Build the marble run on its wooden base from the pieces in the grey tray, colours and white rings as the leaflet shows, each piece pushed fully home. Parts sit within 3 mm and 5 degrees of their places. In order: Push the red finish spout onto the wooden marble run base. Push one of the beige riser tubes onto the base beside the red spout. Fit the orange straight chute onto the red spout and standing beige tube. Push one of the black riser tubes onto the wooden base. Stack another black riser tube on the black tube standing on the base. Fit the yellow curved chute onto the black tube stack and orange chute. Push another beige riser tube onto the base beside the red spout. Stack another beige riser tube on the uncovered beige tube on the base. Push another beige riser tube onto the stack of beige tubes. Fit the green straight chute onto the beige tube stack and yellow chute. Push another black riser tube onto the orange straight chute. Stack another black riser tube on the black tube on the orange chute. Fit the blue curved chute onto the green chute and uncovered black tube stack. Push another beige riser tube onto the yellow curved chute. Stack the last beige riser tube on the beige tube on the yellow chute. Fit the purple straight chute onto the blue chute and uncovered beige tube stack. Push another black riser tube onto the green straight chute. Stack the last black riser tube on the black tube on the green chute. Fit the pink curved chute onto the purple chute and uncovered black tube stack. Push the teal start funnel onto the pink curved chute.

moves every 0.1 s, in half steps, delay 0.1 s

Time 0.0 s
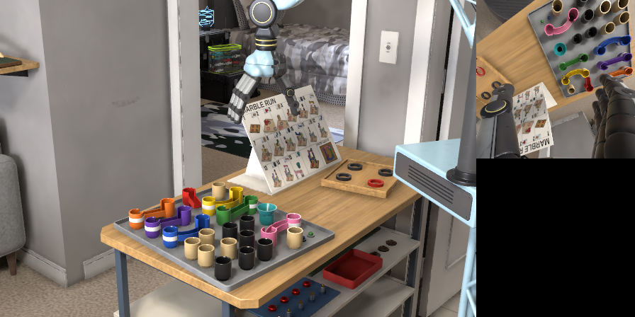C520 R521616677500600500405500468152t500408676i530590678m500590678r470590678e611484641

hold
Ri500503499r500503499
Ri500513494r500513494
Ri500520490r500520490
Ri500528483r500528483
Ri500522485r500522485
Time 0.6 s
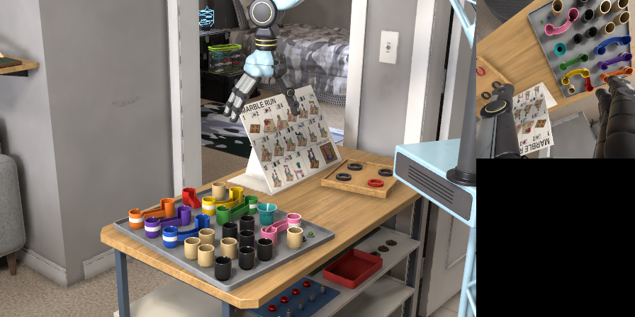C520 R521616677500600500405500468152t500408676i530606671m500590678r470606671e611484641

Ri500512491r500512491
Ri500506495r500506495
Ri500503497r500503497
hold
R498502500t500504500m500497500
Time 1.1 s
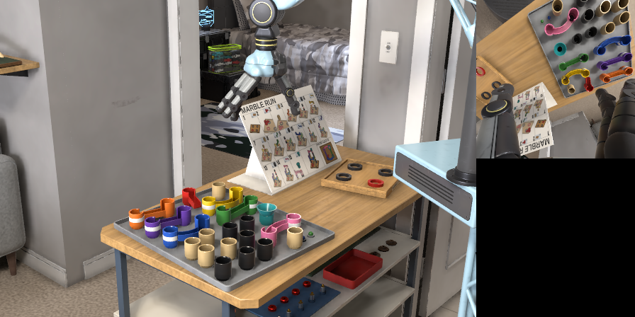C520 R521616677500600500405500468152t500407676i530623659m500590678r470623659e611484641

R494506501t500507500m500493500
R490510503t500510500m500490500
R486514505t500510500m500490500
R480520504t500510499m500490499
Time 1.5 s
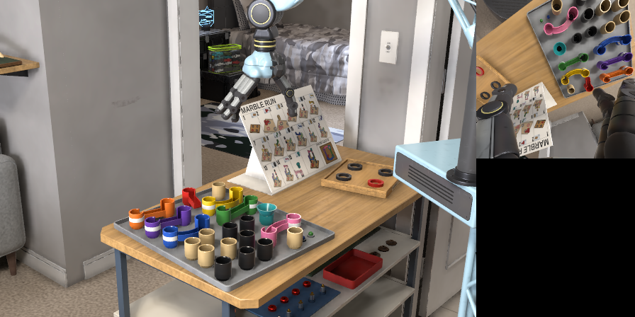C520 R520617677500600500405500468145t500414676i530621660m500583679r470621660e610485642

R473526506500500502500t500508499m500490499
R469532507t500507500m500490500
R467534509500498502500t500506500m500490500
R465536509500498502500t500507500m500489500
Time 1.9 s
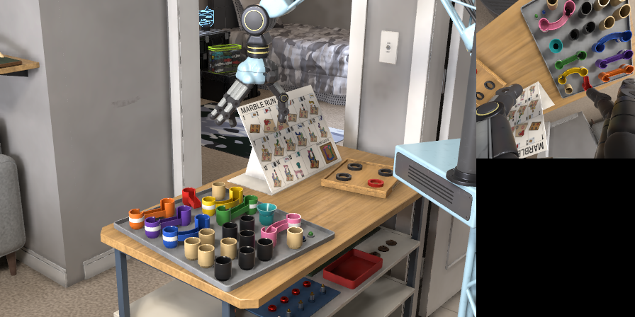C520 R515623678500600499405500468122t500425676i530621660m500570678r470621660e605489645

R463536509t500507500m500488500
R463536507500500502500t500508500m500488500
R463536509t500508500m500488500
R465536509500500502500t500509500m500489500
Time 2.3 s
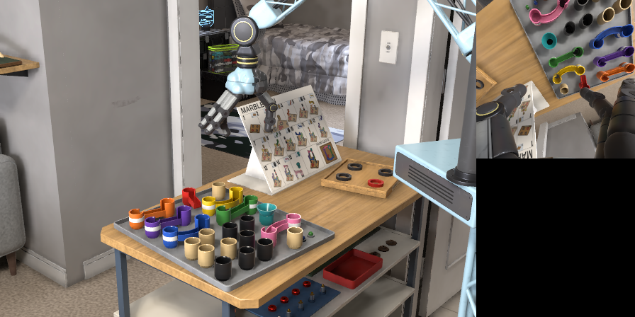C520 R507630680499600499405499468100t500432676i530621660m500556678r470621660e598496650

R463536509t500509499m500489500
R463536509502498504500t500509499m500489500
R463538509t500509500m500495500
R465536511t500509500m500495500
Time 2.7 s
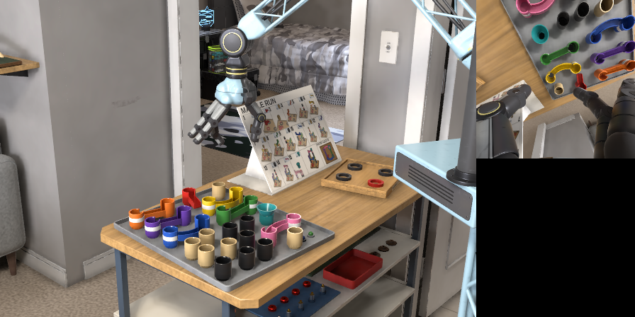C520 R499638682498600499406498467077t500442676i530621660m500543678r470621660e591503653

R465536509500500502500t500510500
R463536509t500511500
R463534509t500501500m500498500
R463536509500500504500t500503500i500502498m500493499r500502498
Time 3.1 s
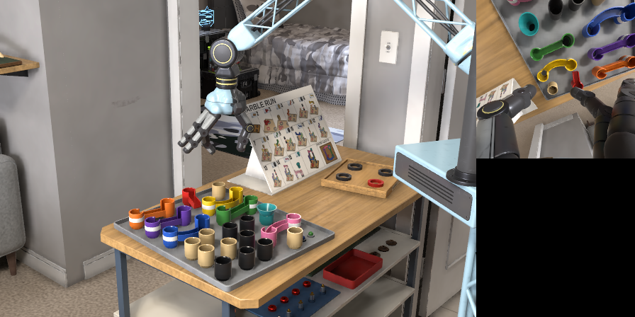C520 R492646684497600499406497467063t500453676i530621660m500538678r470621660e584511656

R465536509i500504497m500499500r500504497
R465536509t500505500m500501500
R463536509500498502500t500505500
R463538507t500505500
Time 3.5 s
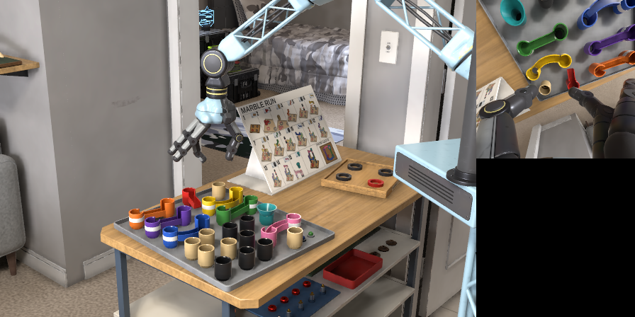C520 R484653686496600498406496467057t500455676i530623659m500536678r470623659e578519658

R463536509i500499500m500495499r500499500
R465536509502500502500t500507499i500493505m500488498r500493505
R465536509502500504500t500501500i500501499m500501500r500501499
R467534509i500503498m500505501r500503498
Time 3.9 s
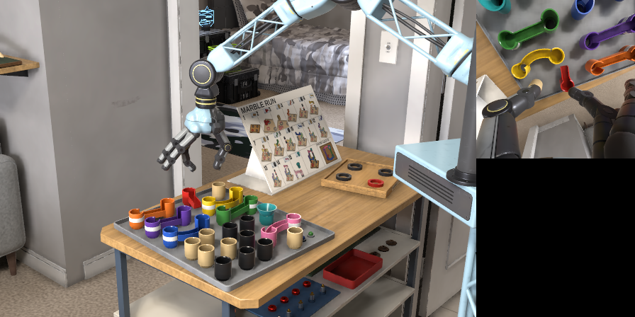C520 R476661688496600498406495466049t500460676i530622659m500532677r470622659e572529660

R467530509
R473530508500498502500
R477528506
R484524505
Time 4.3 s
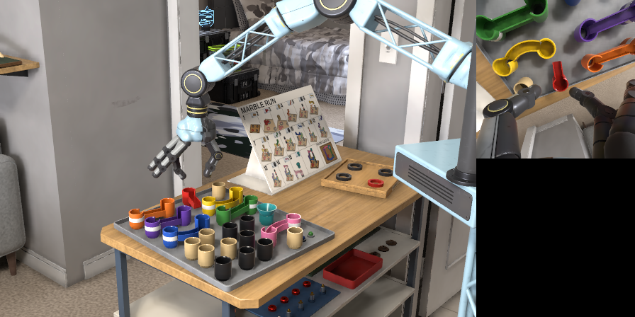C520 R469668690495600498406494466053t500461676i530625657m500537678r470625657e567538661

R486522503
R490518503
R494516503
R496512502
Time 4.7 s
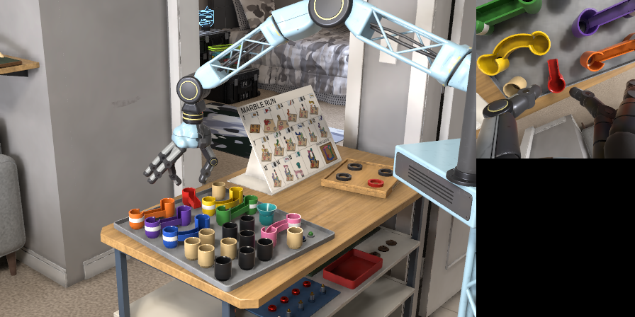C520 R466673691494600498406494465053t500460676i530625657m500537678r470625657e565544661

R496506500
R498502500
hold
hold
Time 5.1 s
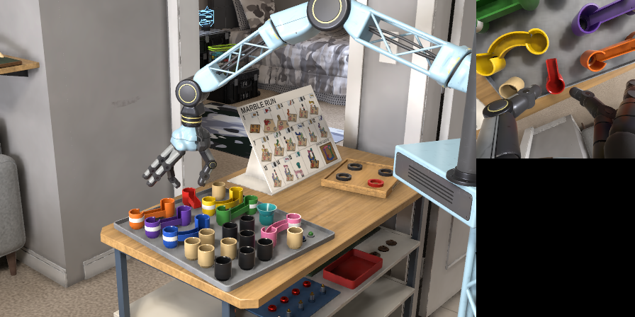C520 R465675691494600498406493465053t500460676i530625657m500537678r470625657e564546661

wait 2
R498516500
R496532500500502502500
R498540498
R500532498t500502500m500498500
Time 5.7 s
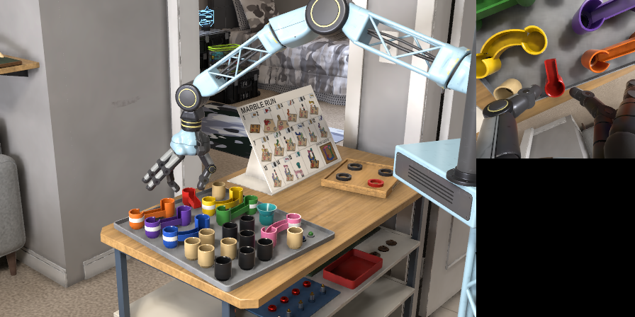C520 R465679691493600498406493466053t500460676i530625657m500537678r470625657e563548662

R500524500t500505500m500495500
R500520500
Rt500505500m500495500
Rt500505500m500495500
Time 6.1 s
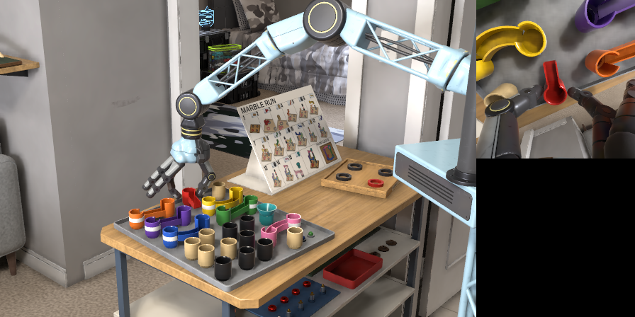C520 R465684691493600498406493466045t500464676i530625657m500533678r470625657e562552662

Rt500505500
Rt500503499i500499501m500495499r500499501
Rt500507498i500495505m500489497r500495505
Rt500511497i500493506m500483495r500493506
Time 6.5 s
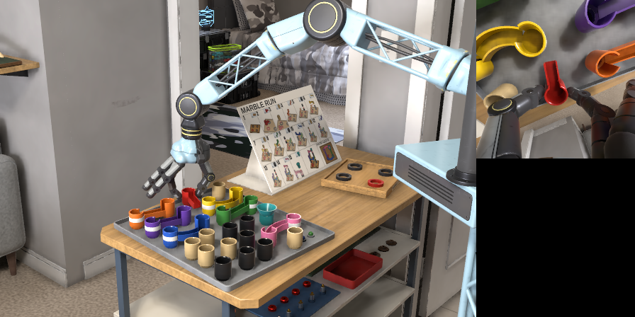C520 R465684691493600498406493466039t500468676i530624657m500530678r470624657e562552662

R500488500i500492507m500483495r500492507
R500474500t500512497i500491507m500483495r500491507
R502446500i500493505r500493505
R502428500i500494504r500494504
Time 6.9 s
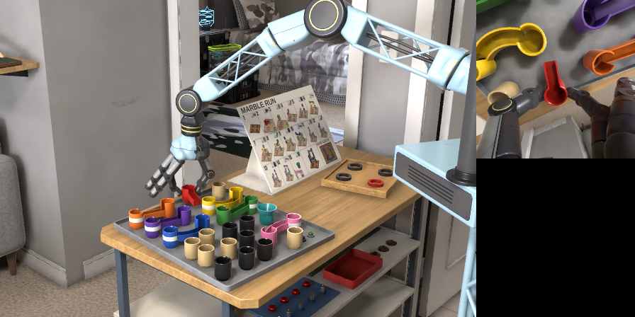C520 R465681691493600498406493466036t500469676i530614666m500528678r470614666e562550662

R500426500i500495503r500495503
R500442500i500495503r500495503
R500468500t500511497i500494503r500494503
Ri500494503m500484495r500494503
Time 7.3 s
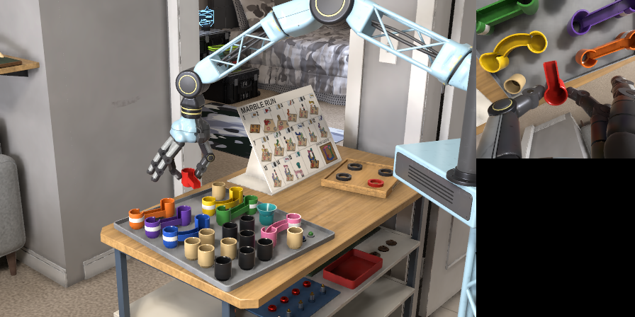C520 R465667691493600498406492466036t500469676i530607671m500528678r470607671e565541661

Ri500494503r500494503
Ri500494503r500494503
R502498500
R512498495498506500500i500495502r500495502
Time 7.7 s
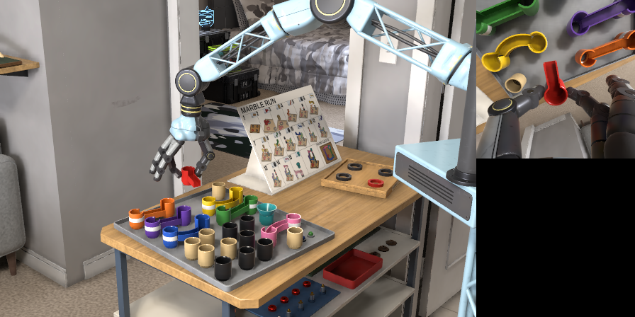C520 R465667690493600498406493466036t500469676i530599674m500528678r470599674e566541661

R527500488498514500500
R546500480500526500500
R559498473500534500500
R567496468500538500500
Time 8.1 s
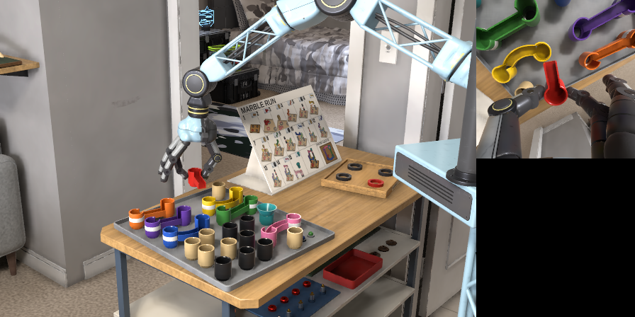C520 R471667688493600498402492479036t500469676i530595676m500528678r470595676e568535659

R571498470500538500500
R571500472500538500500
R571500474498540498500
R570498478498540498500
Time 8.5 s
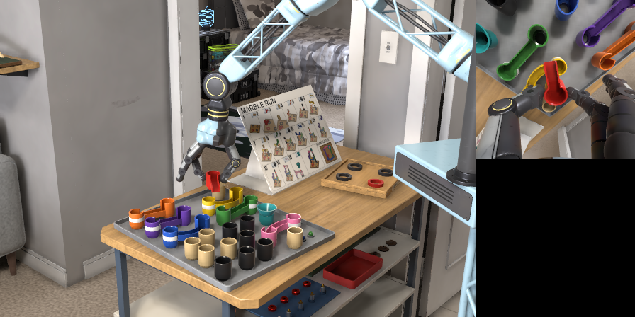C520 R486667681492600501401492507036t500469676i530595676m500528678r470595676e573522654

R570498480498540498500
R568498480500540500500
R568500482500540500500
R567500486500538498500
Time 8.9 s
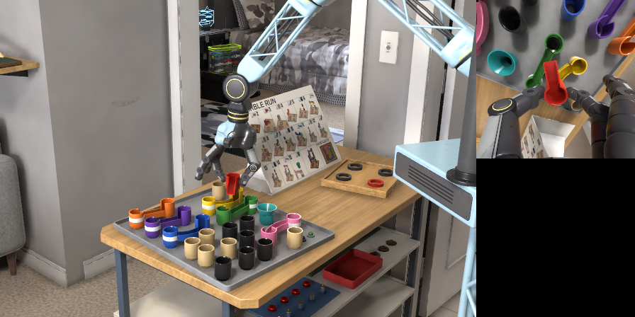C520 R501667677492600503407492536036t500469676i530595676m500528678r470595676e577512647

R567500488498538498500
R567500490498540500500
R567498492500540500500
R565500494500540498500
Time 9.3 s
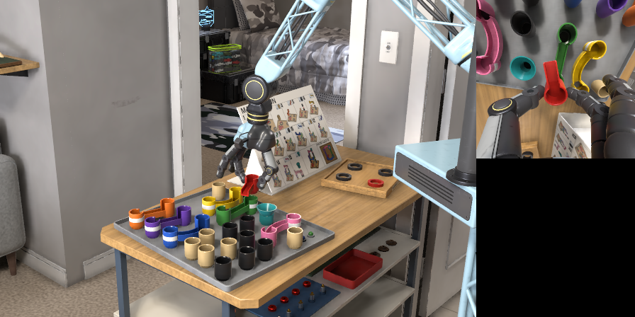C520 R515667675493600504422492562036t500469676i530595676m500528678r470595676e580505642

R563500495498538498500
R564500500498540500500
R566500502500540500500
R564500502500538498500
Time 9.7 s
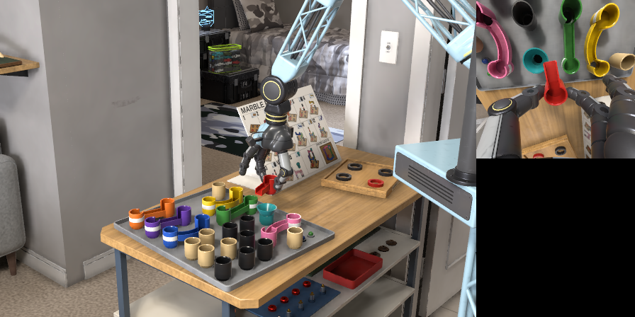C520 R528667674495600505443493582036t500469676i530595676m500528678r470595676e583500638

R562500505500538498500
R563500510500540498500
R563500512500540500500
R559500511500540500500
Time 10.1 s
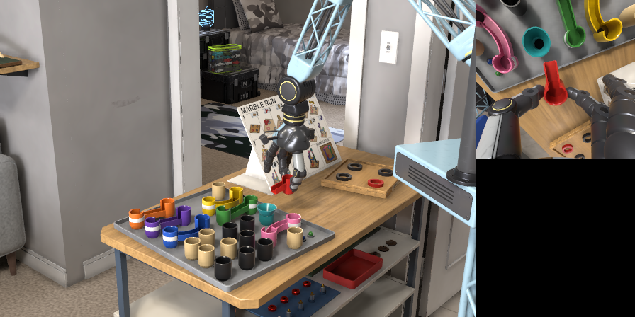C520 R542667676497600507468493595036t500469676i530595676m500528678r470595676e585497635

R561500513500540500500
R561500517500540500500
R561500519500538500500
R560502521500538498500
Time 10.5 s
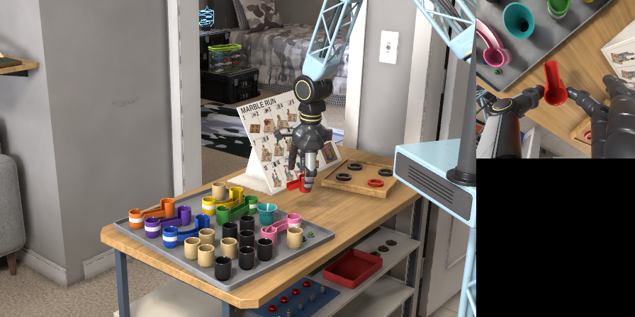C520 R554667679498600507497493600036t500469676i530595676m500528678r470595676e588494635

R558500523500540498500
R558500525500540500500
R558500527500540500500
R558500529500540500500
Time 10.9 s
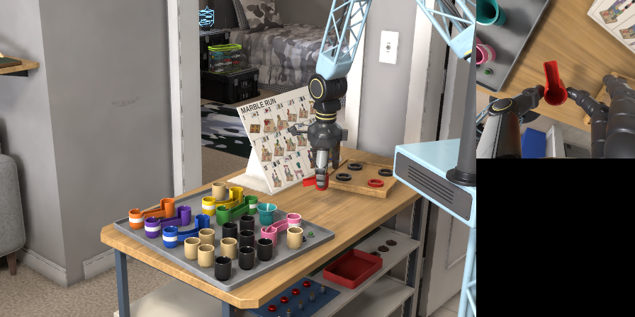C520 R566667684500600507526493596036t500469676i530595676m500528678r470595676e591493636

R556500531500540500500
R555500535500540500500
R557500537500538500500
R555502539500538498500
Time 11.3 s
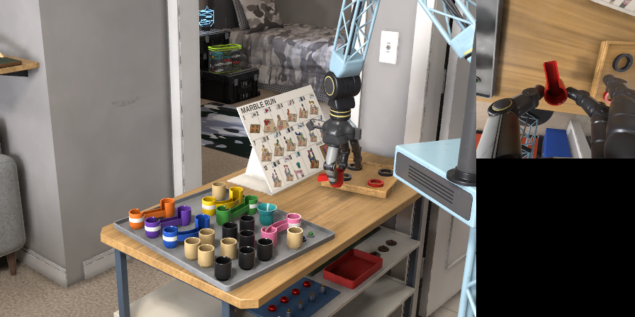C520 R578667690502600506553493585036t500469676i530595676m500528678r470595676e593493640

R555500541500540500500
R554500545500540500500
R554500547500540500500
R552500547500540500500
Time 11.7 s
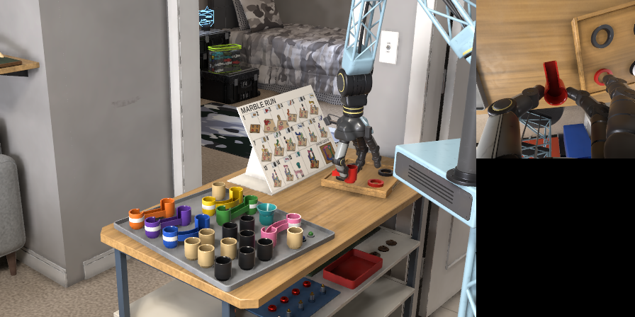C520 R590668699504600505575494566036t500469676i530595676m500528678r470595676e596494645

R552500549502540500500
R554500551502538498500
R551500555500538498500
R549500556500538500500
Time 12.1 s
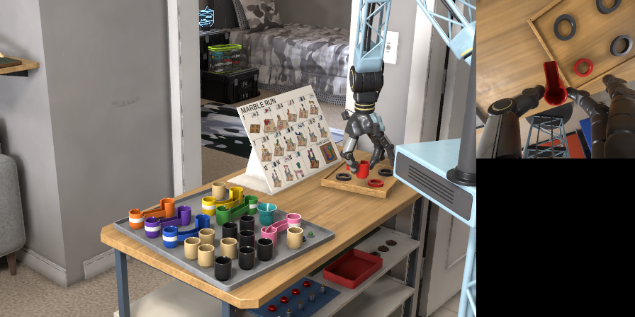C520 R601668710506600504590493542036t500469676i530595676m500528678r470595676e597497651

R549502554502538500500
R544502548502532500500
R534504543500528500500
R527510536500522500500
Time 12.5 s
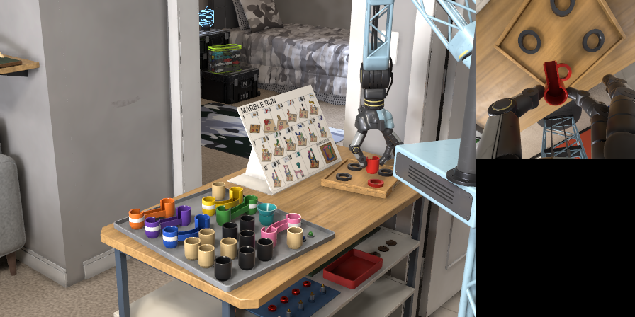C520 R610668720506600503598493517036t500469676i530595676m500528678r470595676e598500657

R522516528502516500500
R515518515502510500500
R507514509500506500500
R502508504
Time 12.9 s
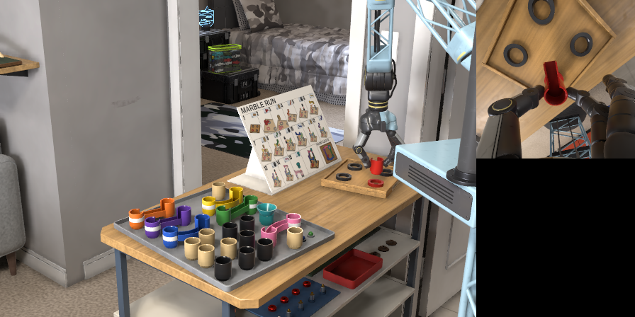C520 R614671725506600502600493506036t500469676i530595676m500528678r470595676e598504662

hold
hold
hold
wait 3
R503516494500502500500
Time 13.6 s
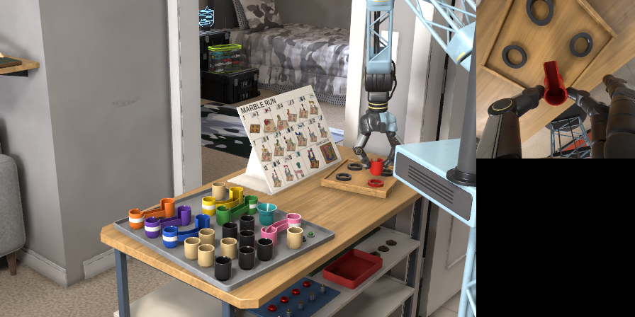C520 R614672726507600502600493506036t500469676i530595676m500528678r470595676e598505663

R501532490498502500500
R501536492
R500524498
R500516500
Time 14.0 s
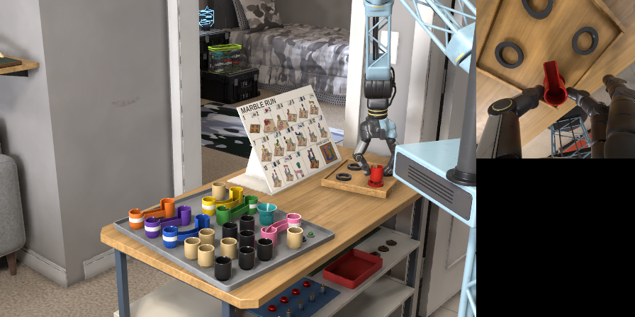C520 R614678724507600501600493505036t500469676i530595676m500528678r470595676e597508666

R500514500
R500512500
R502510500
hold
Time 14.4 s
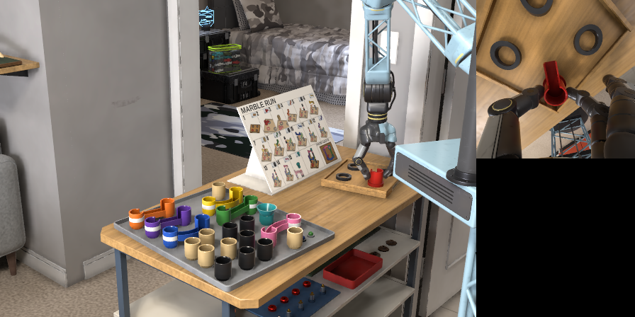C520 R614680724507600501600493505036t500469675i530595676m500528677r470595676e597511668

hold
R500504500t500509498m500488497
R500502500t500503499m500496499
Rt500499500m500500501
R502500500m500501500
Rt500499500
Rt500499500
R500500500t500497500m500502500
Rt500494500i500510495m500506500r500510495
Rt500494500i500517491r500517491
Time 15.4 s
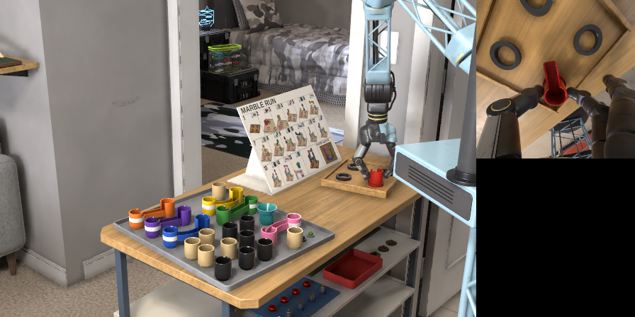C520 R614681724507600501600493505041t500466676i530595676m500530678r470595676e597511668

R500492500t500497500i500517490m500503500r500517490
R500476500t500497500i500516489m500503500r500516489
R496458496t500499500i500514490r500514490
R491448487500498500500i500510492r500510492
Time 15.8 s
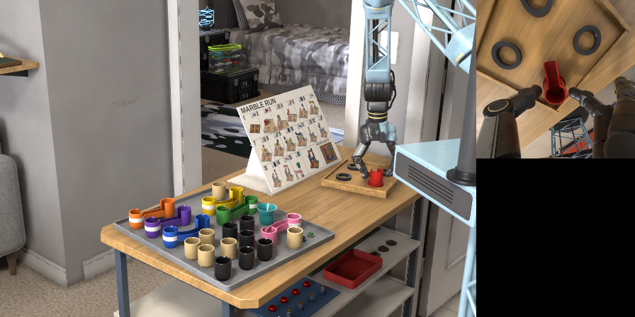C520 R614679724507600501600493505051t500461676i530613666m500536678r470613666e597509667

R479454470500496500500i500506495r500506495
R460472446500492500500
R446490427500488500500
R439500414498484500500i500501499r500501499
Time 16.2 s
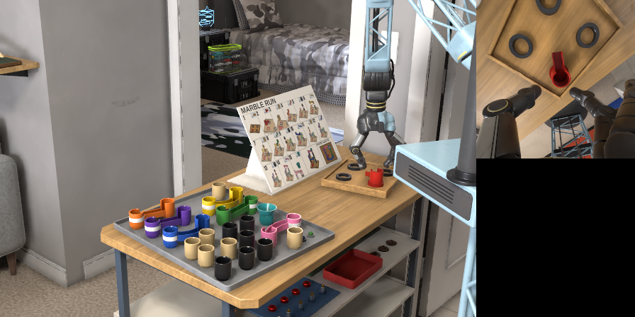C520 R610670718506600502599494508053t500461676i530624658m500537678r470624658e597502657

R435502412498484500500
R435504412498484500500
R434504410500484500500
R434502410500484500500
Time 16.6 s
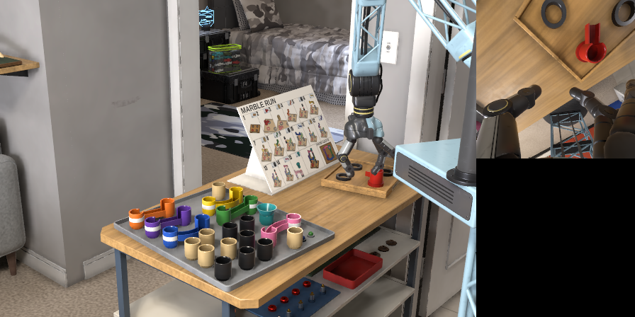C520 R597670700506600502598494520053t500461676i530624657m500537678r470624657e592498646

R434502410498486500500
R435502412498486500500
R436502410498484500500
R434502410500484500500
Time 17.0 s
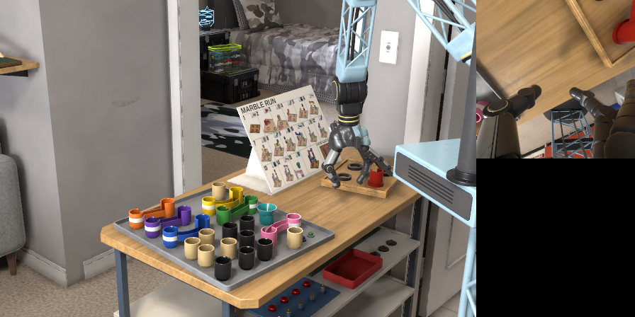C520 R583670682506600503595493530053t500461676i530625657m500537678r470625657e585496633

R434502410500484500500
R436504410498484500500
R435502412498484500500
R435502412498484500500
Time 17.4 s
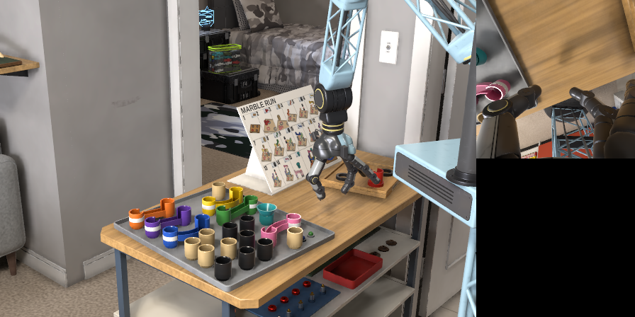C520 R569671663506600503591493541053t500461676i530625657m500537678r470625657e580495618

R436502410500484500500
R436502410500484502500
R435502412500486502500
R437502416498486500500
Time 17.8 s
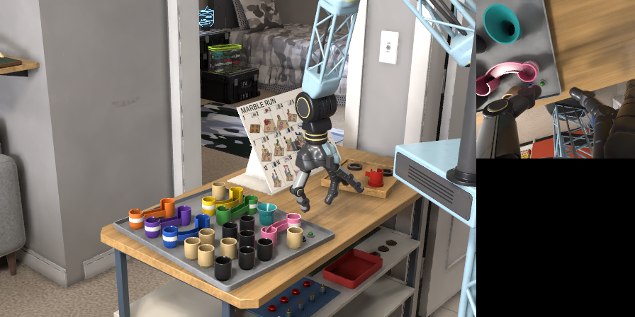C520 R556671644506600504585493551053t500461676i530625657m500537678r470625657e575496602

R442506423498486500500
R453510436500488500500
R466510453500492500500
R479506468498496502500
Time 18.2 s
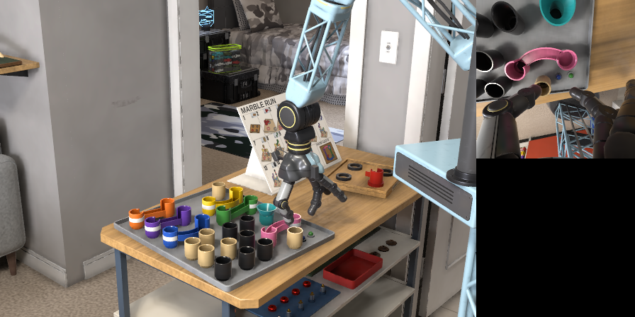C520 R544673628506600504580492559053t500461676i530625657m500537678r470625657e572499589

R489504483498496502500
R496502496
R498500498500500500500
hold
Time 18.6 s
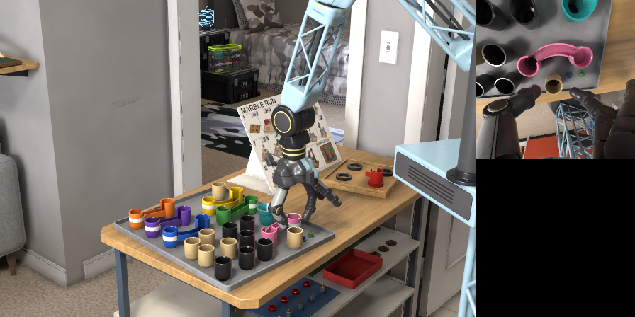C520 R541674624506600504578493562053t500461676i530625657m500537678r470625657e571500586

hold
hold
R502518498
R505534494500498502500
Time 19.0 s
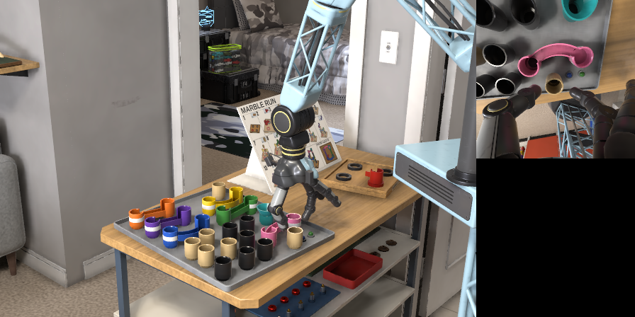C520 R540674624506600504579493561053t500461676i530625657m500537678r470625657e571500586

R504542496
R502534500t500501500m500499500
R500528500t500504500m500495500
R500522500
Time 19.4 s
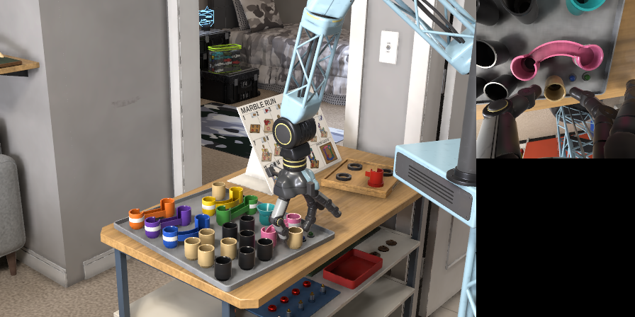C520 R541682623505600504578493562053t500461676i530625657m500537678r470625657e566504590

Rt500504500m500495500
Rt500504500m500496500
Rt500504500m500496500
Rt500504500
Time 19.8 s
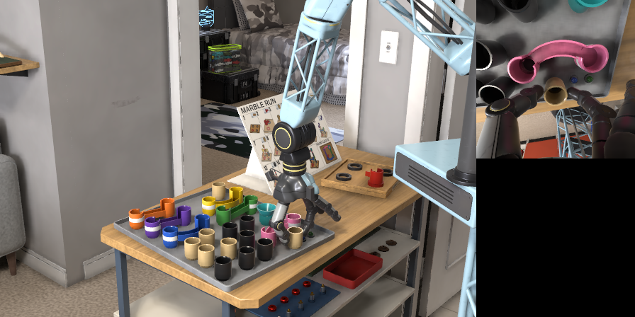C520 R541684623505600504578494562042t500466676i530625657m500531678r470625657e565506591

Rt500502500i500499501m500497500r500499501
Rt500506499i500495505m500490498r500495505
R500490500t500510497i500493506m500483495r500493506
R500474500t500511497i500493506m500483495r500493506
R500446500t500512497i500492506m500483495r500492506
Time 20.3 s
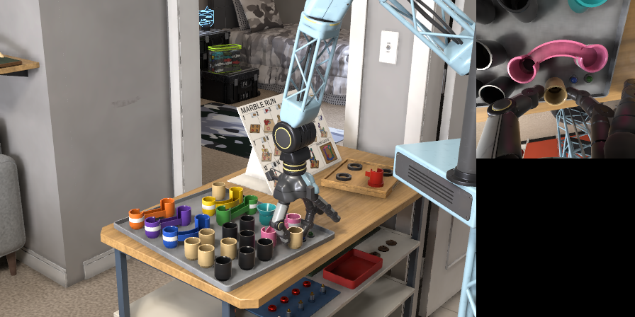C520 R541683623505600504578494562037t500468676i530621660m500528678r470621660e565506591

R500426500t500512497i500492506r500492506
R500428500i500492506r500492506
R502444500500500498500i500492505r500492505
R500470500i500492505r500492505
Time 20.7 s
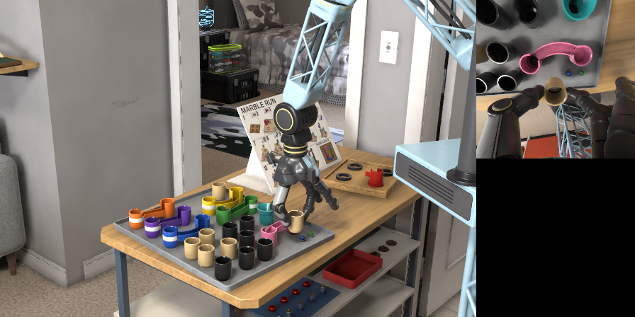C520 R541670623504600504578494562036t500468675i530612667m500528678r470612667e574497586

R500488500
Rt500511497i500493504r500494504
hold
R502500502
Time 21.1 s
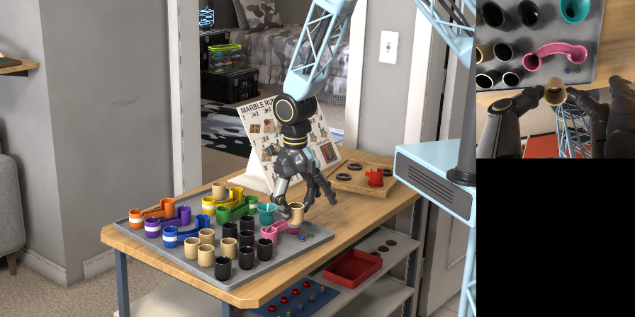C520 R541666623505600504578493562036t500468675i530604672m500528678r470604672e576495584

R507500517i500497501m500484495r500500499
R517500538
R528500567i500498501r500501499
R539500588i500497501r500496502
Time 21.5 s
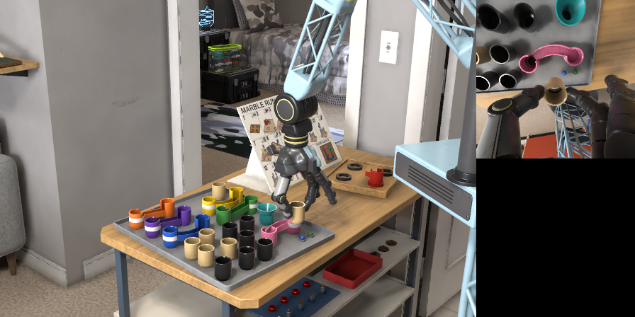C520 R542667627505600504578493562036t500468675i530598675m500528678r470601674e576495586

R545500602
R547500606
R547500608
R547500608i500499500r500498501
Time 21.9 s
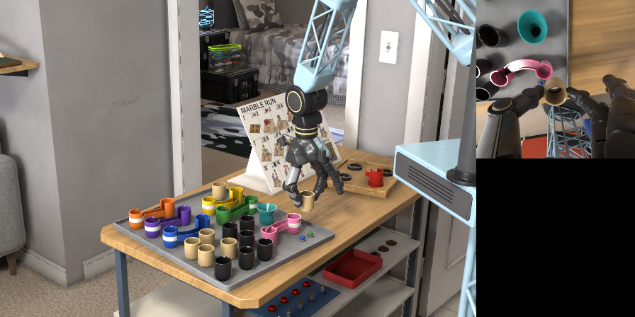C520 R551667647505600504578494562036t500468675i530595676m500528678r470598675e577494602

R547500606
R547502606
R547502606
R547502608
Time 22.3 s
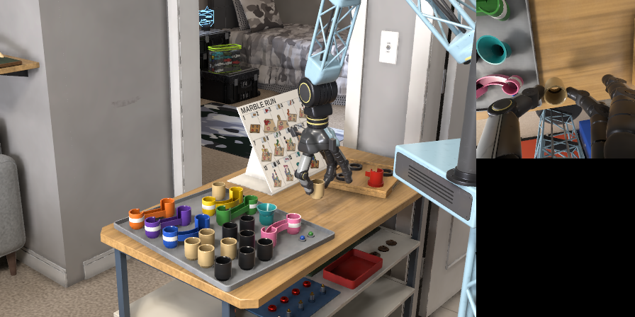C520 R561667669505600504578494562036t500468675i530594676m500528678r470596676e580495619

R549500607
R547500606
R547500606
R547502606
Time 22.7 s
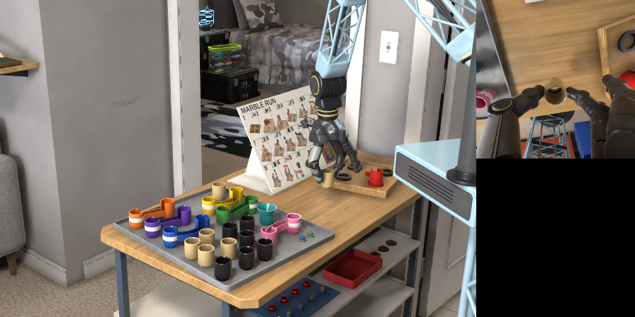C520 R570667691505600503578494562036t500468675i530594676m500528678r470596676e584498635

R547500606
R547500606
R545500604502500502500
R544502598
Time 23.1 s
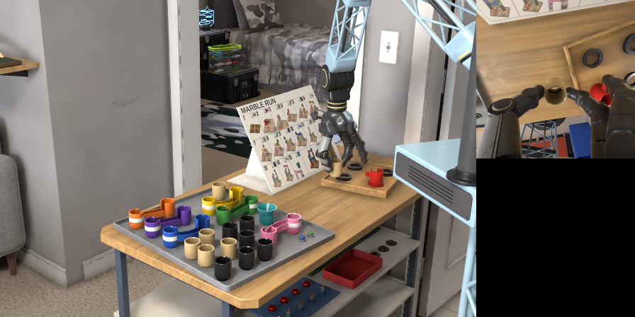C520 R580668714505600503578494562036t500468675i530594676m500528678r470596676e589502649

R539504586
R532506573
R521514554
R515524535
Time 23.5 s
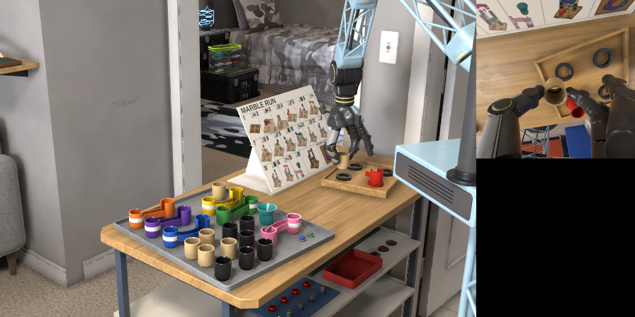C520 R588668732504600504578494562036t500468675i530594676m500528678r470596676e594507661

R508524519
R505518508
hold
R500502500
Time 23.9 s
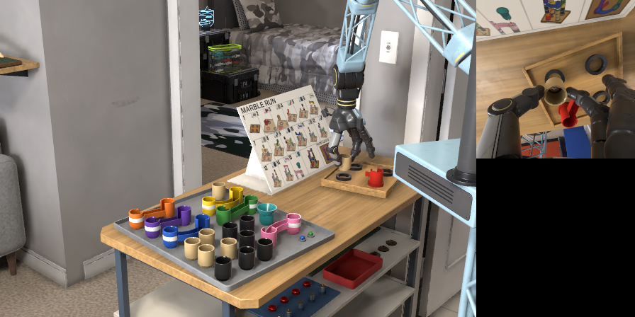C520 R590673737504600504578494562036t500468675i530594676m500528678r470596676e595511666

hold
hold
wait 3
R500512502
R500522504
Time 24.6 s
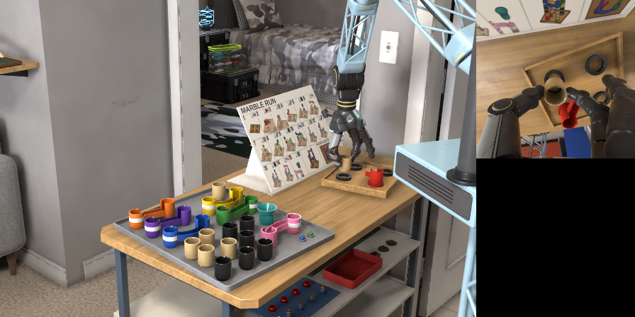C520 R590673737504600504578494562036t500468675i530594676m500528678r470596676e595511666

R500528502
R500522500
R500516498
R500514500
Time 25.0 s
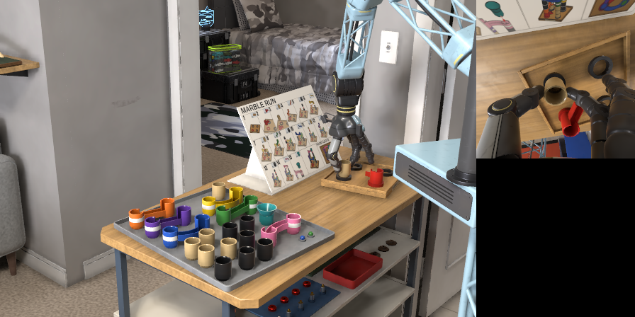C520 R590679738504600504578494562036t500468675i530594676m500528678r470596676e594514669

R502514500
R502510500
R500506500
hold
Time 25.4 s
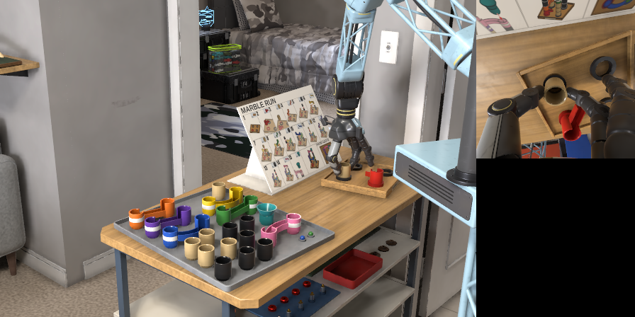C520 R590681738504600504578494562036t500468675i530594676m500528678r470596676e593516670

Rm500483495r500499500
hold
Rt500508498m500487496
R502504500t500503499m500495499r500501500
R502502500t500499500m500500501
R502500500m500501500
Rt500499500
R500500500t500499500m500501499
Rt500497500i500502499m500503500r500502499
Rt500494500i500511494m500506500r500511494
Ri500517491r500516491
Rt500497500i500522487r500516490
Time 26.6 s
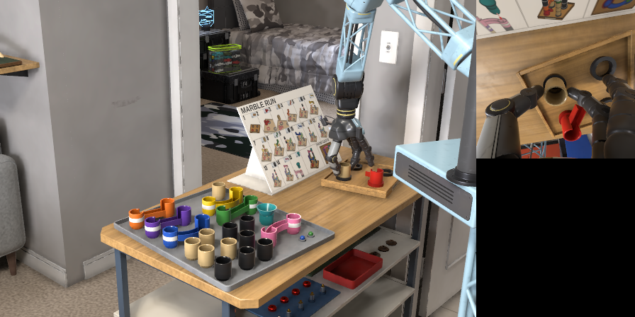C520 R590681738504600504578494562045t500465675i530597675m500533678r470599675e593516670

R500496500i500517489r500514490
R500480500i500512492r500512491
R500464498i500508494r500510492
R495448492500498500500i500505496
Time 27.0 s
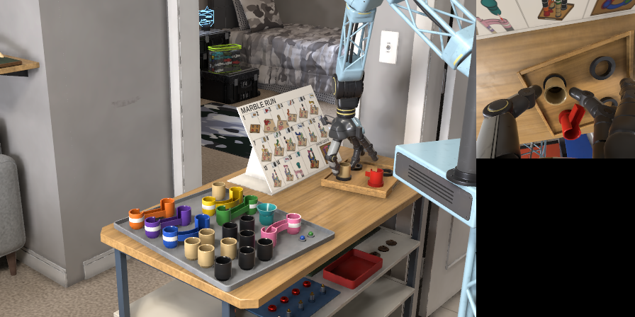C520 R590679738504600504578494562051t500462675i530619661m500536678r470618663e594515669

R486444481500494500500r500503497
R465456459500486500500
R449476439500478498500t500501500m500499500
R434492422498474498500t500504500m500495500
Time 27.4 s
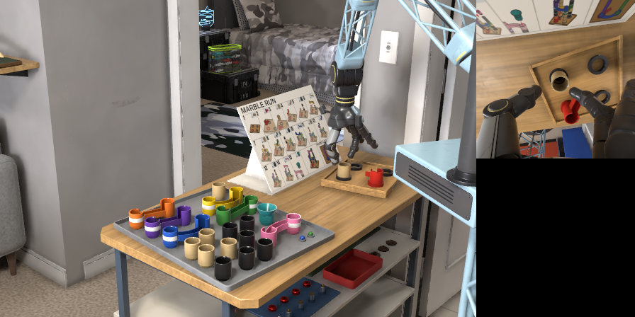C520 R587669734503600505575494566051t500462675i530625657m500536678r470622660e595507662

R427496417498472500500
R425496417500470500500t500504500m500496500
R423496419500468500500t500504500m500496500
R417498420498468500500t500500501m500499500r500503497
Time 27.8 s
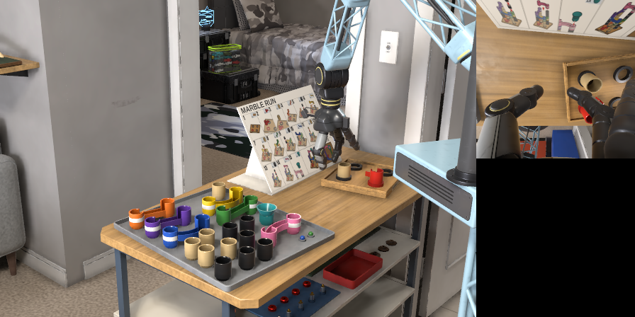C520 R573667717503600506560494580043t500465675i530625657m500532678r470622660e590503651

R416498424498470500500t500503500i500499501m500494499r500502498
R416498428500470500500t500501500i500500499m500499500r500503497
R412496430500468500500m500498500
R410496432498468500500t500506499i500499501m500493499r500502498
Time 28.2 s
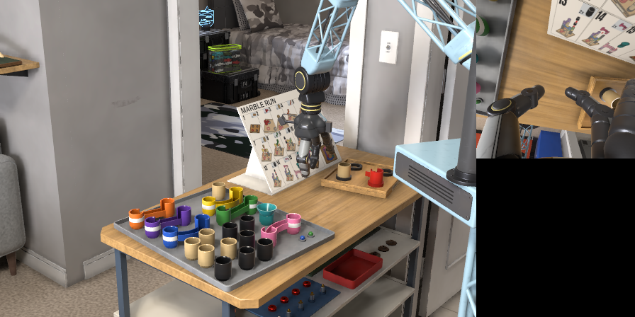C520 R555667701502600506541494591037t500467676i530624658m500528677r470621661e584501641

R409498436498468500500t500501500i500503497m500499500r500504496
R407498440500468500500i500504497m500502501
R403498441500468500500i500504496
R400498445500468502500
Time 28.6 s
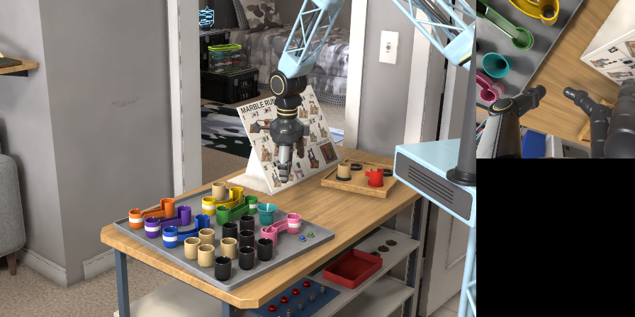C520 R536666688501600506518494598033t500469675i530622660m500526677r470620661e577503633

R402502449498468502500i500502498
R400504451498468500500m500501500
R398508455500468500500e458534474
R395510459500470502500
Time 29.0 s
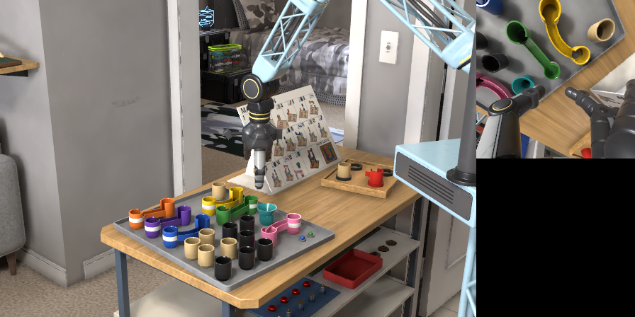C520 R515667677500600505495495600036t500469676i530625657m500528678r470620661e571507627

R395508463500470502500
R394508467500468502500
R392510469500468500500
R390510472500470500500
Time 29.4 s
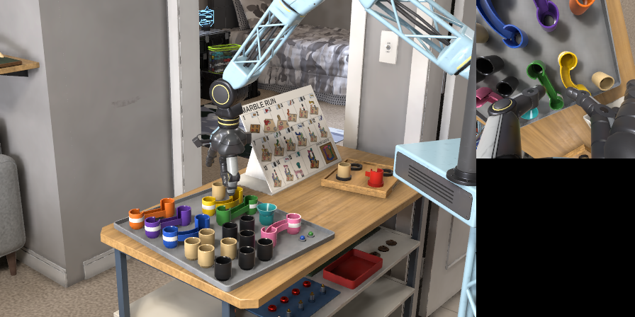C520 R493668669499600505472495596037t500469676i530625657m500529678r470620661e562516624

R392508477500470502500
R391508479500470502500
R391508483500470502500
R391510485500470502500
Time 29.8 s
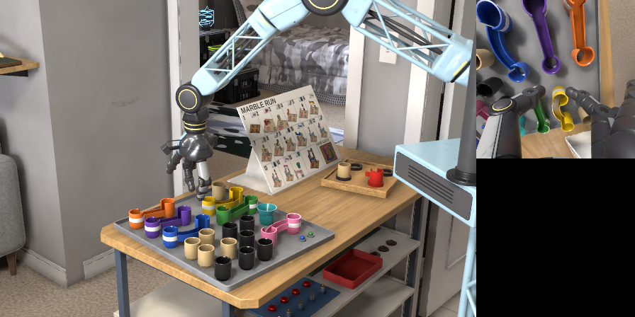C520 R470670663499600504451495587037t500469676i530625657m500529678r470620661e553529624

R397510489500472502500
R412510492500476502500
R430510496502482502500
R454506498502488502500
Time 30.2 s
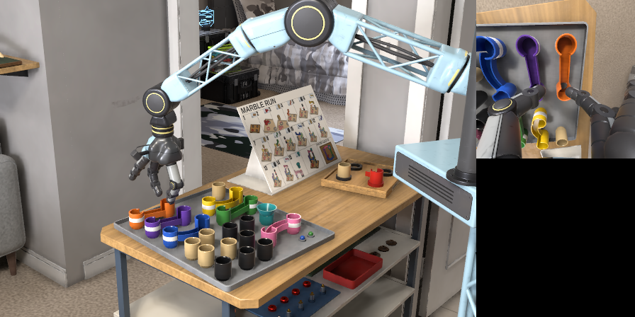C520 R448673661498600504435496576037t500469676i530625657m500529678r470620661e545547625

R472504498500492502500
R486502501
R496502502500500502500
R500498500
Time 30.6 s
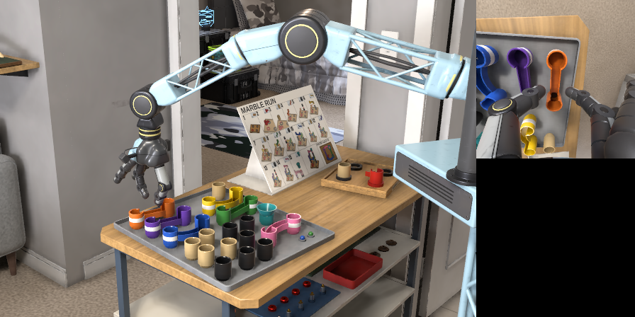C520 R441674660498600504430496571037t500469676i530625657m500529678r470620661e543556626

hold
hold
hold
R502524502
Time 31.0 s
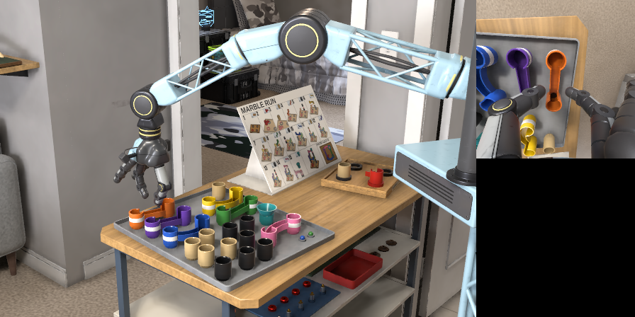C520 R441674660497600504430495571037t500469676i530625657m500529678r470620661e543555626

R504546504
R504556504
R500546502500498502500t500501501m500498500
R500534498t500504500m500494500
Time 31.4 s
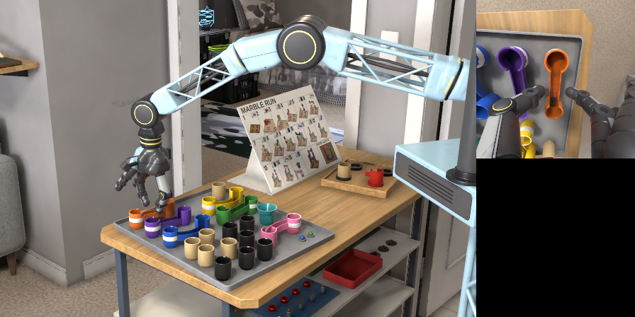C520 R441681661497600504430495572037t500469676i530625657m500529678r470620661e542560626

R500526500t500508500
R500516500t500505500m500494500
Rt500505500m500494500
Rt500502500m500499500
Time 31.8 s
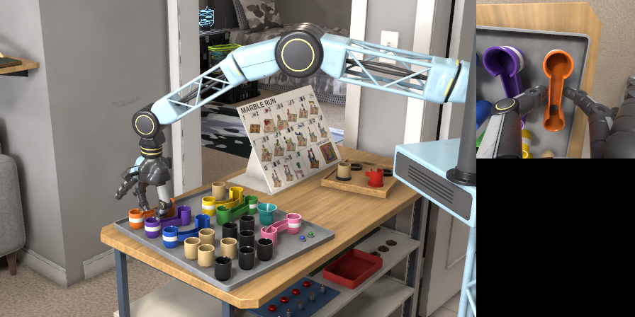C520 R441687661497600504430495571026t500474676i530625657m500523678r470620661e541564627

Rt500504499i500498502m500495498r500504496
Rt500508498i500493506m500488496r500501499
Rt500512496i500493506m500482493r500497503
Ri500492506r500494505
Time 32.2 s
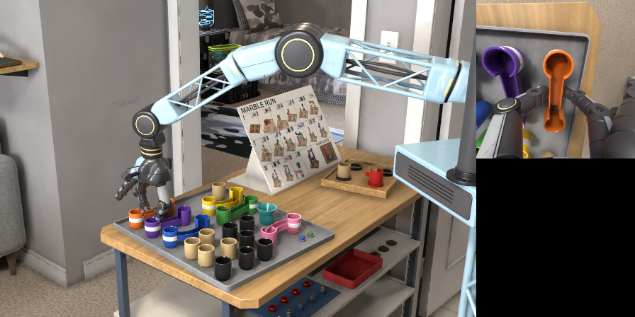C520 R441687661496600504430495571020t500476676i530623659m500520678r470619662e541564627

R502496500t500512496i500492506r500493505
R502488500i500492506r500493505
R500472500i500492505
R500446500i500492505m500483494r500495503
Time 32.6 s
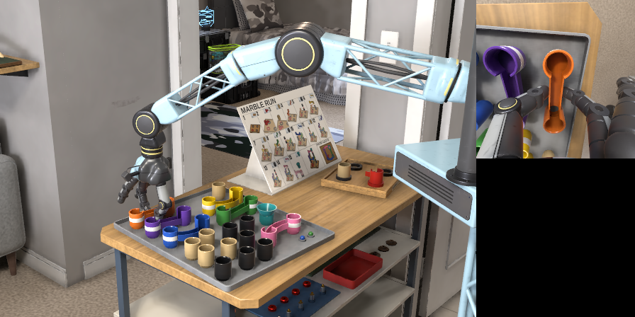C520 R441687661496600504430495571018t500477676i530613666m500519677r470611668e541563627

R500426500i500492505
R500426500i500492505r500496503
R502442498t500511496i500492504r500495503
R500468500r500497502
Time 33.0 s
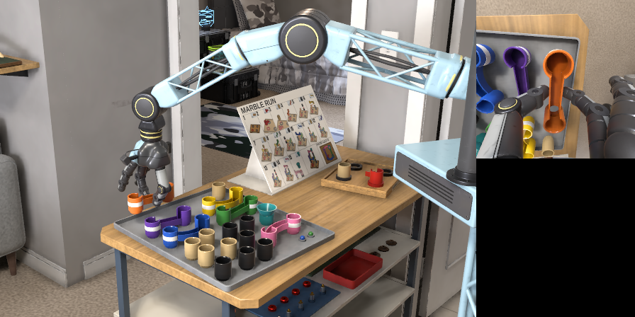C520 R441674661496600504430494571018t500478676i530603672m500519678r470607671e543554626

R500488500i500496502r500501499
Ri500496502r500500499
hold
R504498500500502500500r500497502
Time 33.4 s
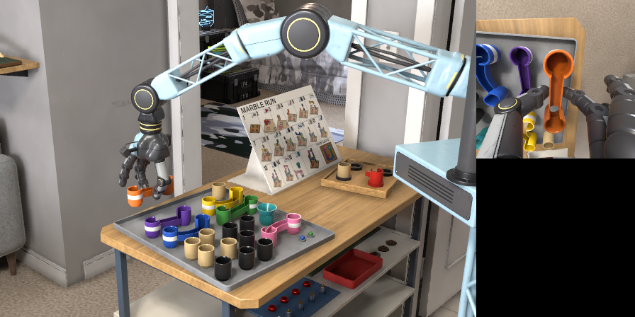C520 R441670661496600504430495571018t500478675i530597676m500519678r470604672e544552626

R520498500500504500500r500494503
R540498501498508500500
R568496502498514500500r500498501
R592494504500518500500r500498501
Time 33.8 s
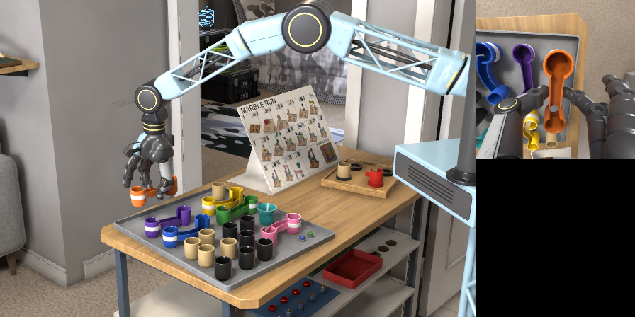C520 R445670661496600504432495573018t500478676i530595676m500519678r470598675e545548626

R608494503500520500500
R614494508500522500500
R613496514500522500500
R613496514498522500500
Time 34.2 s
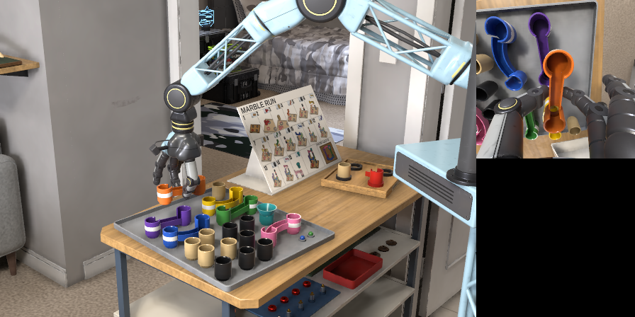C520 R466669662496600504443494582018t500478675i530595676m500519678r470597676e554529625

R613496516498522498500
R613496522498524498500
R610496524500524498500
R610496526500524500500
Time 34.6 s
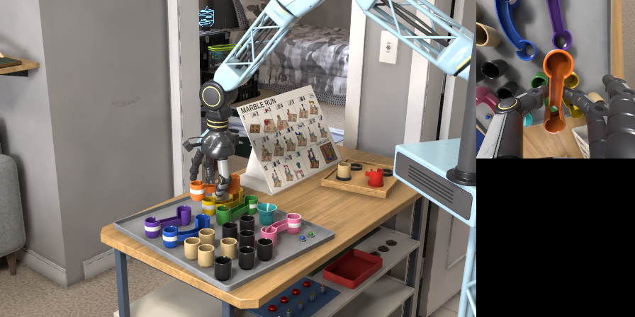C520 R490669665496600504457495590018t500478675i530595677m500519678r470597676e563515626

R610496530498522500500e540460507
R610496534498522498500e539464511
R607496535500524498500
R605496539500524498500
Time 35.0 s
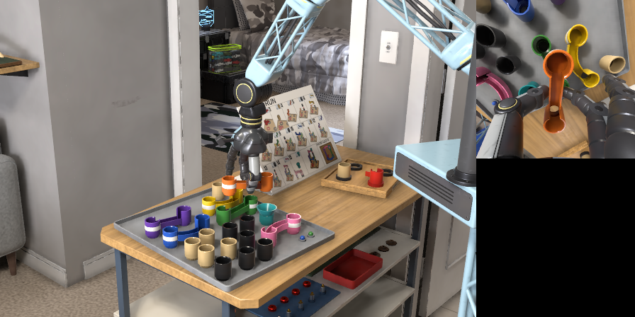C520 R513668671497600504473495596018t500478675i530595677m500519678r470597676e572506628

R605496543500524500500
R604496547498524500500
R602496549498522500500
R602496551500522498500
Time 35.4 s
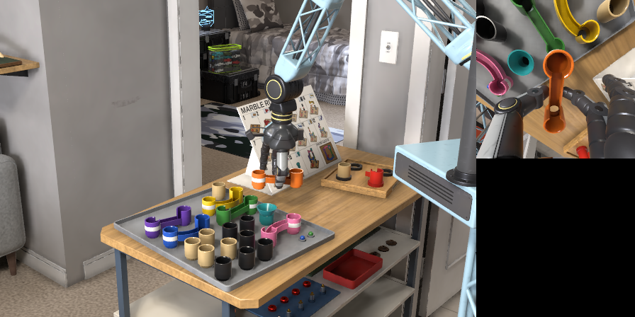C520 R535667680497600505491495599018t500478675i530595677m500519678r470597676e581500634

R600496553500524498500
R597496557500524500500
R597496563500524500500
R595496564500524500500
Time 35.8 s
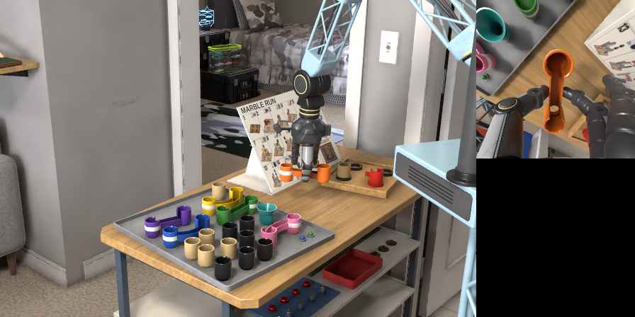C520 R555667691498600505507495600018t500478675i530595677m500519678r470597676e590497641

R591496566500522500500
R590496568500522500500
R588496570500522498500
R586496572500522498500
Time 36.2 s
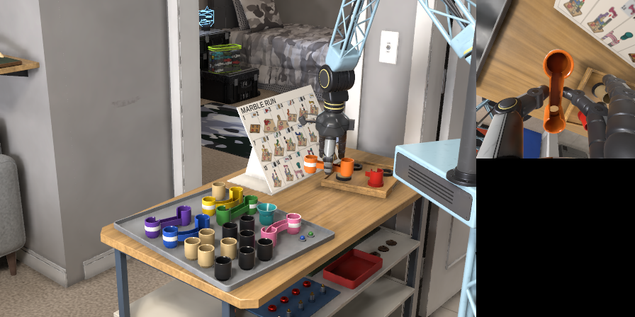C520 R575666705498600505524495597018t500478675i530595677m500519678r470597676e599495651

R580498571500522500500
R576498571502522500500
R567498564502518500500
R553498555502514500500
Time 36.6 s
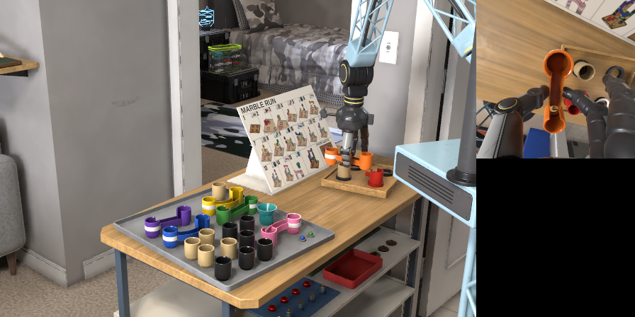C520 R592665720500600505539495592018t500478675i530595677m500519678r470597676e607497659

R542500544500512500500
R533504533500510500500
R522506522
R515504515502502500500
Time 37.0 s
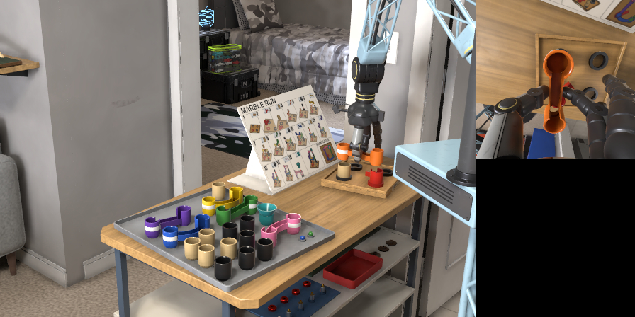C520 R601666729500600505547495588018t500478675i530595677m500519678r470597676e611499665

R505502506
hold
hold
hold
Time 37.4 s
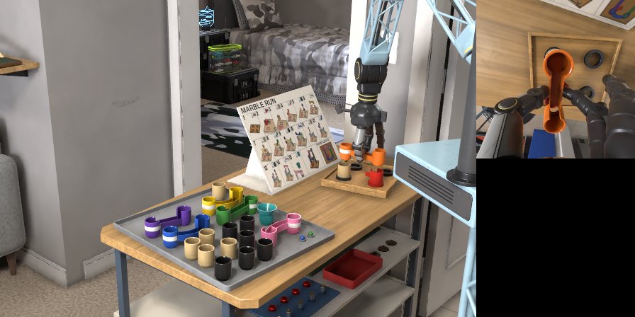C520 R603666731500600506548495587018t500478675i530595677m500519678r470597676e612499666

R500498500500502500500
hold
hold
hold
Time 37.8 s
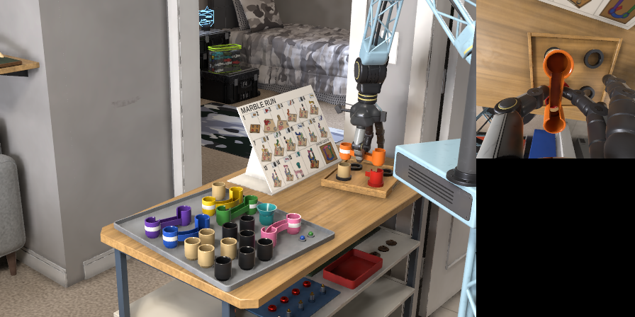C520 R603666731500600506549495587018t500478675i530595677m500519678r470597676e612499666

R500512498
R498524498500498498500
R498528498
R498524498
R500518500
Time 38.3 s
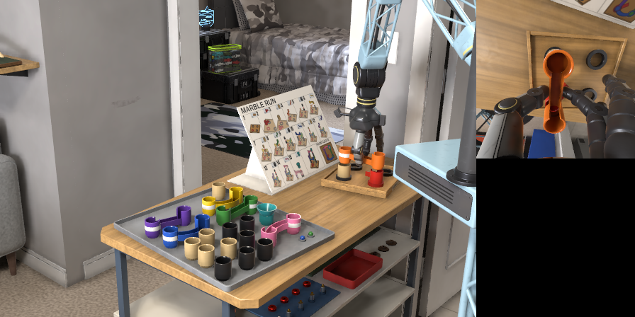C520 R603670731501600506548494587018t500478675i530595677m500519678r470597676e610502668

R500514500
R500512500
R500510500
hold
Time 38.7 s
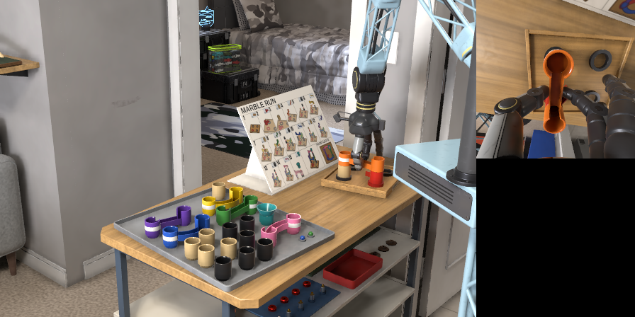C520 R602674731501600506548494587018t500478675i530595677m500519678r470597676e610504670

hold
Rt500506498m500492497
R500502500t500499500m500499500
R500500500m500501500
Rt500499500
Rt500499500
Rt500499500m500501500
Rt500495500i500502499m500505500r500502499
Rt500493500i500516492m500507500r500515492
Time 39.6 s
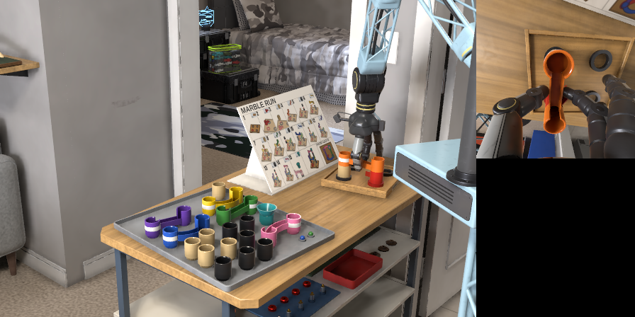C520 R602674731501600506548494587023t500476676i530595677m500521678r470597676e610504670

Rt500495500i500520488m500505500r500517490
R502496500t500499500i500520487m500501500r500515490
R500482500t500498500i500511491m500503500
R498464498t500494500i500510492m500506500r500513489
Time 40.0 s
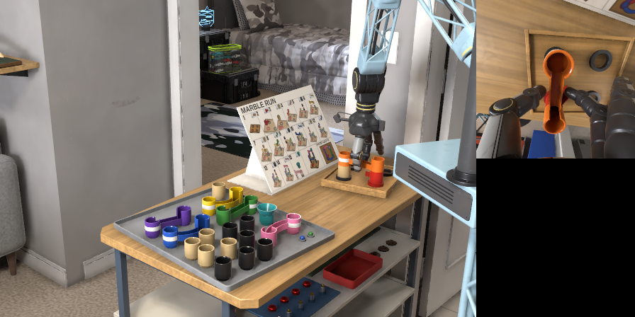C520 R603674731501600506548494587034t500470676i530612668m500527678r470611668e610504670

R489450489500496500500t500491500i500506495m500510500r500516487
R478444478500492500500t500491500
R457456458498482500500i500505496m500505500r500508493
R437472440498474500500t500497500
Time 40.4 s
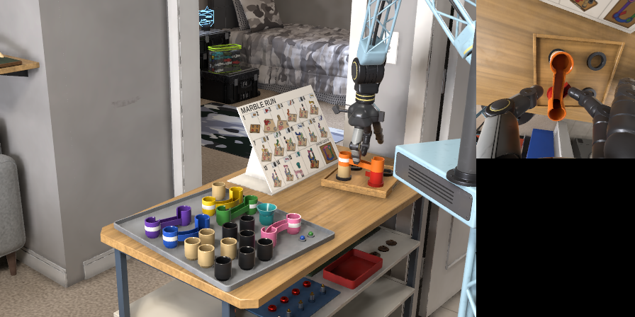C520 R600664729500600506546494589049t500463676i530617664m500535678r470622659e611498663

R424488427500468498500i500505496
R419496421500466498500i500505496
R417500420500466500500
R418504423498466500500
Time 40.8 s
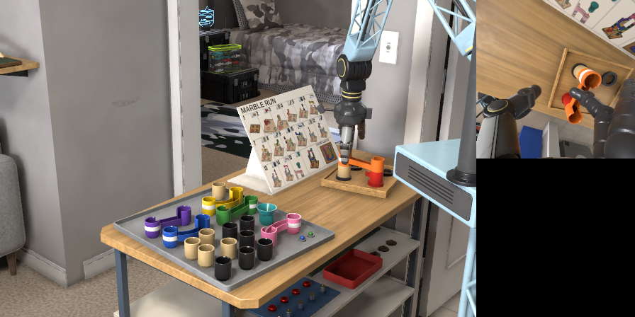C520 R586661715500600506526494596053t500461676i530622659m500537678r470625657e606493653

R420510423498466500500i500502498
R418514423500466498500
R420516423500468500500
R419514421500468500500i500503497
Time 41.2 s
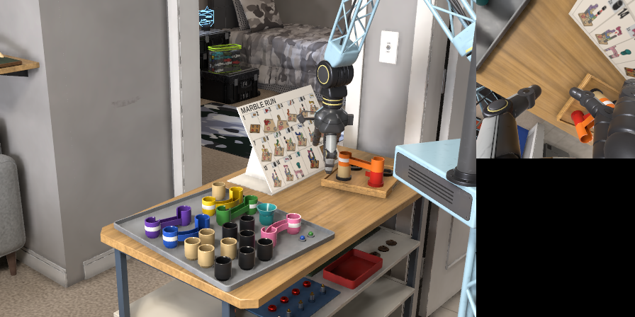C520 R569662699499600506501494600053t500460676i530623659m500537678r470625657e599493645

R420514423500466500500
R418514423500466500500
R418516423500466500500
R420516423500468500500
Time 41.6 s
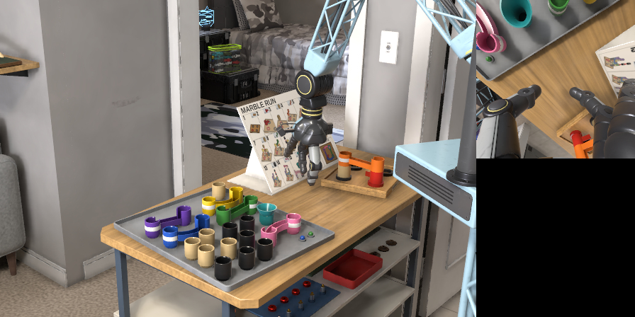C520 R552666682498600506477494597053t500460676i530622659m500537678r470625657e590495638

R420516423500468500500
R420514423500466500500
R420514423500466500500
R420514423500466500500
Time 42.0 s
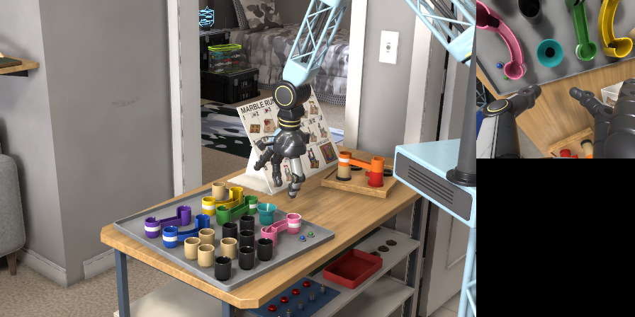C520 R535669666497600506454494589053t500460676i530622659m500537678r470625657e581498630

R420514423500468500500
R424514427500470502500
R435512436500474502500
R448510449500478500500
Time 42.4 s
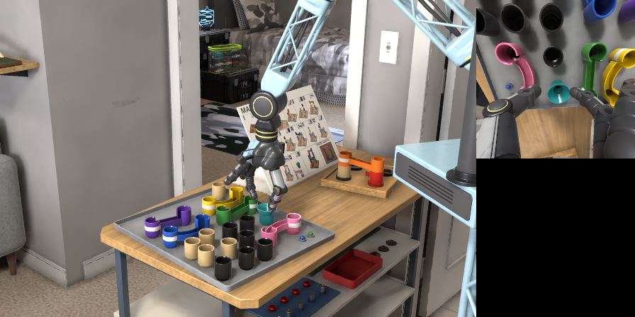C520 R518672650496600505435494575053t500460676i530622659m500537678r470625657e573503622

R463506465500484500500
R478504478500490502500
R491500491500496502500
hold
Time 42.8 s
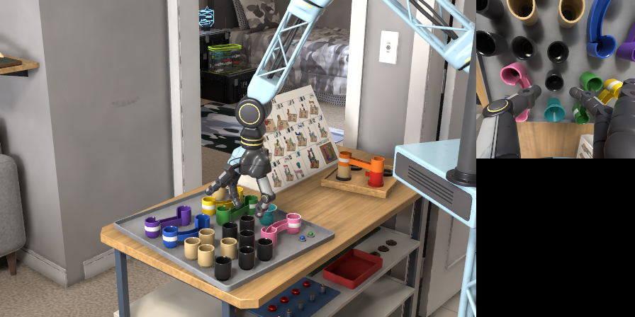C520 R510674642496600505426494567053t500460676i530622659m500537678r470625657e569506619

R500500500
hold
hold
R500518500
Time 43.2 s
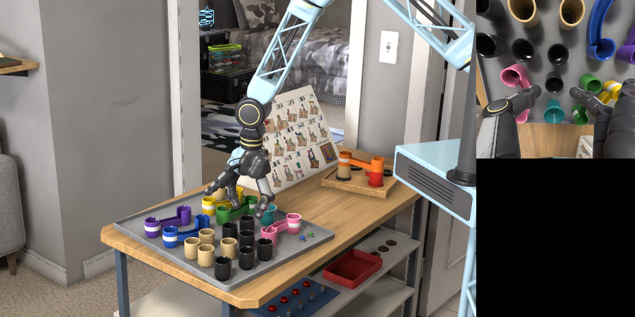C520 R509674642495600505425494566053t500460676i530622659m500537678r470625657e569506619

R500536500500500502500
R500542500
R500536500t500501500i500502498m500498500
R500528500t500505500m500495500
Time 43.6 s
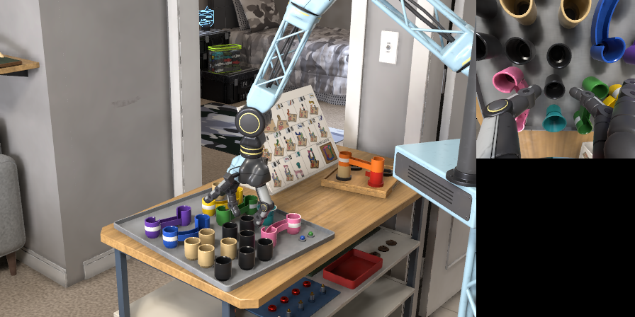C520 R509681642495600504425493566053t500461676i530622659m500537678r470625657e565511620

R502522500
R502512500t500505500i500503497m500495500
Rt500505500m500495500
Rt500505500
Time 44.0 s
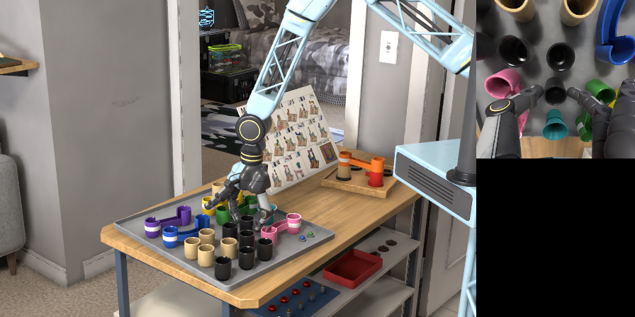C520 R509684642495600504426493566043t500465676i530621660m500532678r470625657e564513621

Rt500502500r500499500
Rt500505499i500501499m500491498r500496504
R500496500t500509497i500497502m500484495r500493506
R500488500t500511497i500494505m500482494r500492506
R500472500t500512497i500493505m500482495r500490508
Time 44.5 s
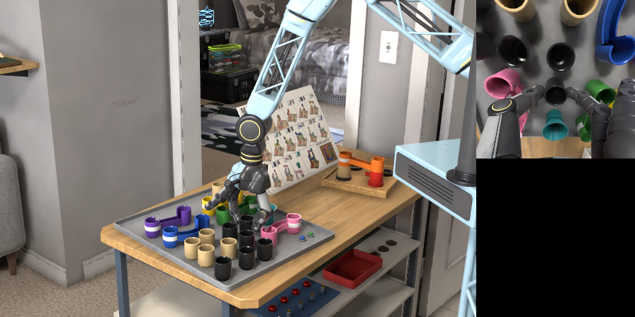C520 R509684642495600504426493566037t500468676i530618663m500528678r470622659e564513621

R500448500t500512497i500495503m500483495r500494505
R500428500i500496503r500497502
R502428500i500493504r500498501
R502442500
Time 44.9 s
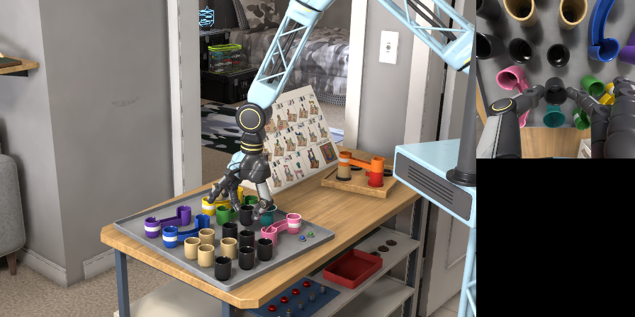C520 R509675642494600505426493566036t500468676i530610668m500528678r470610669e569506619

R500468500t500511497i500496502m500484495r500496502
Ri500495502r500495503
Rt500510497i500495503m500485495r500494503
R500500500i500494503r500495503
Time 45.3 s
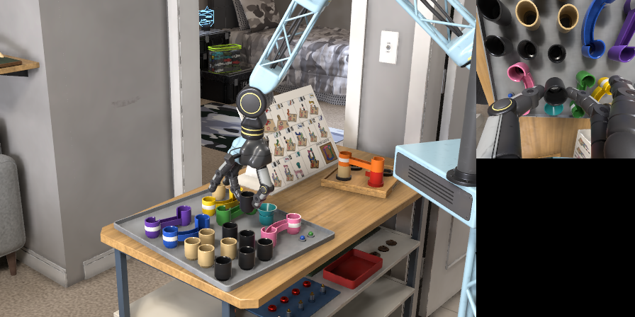C520 R509667642494600505425493566036t500468676i530602673m500528678r470605672e573501618

R502498502i500495502r500496502
R511496515500498500500t500511497i500497501r500496502
R525496532500494500500i500497501m500484495
R545492558500488500500
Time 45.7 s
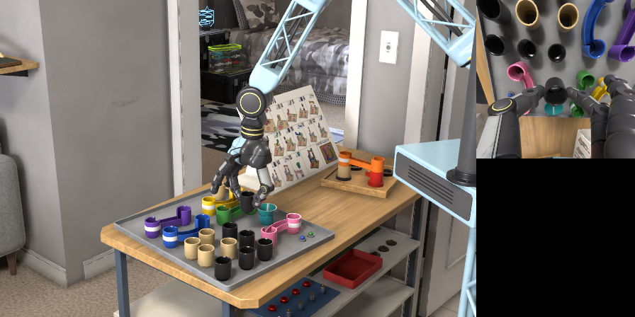C520 R510666643495600505425493566036t500468675i530597675m500528678r470600674e574501619

R560488575498484500500r500497501
R569486588498482500500
R572486593500482500500
R572486593500482500500r500498501
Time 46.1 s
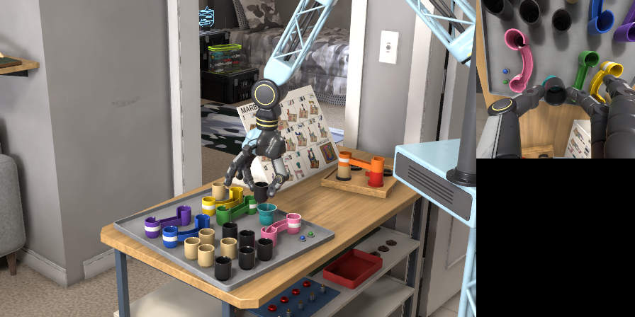C520 R521664657494600503419493558036t500468676i530595676m500528678r470596676e582498630

R572486593500482498500
R572486593500482498500
R570486592498482500500
R572486593498482500500
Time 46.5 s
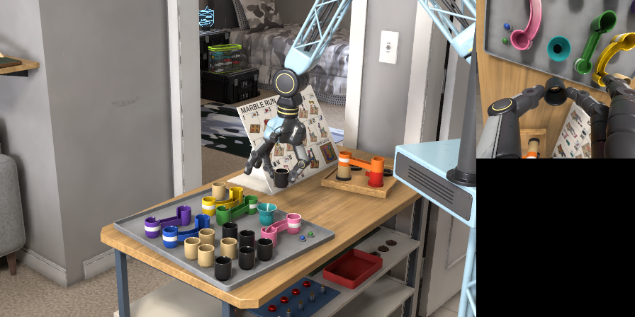C520 R536662676494600503411493546036t500468676i530595676m500528678r470595676e594495644

R574486595500482500500
R570486590500482500500
R570486590500482498500
R572488593500482498500
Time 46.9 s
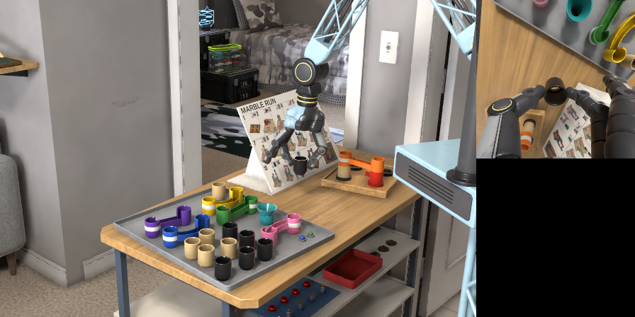C520 R551659695493600501406493533036t500468676i530595676m500528678r470595677e609494657

R570488590500482500500
R572486593500482500500
R572486593500482500500
R572488593500482500500
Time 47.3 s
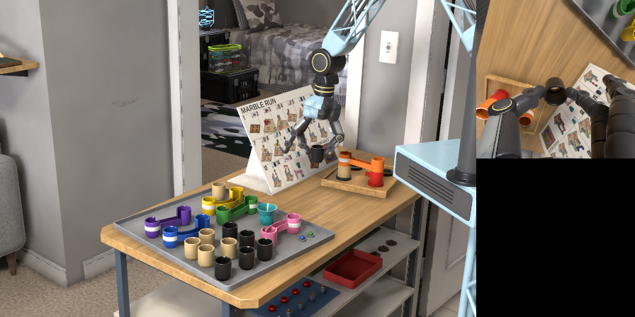C520 R566656714494600500402494520036t500468676i530595676m500528678r470595677e622495667

R572488591500482500500
R572490591500482500500
R570496590502482500500
R570504590500482500500
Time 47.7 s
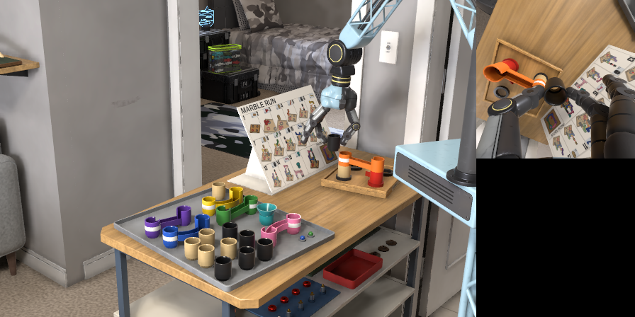C520 R581653734494600499400494507036t500468676i530595676m500528678r470594677e636498676

R568512590500482498500
R563534582500484498500
R554554569502486500500
R543562554502490500500
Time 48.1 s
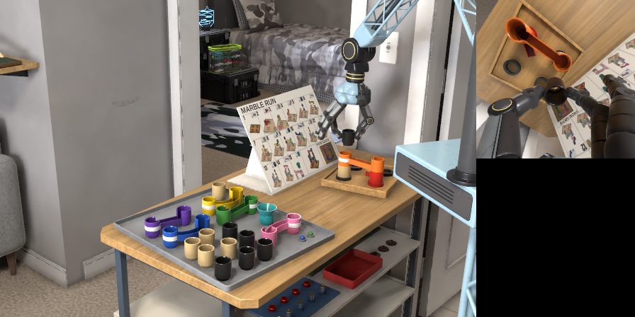C520 R595656752494600498400494493036t500468676i530595676m500528678r470594677e646506685

R534558543502492500500
R522552528502494500500
R513544517
R505530508
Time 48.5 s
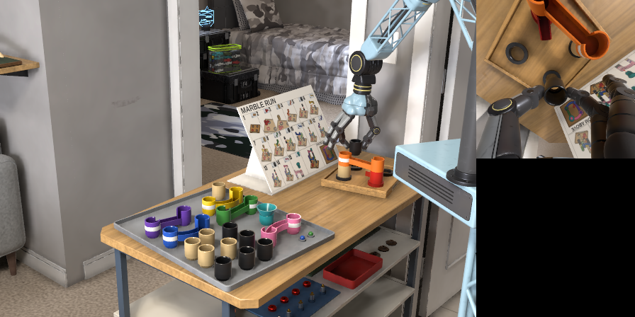C520 R602669761494600498401494487036t500468676i530595676m500528678r470594677e650517694

R502520502
R502510500
R502502500500498500500
hold
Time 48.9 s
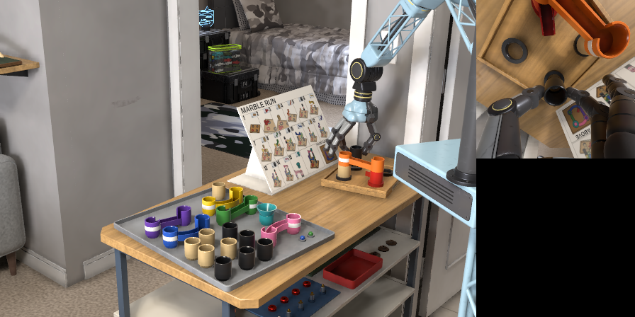C520 R603674763494600498401494487036t500468676i530595676m500528678r470594677e650520697

hold
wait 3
R498512500
R498524498
R498528498
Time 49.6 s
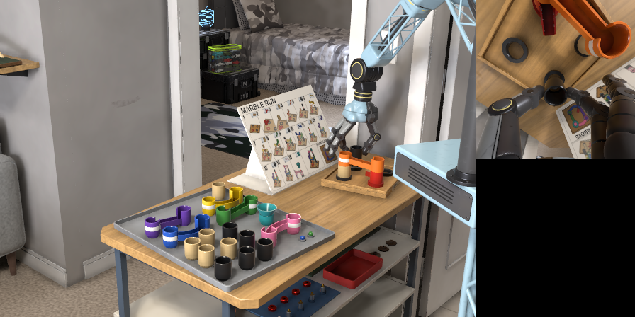C520 R603674763494600498401494486036t500468676i530595676m500528678r470594677e650521697

R500522500
R500516500
R500514500
R498512500
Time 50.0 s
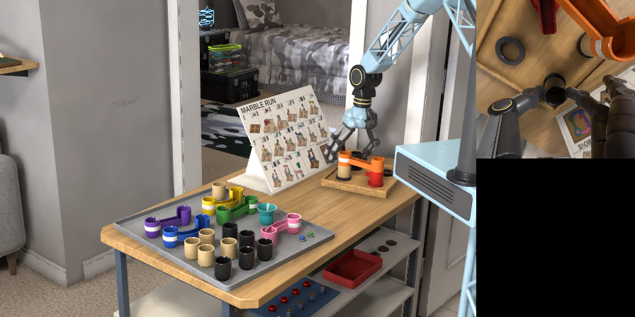C520 R603679762494600498401494486036t500468676i530595676m500528678r470594677e649524699

R498510500
R500506500
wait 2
Rt500506499m500492498
R500502500t500499500m500499500
Rm500501500
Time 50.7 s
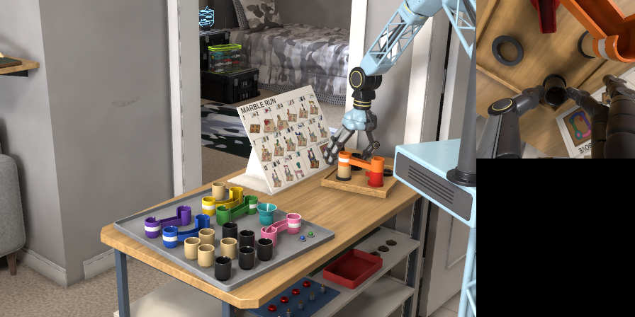C520 R603681762494600498401494486037t500468676i530595676m500529678r470594677e649525699

R500500500t500499500
Rt500499500
Rt500499500m500501500
Rt500495500i500502499m500505500r500502499
Rt500493500i500515492m500507500r500516491
Rt500495500i500520489m500505500r500517491
R500498498t500499500i500520488m500501500r500516490
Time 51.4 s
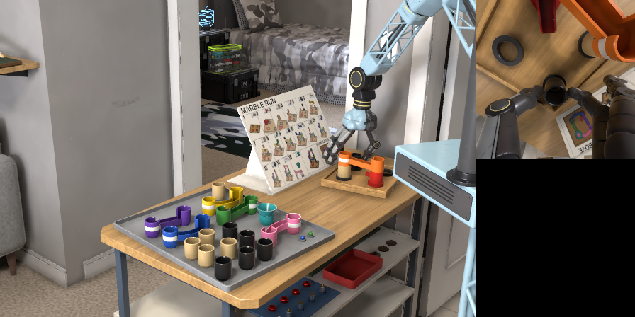C520 R603681763494600498401494486047t500463676i530599674m500534678r470598675e649525699

R500482498t500499500i500515489m500502500r500516489
R498462498i500510492r500513490
R495438492r500509492
R488426479i500505496
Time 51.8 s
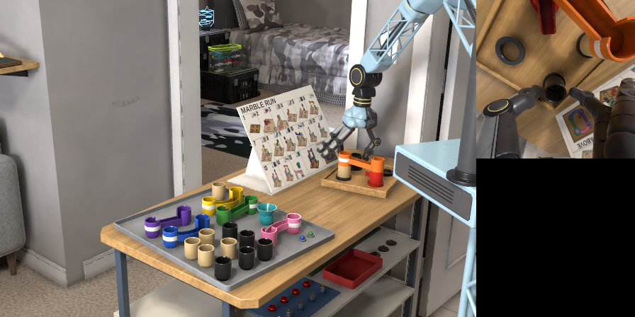C520 R603677762494600498401494486052t500461676i530620661m500537678r470621660e649522698

R472430453r500504496
R458442430r500503497
R447456415i500502498r500503497
R444466409
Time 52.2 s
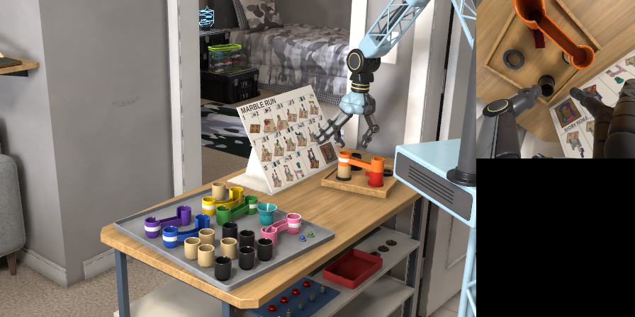C520 R597663753494600499401494486053t500461676i530623659m500538678r470620661e648510689

R442480405r500503497
R442492405r500507494
R440500404i500503497
R440504404
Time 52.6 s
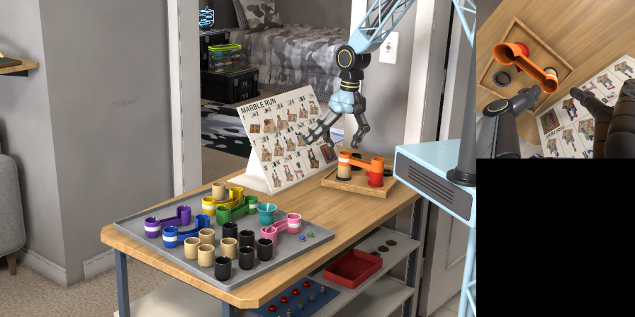C520 R586659734494600499401494486053t500461676i530623659m500538678r470618663e640501679

R442506403r500503497
R442508403
R442510403
R440510404500500502500r500503497
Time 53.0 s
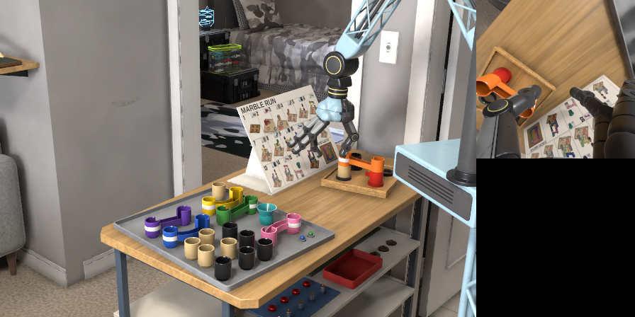C520 R573660714494600499401494486053t500461676i530623659m500538678r470623659e629497672

R440508404
R442508403
R442510403
R442510403
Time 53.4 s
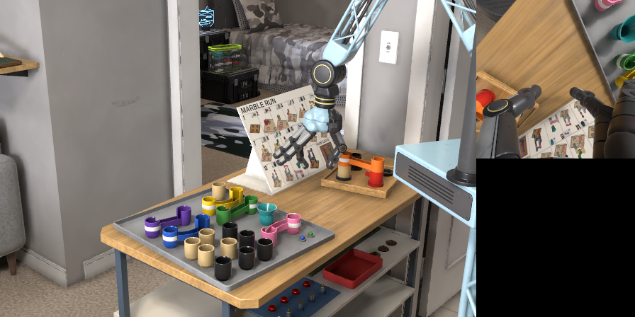C520 R561662693494600499401494486053t500461676i530622659m500538678r470622659e618494663

R442508403
R440508402
R440510402
R442510403
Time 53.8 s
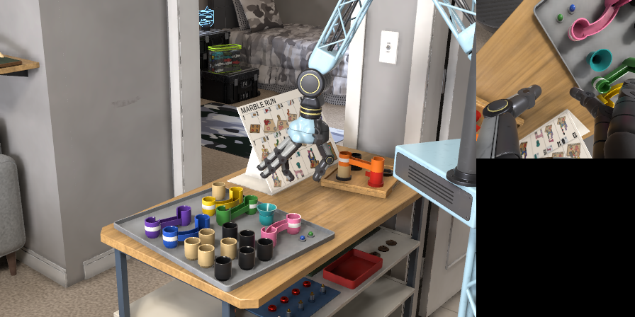C520 R549664673494600499401494486053t500461676i530622659m500538678r470622659e606493653

R442508403
R442508405
R442508405
R440510402
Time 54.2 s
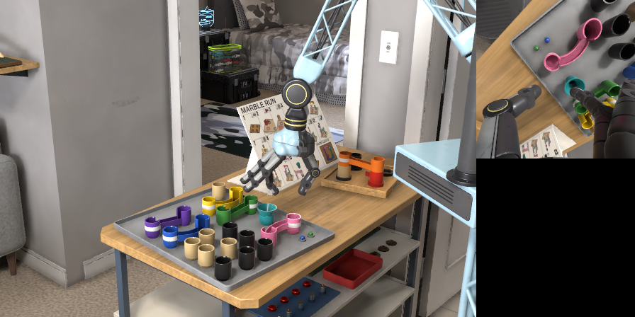C520 R537666653494600499401494486053t500461676i530622659m500538678r470622659e593494642

R442510403
R442510403
R442508403
R442508403e454514430
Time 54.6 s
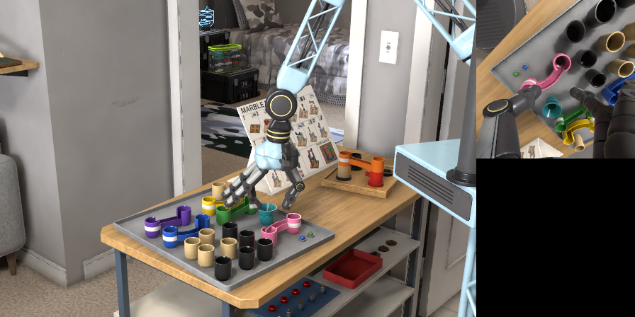C520 R524668633494600499401494486053t500461676i530622659m500538678r470622659e583497629

R442508403
R442510403
R442508403
R442508405
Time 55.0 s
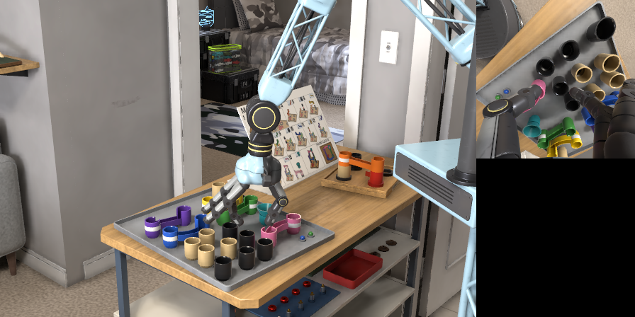C520 R512670612494600499401494486053t500461676i530622659m500538678r470622659e573500615

R444510405
R445510411
R455510422
R463508439
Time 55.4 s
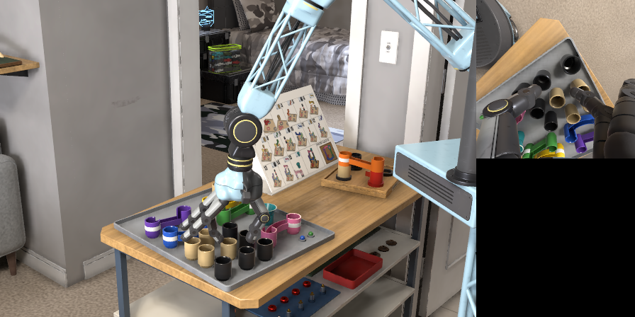C520 R500672593494600499401494486053t500461676i530622659m500538678r470622659e566505602

R477508460
R486506477
R493502489
R498500496
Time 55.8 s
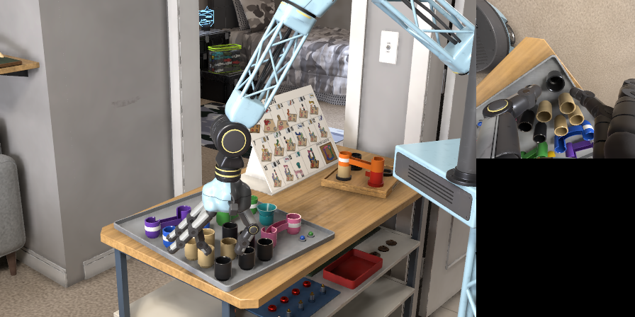C520 R495674583494600499401494486053t500461676i530622659m500538678r470622659e563509595

hold
hold
hold
R502516502500500502500
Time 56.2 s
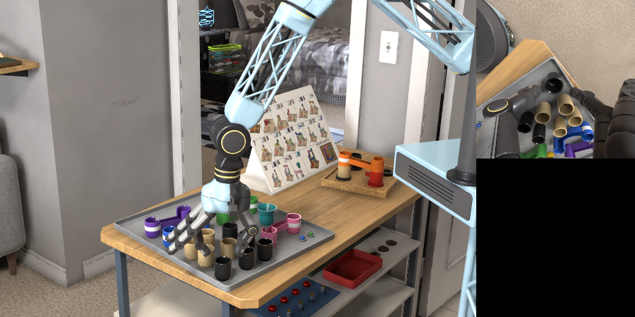C520 R494674583494600499401494486053t500461676i530622659m500538678r470622659e562509595

R502534502
R502542502
R500536500t500501500i500502498m500499500r500502498
R502526500t500505500m500495500
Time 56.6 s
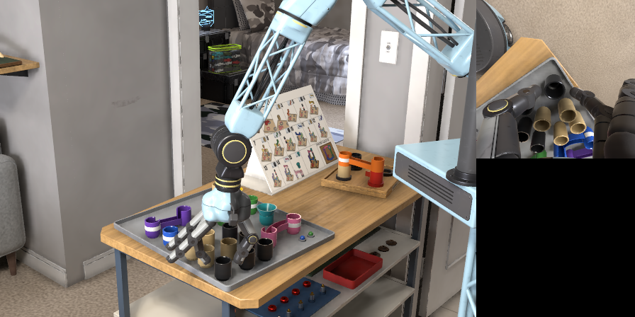C520 R494680583493600499401493486053t500461676i530622659m500538678r470622659e560512595

R500520500
R498510500m500495500r500503497
Rt500504500m500495500
Rt500504500m500495500
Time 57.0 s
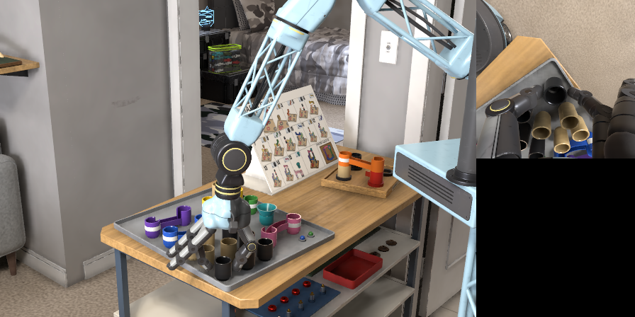C520 R494684583493600499401493486044t500465676i530621660m500532678r470621660e557516595

R502500500t500501500m500499500
Rt500504499i500502498m500493498r500502498
R502498500t500508498i500498502m500487496r500498501
R500488500t500511497i500494505m500483495r500495504
R500472500i500492506r500494505
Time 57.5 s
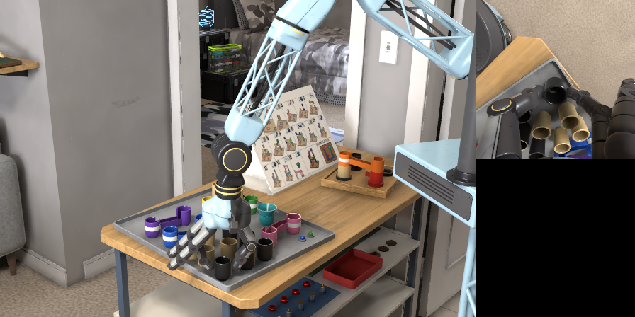C520 R494684583493600499401493486038t500467675i530620661m500528677r470619662e557515595

R500446500t500512497i500491506m500484496r500495504
R500428500i500493505r500496503
R502428500i500492505
R502444500i500492505m500484495r500498501
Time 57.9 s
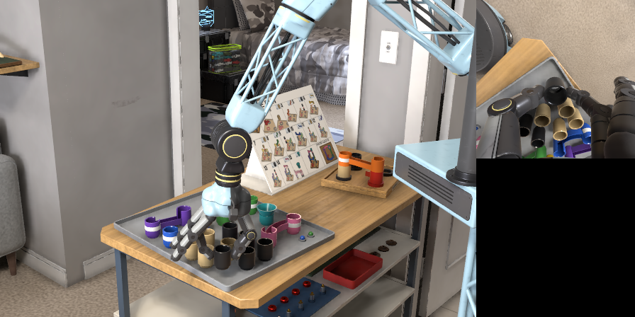C520 R494674583493600499401493486036t500468675i530611668m500528677r470611668e562509595

R500468500
Ri500495503r500499500
Ri500496502r500496502
Rr500494503
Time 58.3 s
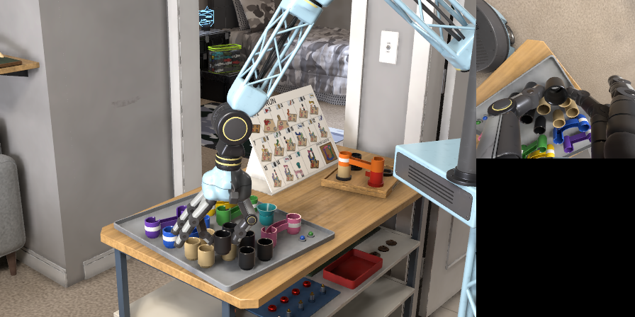C520 R494666583493600499401493486036t500469675i530603673m500528678r470608670e567504596

R504498502i500498501r500493504
R511498517i500498501r500494503
R521496536i500498501r500494503
R537494561
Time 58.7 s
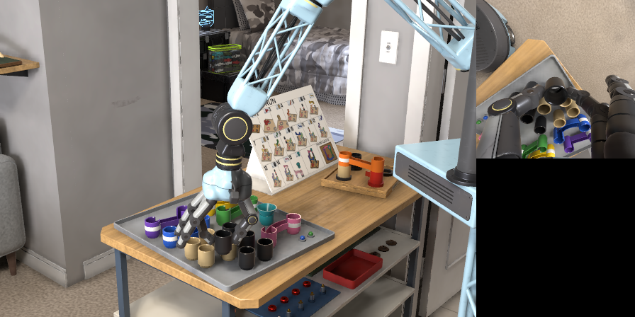C520 R495667584493600499401493486036t500469675i530600675m500528678r470601674e567504597

R551492583i500498500r500496502
R558490595
R560490600i500498501
R559490602
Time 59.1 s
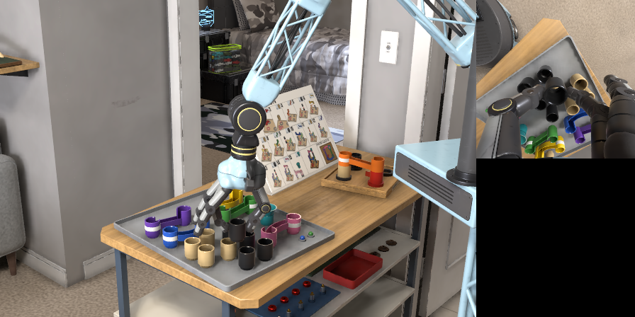C520 R505665600493600499401493486036t500469675i530597675m500528678r470596676e573499606

R561490602
R562490600
R562490600
R562490600
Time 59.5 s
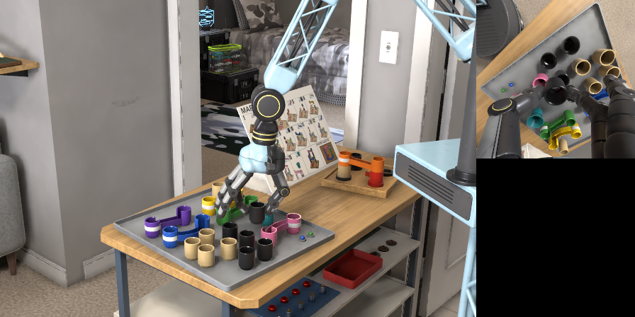C520 R517663620492600499401492486036t500469675i530596676m500528678r470596676e581494620

R559490602
R562490600
R560490600
R562490600
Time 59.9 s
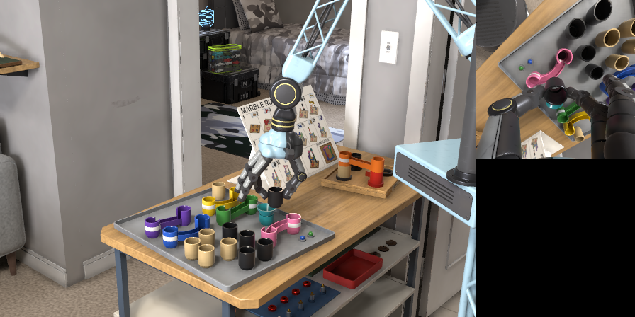C520 R530661641492600499401492486036t500469675i530596676m500528678r470596676e591491633

R562490600
R561492602500500498500
R561492602
R560492600
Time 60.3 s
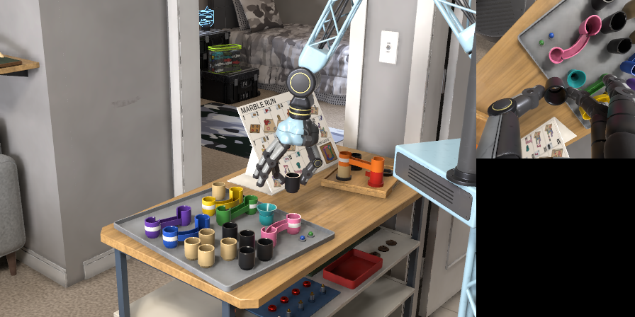C520 R542659662493600499401493486036t500469675i530596676m500528678r470596676e603490645

R560490600
R562490600
R562490600
R562490600
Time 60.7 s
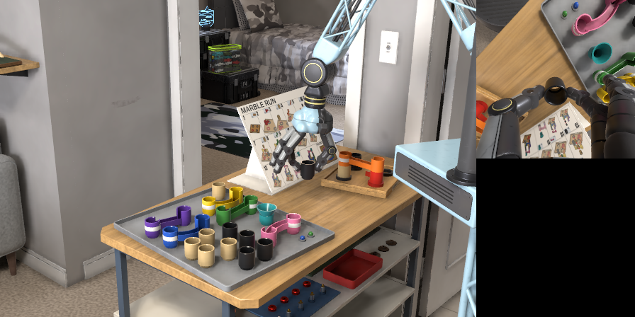C520 R555657683493600498401493485036t500469675i530596676m500528678r470596676e615490656

R562490600
R560490600
R560490600
R562492600
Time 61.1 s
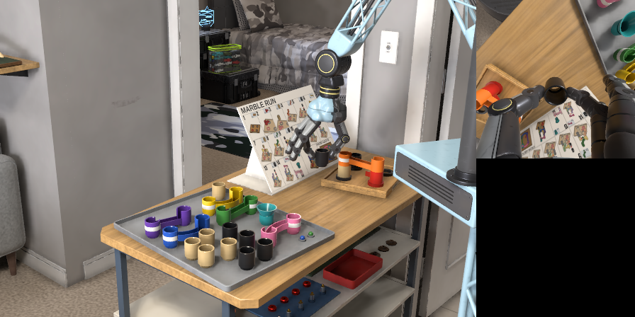C520 R568655704493600498401493485036t500469675i530596676m500528678r470596676e626492665

R562492600
R562492600
R560494600
R562498600
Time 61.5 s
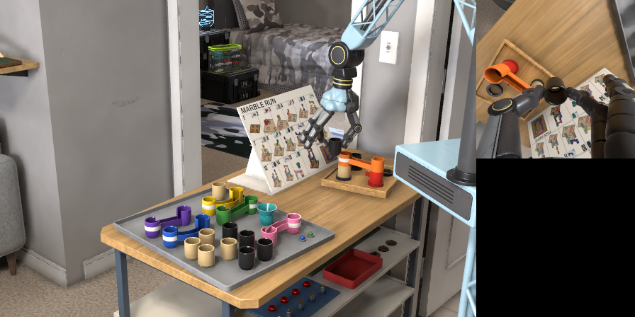C520 R580653725493600498401493485036t500469675i530596676m500528678r470596676e637495673

R562500600
R560506596
R555514589
R548526576
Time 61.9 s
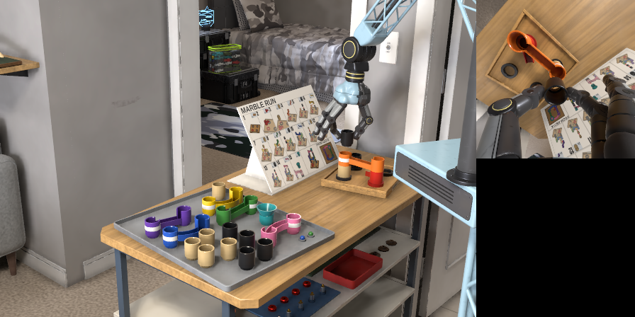C520 R593653745493600498401493485036t500469675i530596676m500528678r470596676e646502682

R539534562
R528536547
R519530534
R512522521
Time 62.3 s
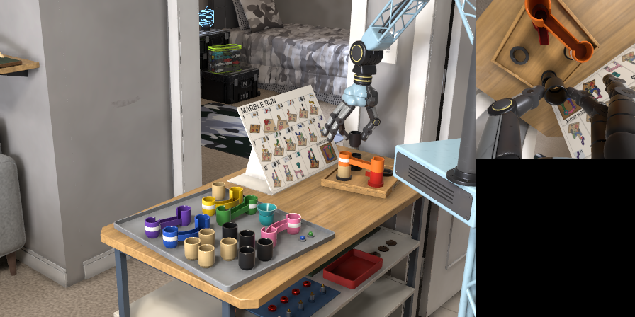C520 R601660759493600498401493485036t500469675i530596676m500528678r470596676e650511690

R509514513
hold
hold
hold
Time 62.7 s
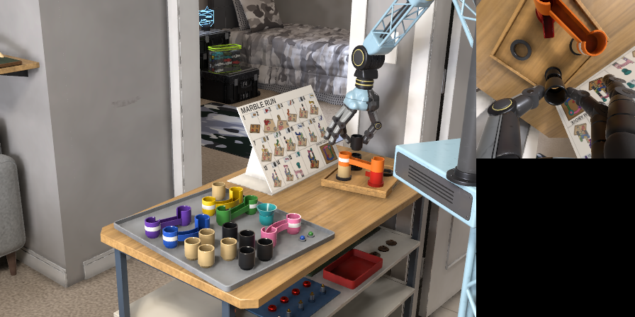C520 R603663762493600498401493486036t500469675i530596676m500528678r470596676e651514692

hold
hold
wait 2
R500512502
R500526502498500500500
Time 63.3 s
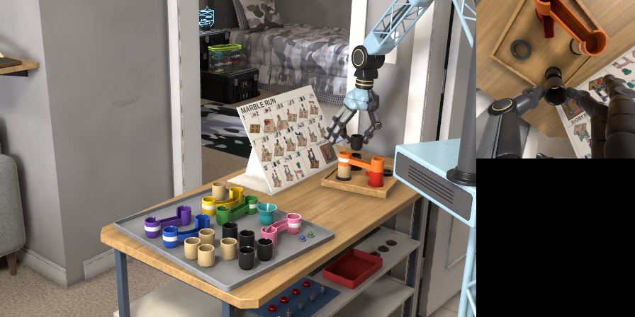C520 R603663762493600499401493486036t500469675i530596676m500528678r470596676e651514692

R500530500
R500524500
R500516500
R500514500
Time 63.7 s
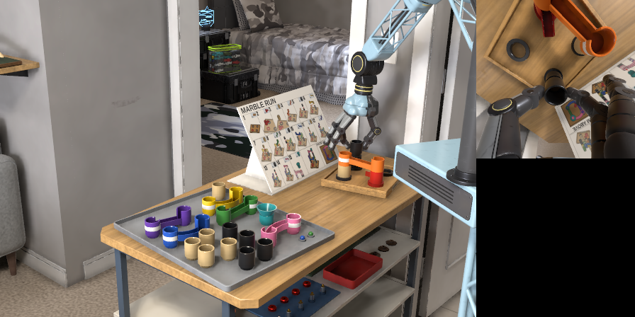C520 R603669763493600498401493486036t500469675i530596676m500528678r470596676e650517695

R500512500
R500510498
R500506500
hold
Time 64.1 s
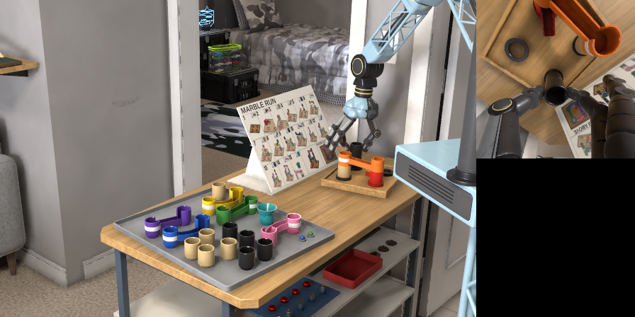C520 R603671763493600498401493486037t500468675i530596676m500529678r470595676e650518696

hold
Rt500508498m500488497r500499500
R500504498t500503499m500496499
R500502498t500499500m500500501r500501500
R500500500m500501500r500501500
Rt500499500
Rt500499500m500500499
Rt500497500m500502500
Rt500494500i500510495m500506500r500509495
Ri500517490r500516491
Rt500497500i500517490m500504500r500520487
Ri500515490r500516489
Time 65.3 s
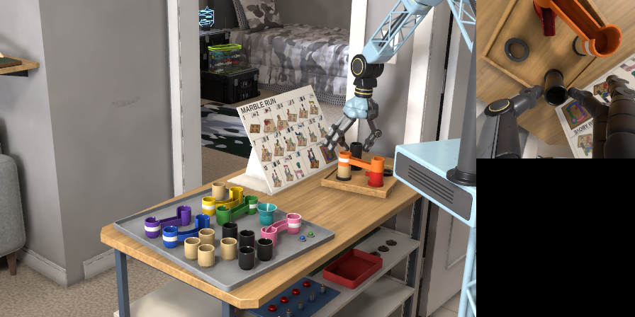C520 R603671763493600498401493486049t500463675i530604672m500535678r470603672e650518696

R500490500t500496500i500513490m500504500r500513490
R500478498t500492500i500509492m500507500r500509493
R498460498t500489500m500510500r500506495
R496450498t500488500i500505496m500511500
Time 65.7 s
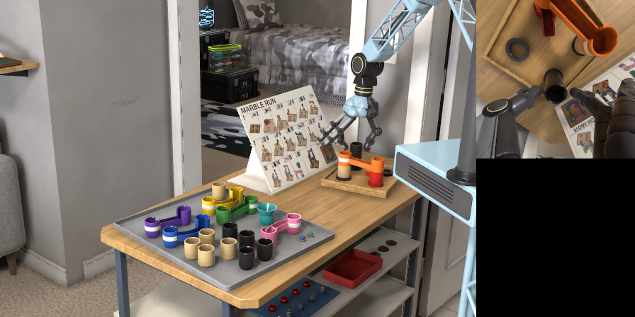C520 R603669763493600498401493486056t500459675i530620661m500539678r470622660e650517695

R489452491500498498500t500488500i500503497m500512500
R477462482500496498500t500488500m500512500
R458476472500492500500t500487500i500505496m500512500
R445488463500490500500t500487500i500503497m500512500
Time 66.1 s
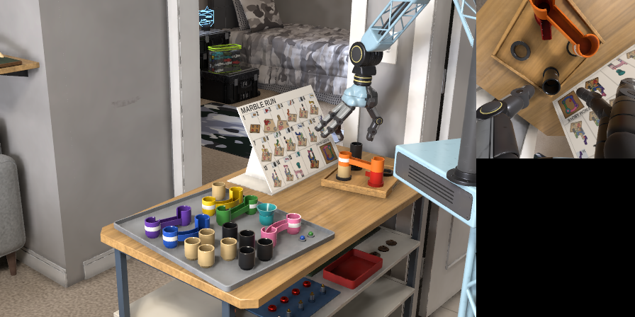C520 R601659761494600498401493484083t500446675i530619662m500553678r470624657e649511690

R434494454500490498500t500487500m500512500
R430498450500490498500t500488500i500505496m500512500
R428498450500488498500t500488500m500511500
R430498452500488500500t500487500m500511500
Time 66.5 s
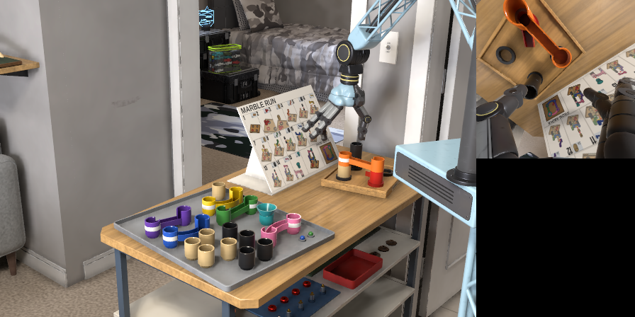C520 R588658752495600498403494477113t500431676i530618663m500567678r470624657e642508687

R430498452500488500500t500489501i500505496m500511500
R432498452500490498500t500489501m500511500
R430498450500490498500t500489500i500502498m500511500
R430498450500488500500t500490500m500509500
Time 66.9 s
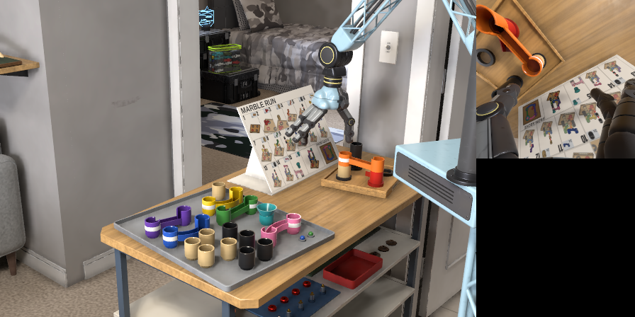C520 R573657742496600498405495469141t500418676i530624658m500582678r470624657e634507684

R430498450500488500500
R432498452500490498500
R428500450500490498500t500499500e450500480
R428500450500488500500e452502480
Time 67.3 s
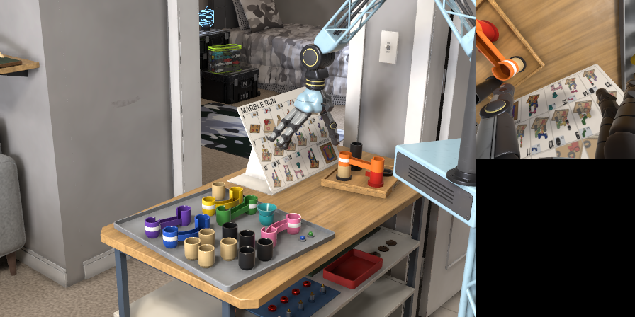C520 R559657731497600498408496462152t500408676i530625657m500591678r470624657e625506680

R432504450500488500500e455506484
R432510452500488500500
R432516452500490500500
R432518452500490500500
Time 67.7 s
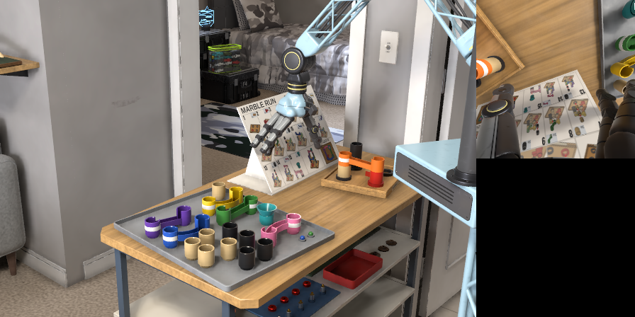C520 R544658721498600498411497454152t500407676i530625657m500591678r470625657e615508677

R432520452502490500500
R432520452502488500500
R432520452502488498500
R434520452500488498500
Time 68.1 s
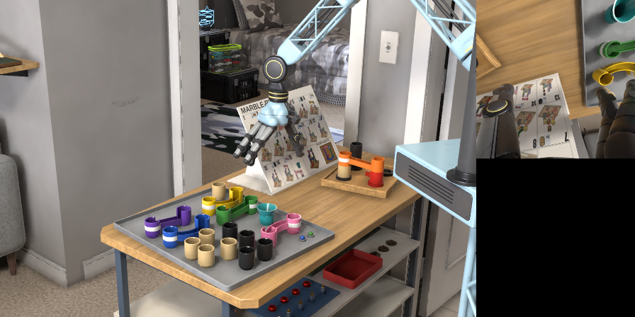C520 R530662711498600498415498447152t500407676i530625657m500591678r470625657e604512674

R434522452500490500500
R432520452500490500500
R432520452502490500500
R432520452502488500500
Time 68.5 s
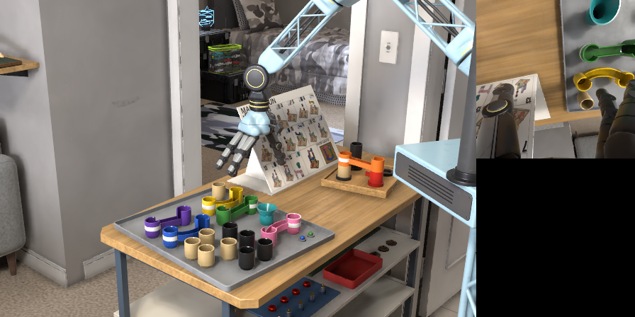C520 R516666701500600498419499441152t500407676i530625657m500591678r470625657e594517671

R434520452502488500500
R436520452500490500500
R442518457500492500500
R449516463502492500500
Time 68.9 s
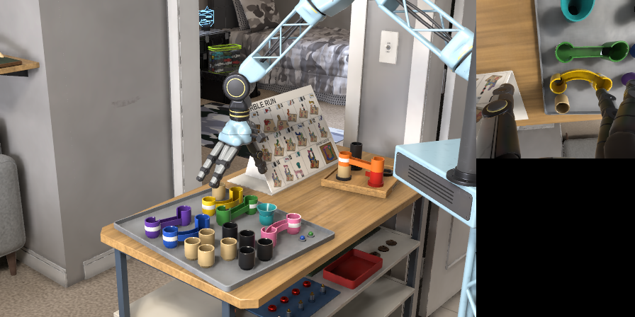C520 R502671691501600499424500434152t500407676i530625657m500591678r470625657e583523667

R456512470502492502500
R466510473500494502500
R477506484500496500500
R487504489
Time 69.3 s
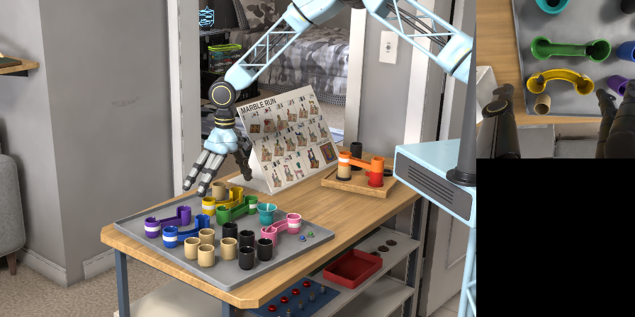C520 R492674684501600500428500431152t500407676i530625657m500591678r470625657e576528664

hold
hold
hold
R500500500
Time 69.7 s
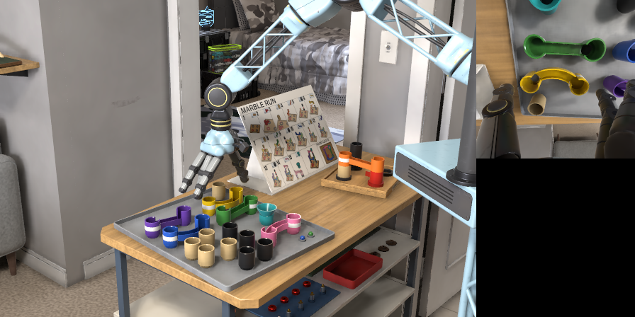C520 R491674683501600500429500430152t500407676i530625657m500591678r470625657e575529663

hold
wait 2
R500514500500500502500
R500532500
R502538502
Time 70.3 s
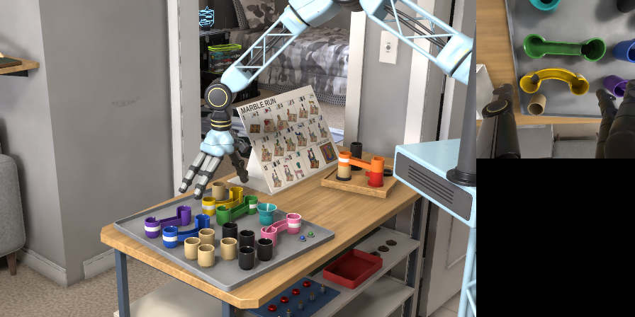C520 R490675683500600500429500430152t500407676i530625657m500591678r470625657e575530664

R500532502t500502500m500498500
R502526500t500505500m500495500
R500520498
R500510500t500498500m500496500
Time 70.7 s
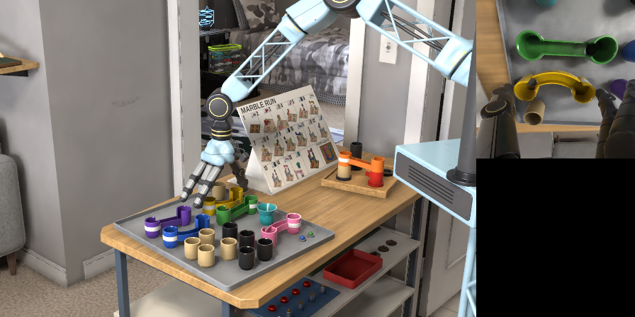C520 R491683683500600499429500430152t500410677i530625657m500588678r470625657e573534665

Rt500501500m500497501
Rt500507502i500495504m500490503r500496504
Rt500514504i500493506m500484505r500493506
Rt500513504i500493506m500481505r500493506
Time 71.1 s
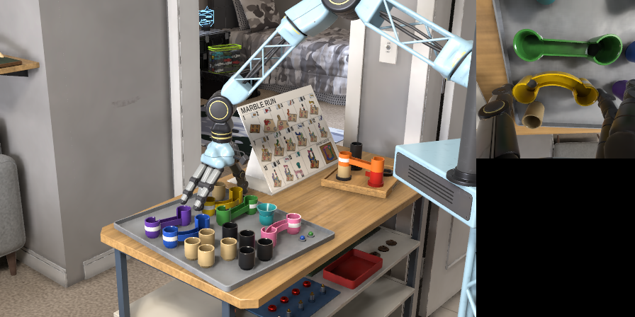C520 R491684683500600500429500430151t500411676i530624658m500586678r470624658e572535665

R500498498i500492506m500480505r500492506
R500490498502500500500t500512503i500492506r500492506
R500474500i500492506r500492506
R500446500i500492505r500492505
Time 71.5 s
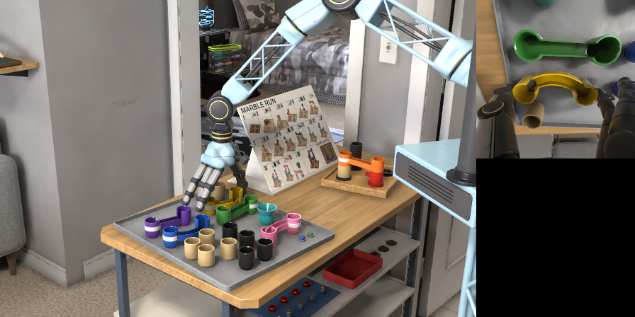C520 R491683683500600500429500430148t500413677i530614665m500585679r470614665e573534664

R500426500i500492505r500492505
R500426500i500492505r500494504
R502442500i500492504r500493504
R500468500
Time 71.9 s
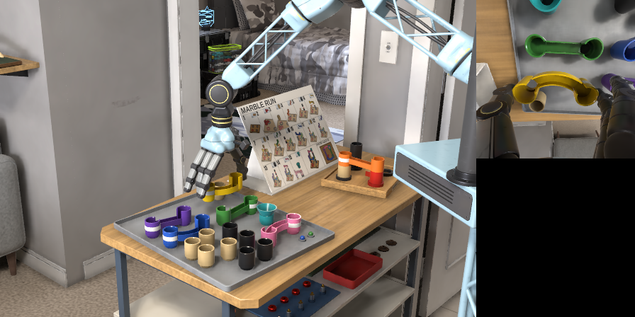C520 R490670683499600501429500430148t500414677i530605672m500585679r470605671e576526662

Ri500496502m500479505r500498501
Ri500495502r500498501
hold
R504498500
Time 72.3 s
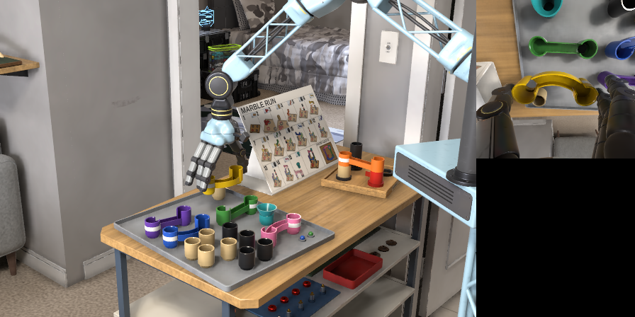C520 R490667683500600500429500430147t500413676i530598675m500584679r470601674e578524662

R514498501500506500500m500481504r500498501
R526496502500514500500
R544492502500524500500
R558492503498532500500
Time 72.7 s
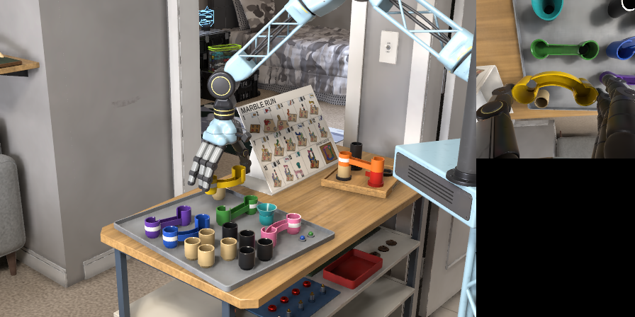C520 R493666683500600500425500433147t500413676i530595676m500584679r470599675e579522662

R568490506498538502500
R570490506500540500500
R570490508500540500500
R568490508498540500500
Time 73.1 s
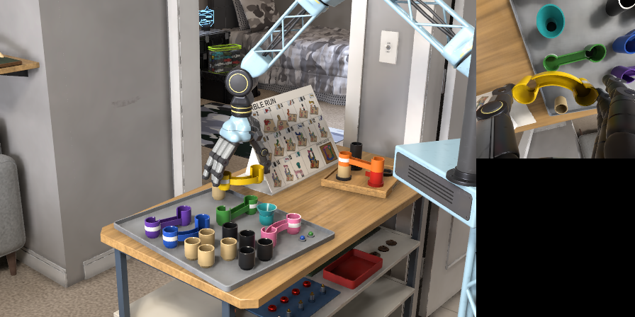C520 R506665684499600500411499455147t500413676i530595676m500584679r470598675e585513659

R567492514498540500500
R565490514500540498500
R563490514500538498500
R563490515498538500500
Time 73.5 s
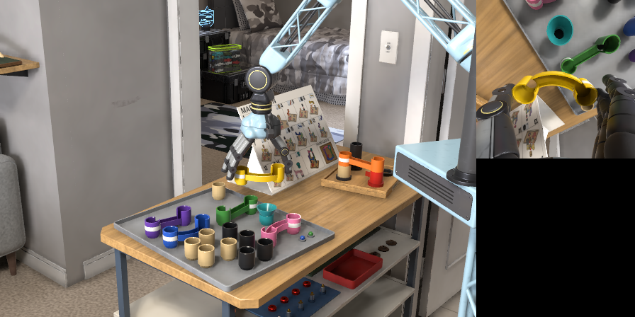C520 R520663686499600500401499483147t500413676i530595676m500584679r470598675e591506657

R565490520498540500500
R563490519500540498500
R558490521500540500500
R558492521500538500500
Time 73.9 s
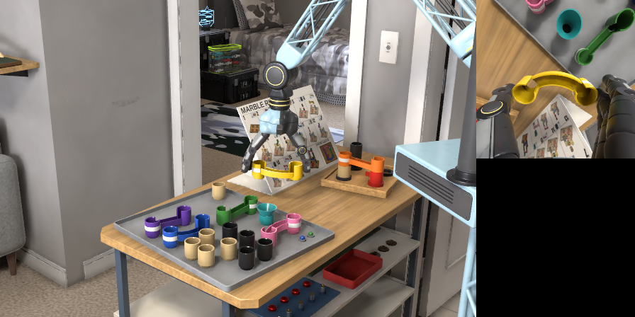C520 R533661690499600500401499512147t500413676i530595676m500584679r470598675e596501655

R560492525500538500500
R556490525500540500500
R556490529500540498500
R556490531500538498500
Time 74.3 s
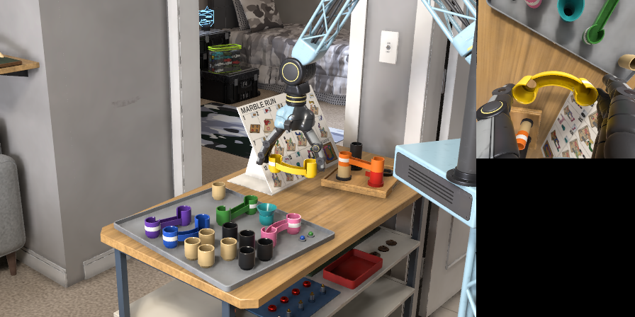C520 R545659695499600500408499540147t500413676i530595676m500584679r470598675e601497654

R554490531500538500500
R553492533500540500500
R553492535500540500500
R551490537500540500500
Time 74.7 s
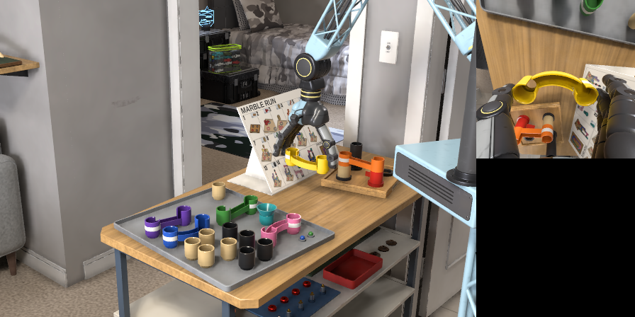C520 R556657701499600501424499564147t500413676i530595676m500584679r470598675e605494654

R549490536500540500500
R549490538500540500500
R547492540500538500500
R548490544500538500500
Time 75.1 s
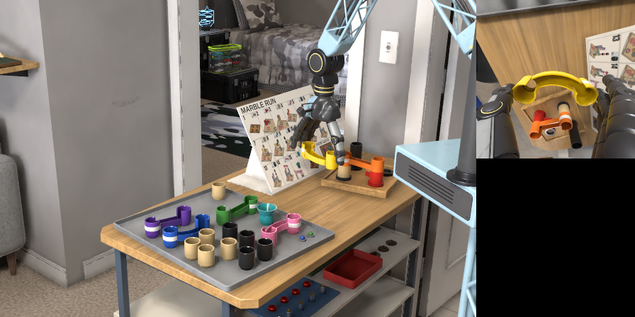C520 R567655709499600501446499584147t500413676i530595676m500584679r470598675e609493655

R546490544500540500500
R544492546500540500500
R542492548502540500500
R542492550502538500500
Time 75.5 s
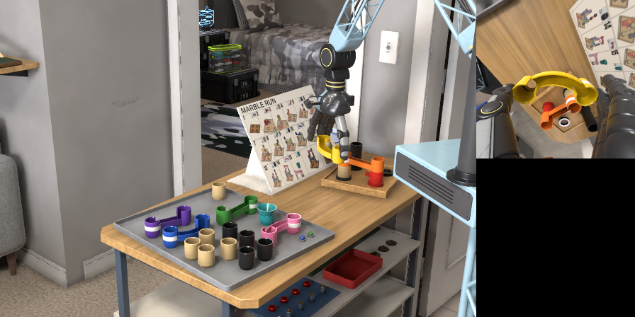C520 R576654718499600501472499596147t500413676i530595676m500584679r470598675e612492657

R542494550502538500500
R540496552500540500500
R537496555500540500500
R535496555502540500500
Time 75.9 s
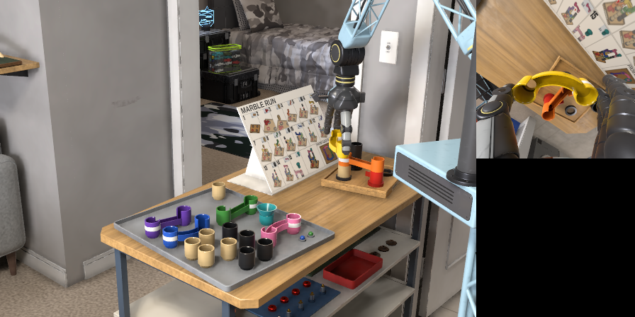C520 R585653729499600501501499600147t500413676i530595676m500584679r470598675e613494660

R535498555502538500500
R533498555502536500500
R530498551500532500500
R524500542500528500500
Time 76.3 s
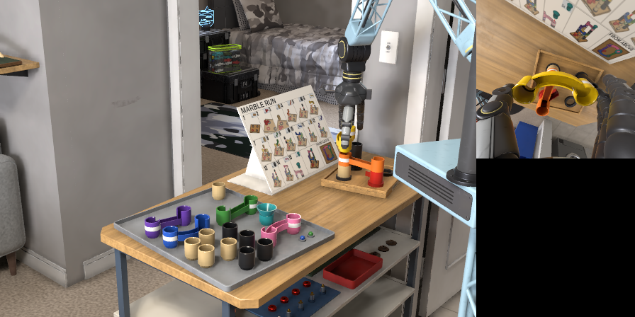C520 R592652741500600502529498596147t500413676i530595676m500584679r470598675e613497664

R517502534502522500500
R514504527502516500500
R511504517502512500500
R507504511500508500500
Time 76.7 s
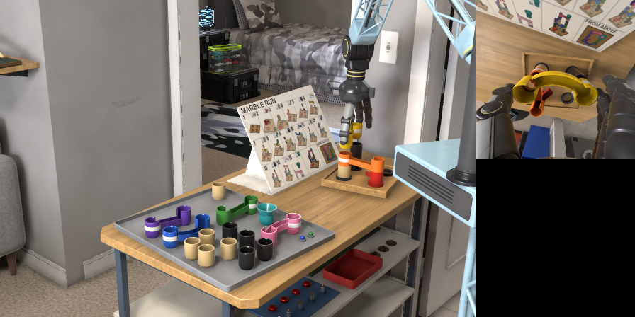C520 R596652748500600502545498589147t500413676i530595676m500584679r470598675e612500668

R501502506
hold
hold
hold
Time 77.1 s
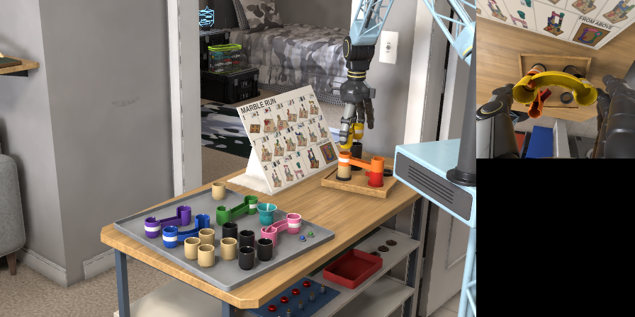C520 R597653750500600502548498588147t500413676i530595676m500584679r470598675e612502669

hold
hold
R502498500
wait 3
R498512498
R498522498498502500500
R500526500
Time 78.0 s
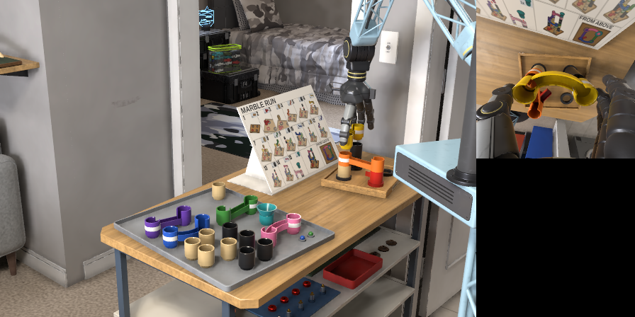C520 R597655750500600502548498588147t500413676i530595676m500584679r470598675e612502669

R500522500
R500518498
R500514498
R500510500
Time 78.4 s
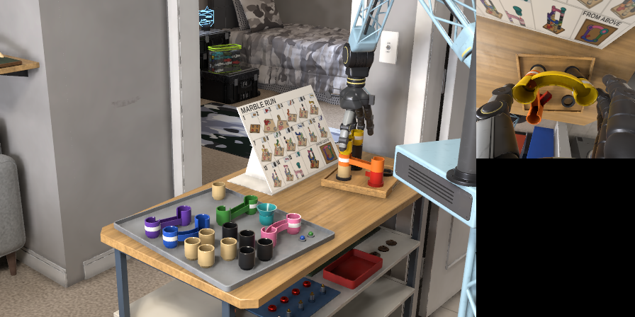C520 R597659750500600501549499587147t500413676i530595676m500584679r470598675e611505672

R500506500
R500504500
hold
hold
R500500500t500506502m500491502
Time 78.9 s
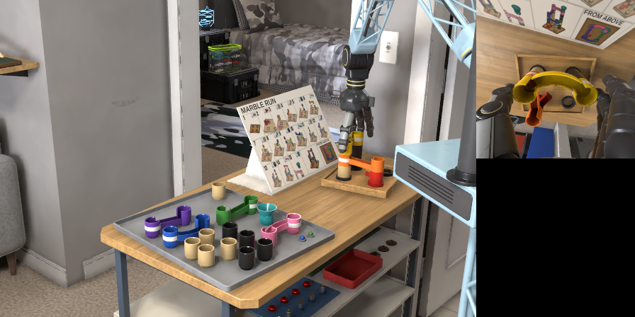C520 R597660750500600501549499587148t500413676i530595676m500585678r470598675e611506673

R500498500t500501500m500500501
Rt500499500m500501500
R500496500
Rt500499501m500499501
Rt500499501m500500501
Rt500498501m500502501
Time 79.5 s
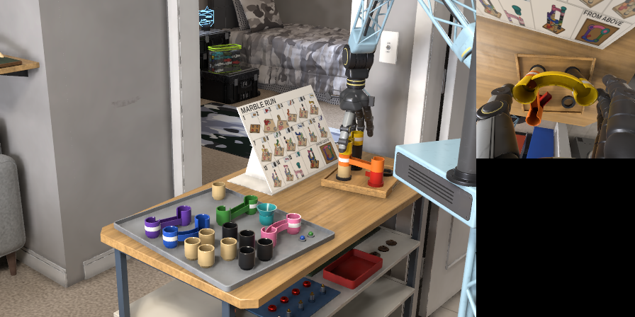C520 R597660750500600501549499587152t500411676i530595676m500587678r470598675e611505672

hold
Rt500499500
R502498500
R502488500t500501500m500499500
R500474500
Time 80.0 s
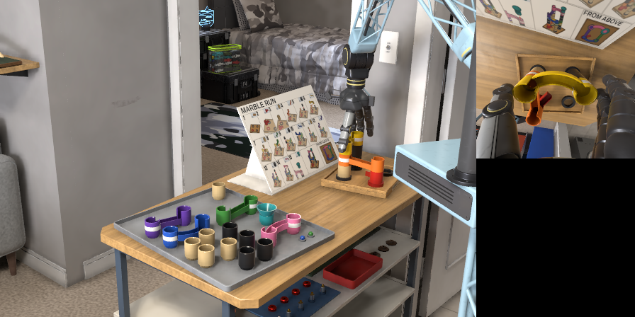C520 R597660750500600501549499587152t500408676i530595676m500589679r470598675e611505672

R496456496
R493450489500498500500t500499500i500514493m500501500r500513492
R484458477i500520489m500502499r500516490
R473474462500496498500t500501499i500527482m500500499r500524483
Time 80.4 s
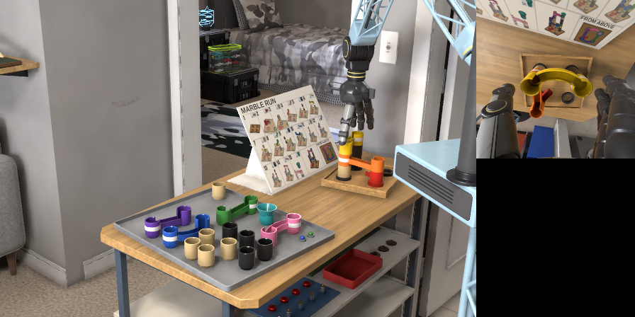C520 R596652749500600501548499588152t500409676i530597675m500589679r470601674e612501668

R459488444500494498500t500505499m500496499
R452498432500494500500t500508499i500511491m500493499
R448502425500492500500t500509500m500491500
R448502423500492500500t500509500m500490500
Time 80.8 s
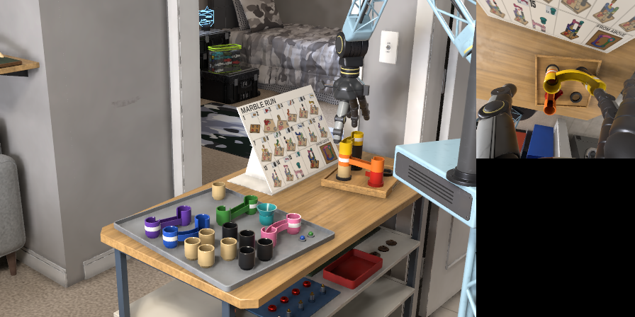C520 R589649738500600502545498589148t500413676i530623658m500585678r470623658e609496660

R446502423500492498500t500508500m500490500
R446502423500492500500t500506500m500489500
R446504423500494500500t500506500m500489500
R448504425500494500500t500506499m500489500
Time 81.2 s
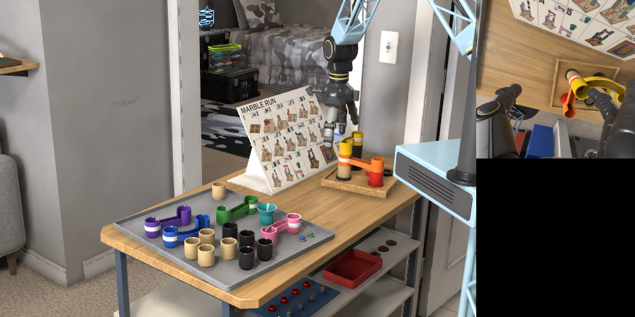C520 R578649722501600503540497592125t500423676i530624657m500572678r470624657e605492650

R446506425500492500500t500507499m500489500
R446512425500492500500t500508499m500489500
R448516425498492498500t500508500m500488500
R448516423500492498500t500509500m500488500
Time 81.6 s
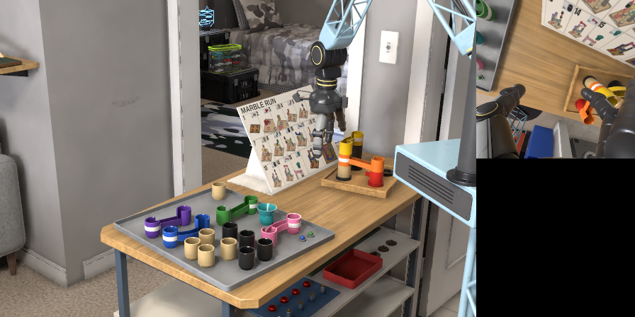C520 R567651706501600503535497594104t500431676i530624657m500558678r470624657e600490642

R448516425500492500500t500509500m500488500
R448516425500494500500t500509500m500489500
R448516425500494500500t500509500m500490500
R446516425500492500500t500510500m500495500
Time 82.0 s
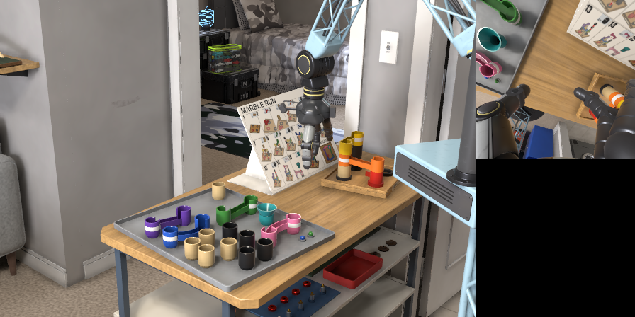C520 R556654691501600503530496595081t500440676i530624657m500544678r470624657e594490634

R448516425500492500500t500510500m500496500
R450516425500492500500t500510500
R448516425500494502500t500511500
R448516423500494502500t500501500m500497500
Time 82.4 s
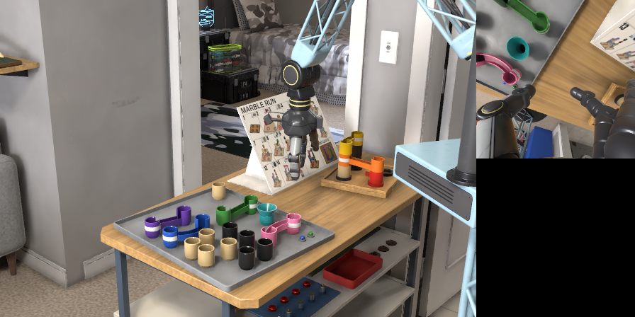C520 R545658675502600504525496597064t500451676i530624657m500538678r470624657e587492626

R448518425500492500500t500504499i500497502m500492498r500498502
R448518425500492500500t500502500i500501500m500500499r500501499
R448516425502492500500t500505500m500502500
R448514425502492500500t500502500i500501499m500501500r500500499
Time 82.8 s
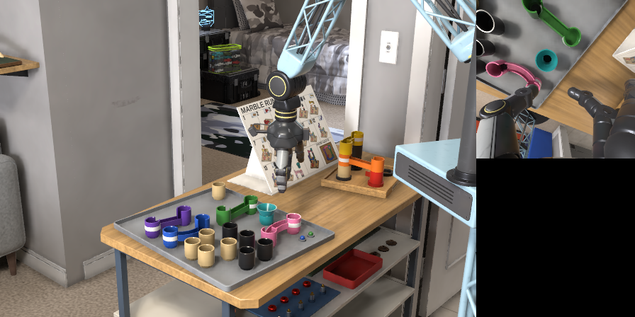C520 R534661659501600504520496598054t500456676i530623658m500533677r470624658e581494617

R446516423500492500500t500505499i500495504m500492499r500498501
R446518425500494500500t500502500i500501500m500501501r500503498
R448516425500494500500
R448514423500492502500m500506501r500505496
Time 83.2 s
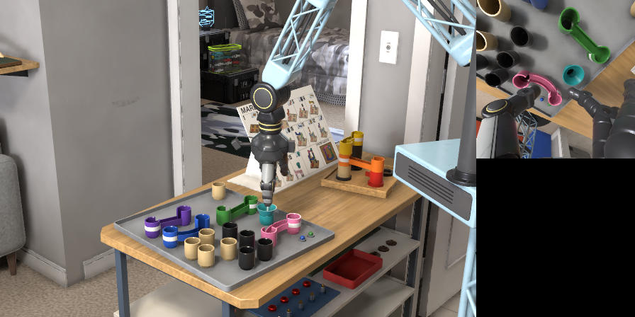C520 R523665644502600505515495599049t500460675i530622659m500532677r470619662e574498607

R450516423500492502500r500504496
R448516425500492500500r500502498
R448516425502492500500
R448516427502492500500
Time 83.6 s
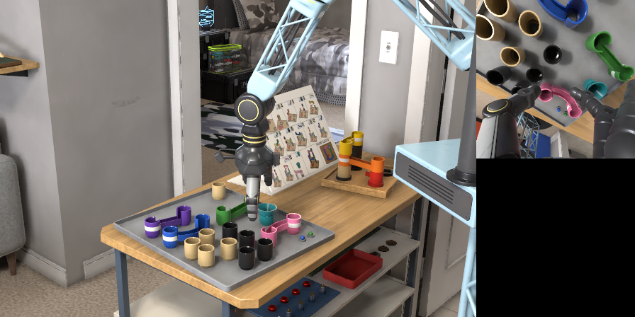C520 R512668628501600506510494599054t500460676i530625657m500538678r470624658e569502597

R454516432500494500500
R459516438500494502500
R466516451
R475514462500496502500
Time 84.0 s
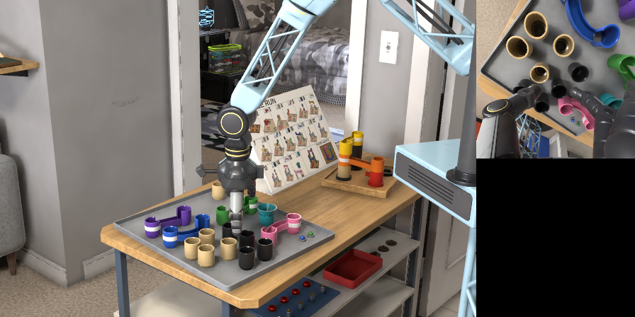C520 R502672614501600507505493600054t500460676i530625657m500538678r470624657e564507588

R482508474
R489504485500498500500
R495502494
hold
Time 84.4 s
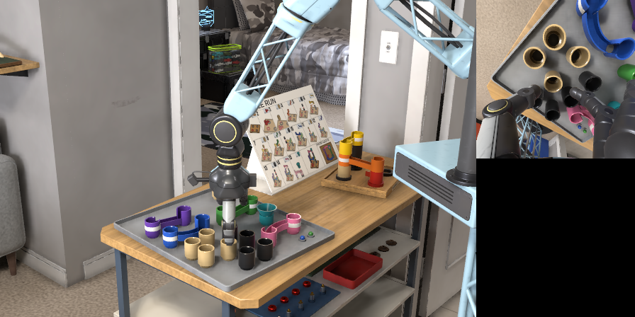C520 R498674608501600507503493600054t500460676i530625657m500538678r470624657e562510584

hold
R502498500
hold
hold
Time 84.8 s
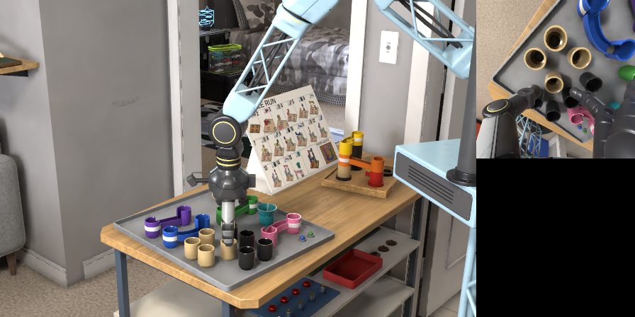C520 R498674607501600507503493600054t500460676i530625657m500538678r470624657e562510584

R500516500
R500534500
R500542500
R502536500t500501500m500498500
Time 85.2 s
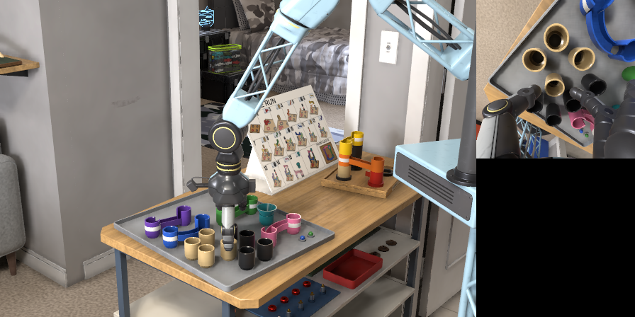C520 R498678607501600507503493600054t500460676i530625657m500538678r470624657e560513584

R502526500t500505500m500495500
R500520500m500495500
R500512500t500505500m500495500
Rt500505500m500495500
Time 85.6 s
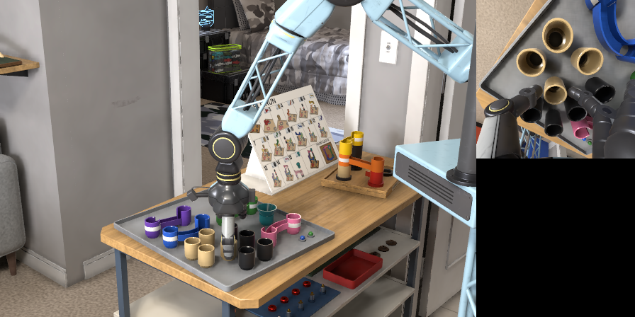C520 R498684607501600507503493600046t500464676i530625657m500533678r470624657e557517584

Rt500505500m500495500
Rt500501500m500498500
Rt500504499i500497502m500493498r500498502
R502498500t500508498i500493506m500487496r500493506
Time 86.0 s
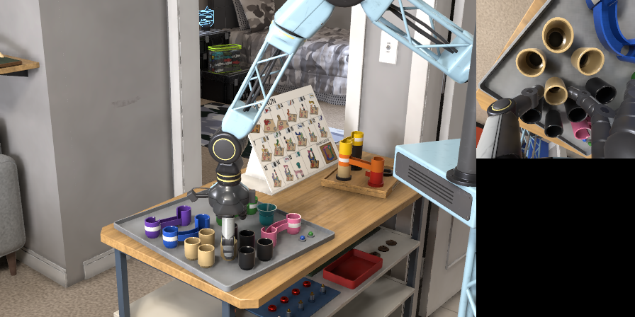C520 R498684607501600507503493600040t500467676i530625657m500530678r470625657e556517584

R502488500t500510497i500493506m500485495
R500472500i500492506m500486496r500492506
R500446500t500511497i500492506m500485496r500492506
R502428500i500492506r500492506
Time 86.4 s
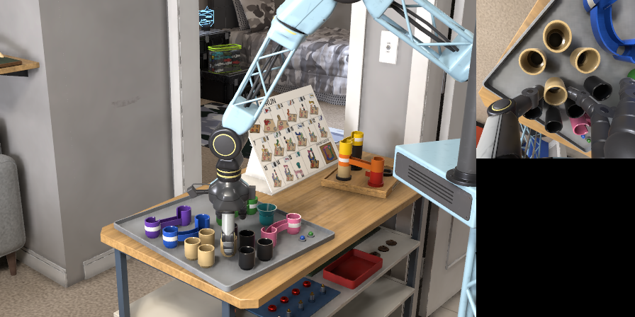C520 R498680607500600507503493600036t500468675i530616664m500528677r470616664e558515584

R500428500t500511497i500492505m500484495r500492505
R500444500i500492505m500483495r500492505
R500470500i500492505r500492505
R500488500i500492505r500492505
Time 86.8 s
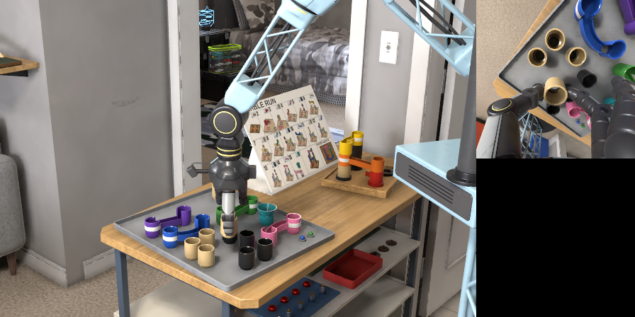C520 R498667607500600507503493600036t500468675i530606670m500528677r470606670e565507583

Ri500492504r500493504
hold
R502500502
R513498513i500497501
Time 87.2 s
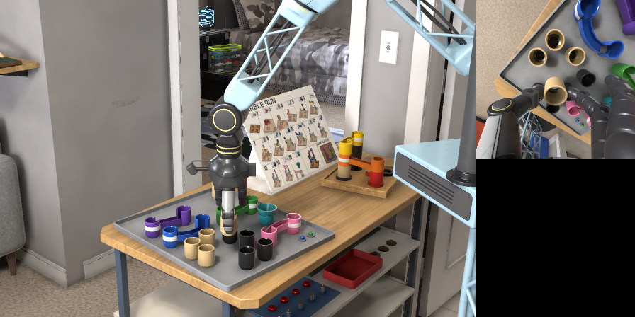C520 R498667607500600507503493600036t500468675i530598675m500528677r470599675e566506583

R527494530
R548490552
R564488570
R573488579
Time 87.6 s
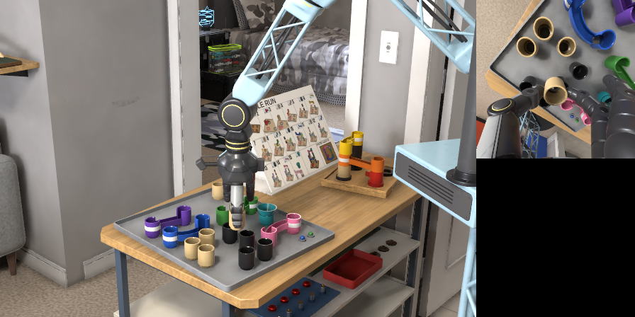C520 R505665615500600507503493600036t500468675i530595676m500528677r470599675e568503587

R577486583
R579486585500502500500
R577486585
R577486585
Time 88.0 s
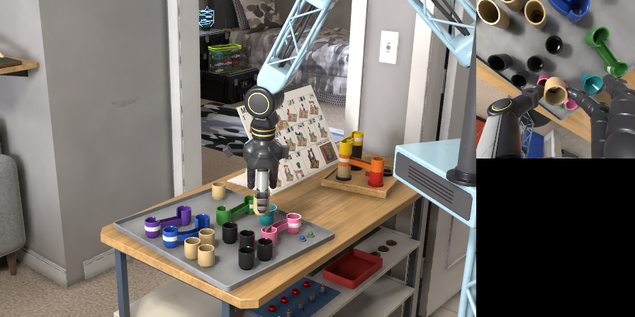C520 R521663632500600507503493600036t500468675i530595676m500528677r470599675e575496598

R577486585
R577486585
R579486585
R577486583
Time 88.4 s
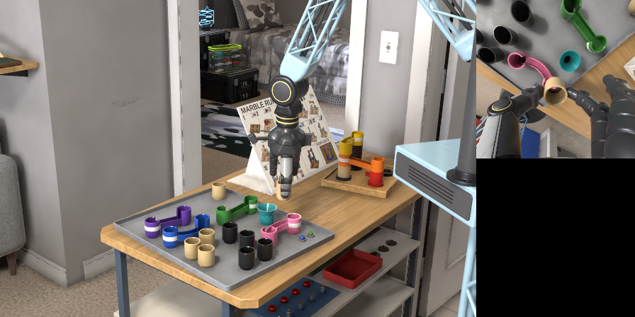C520 R537660650500600507503493600036t500468675i530595676m500528677r470599675e583491610

R577486585
R577486585
R577486585
R579486583
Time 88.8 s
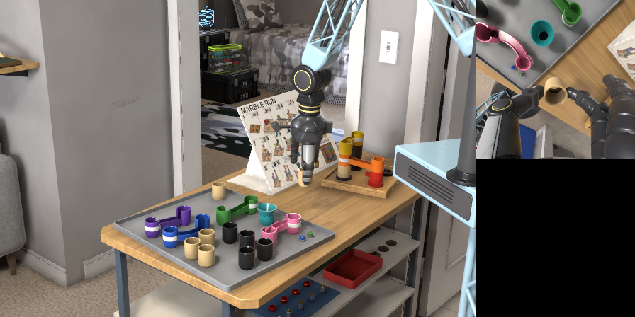C520 R553657667500600507503493600036t500468675i530595676m500528677r470599675e592487622

R579486583
R577486583
R577486585
R577486585
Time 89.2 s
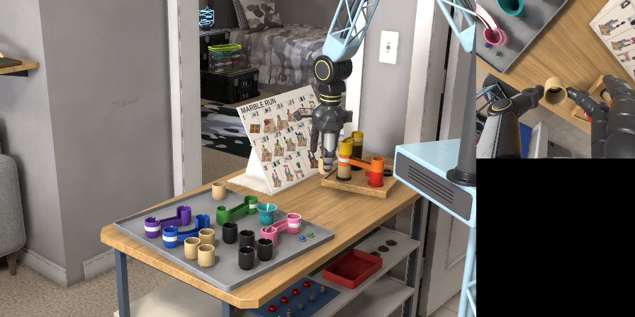C520 R569654685500600506503494600036t500468675i530595676m500528677r470599675e602485633

R577486585
R577488585
R577488583
R579492583
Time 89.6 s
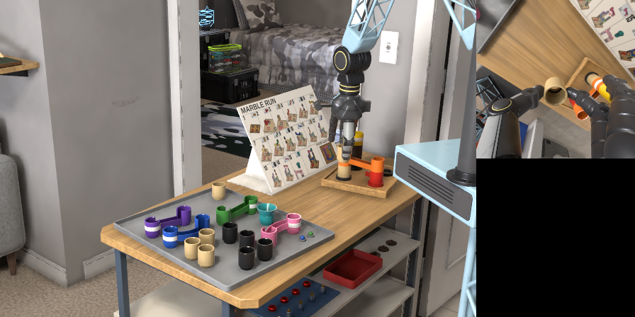C520 R585652702500600506503494600036t500468675i530595676m500528677r470599675e612484643

R579494585
R579498585
R577498585
R577500583
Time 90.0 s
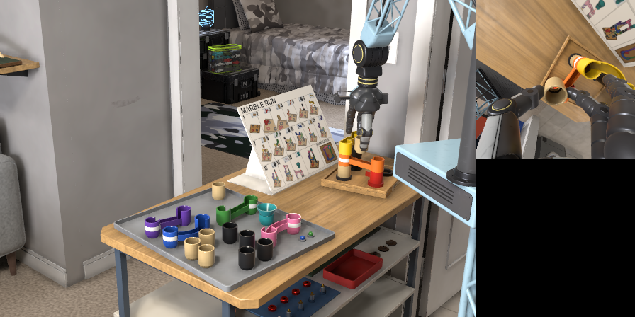C520 R601650720500600506503494600036t500468675i530595676m500528677r470599675e622486653

R577502583
R575506581
R570516574
R559538563
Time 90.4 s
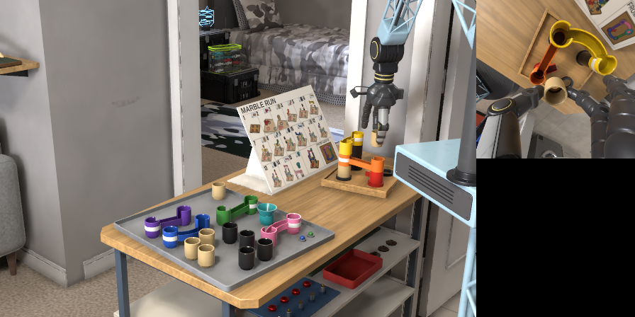C520 R617651737500600506503494600036t500468675i530595676m500528677r470599675e630490663

R546562550
R533572537500500500500
R524568526
R515556515
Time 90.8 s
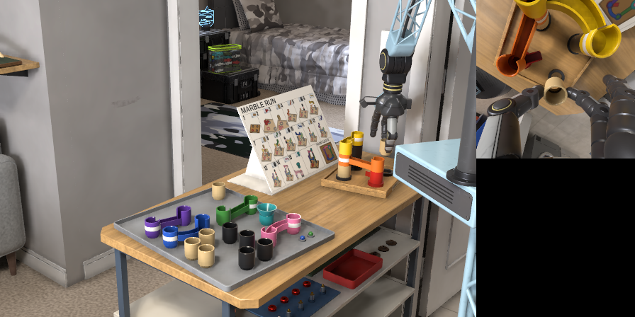C520 R626664747500600505503495600036t500468675i530595676m500528677r470599675e634499676

R509546507
R504532504
R502520502
hold
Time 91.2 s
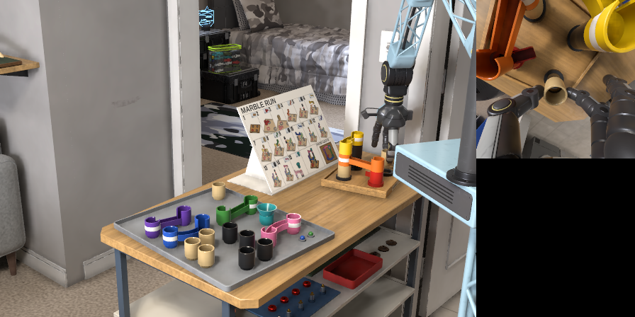C520 R628673749500600506503494600036t500468675i530595676m500528677r470599675e635506683

R500502500
hold
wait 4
R500512498
R500524496
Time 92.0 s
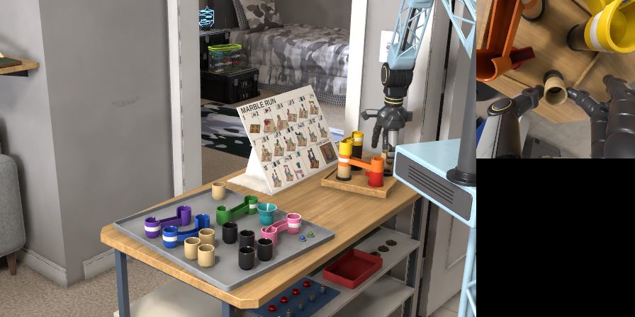C520 R628673749500600506503494600036t500468675i530595676m500528677r470599675e635506684

R500528498
R498522500
R500518500500500500500
R500516500
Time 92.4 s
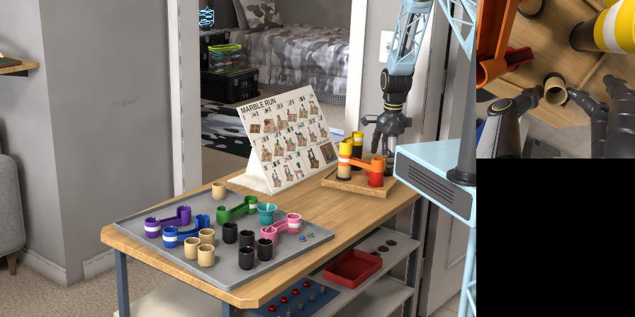C520 R628679749500600506503494600036t500468675i530595676m500528677r470599675e635510686

R500512500
R500508498
R500506498
hold
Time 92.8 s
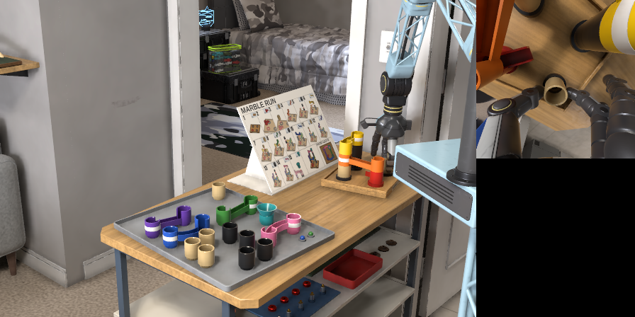C520 R628681749500600506503494600036t500469675i530595676m500528677r470599675e634511688

hold
R500504498t500506499m500492498
R500502498t500501500m500499500
Rt500499500m500501500
R500500500t500499500
Rt500499500
Rt500498500m500501500
Rt500495500i500502499m500504500r500502499
Rt500493500i500514492m500506500r500513492
Rt500496500i500517491r500516490
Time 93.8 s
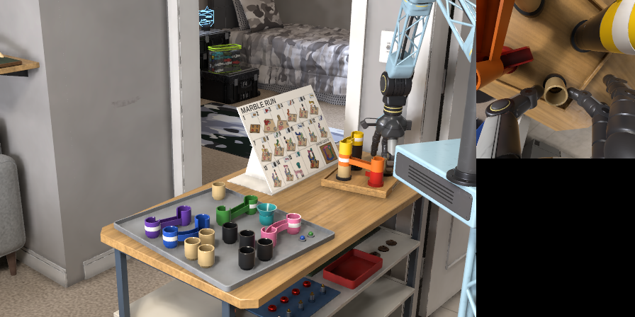C520 R628681749500600506503494600044t500464675i530596675m500532678r470600675e634511687

R500498500t500499500i500521487m500502500r500516490
R500482500t500499500i500516489m500502500r500514489
R500462498i500512491r500510492
R497432488r500507494
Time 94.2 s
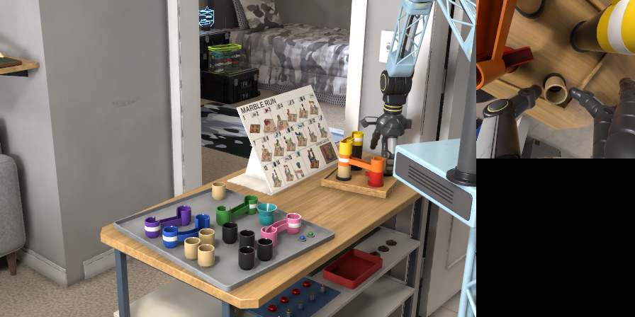C520 R628678749500600506503494600051t500462675i530619661m500536678r470619662e634510687

R492414473i500503497e491438439
R483418444i500501499e486432427
R475438418498498498500i500501499r500501499
R469464399498496498500i500504496
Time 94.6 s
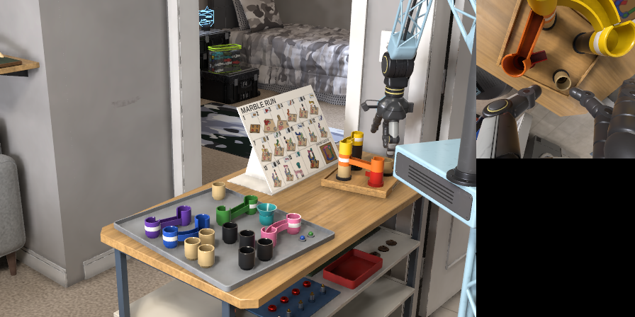C520 R625663740500600506503494600053t500461675i530622660m500537678r470624658e634498675

R463484392i500503497
R457498390498498500500i500503497
R455502392498498500500
R451504393498496500500i500504496
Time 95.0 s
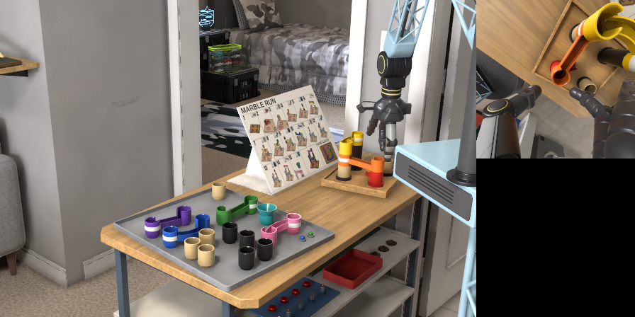C520 R617659718500600506501494600053t500461675i530622659m500537678r470624657e629489662

R449504393
R445506397498496500500
R441508398
R436510402500498500500i500503497
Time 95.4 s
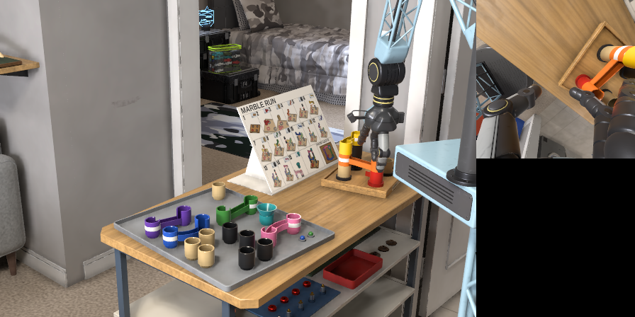C520 R607660696500600506499494600053t500461675i530622659m500537678r470624657e622485651

R432510404500496500500
R430510406
R428510409498496502500i500503497
R423510413i500505496
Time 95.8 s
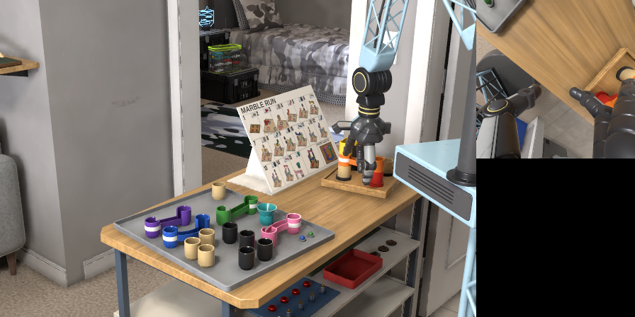C520 R592662676500600507497493600053t500461675i530621660m500537678r470624657e610484640

R423510417
R418510423500496500500i500503497
R416510426
R412510428500496500500
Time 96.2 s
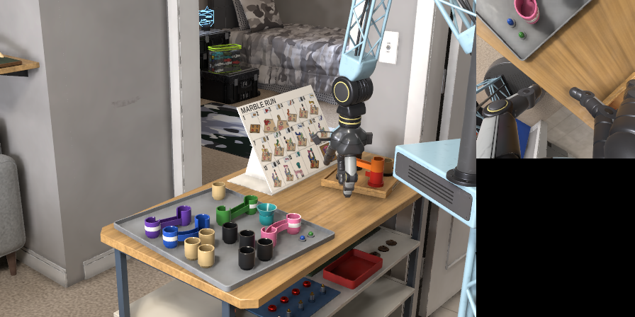C520 R576665659500600506494494600053t500461675i530625657m500537678r470624657e599485628

R410510430
R403510433500496502500
R401510437
R401510441498496502500
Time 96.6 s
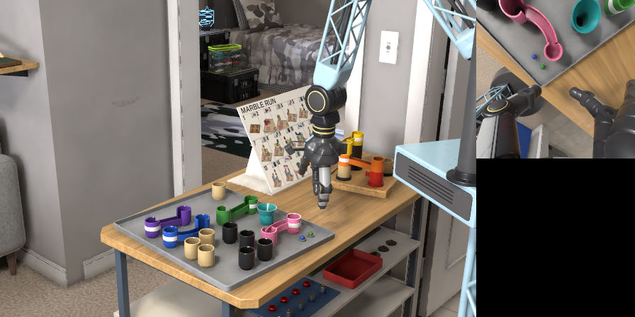C520 R556667645500600507492493599053t500461675i530625657m500537678r470624657e587489614

R398510445500496500500
R396510449500496500500
R394510451
R391508456500498502500
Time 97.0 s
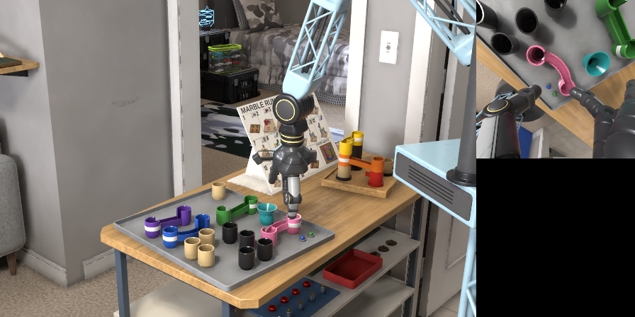C520 R535669634500600506490494599053t500461675i530625657m500537678r470624657e577495602

R391508462500496502500
R389510464
R388510468500496502500
R390510472
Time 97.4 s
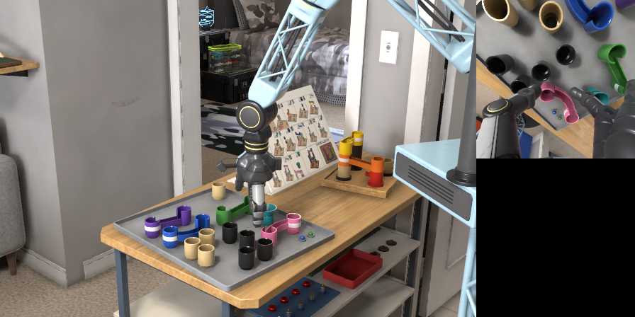C520 R512671626500600506488494599053t500461675i530625657m500537678r470624657e568503593

R392508477500498502500
R403508482500498502500
R419508485
R443506489500498502500
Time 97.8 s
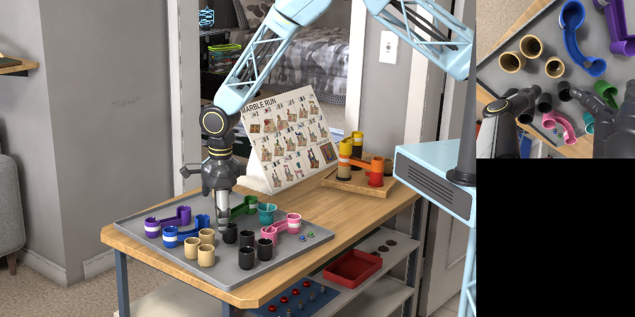C520 R490673621500600506486494599053t500461675i530625657m500537678r470624657e559514588

R464504495
R482502498
hold
hold
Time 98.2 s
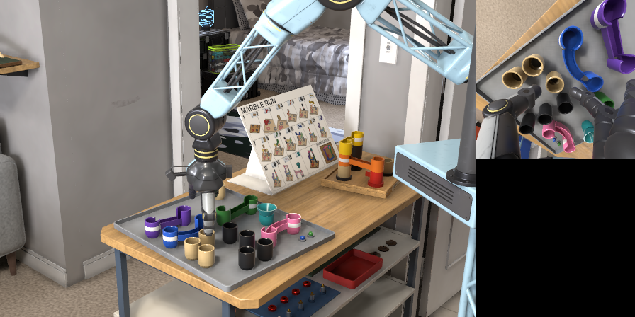C520 R483674620500600506486494599053t500461675i530625657m500537678r470624657e555519587

hold
hold
R500516500
R500534502
R500542502
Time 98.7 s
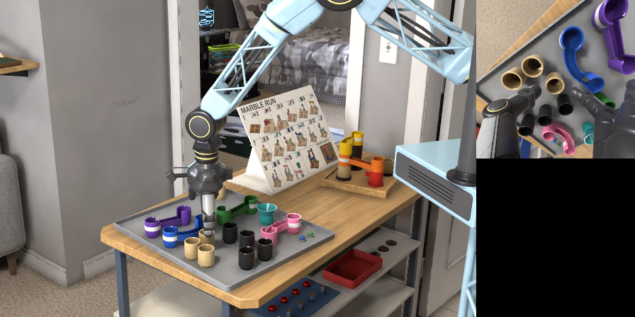C520 R483676620499600506486494599053t500461675i530625657m500537678r470624657e555519588

R500536502t500501500m500499500
R502528500t500504500m500495500
R500520500
R500510500t500504500m500496500
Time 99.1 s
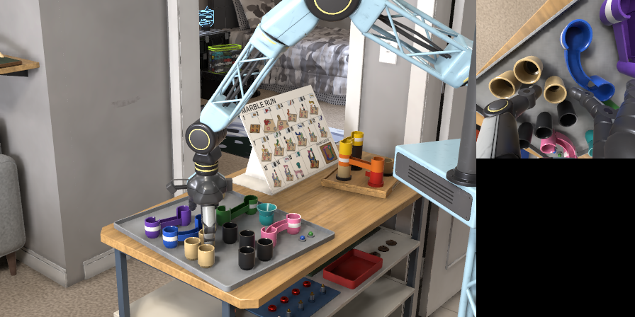C520 R483683620499600506486494599049t500463675i530625657m500535678r470624657e552524589

Rt500504500m500496500
Rt500504500m500496500
Rt500504500m500496500
Rt500501500
R500498500t500505499i500495504m500491498r500495504
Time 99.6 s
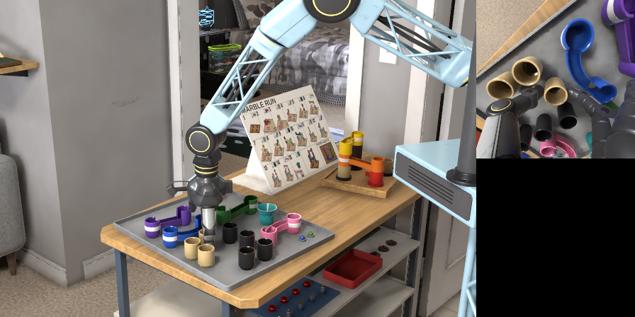C520 R483684620499600506486494599039t500467675i530625657m500530678r470624657e551525589

R500488500t500509497i500493506m500484495r500493506
R500474500t500511497i500493506m500484495r500492506
R502448500t500512497i500492506m500483495r500492506
R500426500i500492506r500492506
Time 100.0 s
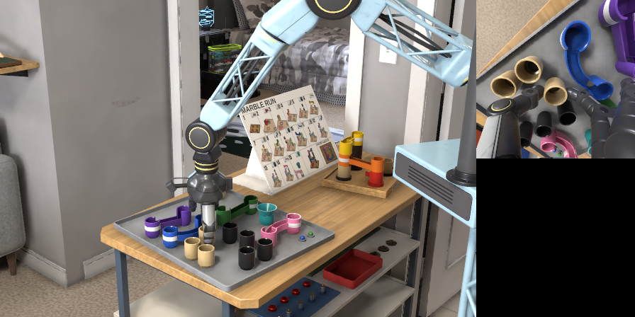C520 R483681620499600506486494599036t500468675i530618663m500528677r470617663e552524589

R500426500i500492506r500492505
R500442500i500492505r500492505
R500470500i500492505r500492505
Ri500492505r500492505
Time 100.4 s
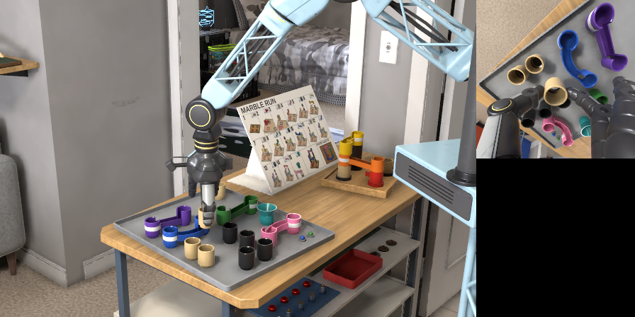C520 R483667620499600506486494599036t500468675i530608670m500528677r470607669e558515587

Ri500492505r500492505
Ri500493504r500492504
R504498502
R515496513
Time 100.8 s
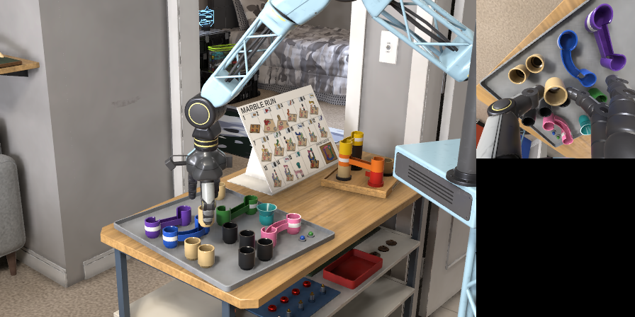C520 R483667620499600506486494599036t500468675i530599675m500528677r470598675e558514587

R532494529r500497501
R554490549
R571486562e527464530
R582484573
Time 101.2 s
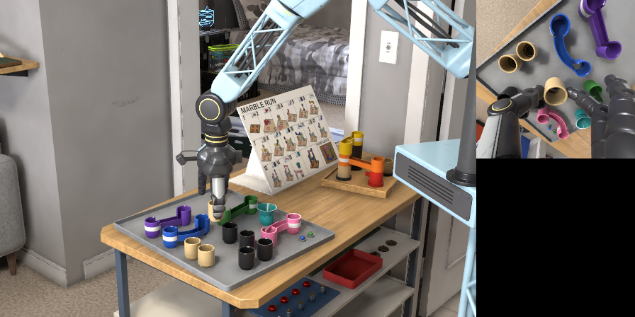C520 R491666628499600506486494599036t500468675i530598675m500528677r470594676e561511591

R586484576
R587484580
R588486578
R588486576
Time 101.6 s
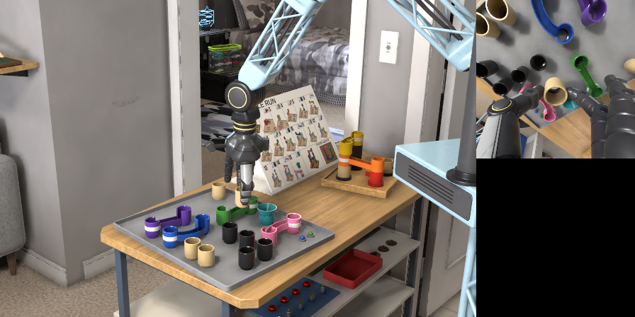C520 R509662644498600506486494599036t500468675i530598675m500528677r470594676e568503600

R588484578
R588484578
R588484578
R586486578
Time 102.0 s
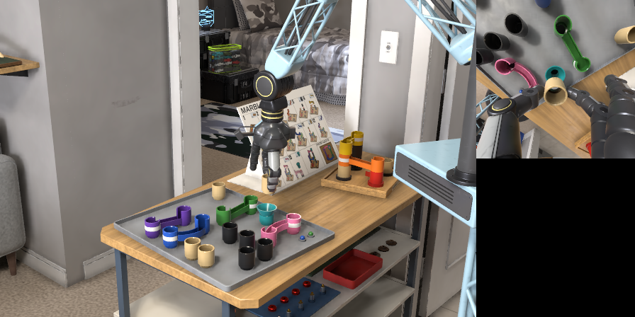C520 R527659659498600506486494599036t500468675i530598675m500528677r470594676e577496612

R588486578
R588484578
R588484578
R586484578
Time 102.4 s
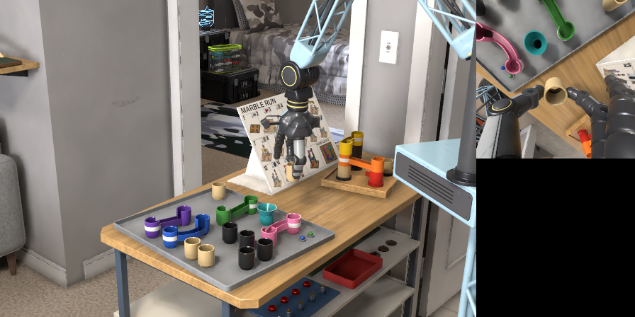C520 R545656676499600506486494599036t500468675i530598675m500528677r470594676e587491623

R588486576
R588486576
R588484578
R588486578
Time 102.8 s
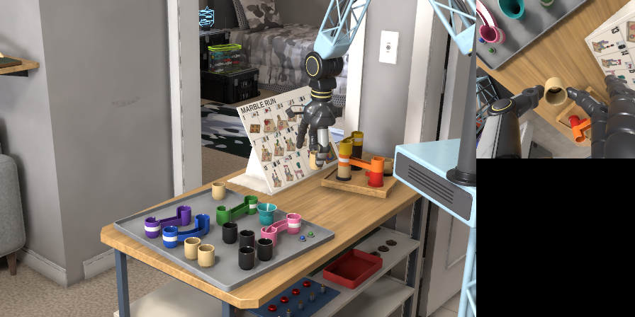C520 R563653692498600506486494599036t500468675i530598675m500528677r470594676e597488633

R588486578
R588488578
R588492578
R588496578
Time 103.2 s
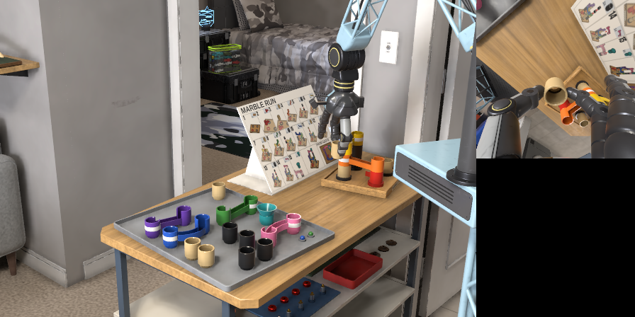C520 R581651708499600506486494599036t500468675i530598675m500528677r470594676e608486643

R588498578
R588498578
R588500578e538512545
R588500576e536514545
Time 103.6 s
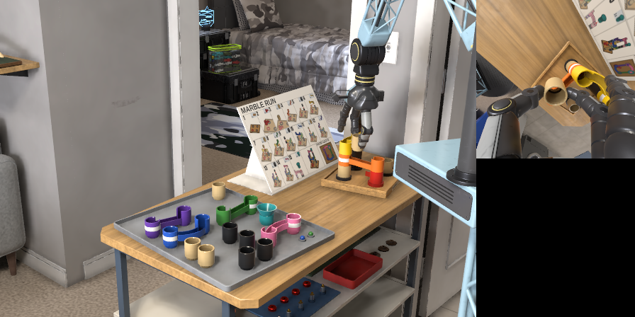C520 R600650724499600506486494599036t500468675i530598675m500528677r470594676e618487653

R586502576e540516546
R586504574502500500500e542518548
R580512571
R563528558
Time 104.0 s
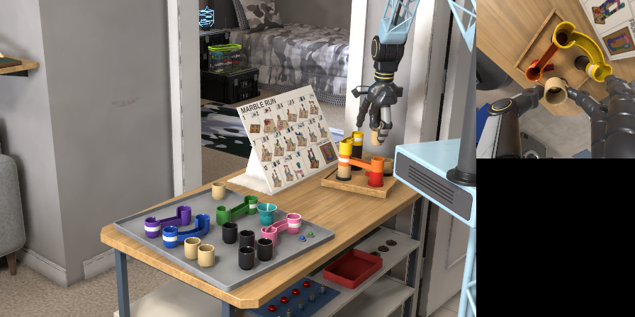C520 R618651740498600506486494599036t500468675i530598675m500528677r470594676e626491663

R547544542
R532548527
R521542518
R511530509
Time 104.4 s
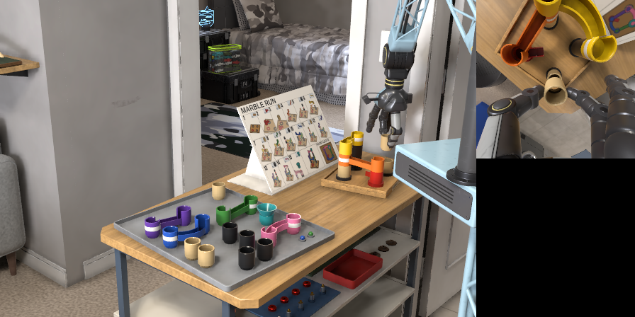C520 R627660748498600506486494599036t500468675i530598675m500528677r470594676e631497674

R504518502
R502508500
hold
R500500500
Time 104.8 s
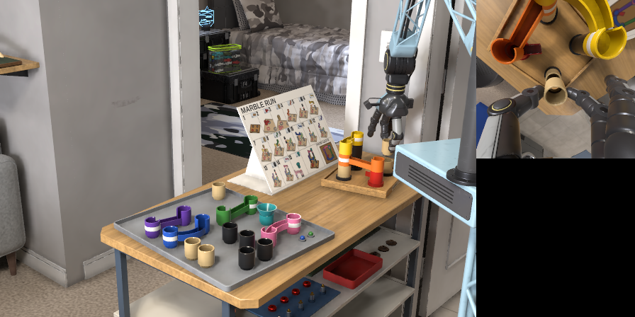C520 R628663749498600507486493599036t500468675i530598675m500528677r470594676e632500677

hold
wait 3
R498514498498500500500
R498526498
R498530500
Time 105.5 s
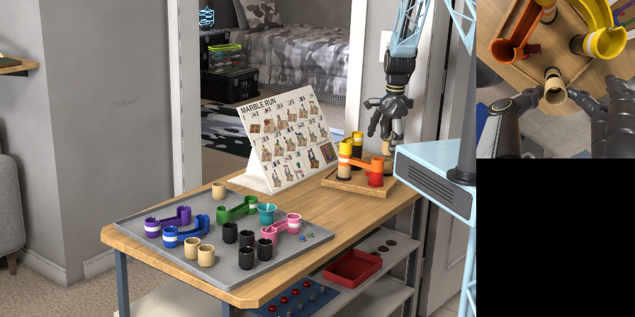C520 R628664749498600506486494599036t500468675i530598675m500528677r470594676e632501677

R500522500
R502516500
R502514500
R500512500
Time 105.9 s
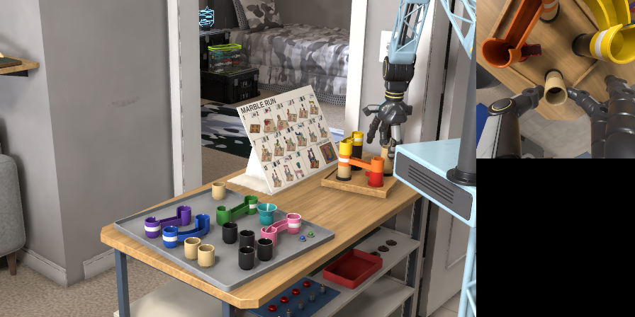C520 R627669749499600506486494599036t500468675i530598675m500528677r470594676e631504680

R500510500
R500506500
hold
hold
R500504500t500506499m500492498
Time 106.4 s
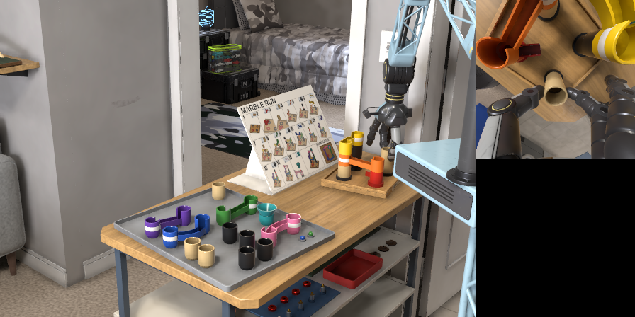C520 R628671749498600506486494599037t500468675i530598675m500529678r470594676e631505681

R500502500t500499500m500499500
Rm500501500
R500500500t500499500
Rt500499500m500501500
Rt500499500
Rt500495500i500502499m500505500r500502499
Rt500495500i500514492m500507500r500515492
Ri500516490m500505500r500520489
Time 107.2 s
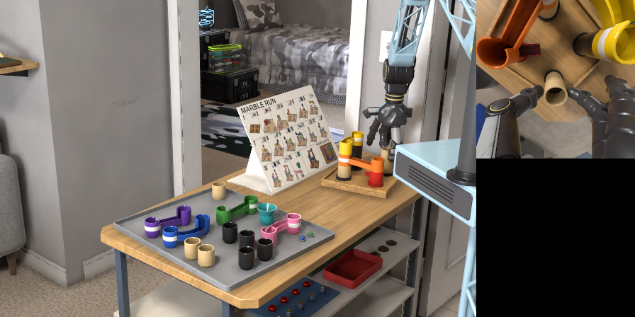C520 R627671749499600506486494599044t500465675i530599675m500532678r470595676e631505681

R500496500t500499500i500515490m500502500r500520488
R500482500t500498500i500512491m500502500r500516489
R498460500i500511491r500511491
R488432497500498500500i500508493r500507494
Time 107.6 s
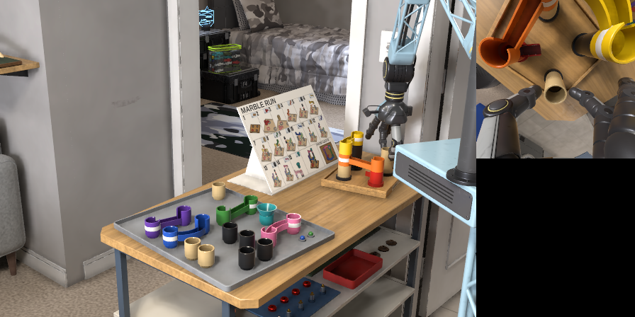C520 R627668749498600506486494599051t500462675i530618663m500537678r470619662e631504681

R472414496
R443416491r500502498
R415434489498498500500i500501499
R399452485498496500500
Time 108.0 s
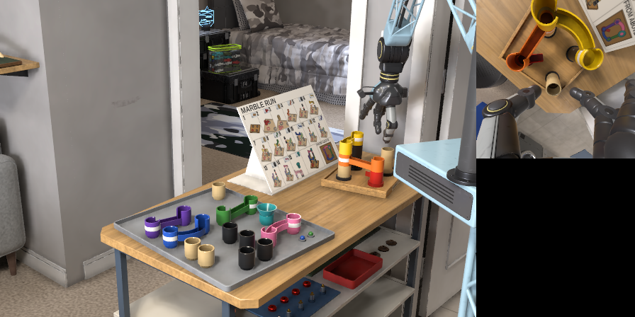C520 R619652747498600506485494599053t500461675i530624657m500538678r470624657e630495670

R393460483498496500500
R391462479500496500500i500501500
R389462478500496500500
R392464477500496500500
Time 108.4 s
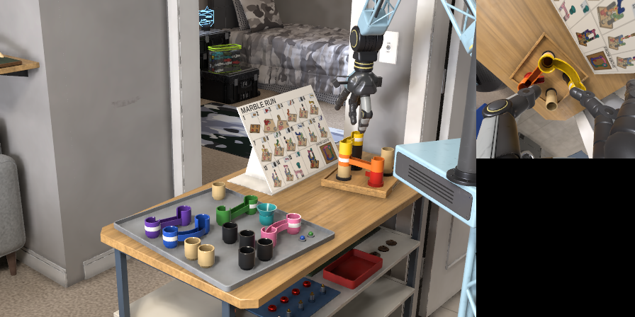C520 R597643744498600506482494598053t500461675i530625657m500538678r470624657e620492662

R394464477500496500500e451498462
R394462475500496500500e453498462
R392462471500496500500
R394462471500496500500
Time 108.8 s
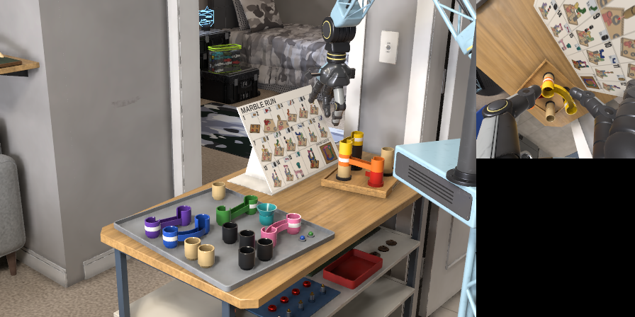C520 R574635739498600506479494598053t500461675i530625657m500538678r470624657e610491654

R396464469500496500500
R394464467500496500500
R395464465500496500500
R395468463500496500500
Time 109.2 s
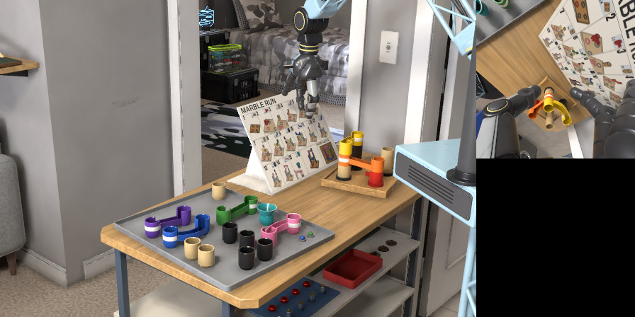C520 R552628732499600506477494597053t500461675i530625657m500538678r470624657e603492648

R395478461500496500500
R393488459500496500500
R393496457500496502500
R394500453500496502500
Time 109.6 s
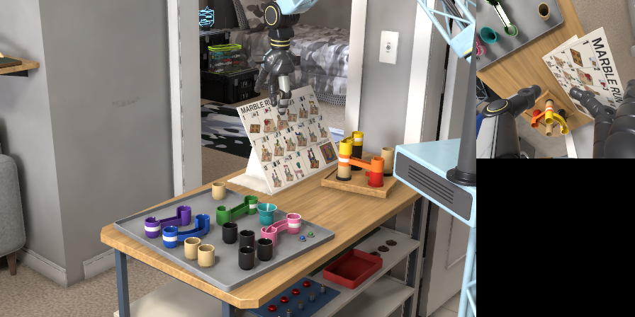C520 R530624724499600506474494596053t500461675i530625657m500538678r470624657e594494643

R396500453500496500500
R394500451500496500500
R396506449500496500500
R404524452502496502500
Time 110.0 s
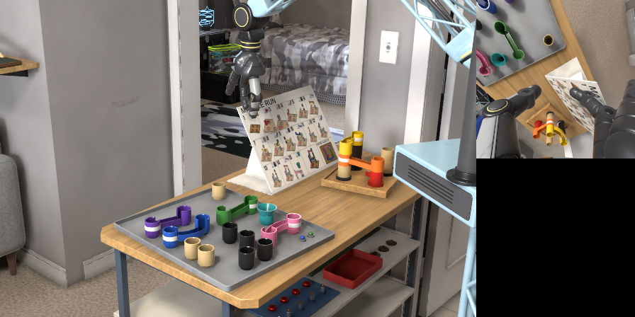C520 R508624714499600506471494596053t500461675i530625657m500538678r470624657e584500640

R414546454502496502500
R437574464
R458596476500498502500
R475610488500498502500e455558508
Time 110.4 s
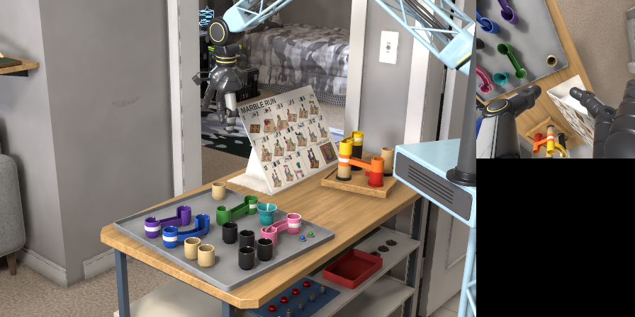C520 R492635705499600506469494595053t500461675i530625657m500538678r470624657e573509638

R485614493
R491614493
R492608495
R494592497
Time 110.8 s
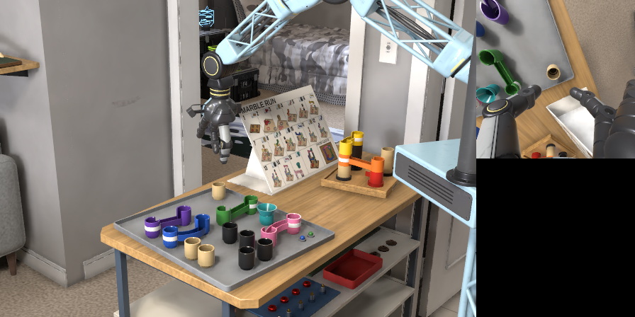C520 R488659703499600506468494595053t500461675i530625657m500538678r470624657e564522640

R496574498
R498550498
R502530500
R500512500
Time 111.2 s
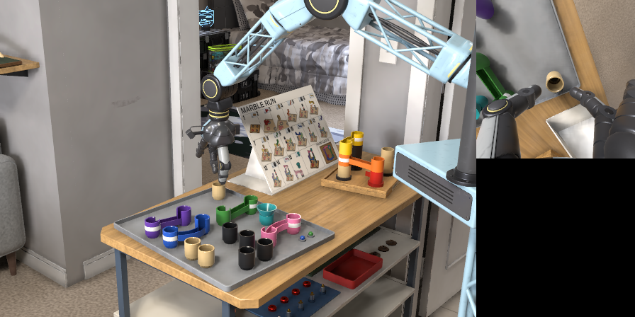C520 R487673703498600506469494595053t500461675i530625657m500538678r470624657e560531642

R502504500
hold
hold
hold
R502518500
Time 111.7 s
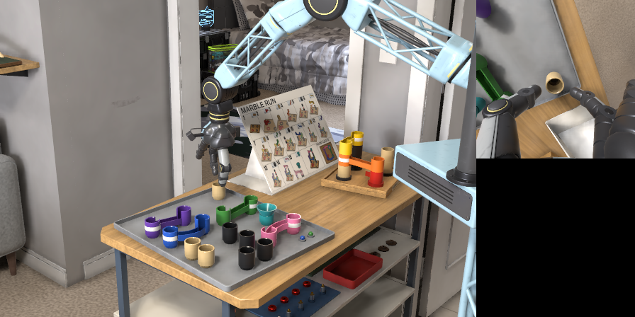C520 R487674703498600506469494595053t500461675i530625657m500538678r470624657e559532643

R502534502
R502542502
R500536502t500501500m500499500
R502528500t500504500m500495500
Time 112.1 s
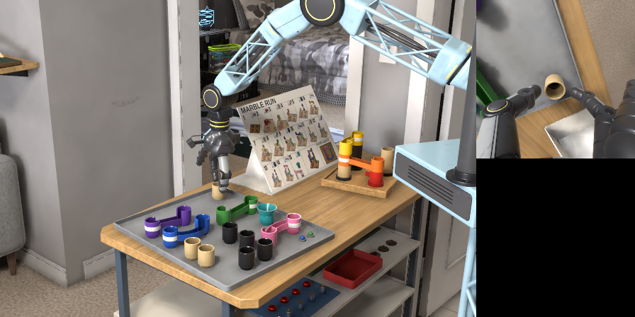C520 R488681703498600506469494595053t500461675i530625657m500538678r470624657e558536644

R502522500
R500510500t500504500m500495500
Rt500504500m500496500
R500500500t500504500m500496500
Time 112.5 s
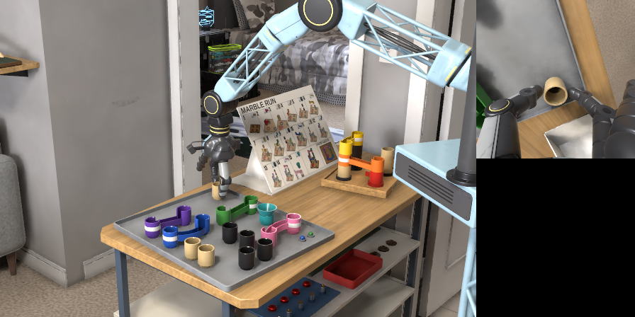C520 R488684703498600506469494595045t500464675i530625657m500532678r470624657e557539645

Rt500504500m500496500
Rt500500501m500499500
R500498500t500503499i500497502m500493498r500498502
R500488500t500508498i500493506m500487496r500495505
R500474500t500511497i500493506m500483495r500493506
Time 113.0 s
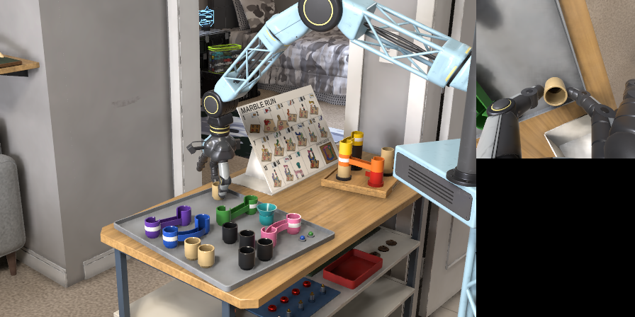C520 R488684703498600506469494595038t500467676i530623658m500529677r470624658e557539645

R502446500i500492506m500485496r500492506
R502426500t500512497i500492506m500484496r500492506
R500426500i500492506r500492506
R500442500i500492505r500492505
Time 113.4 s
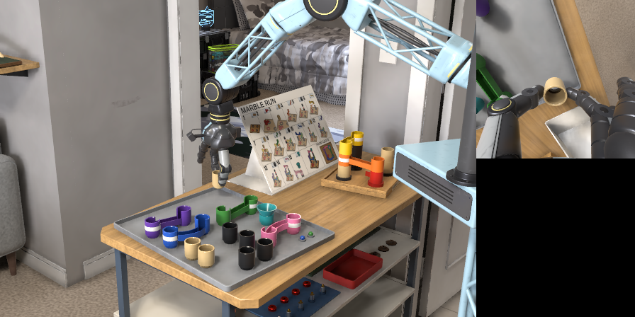C520 R488673703498600506469493595036t500468675i530613666m500528677r470614665e560532643

R500470500i500492505m500484495r500492505
Ri500492505r500492505
R500500500i500492505r500492505
Ri500493504r500492505
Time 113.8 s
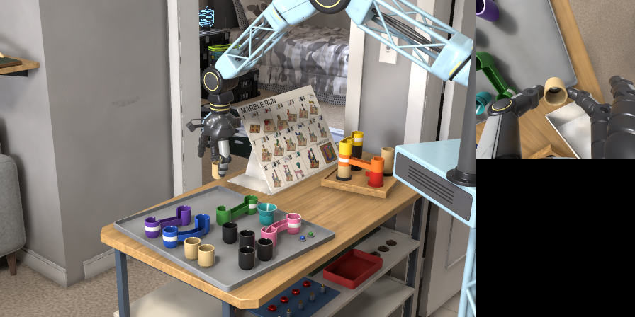C520 R488667703498600506469493595036t500468675i530604672m500528678r470605672e562528642

R502494500
R502480500
R504460500
R506430501
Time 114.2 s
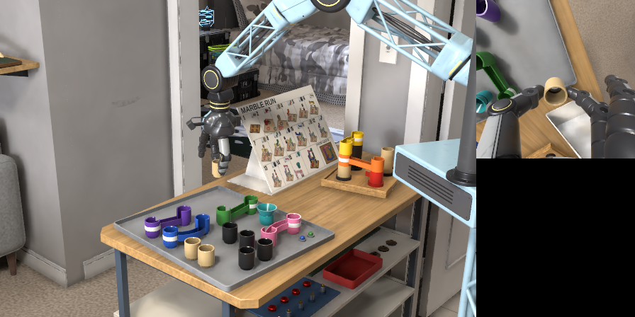C520 R488665703498600506469494595036t500468675i530599675m500528678r470598676e562527642

R510406501
R510390501
R510388501
R512386501
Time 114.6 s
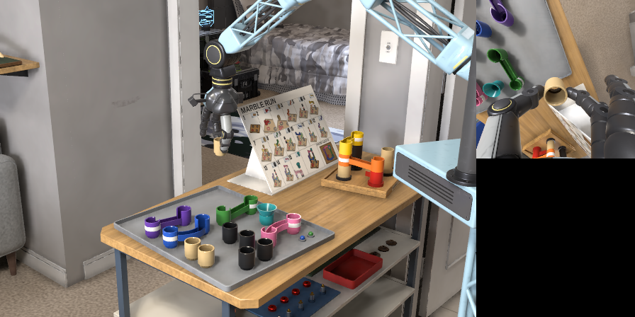C520 R490645703497600506469493595036t500468675i530598675m500528678r470598676e568517639

R516388501
R532400503
R552420504
R580452509e550446484
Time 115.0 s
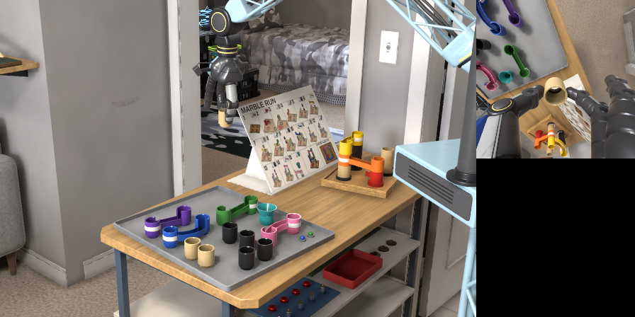C520 R494623703497600506469493595036t500468675i530598675m500528678r470598676e576505635

R601478511
R609500513
R613512516
R611520518
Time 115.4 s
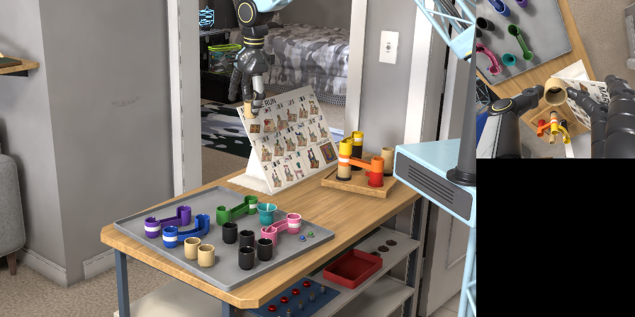C520 R515620706497600506469493595036t500468675i530598675m500528678r470598676e588494633

R609524519
R608528523
R608530525
R608530527
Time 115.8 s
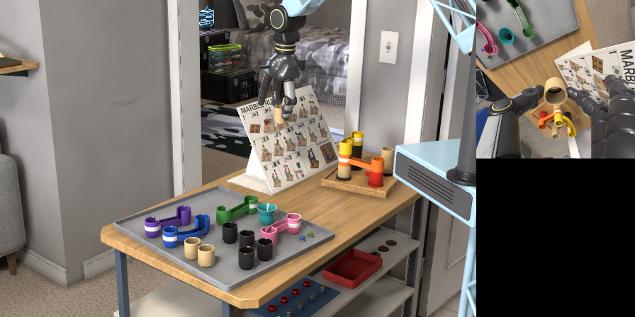C520 R538625710497600506468493595036t500468675i530598675m500528678r470598676e599487635

R606528529
R606528531
R606530533
R605530537
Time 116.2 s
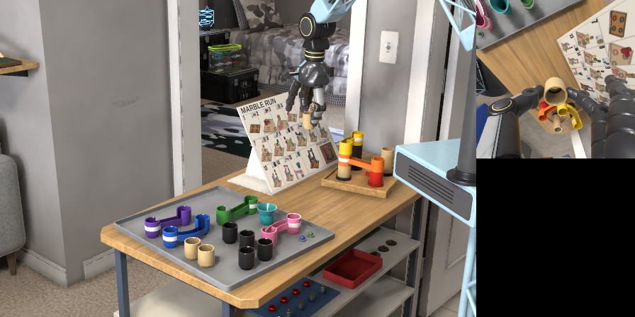C520 R560631716497600506469493595036t500468675i530598675m500528678r470598676e607485639

R603530539
R603530539
R603530541
R600528545
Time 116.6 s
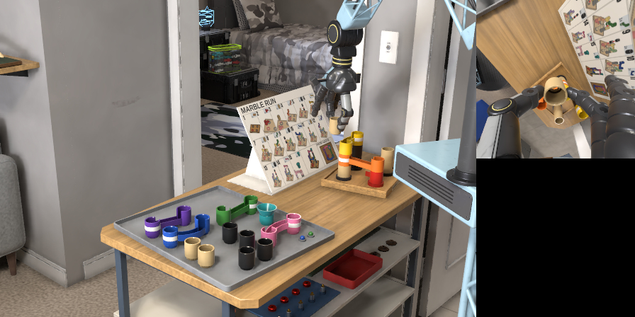C520 R582638724498600506468494595036t500468675i530598675m500528678r470598676e615485646

R600528547e528512543
R600530549e530516545
R598530551
R594528550
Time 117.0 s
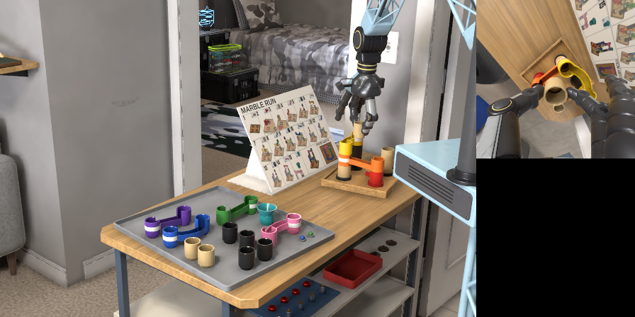C520 R602644734498600506468494595036t500468675i530598675m500528678r470598676e622487656

R588528548
R576524545500500498500
R565522540
R552520531500500500500
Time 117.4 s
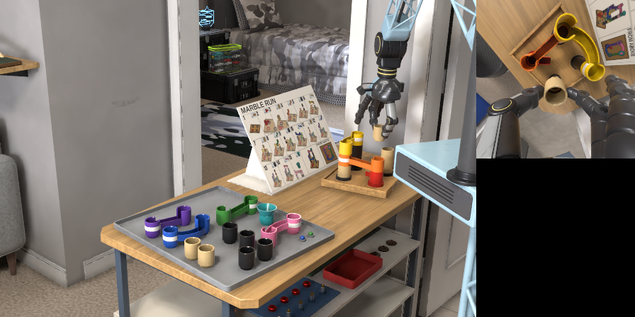C520 R620649744498600505468494595036t500468675i530598675m500528678r470598676e630491665

R538518523
R525514514
R513508509
R508504505
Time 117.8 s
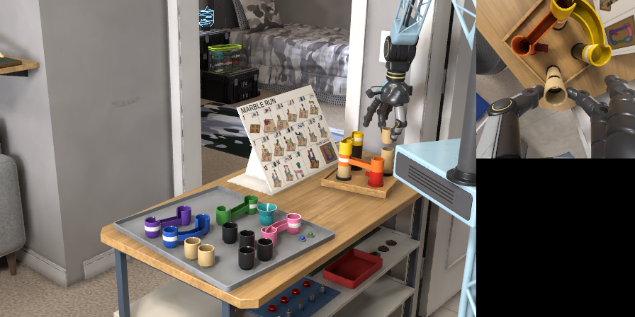C520 R627653749498600505468494595036t500468675i530598675m500528678r470598676e634495671

hold
hold
hold
hold
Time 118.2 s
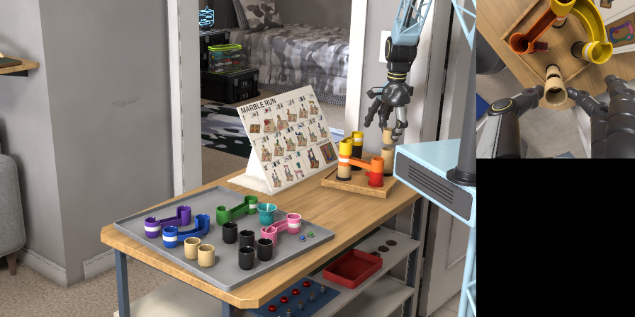C520 R628653749498600505468494595036t500468675i530598675m500528678r470598676e635495672

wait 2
R500512500
R500524500
R500528500
R500522500
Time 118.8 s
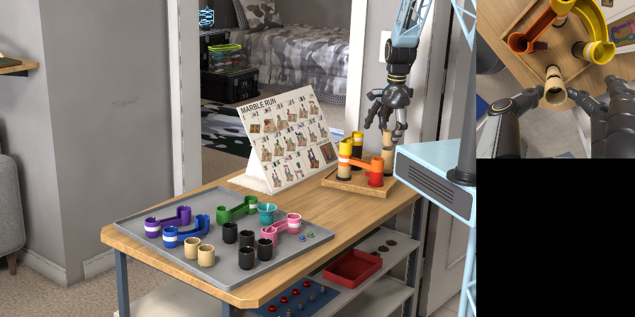C520 R628656749498600506468494595036t500468675i530598675m500528678r470598676e634496673

R500518498
R498516500
R498512500
R500508500
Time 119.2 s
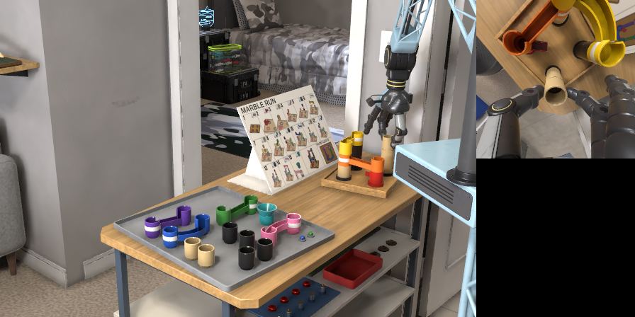C520 R628660749498600505468494595036t500468675i530598675m500528678r470598676e634499676

hold
R500504500
hold
R500504498
Rt500508498i500499500m500488497r500501499
Rt500503499m500496499r500500499
R500502500t500499500i500501500m500500501r500500501
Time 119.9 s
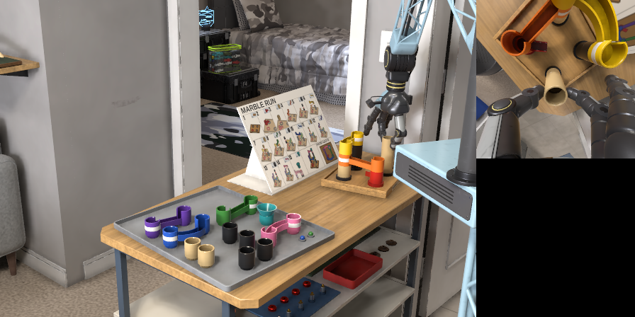C520 R627661749498600506468494595036t500468675i530598675m500528678r470598675e634499676

R500500500i500501500m500501500r500500501
Rt500499500
Rt500499500m500500499r500498500
Rt500497500m500502500r500498500
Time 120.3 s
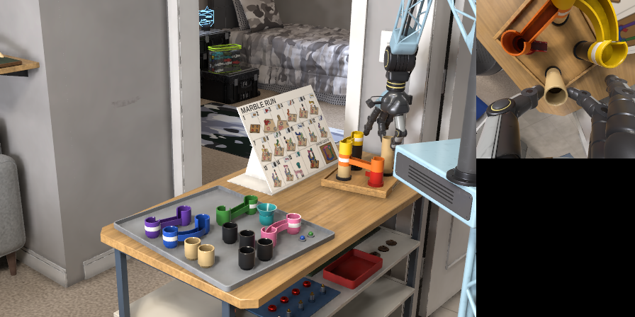C520 R627661749498600506468494595040t500467675i530599675m500530678r470596677e634499676

R500498500t500494500i500508495m500506500r500510494
Rt500494500i500514491m500506500r500520488
Rt500497500i500520487m500504500r500529481
Ri500516489
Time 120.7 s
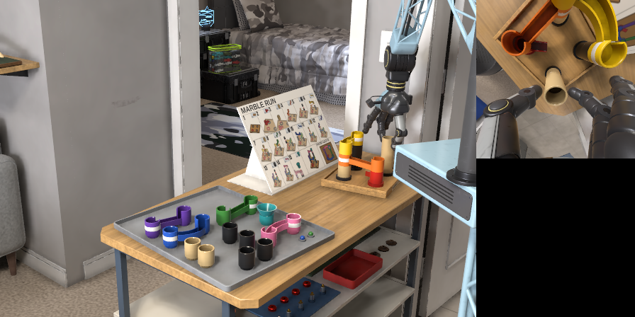C520 R627661749498600506468494595050t500462675i530608669m500535678r470603674e634499676

R500490500i500512491r500512491
R500472500i500506495r500505496
R496454496r500505496
R489444491500498500500i500502498
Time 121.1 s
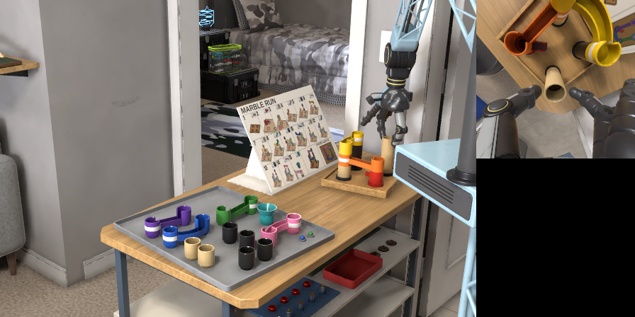C520 R627657749498600506469494595051t500462675i530623659m500536678r470620662e634498675

R468450479500496500500r500504496
R443472463500494500500r500504496
R422490449498492500500t500503500m500497500r500503497
R409500442498490500500t500504500m500496500
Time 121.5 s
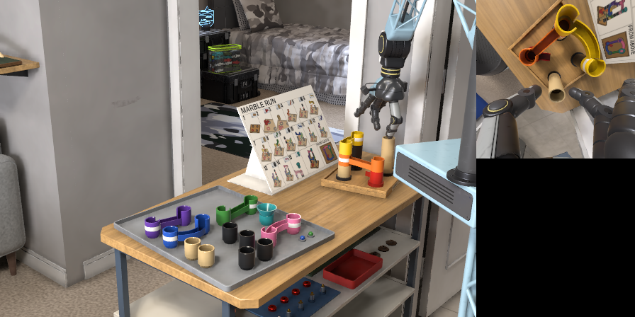C520 R619649743497600506465494594051t500462675i530622660m500536678r470621660e633491667

R405502438500490500500m500496500
R403502437500490500500t500504500m500496500
R403502437500490500500t500504500m500496500e447494463
R405504440500490500500t500501500m500498500
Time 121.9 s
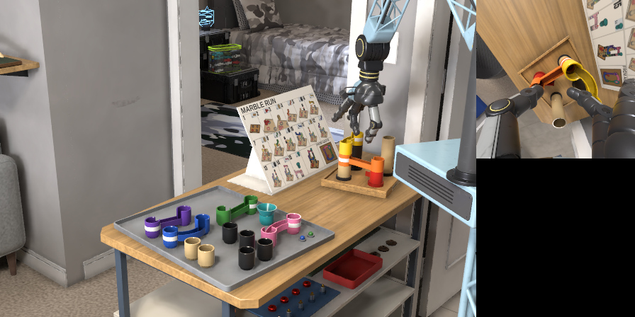C520 R599649730497600505459494591042t500466675i530622660m500531678r470621660e624489660

R405508438498490500500t500504499i500501499m500493498r500502498
R407514438498490500500t500501500i500503497m500499500r500504497
R405518438500490500500t500503500i500502498m500496499r500503497
R405520438500490500500t500499501i500504497m500502501r500504496
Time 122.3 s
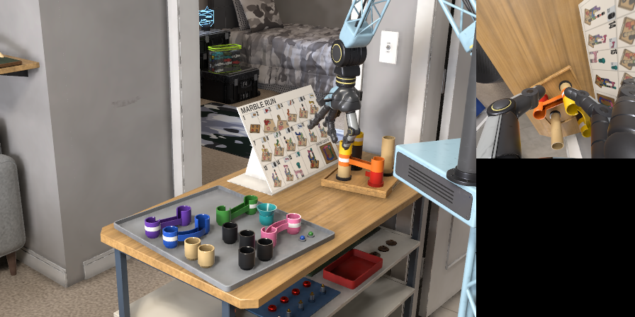C520 R579651718497600505452494588035t500469675i530621660m500527677r470622660e613489653

R405518438500490500500t500501500m500498500r500502498
R407520440500490500500t500500501m500503501
R405520438500490500500m500502501
R405520438500490502500
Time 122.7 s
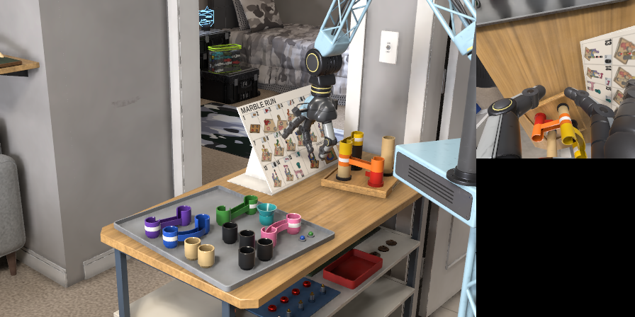C520 R560655705498600505446495584035t500469676i530624657m500527678r470625657e602492647

R405518438500490502500
R407518438500490500500
R407520438500490500500
R407522440500490500500
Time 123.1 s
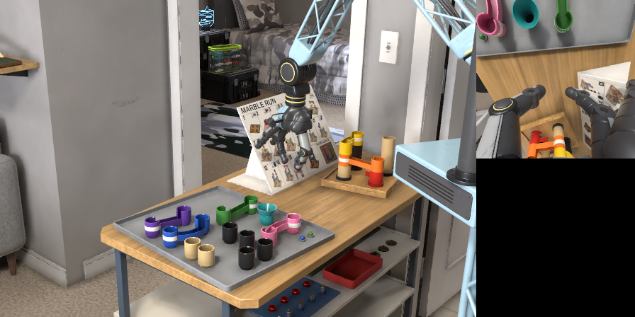C520 R540659691497600505440495580036t500469676i530625657m500529678r470625657e590496641

R407524440500490502500
R409532440500490502500
R411538442500490502500
R415540442500490500500
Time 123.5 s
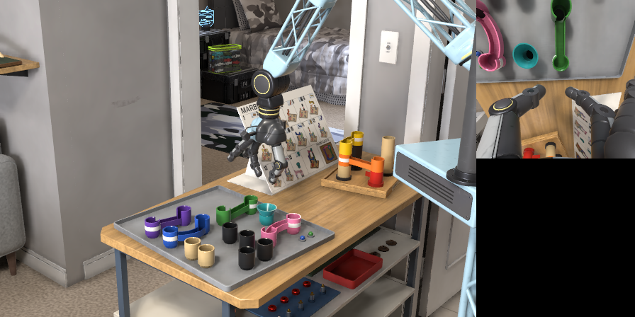C520 R521665679497600504435495576036t500469676i530625657m500529678r470625657e579502635

R424536447500492500500
R436530456500494502500
R452522470500496502500
R470514481500496502500
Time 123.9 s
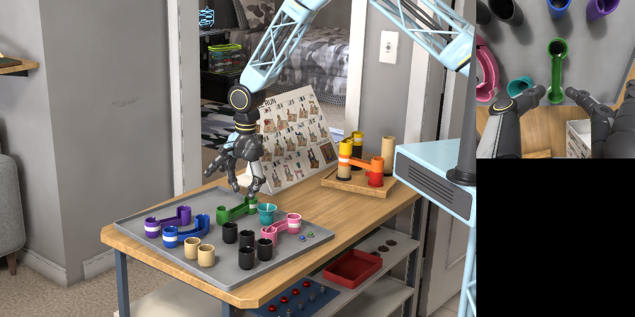C520 R505673669497600504431495572036t500469676i530625657m500529678r470625657e568511630

R485506489
hold
R500500500
hold
hold
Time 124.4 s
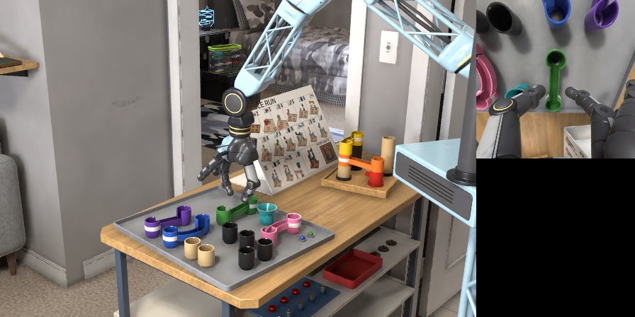C520 R502674667497600504430495571036t500469676i530625657m500529678r470625657e566513629

hold
hold
hold
R502522502
R504544502
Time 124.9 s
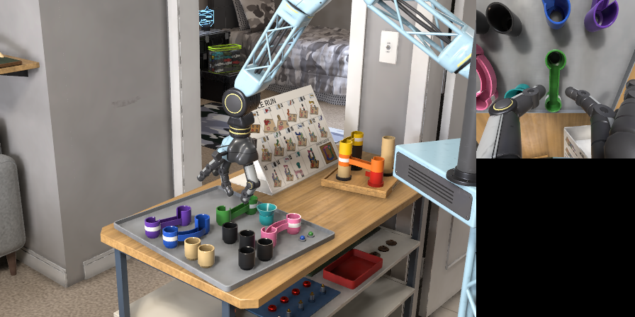C520 R502674667496600504430495571036t500469676i530625657m500529678r470625657e566513629

R502554502
R500546500t500502500m500498500e478532504
R500536498t500506500m500495500
R500528498m500495500
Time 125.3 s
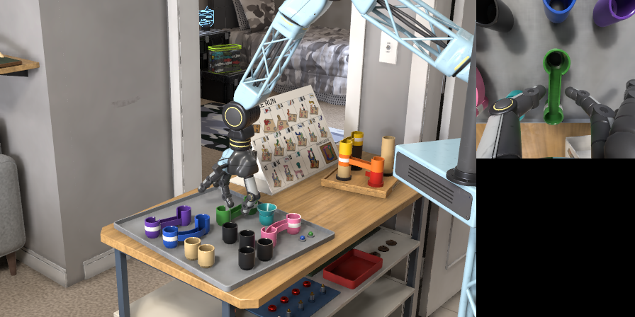C520 R502685667497600504430495571035t500470676i530625657m500528678r470625657e562520631

R502514500t500506500m500495500
Rt500506500m500495500
Rt500502499m500498499
Rt500505498i500497502m500492497r500497502
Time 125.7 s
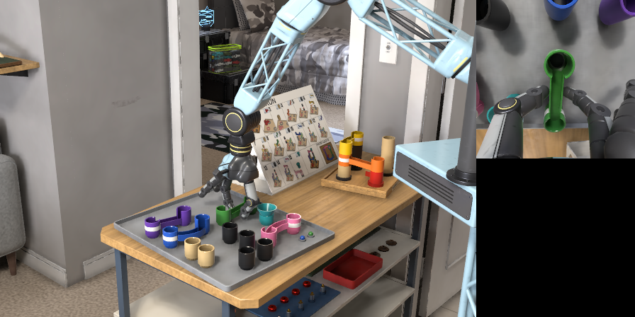C520 R503687667496600504430495571022t500476676i530625657m500522678r470625657e560522631

Rt500509497i500493506m500486495r500493506
R500500500t500512496i500493506m500483494r500493506
Ri500492506r500492506
R500498500i500492506r500492506
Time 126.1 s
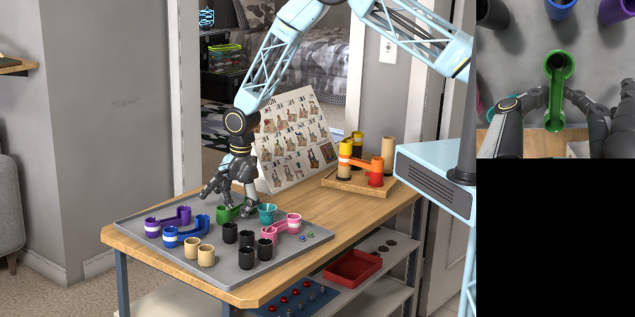C520 R503687667496600504430495571019t500478675i530618662m500520677r470618662e560522631

R500486500i500492506r500492506
R500472500i500492505r500492505
R500446500i500492505r500492505
R502428500i500492505r500492505
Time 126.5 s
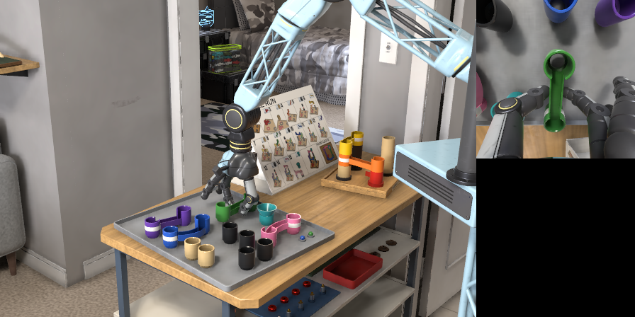C520 R502684667496600504430495571019t500478675i530608669m500520677r470608669e561520631

R502426500i500492505r500492505
R500442500i500492504r500492504
R498468500
hold
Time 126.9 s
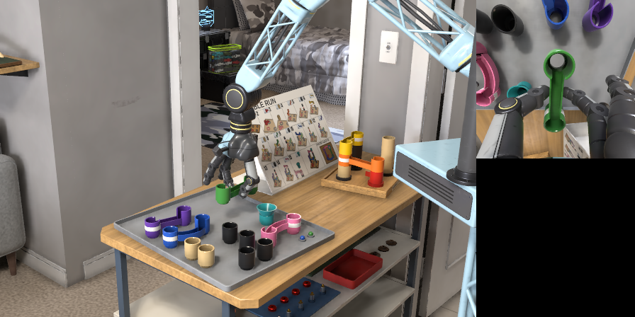C520 R502670667496600504430494571018t500478675i530599675m500520677r470599675e567511628

Ri500497501r500497501
hold
R504498502
R515492511500504500500
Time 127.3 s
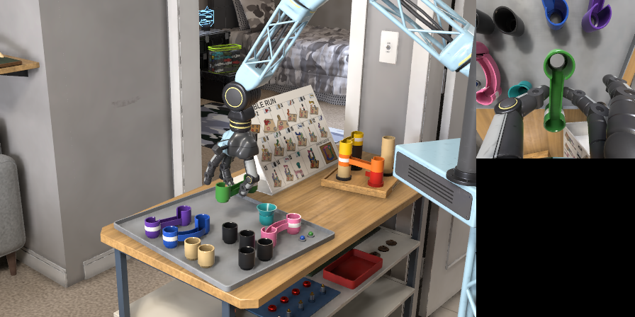C520 R502670667496600504430495571018t500478675i530595676m500520677r470595676e567511628

R528484523500510500500
R551472539500516500500
R570464552500522498500
R579458561500526498500
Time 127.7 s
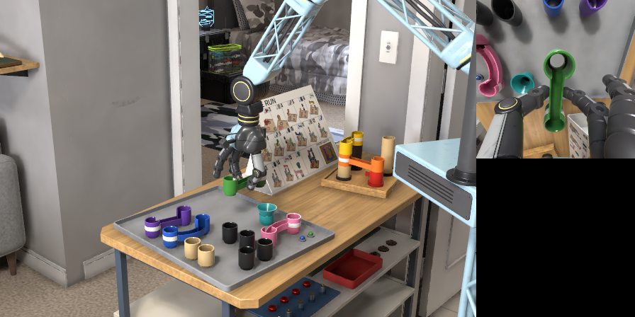C520 R510666673497600504436495577018t500478675i530595676m500520677r470595676e571507629

R583458563500526500500
R583458565500526500500
R586460568498528498500
R587470566498528498500
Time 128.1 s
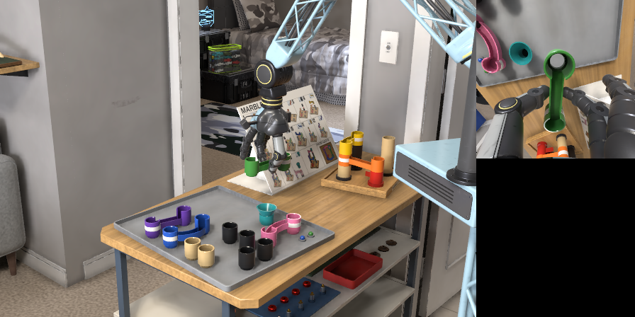C520 R527657686498600505452495588018t500478675i530595676m500520677r470595676e581499633

R586478568500528498500
R588484570500528498500
R588484570500528498500
R590488570500528498500e526494522
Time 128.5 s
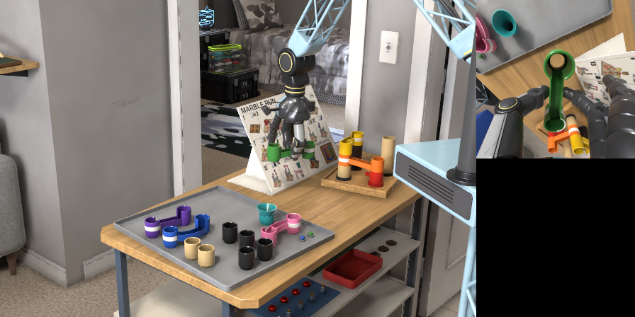C520 R545653701499600505471495596018t500478675i530595676m500520677r470595676e590495638

R590488568500530498500
R588488568500530498500
R588486570500528500500
R588486570500528500500
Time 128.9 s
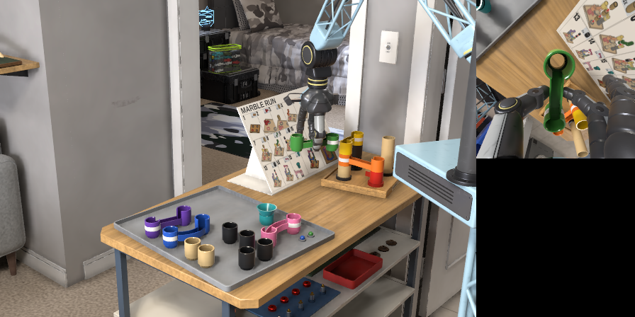C520 R564650715501600504492496600018t500478675i530595676m500520677r470595676e596494643

R590488570500528498500
R590490568500528498500
R588490568500528498500
R590488570502530498500
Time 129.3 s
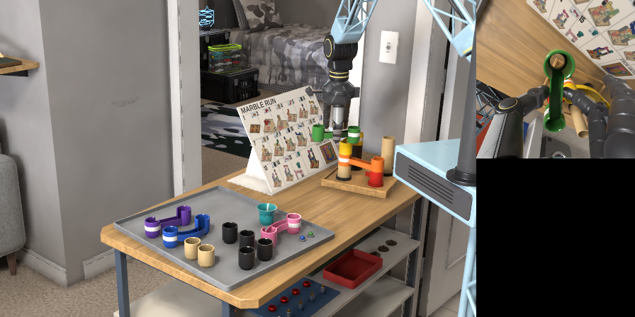C520 R583648729502600504513496599018t500478675i530595676m500520677r470595676e602494651

R588490570502528498500
R587492566500528500500
R581494561500526500500
R571496556500522498500e513516533
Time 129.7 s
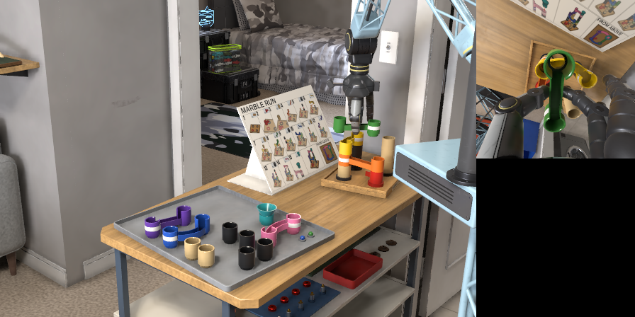C520 R601646744503600503533496594018t500478675i530595676m500520677r470595676e608496658

R560496547500518498500e508518529
R549500538500516500500e508516525
R540502530502512500500
R527504518502508500500
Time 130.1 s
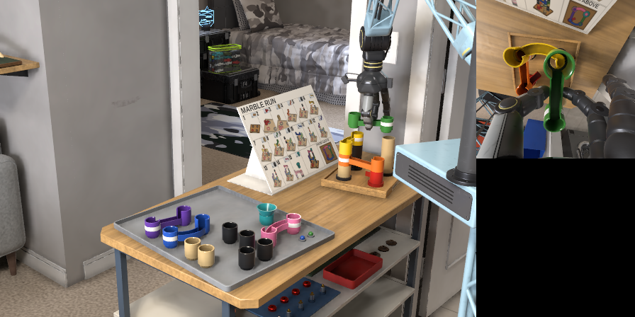C520 R613646753504600502545496589018t500478675i530595676m500520677r470595676e610499665

R513504511
R506504505500502498500
hold
hold
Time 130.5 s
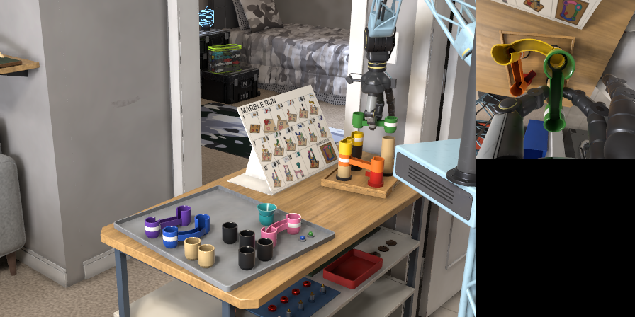C520 R616647755505600503548496588018t500478675i530595676m500520677r470595676e611500667

R500498500
hold
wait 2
R500510500500500502500
R498522500
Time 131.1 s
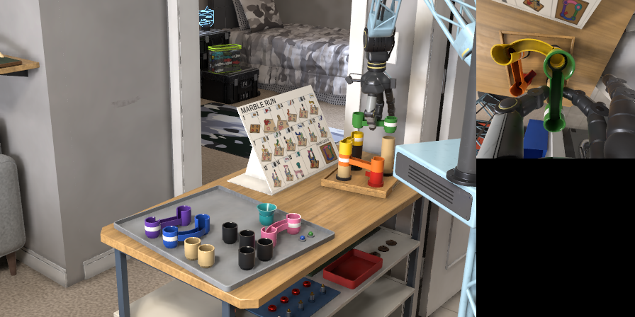C520 R616647755505600503547495588018t500478675i530595676m500520677r470595676e611501667

R498528500
R498522500500498500500
R500516498
R502514500
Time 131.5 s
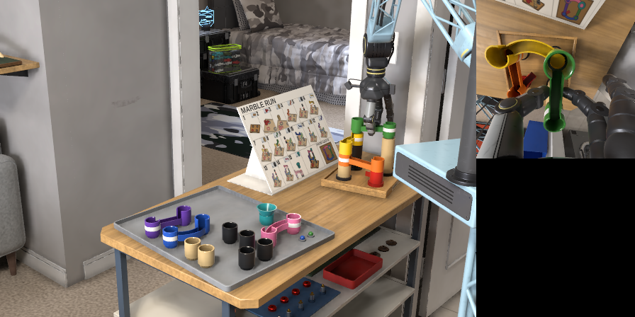C520 R615652755504600503547496588018t500478675i530595676m500520677r470595676e611503669

R502512500
R500510500
hold
R500502500
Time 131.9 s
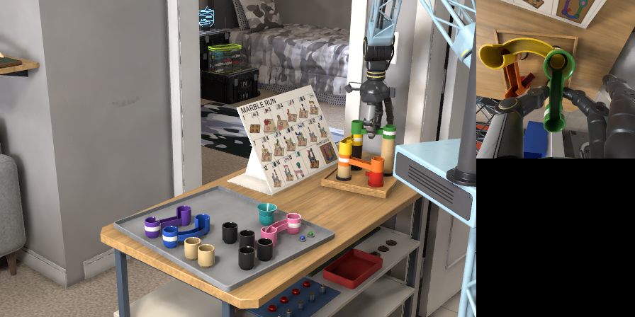C520 R616654755504600503547496588018t500478675i530595676m500520677r470595676e611504671

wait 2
Rt500506498m500491498
R500500498t500501500m500499500
Rt500499500m500501500
R500500500
Rt500499500
R500498500t500499500m500501500
Rt500495500m500504500
Rt500493500i500514493m500506500r500514493
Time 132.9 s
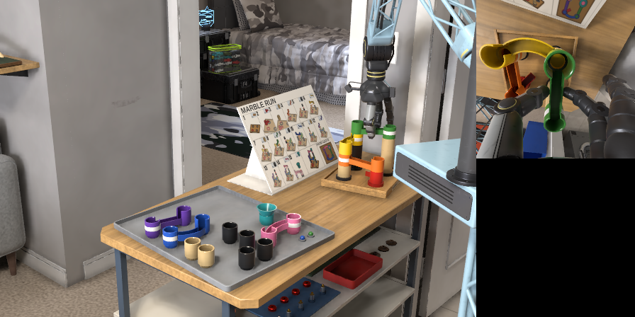C520 R616654755504600503547496588023t500476676i530595676m500523678r470595676e611504671

Ri500520489r500520489
R500498500t500498500i500522486m500501500r500520488
R500482500t500497500i500515489m500503500r500516489
R498464498t500494500i500511491m500506500r500511491
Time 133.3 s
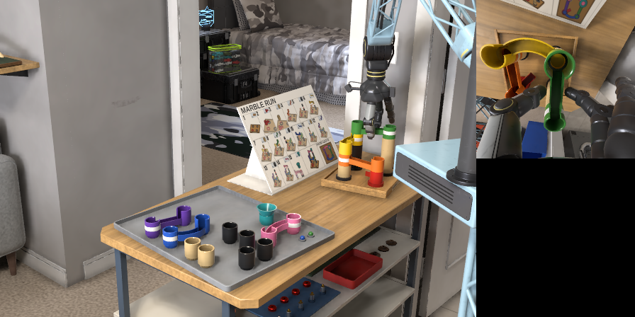C520 R615653755504600503547496588034t500470676i530615665m500527678r470615665e611504670

R493446487t500490500m500510500r500507494
R482442474i500504497
R462454451500502500500i500502498r500502498
R444472429
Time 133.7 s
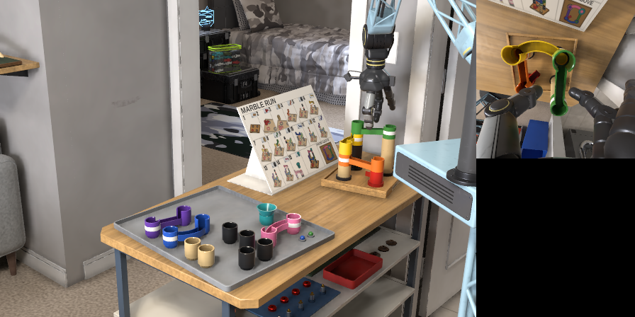C520 R613643751504600503547496588051t500462676i530624657m500536678r470623658e611498664

R433486416r500501499
R431494412
R431502412500502500500
R431510412
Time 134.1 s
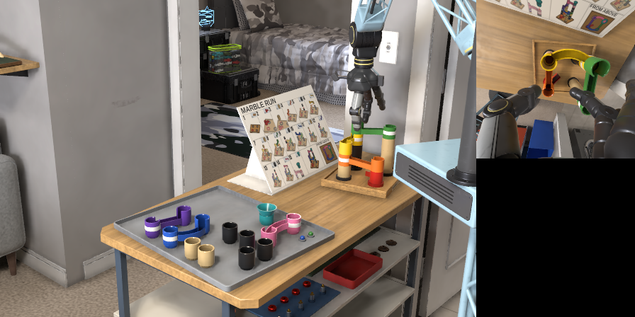C520 R599640734504600504548495588053t500461676i530624657m500537678r470624657e607491651

R431518412
R431524414
R431524414500502502500
R431526412e464500453
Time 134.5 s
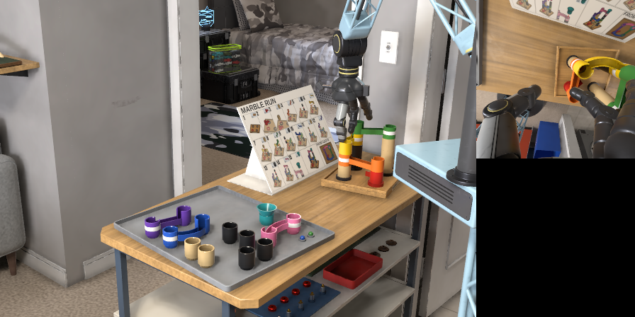C520 R585644716504600504549495587054t500460676i530624657m500537678r470624657e602488640

R433526412
R431528414
R433526414500500500500
R433526414
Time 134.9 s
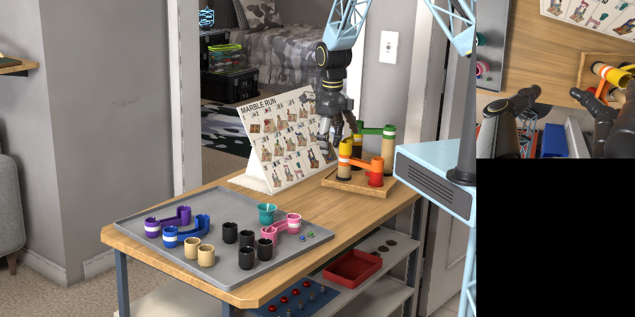C520 R571650697504600504549495587054t500460676i530624657m500537678r470624657e594488630

R433526412500502500500
R433526414
R433526414
R431526412500500502500
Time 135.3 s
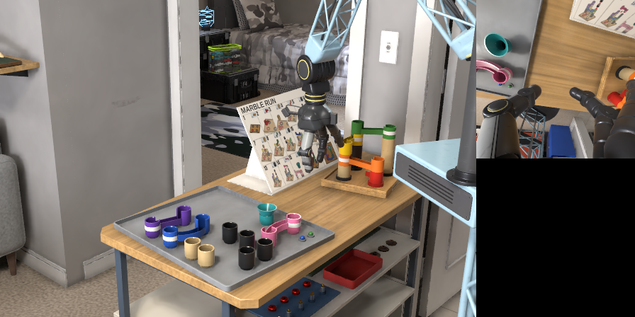C520 R557655679504600504550494586054t500460676i530624657m500537678r470624657e587490620

R431526412
R433526412500502502500
R433526414
R433526414
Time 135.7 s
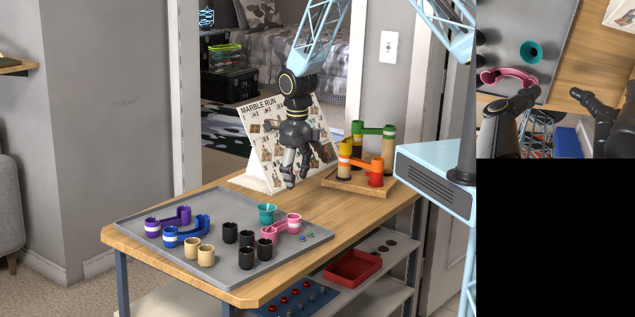C520 R543661661503600505551494586054t500460676i530624657m500537678r470624657e579494609

R433526414500500500500
R433526412
R431526412500502502500
R433526414
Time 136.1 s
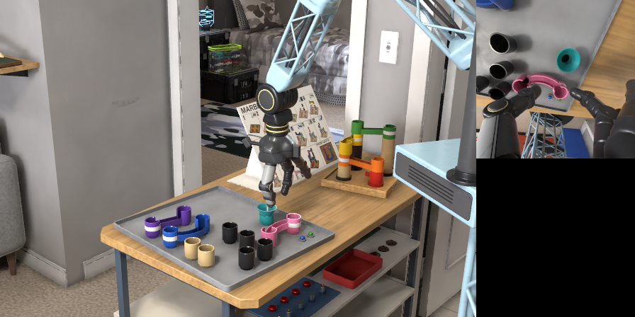C520 R528666643504600505552494585054t500460676i530624657m500537678r470624657e571499597

R435526416
R439524418
R448520429
R457516444
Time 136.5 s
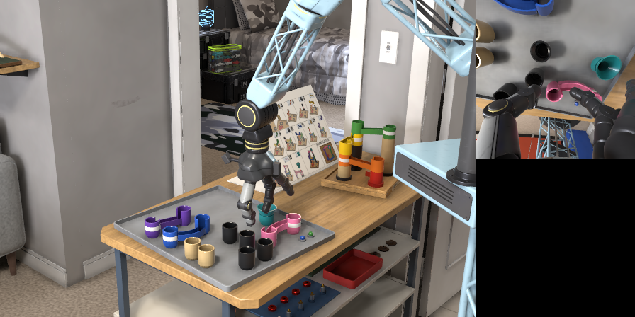C520 R515672626503600505552494585054t500460676i530624657m500537678r470624657e565506585

R471510463502502502500
R484506477
R493502489500500500500
hold
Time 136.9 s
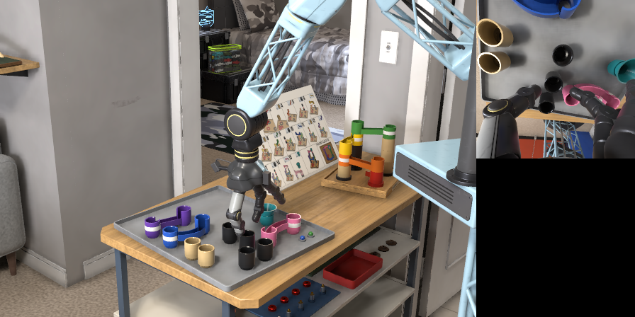C520 R510674618503600506553493585054t500460676i530624657m500537678r470624657e563510578

hold
hold
hold
R500518502
R500536502
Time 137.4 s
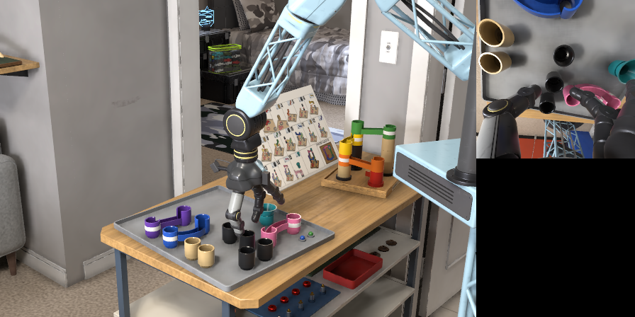C520 R509674618503600506553493585054t500460676i530624657m500537678r470624657e563510578

R500544502
R502536500t500502500m500499500
R502528500t500505500m500496500
R502522500m500492500
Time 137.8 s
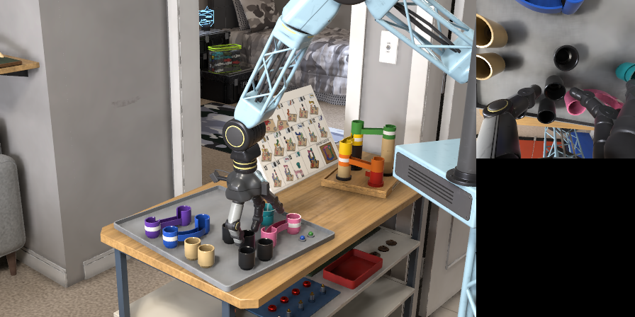C520 R509681619504600506553493585053t500461676i530624657m500537678r470624657e559515579

R500512500t500505500m500496500
Rt500505500m500496500
R500498500t500505500m500496500
Rt500503499i500499501m500495499r500499501
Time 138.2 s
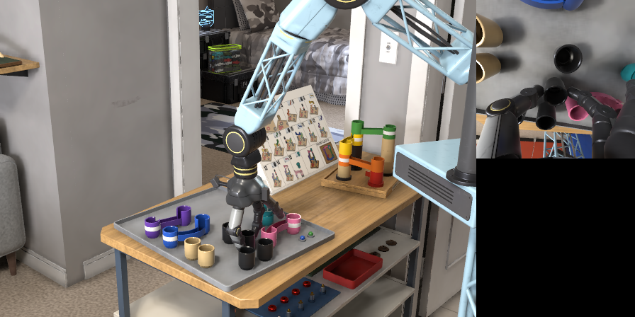C520 R509684619503600506553493585042t500466676i530624657m500532678r470624657e557517580

Rt500506498i500496503m500489497r500494505
R500498500t500510497i500493505m500483495r500493506
R500488500i500492506r500492506
R500472500t500511497i500492506m500484495r500492506e513484489
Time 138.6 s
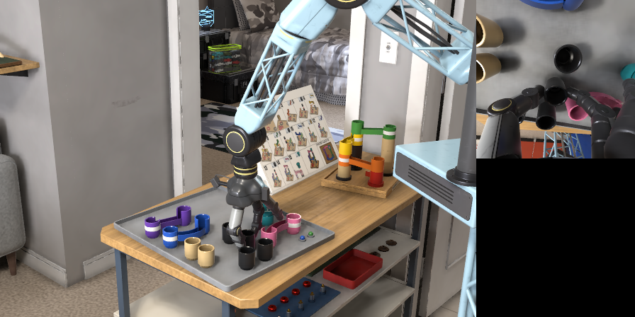C520 R509684619503600506553493585037t500468675i530619661m500528677r470619662e557517580

R502446500i500493505m500484496r500492506e525468484
R502428500i500492505r500492505e536456483
R502428500i500493505r500492505
R500444500i500494504r500492505
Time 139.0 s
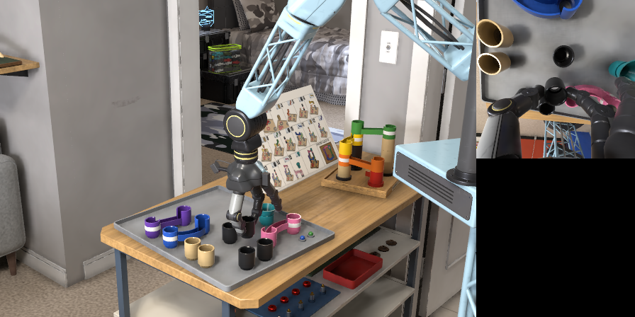C520 R509672619503600505553494585036t500468675i530610667m500528677r470609668e562510578

R500470502i500494504r500492505
R500488500i500493504m500484495r500492504
Ri500493504r500493504
Ri500494504r500494503
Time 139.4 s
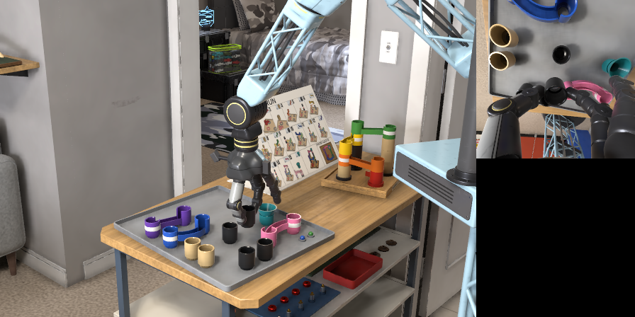C520 R510667619503600505553494585036t500468675i530603672m500528677r470600674e566506576

R502500502i500494503
R513498513500502500500i500495503r500497501
R528496528500504500500
R550492550500508500500
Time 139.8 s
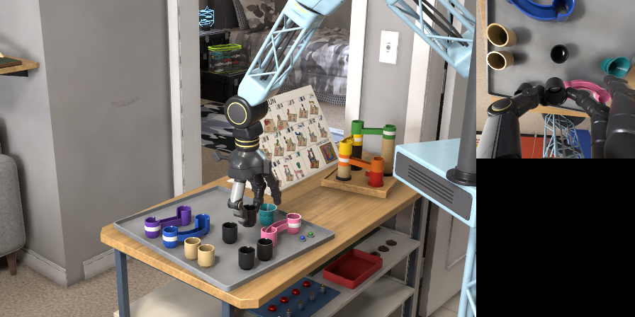C520 R511667620503600506554493584036t500468675i530596676m500528677r470595676e566506577

R568490568500512500500
R577488579500516500500
R581488581500516500500
R579488581500516500500
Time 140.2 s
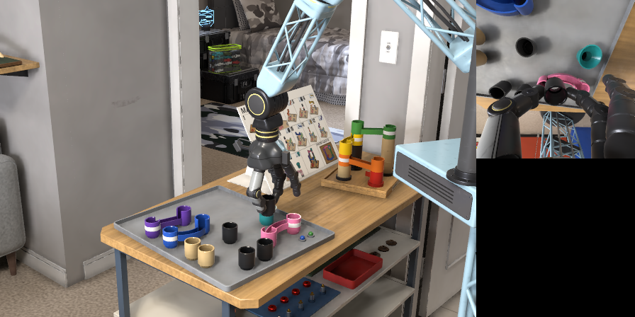C520 R525665634504600505561494579036t500468675i530595676m500528677r470594676e570501585

R581488583500516500500
R581488583500516498500
R581490581500514498500
R581488581500514498500
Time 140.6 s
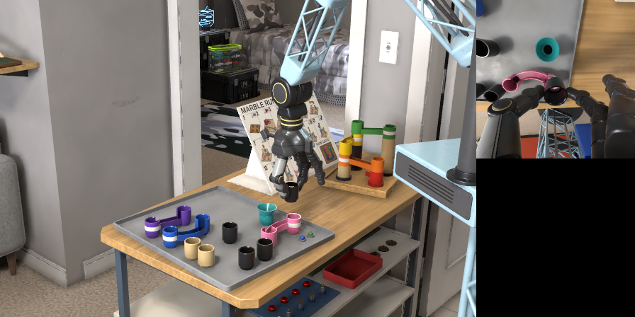C520 R542662651504600505570494572036t500468675i530595676m500528677r470594676e575496598

R581488583500516500500
R581488581500516500500
R581488581502516498500
R581488581502514498500
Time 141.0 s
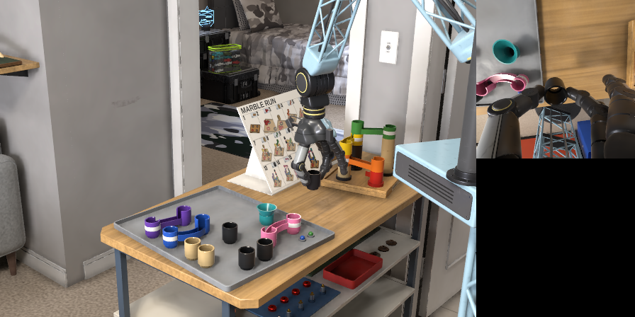C520 R559660668504600504577494563036t500468675i530595676m500528677r470594676e581492610

R581490581500514498500e522496550
R581488583500516500500e522498550
R581488583502516500500e524498550
R579488581502516500500
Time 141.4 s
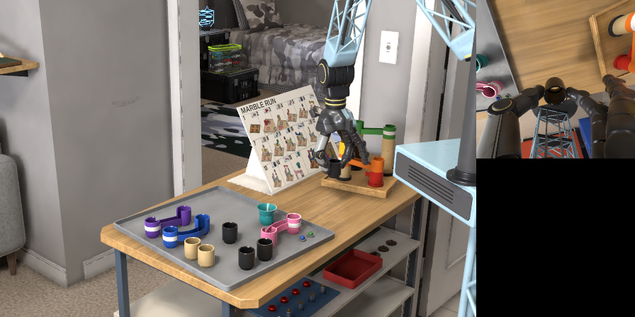C520 R576658686505600504584494555036t500468675i530595676m500528677r470594676e586491622

R581488581500516498500
R581488581500516498500
R581488581500514498500
R579490579500514500500
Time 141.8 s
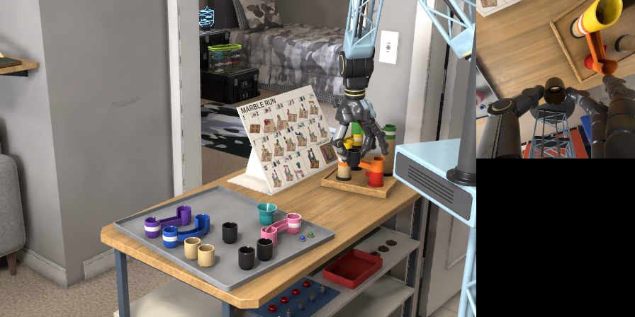C520 R592655702506600503589493545036t500468675i530595676m500528677r470594676e592491633

R574490575502514500500
R565492564502512498500
R555492555502510498500
R544496546500510500500
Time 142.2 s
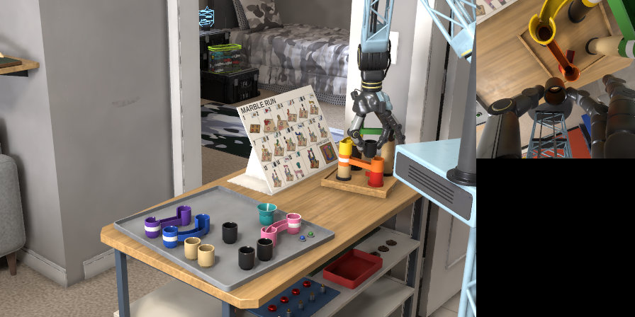C520 R607653717506600503593493537036t500468675i530595676m500528677r470594676e597493644

R535500537500508500500
R524504524
R515504513502502500500
R507502507
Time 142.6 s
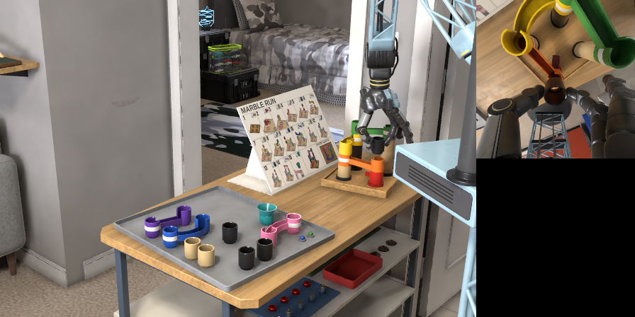C520 R614654724506600502594493532036t500468675i530595676m500528677r470594676e599495650

hold
hold
hold
hold
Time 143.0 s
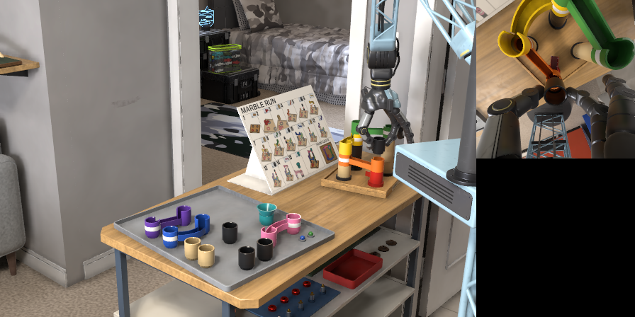C520 R614654725506600503595493532036t500468675i530595676m500528677r470594676e600495650

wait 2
R500510498
R502522496498500498500
R502526498
R500522500
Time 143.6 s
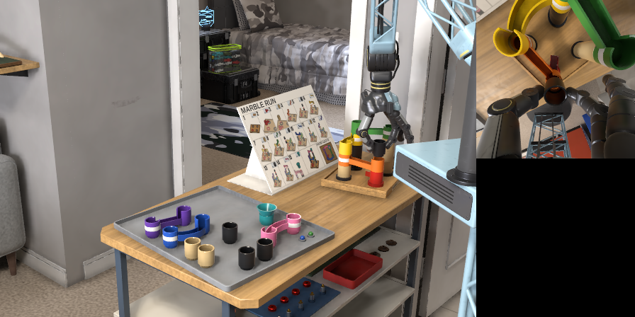C520 R614657724507600502595493532036t500468675i530595676m500528677r470594676e599496652

R500518500
R500514500
R500512500
R500510500
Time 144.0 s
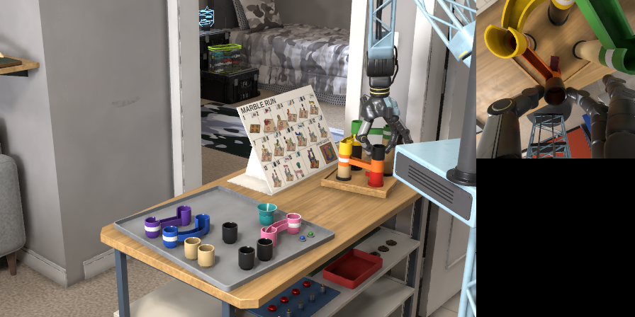C520 R614660724507600502595493532036t500468675i530595676m500528677r470594676e598499654

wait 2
Rt500508498m500487496
R500502498t500503499m500496499
R500500498t500499500m500501500
hold
Rt500499500
R500500500t500499500m500501500
Rt500497500m500502500
Rt500494500i500510495m500506500r500510495
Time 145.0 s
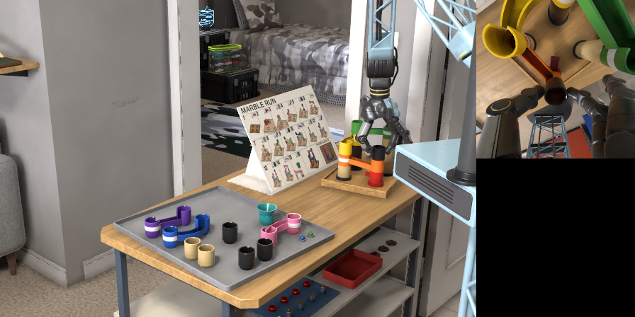C520 R614661724507600502595493532041t500467675i530595676m500531678r470594676e598499655

Ri500517491r500519489
Rt500497500i500517490r500520488
R500496500i500515490r500519487
R500480500t500498500i500511491m500502500r500513490
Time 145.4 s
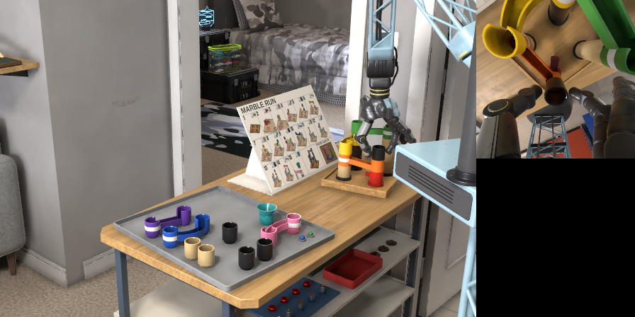C520 R614661724507600502595493532051t500462675i530611668m500536678r470613666e598499655

R498464498i500510491r500508494
R493450491i500507494r500505496
R481448482i500505496
R457464466
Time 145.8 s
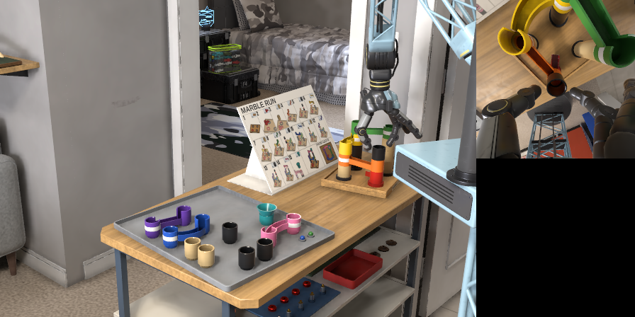C520 R613653723507600502595493532054t500460675i530623658m500537678r470624658e599495650

R434484448
R419500435
R414506430e461498440
R412510430e459502442
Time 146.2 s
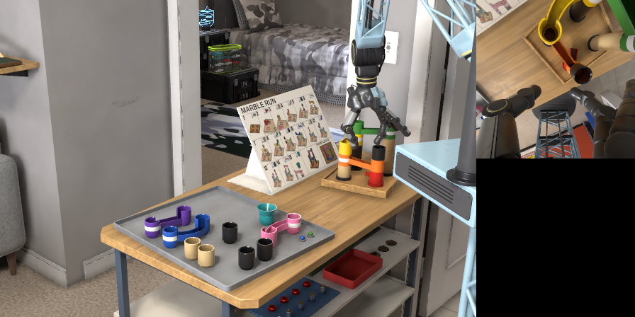C520 R599650712507600502595492532054t500460675i530624657m500538678r470624657e595491639

R412512428e463504445
R414516428e464506447
R414520430e464510451
R414522430e464512451
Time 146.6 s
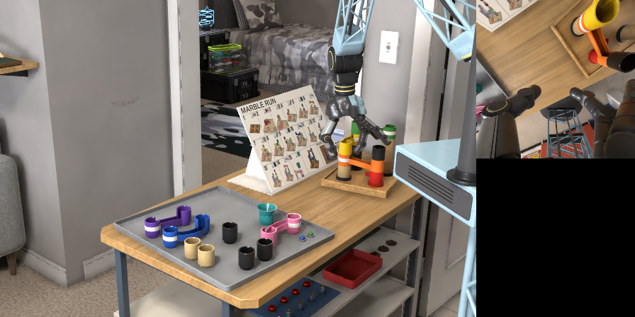C520 R581653697508600502595492532054t500460675i530624657m500538678r470624657e587492626

R414520430e464514451
R414520428e464516451
R414522430e464518451
R414522430e466520449
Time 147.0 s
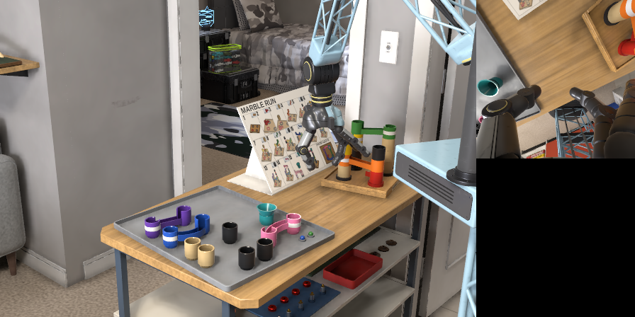C520 R563657682508600502595492532054t500460675i530624657m500538678r470624657e579495615

R414520430e466522449
R414520428500500502500e468524449
R414522428e468526449
R414522430e468528449
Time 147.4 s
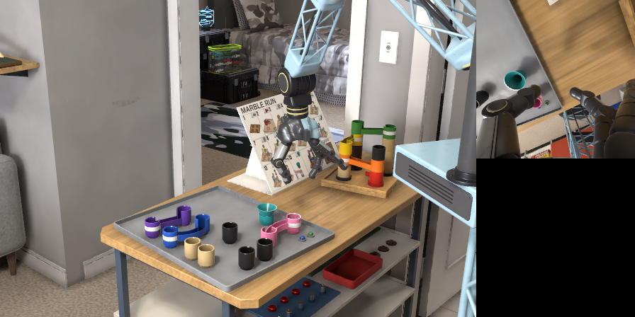C520 R545662668507600503595492531054t500460675i530624657m500538678r470624657e571500604

R414520430e468530451
R416522430e470532451
R416522428e472534451
R414522428498500502500e472536451
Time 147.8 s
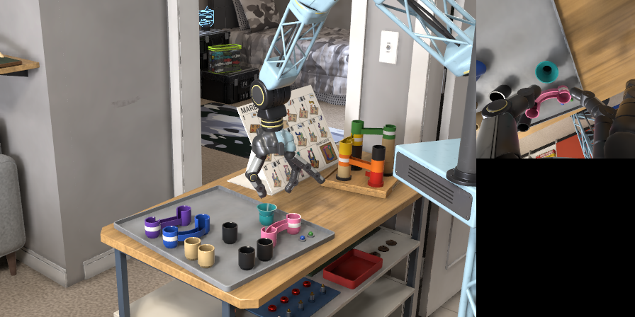C520 R527666653508600502595492531054t500460675i530624657m500538678r470624657e564507593

R414520430
R418520433
R421520435
R433518444
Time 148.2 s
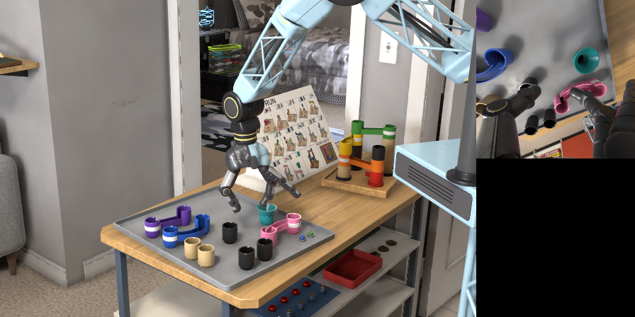C520 R509671639508600502595492531054t500460675i530624657m500538678r470624657e558515583

R446514455
R464510471
R477506484
R491504493
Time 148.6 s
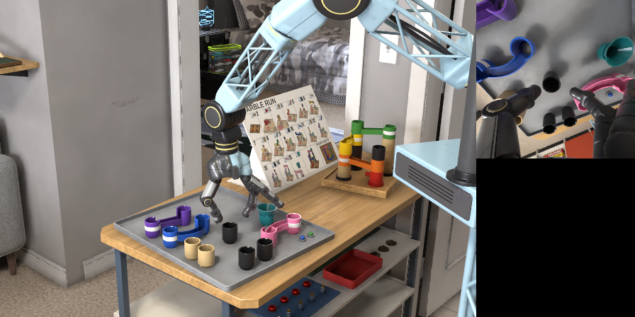C520 R499673630507600502595492531054t500460675i530624657m500538678r470624657e555521576

hold
hold
hold
hold
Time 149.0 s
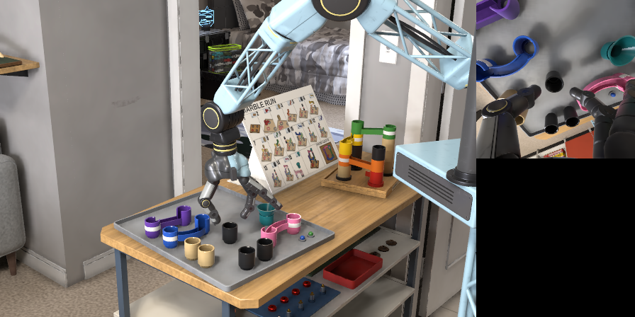C520 R498674630507600502595493531054t500460675i530624657m500538678r470624657e554522576

R500518500
R500534502
R500542502
R500536502t500501500m500499500
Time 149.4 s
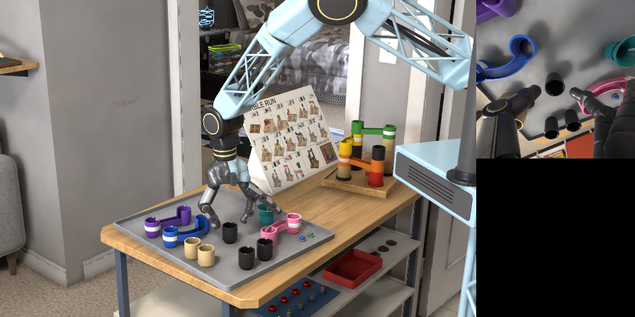C520 R498678630507600502595493531054t500460675i530624657m500538678r470624657e553524577

R502528500t500504500m500495500
R500520500t500508500m500492500
R502512500t500504500m500496500
R502504500t500504500m500496500
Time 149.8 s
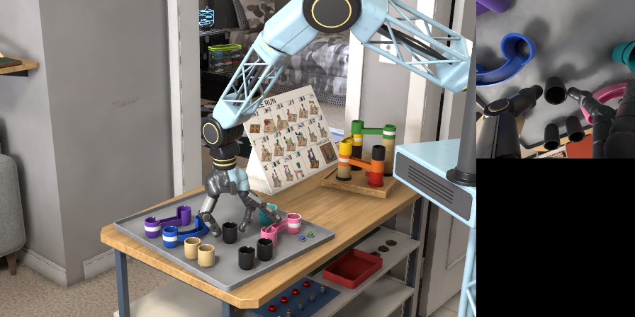C520 R498684630507600502595493531044t500465675i530624657m500532678r470624657e550528578

Rt500504500m500496500
hold
Rt500501500
R500498500t500504499i500496504m500491498r500496504
R500488500t500509498i500493506m500485495r500493506
R500472500t500510497i500493506m500483494r500493506
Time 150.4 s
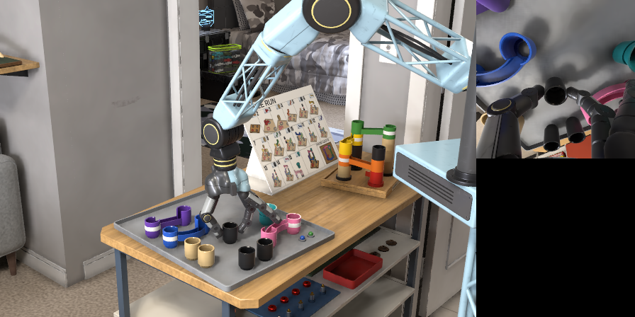C520 R498684630507600502595493531038t500467675i530623659m500528678r470623659e551528578

R502446500t500512497i500492506m500483495r500492506
R502428500i500492506m500484496r500492506
R500428500i500492506r500492506
R500442500i500492505r500492505
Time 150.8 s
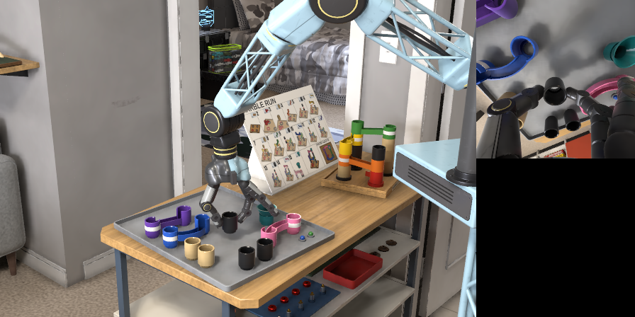C520 R498674630506600502595493531036t500468675i530614666m500528677r470614665e554522577

R500468500i500492505r500492505
hold
R500500500502500500500i500494503m500484495r500493504
hold
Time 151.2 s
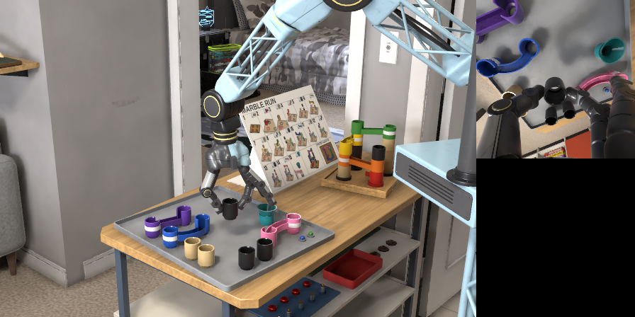C520 R498667630507600502595493531036t500468675i530605672m500528678r470605671e558517576

R500500500500500500500i500495502
R504500502i500495502r500497501
R515496513
R532492525i500496502r500497501e509486509
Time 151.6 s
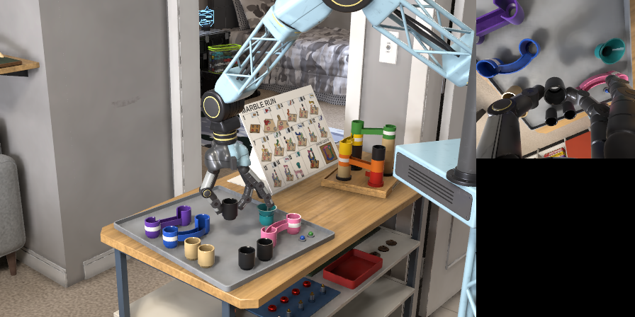C520 R498667630507600502595493531036t500468675i530599675m500528678r470600674e557517576

R556486545r500496501e516474521
R573484559e523464534
R586480570e526458544
R590480574
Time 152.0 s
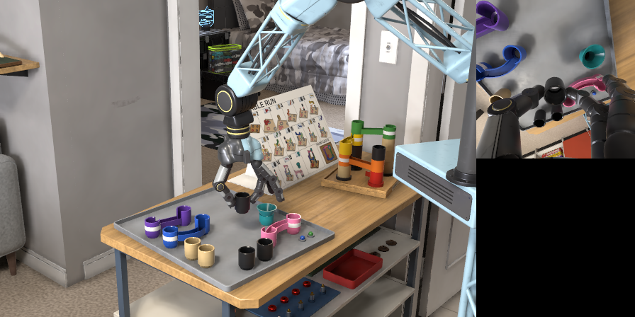C520 R508665638506600502595493531036t500468675i530595676m500528678r470595676e561512580

R590480574
R590480572
R590478572
R590478572
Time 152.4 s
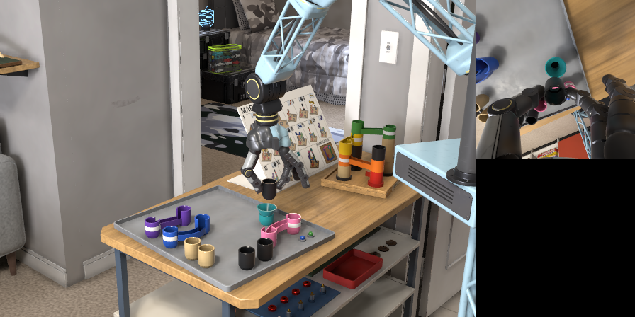C520 R527660653506600502595494531036t500468675i530595676m500528678r470594676e567503591

R590480574
R588480574
R590480572
R590480572
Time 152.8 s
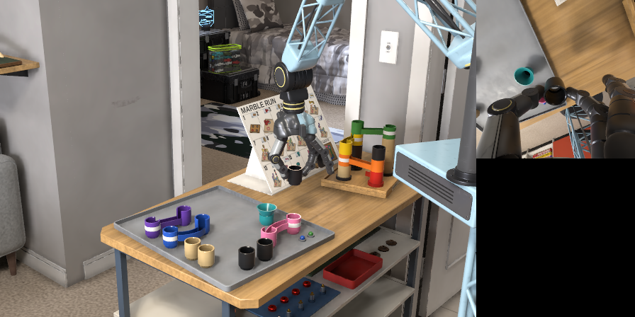C520 R546656669506600502595494531036t500468675i530595676m500528678r470594676e574497603

R590480574e530482547
R590480574e530486547
R590480572e532486549
R590480572e534486551
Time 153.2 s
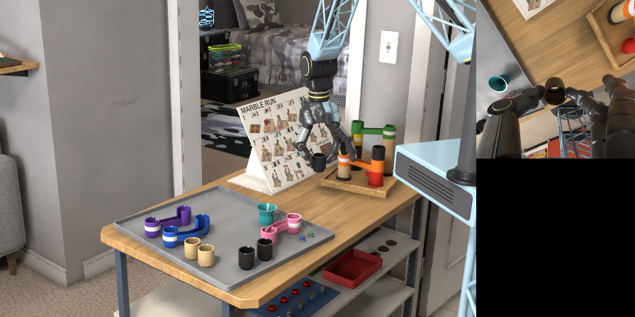C520 R564652684506600502595494531036t500468675i530595676m500528678r470594676e582493614

R590480572e534488551
R590480572e534492551
R590480574e534494549
R588480574e534496549
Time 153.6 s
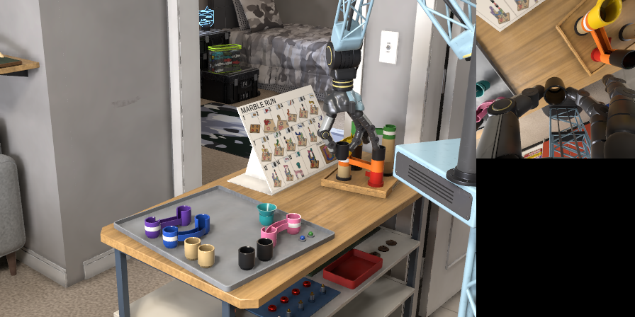C520 R583648699506600502595494531036t500468675i530595676m500528678r470594676e589490625

R586480570e532496547
R583482565e530498547
R575486559e526502542
R564490552
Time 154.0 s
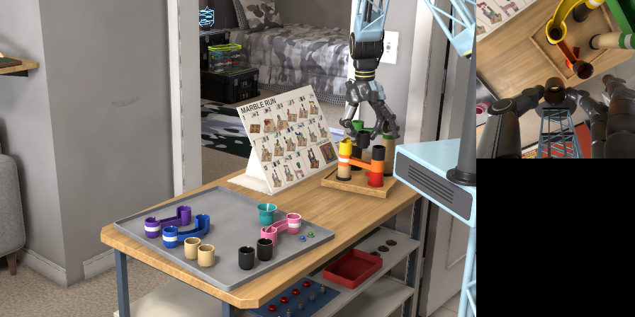C520 R601644713506600502595494531036t500468675i530595676m500528678r470594676e597489635

R551494541
R539498532
R526502522
R515504513
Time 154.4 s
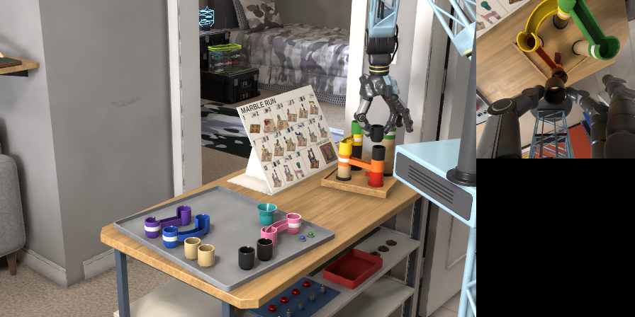C520 R612643723506600502595494531036t500468675i530595676m500528678r470594676e601490642

R506502505
hold
hold
hold
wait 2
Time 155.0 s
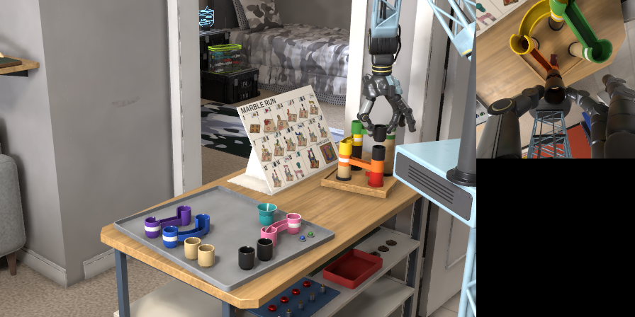C520 R614643724506600502595494531036t500468675i530595676m500528678r470594676e601490644

hold
R502514500
R502526498
R502530498
R502524500
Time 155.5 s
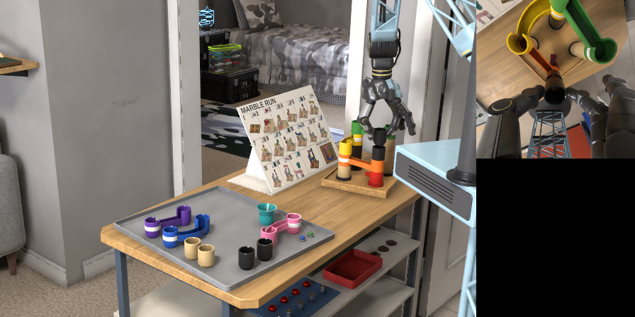C520 R614647724506600502595494531036t500468675i530595676m500528678r470594676e601492645

R500518500
R498514500
R500510500
R502510500
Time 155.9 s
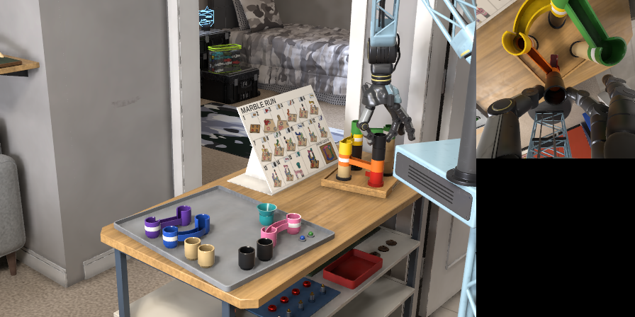C520 R614650724506600502595493531036t500468675i530595676m500528678r470594676e600494648

hold
R500506500
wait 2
R502504500t500505499m500492498
Rt500499500m500499500
R502502500m500501500
Rt500499500
R500500500m500501500
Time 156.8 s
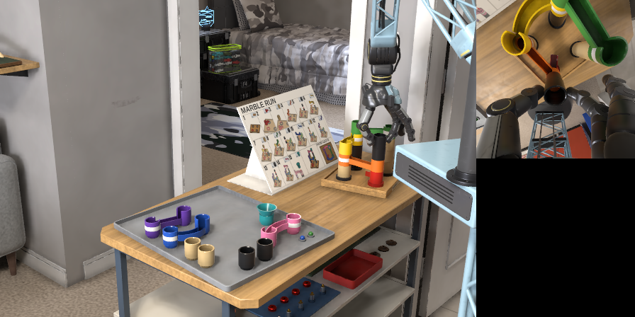C520 R614651724506600502595494531039t500467675i530595676m500529678r470594676e600494649

Rt500499500i500502499m500501500r500502499
Rt500495500i500504498m500505500r500504498
Rt500493500i500516491m500507500r500514493
Rt500495500i500517490m500505500r500522488
R500498500t500499500i500516490m500502500r500520488
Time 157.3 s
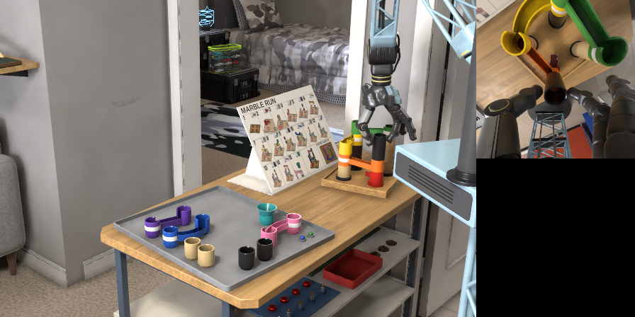C520 R614651724506600502595493531049t500462675i530604672m500535678r470603672e600494648

R500486500t500497500i500514490m500503500r500515489
R500470500t500494500i500511492m500506500r500508493
R496454496t500490500i500509493m500510500r500506495
R487448491t500488500m500511500
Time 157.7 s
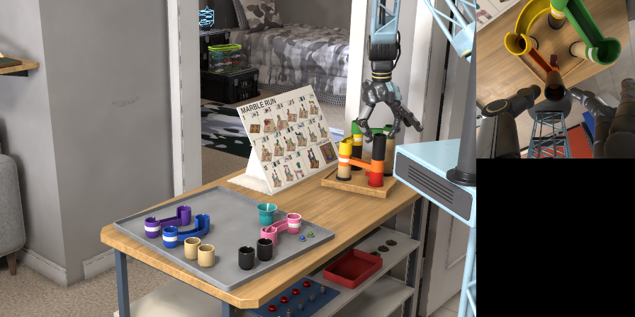C520 R614647724506600502595493531058t500458675i530621660m500540678r470622659e600492647

R468458479500496500500t500488500m500512500
R449476467498494502500t500488500m500512500
R430494456498494502500t500488500m500512500
R418502451500494500500t500487500m500512500
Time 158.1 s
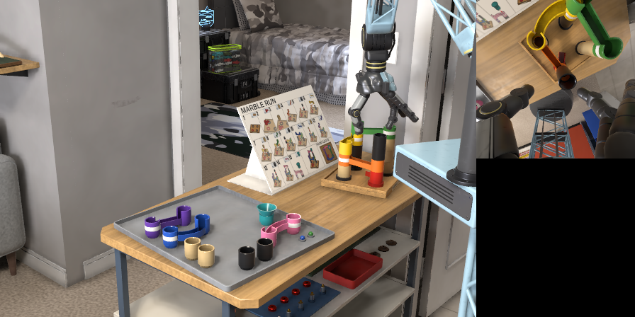C520 R607639719505600502594495534085t500445675i530624658m500554678r470625657e601487638

R412504446500492500500t500487500m500511500
R412506446498492502500t500487500m500511500e470502457
R416512447498492502500t500488500m500511500e469504461
R414516446500492502500t500487500m500512500
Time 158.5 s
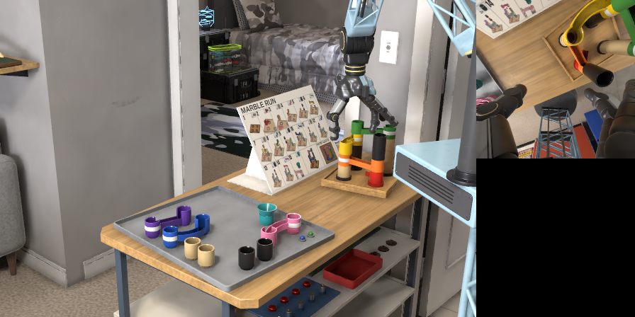C520 R589640708505600502592495539114t500430676i530624657m500568678r470625657e596487629

R414520446500492502500t500488500m500512500
R416522447498492502500t500488500m500511500
R416524447498492502500t500487500m500511500
R416524447500492502500m500509500
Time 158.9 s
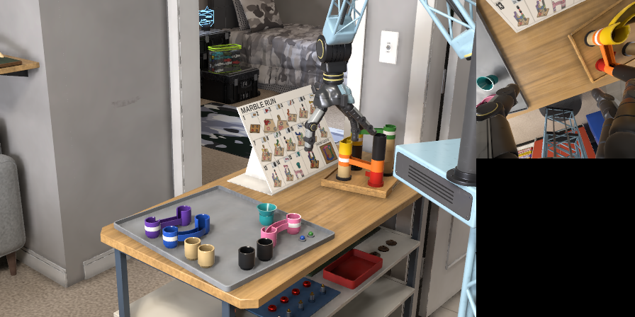C520 R571645697504600501590496544143t500416676i530624657m500583678r470625657e589489622

R418524449500492502500m500506500
R416524449500492502500t500497500
R416524449500492502500
R416524447500492502500
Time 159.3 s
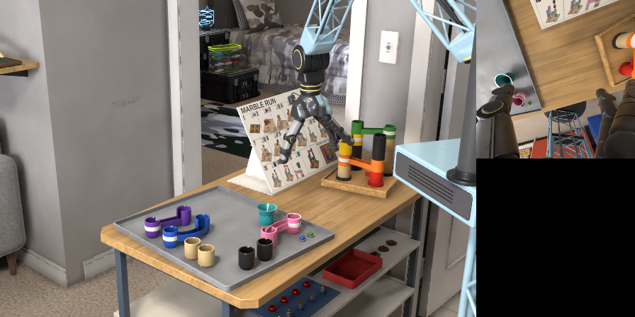C520 R553650686504600502587496549152t500408676i530624657m500591678r470625657e582493616

R418524447498492502500
R416524447498492502500
R416524447500492502500e465528469
R416524447500492502500e463530467
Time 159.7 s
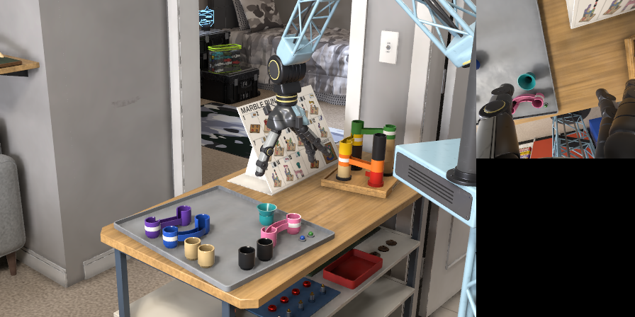C520 R536655675503600501584497554152t500407676i530624657m500591678r470624657e575498610

R416524447500494504500e465530469
R418524449498494504500
R418524447498492502500
R416522449500492502500
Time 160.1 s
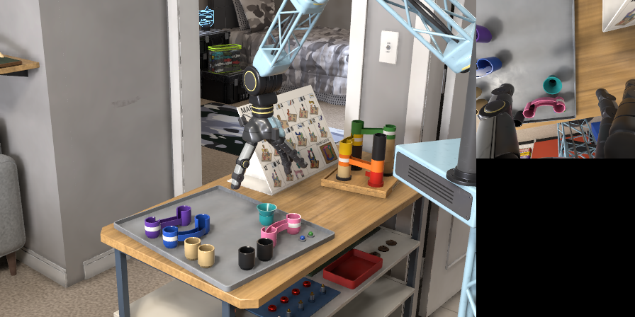C520 R518660664502600500582498558152t500407676i530624657m500591678r470624657e567505604

R416524447500492502500
R416524447500492502500
R416524449500492502500
R416524449500492504500
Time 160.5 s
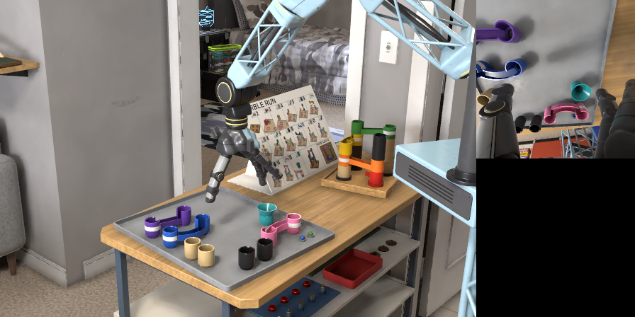C520 R500665653502600501578498562152t500407676i530624657m500591678r470624657e559513598

R418524447498492504500
R418522447498492502500
R420522449500492502500
R426522453500494502500
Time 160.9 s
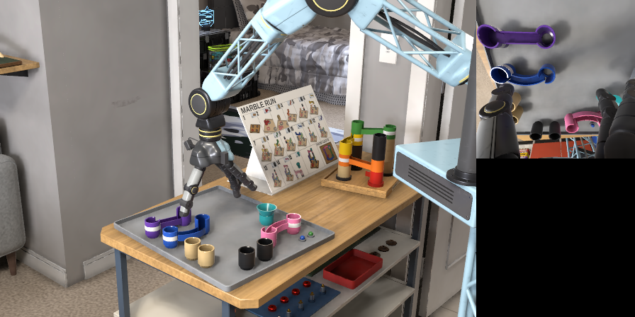C520 R483670642501600500574499567152t500407676i530624657m500591678r470624657e553522593

R439518463500496502500e478542480
R450514470498496502500e483534484
R466508477
R479504488500498502500
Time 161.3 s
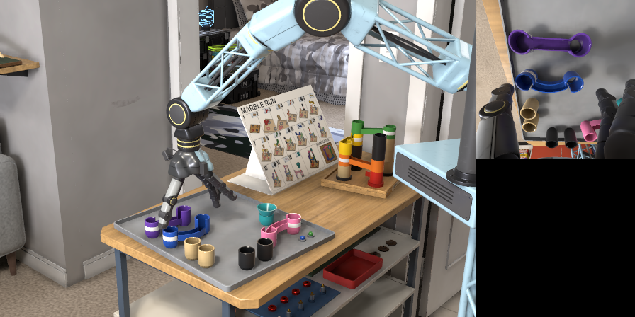C520 R470674634501600499572500569152t500407676i530624657m500591678r470624657e548531589

R492502495
R498500498
R500500500500500502500
hold
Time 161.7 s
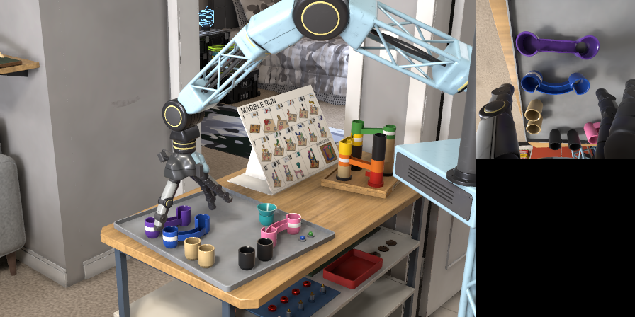C520 R469674633501600500572500570152t500407676i530624657m500591678r470624657e547533588

hold
R502498500
hold
hold
R502516502
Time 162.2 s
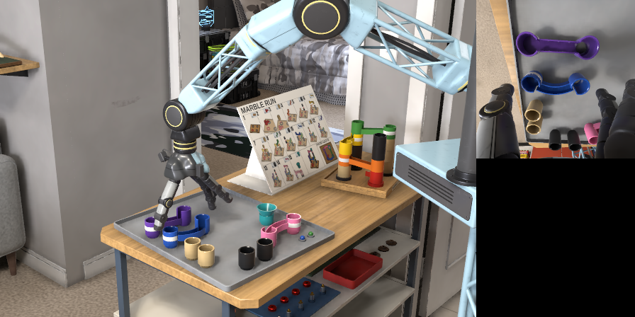C520 R469674633500600500572500570152t500407676i530624657m500591678r470624657e547533588

R502532504
R502538502
R502532500t500502500m500498500
R502526500t500505500m500495500
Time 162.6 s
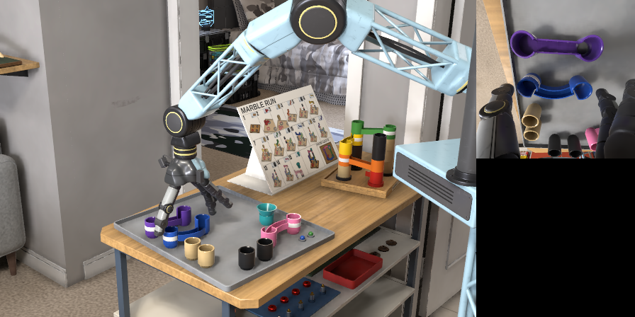C520 R469680633500600500572500570152t500407676i530624657m500591678r470624657e545536589

R500520500t500505500
Rt500499500m500496500
Rt500501501m500498501
Rt500507502i500497503m500490503r500498502
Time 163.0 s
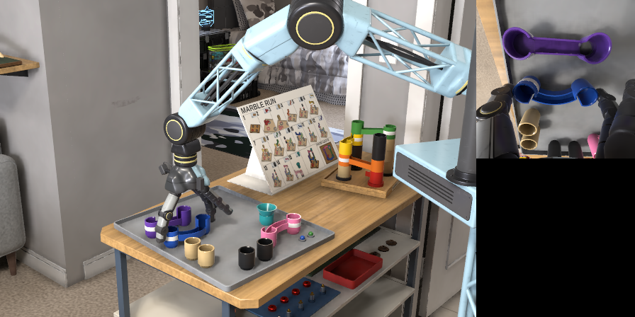C520 R469684633500600500572500570152t500411676i530624657m500586678r470624657e544539589

Rt500513504i500493506m500484505r500494505
Rt500514504m500481505r500491508
Ri500492506m500480505r500492507
R502490500i500492506r500492506
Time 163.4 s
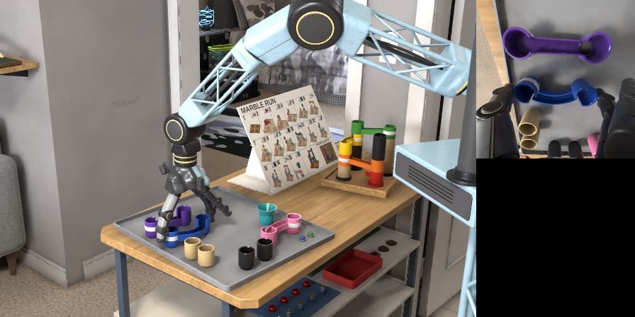C520 R469684633500600500572500570148t500413677i530619662m500585679r470619662e544539589

R502474500i500492506r500492506
R500446500i500492505
R500424500i500492505r500498501
R500424502
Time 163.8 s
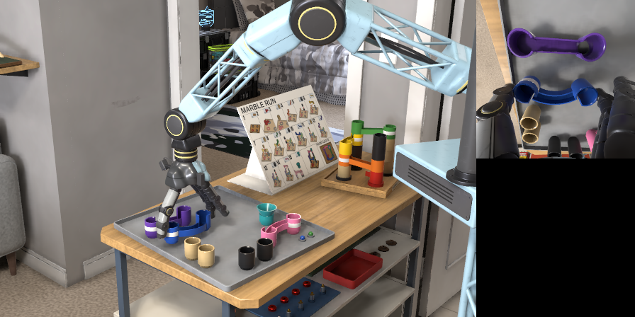C520 R469679633500600500572500570148t500413677i530610669m500585679r470609670e546535589

R500442502i500493504
R500470502r500497502
R500488500r500495503
Ri500497501
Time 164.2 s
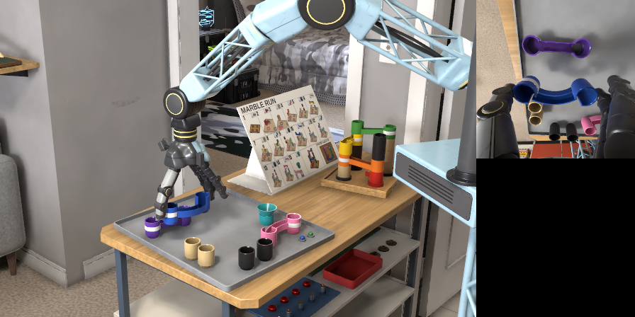C520 R469666633500600500572500570148t500414677i530601674m500584679r470607670e550528588

Rr500498501
R504500502i500497501r500498501
R515496509500498500500i500496501
R532490523
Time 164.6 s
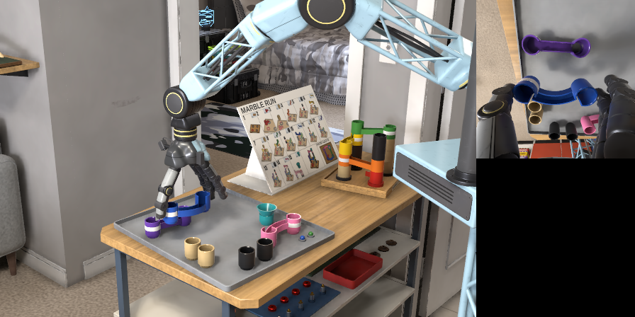C520 R469666634500600500571500570148t500413677i530597675m500584679r470602673e550528588

R559484539500496500500
R578478553500496500500r500498501
R591476562500496500500e536446529
R593476564500496500500e537448531
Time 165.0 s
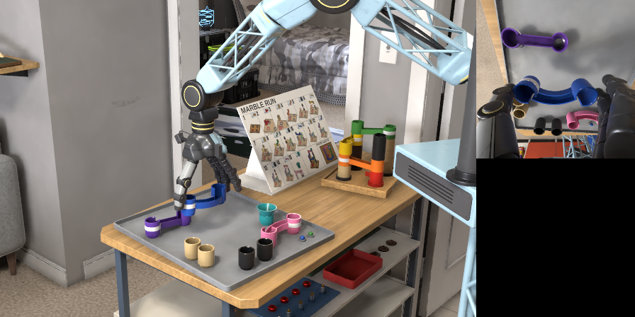C520 R482663642500600500569500572148t500413677i530594676m500584679r470601674e554520592

R595476564500494498500e537450535
R595476564500494498500e539452539
R595474564500496498500e541454540
R595476564500496498500e541458540
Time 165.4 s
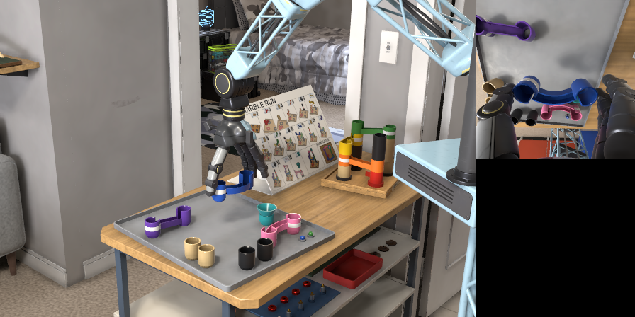C520 R502658656499600500566500575148t500413677i530594676m500584679r470600674e562509600

R593476564500494498500e541460540
R595476564e543464540
R595476564500496498500e545466540
R595476564500494500500e545468540
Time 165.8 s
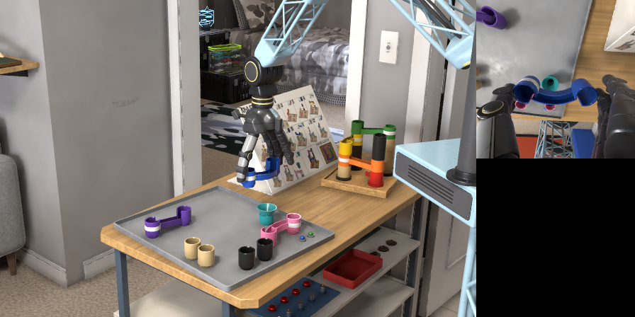C520 R522653669500600500564500577148t500413677i530594676m500584679r470600674e572500608

R593476564500494500500
R595476564500496498500
R595476564500496498500
R595476564500496498500
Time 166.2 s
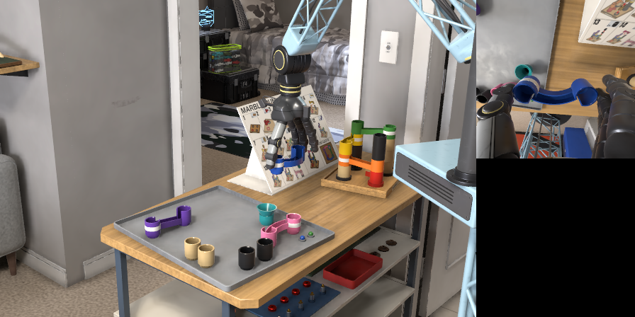C520 R541649682500600500561500579148t500413677i530594676m500584679r470600674e582493617

R595476564500494498500
R595476564
R595476564500496498500
R595476564500494500500
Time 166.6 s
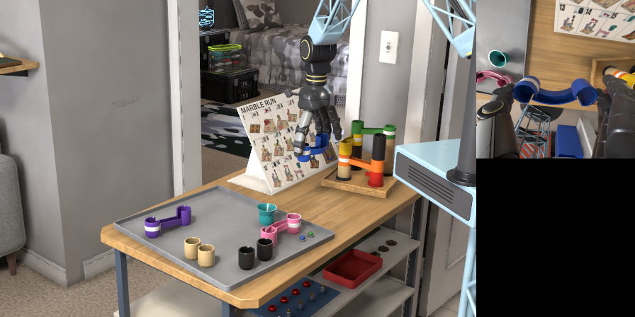C520 R561644696500600500558500582148t500413677i530594676m500584679r470600674e592488625

R595476564500494500500
R595476564500496498500
R593476564500496498500
R593476562500496498500e533494531
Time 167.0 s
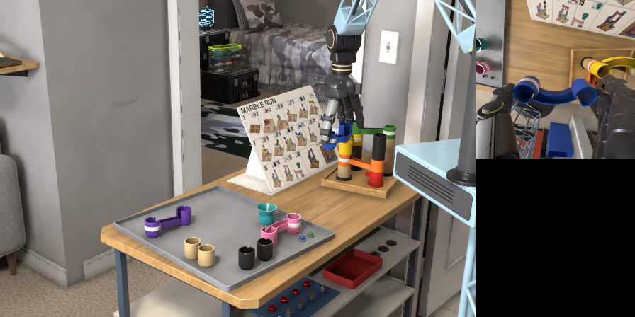C520 R581639709500600500554500584148t500413677i530594676m500584679r470600674e602485633

R595478564500494498500e533496531
R595480564e535498535
R593482562500496500500e535500535
R587484560502496500500
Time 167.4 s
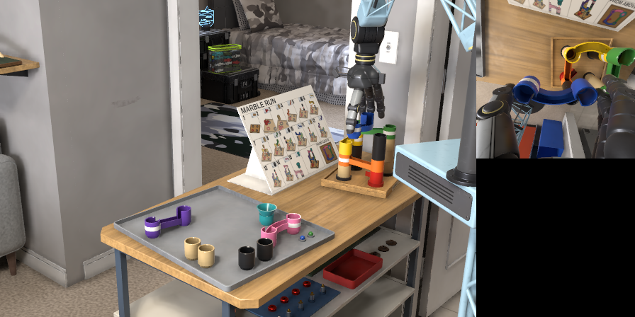C520 R600634723501600500551500586148t500413677i530594676m500584679r470600674e610484640

R578488551502496500500
R566492544500496498500
R553496537
R542500530500498498500
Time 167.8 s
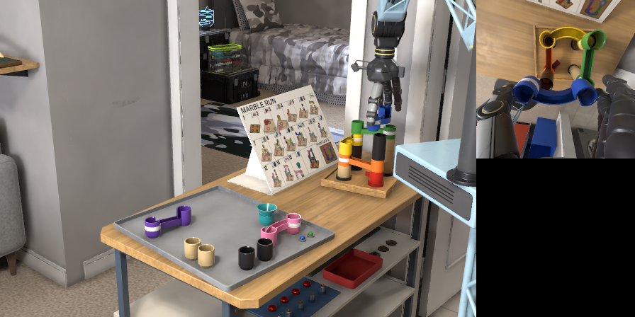C520 R616632733500600500548500587148t500413677i530594676m500585679r470600674e616485647

R529504519
R517504512
R506502505
hold
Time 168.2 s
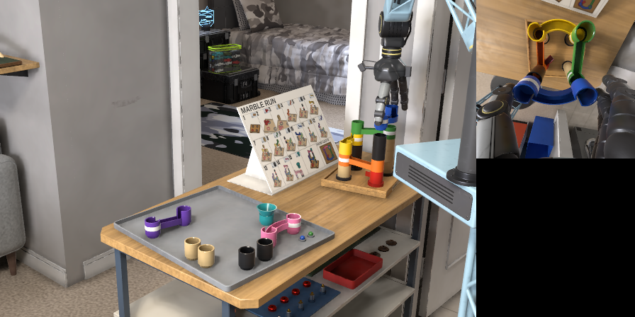C520 R621633737501600500548500588148t500413677i530594676m500585679r470600674e618486651

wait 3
Rt500511503m500479505r500499500
R500498500500500502500
Rr500498500
R502500500r500497501
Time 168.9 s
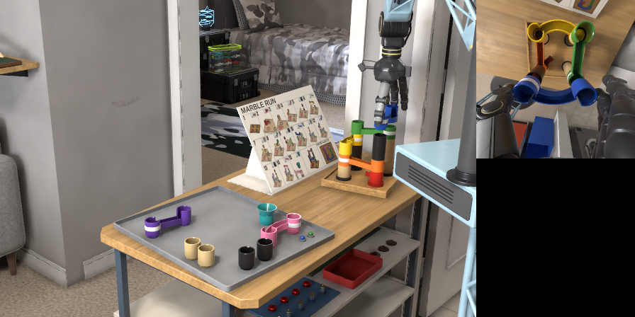C520 R621633737500600500548500588148t500413677i530594676m500584679r470599675e618486651

Rr500496502
R500502500
R500510498500498500500
R498520498
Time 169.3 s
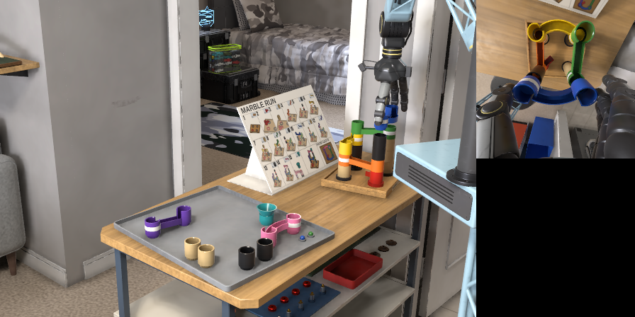C520 R621633737500600500548500588148t500413676i530594676m500584679r470595676e618486651

R498524500
R498522500
R500518500
R500514500
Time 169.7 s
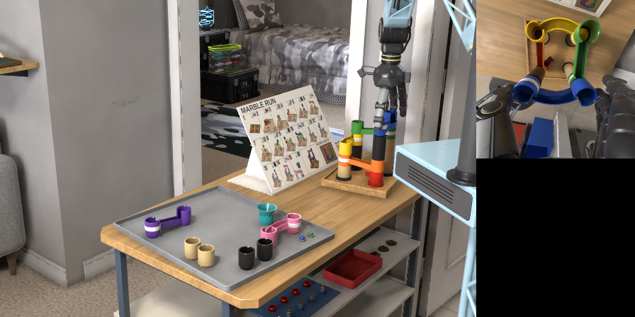C520 R621638736500600500547500588148t500413676i530594676m500584679r470595677e617488654

R500512500
R500508500
R500504500
hold
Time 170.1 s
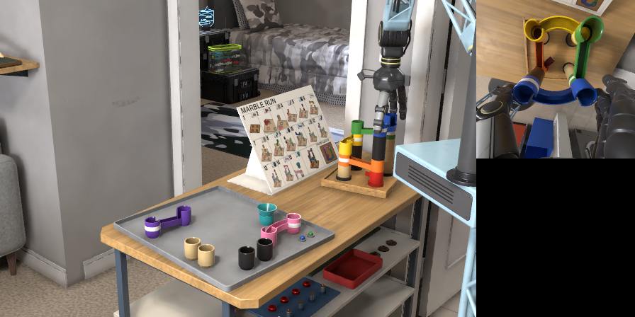C520 R621640736500600500547500588148t500413676i530594676m500584679r470595677e617489655

hold
Rt500506502m500490503
R500500500t500501500m500500501
Rt500499500m500501500
R500498500
Rt500499501m500499501
Rt500499501i500502499m500500501r500502499
Rt500498501m500501501
hold
R500498500t500499500
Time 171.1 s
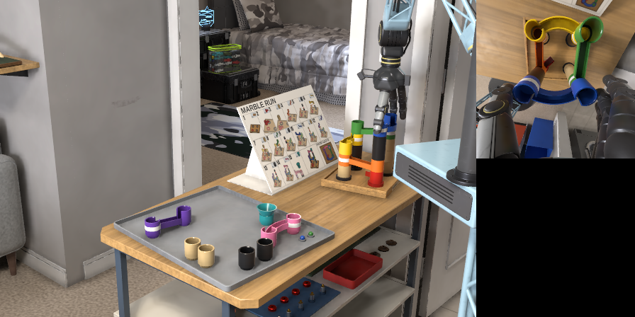C520 R621640736500600500547500588152t500409676i530595675m500588679r470596676e617489655

R500484500
R498468498t500501500
R495452494i500502499r500502499
R487450485t500499500i500515492m500501499r500515492
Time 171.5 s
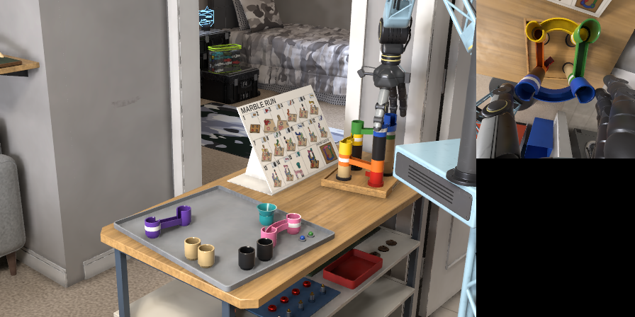C520 R620637736500600500547500588152t500409677i530596675m500588679r470596676e618487653

R469462469500498498500i500520489r500519489
R452480452t500501500i500525484m500500499r500524483
R437494436t500505499m500497499
R432502430500498500500t500508499m500493499
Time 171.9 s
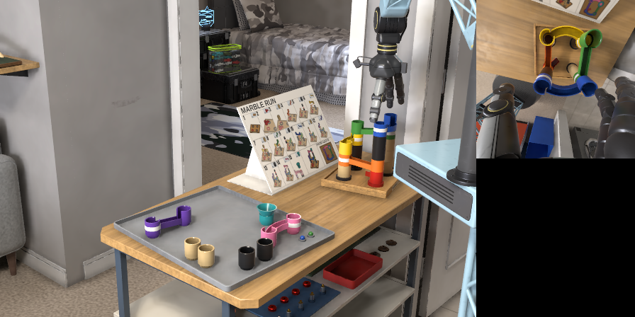C520 R614629730501600501546499589152t500408677i530616664m500589679r470615665e618482644

R428502428t500509499m500491499e480486448
R426502425500498500500t500509500m500490500
R426504425500498500500t500507500m500490500
R428506426500498500500t500507500m500490500
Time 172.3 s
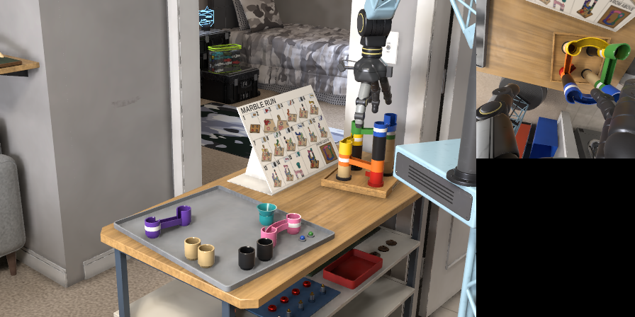C520 R600629715501600501546498589136t500419676i530623659m500578678r470624657e614479633

R428510428500498500500t500506499m500489500
R426514427500498500500t500507499m500489500
R428520429500498500500t500507499m500488500
R432526430500498500500t500508500m500488500
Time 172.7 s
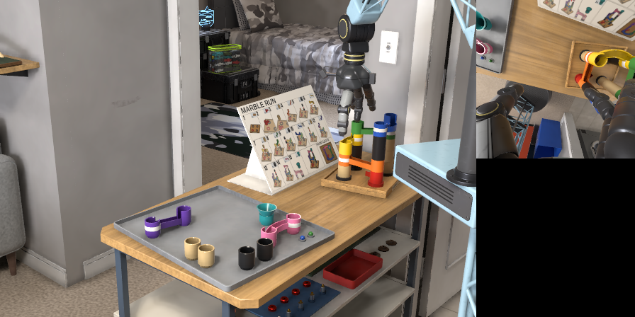C520 R584631700501600502545497590116t500426676i530623659m500565678r470624657e611478624

R432530430t500508500m500489500
R430530428500498500500t500509500m500489500
R430530428t500509500m500489500
R430530430500498500500t500509500m500488500
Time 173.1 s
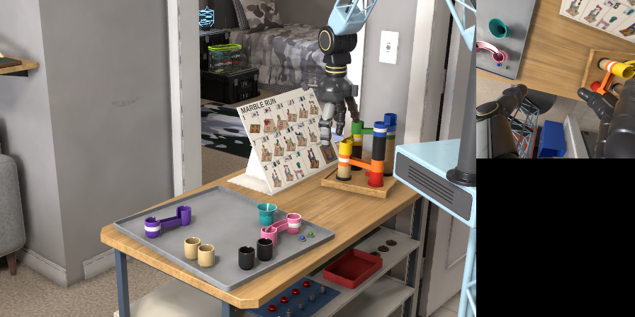C520 R570637685502600503543497590093t500435676i530623659m500552678r470624657e604479618

R430530430t500510500m500489500e459516466
R430530430500498502500t500510500m500495500e457516464
R432530428502498502500t500509500m500496500e459518464
R432528430t500510500
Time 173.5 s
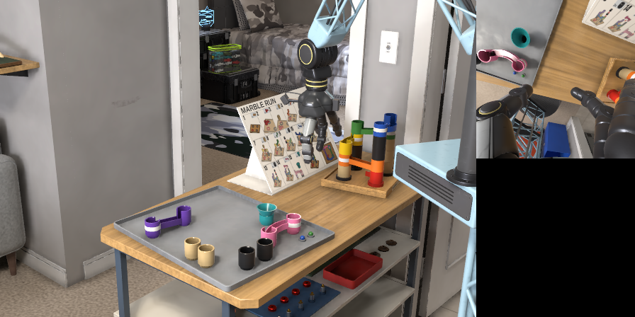C520 R555643671502600503542496590071t500445676i530623659m500539678r470624657e595483611

R430528430500498500500t500511500
R430528430500498500500t500501500m500498500
R430530428t500503499i500500499m500492498r500498502
R432530428500498502500t500502500i500502498m500501500r500501500
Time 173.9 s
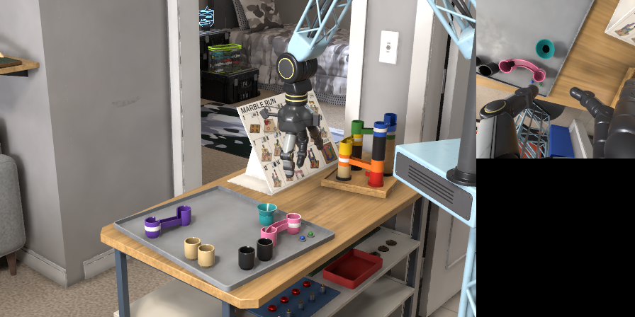C520 R541649656503600504541495591059t500455676i530623659m500537678r470624657e586487603

R430530430500496502500t500505500i500502498m500502500
R432530430t500505500m500504501
R432528430502498500500i500502498m500495499r500499501
R432528430t500501500i500503497m500501500r500500499
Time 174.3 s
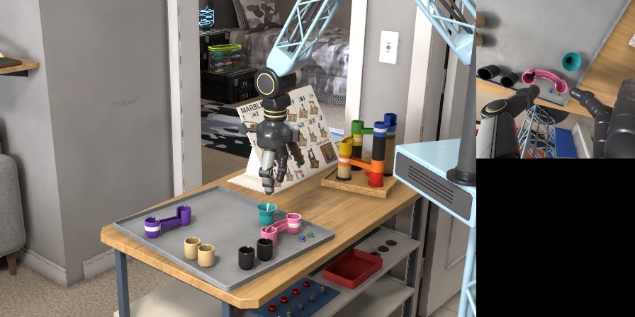C520 R526656641503600504540495592055t500458676i530621660m500537678r470624657e578493595

R430530430t500501500i500505496r500501499
R430530430500498500500r500502498
R432528428i500504496r500504496
R432528428500498502500i500501499r500503497
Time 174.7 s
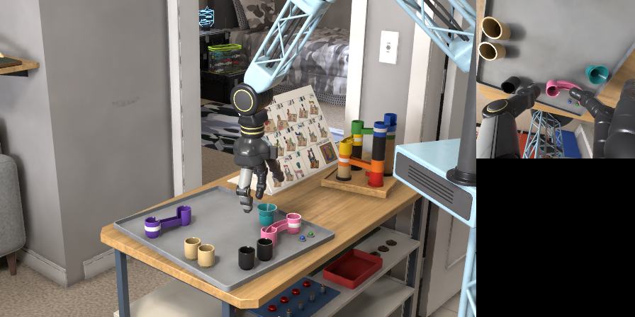C520 R512662626503600505539494592054t500460676i530624658m500537678r470622659e569502585

R432530430500498502500r500503497
R432530430r500504496
R434528432502498500500r500504496
R439526439
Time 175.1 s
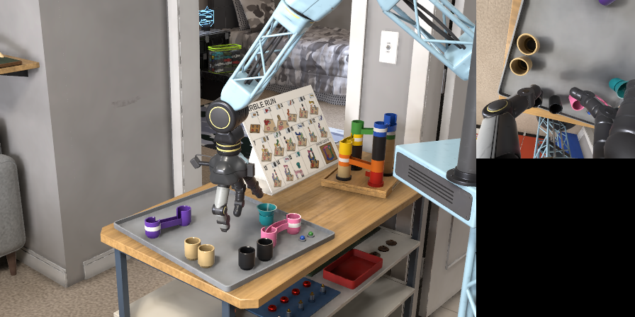C520 R497668611503600505538494592054t500460676i530625657m500538678r470622659e562511576

R450522448500498502500
R461516459r500503498
R472510472e492520477
R483506483e493516483
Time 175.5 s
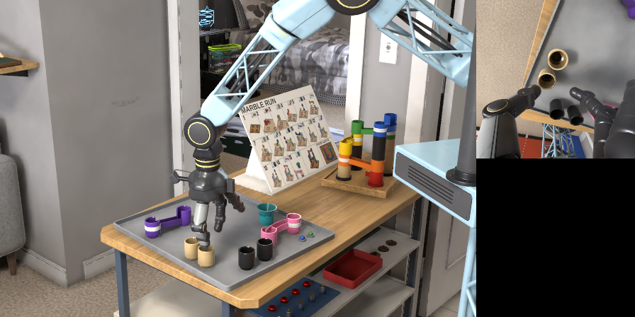C520 R486673600503600506537493593054t500460676i530625657m500538678r470623659e558519569

R493502493e499506494
hold
R502500500
hold
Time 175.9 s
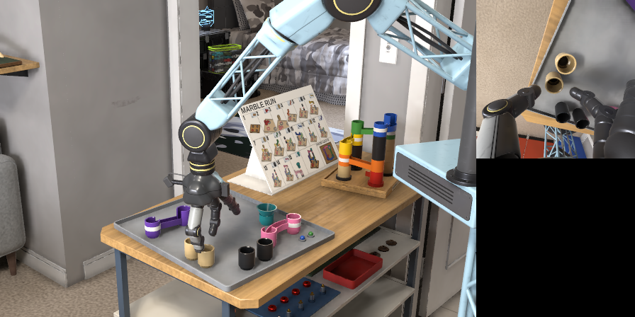C520 R484674598503600506537493593054t500460676i530625657m500538678r470624657e557521567

hold
hold
R500516500
R502534500
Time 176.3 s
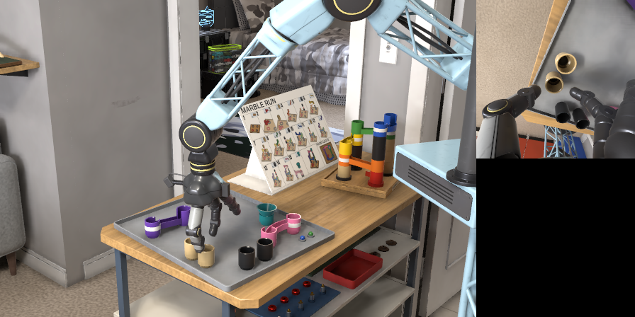C520 R484674598503600506537493593054t500460676i530625657m500538678r470625657e557521567

R502542500502500500500
R500536500t500501500m500499500
R500528498t500505500m500495500
R500522500t500508500m500492500
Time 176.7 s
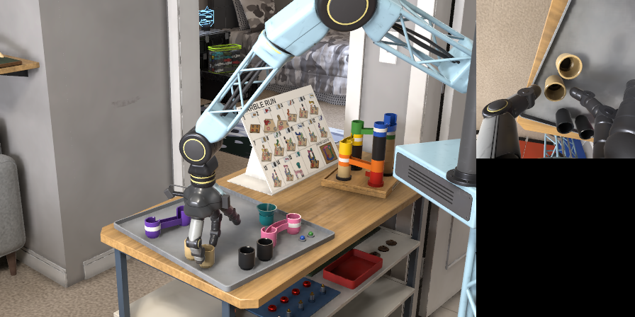C520 R484682598503600507537493593054t500460676i530625657m500537678r470625657e554526566

R500512500t500505500m500496500
Rt500505500m500496500
Rt500501500m500499500
Rt500504499i500497502m500494499r500498502
Rt500508498i500494506m500488497r500493506
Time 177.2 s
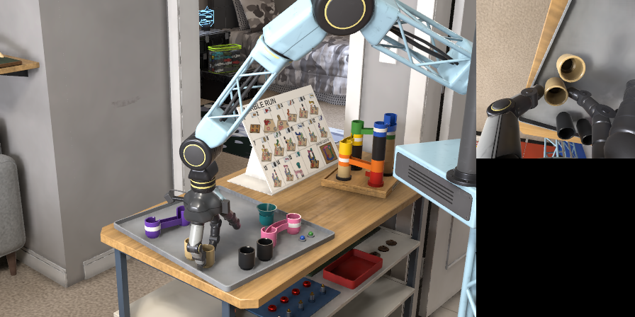C520 R484685598503600507537493593041t500467676i530625657m500531678r470625657e553528567

R502496502t500512497i500493506m500482495r500493506
R502486502i500492506m500484495r500492506
R500472500t500512497i500492506m500484495r500492506
R500448498i500492506r500492506
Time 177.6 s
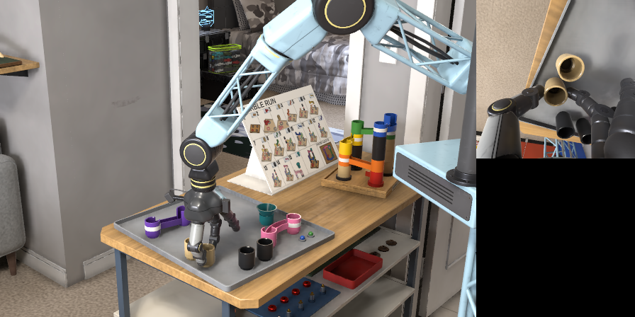C520 R484684598503600507537493593036t500468675i530617663m500528677r470618663e553527567

R500428500i500492505r500492505
R502426500i500492505m500483495r500492505
R500442500i500492505r500492505
R500470500i500492505r500492505
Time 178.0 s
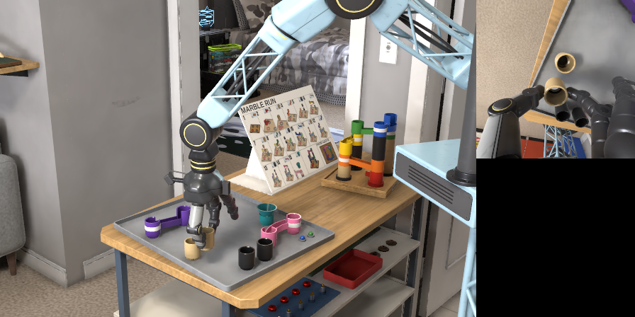C520 R484671598502600507537493593036t500469675i530607670m500528677r470608670e558519566

R500490502i500492504r500492504
hold
hold
R513496515500498500500i500496501r500496501
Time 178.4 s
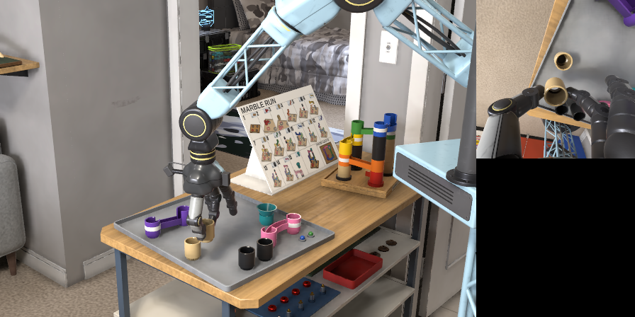C520 R484667598503600507537493593036t500469675i530598675m500528677r470598675e560517566

R527494534500494500500
R545488560500492500500
R558486577500490500500
R567482588498488500500
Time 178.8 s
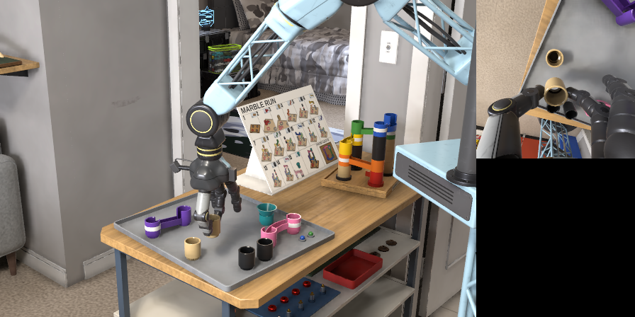C520 R489666605502600507534493594036t500469675i530594676m500528677r470594676e562513570

R570482590498486500500
R570482592500486500500
R570484592500488500500
R572482593500488498500
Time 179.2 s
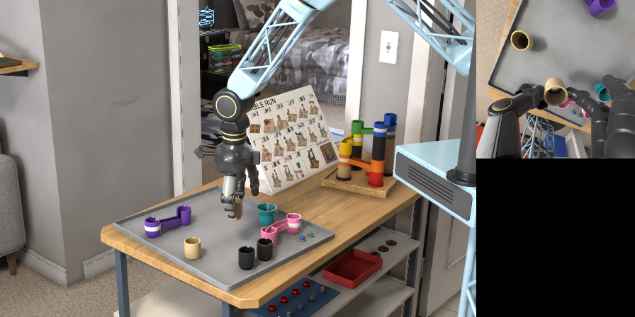C520 R503662623501600506524493597036t500469675i530594676m500528677r470594676e567504584

R572482595500488498500
R570482592500488498500
R570482592500488500500
R570484592500486500500
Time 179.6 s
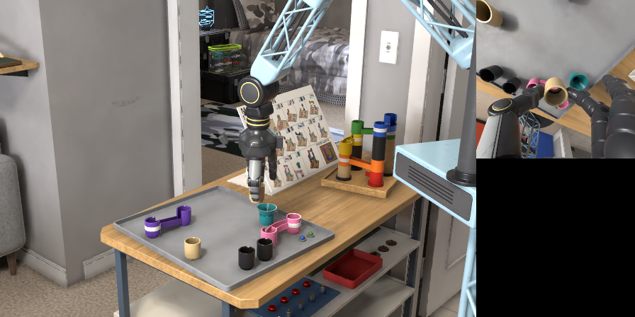C520 R518659643501600506515494599036t500469675i530594676m500528677r470594676e574497598

R570482594502486500500
R572484595502488498500
R570482592500488498500
R572482593500488498500
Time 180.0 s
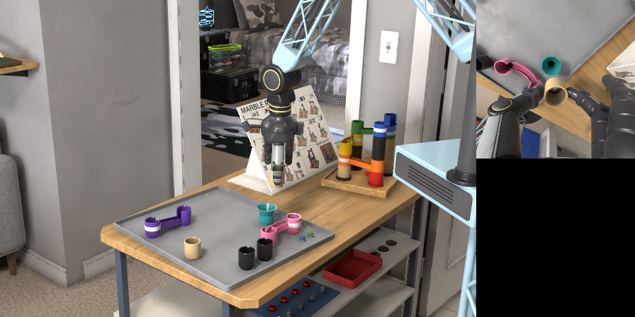C520 R532655662500600507506493600036t500469675i530594676m500528677r470594676e582492612

R570482594500488500500
R572484593500488500500
R572484593500488500500
R570482592500486500500
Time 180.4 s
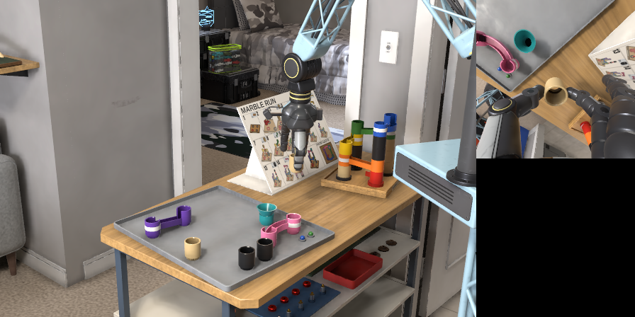C520 R547652681499600507496493600036t500469675i530594676m500528677r470594676e591489625

R570482592500486500500
R570484592500488500500
R572484593500488500500e538498549
R572482593500488500500
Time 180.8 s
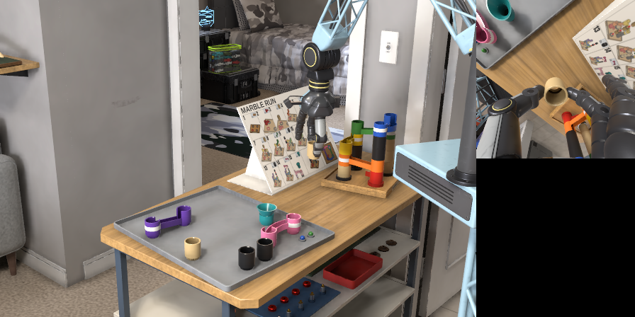C520 R562648701498600506487494599036t500469675i530594676m500528677r470594676e601487637

R570482592502488500500
R568484590502488500500
R565484586500488498500
R558488577500490498500
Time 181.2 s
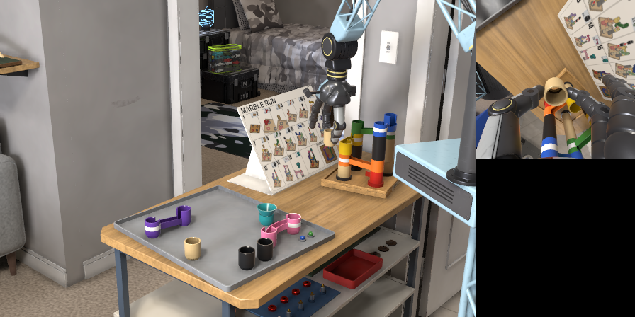C520 R576645720497600506477493597036t500469675i530594676m500528677r470594676e610488647

R551492565500490500500
R542496552502492500500
R533498541502494500500
R520502526
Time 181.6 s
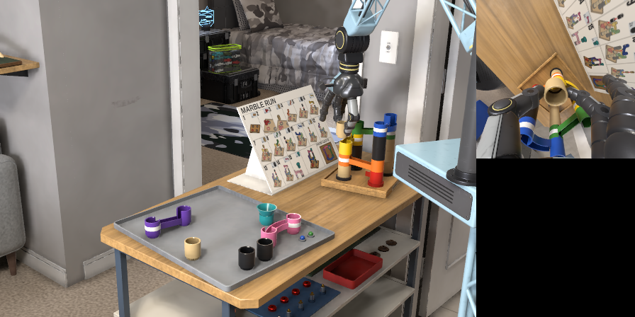C520 R587643734497600506470493595036t500469675i530594676m500528677r470594676e616489655

R513504517
R505502506500500500500
hold
R500500500
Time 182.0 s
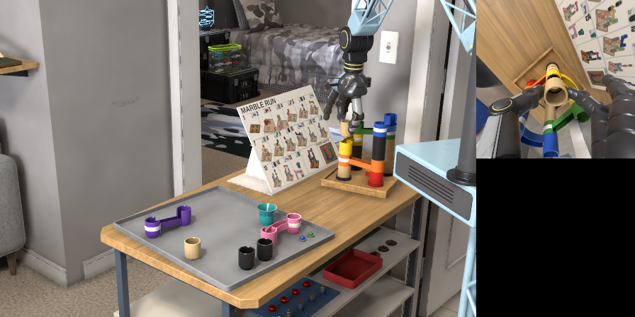C520 R590644738497600506469493595036t500469675i530594676m500528677r470594676e617491658

hold
hold
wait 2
R500512500
R502524500
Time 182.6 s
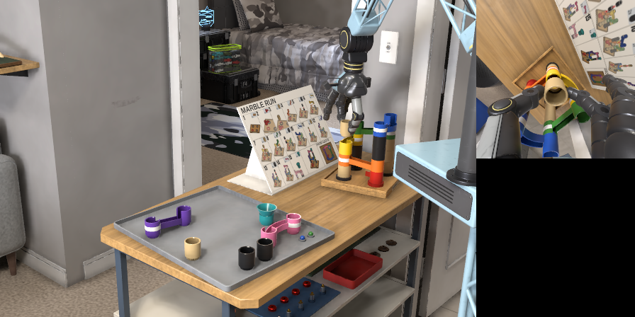C520 R590644738497600506469493595036t500469675i530594676m500528677r470594676e617491658

R502528500
R502522500500498502500
R500518500
R500516500500500500500
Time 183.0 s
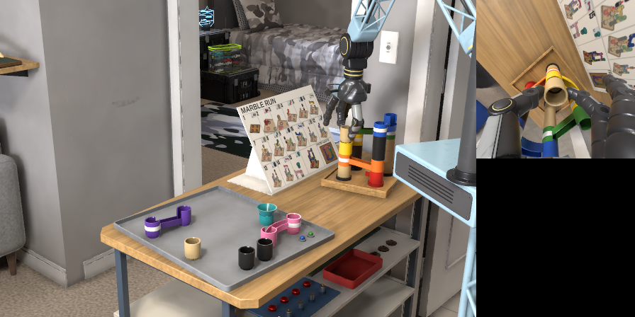C520 R591649738497600506468493595036t500469675i530594676m500528677r470594676e617493661

R498512500
R500508500
hold
R500506500
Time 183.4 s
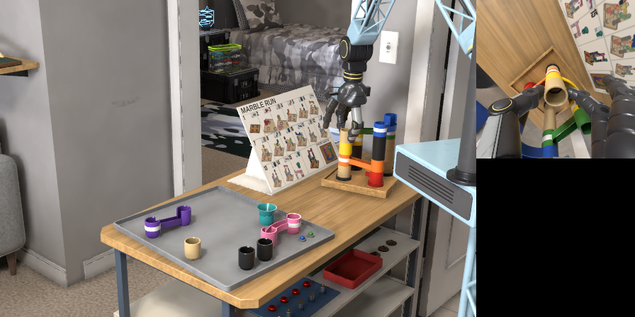C520 R590651738497600506468493595036t500469675i530594676m500528677r470594676e616494663

hold
R500504500
Rt500508498m500488497
Rt500503499m500496499
R500502500t500499500m500501500
hold
R500500500t500499500
Rt500499500m500501500
Rt500497500i500504498m500503500r500504498
Rt500494500i500512494m500506500r500512494
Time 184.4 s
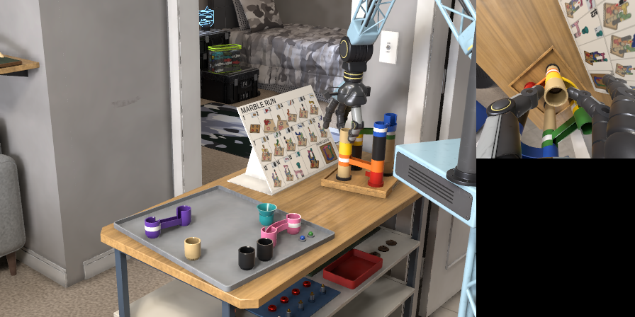C520 R590651738497600506468493595041t500467675i530594676m500531677r470594676e616494663

Ri500516491r500516491
R500496500t500498500i500521488m500502500r500520488
R500480500t500497500i500514491m500502500
R498462498i500511492r500510493
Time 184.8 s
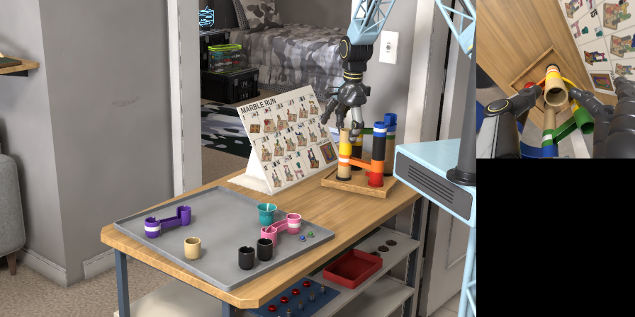C520 R590651738497600506468493595050t500462675i530615665m500536678r470613665e616494662

R493450489i500507494r500508494
R484450479i500506495r500507495
R463468459i500504497
R443492439i500502498
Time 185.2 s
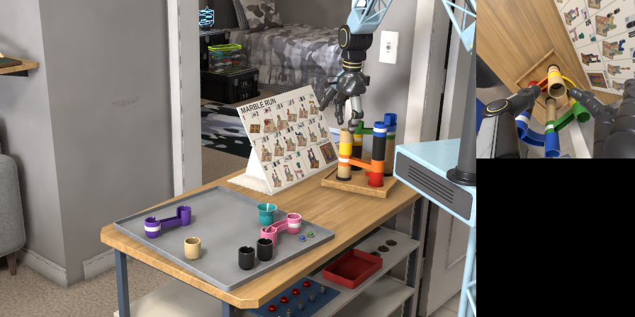C520 R588641735497600506469493595053t500460675i530623658m500537678r470624658e618489656

R430512424
R427520417
R427522415i500504496
R425522417i500505496
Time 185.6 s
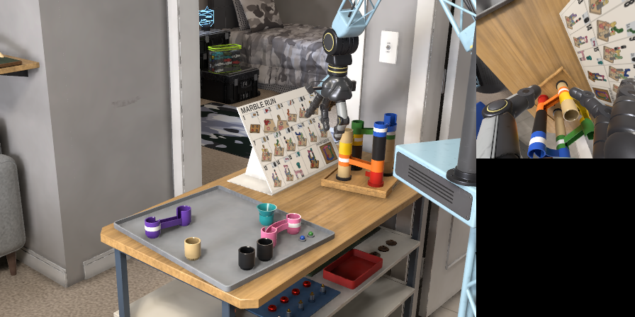C520 R574643719497600506468493595053t500460675i530620661m500537678r470624657e612487648

R425524415
R425524415
R427522415
R425522415
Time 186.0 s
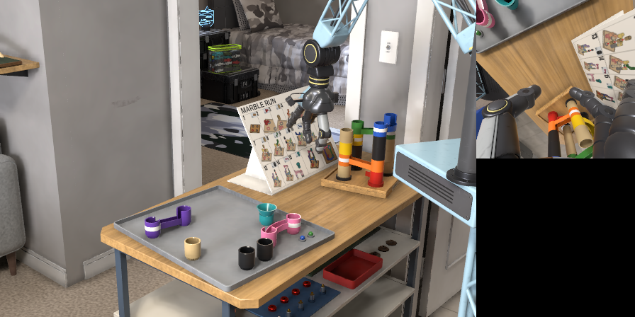C520 R558648702497600506469493595053t500460675i530625657m500537678r470624657e603488641

R425522415
R425524415e450514453
R425522417
R425522417
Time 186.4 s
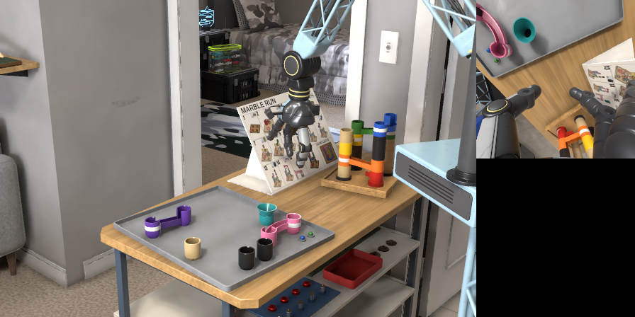C520 R542653684498600506469493595053t500460675i530625657m500537678r470624657e592490632

R427522417
R427524415
R427524415
R425522415
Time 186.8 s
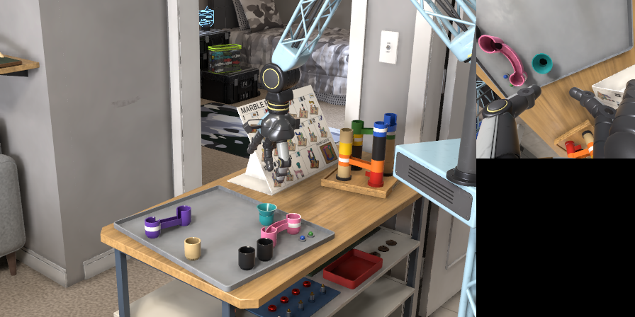C520 R527658667498600506468493595053t500460675i530625657m500537678r470624657e582494622

R425522415
R425522415
R427524415
R427522417
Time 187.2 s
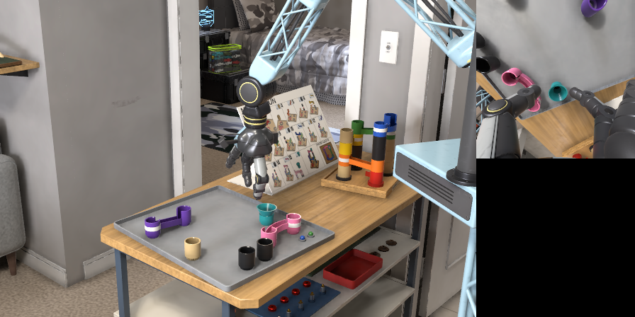C520 R511663649498600506469493595053t500460675i530625657m500537678r470624657e573500611

R427522415
R425522415
R427524415
R427524417
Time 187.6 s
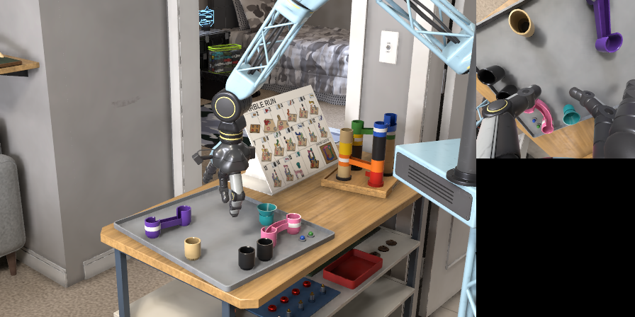C520 R496667631498600506469494595053t500460675i530625657m500537678r470624657e564507600

R427522417
R431520420
R442518433
R454514448
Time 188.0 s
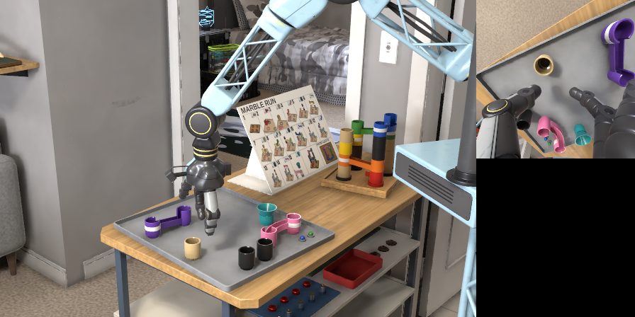C520 R481672615498600506469493595053t500460675i530625657m500537678r470624657e557516589

R469508463
R482504476
R491500489
hold
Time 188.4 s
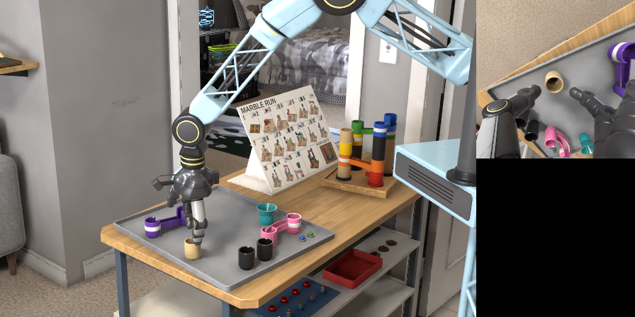C520 R475674608498600506468493595053t500460675i530625657m500537678r470624657e554521584

R500500502500500500500
hold
hold
hold
R502518500
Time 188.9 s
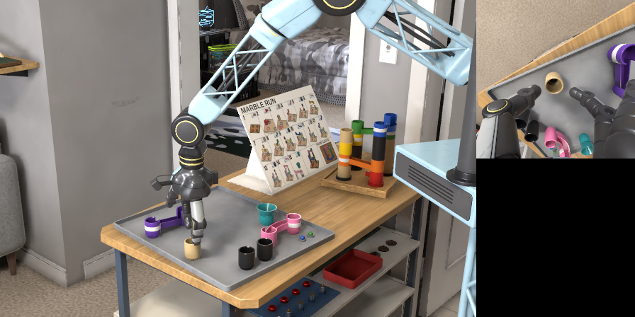C520 R474674608498600506468493595053t500460675i530625657m500537678r470624657e554521584

R504536502
R502542502
R500534500t500501501m500499501
R502528498t500504501m500496501
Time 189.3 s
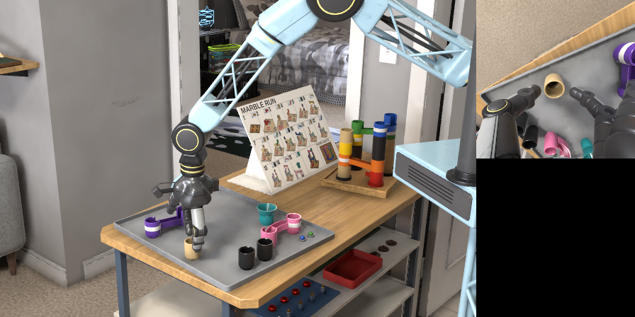C520 R475680608498600506468493595053t500460675i530625657m500537678r470624657e551525584

R502522500t500508500
R500512500t500505500m500495500
R500502500t500506500m500494500
Rt500502499i500499500m500497499
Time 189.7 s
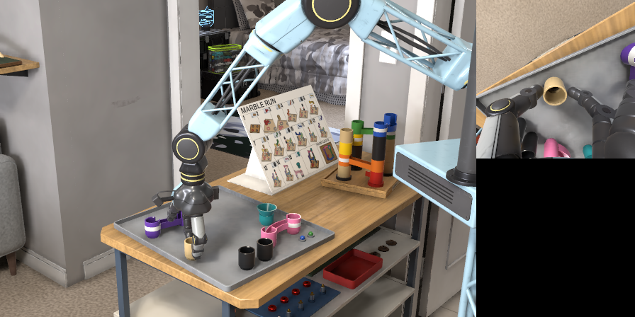C520 R475684608498600506468493595044t500465676i530625657m500533678r470624657e550528584

Rt500506499i500497502m500492498r500498501
Rt500510498i500493506m500485496r500495505
R502496500t500512497i500492506m500482495r500493506
R502488500i500492506r500492506
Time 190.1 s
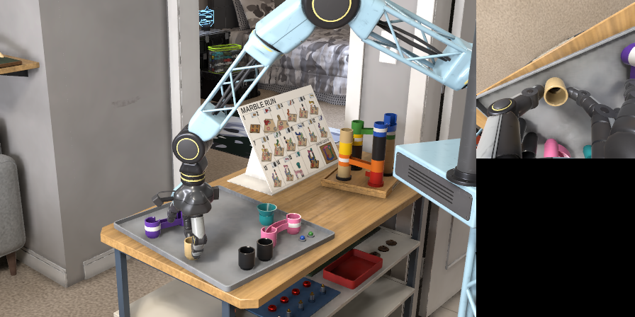C520 R475684608498600506468493595037t500468676i530622659m500529678r470622659e550528584

R500474500t500512497i500492506m500483495r500492506
R500448500i500492505m500484495r500492506e519468490
R500426500t500511497i500492505r500492505
R502426500i500492505m500485496r500492505
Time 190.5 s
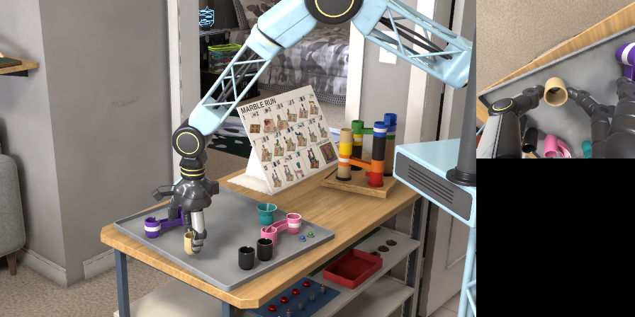C520 R475679608498600506469493595036t500469676i530612667m500528678r470613667e552524584

R502442502t500510497i500492505r500492505
R500468502i500492504m500486496r500492505
Ri500492504
Rt500509498i500493504r500497502
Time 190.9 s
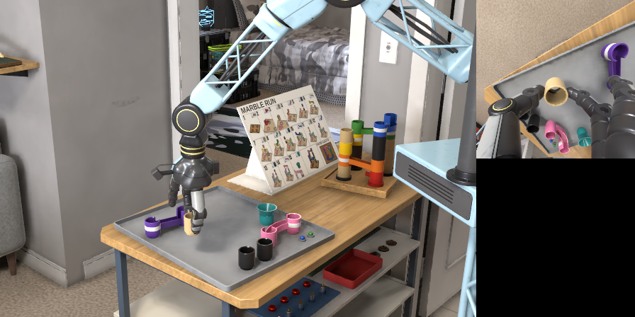C520 R475667608498600506468493595036t500469676i530602673m500529678r470603673e557517583

Rm500486496r500499500
R502498502
R513496513
R527490530m500487497r500498501
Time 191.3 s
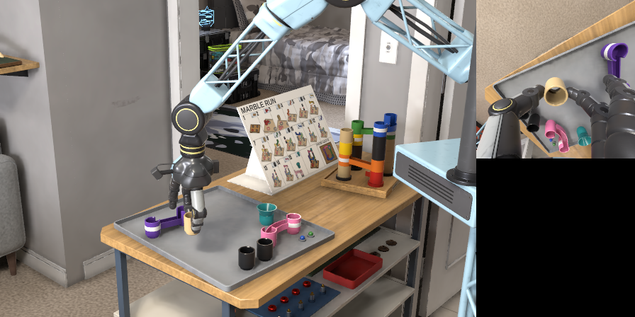C520 R475667608498600506468493595036t500469676i530595676m500529678r470599675e557517583

R548484552
R564480572t500509498r500497501
R573476583t500508498m500488497
R577476587t500507498m500489497r500498500
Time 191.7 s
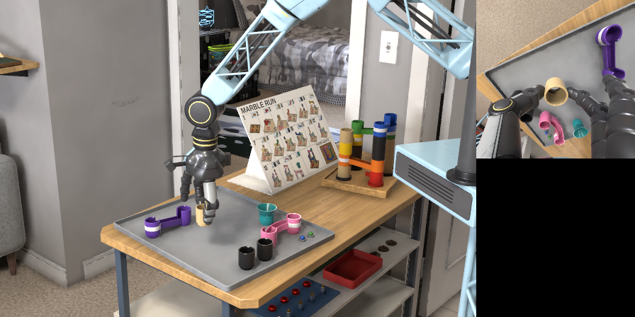C520 R484664618497600506468493595037t500469676i530595677m500529678r470597676e561511589

R577476587r500498501
R577476587t500506498m500490497
R577474587
R577476587
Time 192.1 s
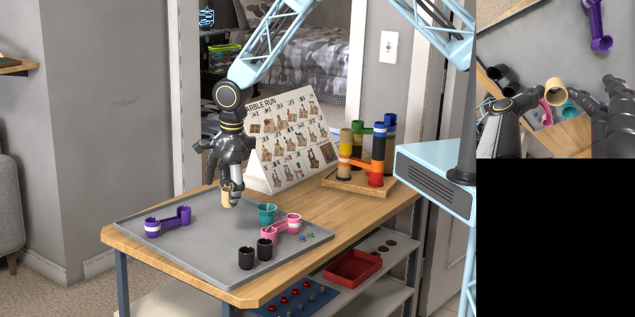C520 R499659636497600506468493595037t500469676i530595677m500529678r470595676e569502600

R577476587t500507498m500489497
R577476587t500509498m500487497
R577476585m500486496
R577476585
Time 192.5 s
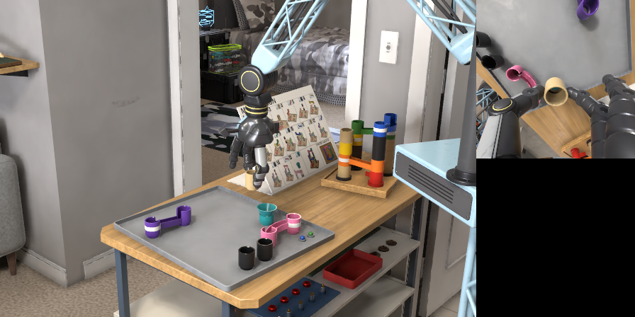C520 R515654654497600506468493595037t500469676i530595677m500529678r470594677e578495611

R577476585m500487496
R577476587
R577474587t500508498m500488497
R577476587
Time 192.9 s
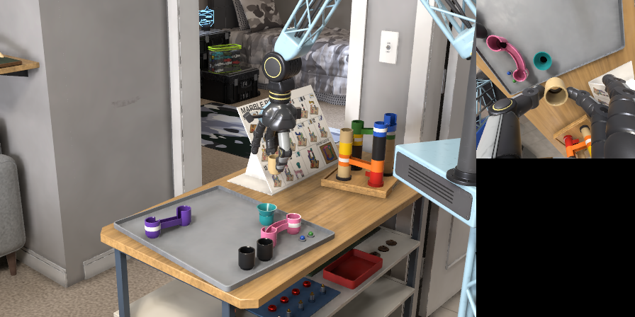C520 R531649672497600506468493595036t500469676i530595677m500529678r470594677e588489621

R577476587m500489497e543486538
R577476587e541488536
R577474585e541490538
R577474585500502500500e541490538
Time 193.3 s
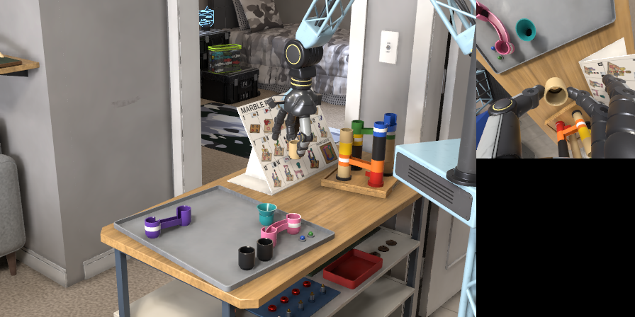C520 R547644690497600506468493595037t500469676i530595677m500529678r470594677e598486630

R577476587e541494538
R575478587e539496538
R577476585e537498537
R577476585e537498537
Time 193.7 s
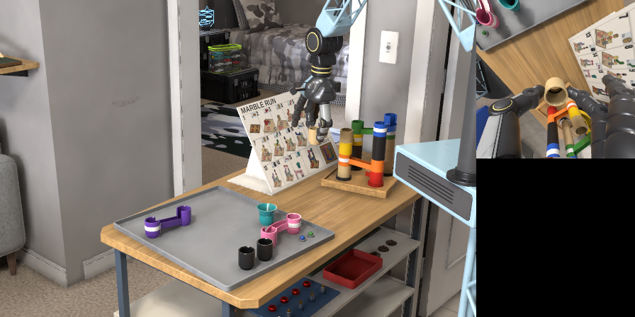C520 R563639708497600506469494595037t500469676i530595677m500529678r470594677e607485638

R575476583e535502537
R571478580e531504535
R562482572e525506532
R555490561e519508530
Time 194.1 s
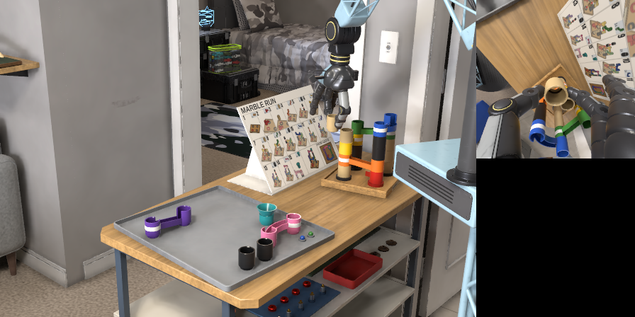C520 R579634725497600506469494595037t500469676i530595677m500529678r470594677e614484645

R544496548e514510527
R535502537e510510523
R522502526e507508517
R513504515e503506510
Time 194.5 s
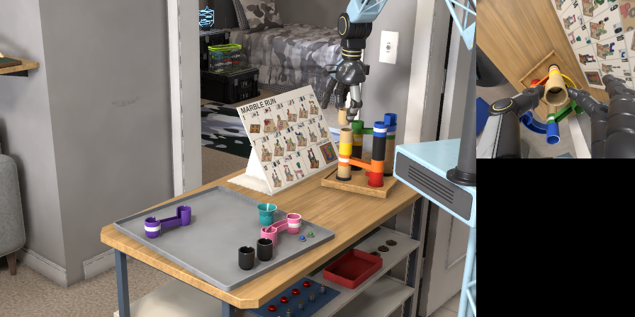C520 R588633736497600506469494595037t500469676i530595677m500529678r470594677e618486651

R505502506e501502506
R502500502500500500500e500500502
Re498500500
hold
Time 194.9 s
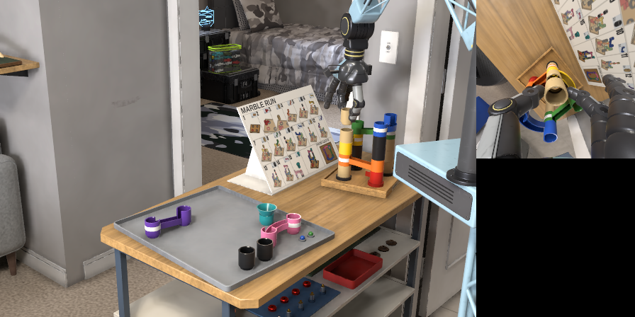C520 R590634738497600506469494595037t500469676i530595677m500529678r470594677e618487653

hold
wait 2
R502512498
R502524498
R502528500500500502500
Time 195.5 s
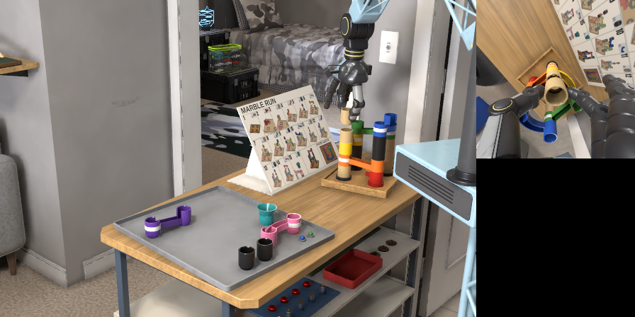C520 R590634738497600506469494595037t500469676i530595677m500529678r470594677e618487653

R500524500
R502518500
R502514500
R500512500
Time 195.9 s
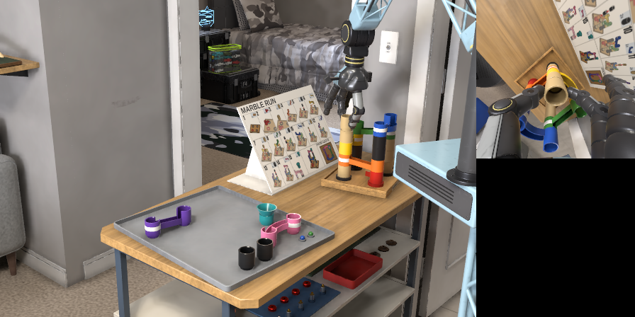C520 R590640738496600505469494595037t500469676i530595677m500529678r470594677e617489656

R500510500
R500506500
hold
hold
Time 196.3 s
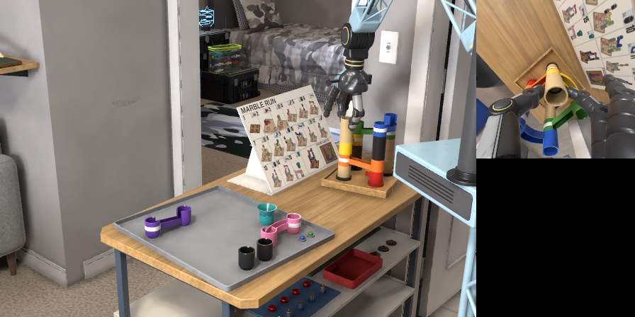C520 R590641738496600506469493595038t500468676i530595677m500530678r470594677e617490657

Rt500504499m500494499
R500502500t500499500m500499500
R500500500m500501500
Rt500499500
Rt500499500m500501500
Rm500501500
Rt500495500i500502499m500505500r500502499
Rt500493500i500515491m500506500r500516491
Rt500495500i500517491m500504500r500523487
R502496500t500498500i500516490r500523486
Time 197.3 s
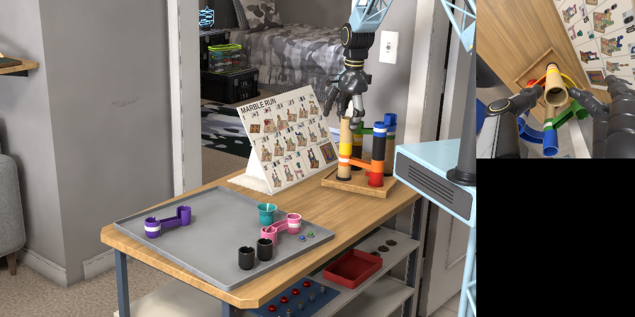C520 R590641738496600506469493595049t500463676i530602672m500535678r470603672e617490657

R500482498i500515489r500515489
R500466498i500512490
R494450495i500510492r500505496
R487446491500498500500r500505496
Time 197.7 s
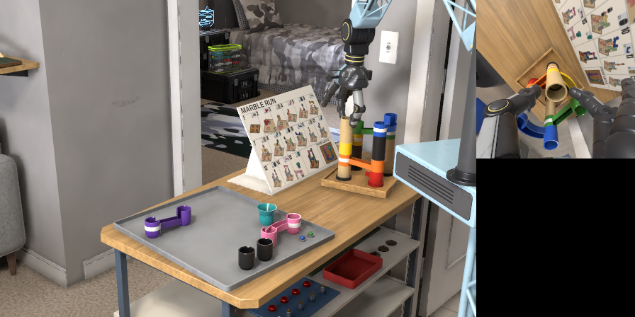C520 R590636738496600506469493595051t500462676i530620660m500536678r470620661e618488655

R466464477500496500500i500503498r500504496
R443486463500494498500t500501500m500498500
R422508449500492498500t500505500m500495500
R413518442500492500500m500495500
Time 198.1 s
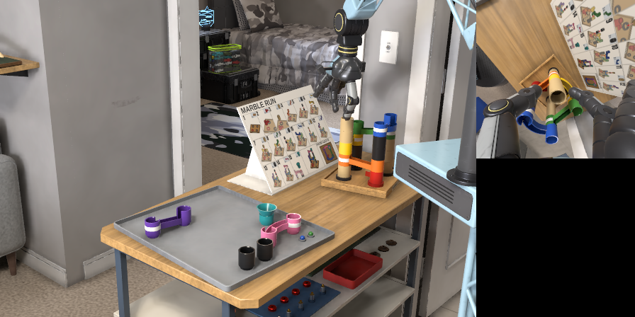C520 R582630732496600506466493594050t500462676i530625657m500535678r470621660e618485649

R411522440502492500500t500505500m500495500
R409522440502490500500t500501500
R407522438500490500500t500505499i500498501m500492498r500503497
R409522438500492502500t500502500i500499500m500499500r500504496e454512476
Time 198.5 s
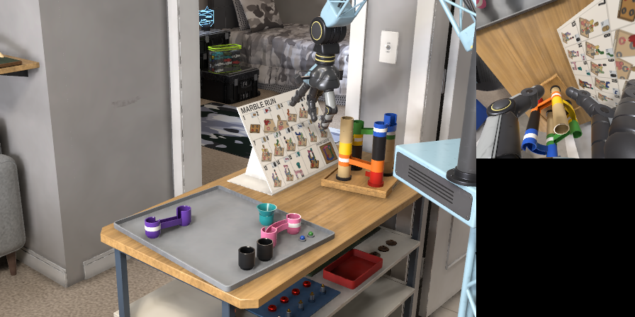C520 R563635720496600507460493591040t500467676i530625657m500530678r470620661e610486644

R411520440502492502500t500504500i500499500m500495499r500504496
R409520440502490502500t500500501i500502498m500503501r500503497
R409520440500490500500i500502499
R409522440500492500500t500499500r500503497
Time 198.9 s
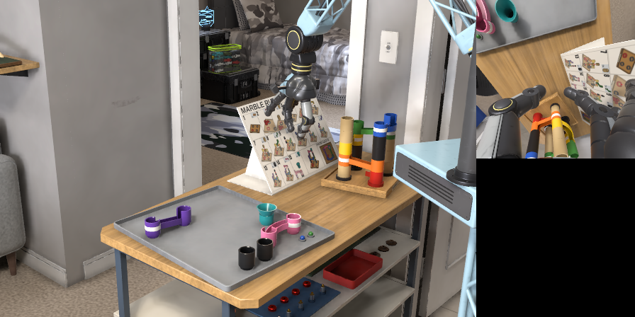C520 R544639707495600507454492589034t500469676i530624657m500527678r470618662e600488639

R409522438502492502500r500507494
R411522438502490502500
R413522440502490502500r500508493
R411524440500492500500r500503497
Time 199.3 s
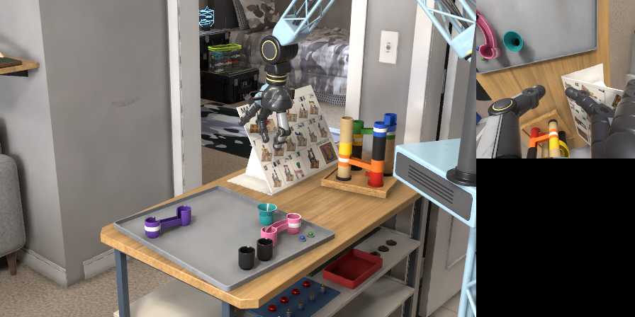C520 R525644694495600507449491585037t500469676i530625657m500529678r470623659e590493634

R411528440500492500500
R411534440502490502500
R413536440502490502500
R415538442502492502500
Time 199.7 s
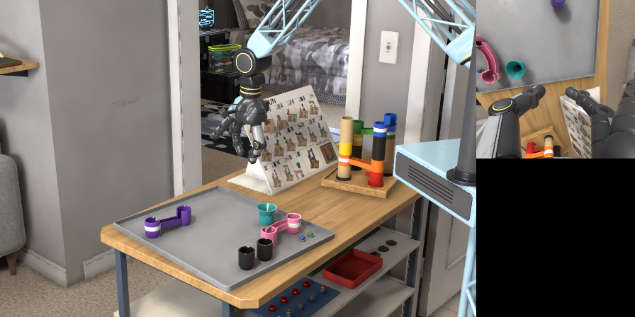C520 R506650682494600508443491582037t500469676i530625657m500529678r470625657e579500629

R415538442502492502500
R415540442500492502500
R415538440500492502500
R415538442502492502500e447552465
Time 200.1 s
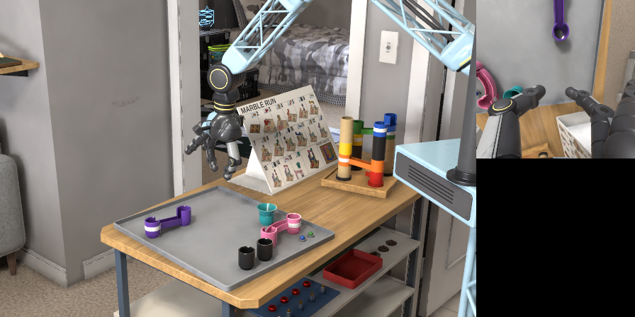C520 R488658670494600508439490579037t500469676i530625657m500529678r470625657e568509624

R415538440502490502500
R415538440502490502500
R418538445502492502500
R420534447502492502500
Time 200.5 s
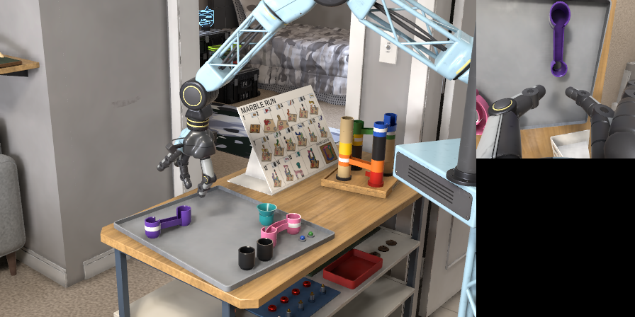C520 R470667658493599508434489574037t500469676i530625657m500529678r470625657e557521617

R432530454500494502500
R445524463500494502500
R464516475
R477510484
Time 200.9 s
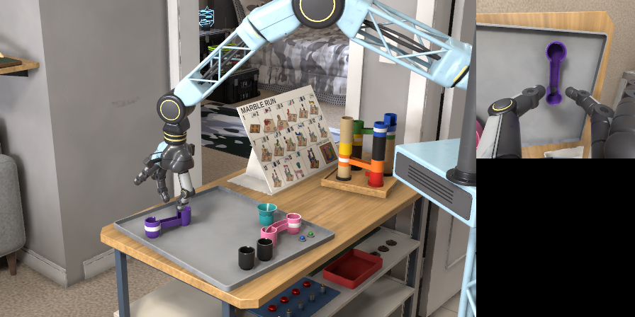C520 R457673649493599508431489571037t500469676i530625657m500529678r470625657e549532613

R489504493
hold
hold
R502500500
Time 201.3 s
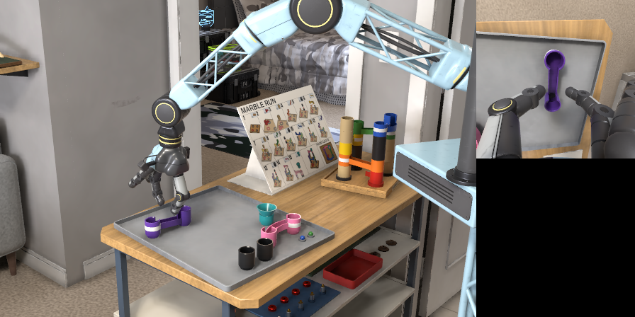C520 R454674647492599508431489571037t500469676i530625657m500529678r470625657e547535612

hold
hold
hold
R502524502502498500500
R502546502
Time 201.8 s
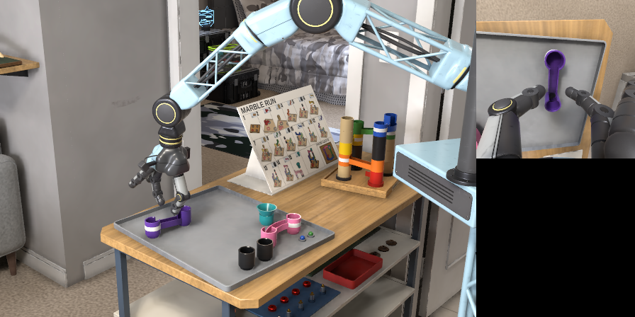C520 R454674647492599508431488571037t500469676i530625657m500529678r470625657e547535612

R502558502
R500548502500500502500t500501500m500498500
R502538500t500505500m500495500
R502528500t500508500m500495500
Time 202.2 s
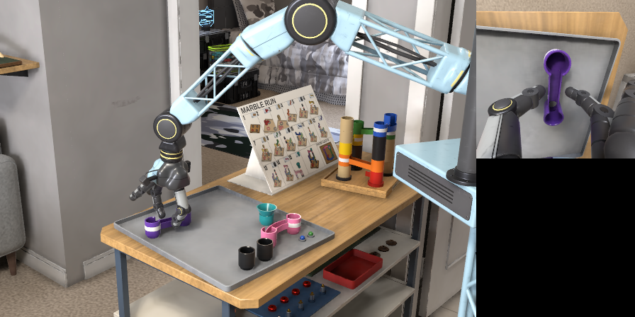C520 R455685648491599509430488570036t500469676i530625657m500528678r470625657e545541613

R502516500t500505500m500495500
R502506500t500505500m500495500
Rt500502500m500498500
Rt500504499i500499501m500495498r500498501
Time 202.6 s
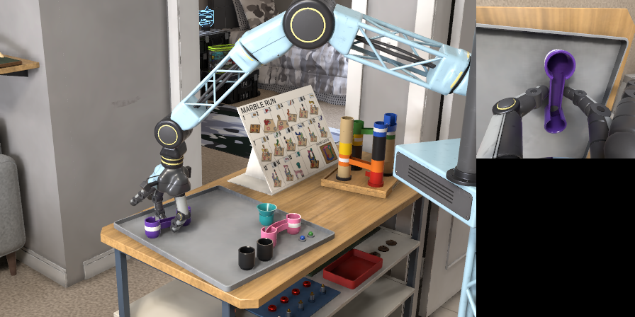C520 R455688648491599509430488570023t500475676i530625657m500522678r470625657e544544613

Rt500508498i500496504m500489496r500493506
Rt500512496i500492507m500483493r500493506
Ri500491507m500484494r500492506
R500498500i500492507m500484494r500492506
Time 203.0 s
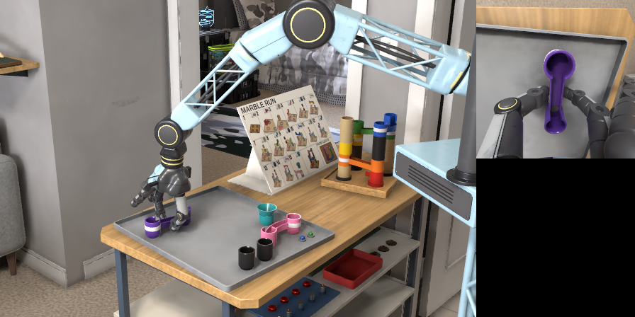C520 R455688648491599509430488570019t500478675i530620661m500520677r470619662e544544613

R500488500i500492506r500492506
R502472500i500492505r500492505
R502446500i500492505r500492505
R500426500i500493504r500492505
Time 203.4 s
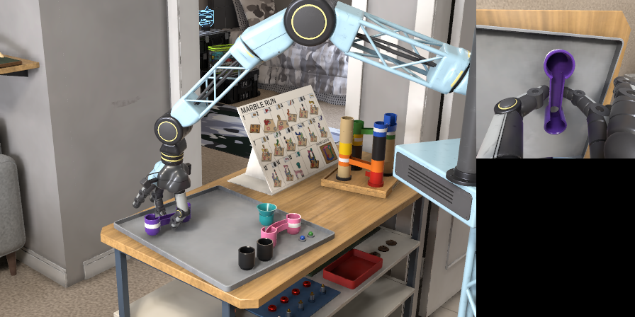C520 R455684648491599509430488570019t500478675i530609669m500520677r470609669e545542613

R498424500i500493504r500492505
R500442500i500493504r500492504
R502468500
Rt500511496i500496502r500495502
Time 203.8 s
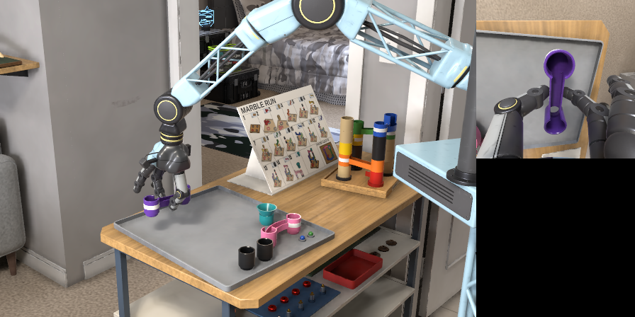C520 R455671648491599509430487570019t500478675i530601674m500520677r470599674e548533612

hold
hold
R515494509500504500500i500498501r500498501
R534488521500508500500
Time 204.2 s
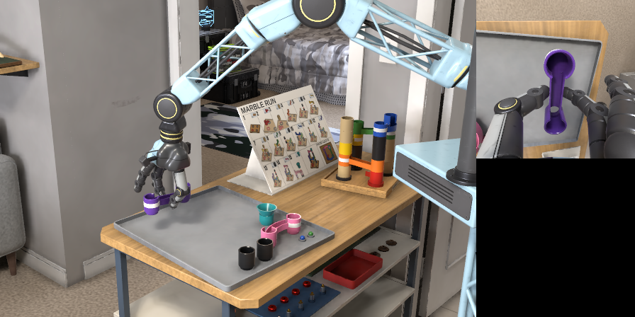C520 R455670648491599509430488570019t500478675i530598675m500520677r470596676e549532612

R561478535500516500500
R580470545498520500500
R594466552498524500500
R597466557498524500500
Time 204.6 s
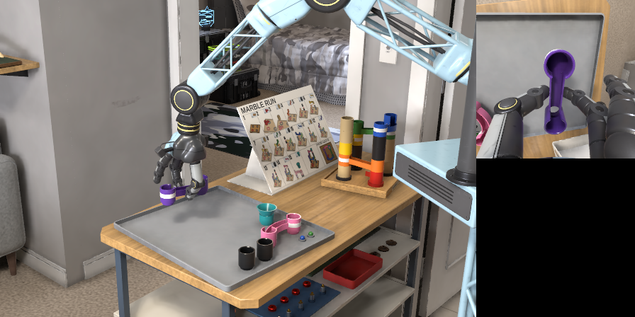C520 R468666655492599509439488578019t500478675i530597676m500520677r470595676e554524614

R598466555498524498500e543444510
R596466554498524498500
R598466555500524498500
R597466557500524498500
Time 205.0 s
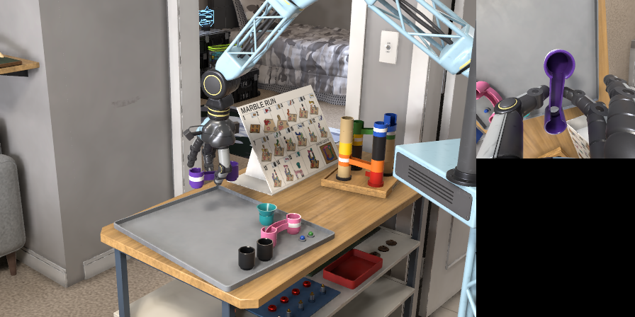C520 R489659667493599510454488588019t500478675i530597676m500520677r470595676e564511617

R597466557498524498500
R596466554498524498500
R597466557498524498500
R598466555500524500500
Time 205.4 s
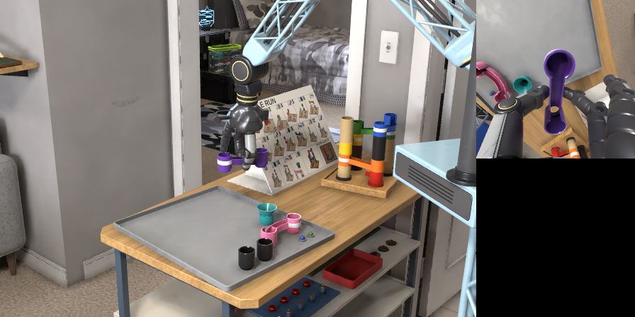C520 R509652678495599510470489595019t500478675i530597676m500520677r470595676e574501620

R598466555500524500500
R598466555498524498500
R597466557498524498500
R595468556498524500500
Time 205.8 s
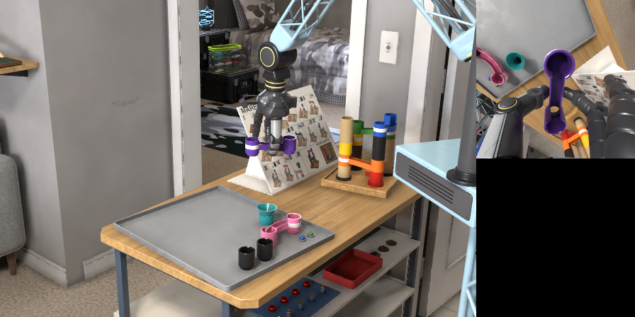C520 R529645690497599510487490599019t500478675i530597676m500520677r470595676e584493624

R598466555500524500500
R598466555500524498500
R598466555500524498500i500499500m500485495
R596468554498526500500
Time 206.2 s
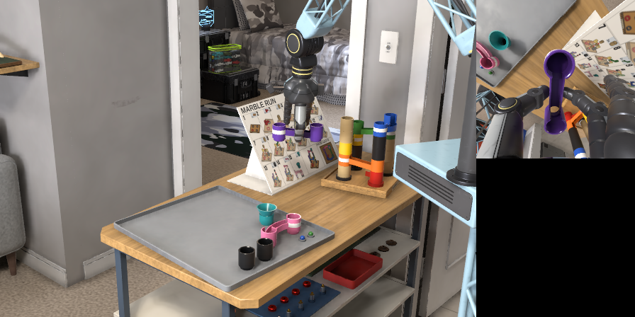C520 R550638701499599510504490599019t500478675i530597676m500520677r470595676e595487627

R597468557498526500500e535482511
R597468557498524500500i500499500
R598472555500524498500
R599476557500524498500
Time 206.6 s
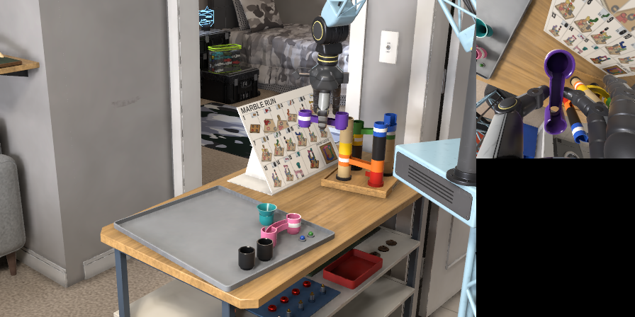C520 R570631713500600509523491597019t500478675i530595676m500520677r470595676e603483630

R596480554500524500500
R592482552500522500500
R582486545500520500500
R571490540500518500500
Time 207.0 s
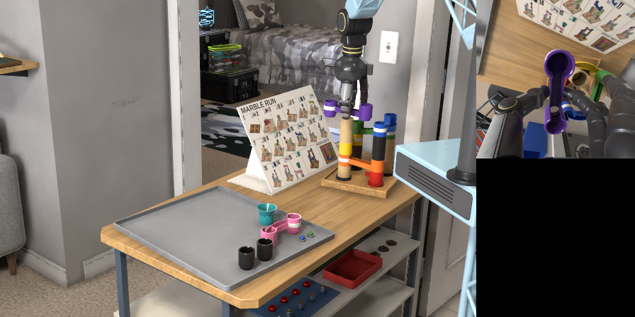C520 R590627724501600509538491592019t500478675i530595676m500520677r470595676e610481634

R555496533500514500500
R544500526500512498500
R529502517500508498500
R517504510
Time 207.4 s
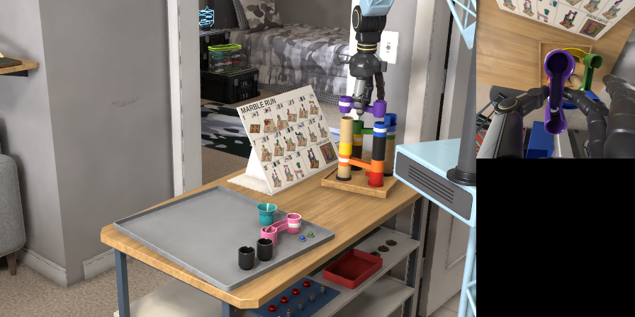C520 R601627730502600508548492587019t500478675i530595676m500520677r470595676e613481638

R510502503
R504500500
hold
hold
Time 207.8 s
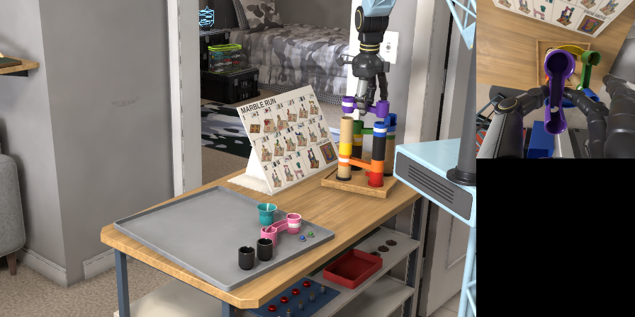C520 R602627731502600508548491587019t500478675i530595676m500520677r470595676e613482639

hold
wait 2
R498512500502502500500
R498522500504504500500
R498526500
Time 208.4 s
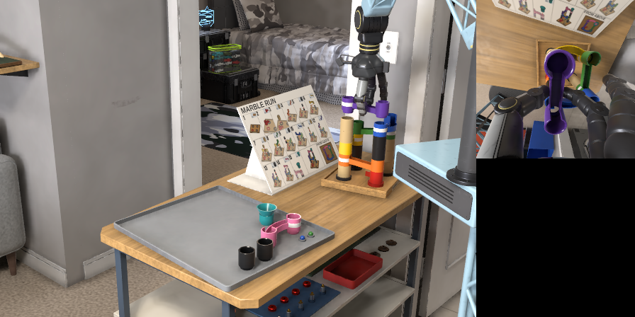C520 R602628731502600509549491587019t500478675i530595676m500520677r470595676e613482640

R500522500
R500518500
R500514500
R500512498
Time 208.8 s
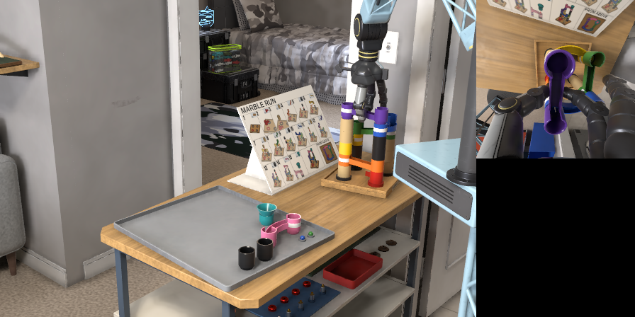C520 R602633731503599510550490586019t500478675i530595676m500520677r470595676e611484642

R500510498
R500506500
hold
hold
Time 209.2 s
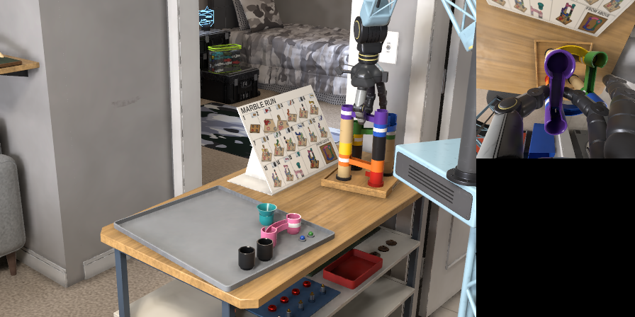C520 R602634731503599510550490586020t500477676i530595676m500521678r470595676e611484643

Rt500506498m500492498
R500502500t500500501m500499500
R500500500t500499500m500501500
hold
Rt500499500m500501500
Rt500499500
Rt500495500m500504500
Rt500495500m500505500
Ri500504498m500503500r500504498
R500496500t500499500i500515492r500516492
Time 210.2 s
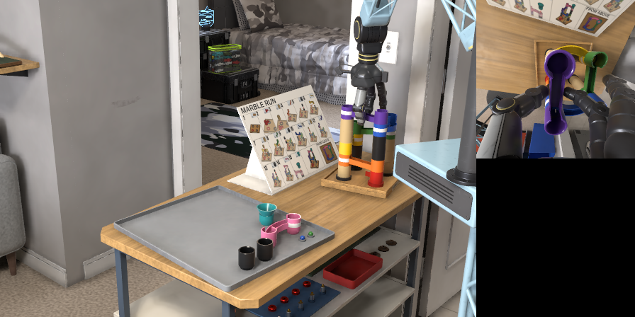C520 R602635731503599510550490586028t500473676i530595676m500525678r470595676e611484642

R500480500t500496500i500520489m500503500r500517491
R498462498t500493500i500519488m500507500r500516490
R491446485500496500500t500490500i500515489m500510500r500513490
R482444470500492500500t500491500i500510492m500509500r500513490
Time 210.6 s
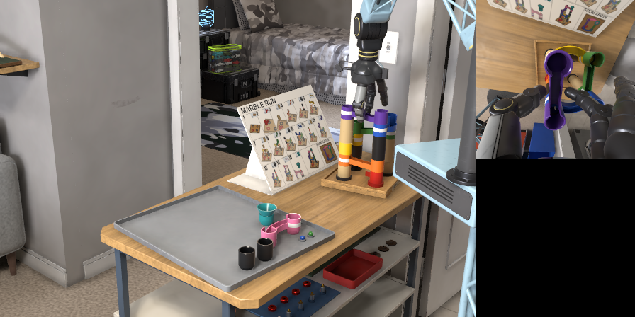C520 R602631731502599510550490586036t500469676i530613666m500529678r470611668e612483640

R467458445498488500500i500507494
R449478421498482498500r500505496
R438492408498478498500
R436500404498478500500e503484444
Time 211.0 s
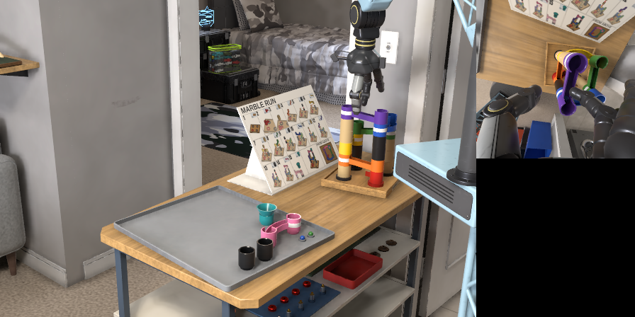C520 R595622720502599510542490590053t500461676i530624658m500537678r470624658e616477629

R438512404498478500500e498488454
R438526406498478500500e493494465
R440536410498478500500
R442544411498478500500
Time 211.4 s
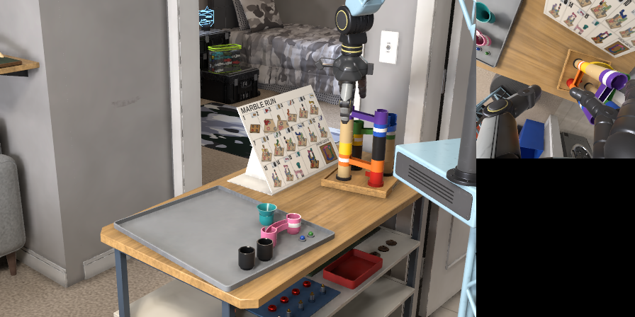C520 R582624700501599510527490596054t500460676i530624657m500538678r470624657e616474619

R442548411498478500500
R442548411498480500500
R442548411498480500500
R442548411498480500500
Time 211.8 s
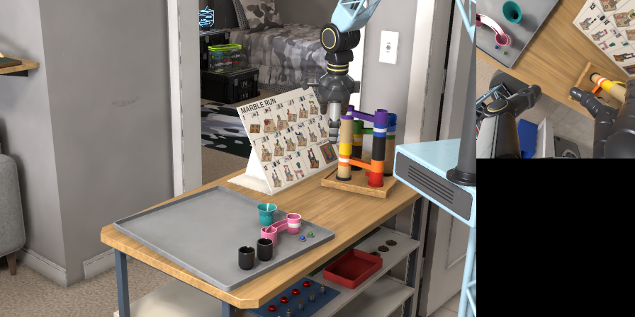C520 R570634682500600509511491599054t500460676i530624657m500538678r470624657e611475615

R442546411498480502500
R442546411498478502500
R444548411498478500500
R444548411498480500500
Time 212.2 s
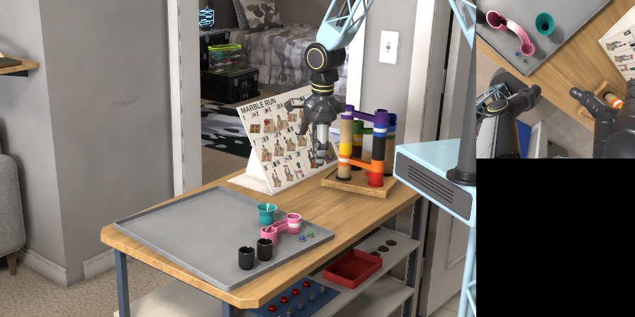C520 R557644663499600509496491600054t500460676i530624657m500538678r470624657e602479611

R442548411498480500500
R442546411498478502500
R441546413500478502500
R441548413500480500500
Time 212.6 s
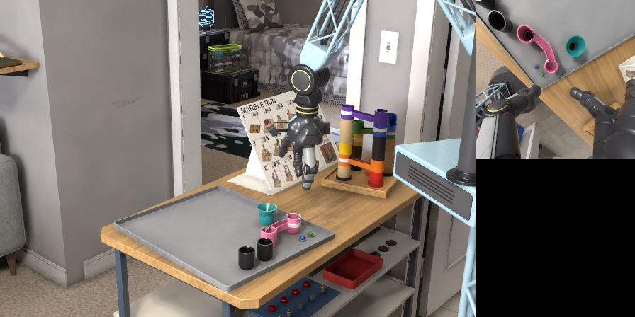C520 R545654644499600508481492598054t500460676i530624657m500538678r470624657e591484605

R442548411498480500500
R444548411498480500500
R443544413498480502500
R445544415498480502500
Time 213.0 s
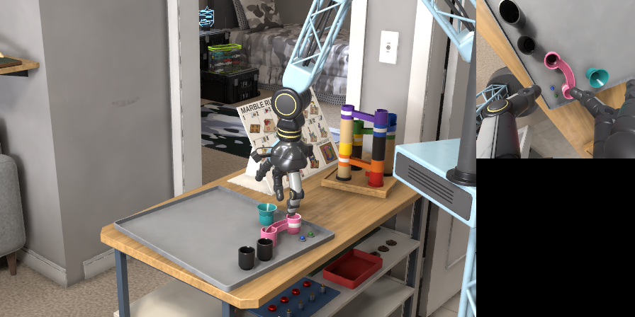C520 R533664626498600507466493594054t500460676i530624657m500538678r470624657e580492597

R452538428500482502500
R463530443500486500500
R475520460500492500500
R484512477498494502500
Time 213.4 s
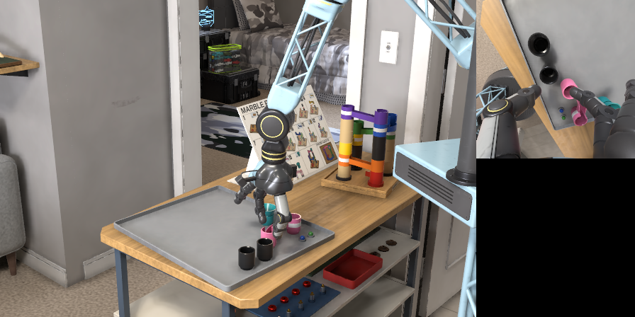C520 R523672611498600507455493589054t500460676i530624657m500538678r470624657e572499589

R493506489
hold
R502500500500500500500
hold
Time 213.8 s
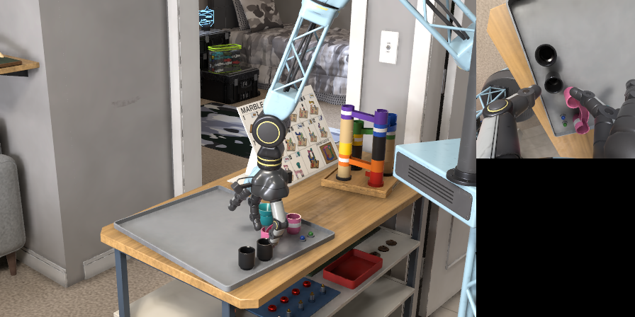C520 R521674607497600506452493588054t500460676i530624657m500538678r470624657e570501589

hold
hold
R500516498
R502534498500502500500
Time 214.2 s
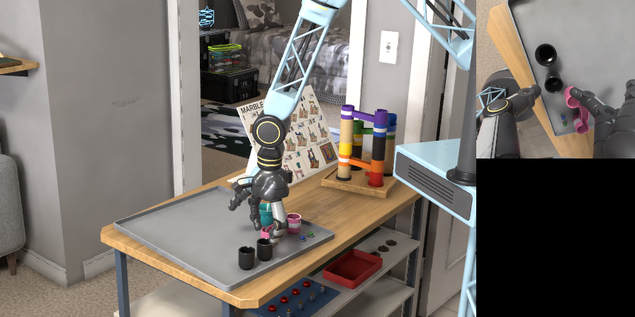C520 R521674607497600506452493588054t500460676i530624657m500538678r470624657e570500589

R502540498
R500534500t500501500m500499500
R500526500500500502500t500505500m500495500
R500520502
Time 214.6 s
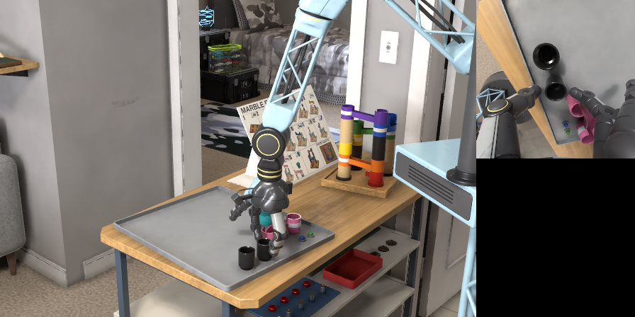C520 R521682607497600506453493588053t500461676i530624657m500537678r470624657e565506589

R500512502t500505500m500495500
Rt500505500m500496500
Rt500505500m500496500
Rt500501500m500498500
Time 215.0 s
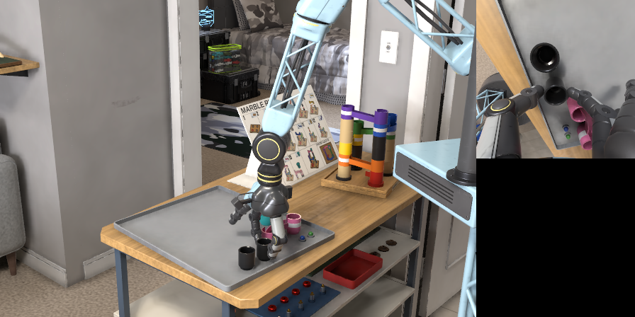C520 R521684607497600506453493588041t500467676i530624657m500531678r470624657e563508590

Rt500505499i500497503m500492498r500498501
R500498500t500509498i500493506m500485496r500494505
R500488500t500511497i500493506m500483495r500491507
R502472500t500511497i500492506r500492506
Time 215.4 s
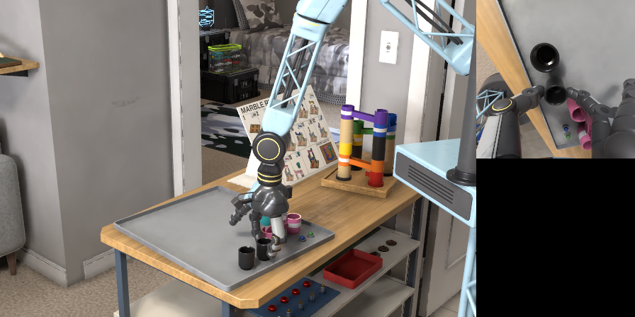C520 R521684607497600506453493588037t500468676i530620661m500528677r470618663e564508590

R502446500t500513496i500492506m500484495r500495504
R502428500t500512497i500492506r500498501
R500428500i500492505
R500444500i500492505m500483495
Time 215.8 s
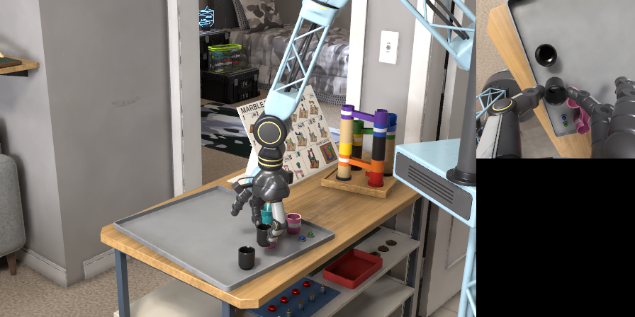C520 R521672607496600506453493588036t500469675i530611668m500528677r470607671e570500589

R500468500i500492505r500502498
Ri500492505
Ri500493504
hold
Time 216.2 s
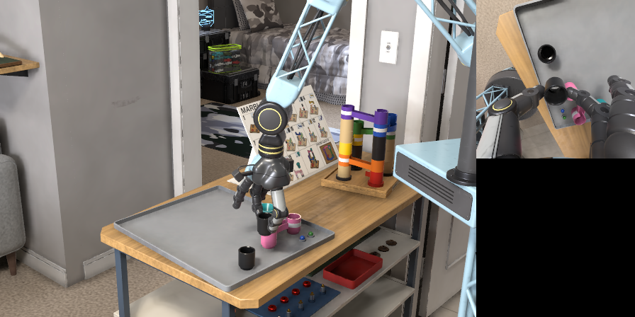C520 R521667607496600506453493588036t500469676i530601674m500528677r470602674e576495588

R502498502
R509492515
R517486534i500498500
R531476559
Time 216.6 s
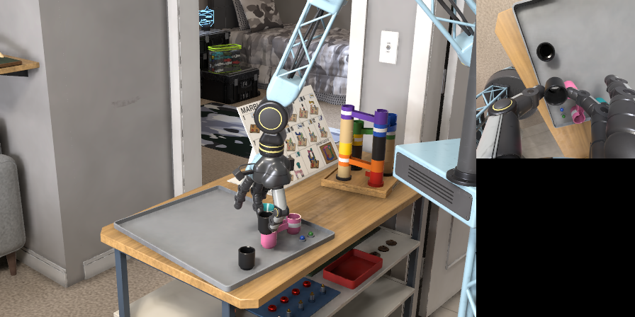C520 R522666609497600506453493588036t500469676i530598675m500528677r470602674e576495588

R542466576i500498501
R549458589
R550458595
R550458595
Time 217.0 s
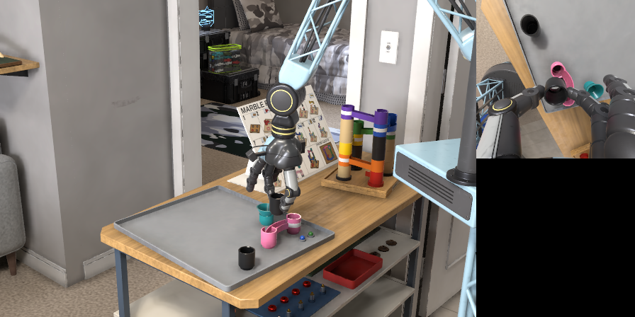C520 R531659625496600506453493588036t500469676i530596676m500528677r470602674e583489598

R550458595
R552458593500500498500
R552458595
R550458595
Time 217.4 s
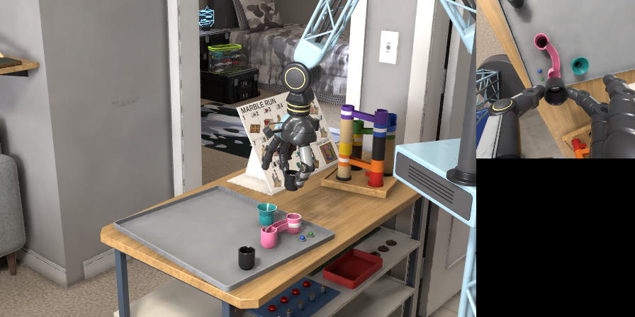C520 R541650645496600506453493588036t500469676i530596676m500528677r470602674e594483609

R550458595
R550460595
R550458595
R550458595
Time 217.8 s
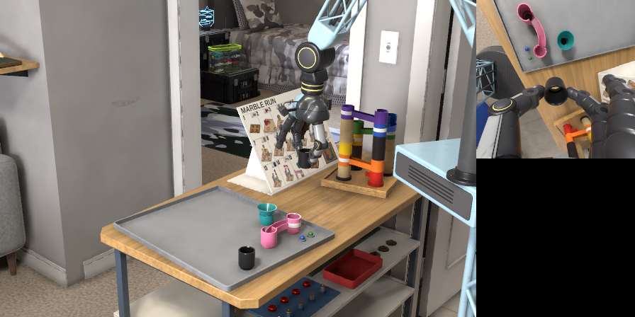C520 R552641665497600506453494588036t500469676i530596676m500528677r470602674e605478617

R550458595e536490523
R552460593e532492523
R550458595e530494523
R550458593
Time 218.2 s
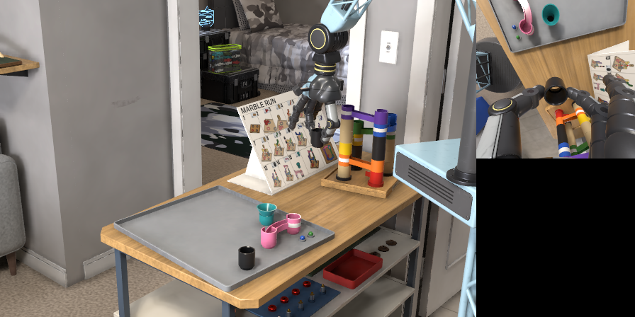C520 R562633684497600505453494588036t500469676i530596676m500528677r470602674e613476623

R550458595
R552460595
R552460595
R550458593
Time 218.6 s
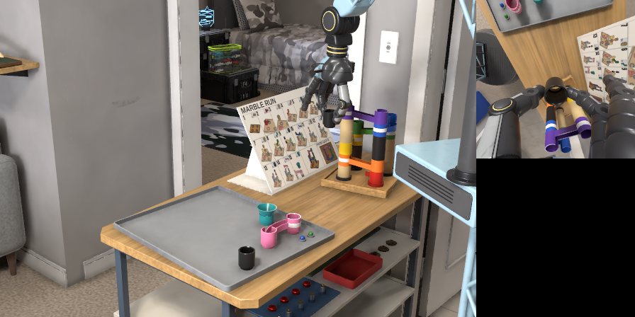C520 R573624704496600505453494588036t500469676i530596676m500528677r470602674e619475628

R550458593
R550462595
R552468597
R552478599498500500500
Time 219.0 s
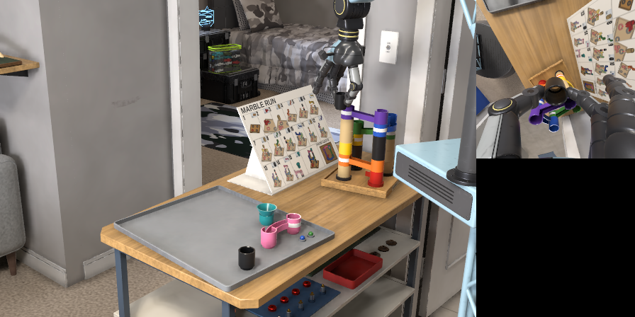C520 R583616724497600505453494588036t500469676i530596676m500528677r470602674e623476635

R554490599
R554504599
R550514595502500498500
R543534582
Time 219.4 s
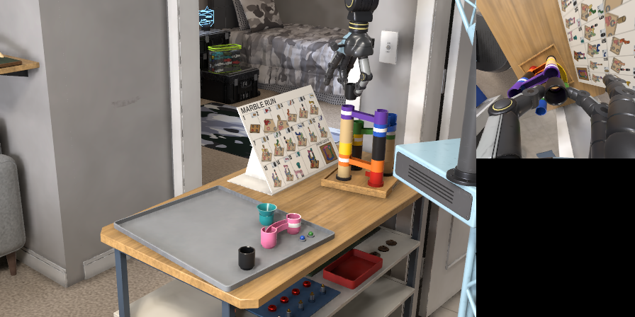C520 R594614744497600504453495588036t500469676i530596676m500528677r470602674e625481647

R536554567502500500500
R528566551
R523562540e490536547
R516552527
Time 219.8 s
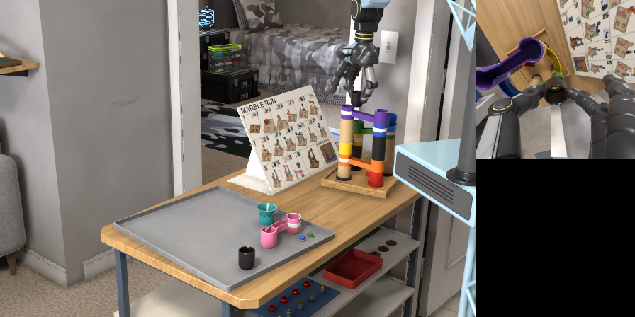C520 R601625758497600504453495588036t500469676i530596676m500528677r470602674e624490661

R510540521
R507528513
R505518508
hold
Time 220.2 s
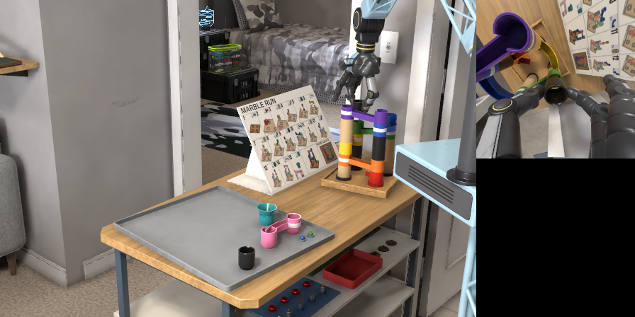C520 R603633762497600504453495588036t500469676i530596676m500528677r470602674e623495667

hold
hold
hold
hold
hold
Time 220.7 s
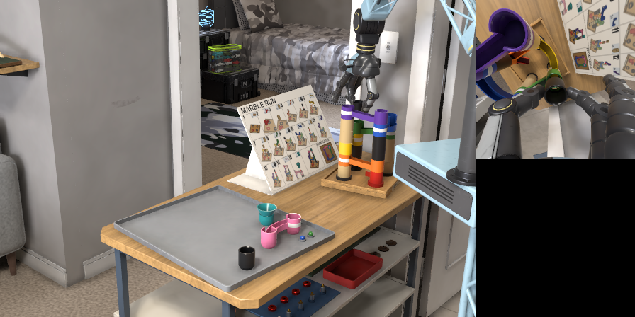C520 R603634762497600505453494588036t500469676i530596676m500528677r470602674e623495668

hold
R502512500
R502524500
R502528500
R502522500
R502518500
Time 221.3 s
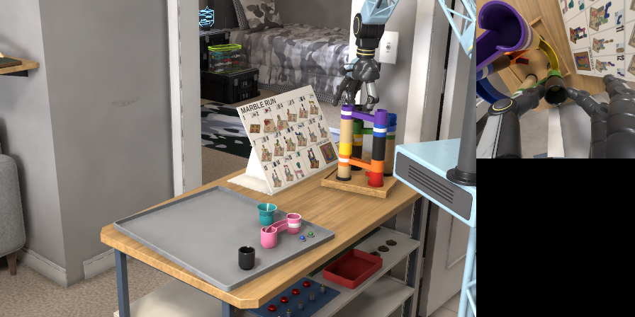C520 R604638762497600505453494588036t500469676i530596676m500528677r470602674e622497669

R502514500
R500512500
R500510500
hold
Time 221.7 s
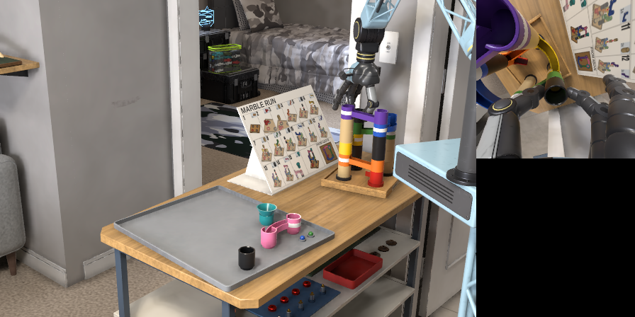C520 R604641762497600505453494588036t500469676i530596676m500528677r470602674e622498671

hold
Rt500506498m500492498r500503498
R500502500t500500501m500499500r500501500
Rt500499500m500501500
R500500500t500499500
Rt500499500
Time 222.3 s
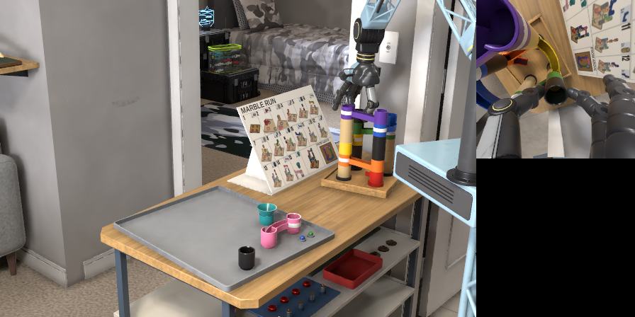C520 R604641762497600505453494588039t500468676i530596676m500530678r470601674e622498671

Rt500499500i500502499m500501500
Rt500495500i500507497m500505500r500505497
Rt500494499i500517490m500506500r500513491
Rt500495500i500516490r500515489
R500498500t500499500i500514490m500501500r500510493
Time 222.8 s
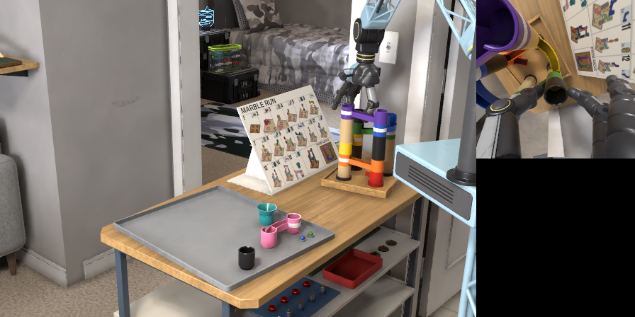C520 R604641762497600505453494588047t500464676i530603673m500534678r470607671e622498671

R500484500t500498500i500514490m500502500r500511491
R500464498i500511492r500508493
R495440490i500507494
R486424475i500503497r500504497
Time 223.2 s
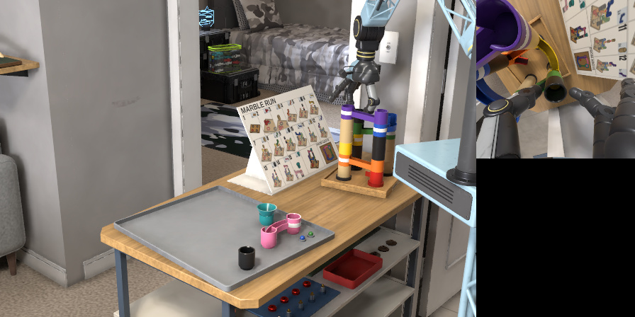C520 R604638762497600505453494588052t500461676i530622660m500537678r470621660e623497669

R472424451500498500500i500502498
R460434428i500505496
R451456413498496500500
R446474407i500503497
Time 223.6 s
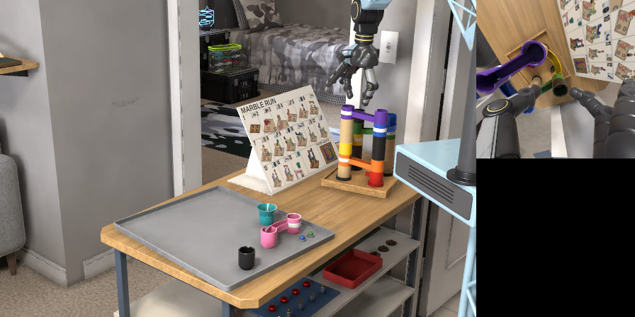C520 R599623753496600506452493587054t500460676i530622659m500537678r470625657e624487657

R444494403498496500500
R442506403
R444518403
R446528405500498500500
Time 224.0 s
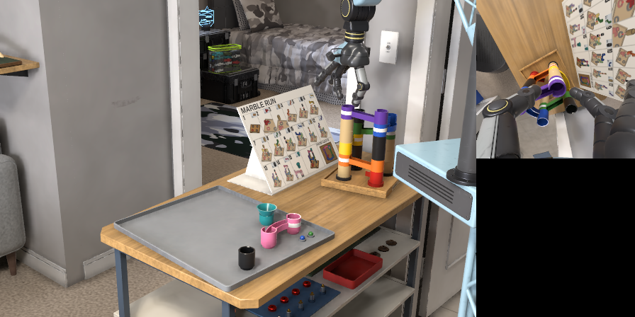C520 R587620733496600505450494586054t500460676i530625657m500537678r470625657e623480644

R448534405500496500500
R448536405498496500500
R446536407498496500500e473498468
R446536407
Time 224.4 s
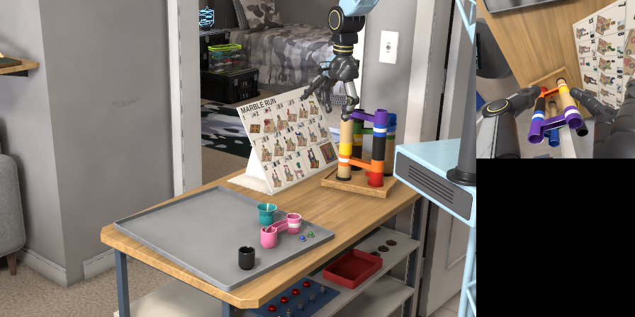C520 R576627713496600505448494585054t500460676i530625657m500537678r470625657e619478636

R446536407500498500500
R448536407500498500500
R448538407500496500500
R446538405
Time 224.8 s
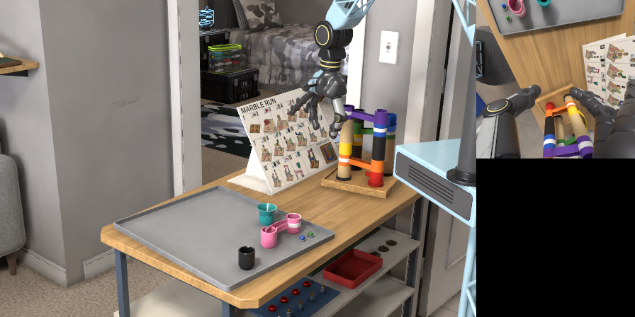C520 R565635694497600505447494584054t500460676i530625657m500537678r470625657e613478629

R446538407500496502500
R448536407
R448536407498498500500
R446536405498496500500
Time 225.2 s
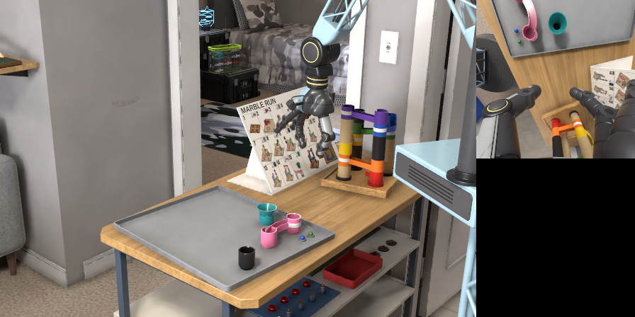C520 R554643674496600506445493583054t500460676i530625657m500537678r470625657e605480623

R446538407
R448538407500496502500
R448536407
R446536405
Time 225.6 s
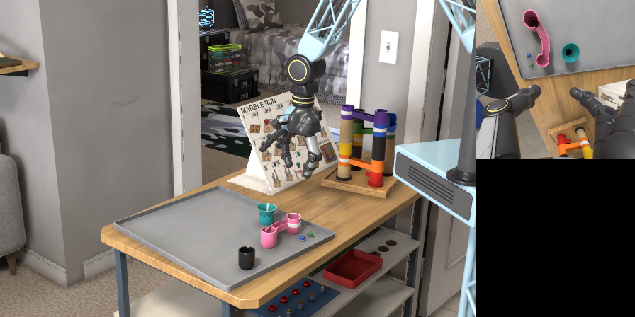C520 R543650655496600505443494582054t500460676i530625656m500537678r470625657e595483616

R446536405500498500500
R448538407500496500500
R448538407500496502500
R448538407500496502500
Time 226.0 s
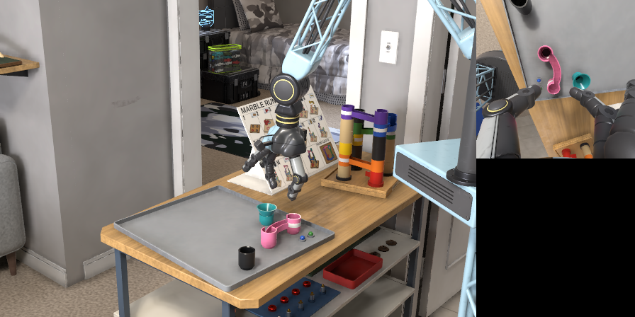C520 R531658635497600505442494581054t500460676i530625656m500537678r470625657e585489606

R448536407
R448536405500496500500
R448536407
R451534411e463536439
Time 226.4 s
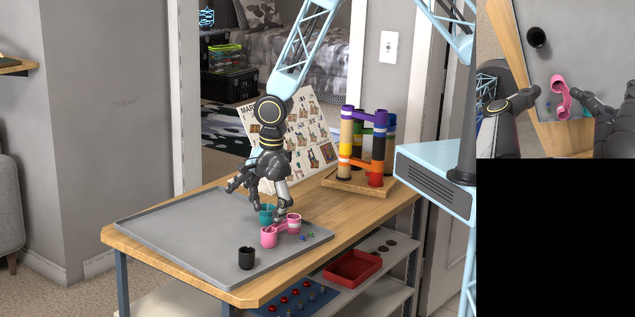C520 R520666616496600506440493580054t500460676i530625657m500537678r470625657e575495594

R458530424500498502500e471532445
R465524439e478526458
R477516460500498502500e486518475
R486508475e493510485
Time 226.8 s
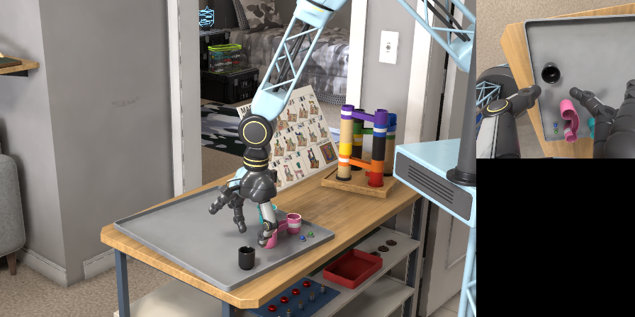C520 R511673599496600506439493579054t500460676i530625657m500537678r470625657e568503582

R495504488e496504496
Re498502500
hold
hold
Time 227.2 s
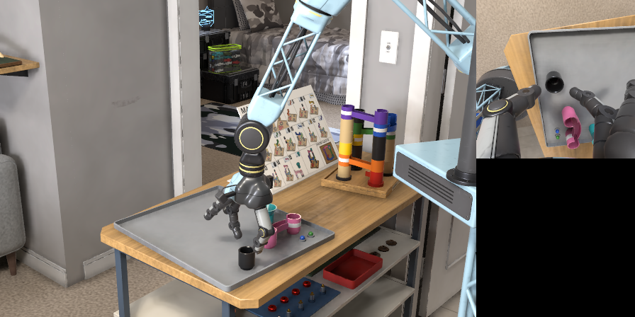C520 R509674596496600506438493578054t500460676i530625657m500537678r470625657e567504580

hold
R498516500498500500500
R498534500
R498542500
R500536500t500501500m500499500
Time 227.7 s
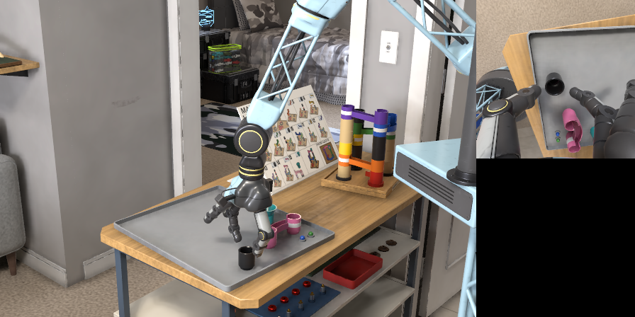C520 R509677596496600505438494579054t500460676i530625656m500537678r470625657e565506581

R502528500t500505500m500496500
R502520502m500492500
R500512500t500505500m500496500
Rt500505500m500496500
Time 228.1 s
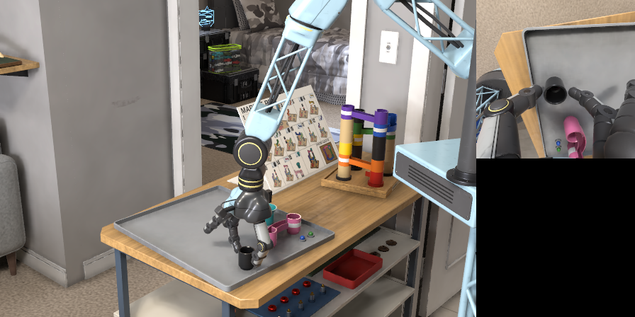C520 R509684596496600505438494578047t500463676i530625656m500534678r470625657e561511582

Rt500505500m500496500
Rt500501500m500499500
Rt500504499i500497503m500493499r500497502
R500496500t500508498i500493506m500487497r500493506
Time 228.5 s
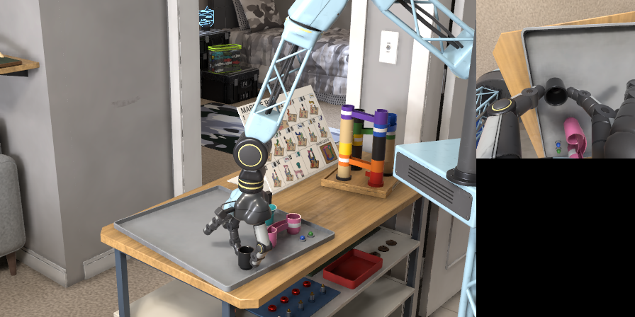C520 R509684596496600505438494578040t500467676i530625657m500530678r470625657e561511582

R500488500t500511497i500493506m500483495r500493506
R502474500i500492506r500492506
R502448500t500512497i500492506m500483495r500492506
R500426500i500492506r500492506
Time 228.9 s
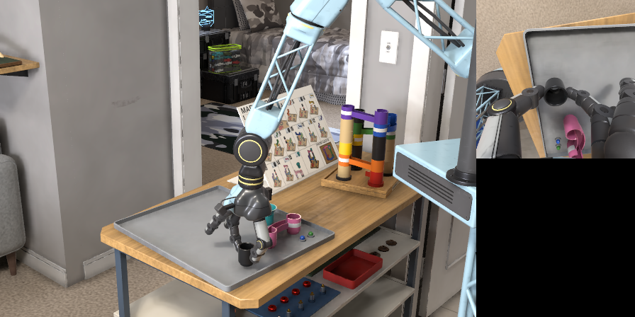C520 R509681596496600505438494578036t500468675i530617664m500528677r470616664e563509582

R500426500i500492505r500492505
R500442500i500492505r500492505
R500470502i500492505r500492505
Ri500492505r500492505
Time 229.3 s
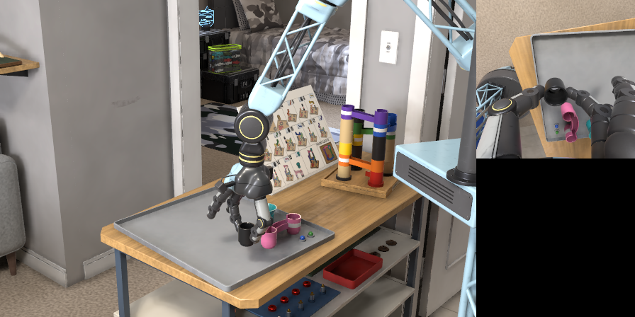C520 R509667596495600505438493578036t500469675i530607670m500528677r470606671e571500581

R500500500i500492504r500493504
hold
R502498502
R509492515i500496501
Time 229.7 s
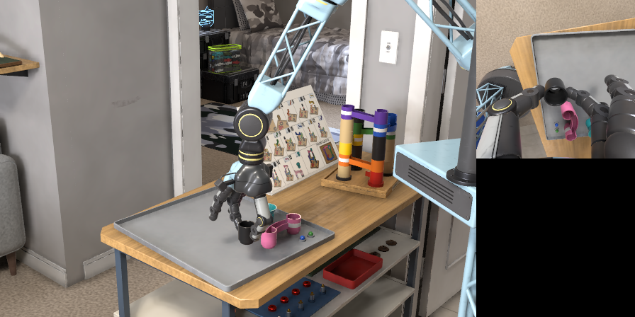C520 R509667596496600505438494578036t500469675i530598675m500528678r470599675e572499581

R517486532
R531476555
R544470576
R551464589
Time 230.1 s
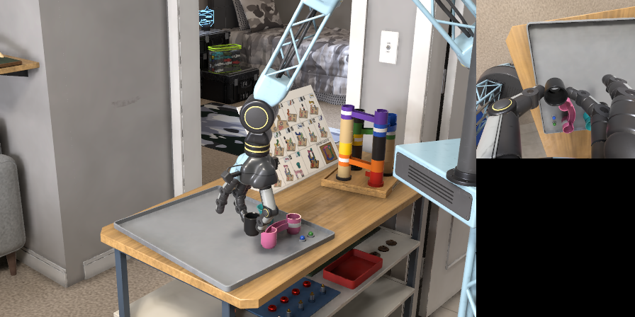C520 R513663604496600505438493578036t500469675i530594676m500528678r470599675e574497585

R552464591
R552462591
R552462591
R554462593
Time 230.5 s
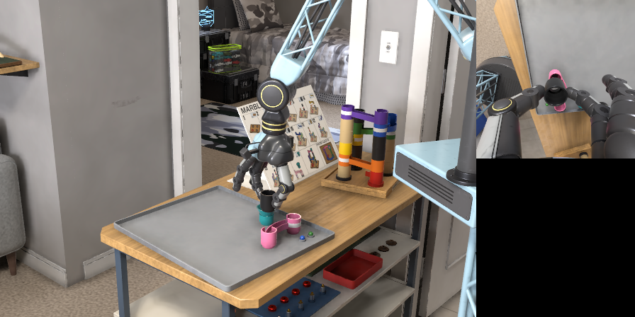C520 R524656623495600505438493578036t500469675i530594676m500528678r470599675e583489597

R554464593
R552462593
R552462593
R552462591e543480532
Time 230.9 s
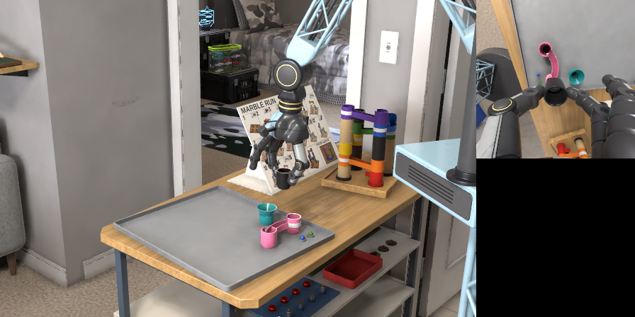C520 R535648642495600505438494578036t500469675i530594676m500528677r470599675e593483608

R552464591
R552464593
R552462595
R552462593
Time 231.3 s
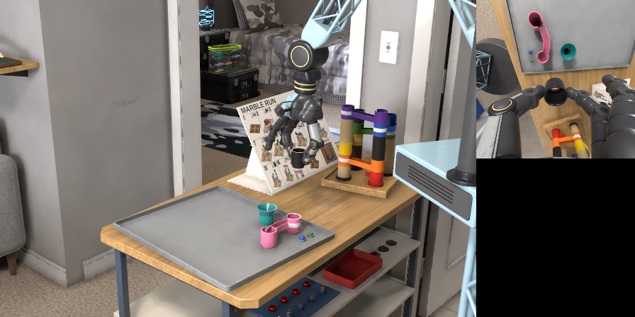C520 R546640661495600504438494578036t500469675i530594676m500528678r470599675e603479615

R552462591
R552464591
R554464593
R552462593
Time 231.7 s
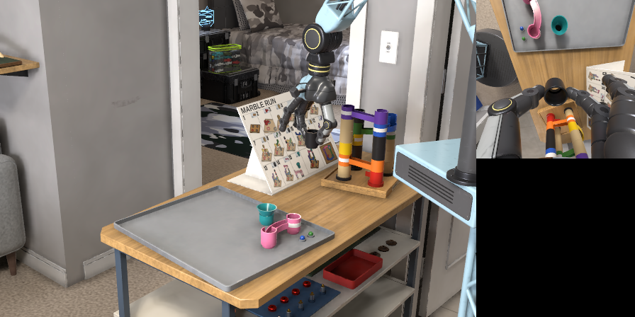C520 R557632681495600504438494578036t500469675i530594676m500528678r470599675e612476622

R552462591
R552462591
R552464591
R552462593
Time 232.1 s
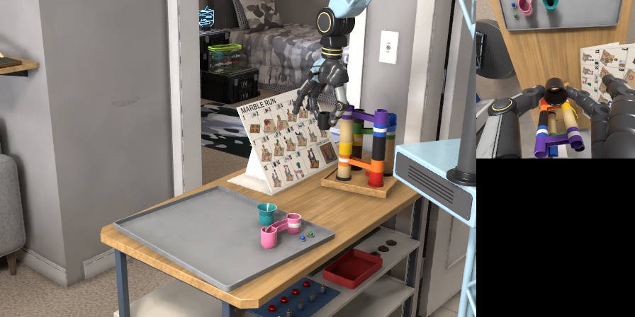C520 R568624700495600504438494578036t500469675i530594676m500528678r470599675e618475627

R552464593
R554464593
R554466593
R554472593e505512535
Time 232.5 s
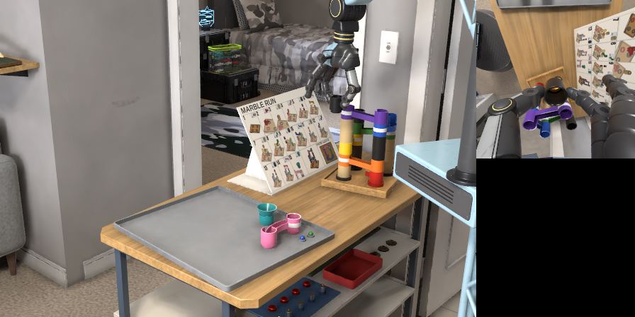C520 R579617719495600504438494578036t500469675i530594676m500528678r470598675e623476634

R554482595
R554492595
R556498597
R552510591
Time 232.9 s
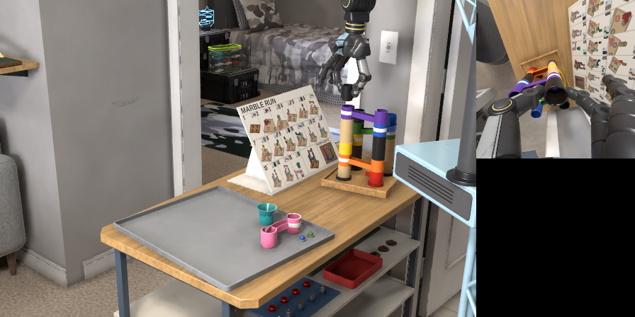C520 R590613739495600504438494578036t500469675i530594676m500528678r470598675e624480643

R547520584
R540528572
R535532557
R526532542
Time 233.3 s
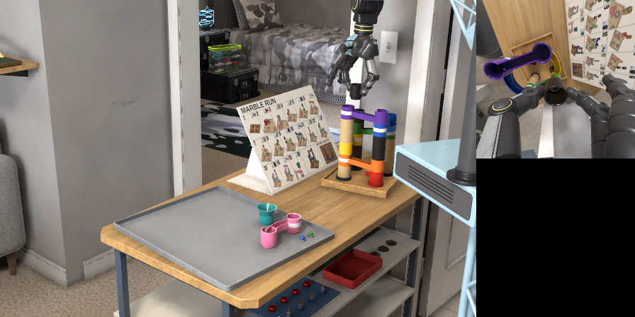C520 R599618756495600504438494578036t500469675i530594676m500528678r470598675e625487656

R517528532
R510520519
R507514511
hold
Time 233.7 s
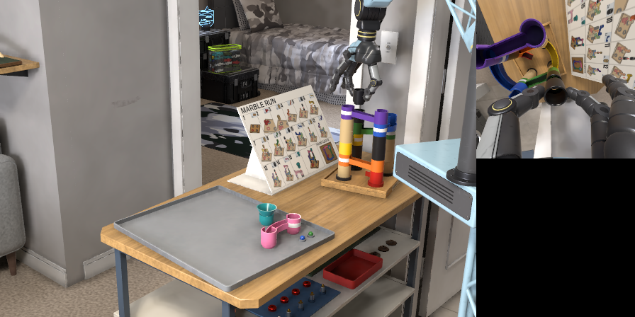C520 R603623762495600504438494578036t500469675i530594676m500528678r470598675e625491663

hold
hold
hold
hold
hold
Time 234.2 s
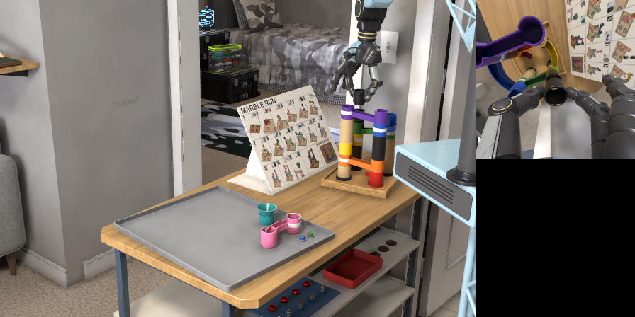C520 R603624762495600505438493578036t500469675i530594676m500528678r470598675e625492664

hold
R502512500
R502524500
R502530500
R500524500
R500518500
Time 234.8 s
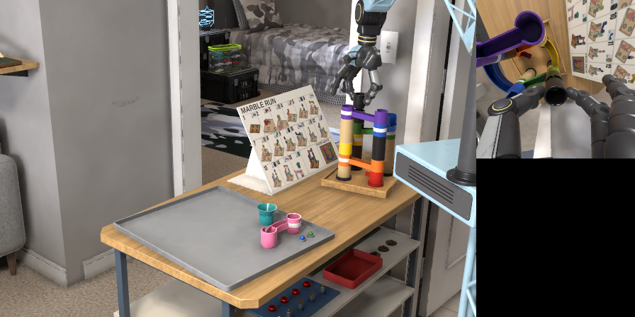C520 R603628762495600505438494578036t500469675i530594676m500528678r470598675e624493665

R500514500
R500512500
R500510500
hold
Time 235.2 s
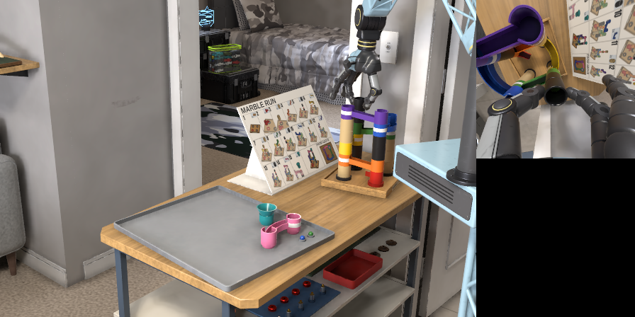C520 R603631762495600505438494578036t500469675i530594676m500528677r470598675e624494667

hold
Rt500506499m500491498
R502502498t500499500m500499500
Rm500501500
R500500500t500499500
R500500500t500499500m500501500
Rt500499500i500502499m500501500r500502499
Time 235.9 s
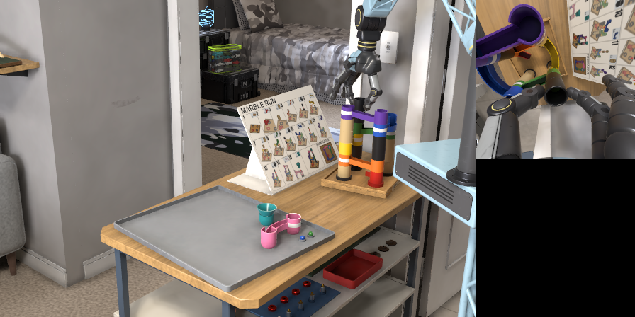C520 R603631762495600505438493578040t500467676i530594676m500530678r470598675e624494667

Rt500495500i500506498m500505500r500505497
Rt500494500i500517491m500506500r500515491
Rt500496500i500520489r500516490
R500496500i500519488m500502500r500515489
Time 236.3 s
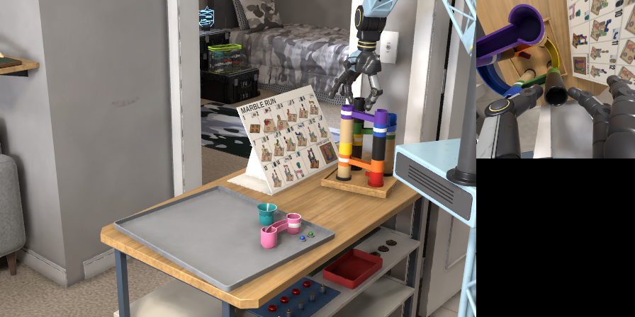C520 R603631762495600505438493578049t500463676i530605671m500535678r470608670e624494667

R500480500i500514490r500512491
R500462498i500508493r500509493
R495446490i500505495r500506495
R486442477500498500500i500503497
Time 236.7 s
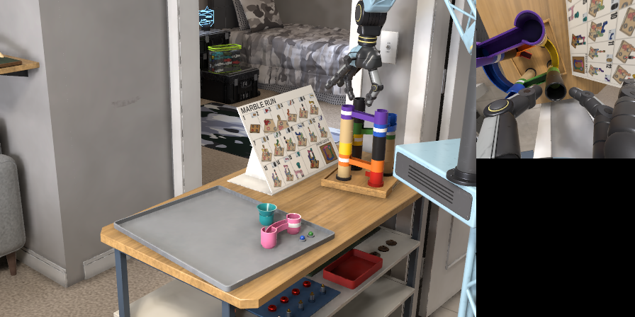C520 R604626762495600505438493578051t500462676i530621660m500536678r470623659e625493665

R470458451i500503497e492470451
R456480426498496500500t500501500i500505496m500499500r500501499
R444496409498494498500t500505500m500495500
R440502404
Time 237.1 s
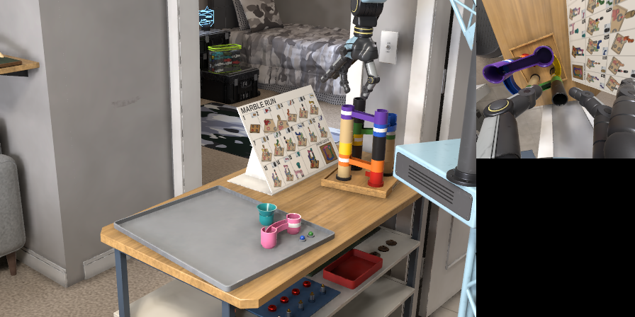C520 R596619750495600505437493577050t500462676i530621661m500536678r470624657e624486655

R440510402500496500500m500495500
R440520402500496500500t500501500m500499500
R442534405498494500500t500504499i500500499m500493498r500497502
R444546409t500502500i500502498m500498500r500500499
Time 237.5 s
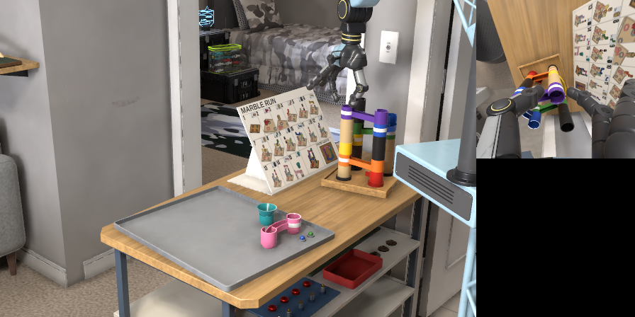C520 R584622730496600505434493575041t500467676i530623659m500531678r470624657e622481644

R444552411498496500500t500504499i500501499m500494499r500499501
R445550411500496500500t500500501i500504496m500501501r500502498
R445550411500494500500t500502500i500503497m500497500r500501500
R445550411t500499501i500505496m500502501r500501499
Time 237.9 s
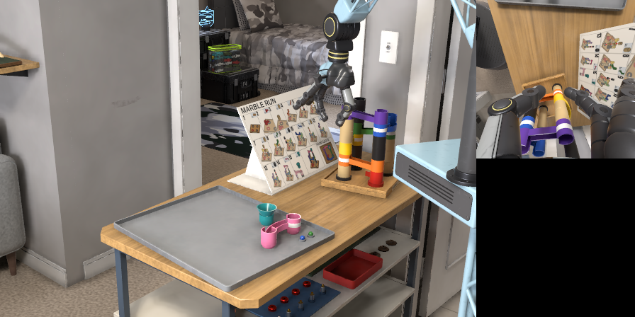C520 R572632711496600504432494573035t500469675i530621661m500527677r470624657e616480639

R445552411498496500500
R446552409498496500500e454512478
R446552409500496500500i500501499r500502498
R445550411500494500500m500501500r500503497
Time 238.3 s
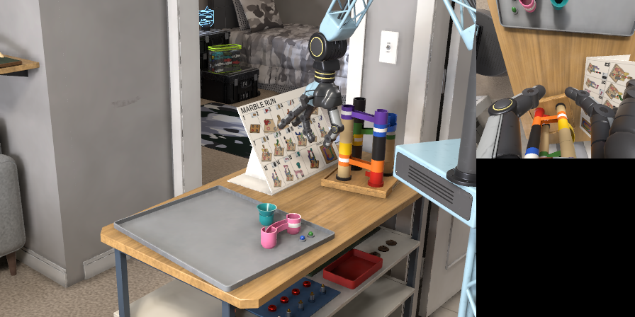C520 R561643692496600504430495571036t500469676i530625657m500528678r470621661e608482634

R445550411r500503497
R445552411500496502500
R446552409500496502500r500503497
R448550409500494500500r500503497
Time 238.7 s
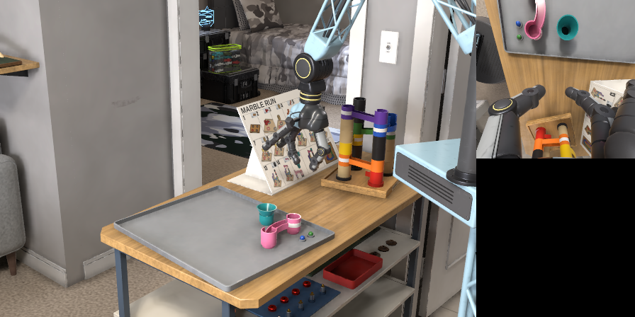C520 R550654674496600504427495569037t500468676i530625657m500529678r470619662e597486629

R445550411r500503497
R444550411500496500500r500503497
R445550411498496502500r500503497
R449548415498494502500
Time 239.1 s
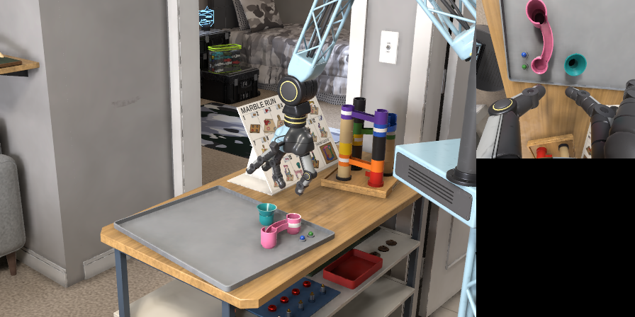C520 R538665655497600504425495566037t500468676i530625657m500529678r470617664e585492622

R458542426r500505496
R465532441
R475520460500498500500
R486514477r500505496
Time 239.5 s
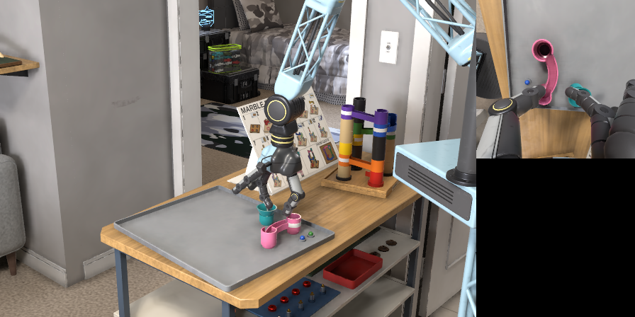C520 R529673641497600503424496565037t500468676i530625657m500529678r470620662e575498615

R493506489r500504496
R498502496500500502500
Rr500504496
hold
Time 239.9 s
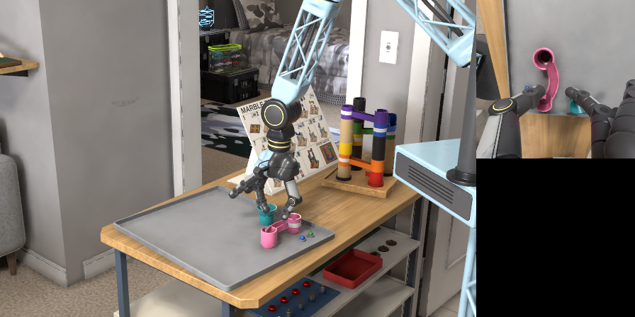C520 R528674638496600503423495564037t500468676i530625657m500529678r470621661e573500613

hold
R502522498
R502544498
R500554498
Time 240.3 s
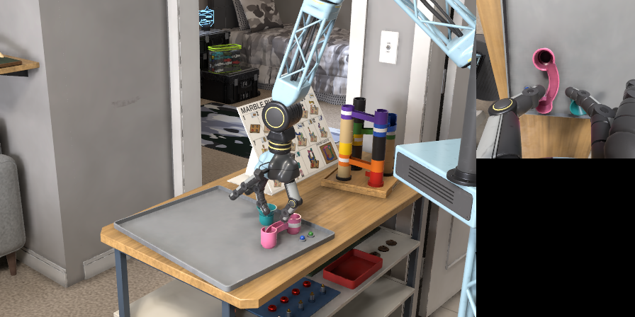C520 R528679638496600503423495564037t500468676i530625657m500529678r470621660e570503614

R500546500t500502500m500498500r500503497
R502536498t500505500m500495500
R500526500t500505500
R500514500t500505500m500495500
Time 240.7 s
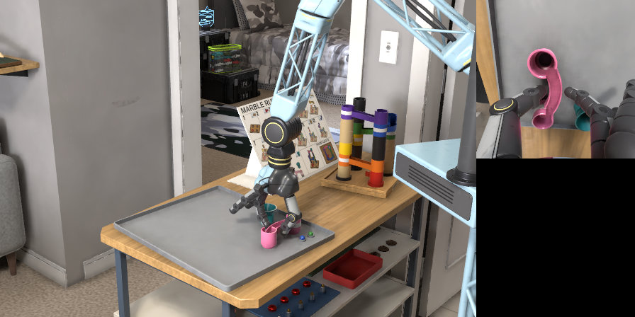C520 R528686638496600503423495564032t500471676i530625657m500526678r470620661e566508616

Rt500505500m500495500
Rt500505500m500495500
Rt500502499m500497499
Rt500506498i500496503m500492497r500502498
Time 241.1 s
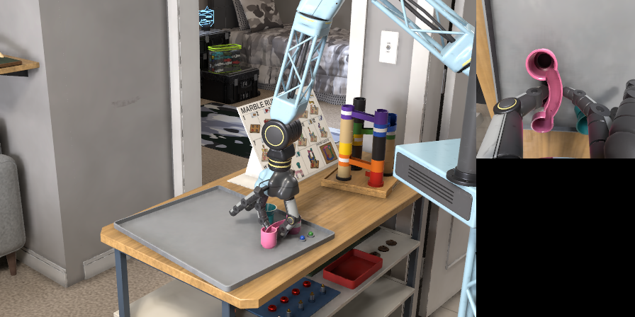C520 R528687638496600503423495564022t500476676i530625657m500521678r470620661e565509617

Rt500510496i500493506m500485494r500498502
Rt500511496i500493506m500483494r500494504
R500498500t500511496i500492506r500493505
R500488500i500492506r500493505
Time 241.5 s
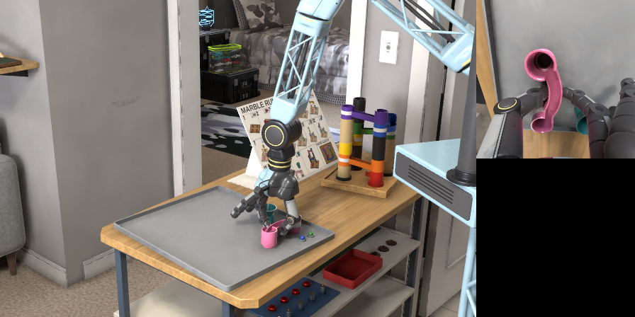C520 R528687638496600503423495564019t500477675i530618663m500519677r470615665e565509617

R500472500i500492506r500492505
R500446500i500492505r500492505
R500426500i500492505r500492505
R502428500i500492505r500492505
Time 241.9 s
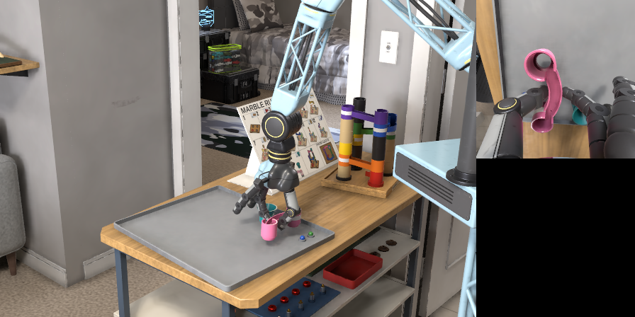C520 R528680638496600503423495564019t500477675i530608670m500519677r470606671e569505615

R502444500i500492504
R500470502
R498488500
R500498500i500495502
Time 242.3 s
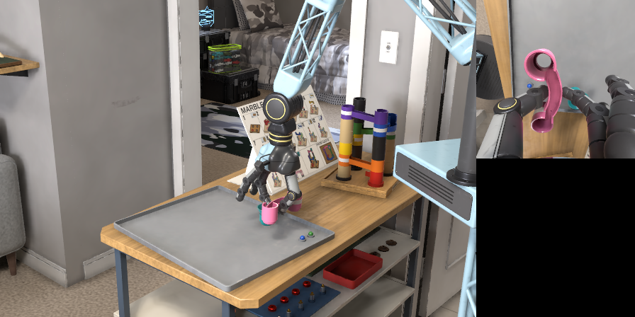C520 R528670638496600503423495564019t500477675i530599674m500519677r470600675e576497612

hold
R502498502
R507490515
R516480529
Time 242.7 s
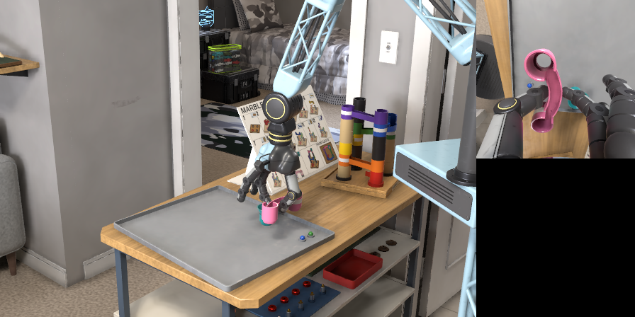C520 R528670638496600503423495564019t500477675i530595676m500519677r470599675e576497612

R530466553500498500500e532476521
R540454570500496500500
R545446580
R549444587500496498500
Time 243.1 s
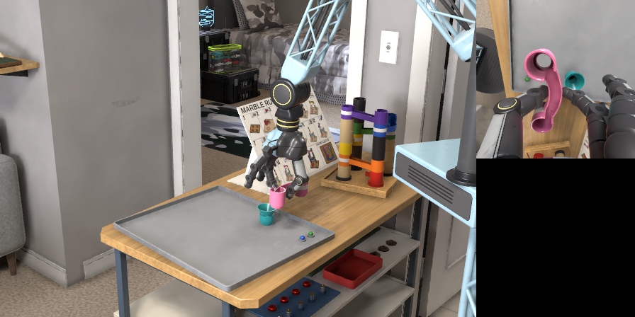C520 R535662650496600503422495562019t500477675i530595676m500519677r470599675e583492616

R549444587500496498500
R547444586500496498500
R549444585
R549444587500496498500
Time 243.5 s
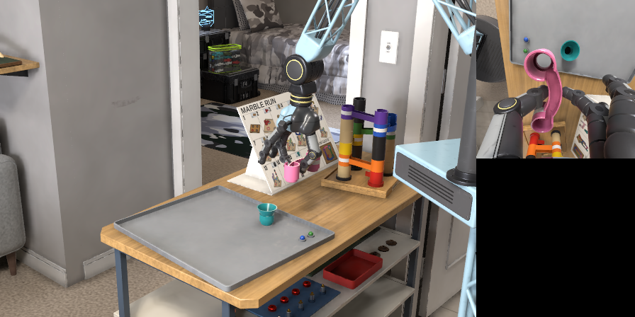C520 R545650668496600503420495560019t500477675i530595676m500519677r470599675e595486624

R547444586
R547444586500496498500
R547442584
R549444585502496500500
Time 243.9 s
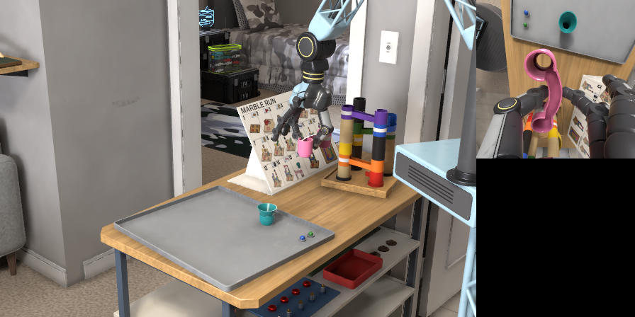C520 R554638686497600503419496558019t500477675i530595676m500519677r470599675e606481629

R547444586502496500500
R549444587500496498500
R547444586500496498500
R547444586
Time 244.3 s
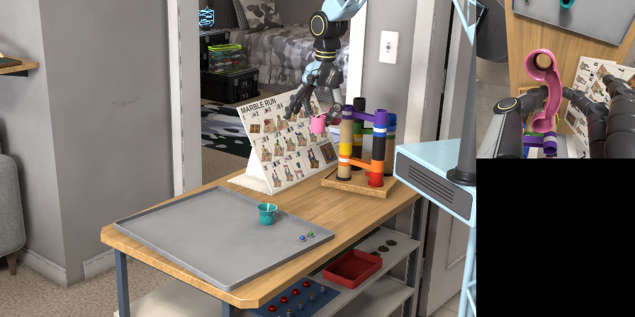C520 R564627704497600503417496556019t500477675i530595676m500519677r470599675e615478633

R549450587500496498500e518500520
R550460591500496498500e512506525
R552476593500496498500
R554488597500496500500
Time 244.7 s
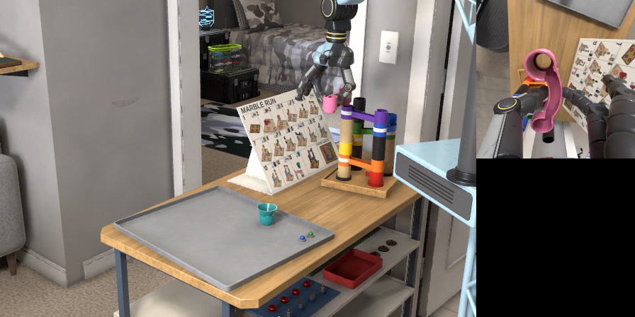C520 R575617722497600503415496553019t500477675i530595676m500519677r470599675e620479637

R552496595500496500500
R549496589502496500500
R544498576
R538498566502498498500
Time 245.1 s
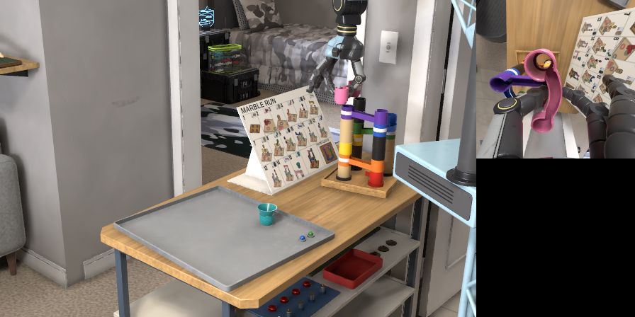C520 R585616741497600503414496551019t500477675i530595676m500519677r470599675e622483648

R530502553
R522504542502498500500
R516506527502498500500
R511504517
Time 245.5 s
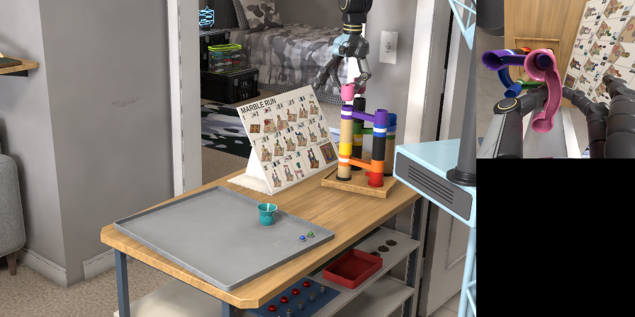C520 R591617752497600503413496549019t500477675i530595676m500519677r470599675e623487655

R503502506
hold
hold
hold
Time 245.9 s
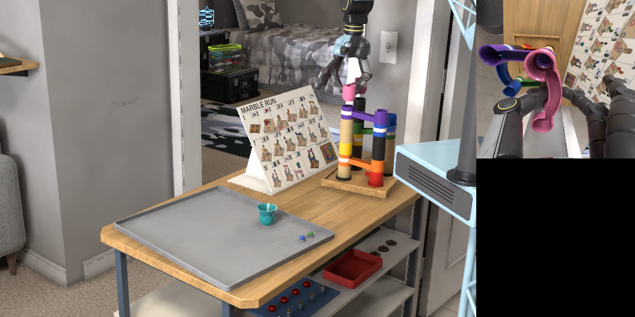C520 R592617753497600503413496549019t500477675i530595676m500519677r470599675e623488657

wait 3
R498510498
R498522498
R498528498
R500522500
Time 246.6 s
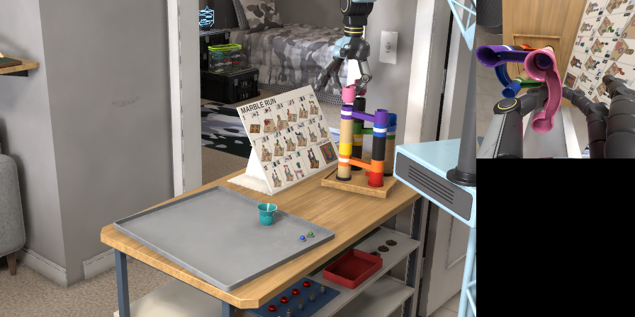C520 R591619753497600504413496549019t500477675i530595676m500519677r470599675e623488658

R500516500
R500512498
R500510498
R500508498
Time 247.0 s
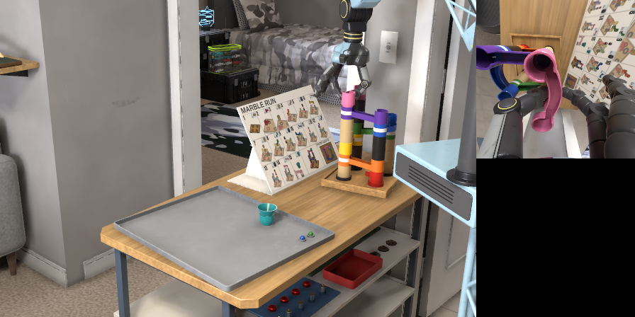C520 R591623753497600503413496549019t500477675i530595676m500519677r470599675e622489659

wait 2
Rt500508497m500489496
R500500500t500503499m500496499
Rt500499500m500501500
R500498500
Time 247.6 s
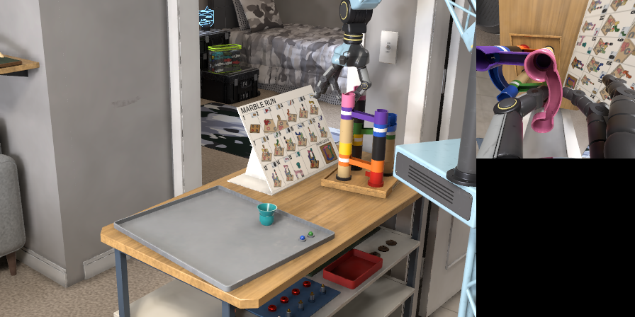C520 R591624753497600504413496549019t500477675i530595676m500520677r470599675e622490659

Rt500499500
Rt500499500m500501500
Rt500497500m500503500
Rt500495500m500504500
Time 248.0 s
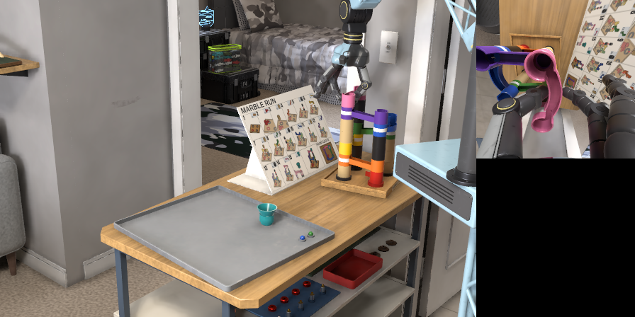C520 R591624753497600504413496549023t500475675i530595676m500522678r470599675e622490659

Rt500496500i500502499r500502499
Ri500515492m500503500r500513492
R502496500i500517491m500503500r500514491
R502482500t500496500i500516490m500506500r500514491
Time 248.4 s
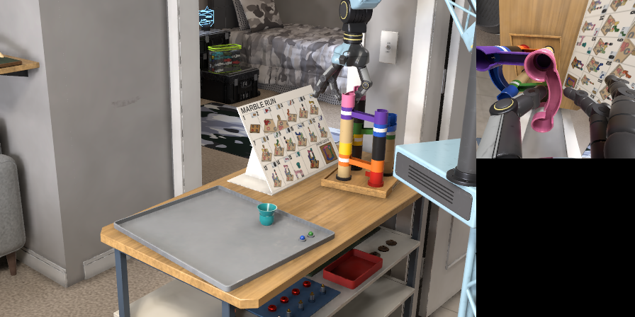C520 R591624753497600504413496549031t500471675i530603672m500526678r470606671e622490659

R500464498t500492500i500515489m500508500r500512491
R495442492500498500500t500489500i500513490m500511500r500511491
R485432483t500488500i500509493m500511500r500506495
R469444459498498500500t500488500i500505496m500511500
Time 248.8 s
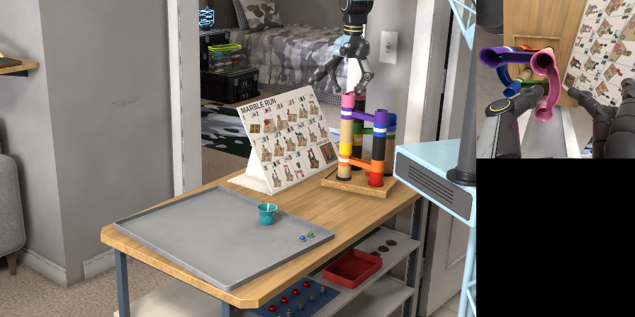C520 R591615752497600504413496549049t500463676i530621660m500535678r470619662e623487656

R455466438498498500500r500505496
R443488421i500502499e486476449
R437506414500496500500e482482452
R439528414r500502498e481490464
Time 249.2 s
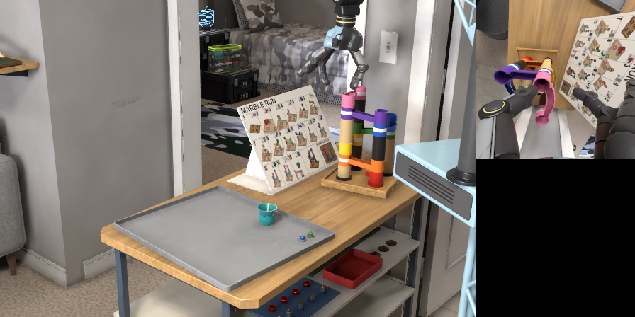C520 R581609738497600503412496548067t500454676i530625657m500544678r470623659e623481646

R443548421498496502500e478498478
R446558425498496502500r500503497
R446562427
R446562425500496500500
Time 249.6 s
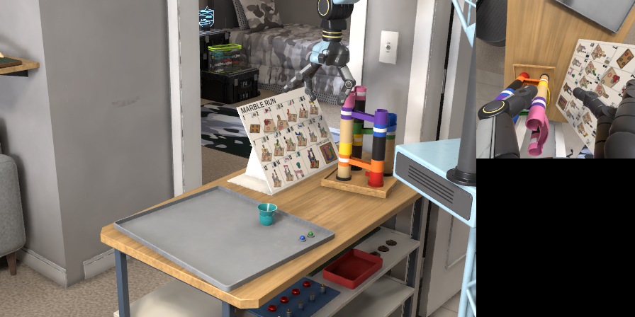C520 R569619722497600503411496545067t500453676i530625657m500544678r470622659e619480640

R446562425
R446564427498496502500
R448564427
R448562427500496502500
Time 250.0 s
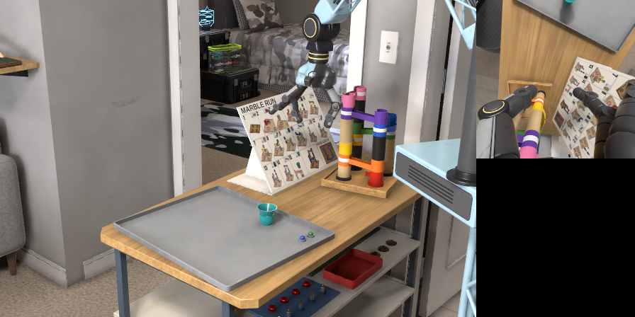C520 R558633706496600502410496543067t500453676i530625657m500544678r470622659e611483639

R446562425
R446562427500496500500
R446564427
R446562427500496502500
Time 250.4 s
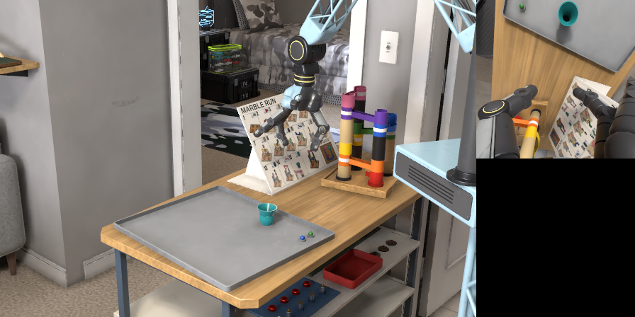C520 R547646691497600502409496541067t500453676i530625657m500544678r470622659e602487637

R446562425
R448562425500496502500
R448564425
R450562429500498502500
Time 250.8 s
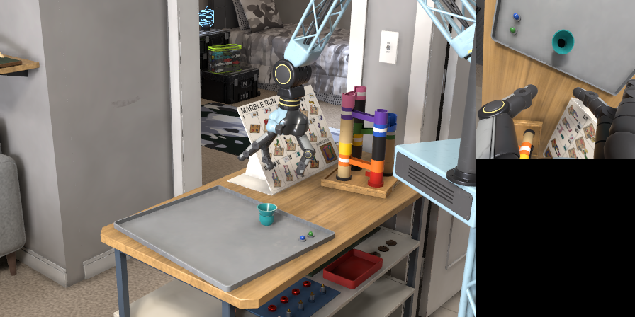C520 R535659676496600502408496539067t500453676i530625657m500544678r470622659e590493635

R452558434500496502500
R459548442
R466538453
R477524468
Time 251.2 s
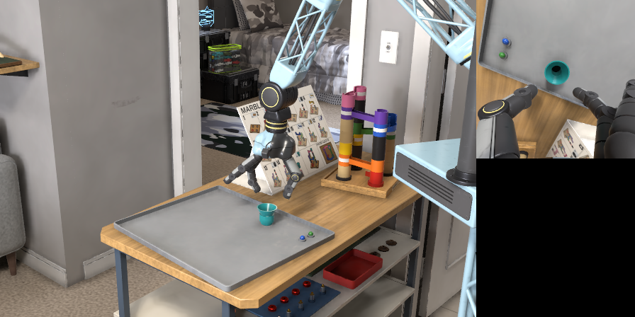C520 R526671663496600502407496537067t500453676i530625657m500544678r470622659e579501631

R488516481e485512491
R495506492e492504495
Re498502500
hold
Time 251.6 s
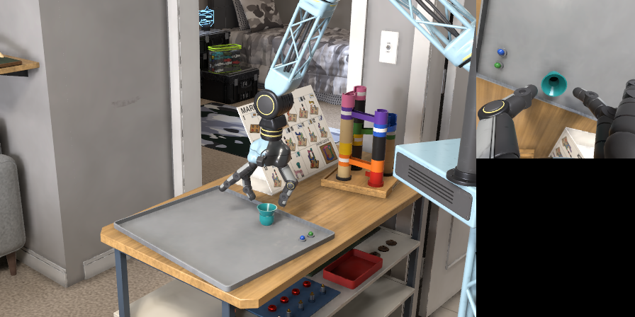C520 R523673659495600502407495537067t500453676i530625657m500544678r470622659e575503628

R502500500
hold
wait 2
R502524498
R502548498500498500500
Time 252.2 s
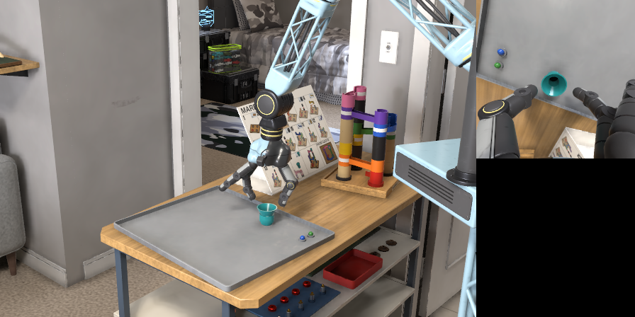C520 R523673659495600502407495537067t500453676i530625657m500544678r470622659e575503628

R500556498
R500546500t500502500m500499500r500502498
R502536500t500505500m500495500
R502530500t500509500m500492500
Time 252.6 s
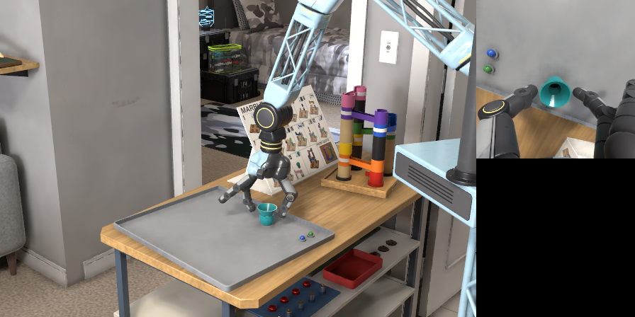C520 R523683659496600502407495536067t500453676i530625657m500544678r470622659e570510631

R500516500t500511500m500489500r500503497
Rt500512500m500488500
Rt500501500m500498500
Rt500505499i500498502m500493498r500502498
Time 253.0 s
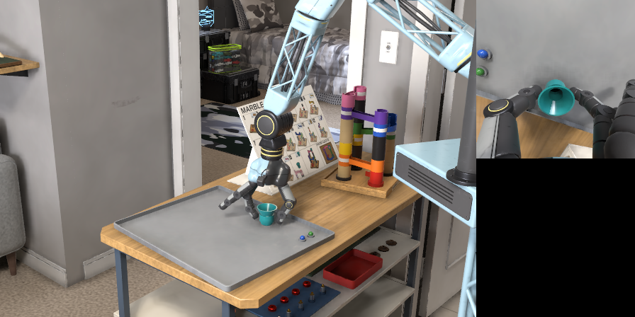C520 R524687659495600502407495536046t500463676i530625657m500533678r470621660e568513633

R500500500t500502500i500500499m500499500r500504497
Rt500504500m500496500
Rt500500501i500501499m500501501
Rt500504499i500501499m500494499r500499500
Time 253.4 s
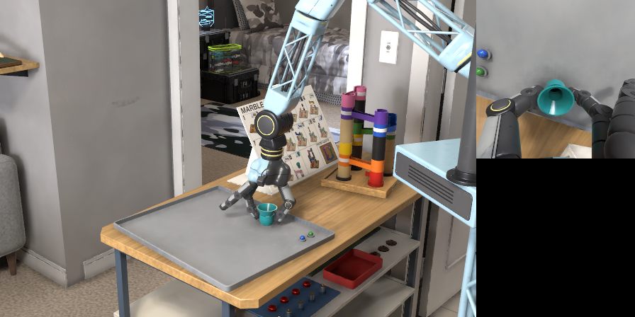C520 R524687659495600502407495536040t500467676i530622660m500530677r470623659e568513633

Rt500508498i500498501m500488497r500494505
Rt500511497i500494505m500484495r500493506
Ri500493506r500492506
R500498500t500512497i500494504m500484495r500492506
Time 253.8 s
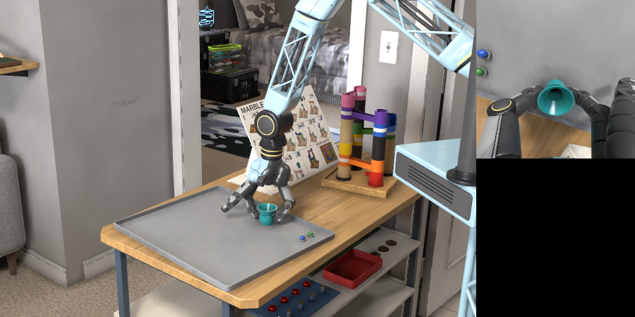C520 R524687659495600502407495536037t500468675i530616664m500528677r470619661e568513633

R500488500i500495503r500492506
R500472500i500495503r500492505
R500446500i500493504r500492505
R500428500i500492504r500492505
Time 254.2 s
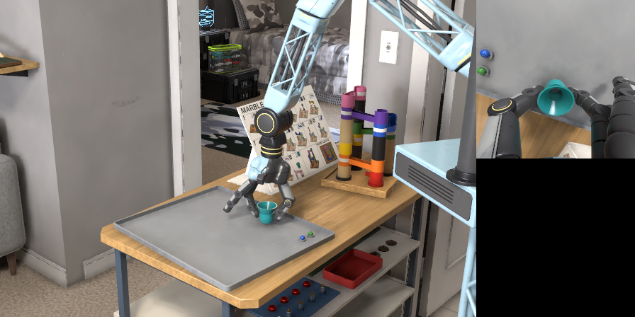C520 R523685659495600502407495536036t500468675i530609669m500528677r470610669e569511632

R502428500i500493504r500492505
R502442500i500494503r500493504
R500468500i500494503r500496502
hold
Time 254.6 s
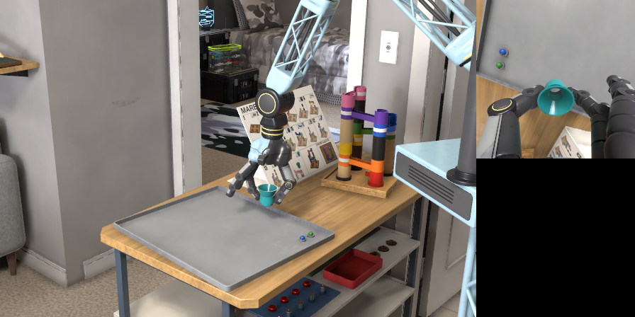C520 R524671659495600502407495536036t500468675i530601674m500528677r470600674e576502628

Ri500496501r500498501
hold
R502498502
R509488513e508492501
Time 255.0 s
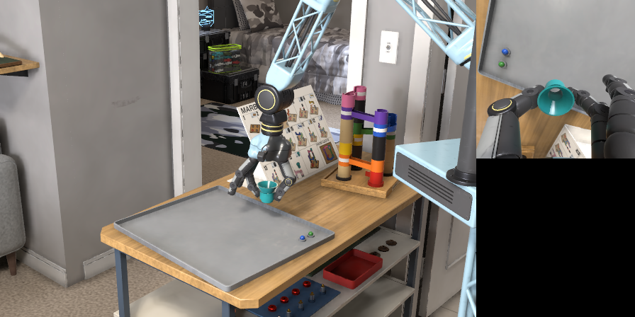C520 R523670658495600502407495536036t500468675i530595676m500528677r470598675e577501627

R520476528e522484506
R536458547e539472517
R549446562e554464523
R556438571e562460525
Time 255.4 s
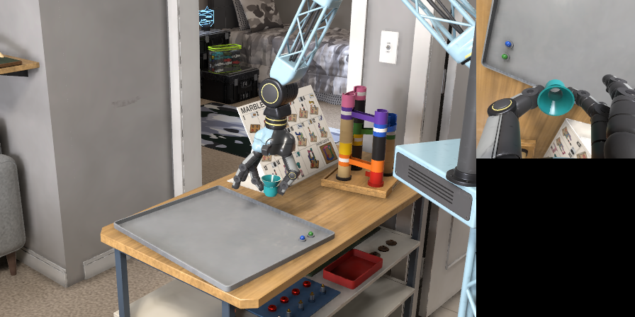C520 R527665664495600502407495536036t500468675i530594676m500528677r470597676e581498629

R560436573e564462524
R560434575e565464520
R560434577e561468515
R558434577
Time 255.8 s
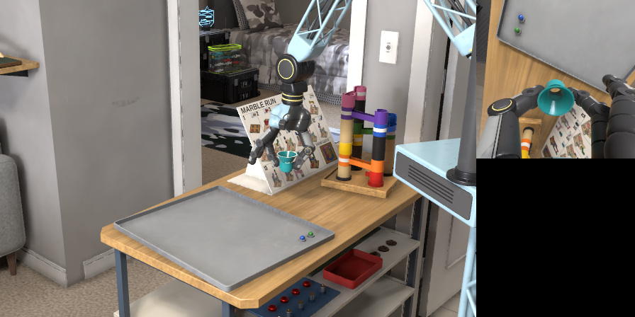C520 R539652679495600502407494536036t500468675i530595676m500528677r470597676e595489634

R558434575
R558436575
R558436575498502498500
R558436575
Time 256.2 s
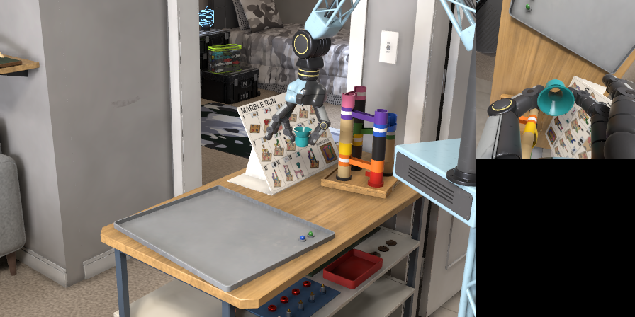C520 R551638695495600502407494536036t500468675i530595676m500528677r470597676e607483636

R558434575
R560434575
R558434575
R558436575
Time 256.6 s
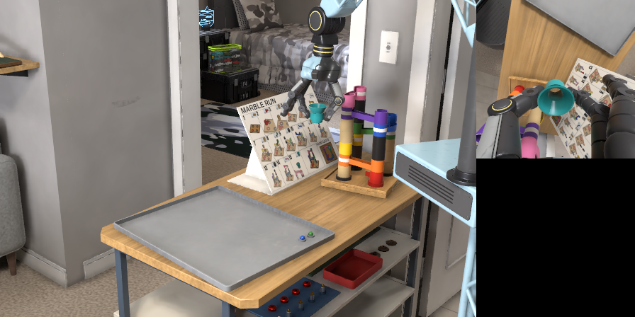C520 R563625710495600501407495537036t500468675i530595676m500528677r470597676e617480638

R558436575
R559440579
R561448582
R567464586
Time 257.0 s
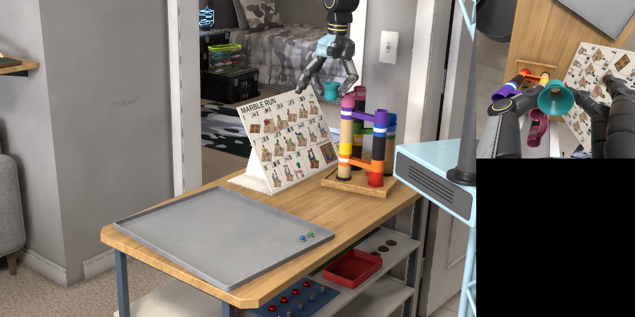C520 R575611726495600501407495537036t500468675i530595676m500528677r470597676e624478641

R569482588e509516539
R567494588
R561496582
R558496573
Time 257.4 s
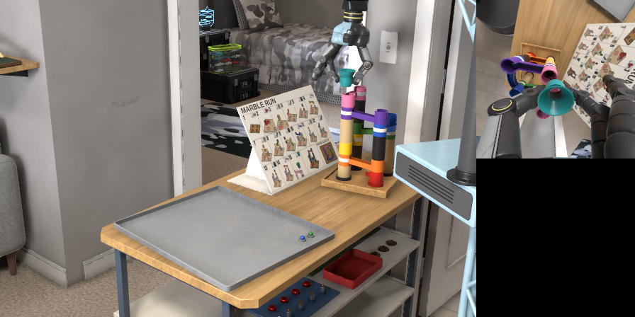C520 R589606744495600500407495537036t500468675i530595676m500528677r470597676e627481649

R551498565
R540502552
R529504539
R520506524
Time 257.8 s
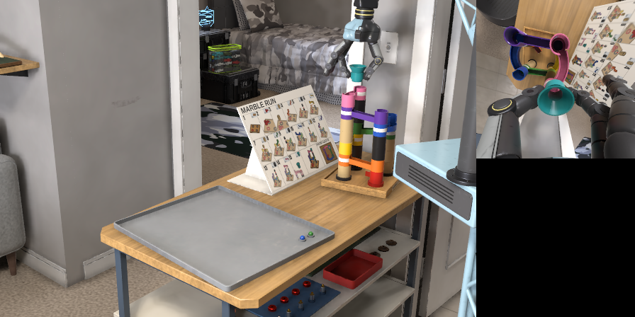C520 R600606758495600500407495537036t500468675i530595676m500528677r470597676e630486658

R511504515
R505502506
hold
hold
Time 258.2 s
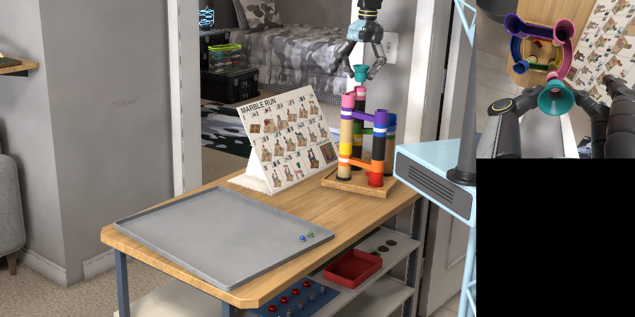C520 R603607762495600501407495537036t500468675i530595676m500528677r470597676e630487660

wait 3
R500500500
hold
hold
R502512500
R502524500
R502528500
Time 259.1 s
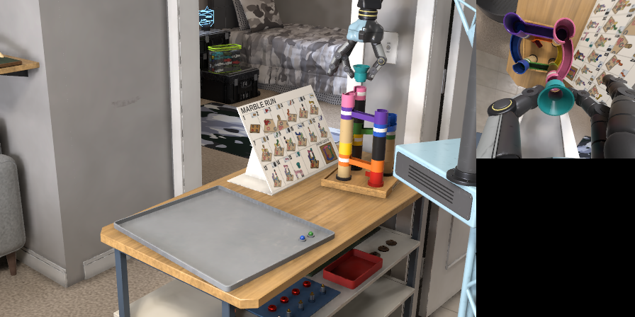C520 R603608762495600501407495537036t500468675i530595676m500528677r470597676e630488661

R500524500502500498500
R500518500
R500514500
R502510502
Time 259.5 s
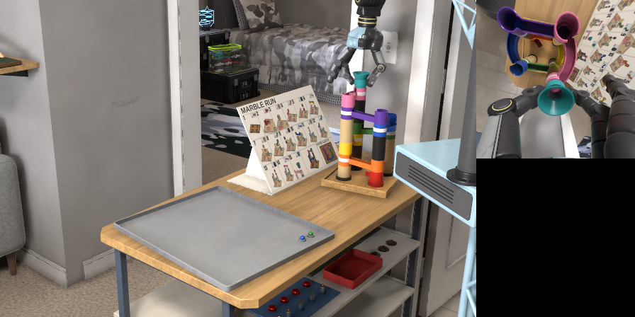C520 R603613762496600502407496537036t500468675i530595676m500528677r470597676e629489662

R502508502
R500506500
hold
hold
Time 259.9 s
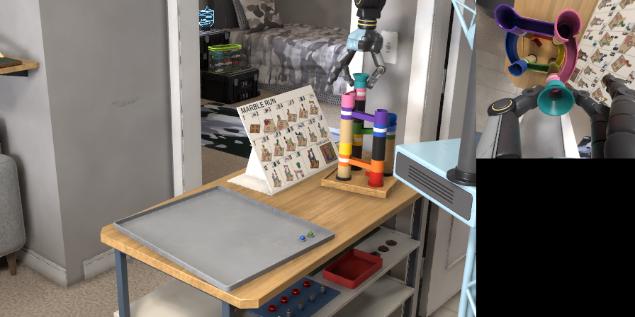C520 R603614762496600502407496537037t500468675i530595676m500528677r470597676e629489663

R502504500t500506498m500492498
Rt500499500m500499500
R500502500m500501500
R500500500t500499500
Rt500499500
Rt500499500i500502499m500501500r500502499
Rt500495500i500504498m500505500r500503498
Rt500490500i500516492m500511500r500515491
Rt500488500i500520489m500513500r500519488
Ri500516490
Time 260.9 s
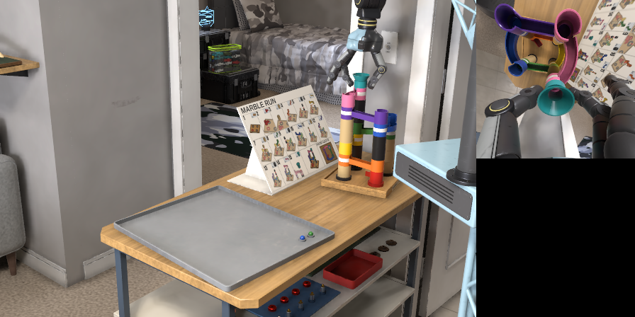C520 R603614762496600502407496537048t500463675i530600673m500534677r470602673e629489663

Ri500514490r500513490
Ri500510492m500502501r500509493
Ri500508494r500507494
hold
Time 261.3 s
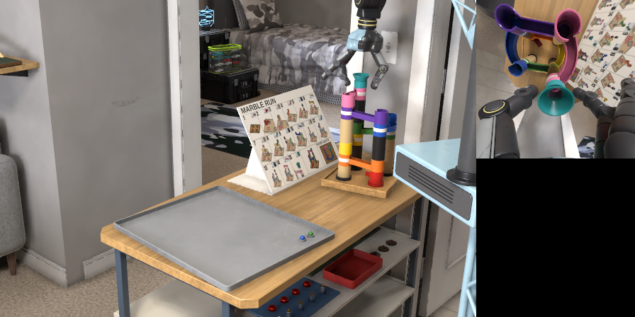C520 R603614762496600502407496537066t500454675i530621660m500544678r470621660e629489663

R500498500
R500484500r500503497
R500466498
R502442496
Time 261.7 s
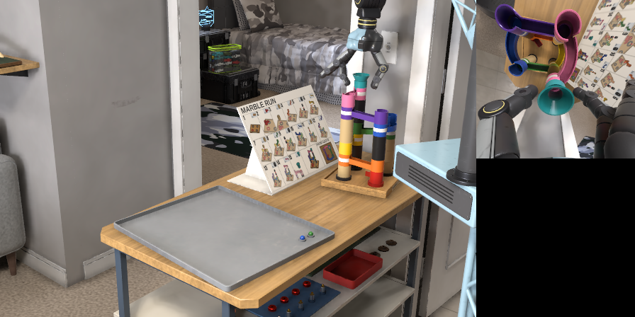C520 R603613763496600502407496537067t500454675i530625657m500544678r470621660e629489662

R505428488
R511434469
R519450443
R525464422r500504496
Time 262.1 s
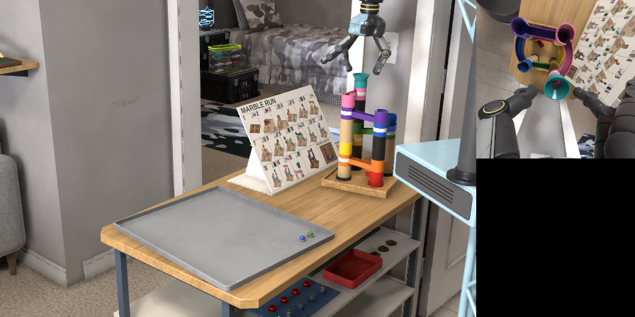C520 R604600760496600502407496537067t500454675i530624657m500544678r470622660e632484656

R530468408
R533472402
R533472402498500500500r500503497
R530474406
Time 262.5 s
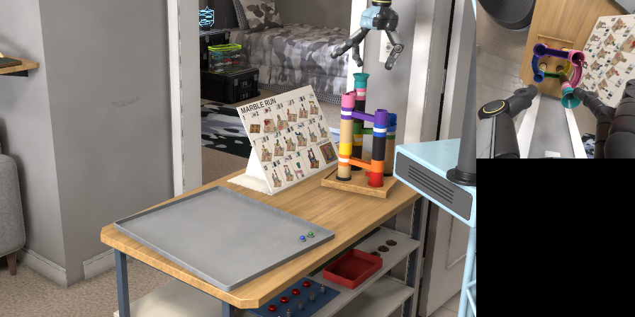C520 R610593742496600503407495537067t500454675i530624657m500544678r470622660e639474639

R528476412
R525480424
R519484439r500503497
R513488461
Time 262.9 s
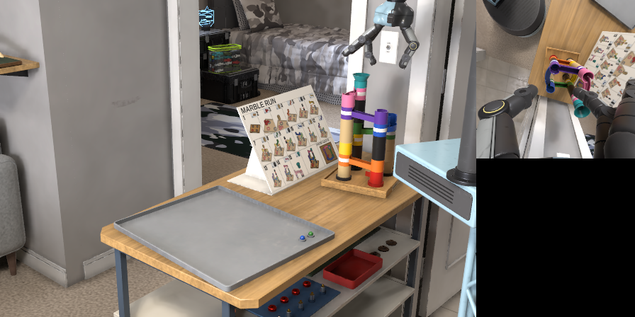C520 R616588723496600503407495537067t500454675i530624657m500544678r470621660e647468622

R508492477
Rr500503497
hold
Rr500503497
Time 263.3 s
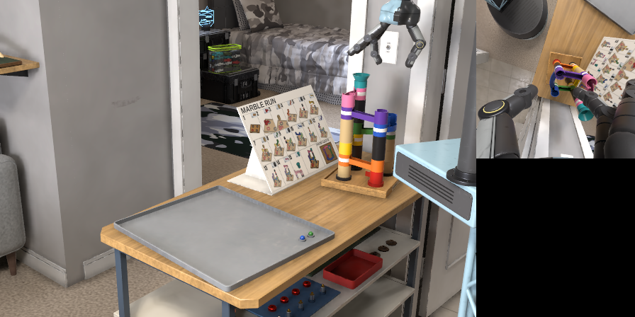C520 R618587717496600502407495537067t500454675i530624657m500544678r470620661e649466616

R500500500r500503497
Rr500503497
Rr500507494
hold
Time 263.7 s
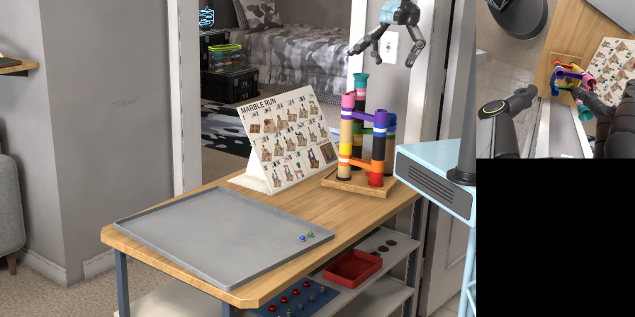C520 R618587717496600502407496537067t500454675i530624657m500544678r470617663e649466617

Rr500508493
Rr500503497
hold
hold
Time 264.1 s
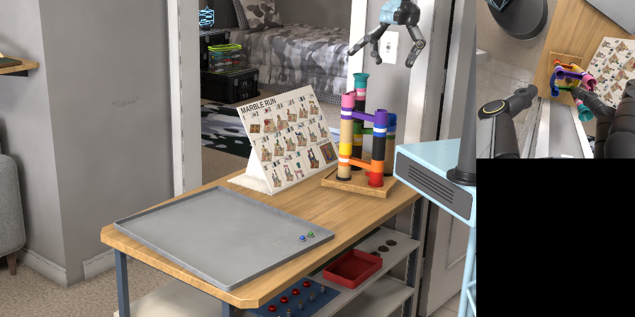C520 R618587717496600502407496537067t500454675i530624657m500544678r470625657e649466617

hold
hold
hold
hold
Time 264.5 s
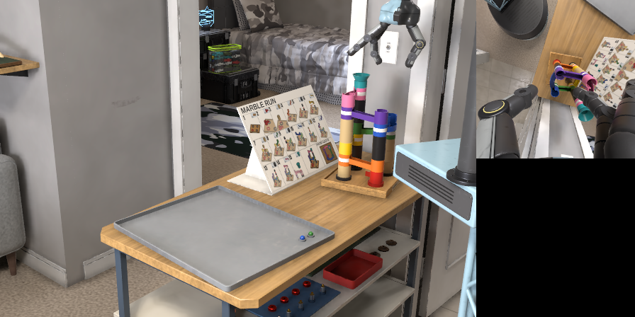C520 R618587717496600502407496537067t500454675i530624657m500544678r470625657e649466617

hold
hold
hold
hold
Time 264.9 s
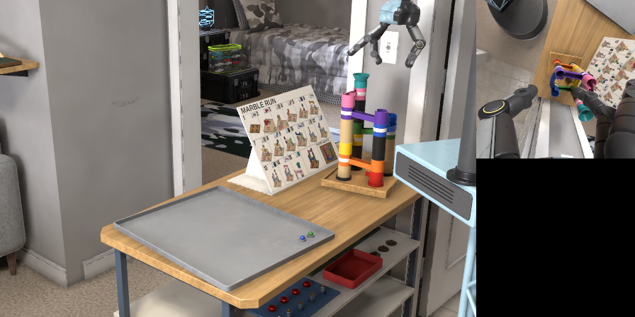C520 R618587717496600502407496537067t500454675i530624657m500544678r470625657e649466617

done
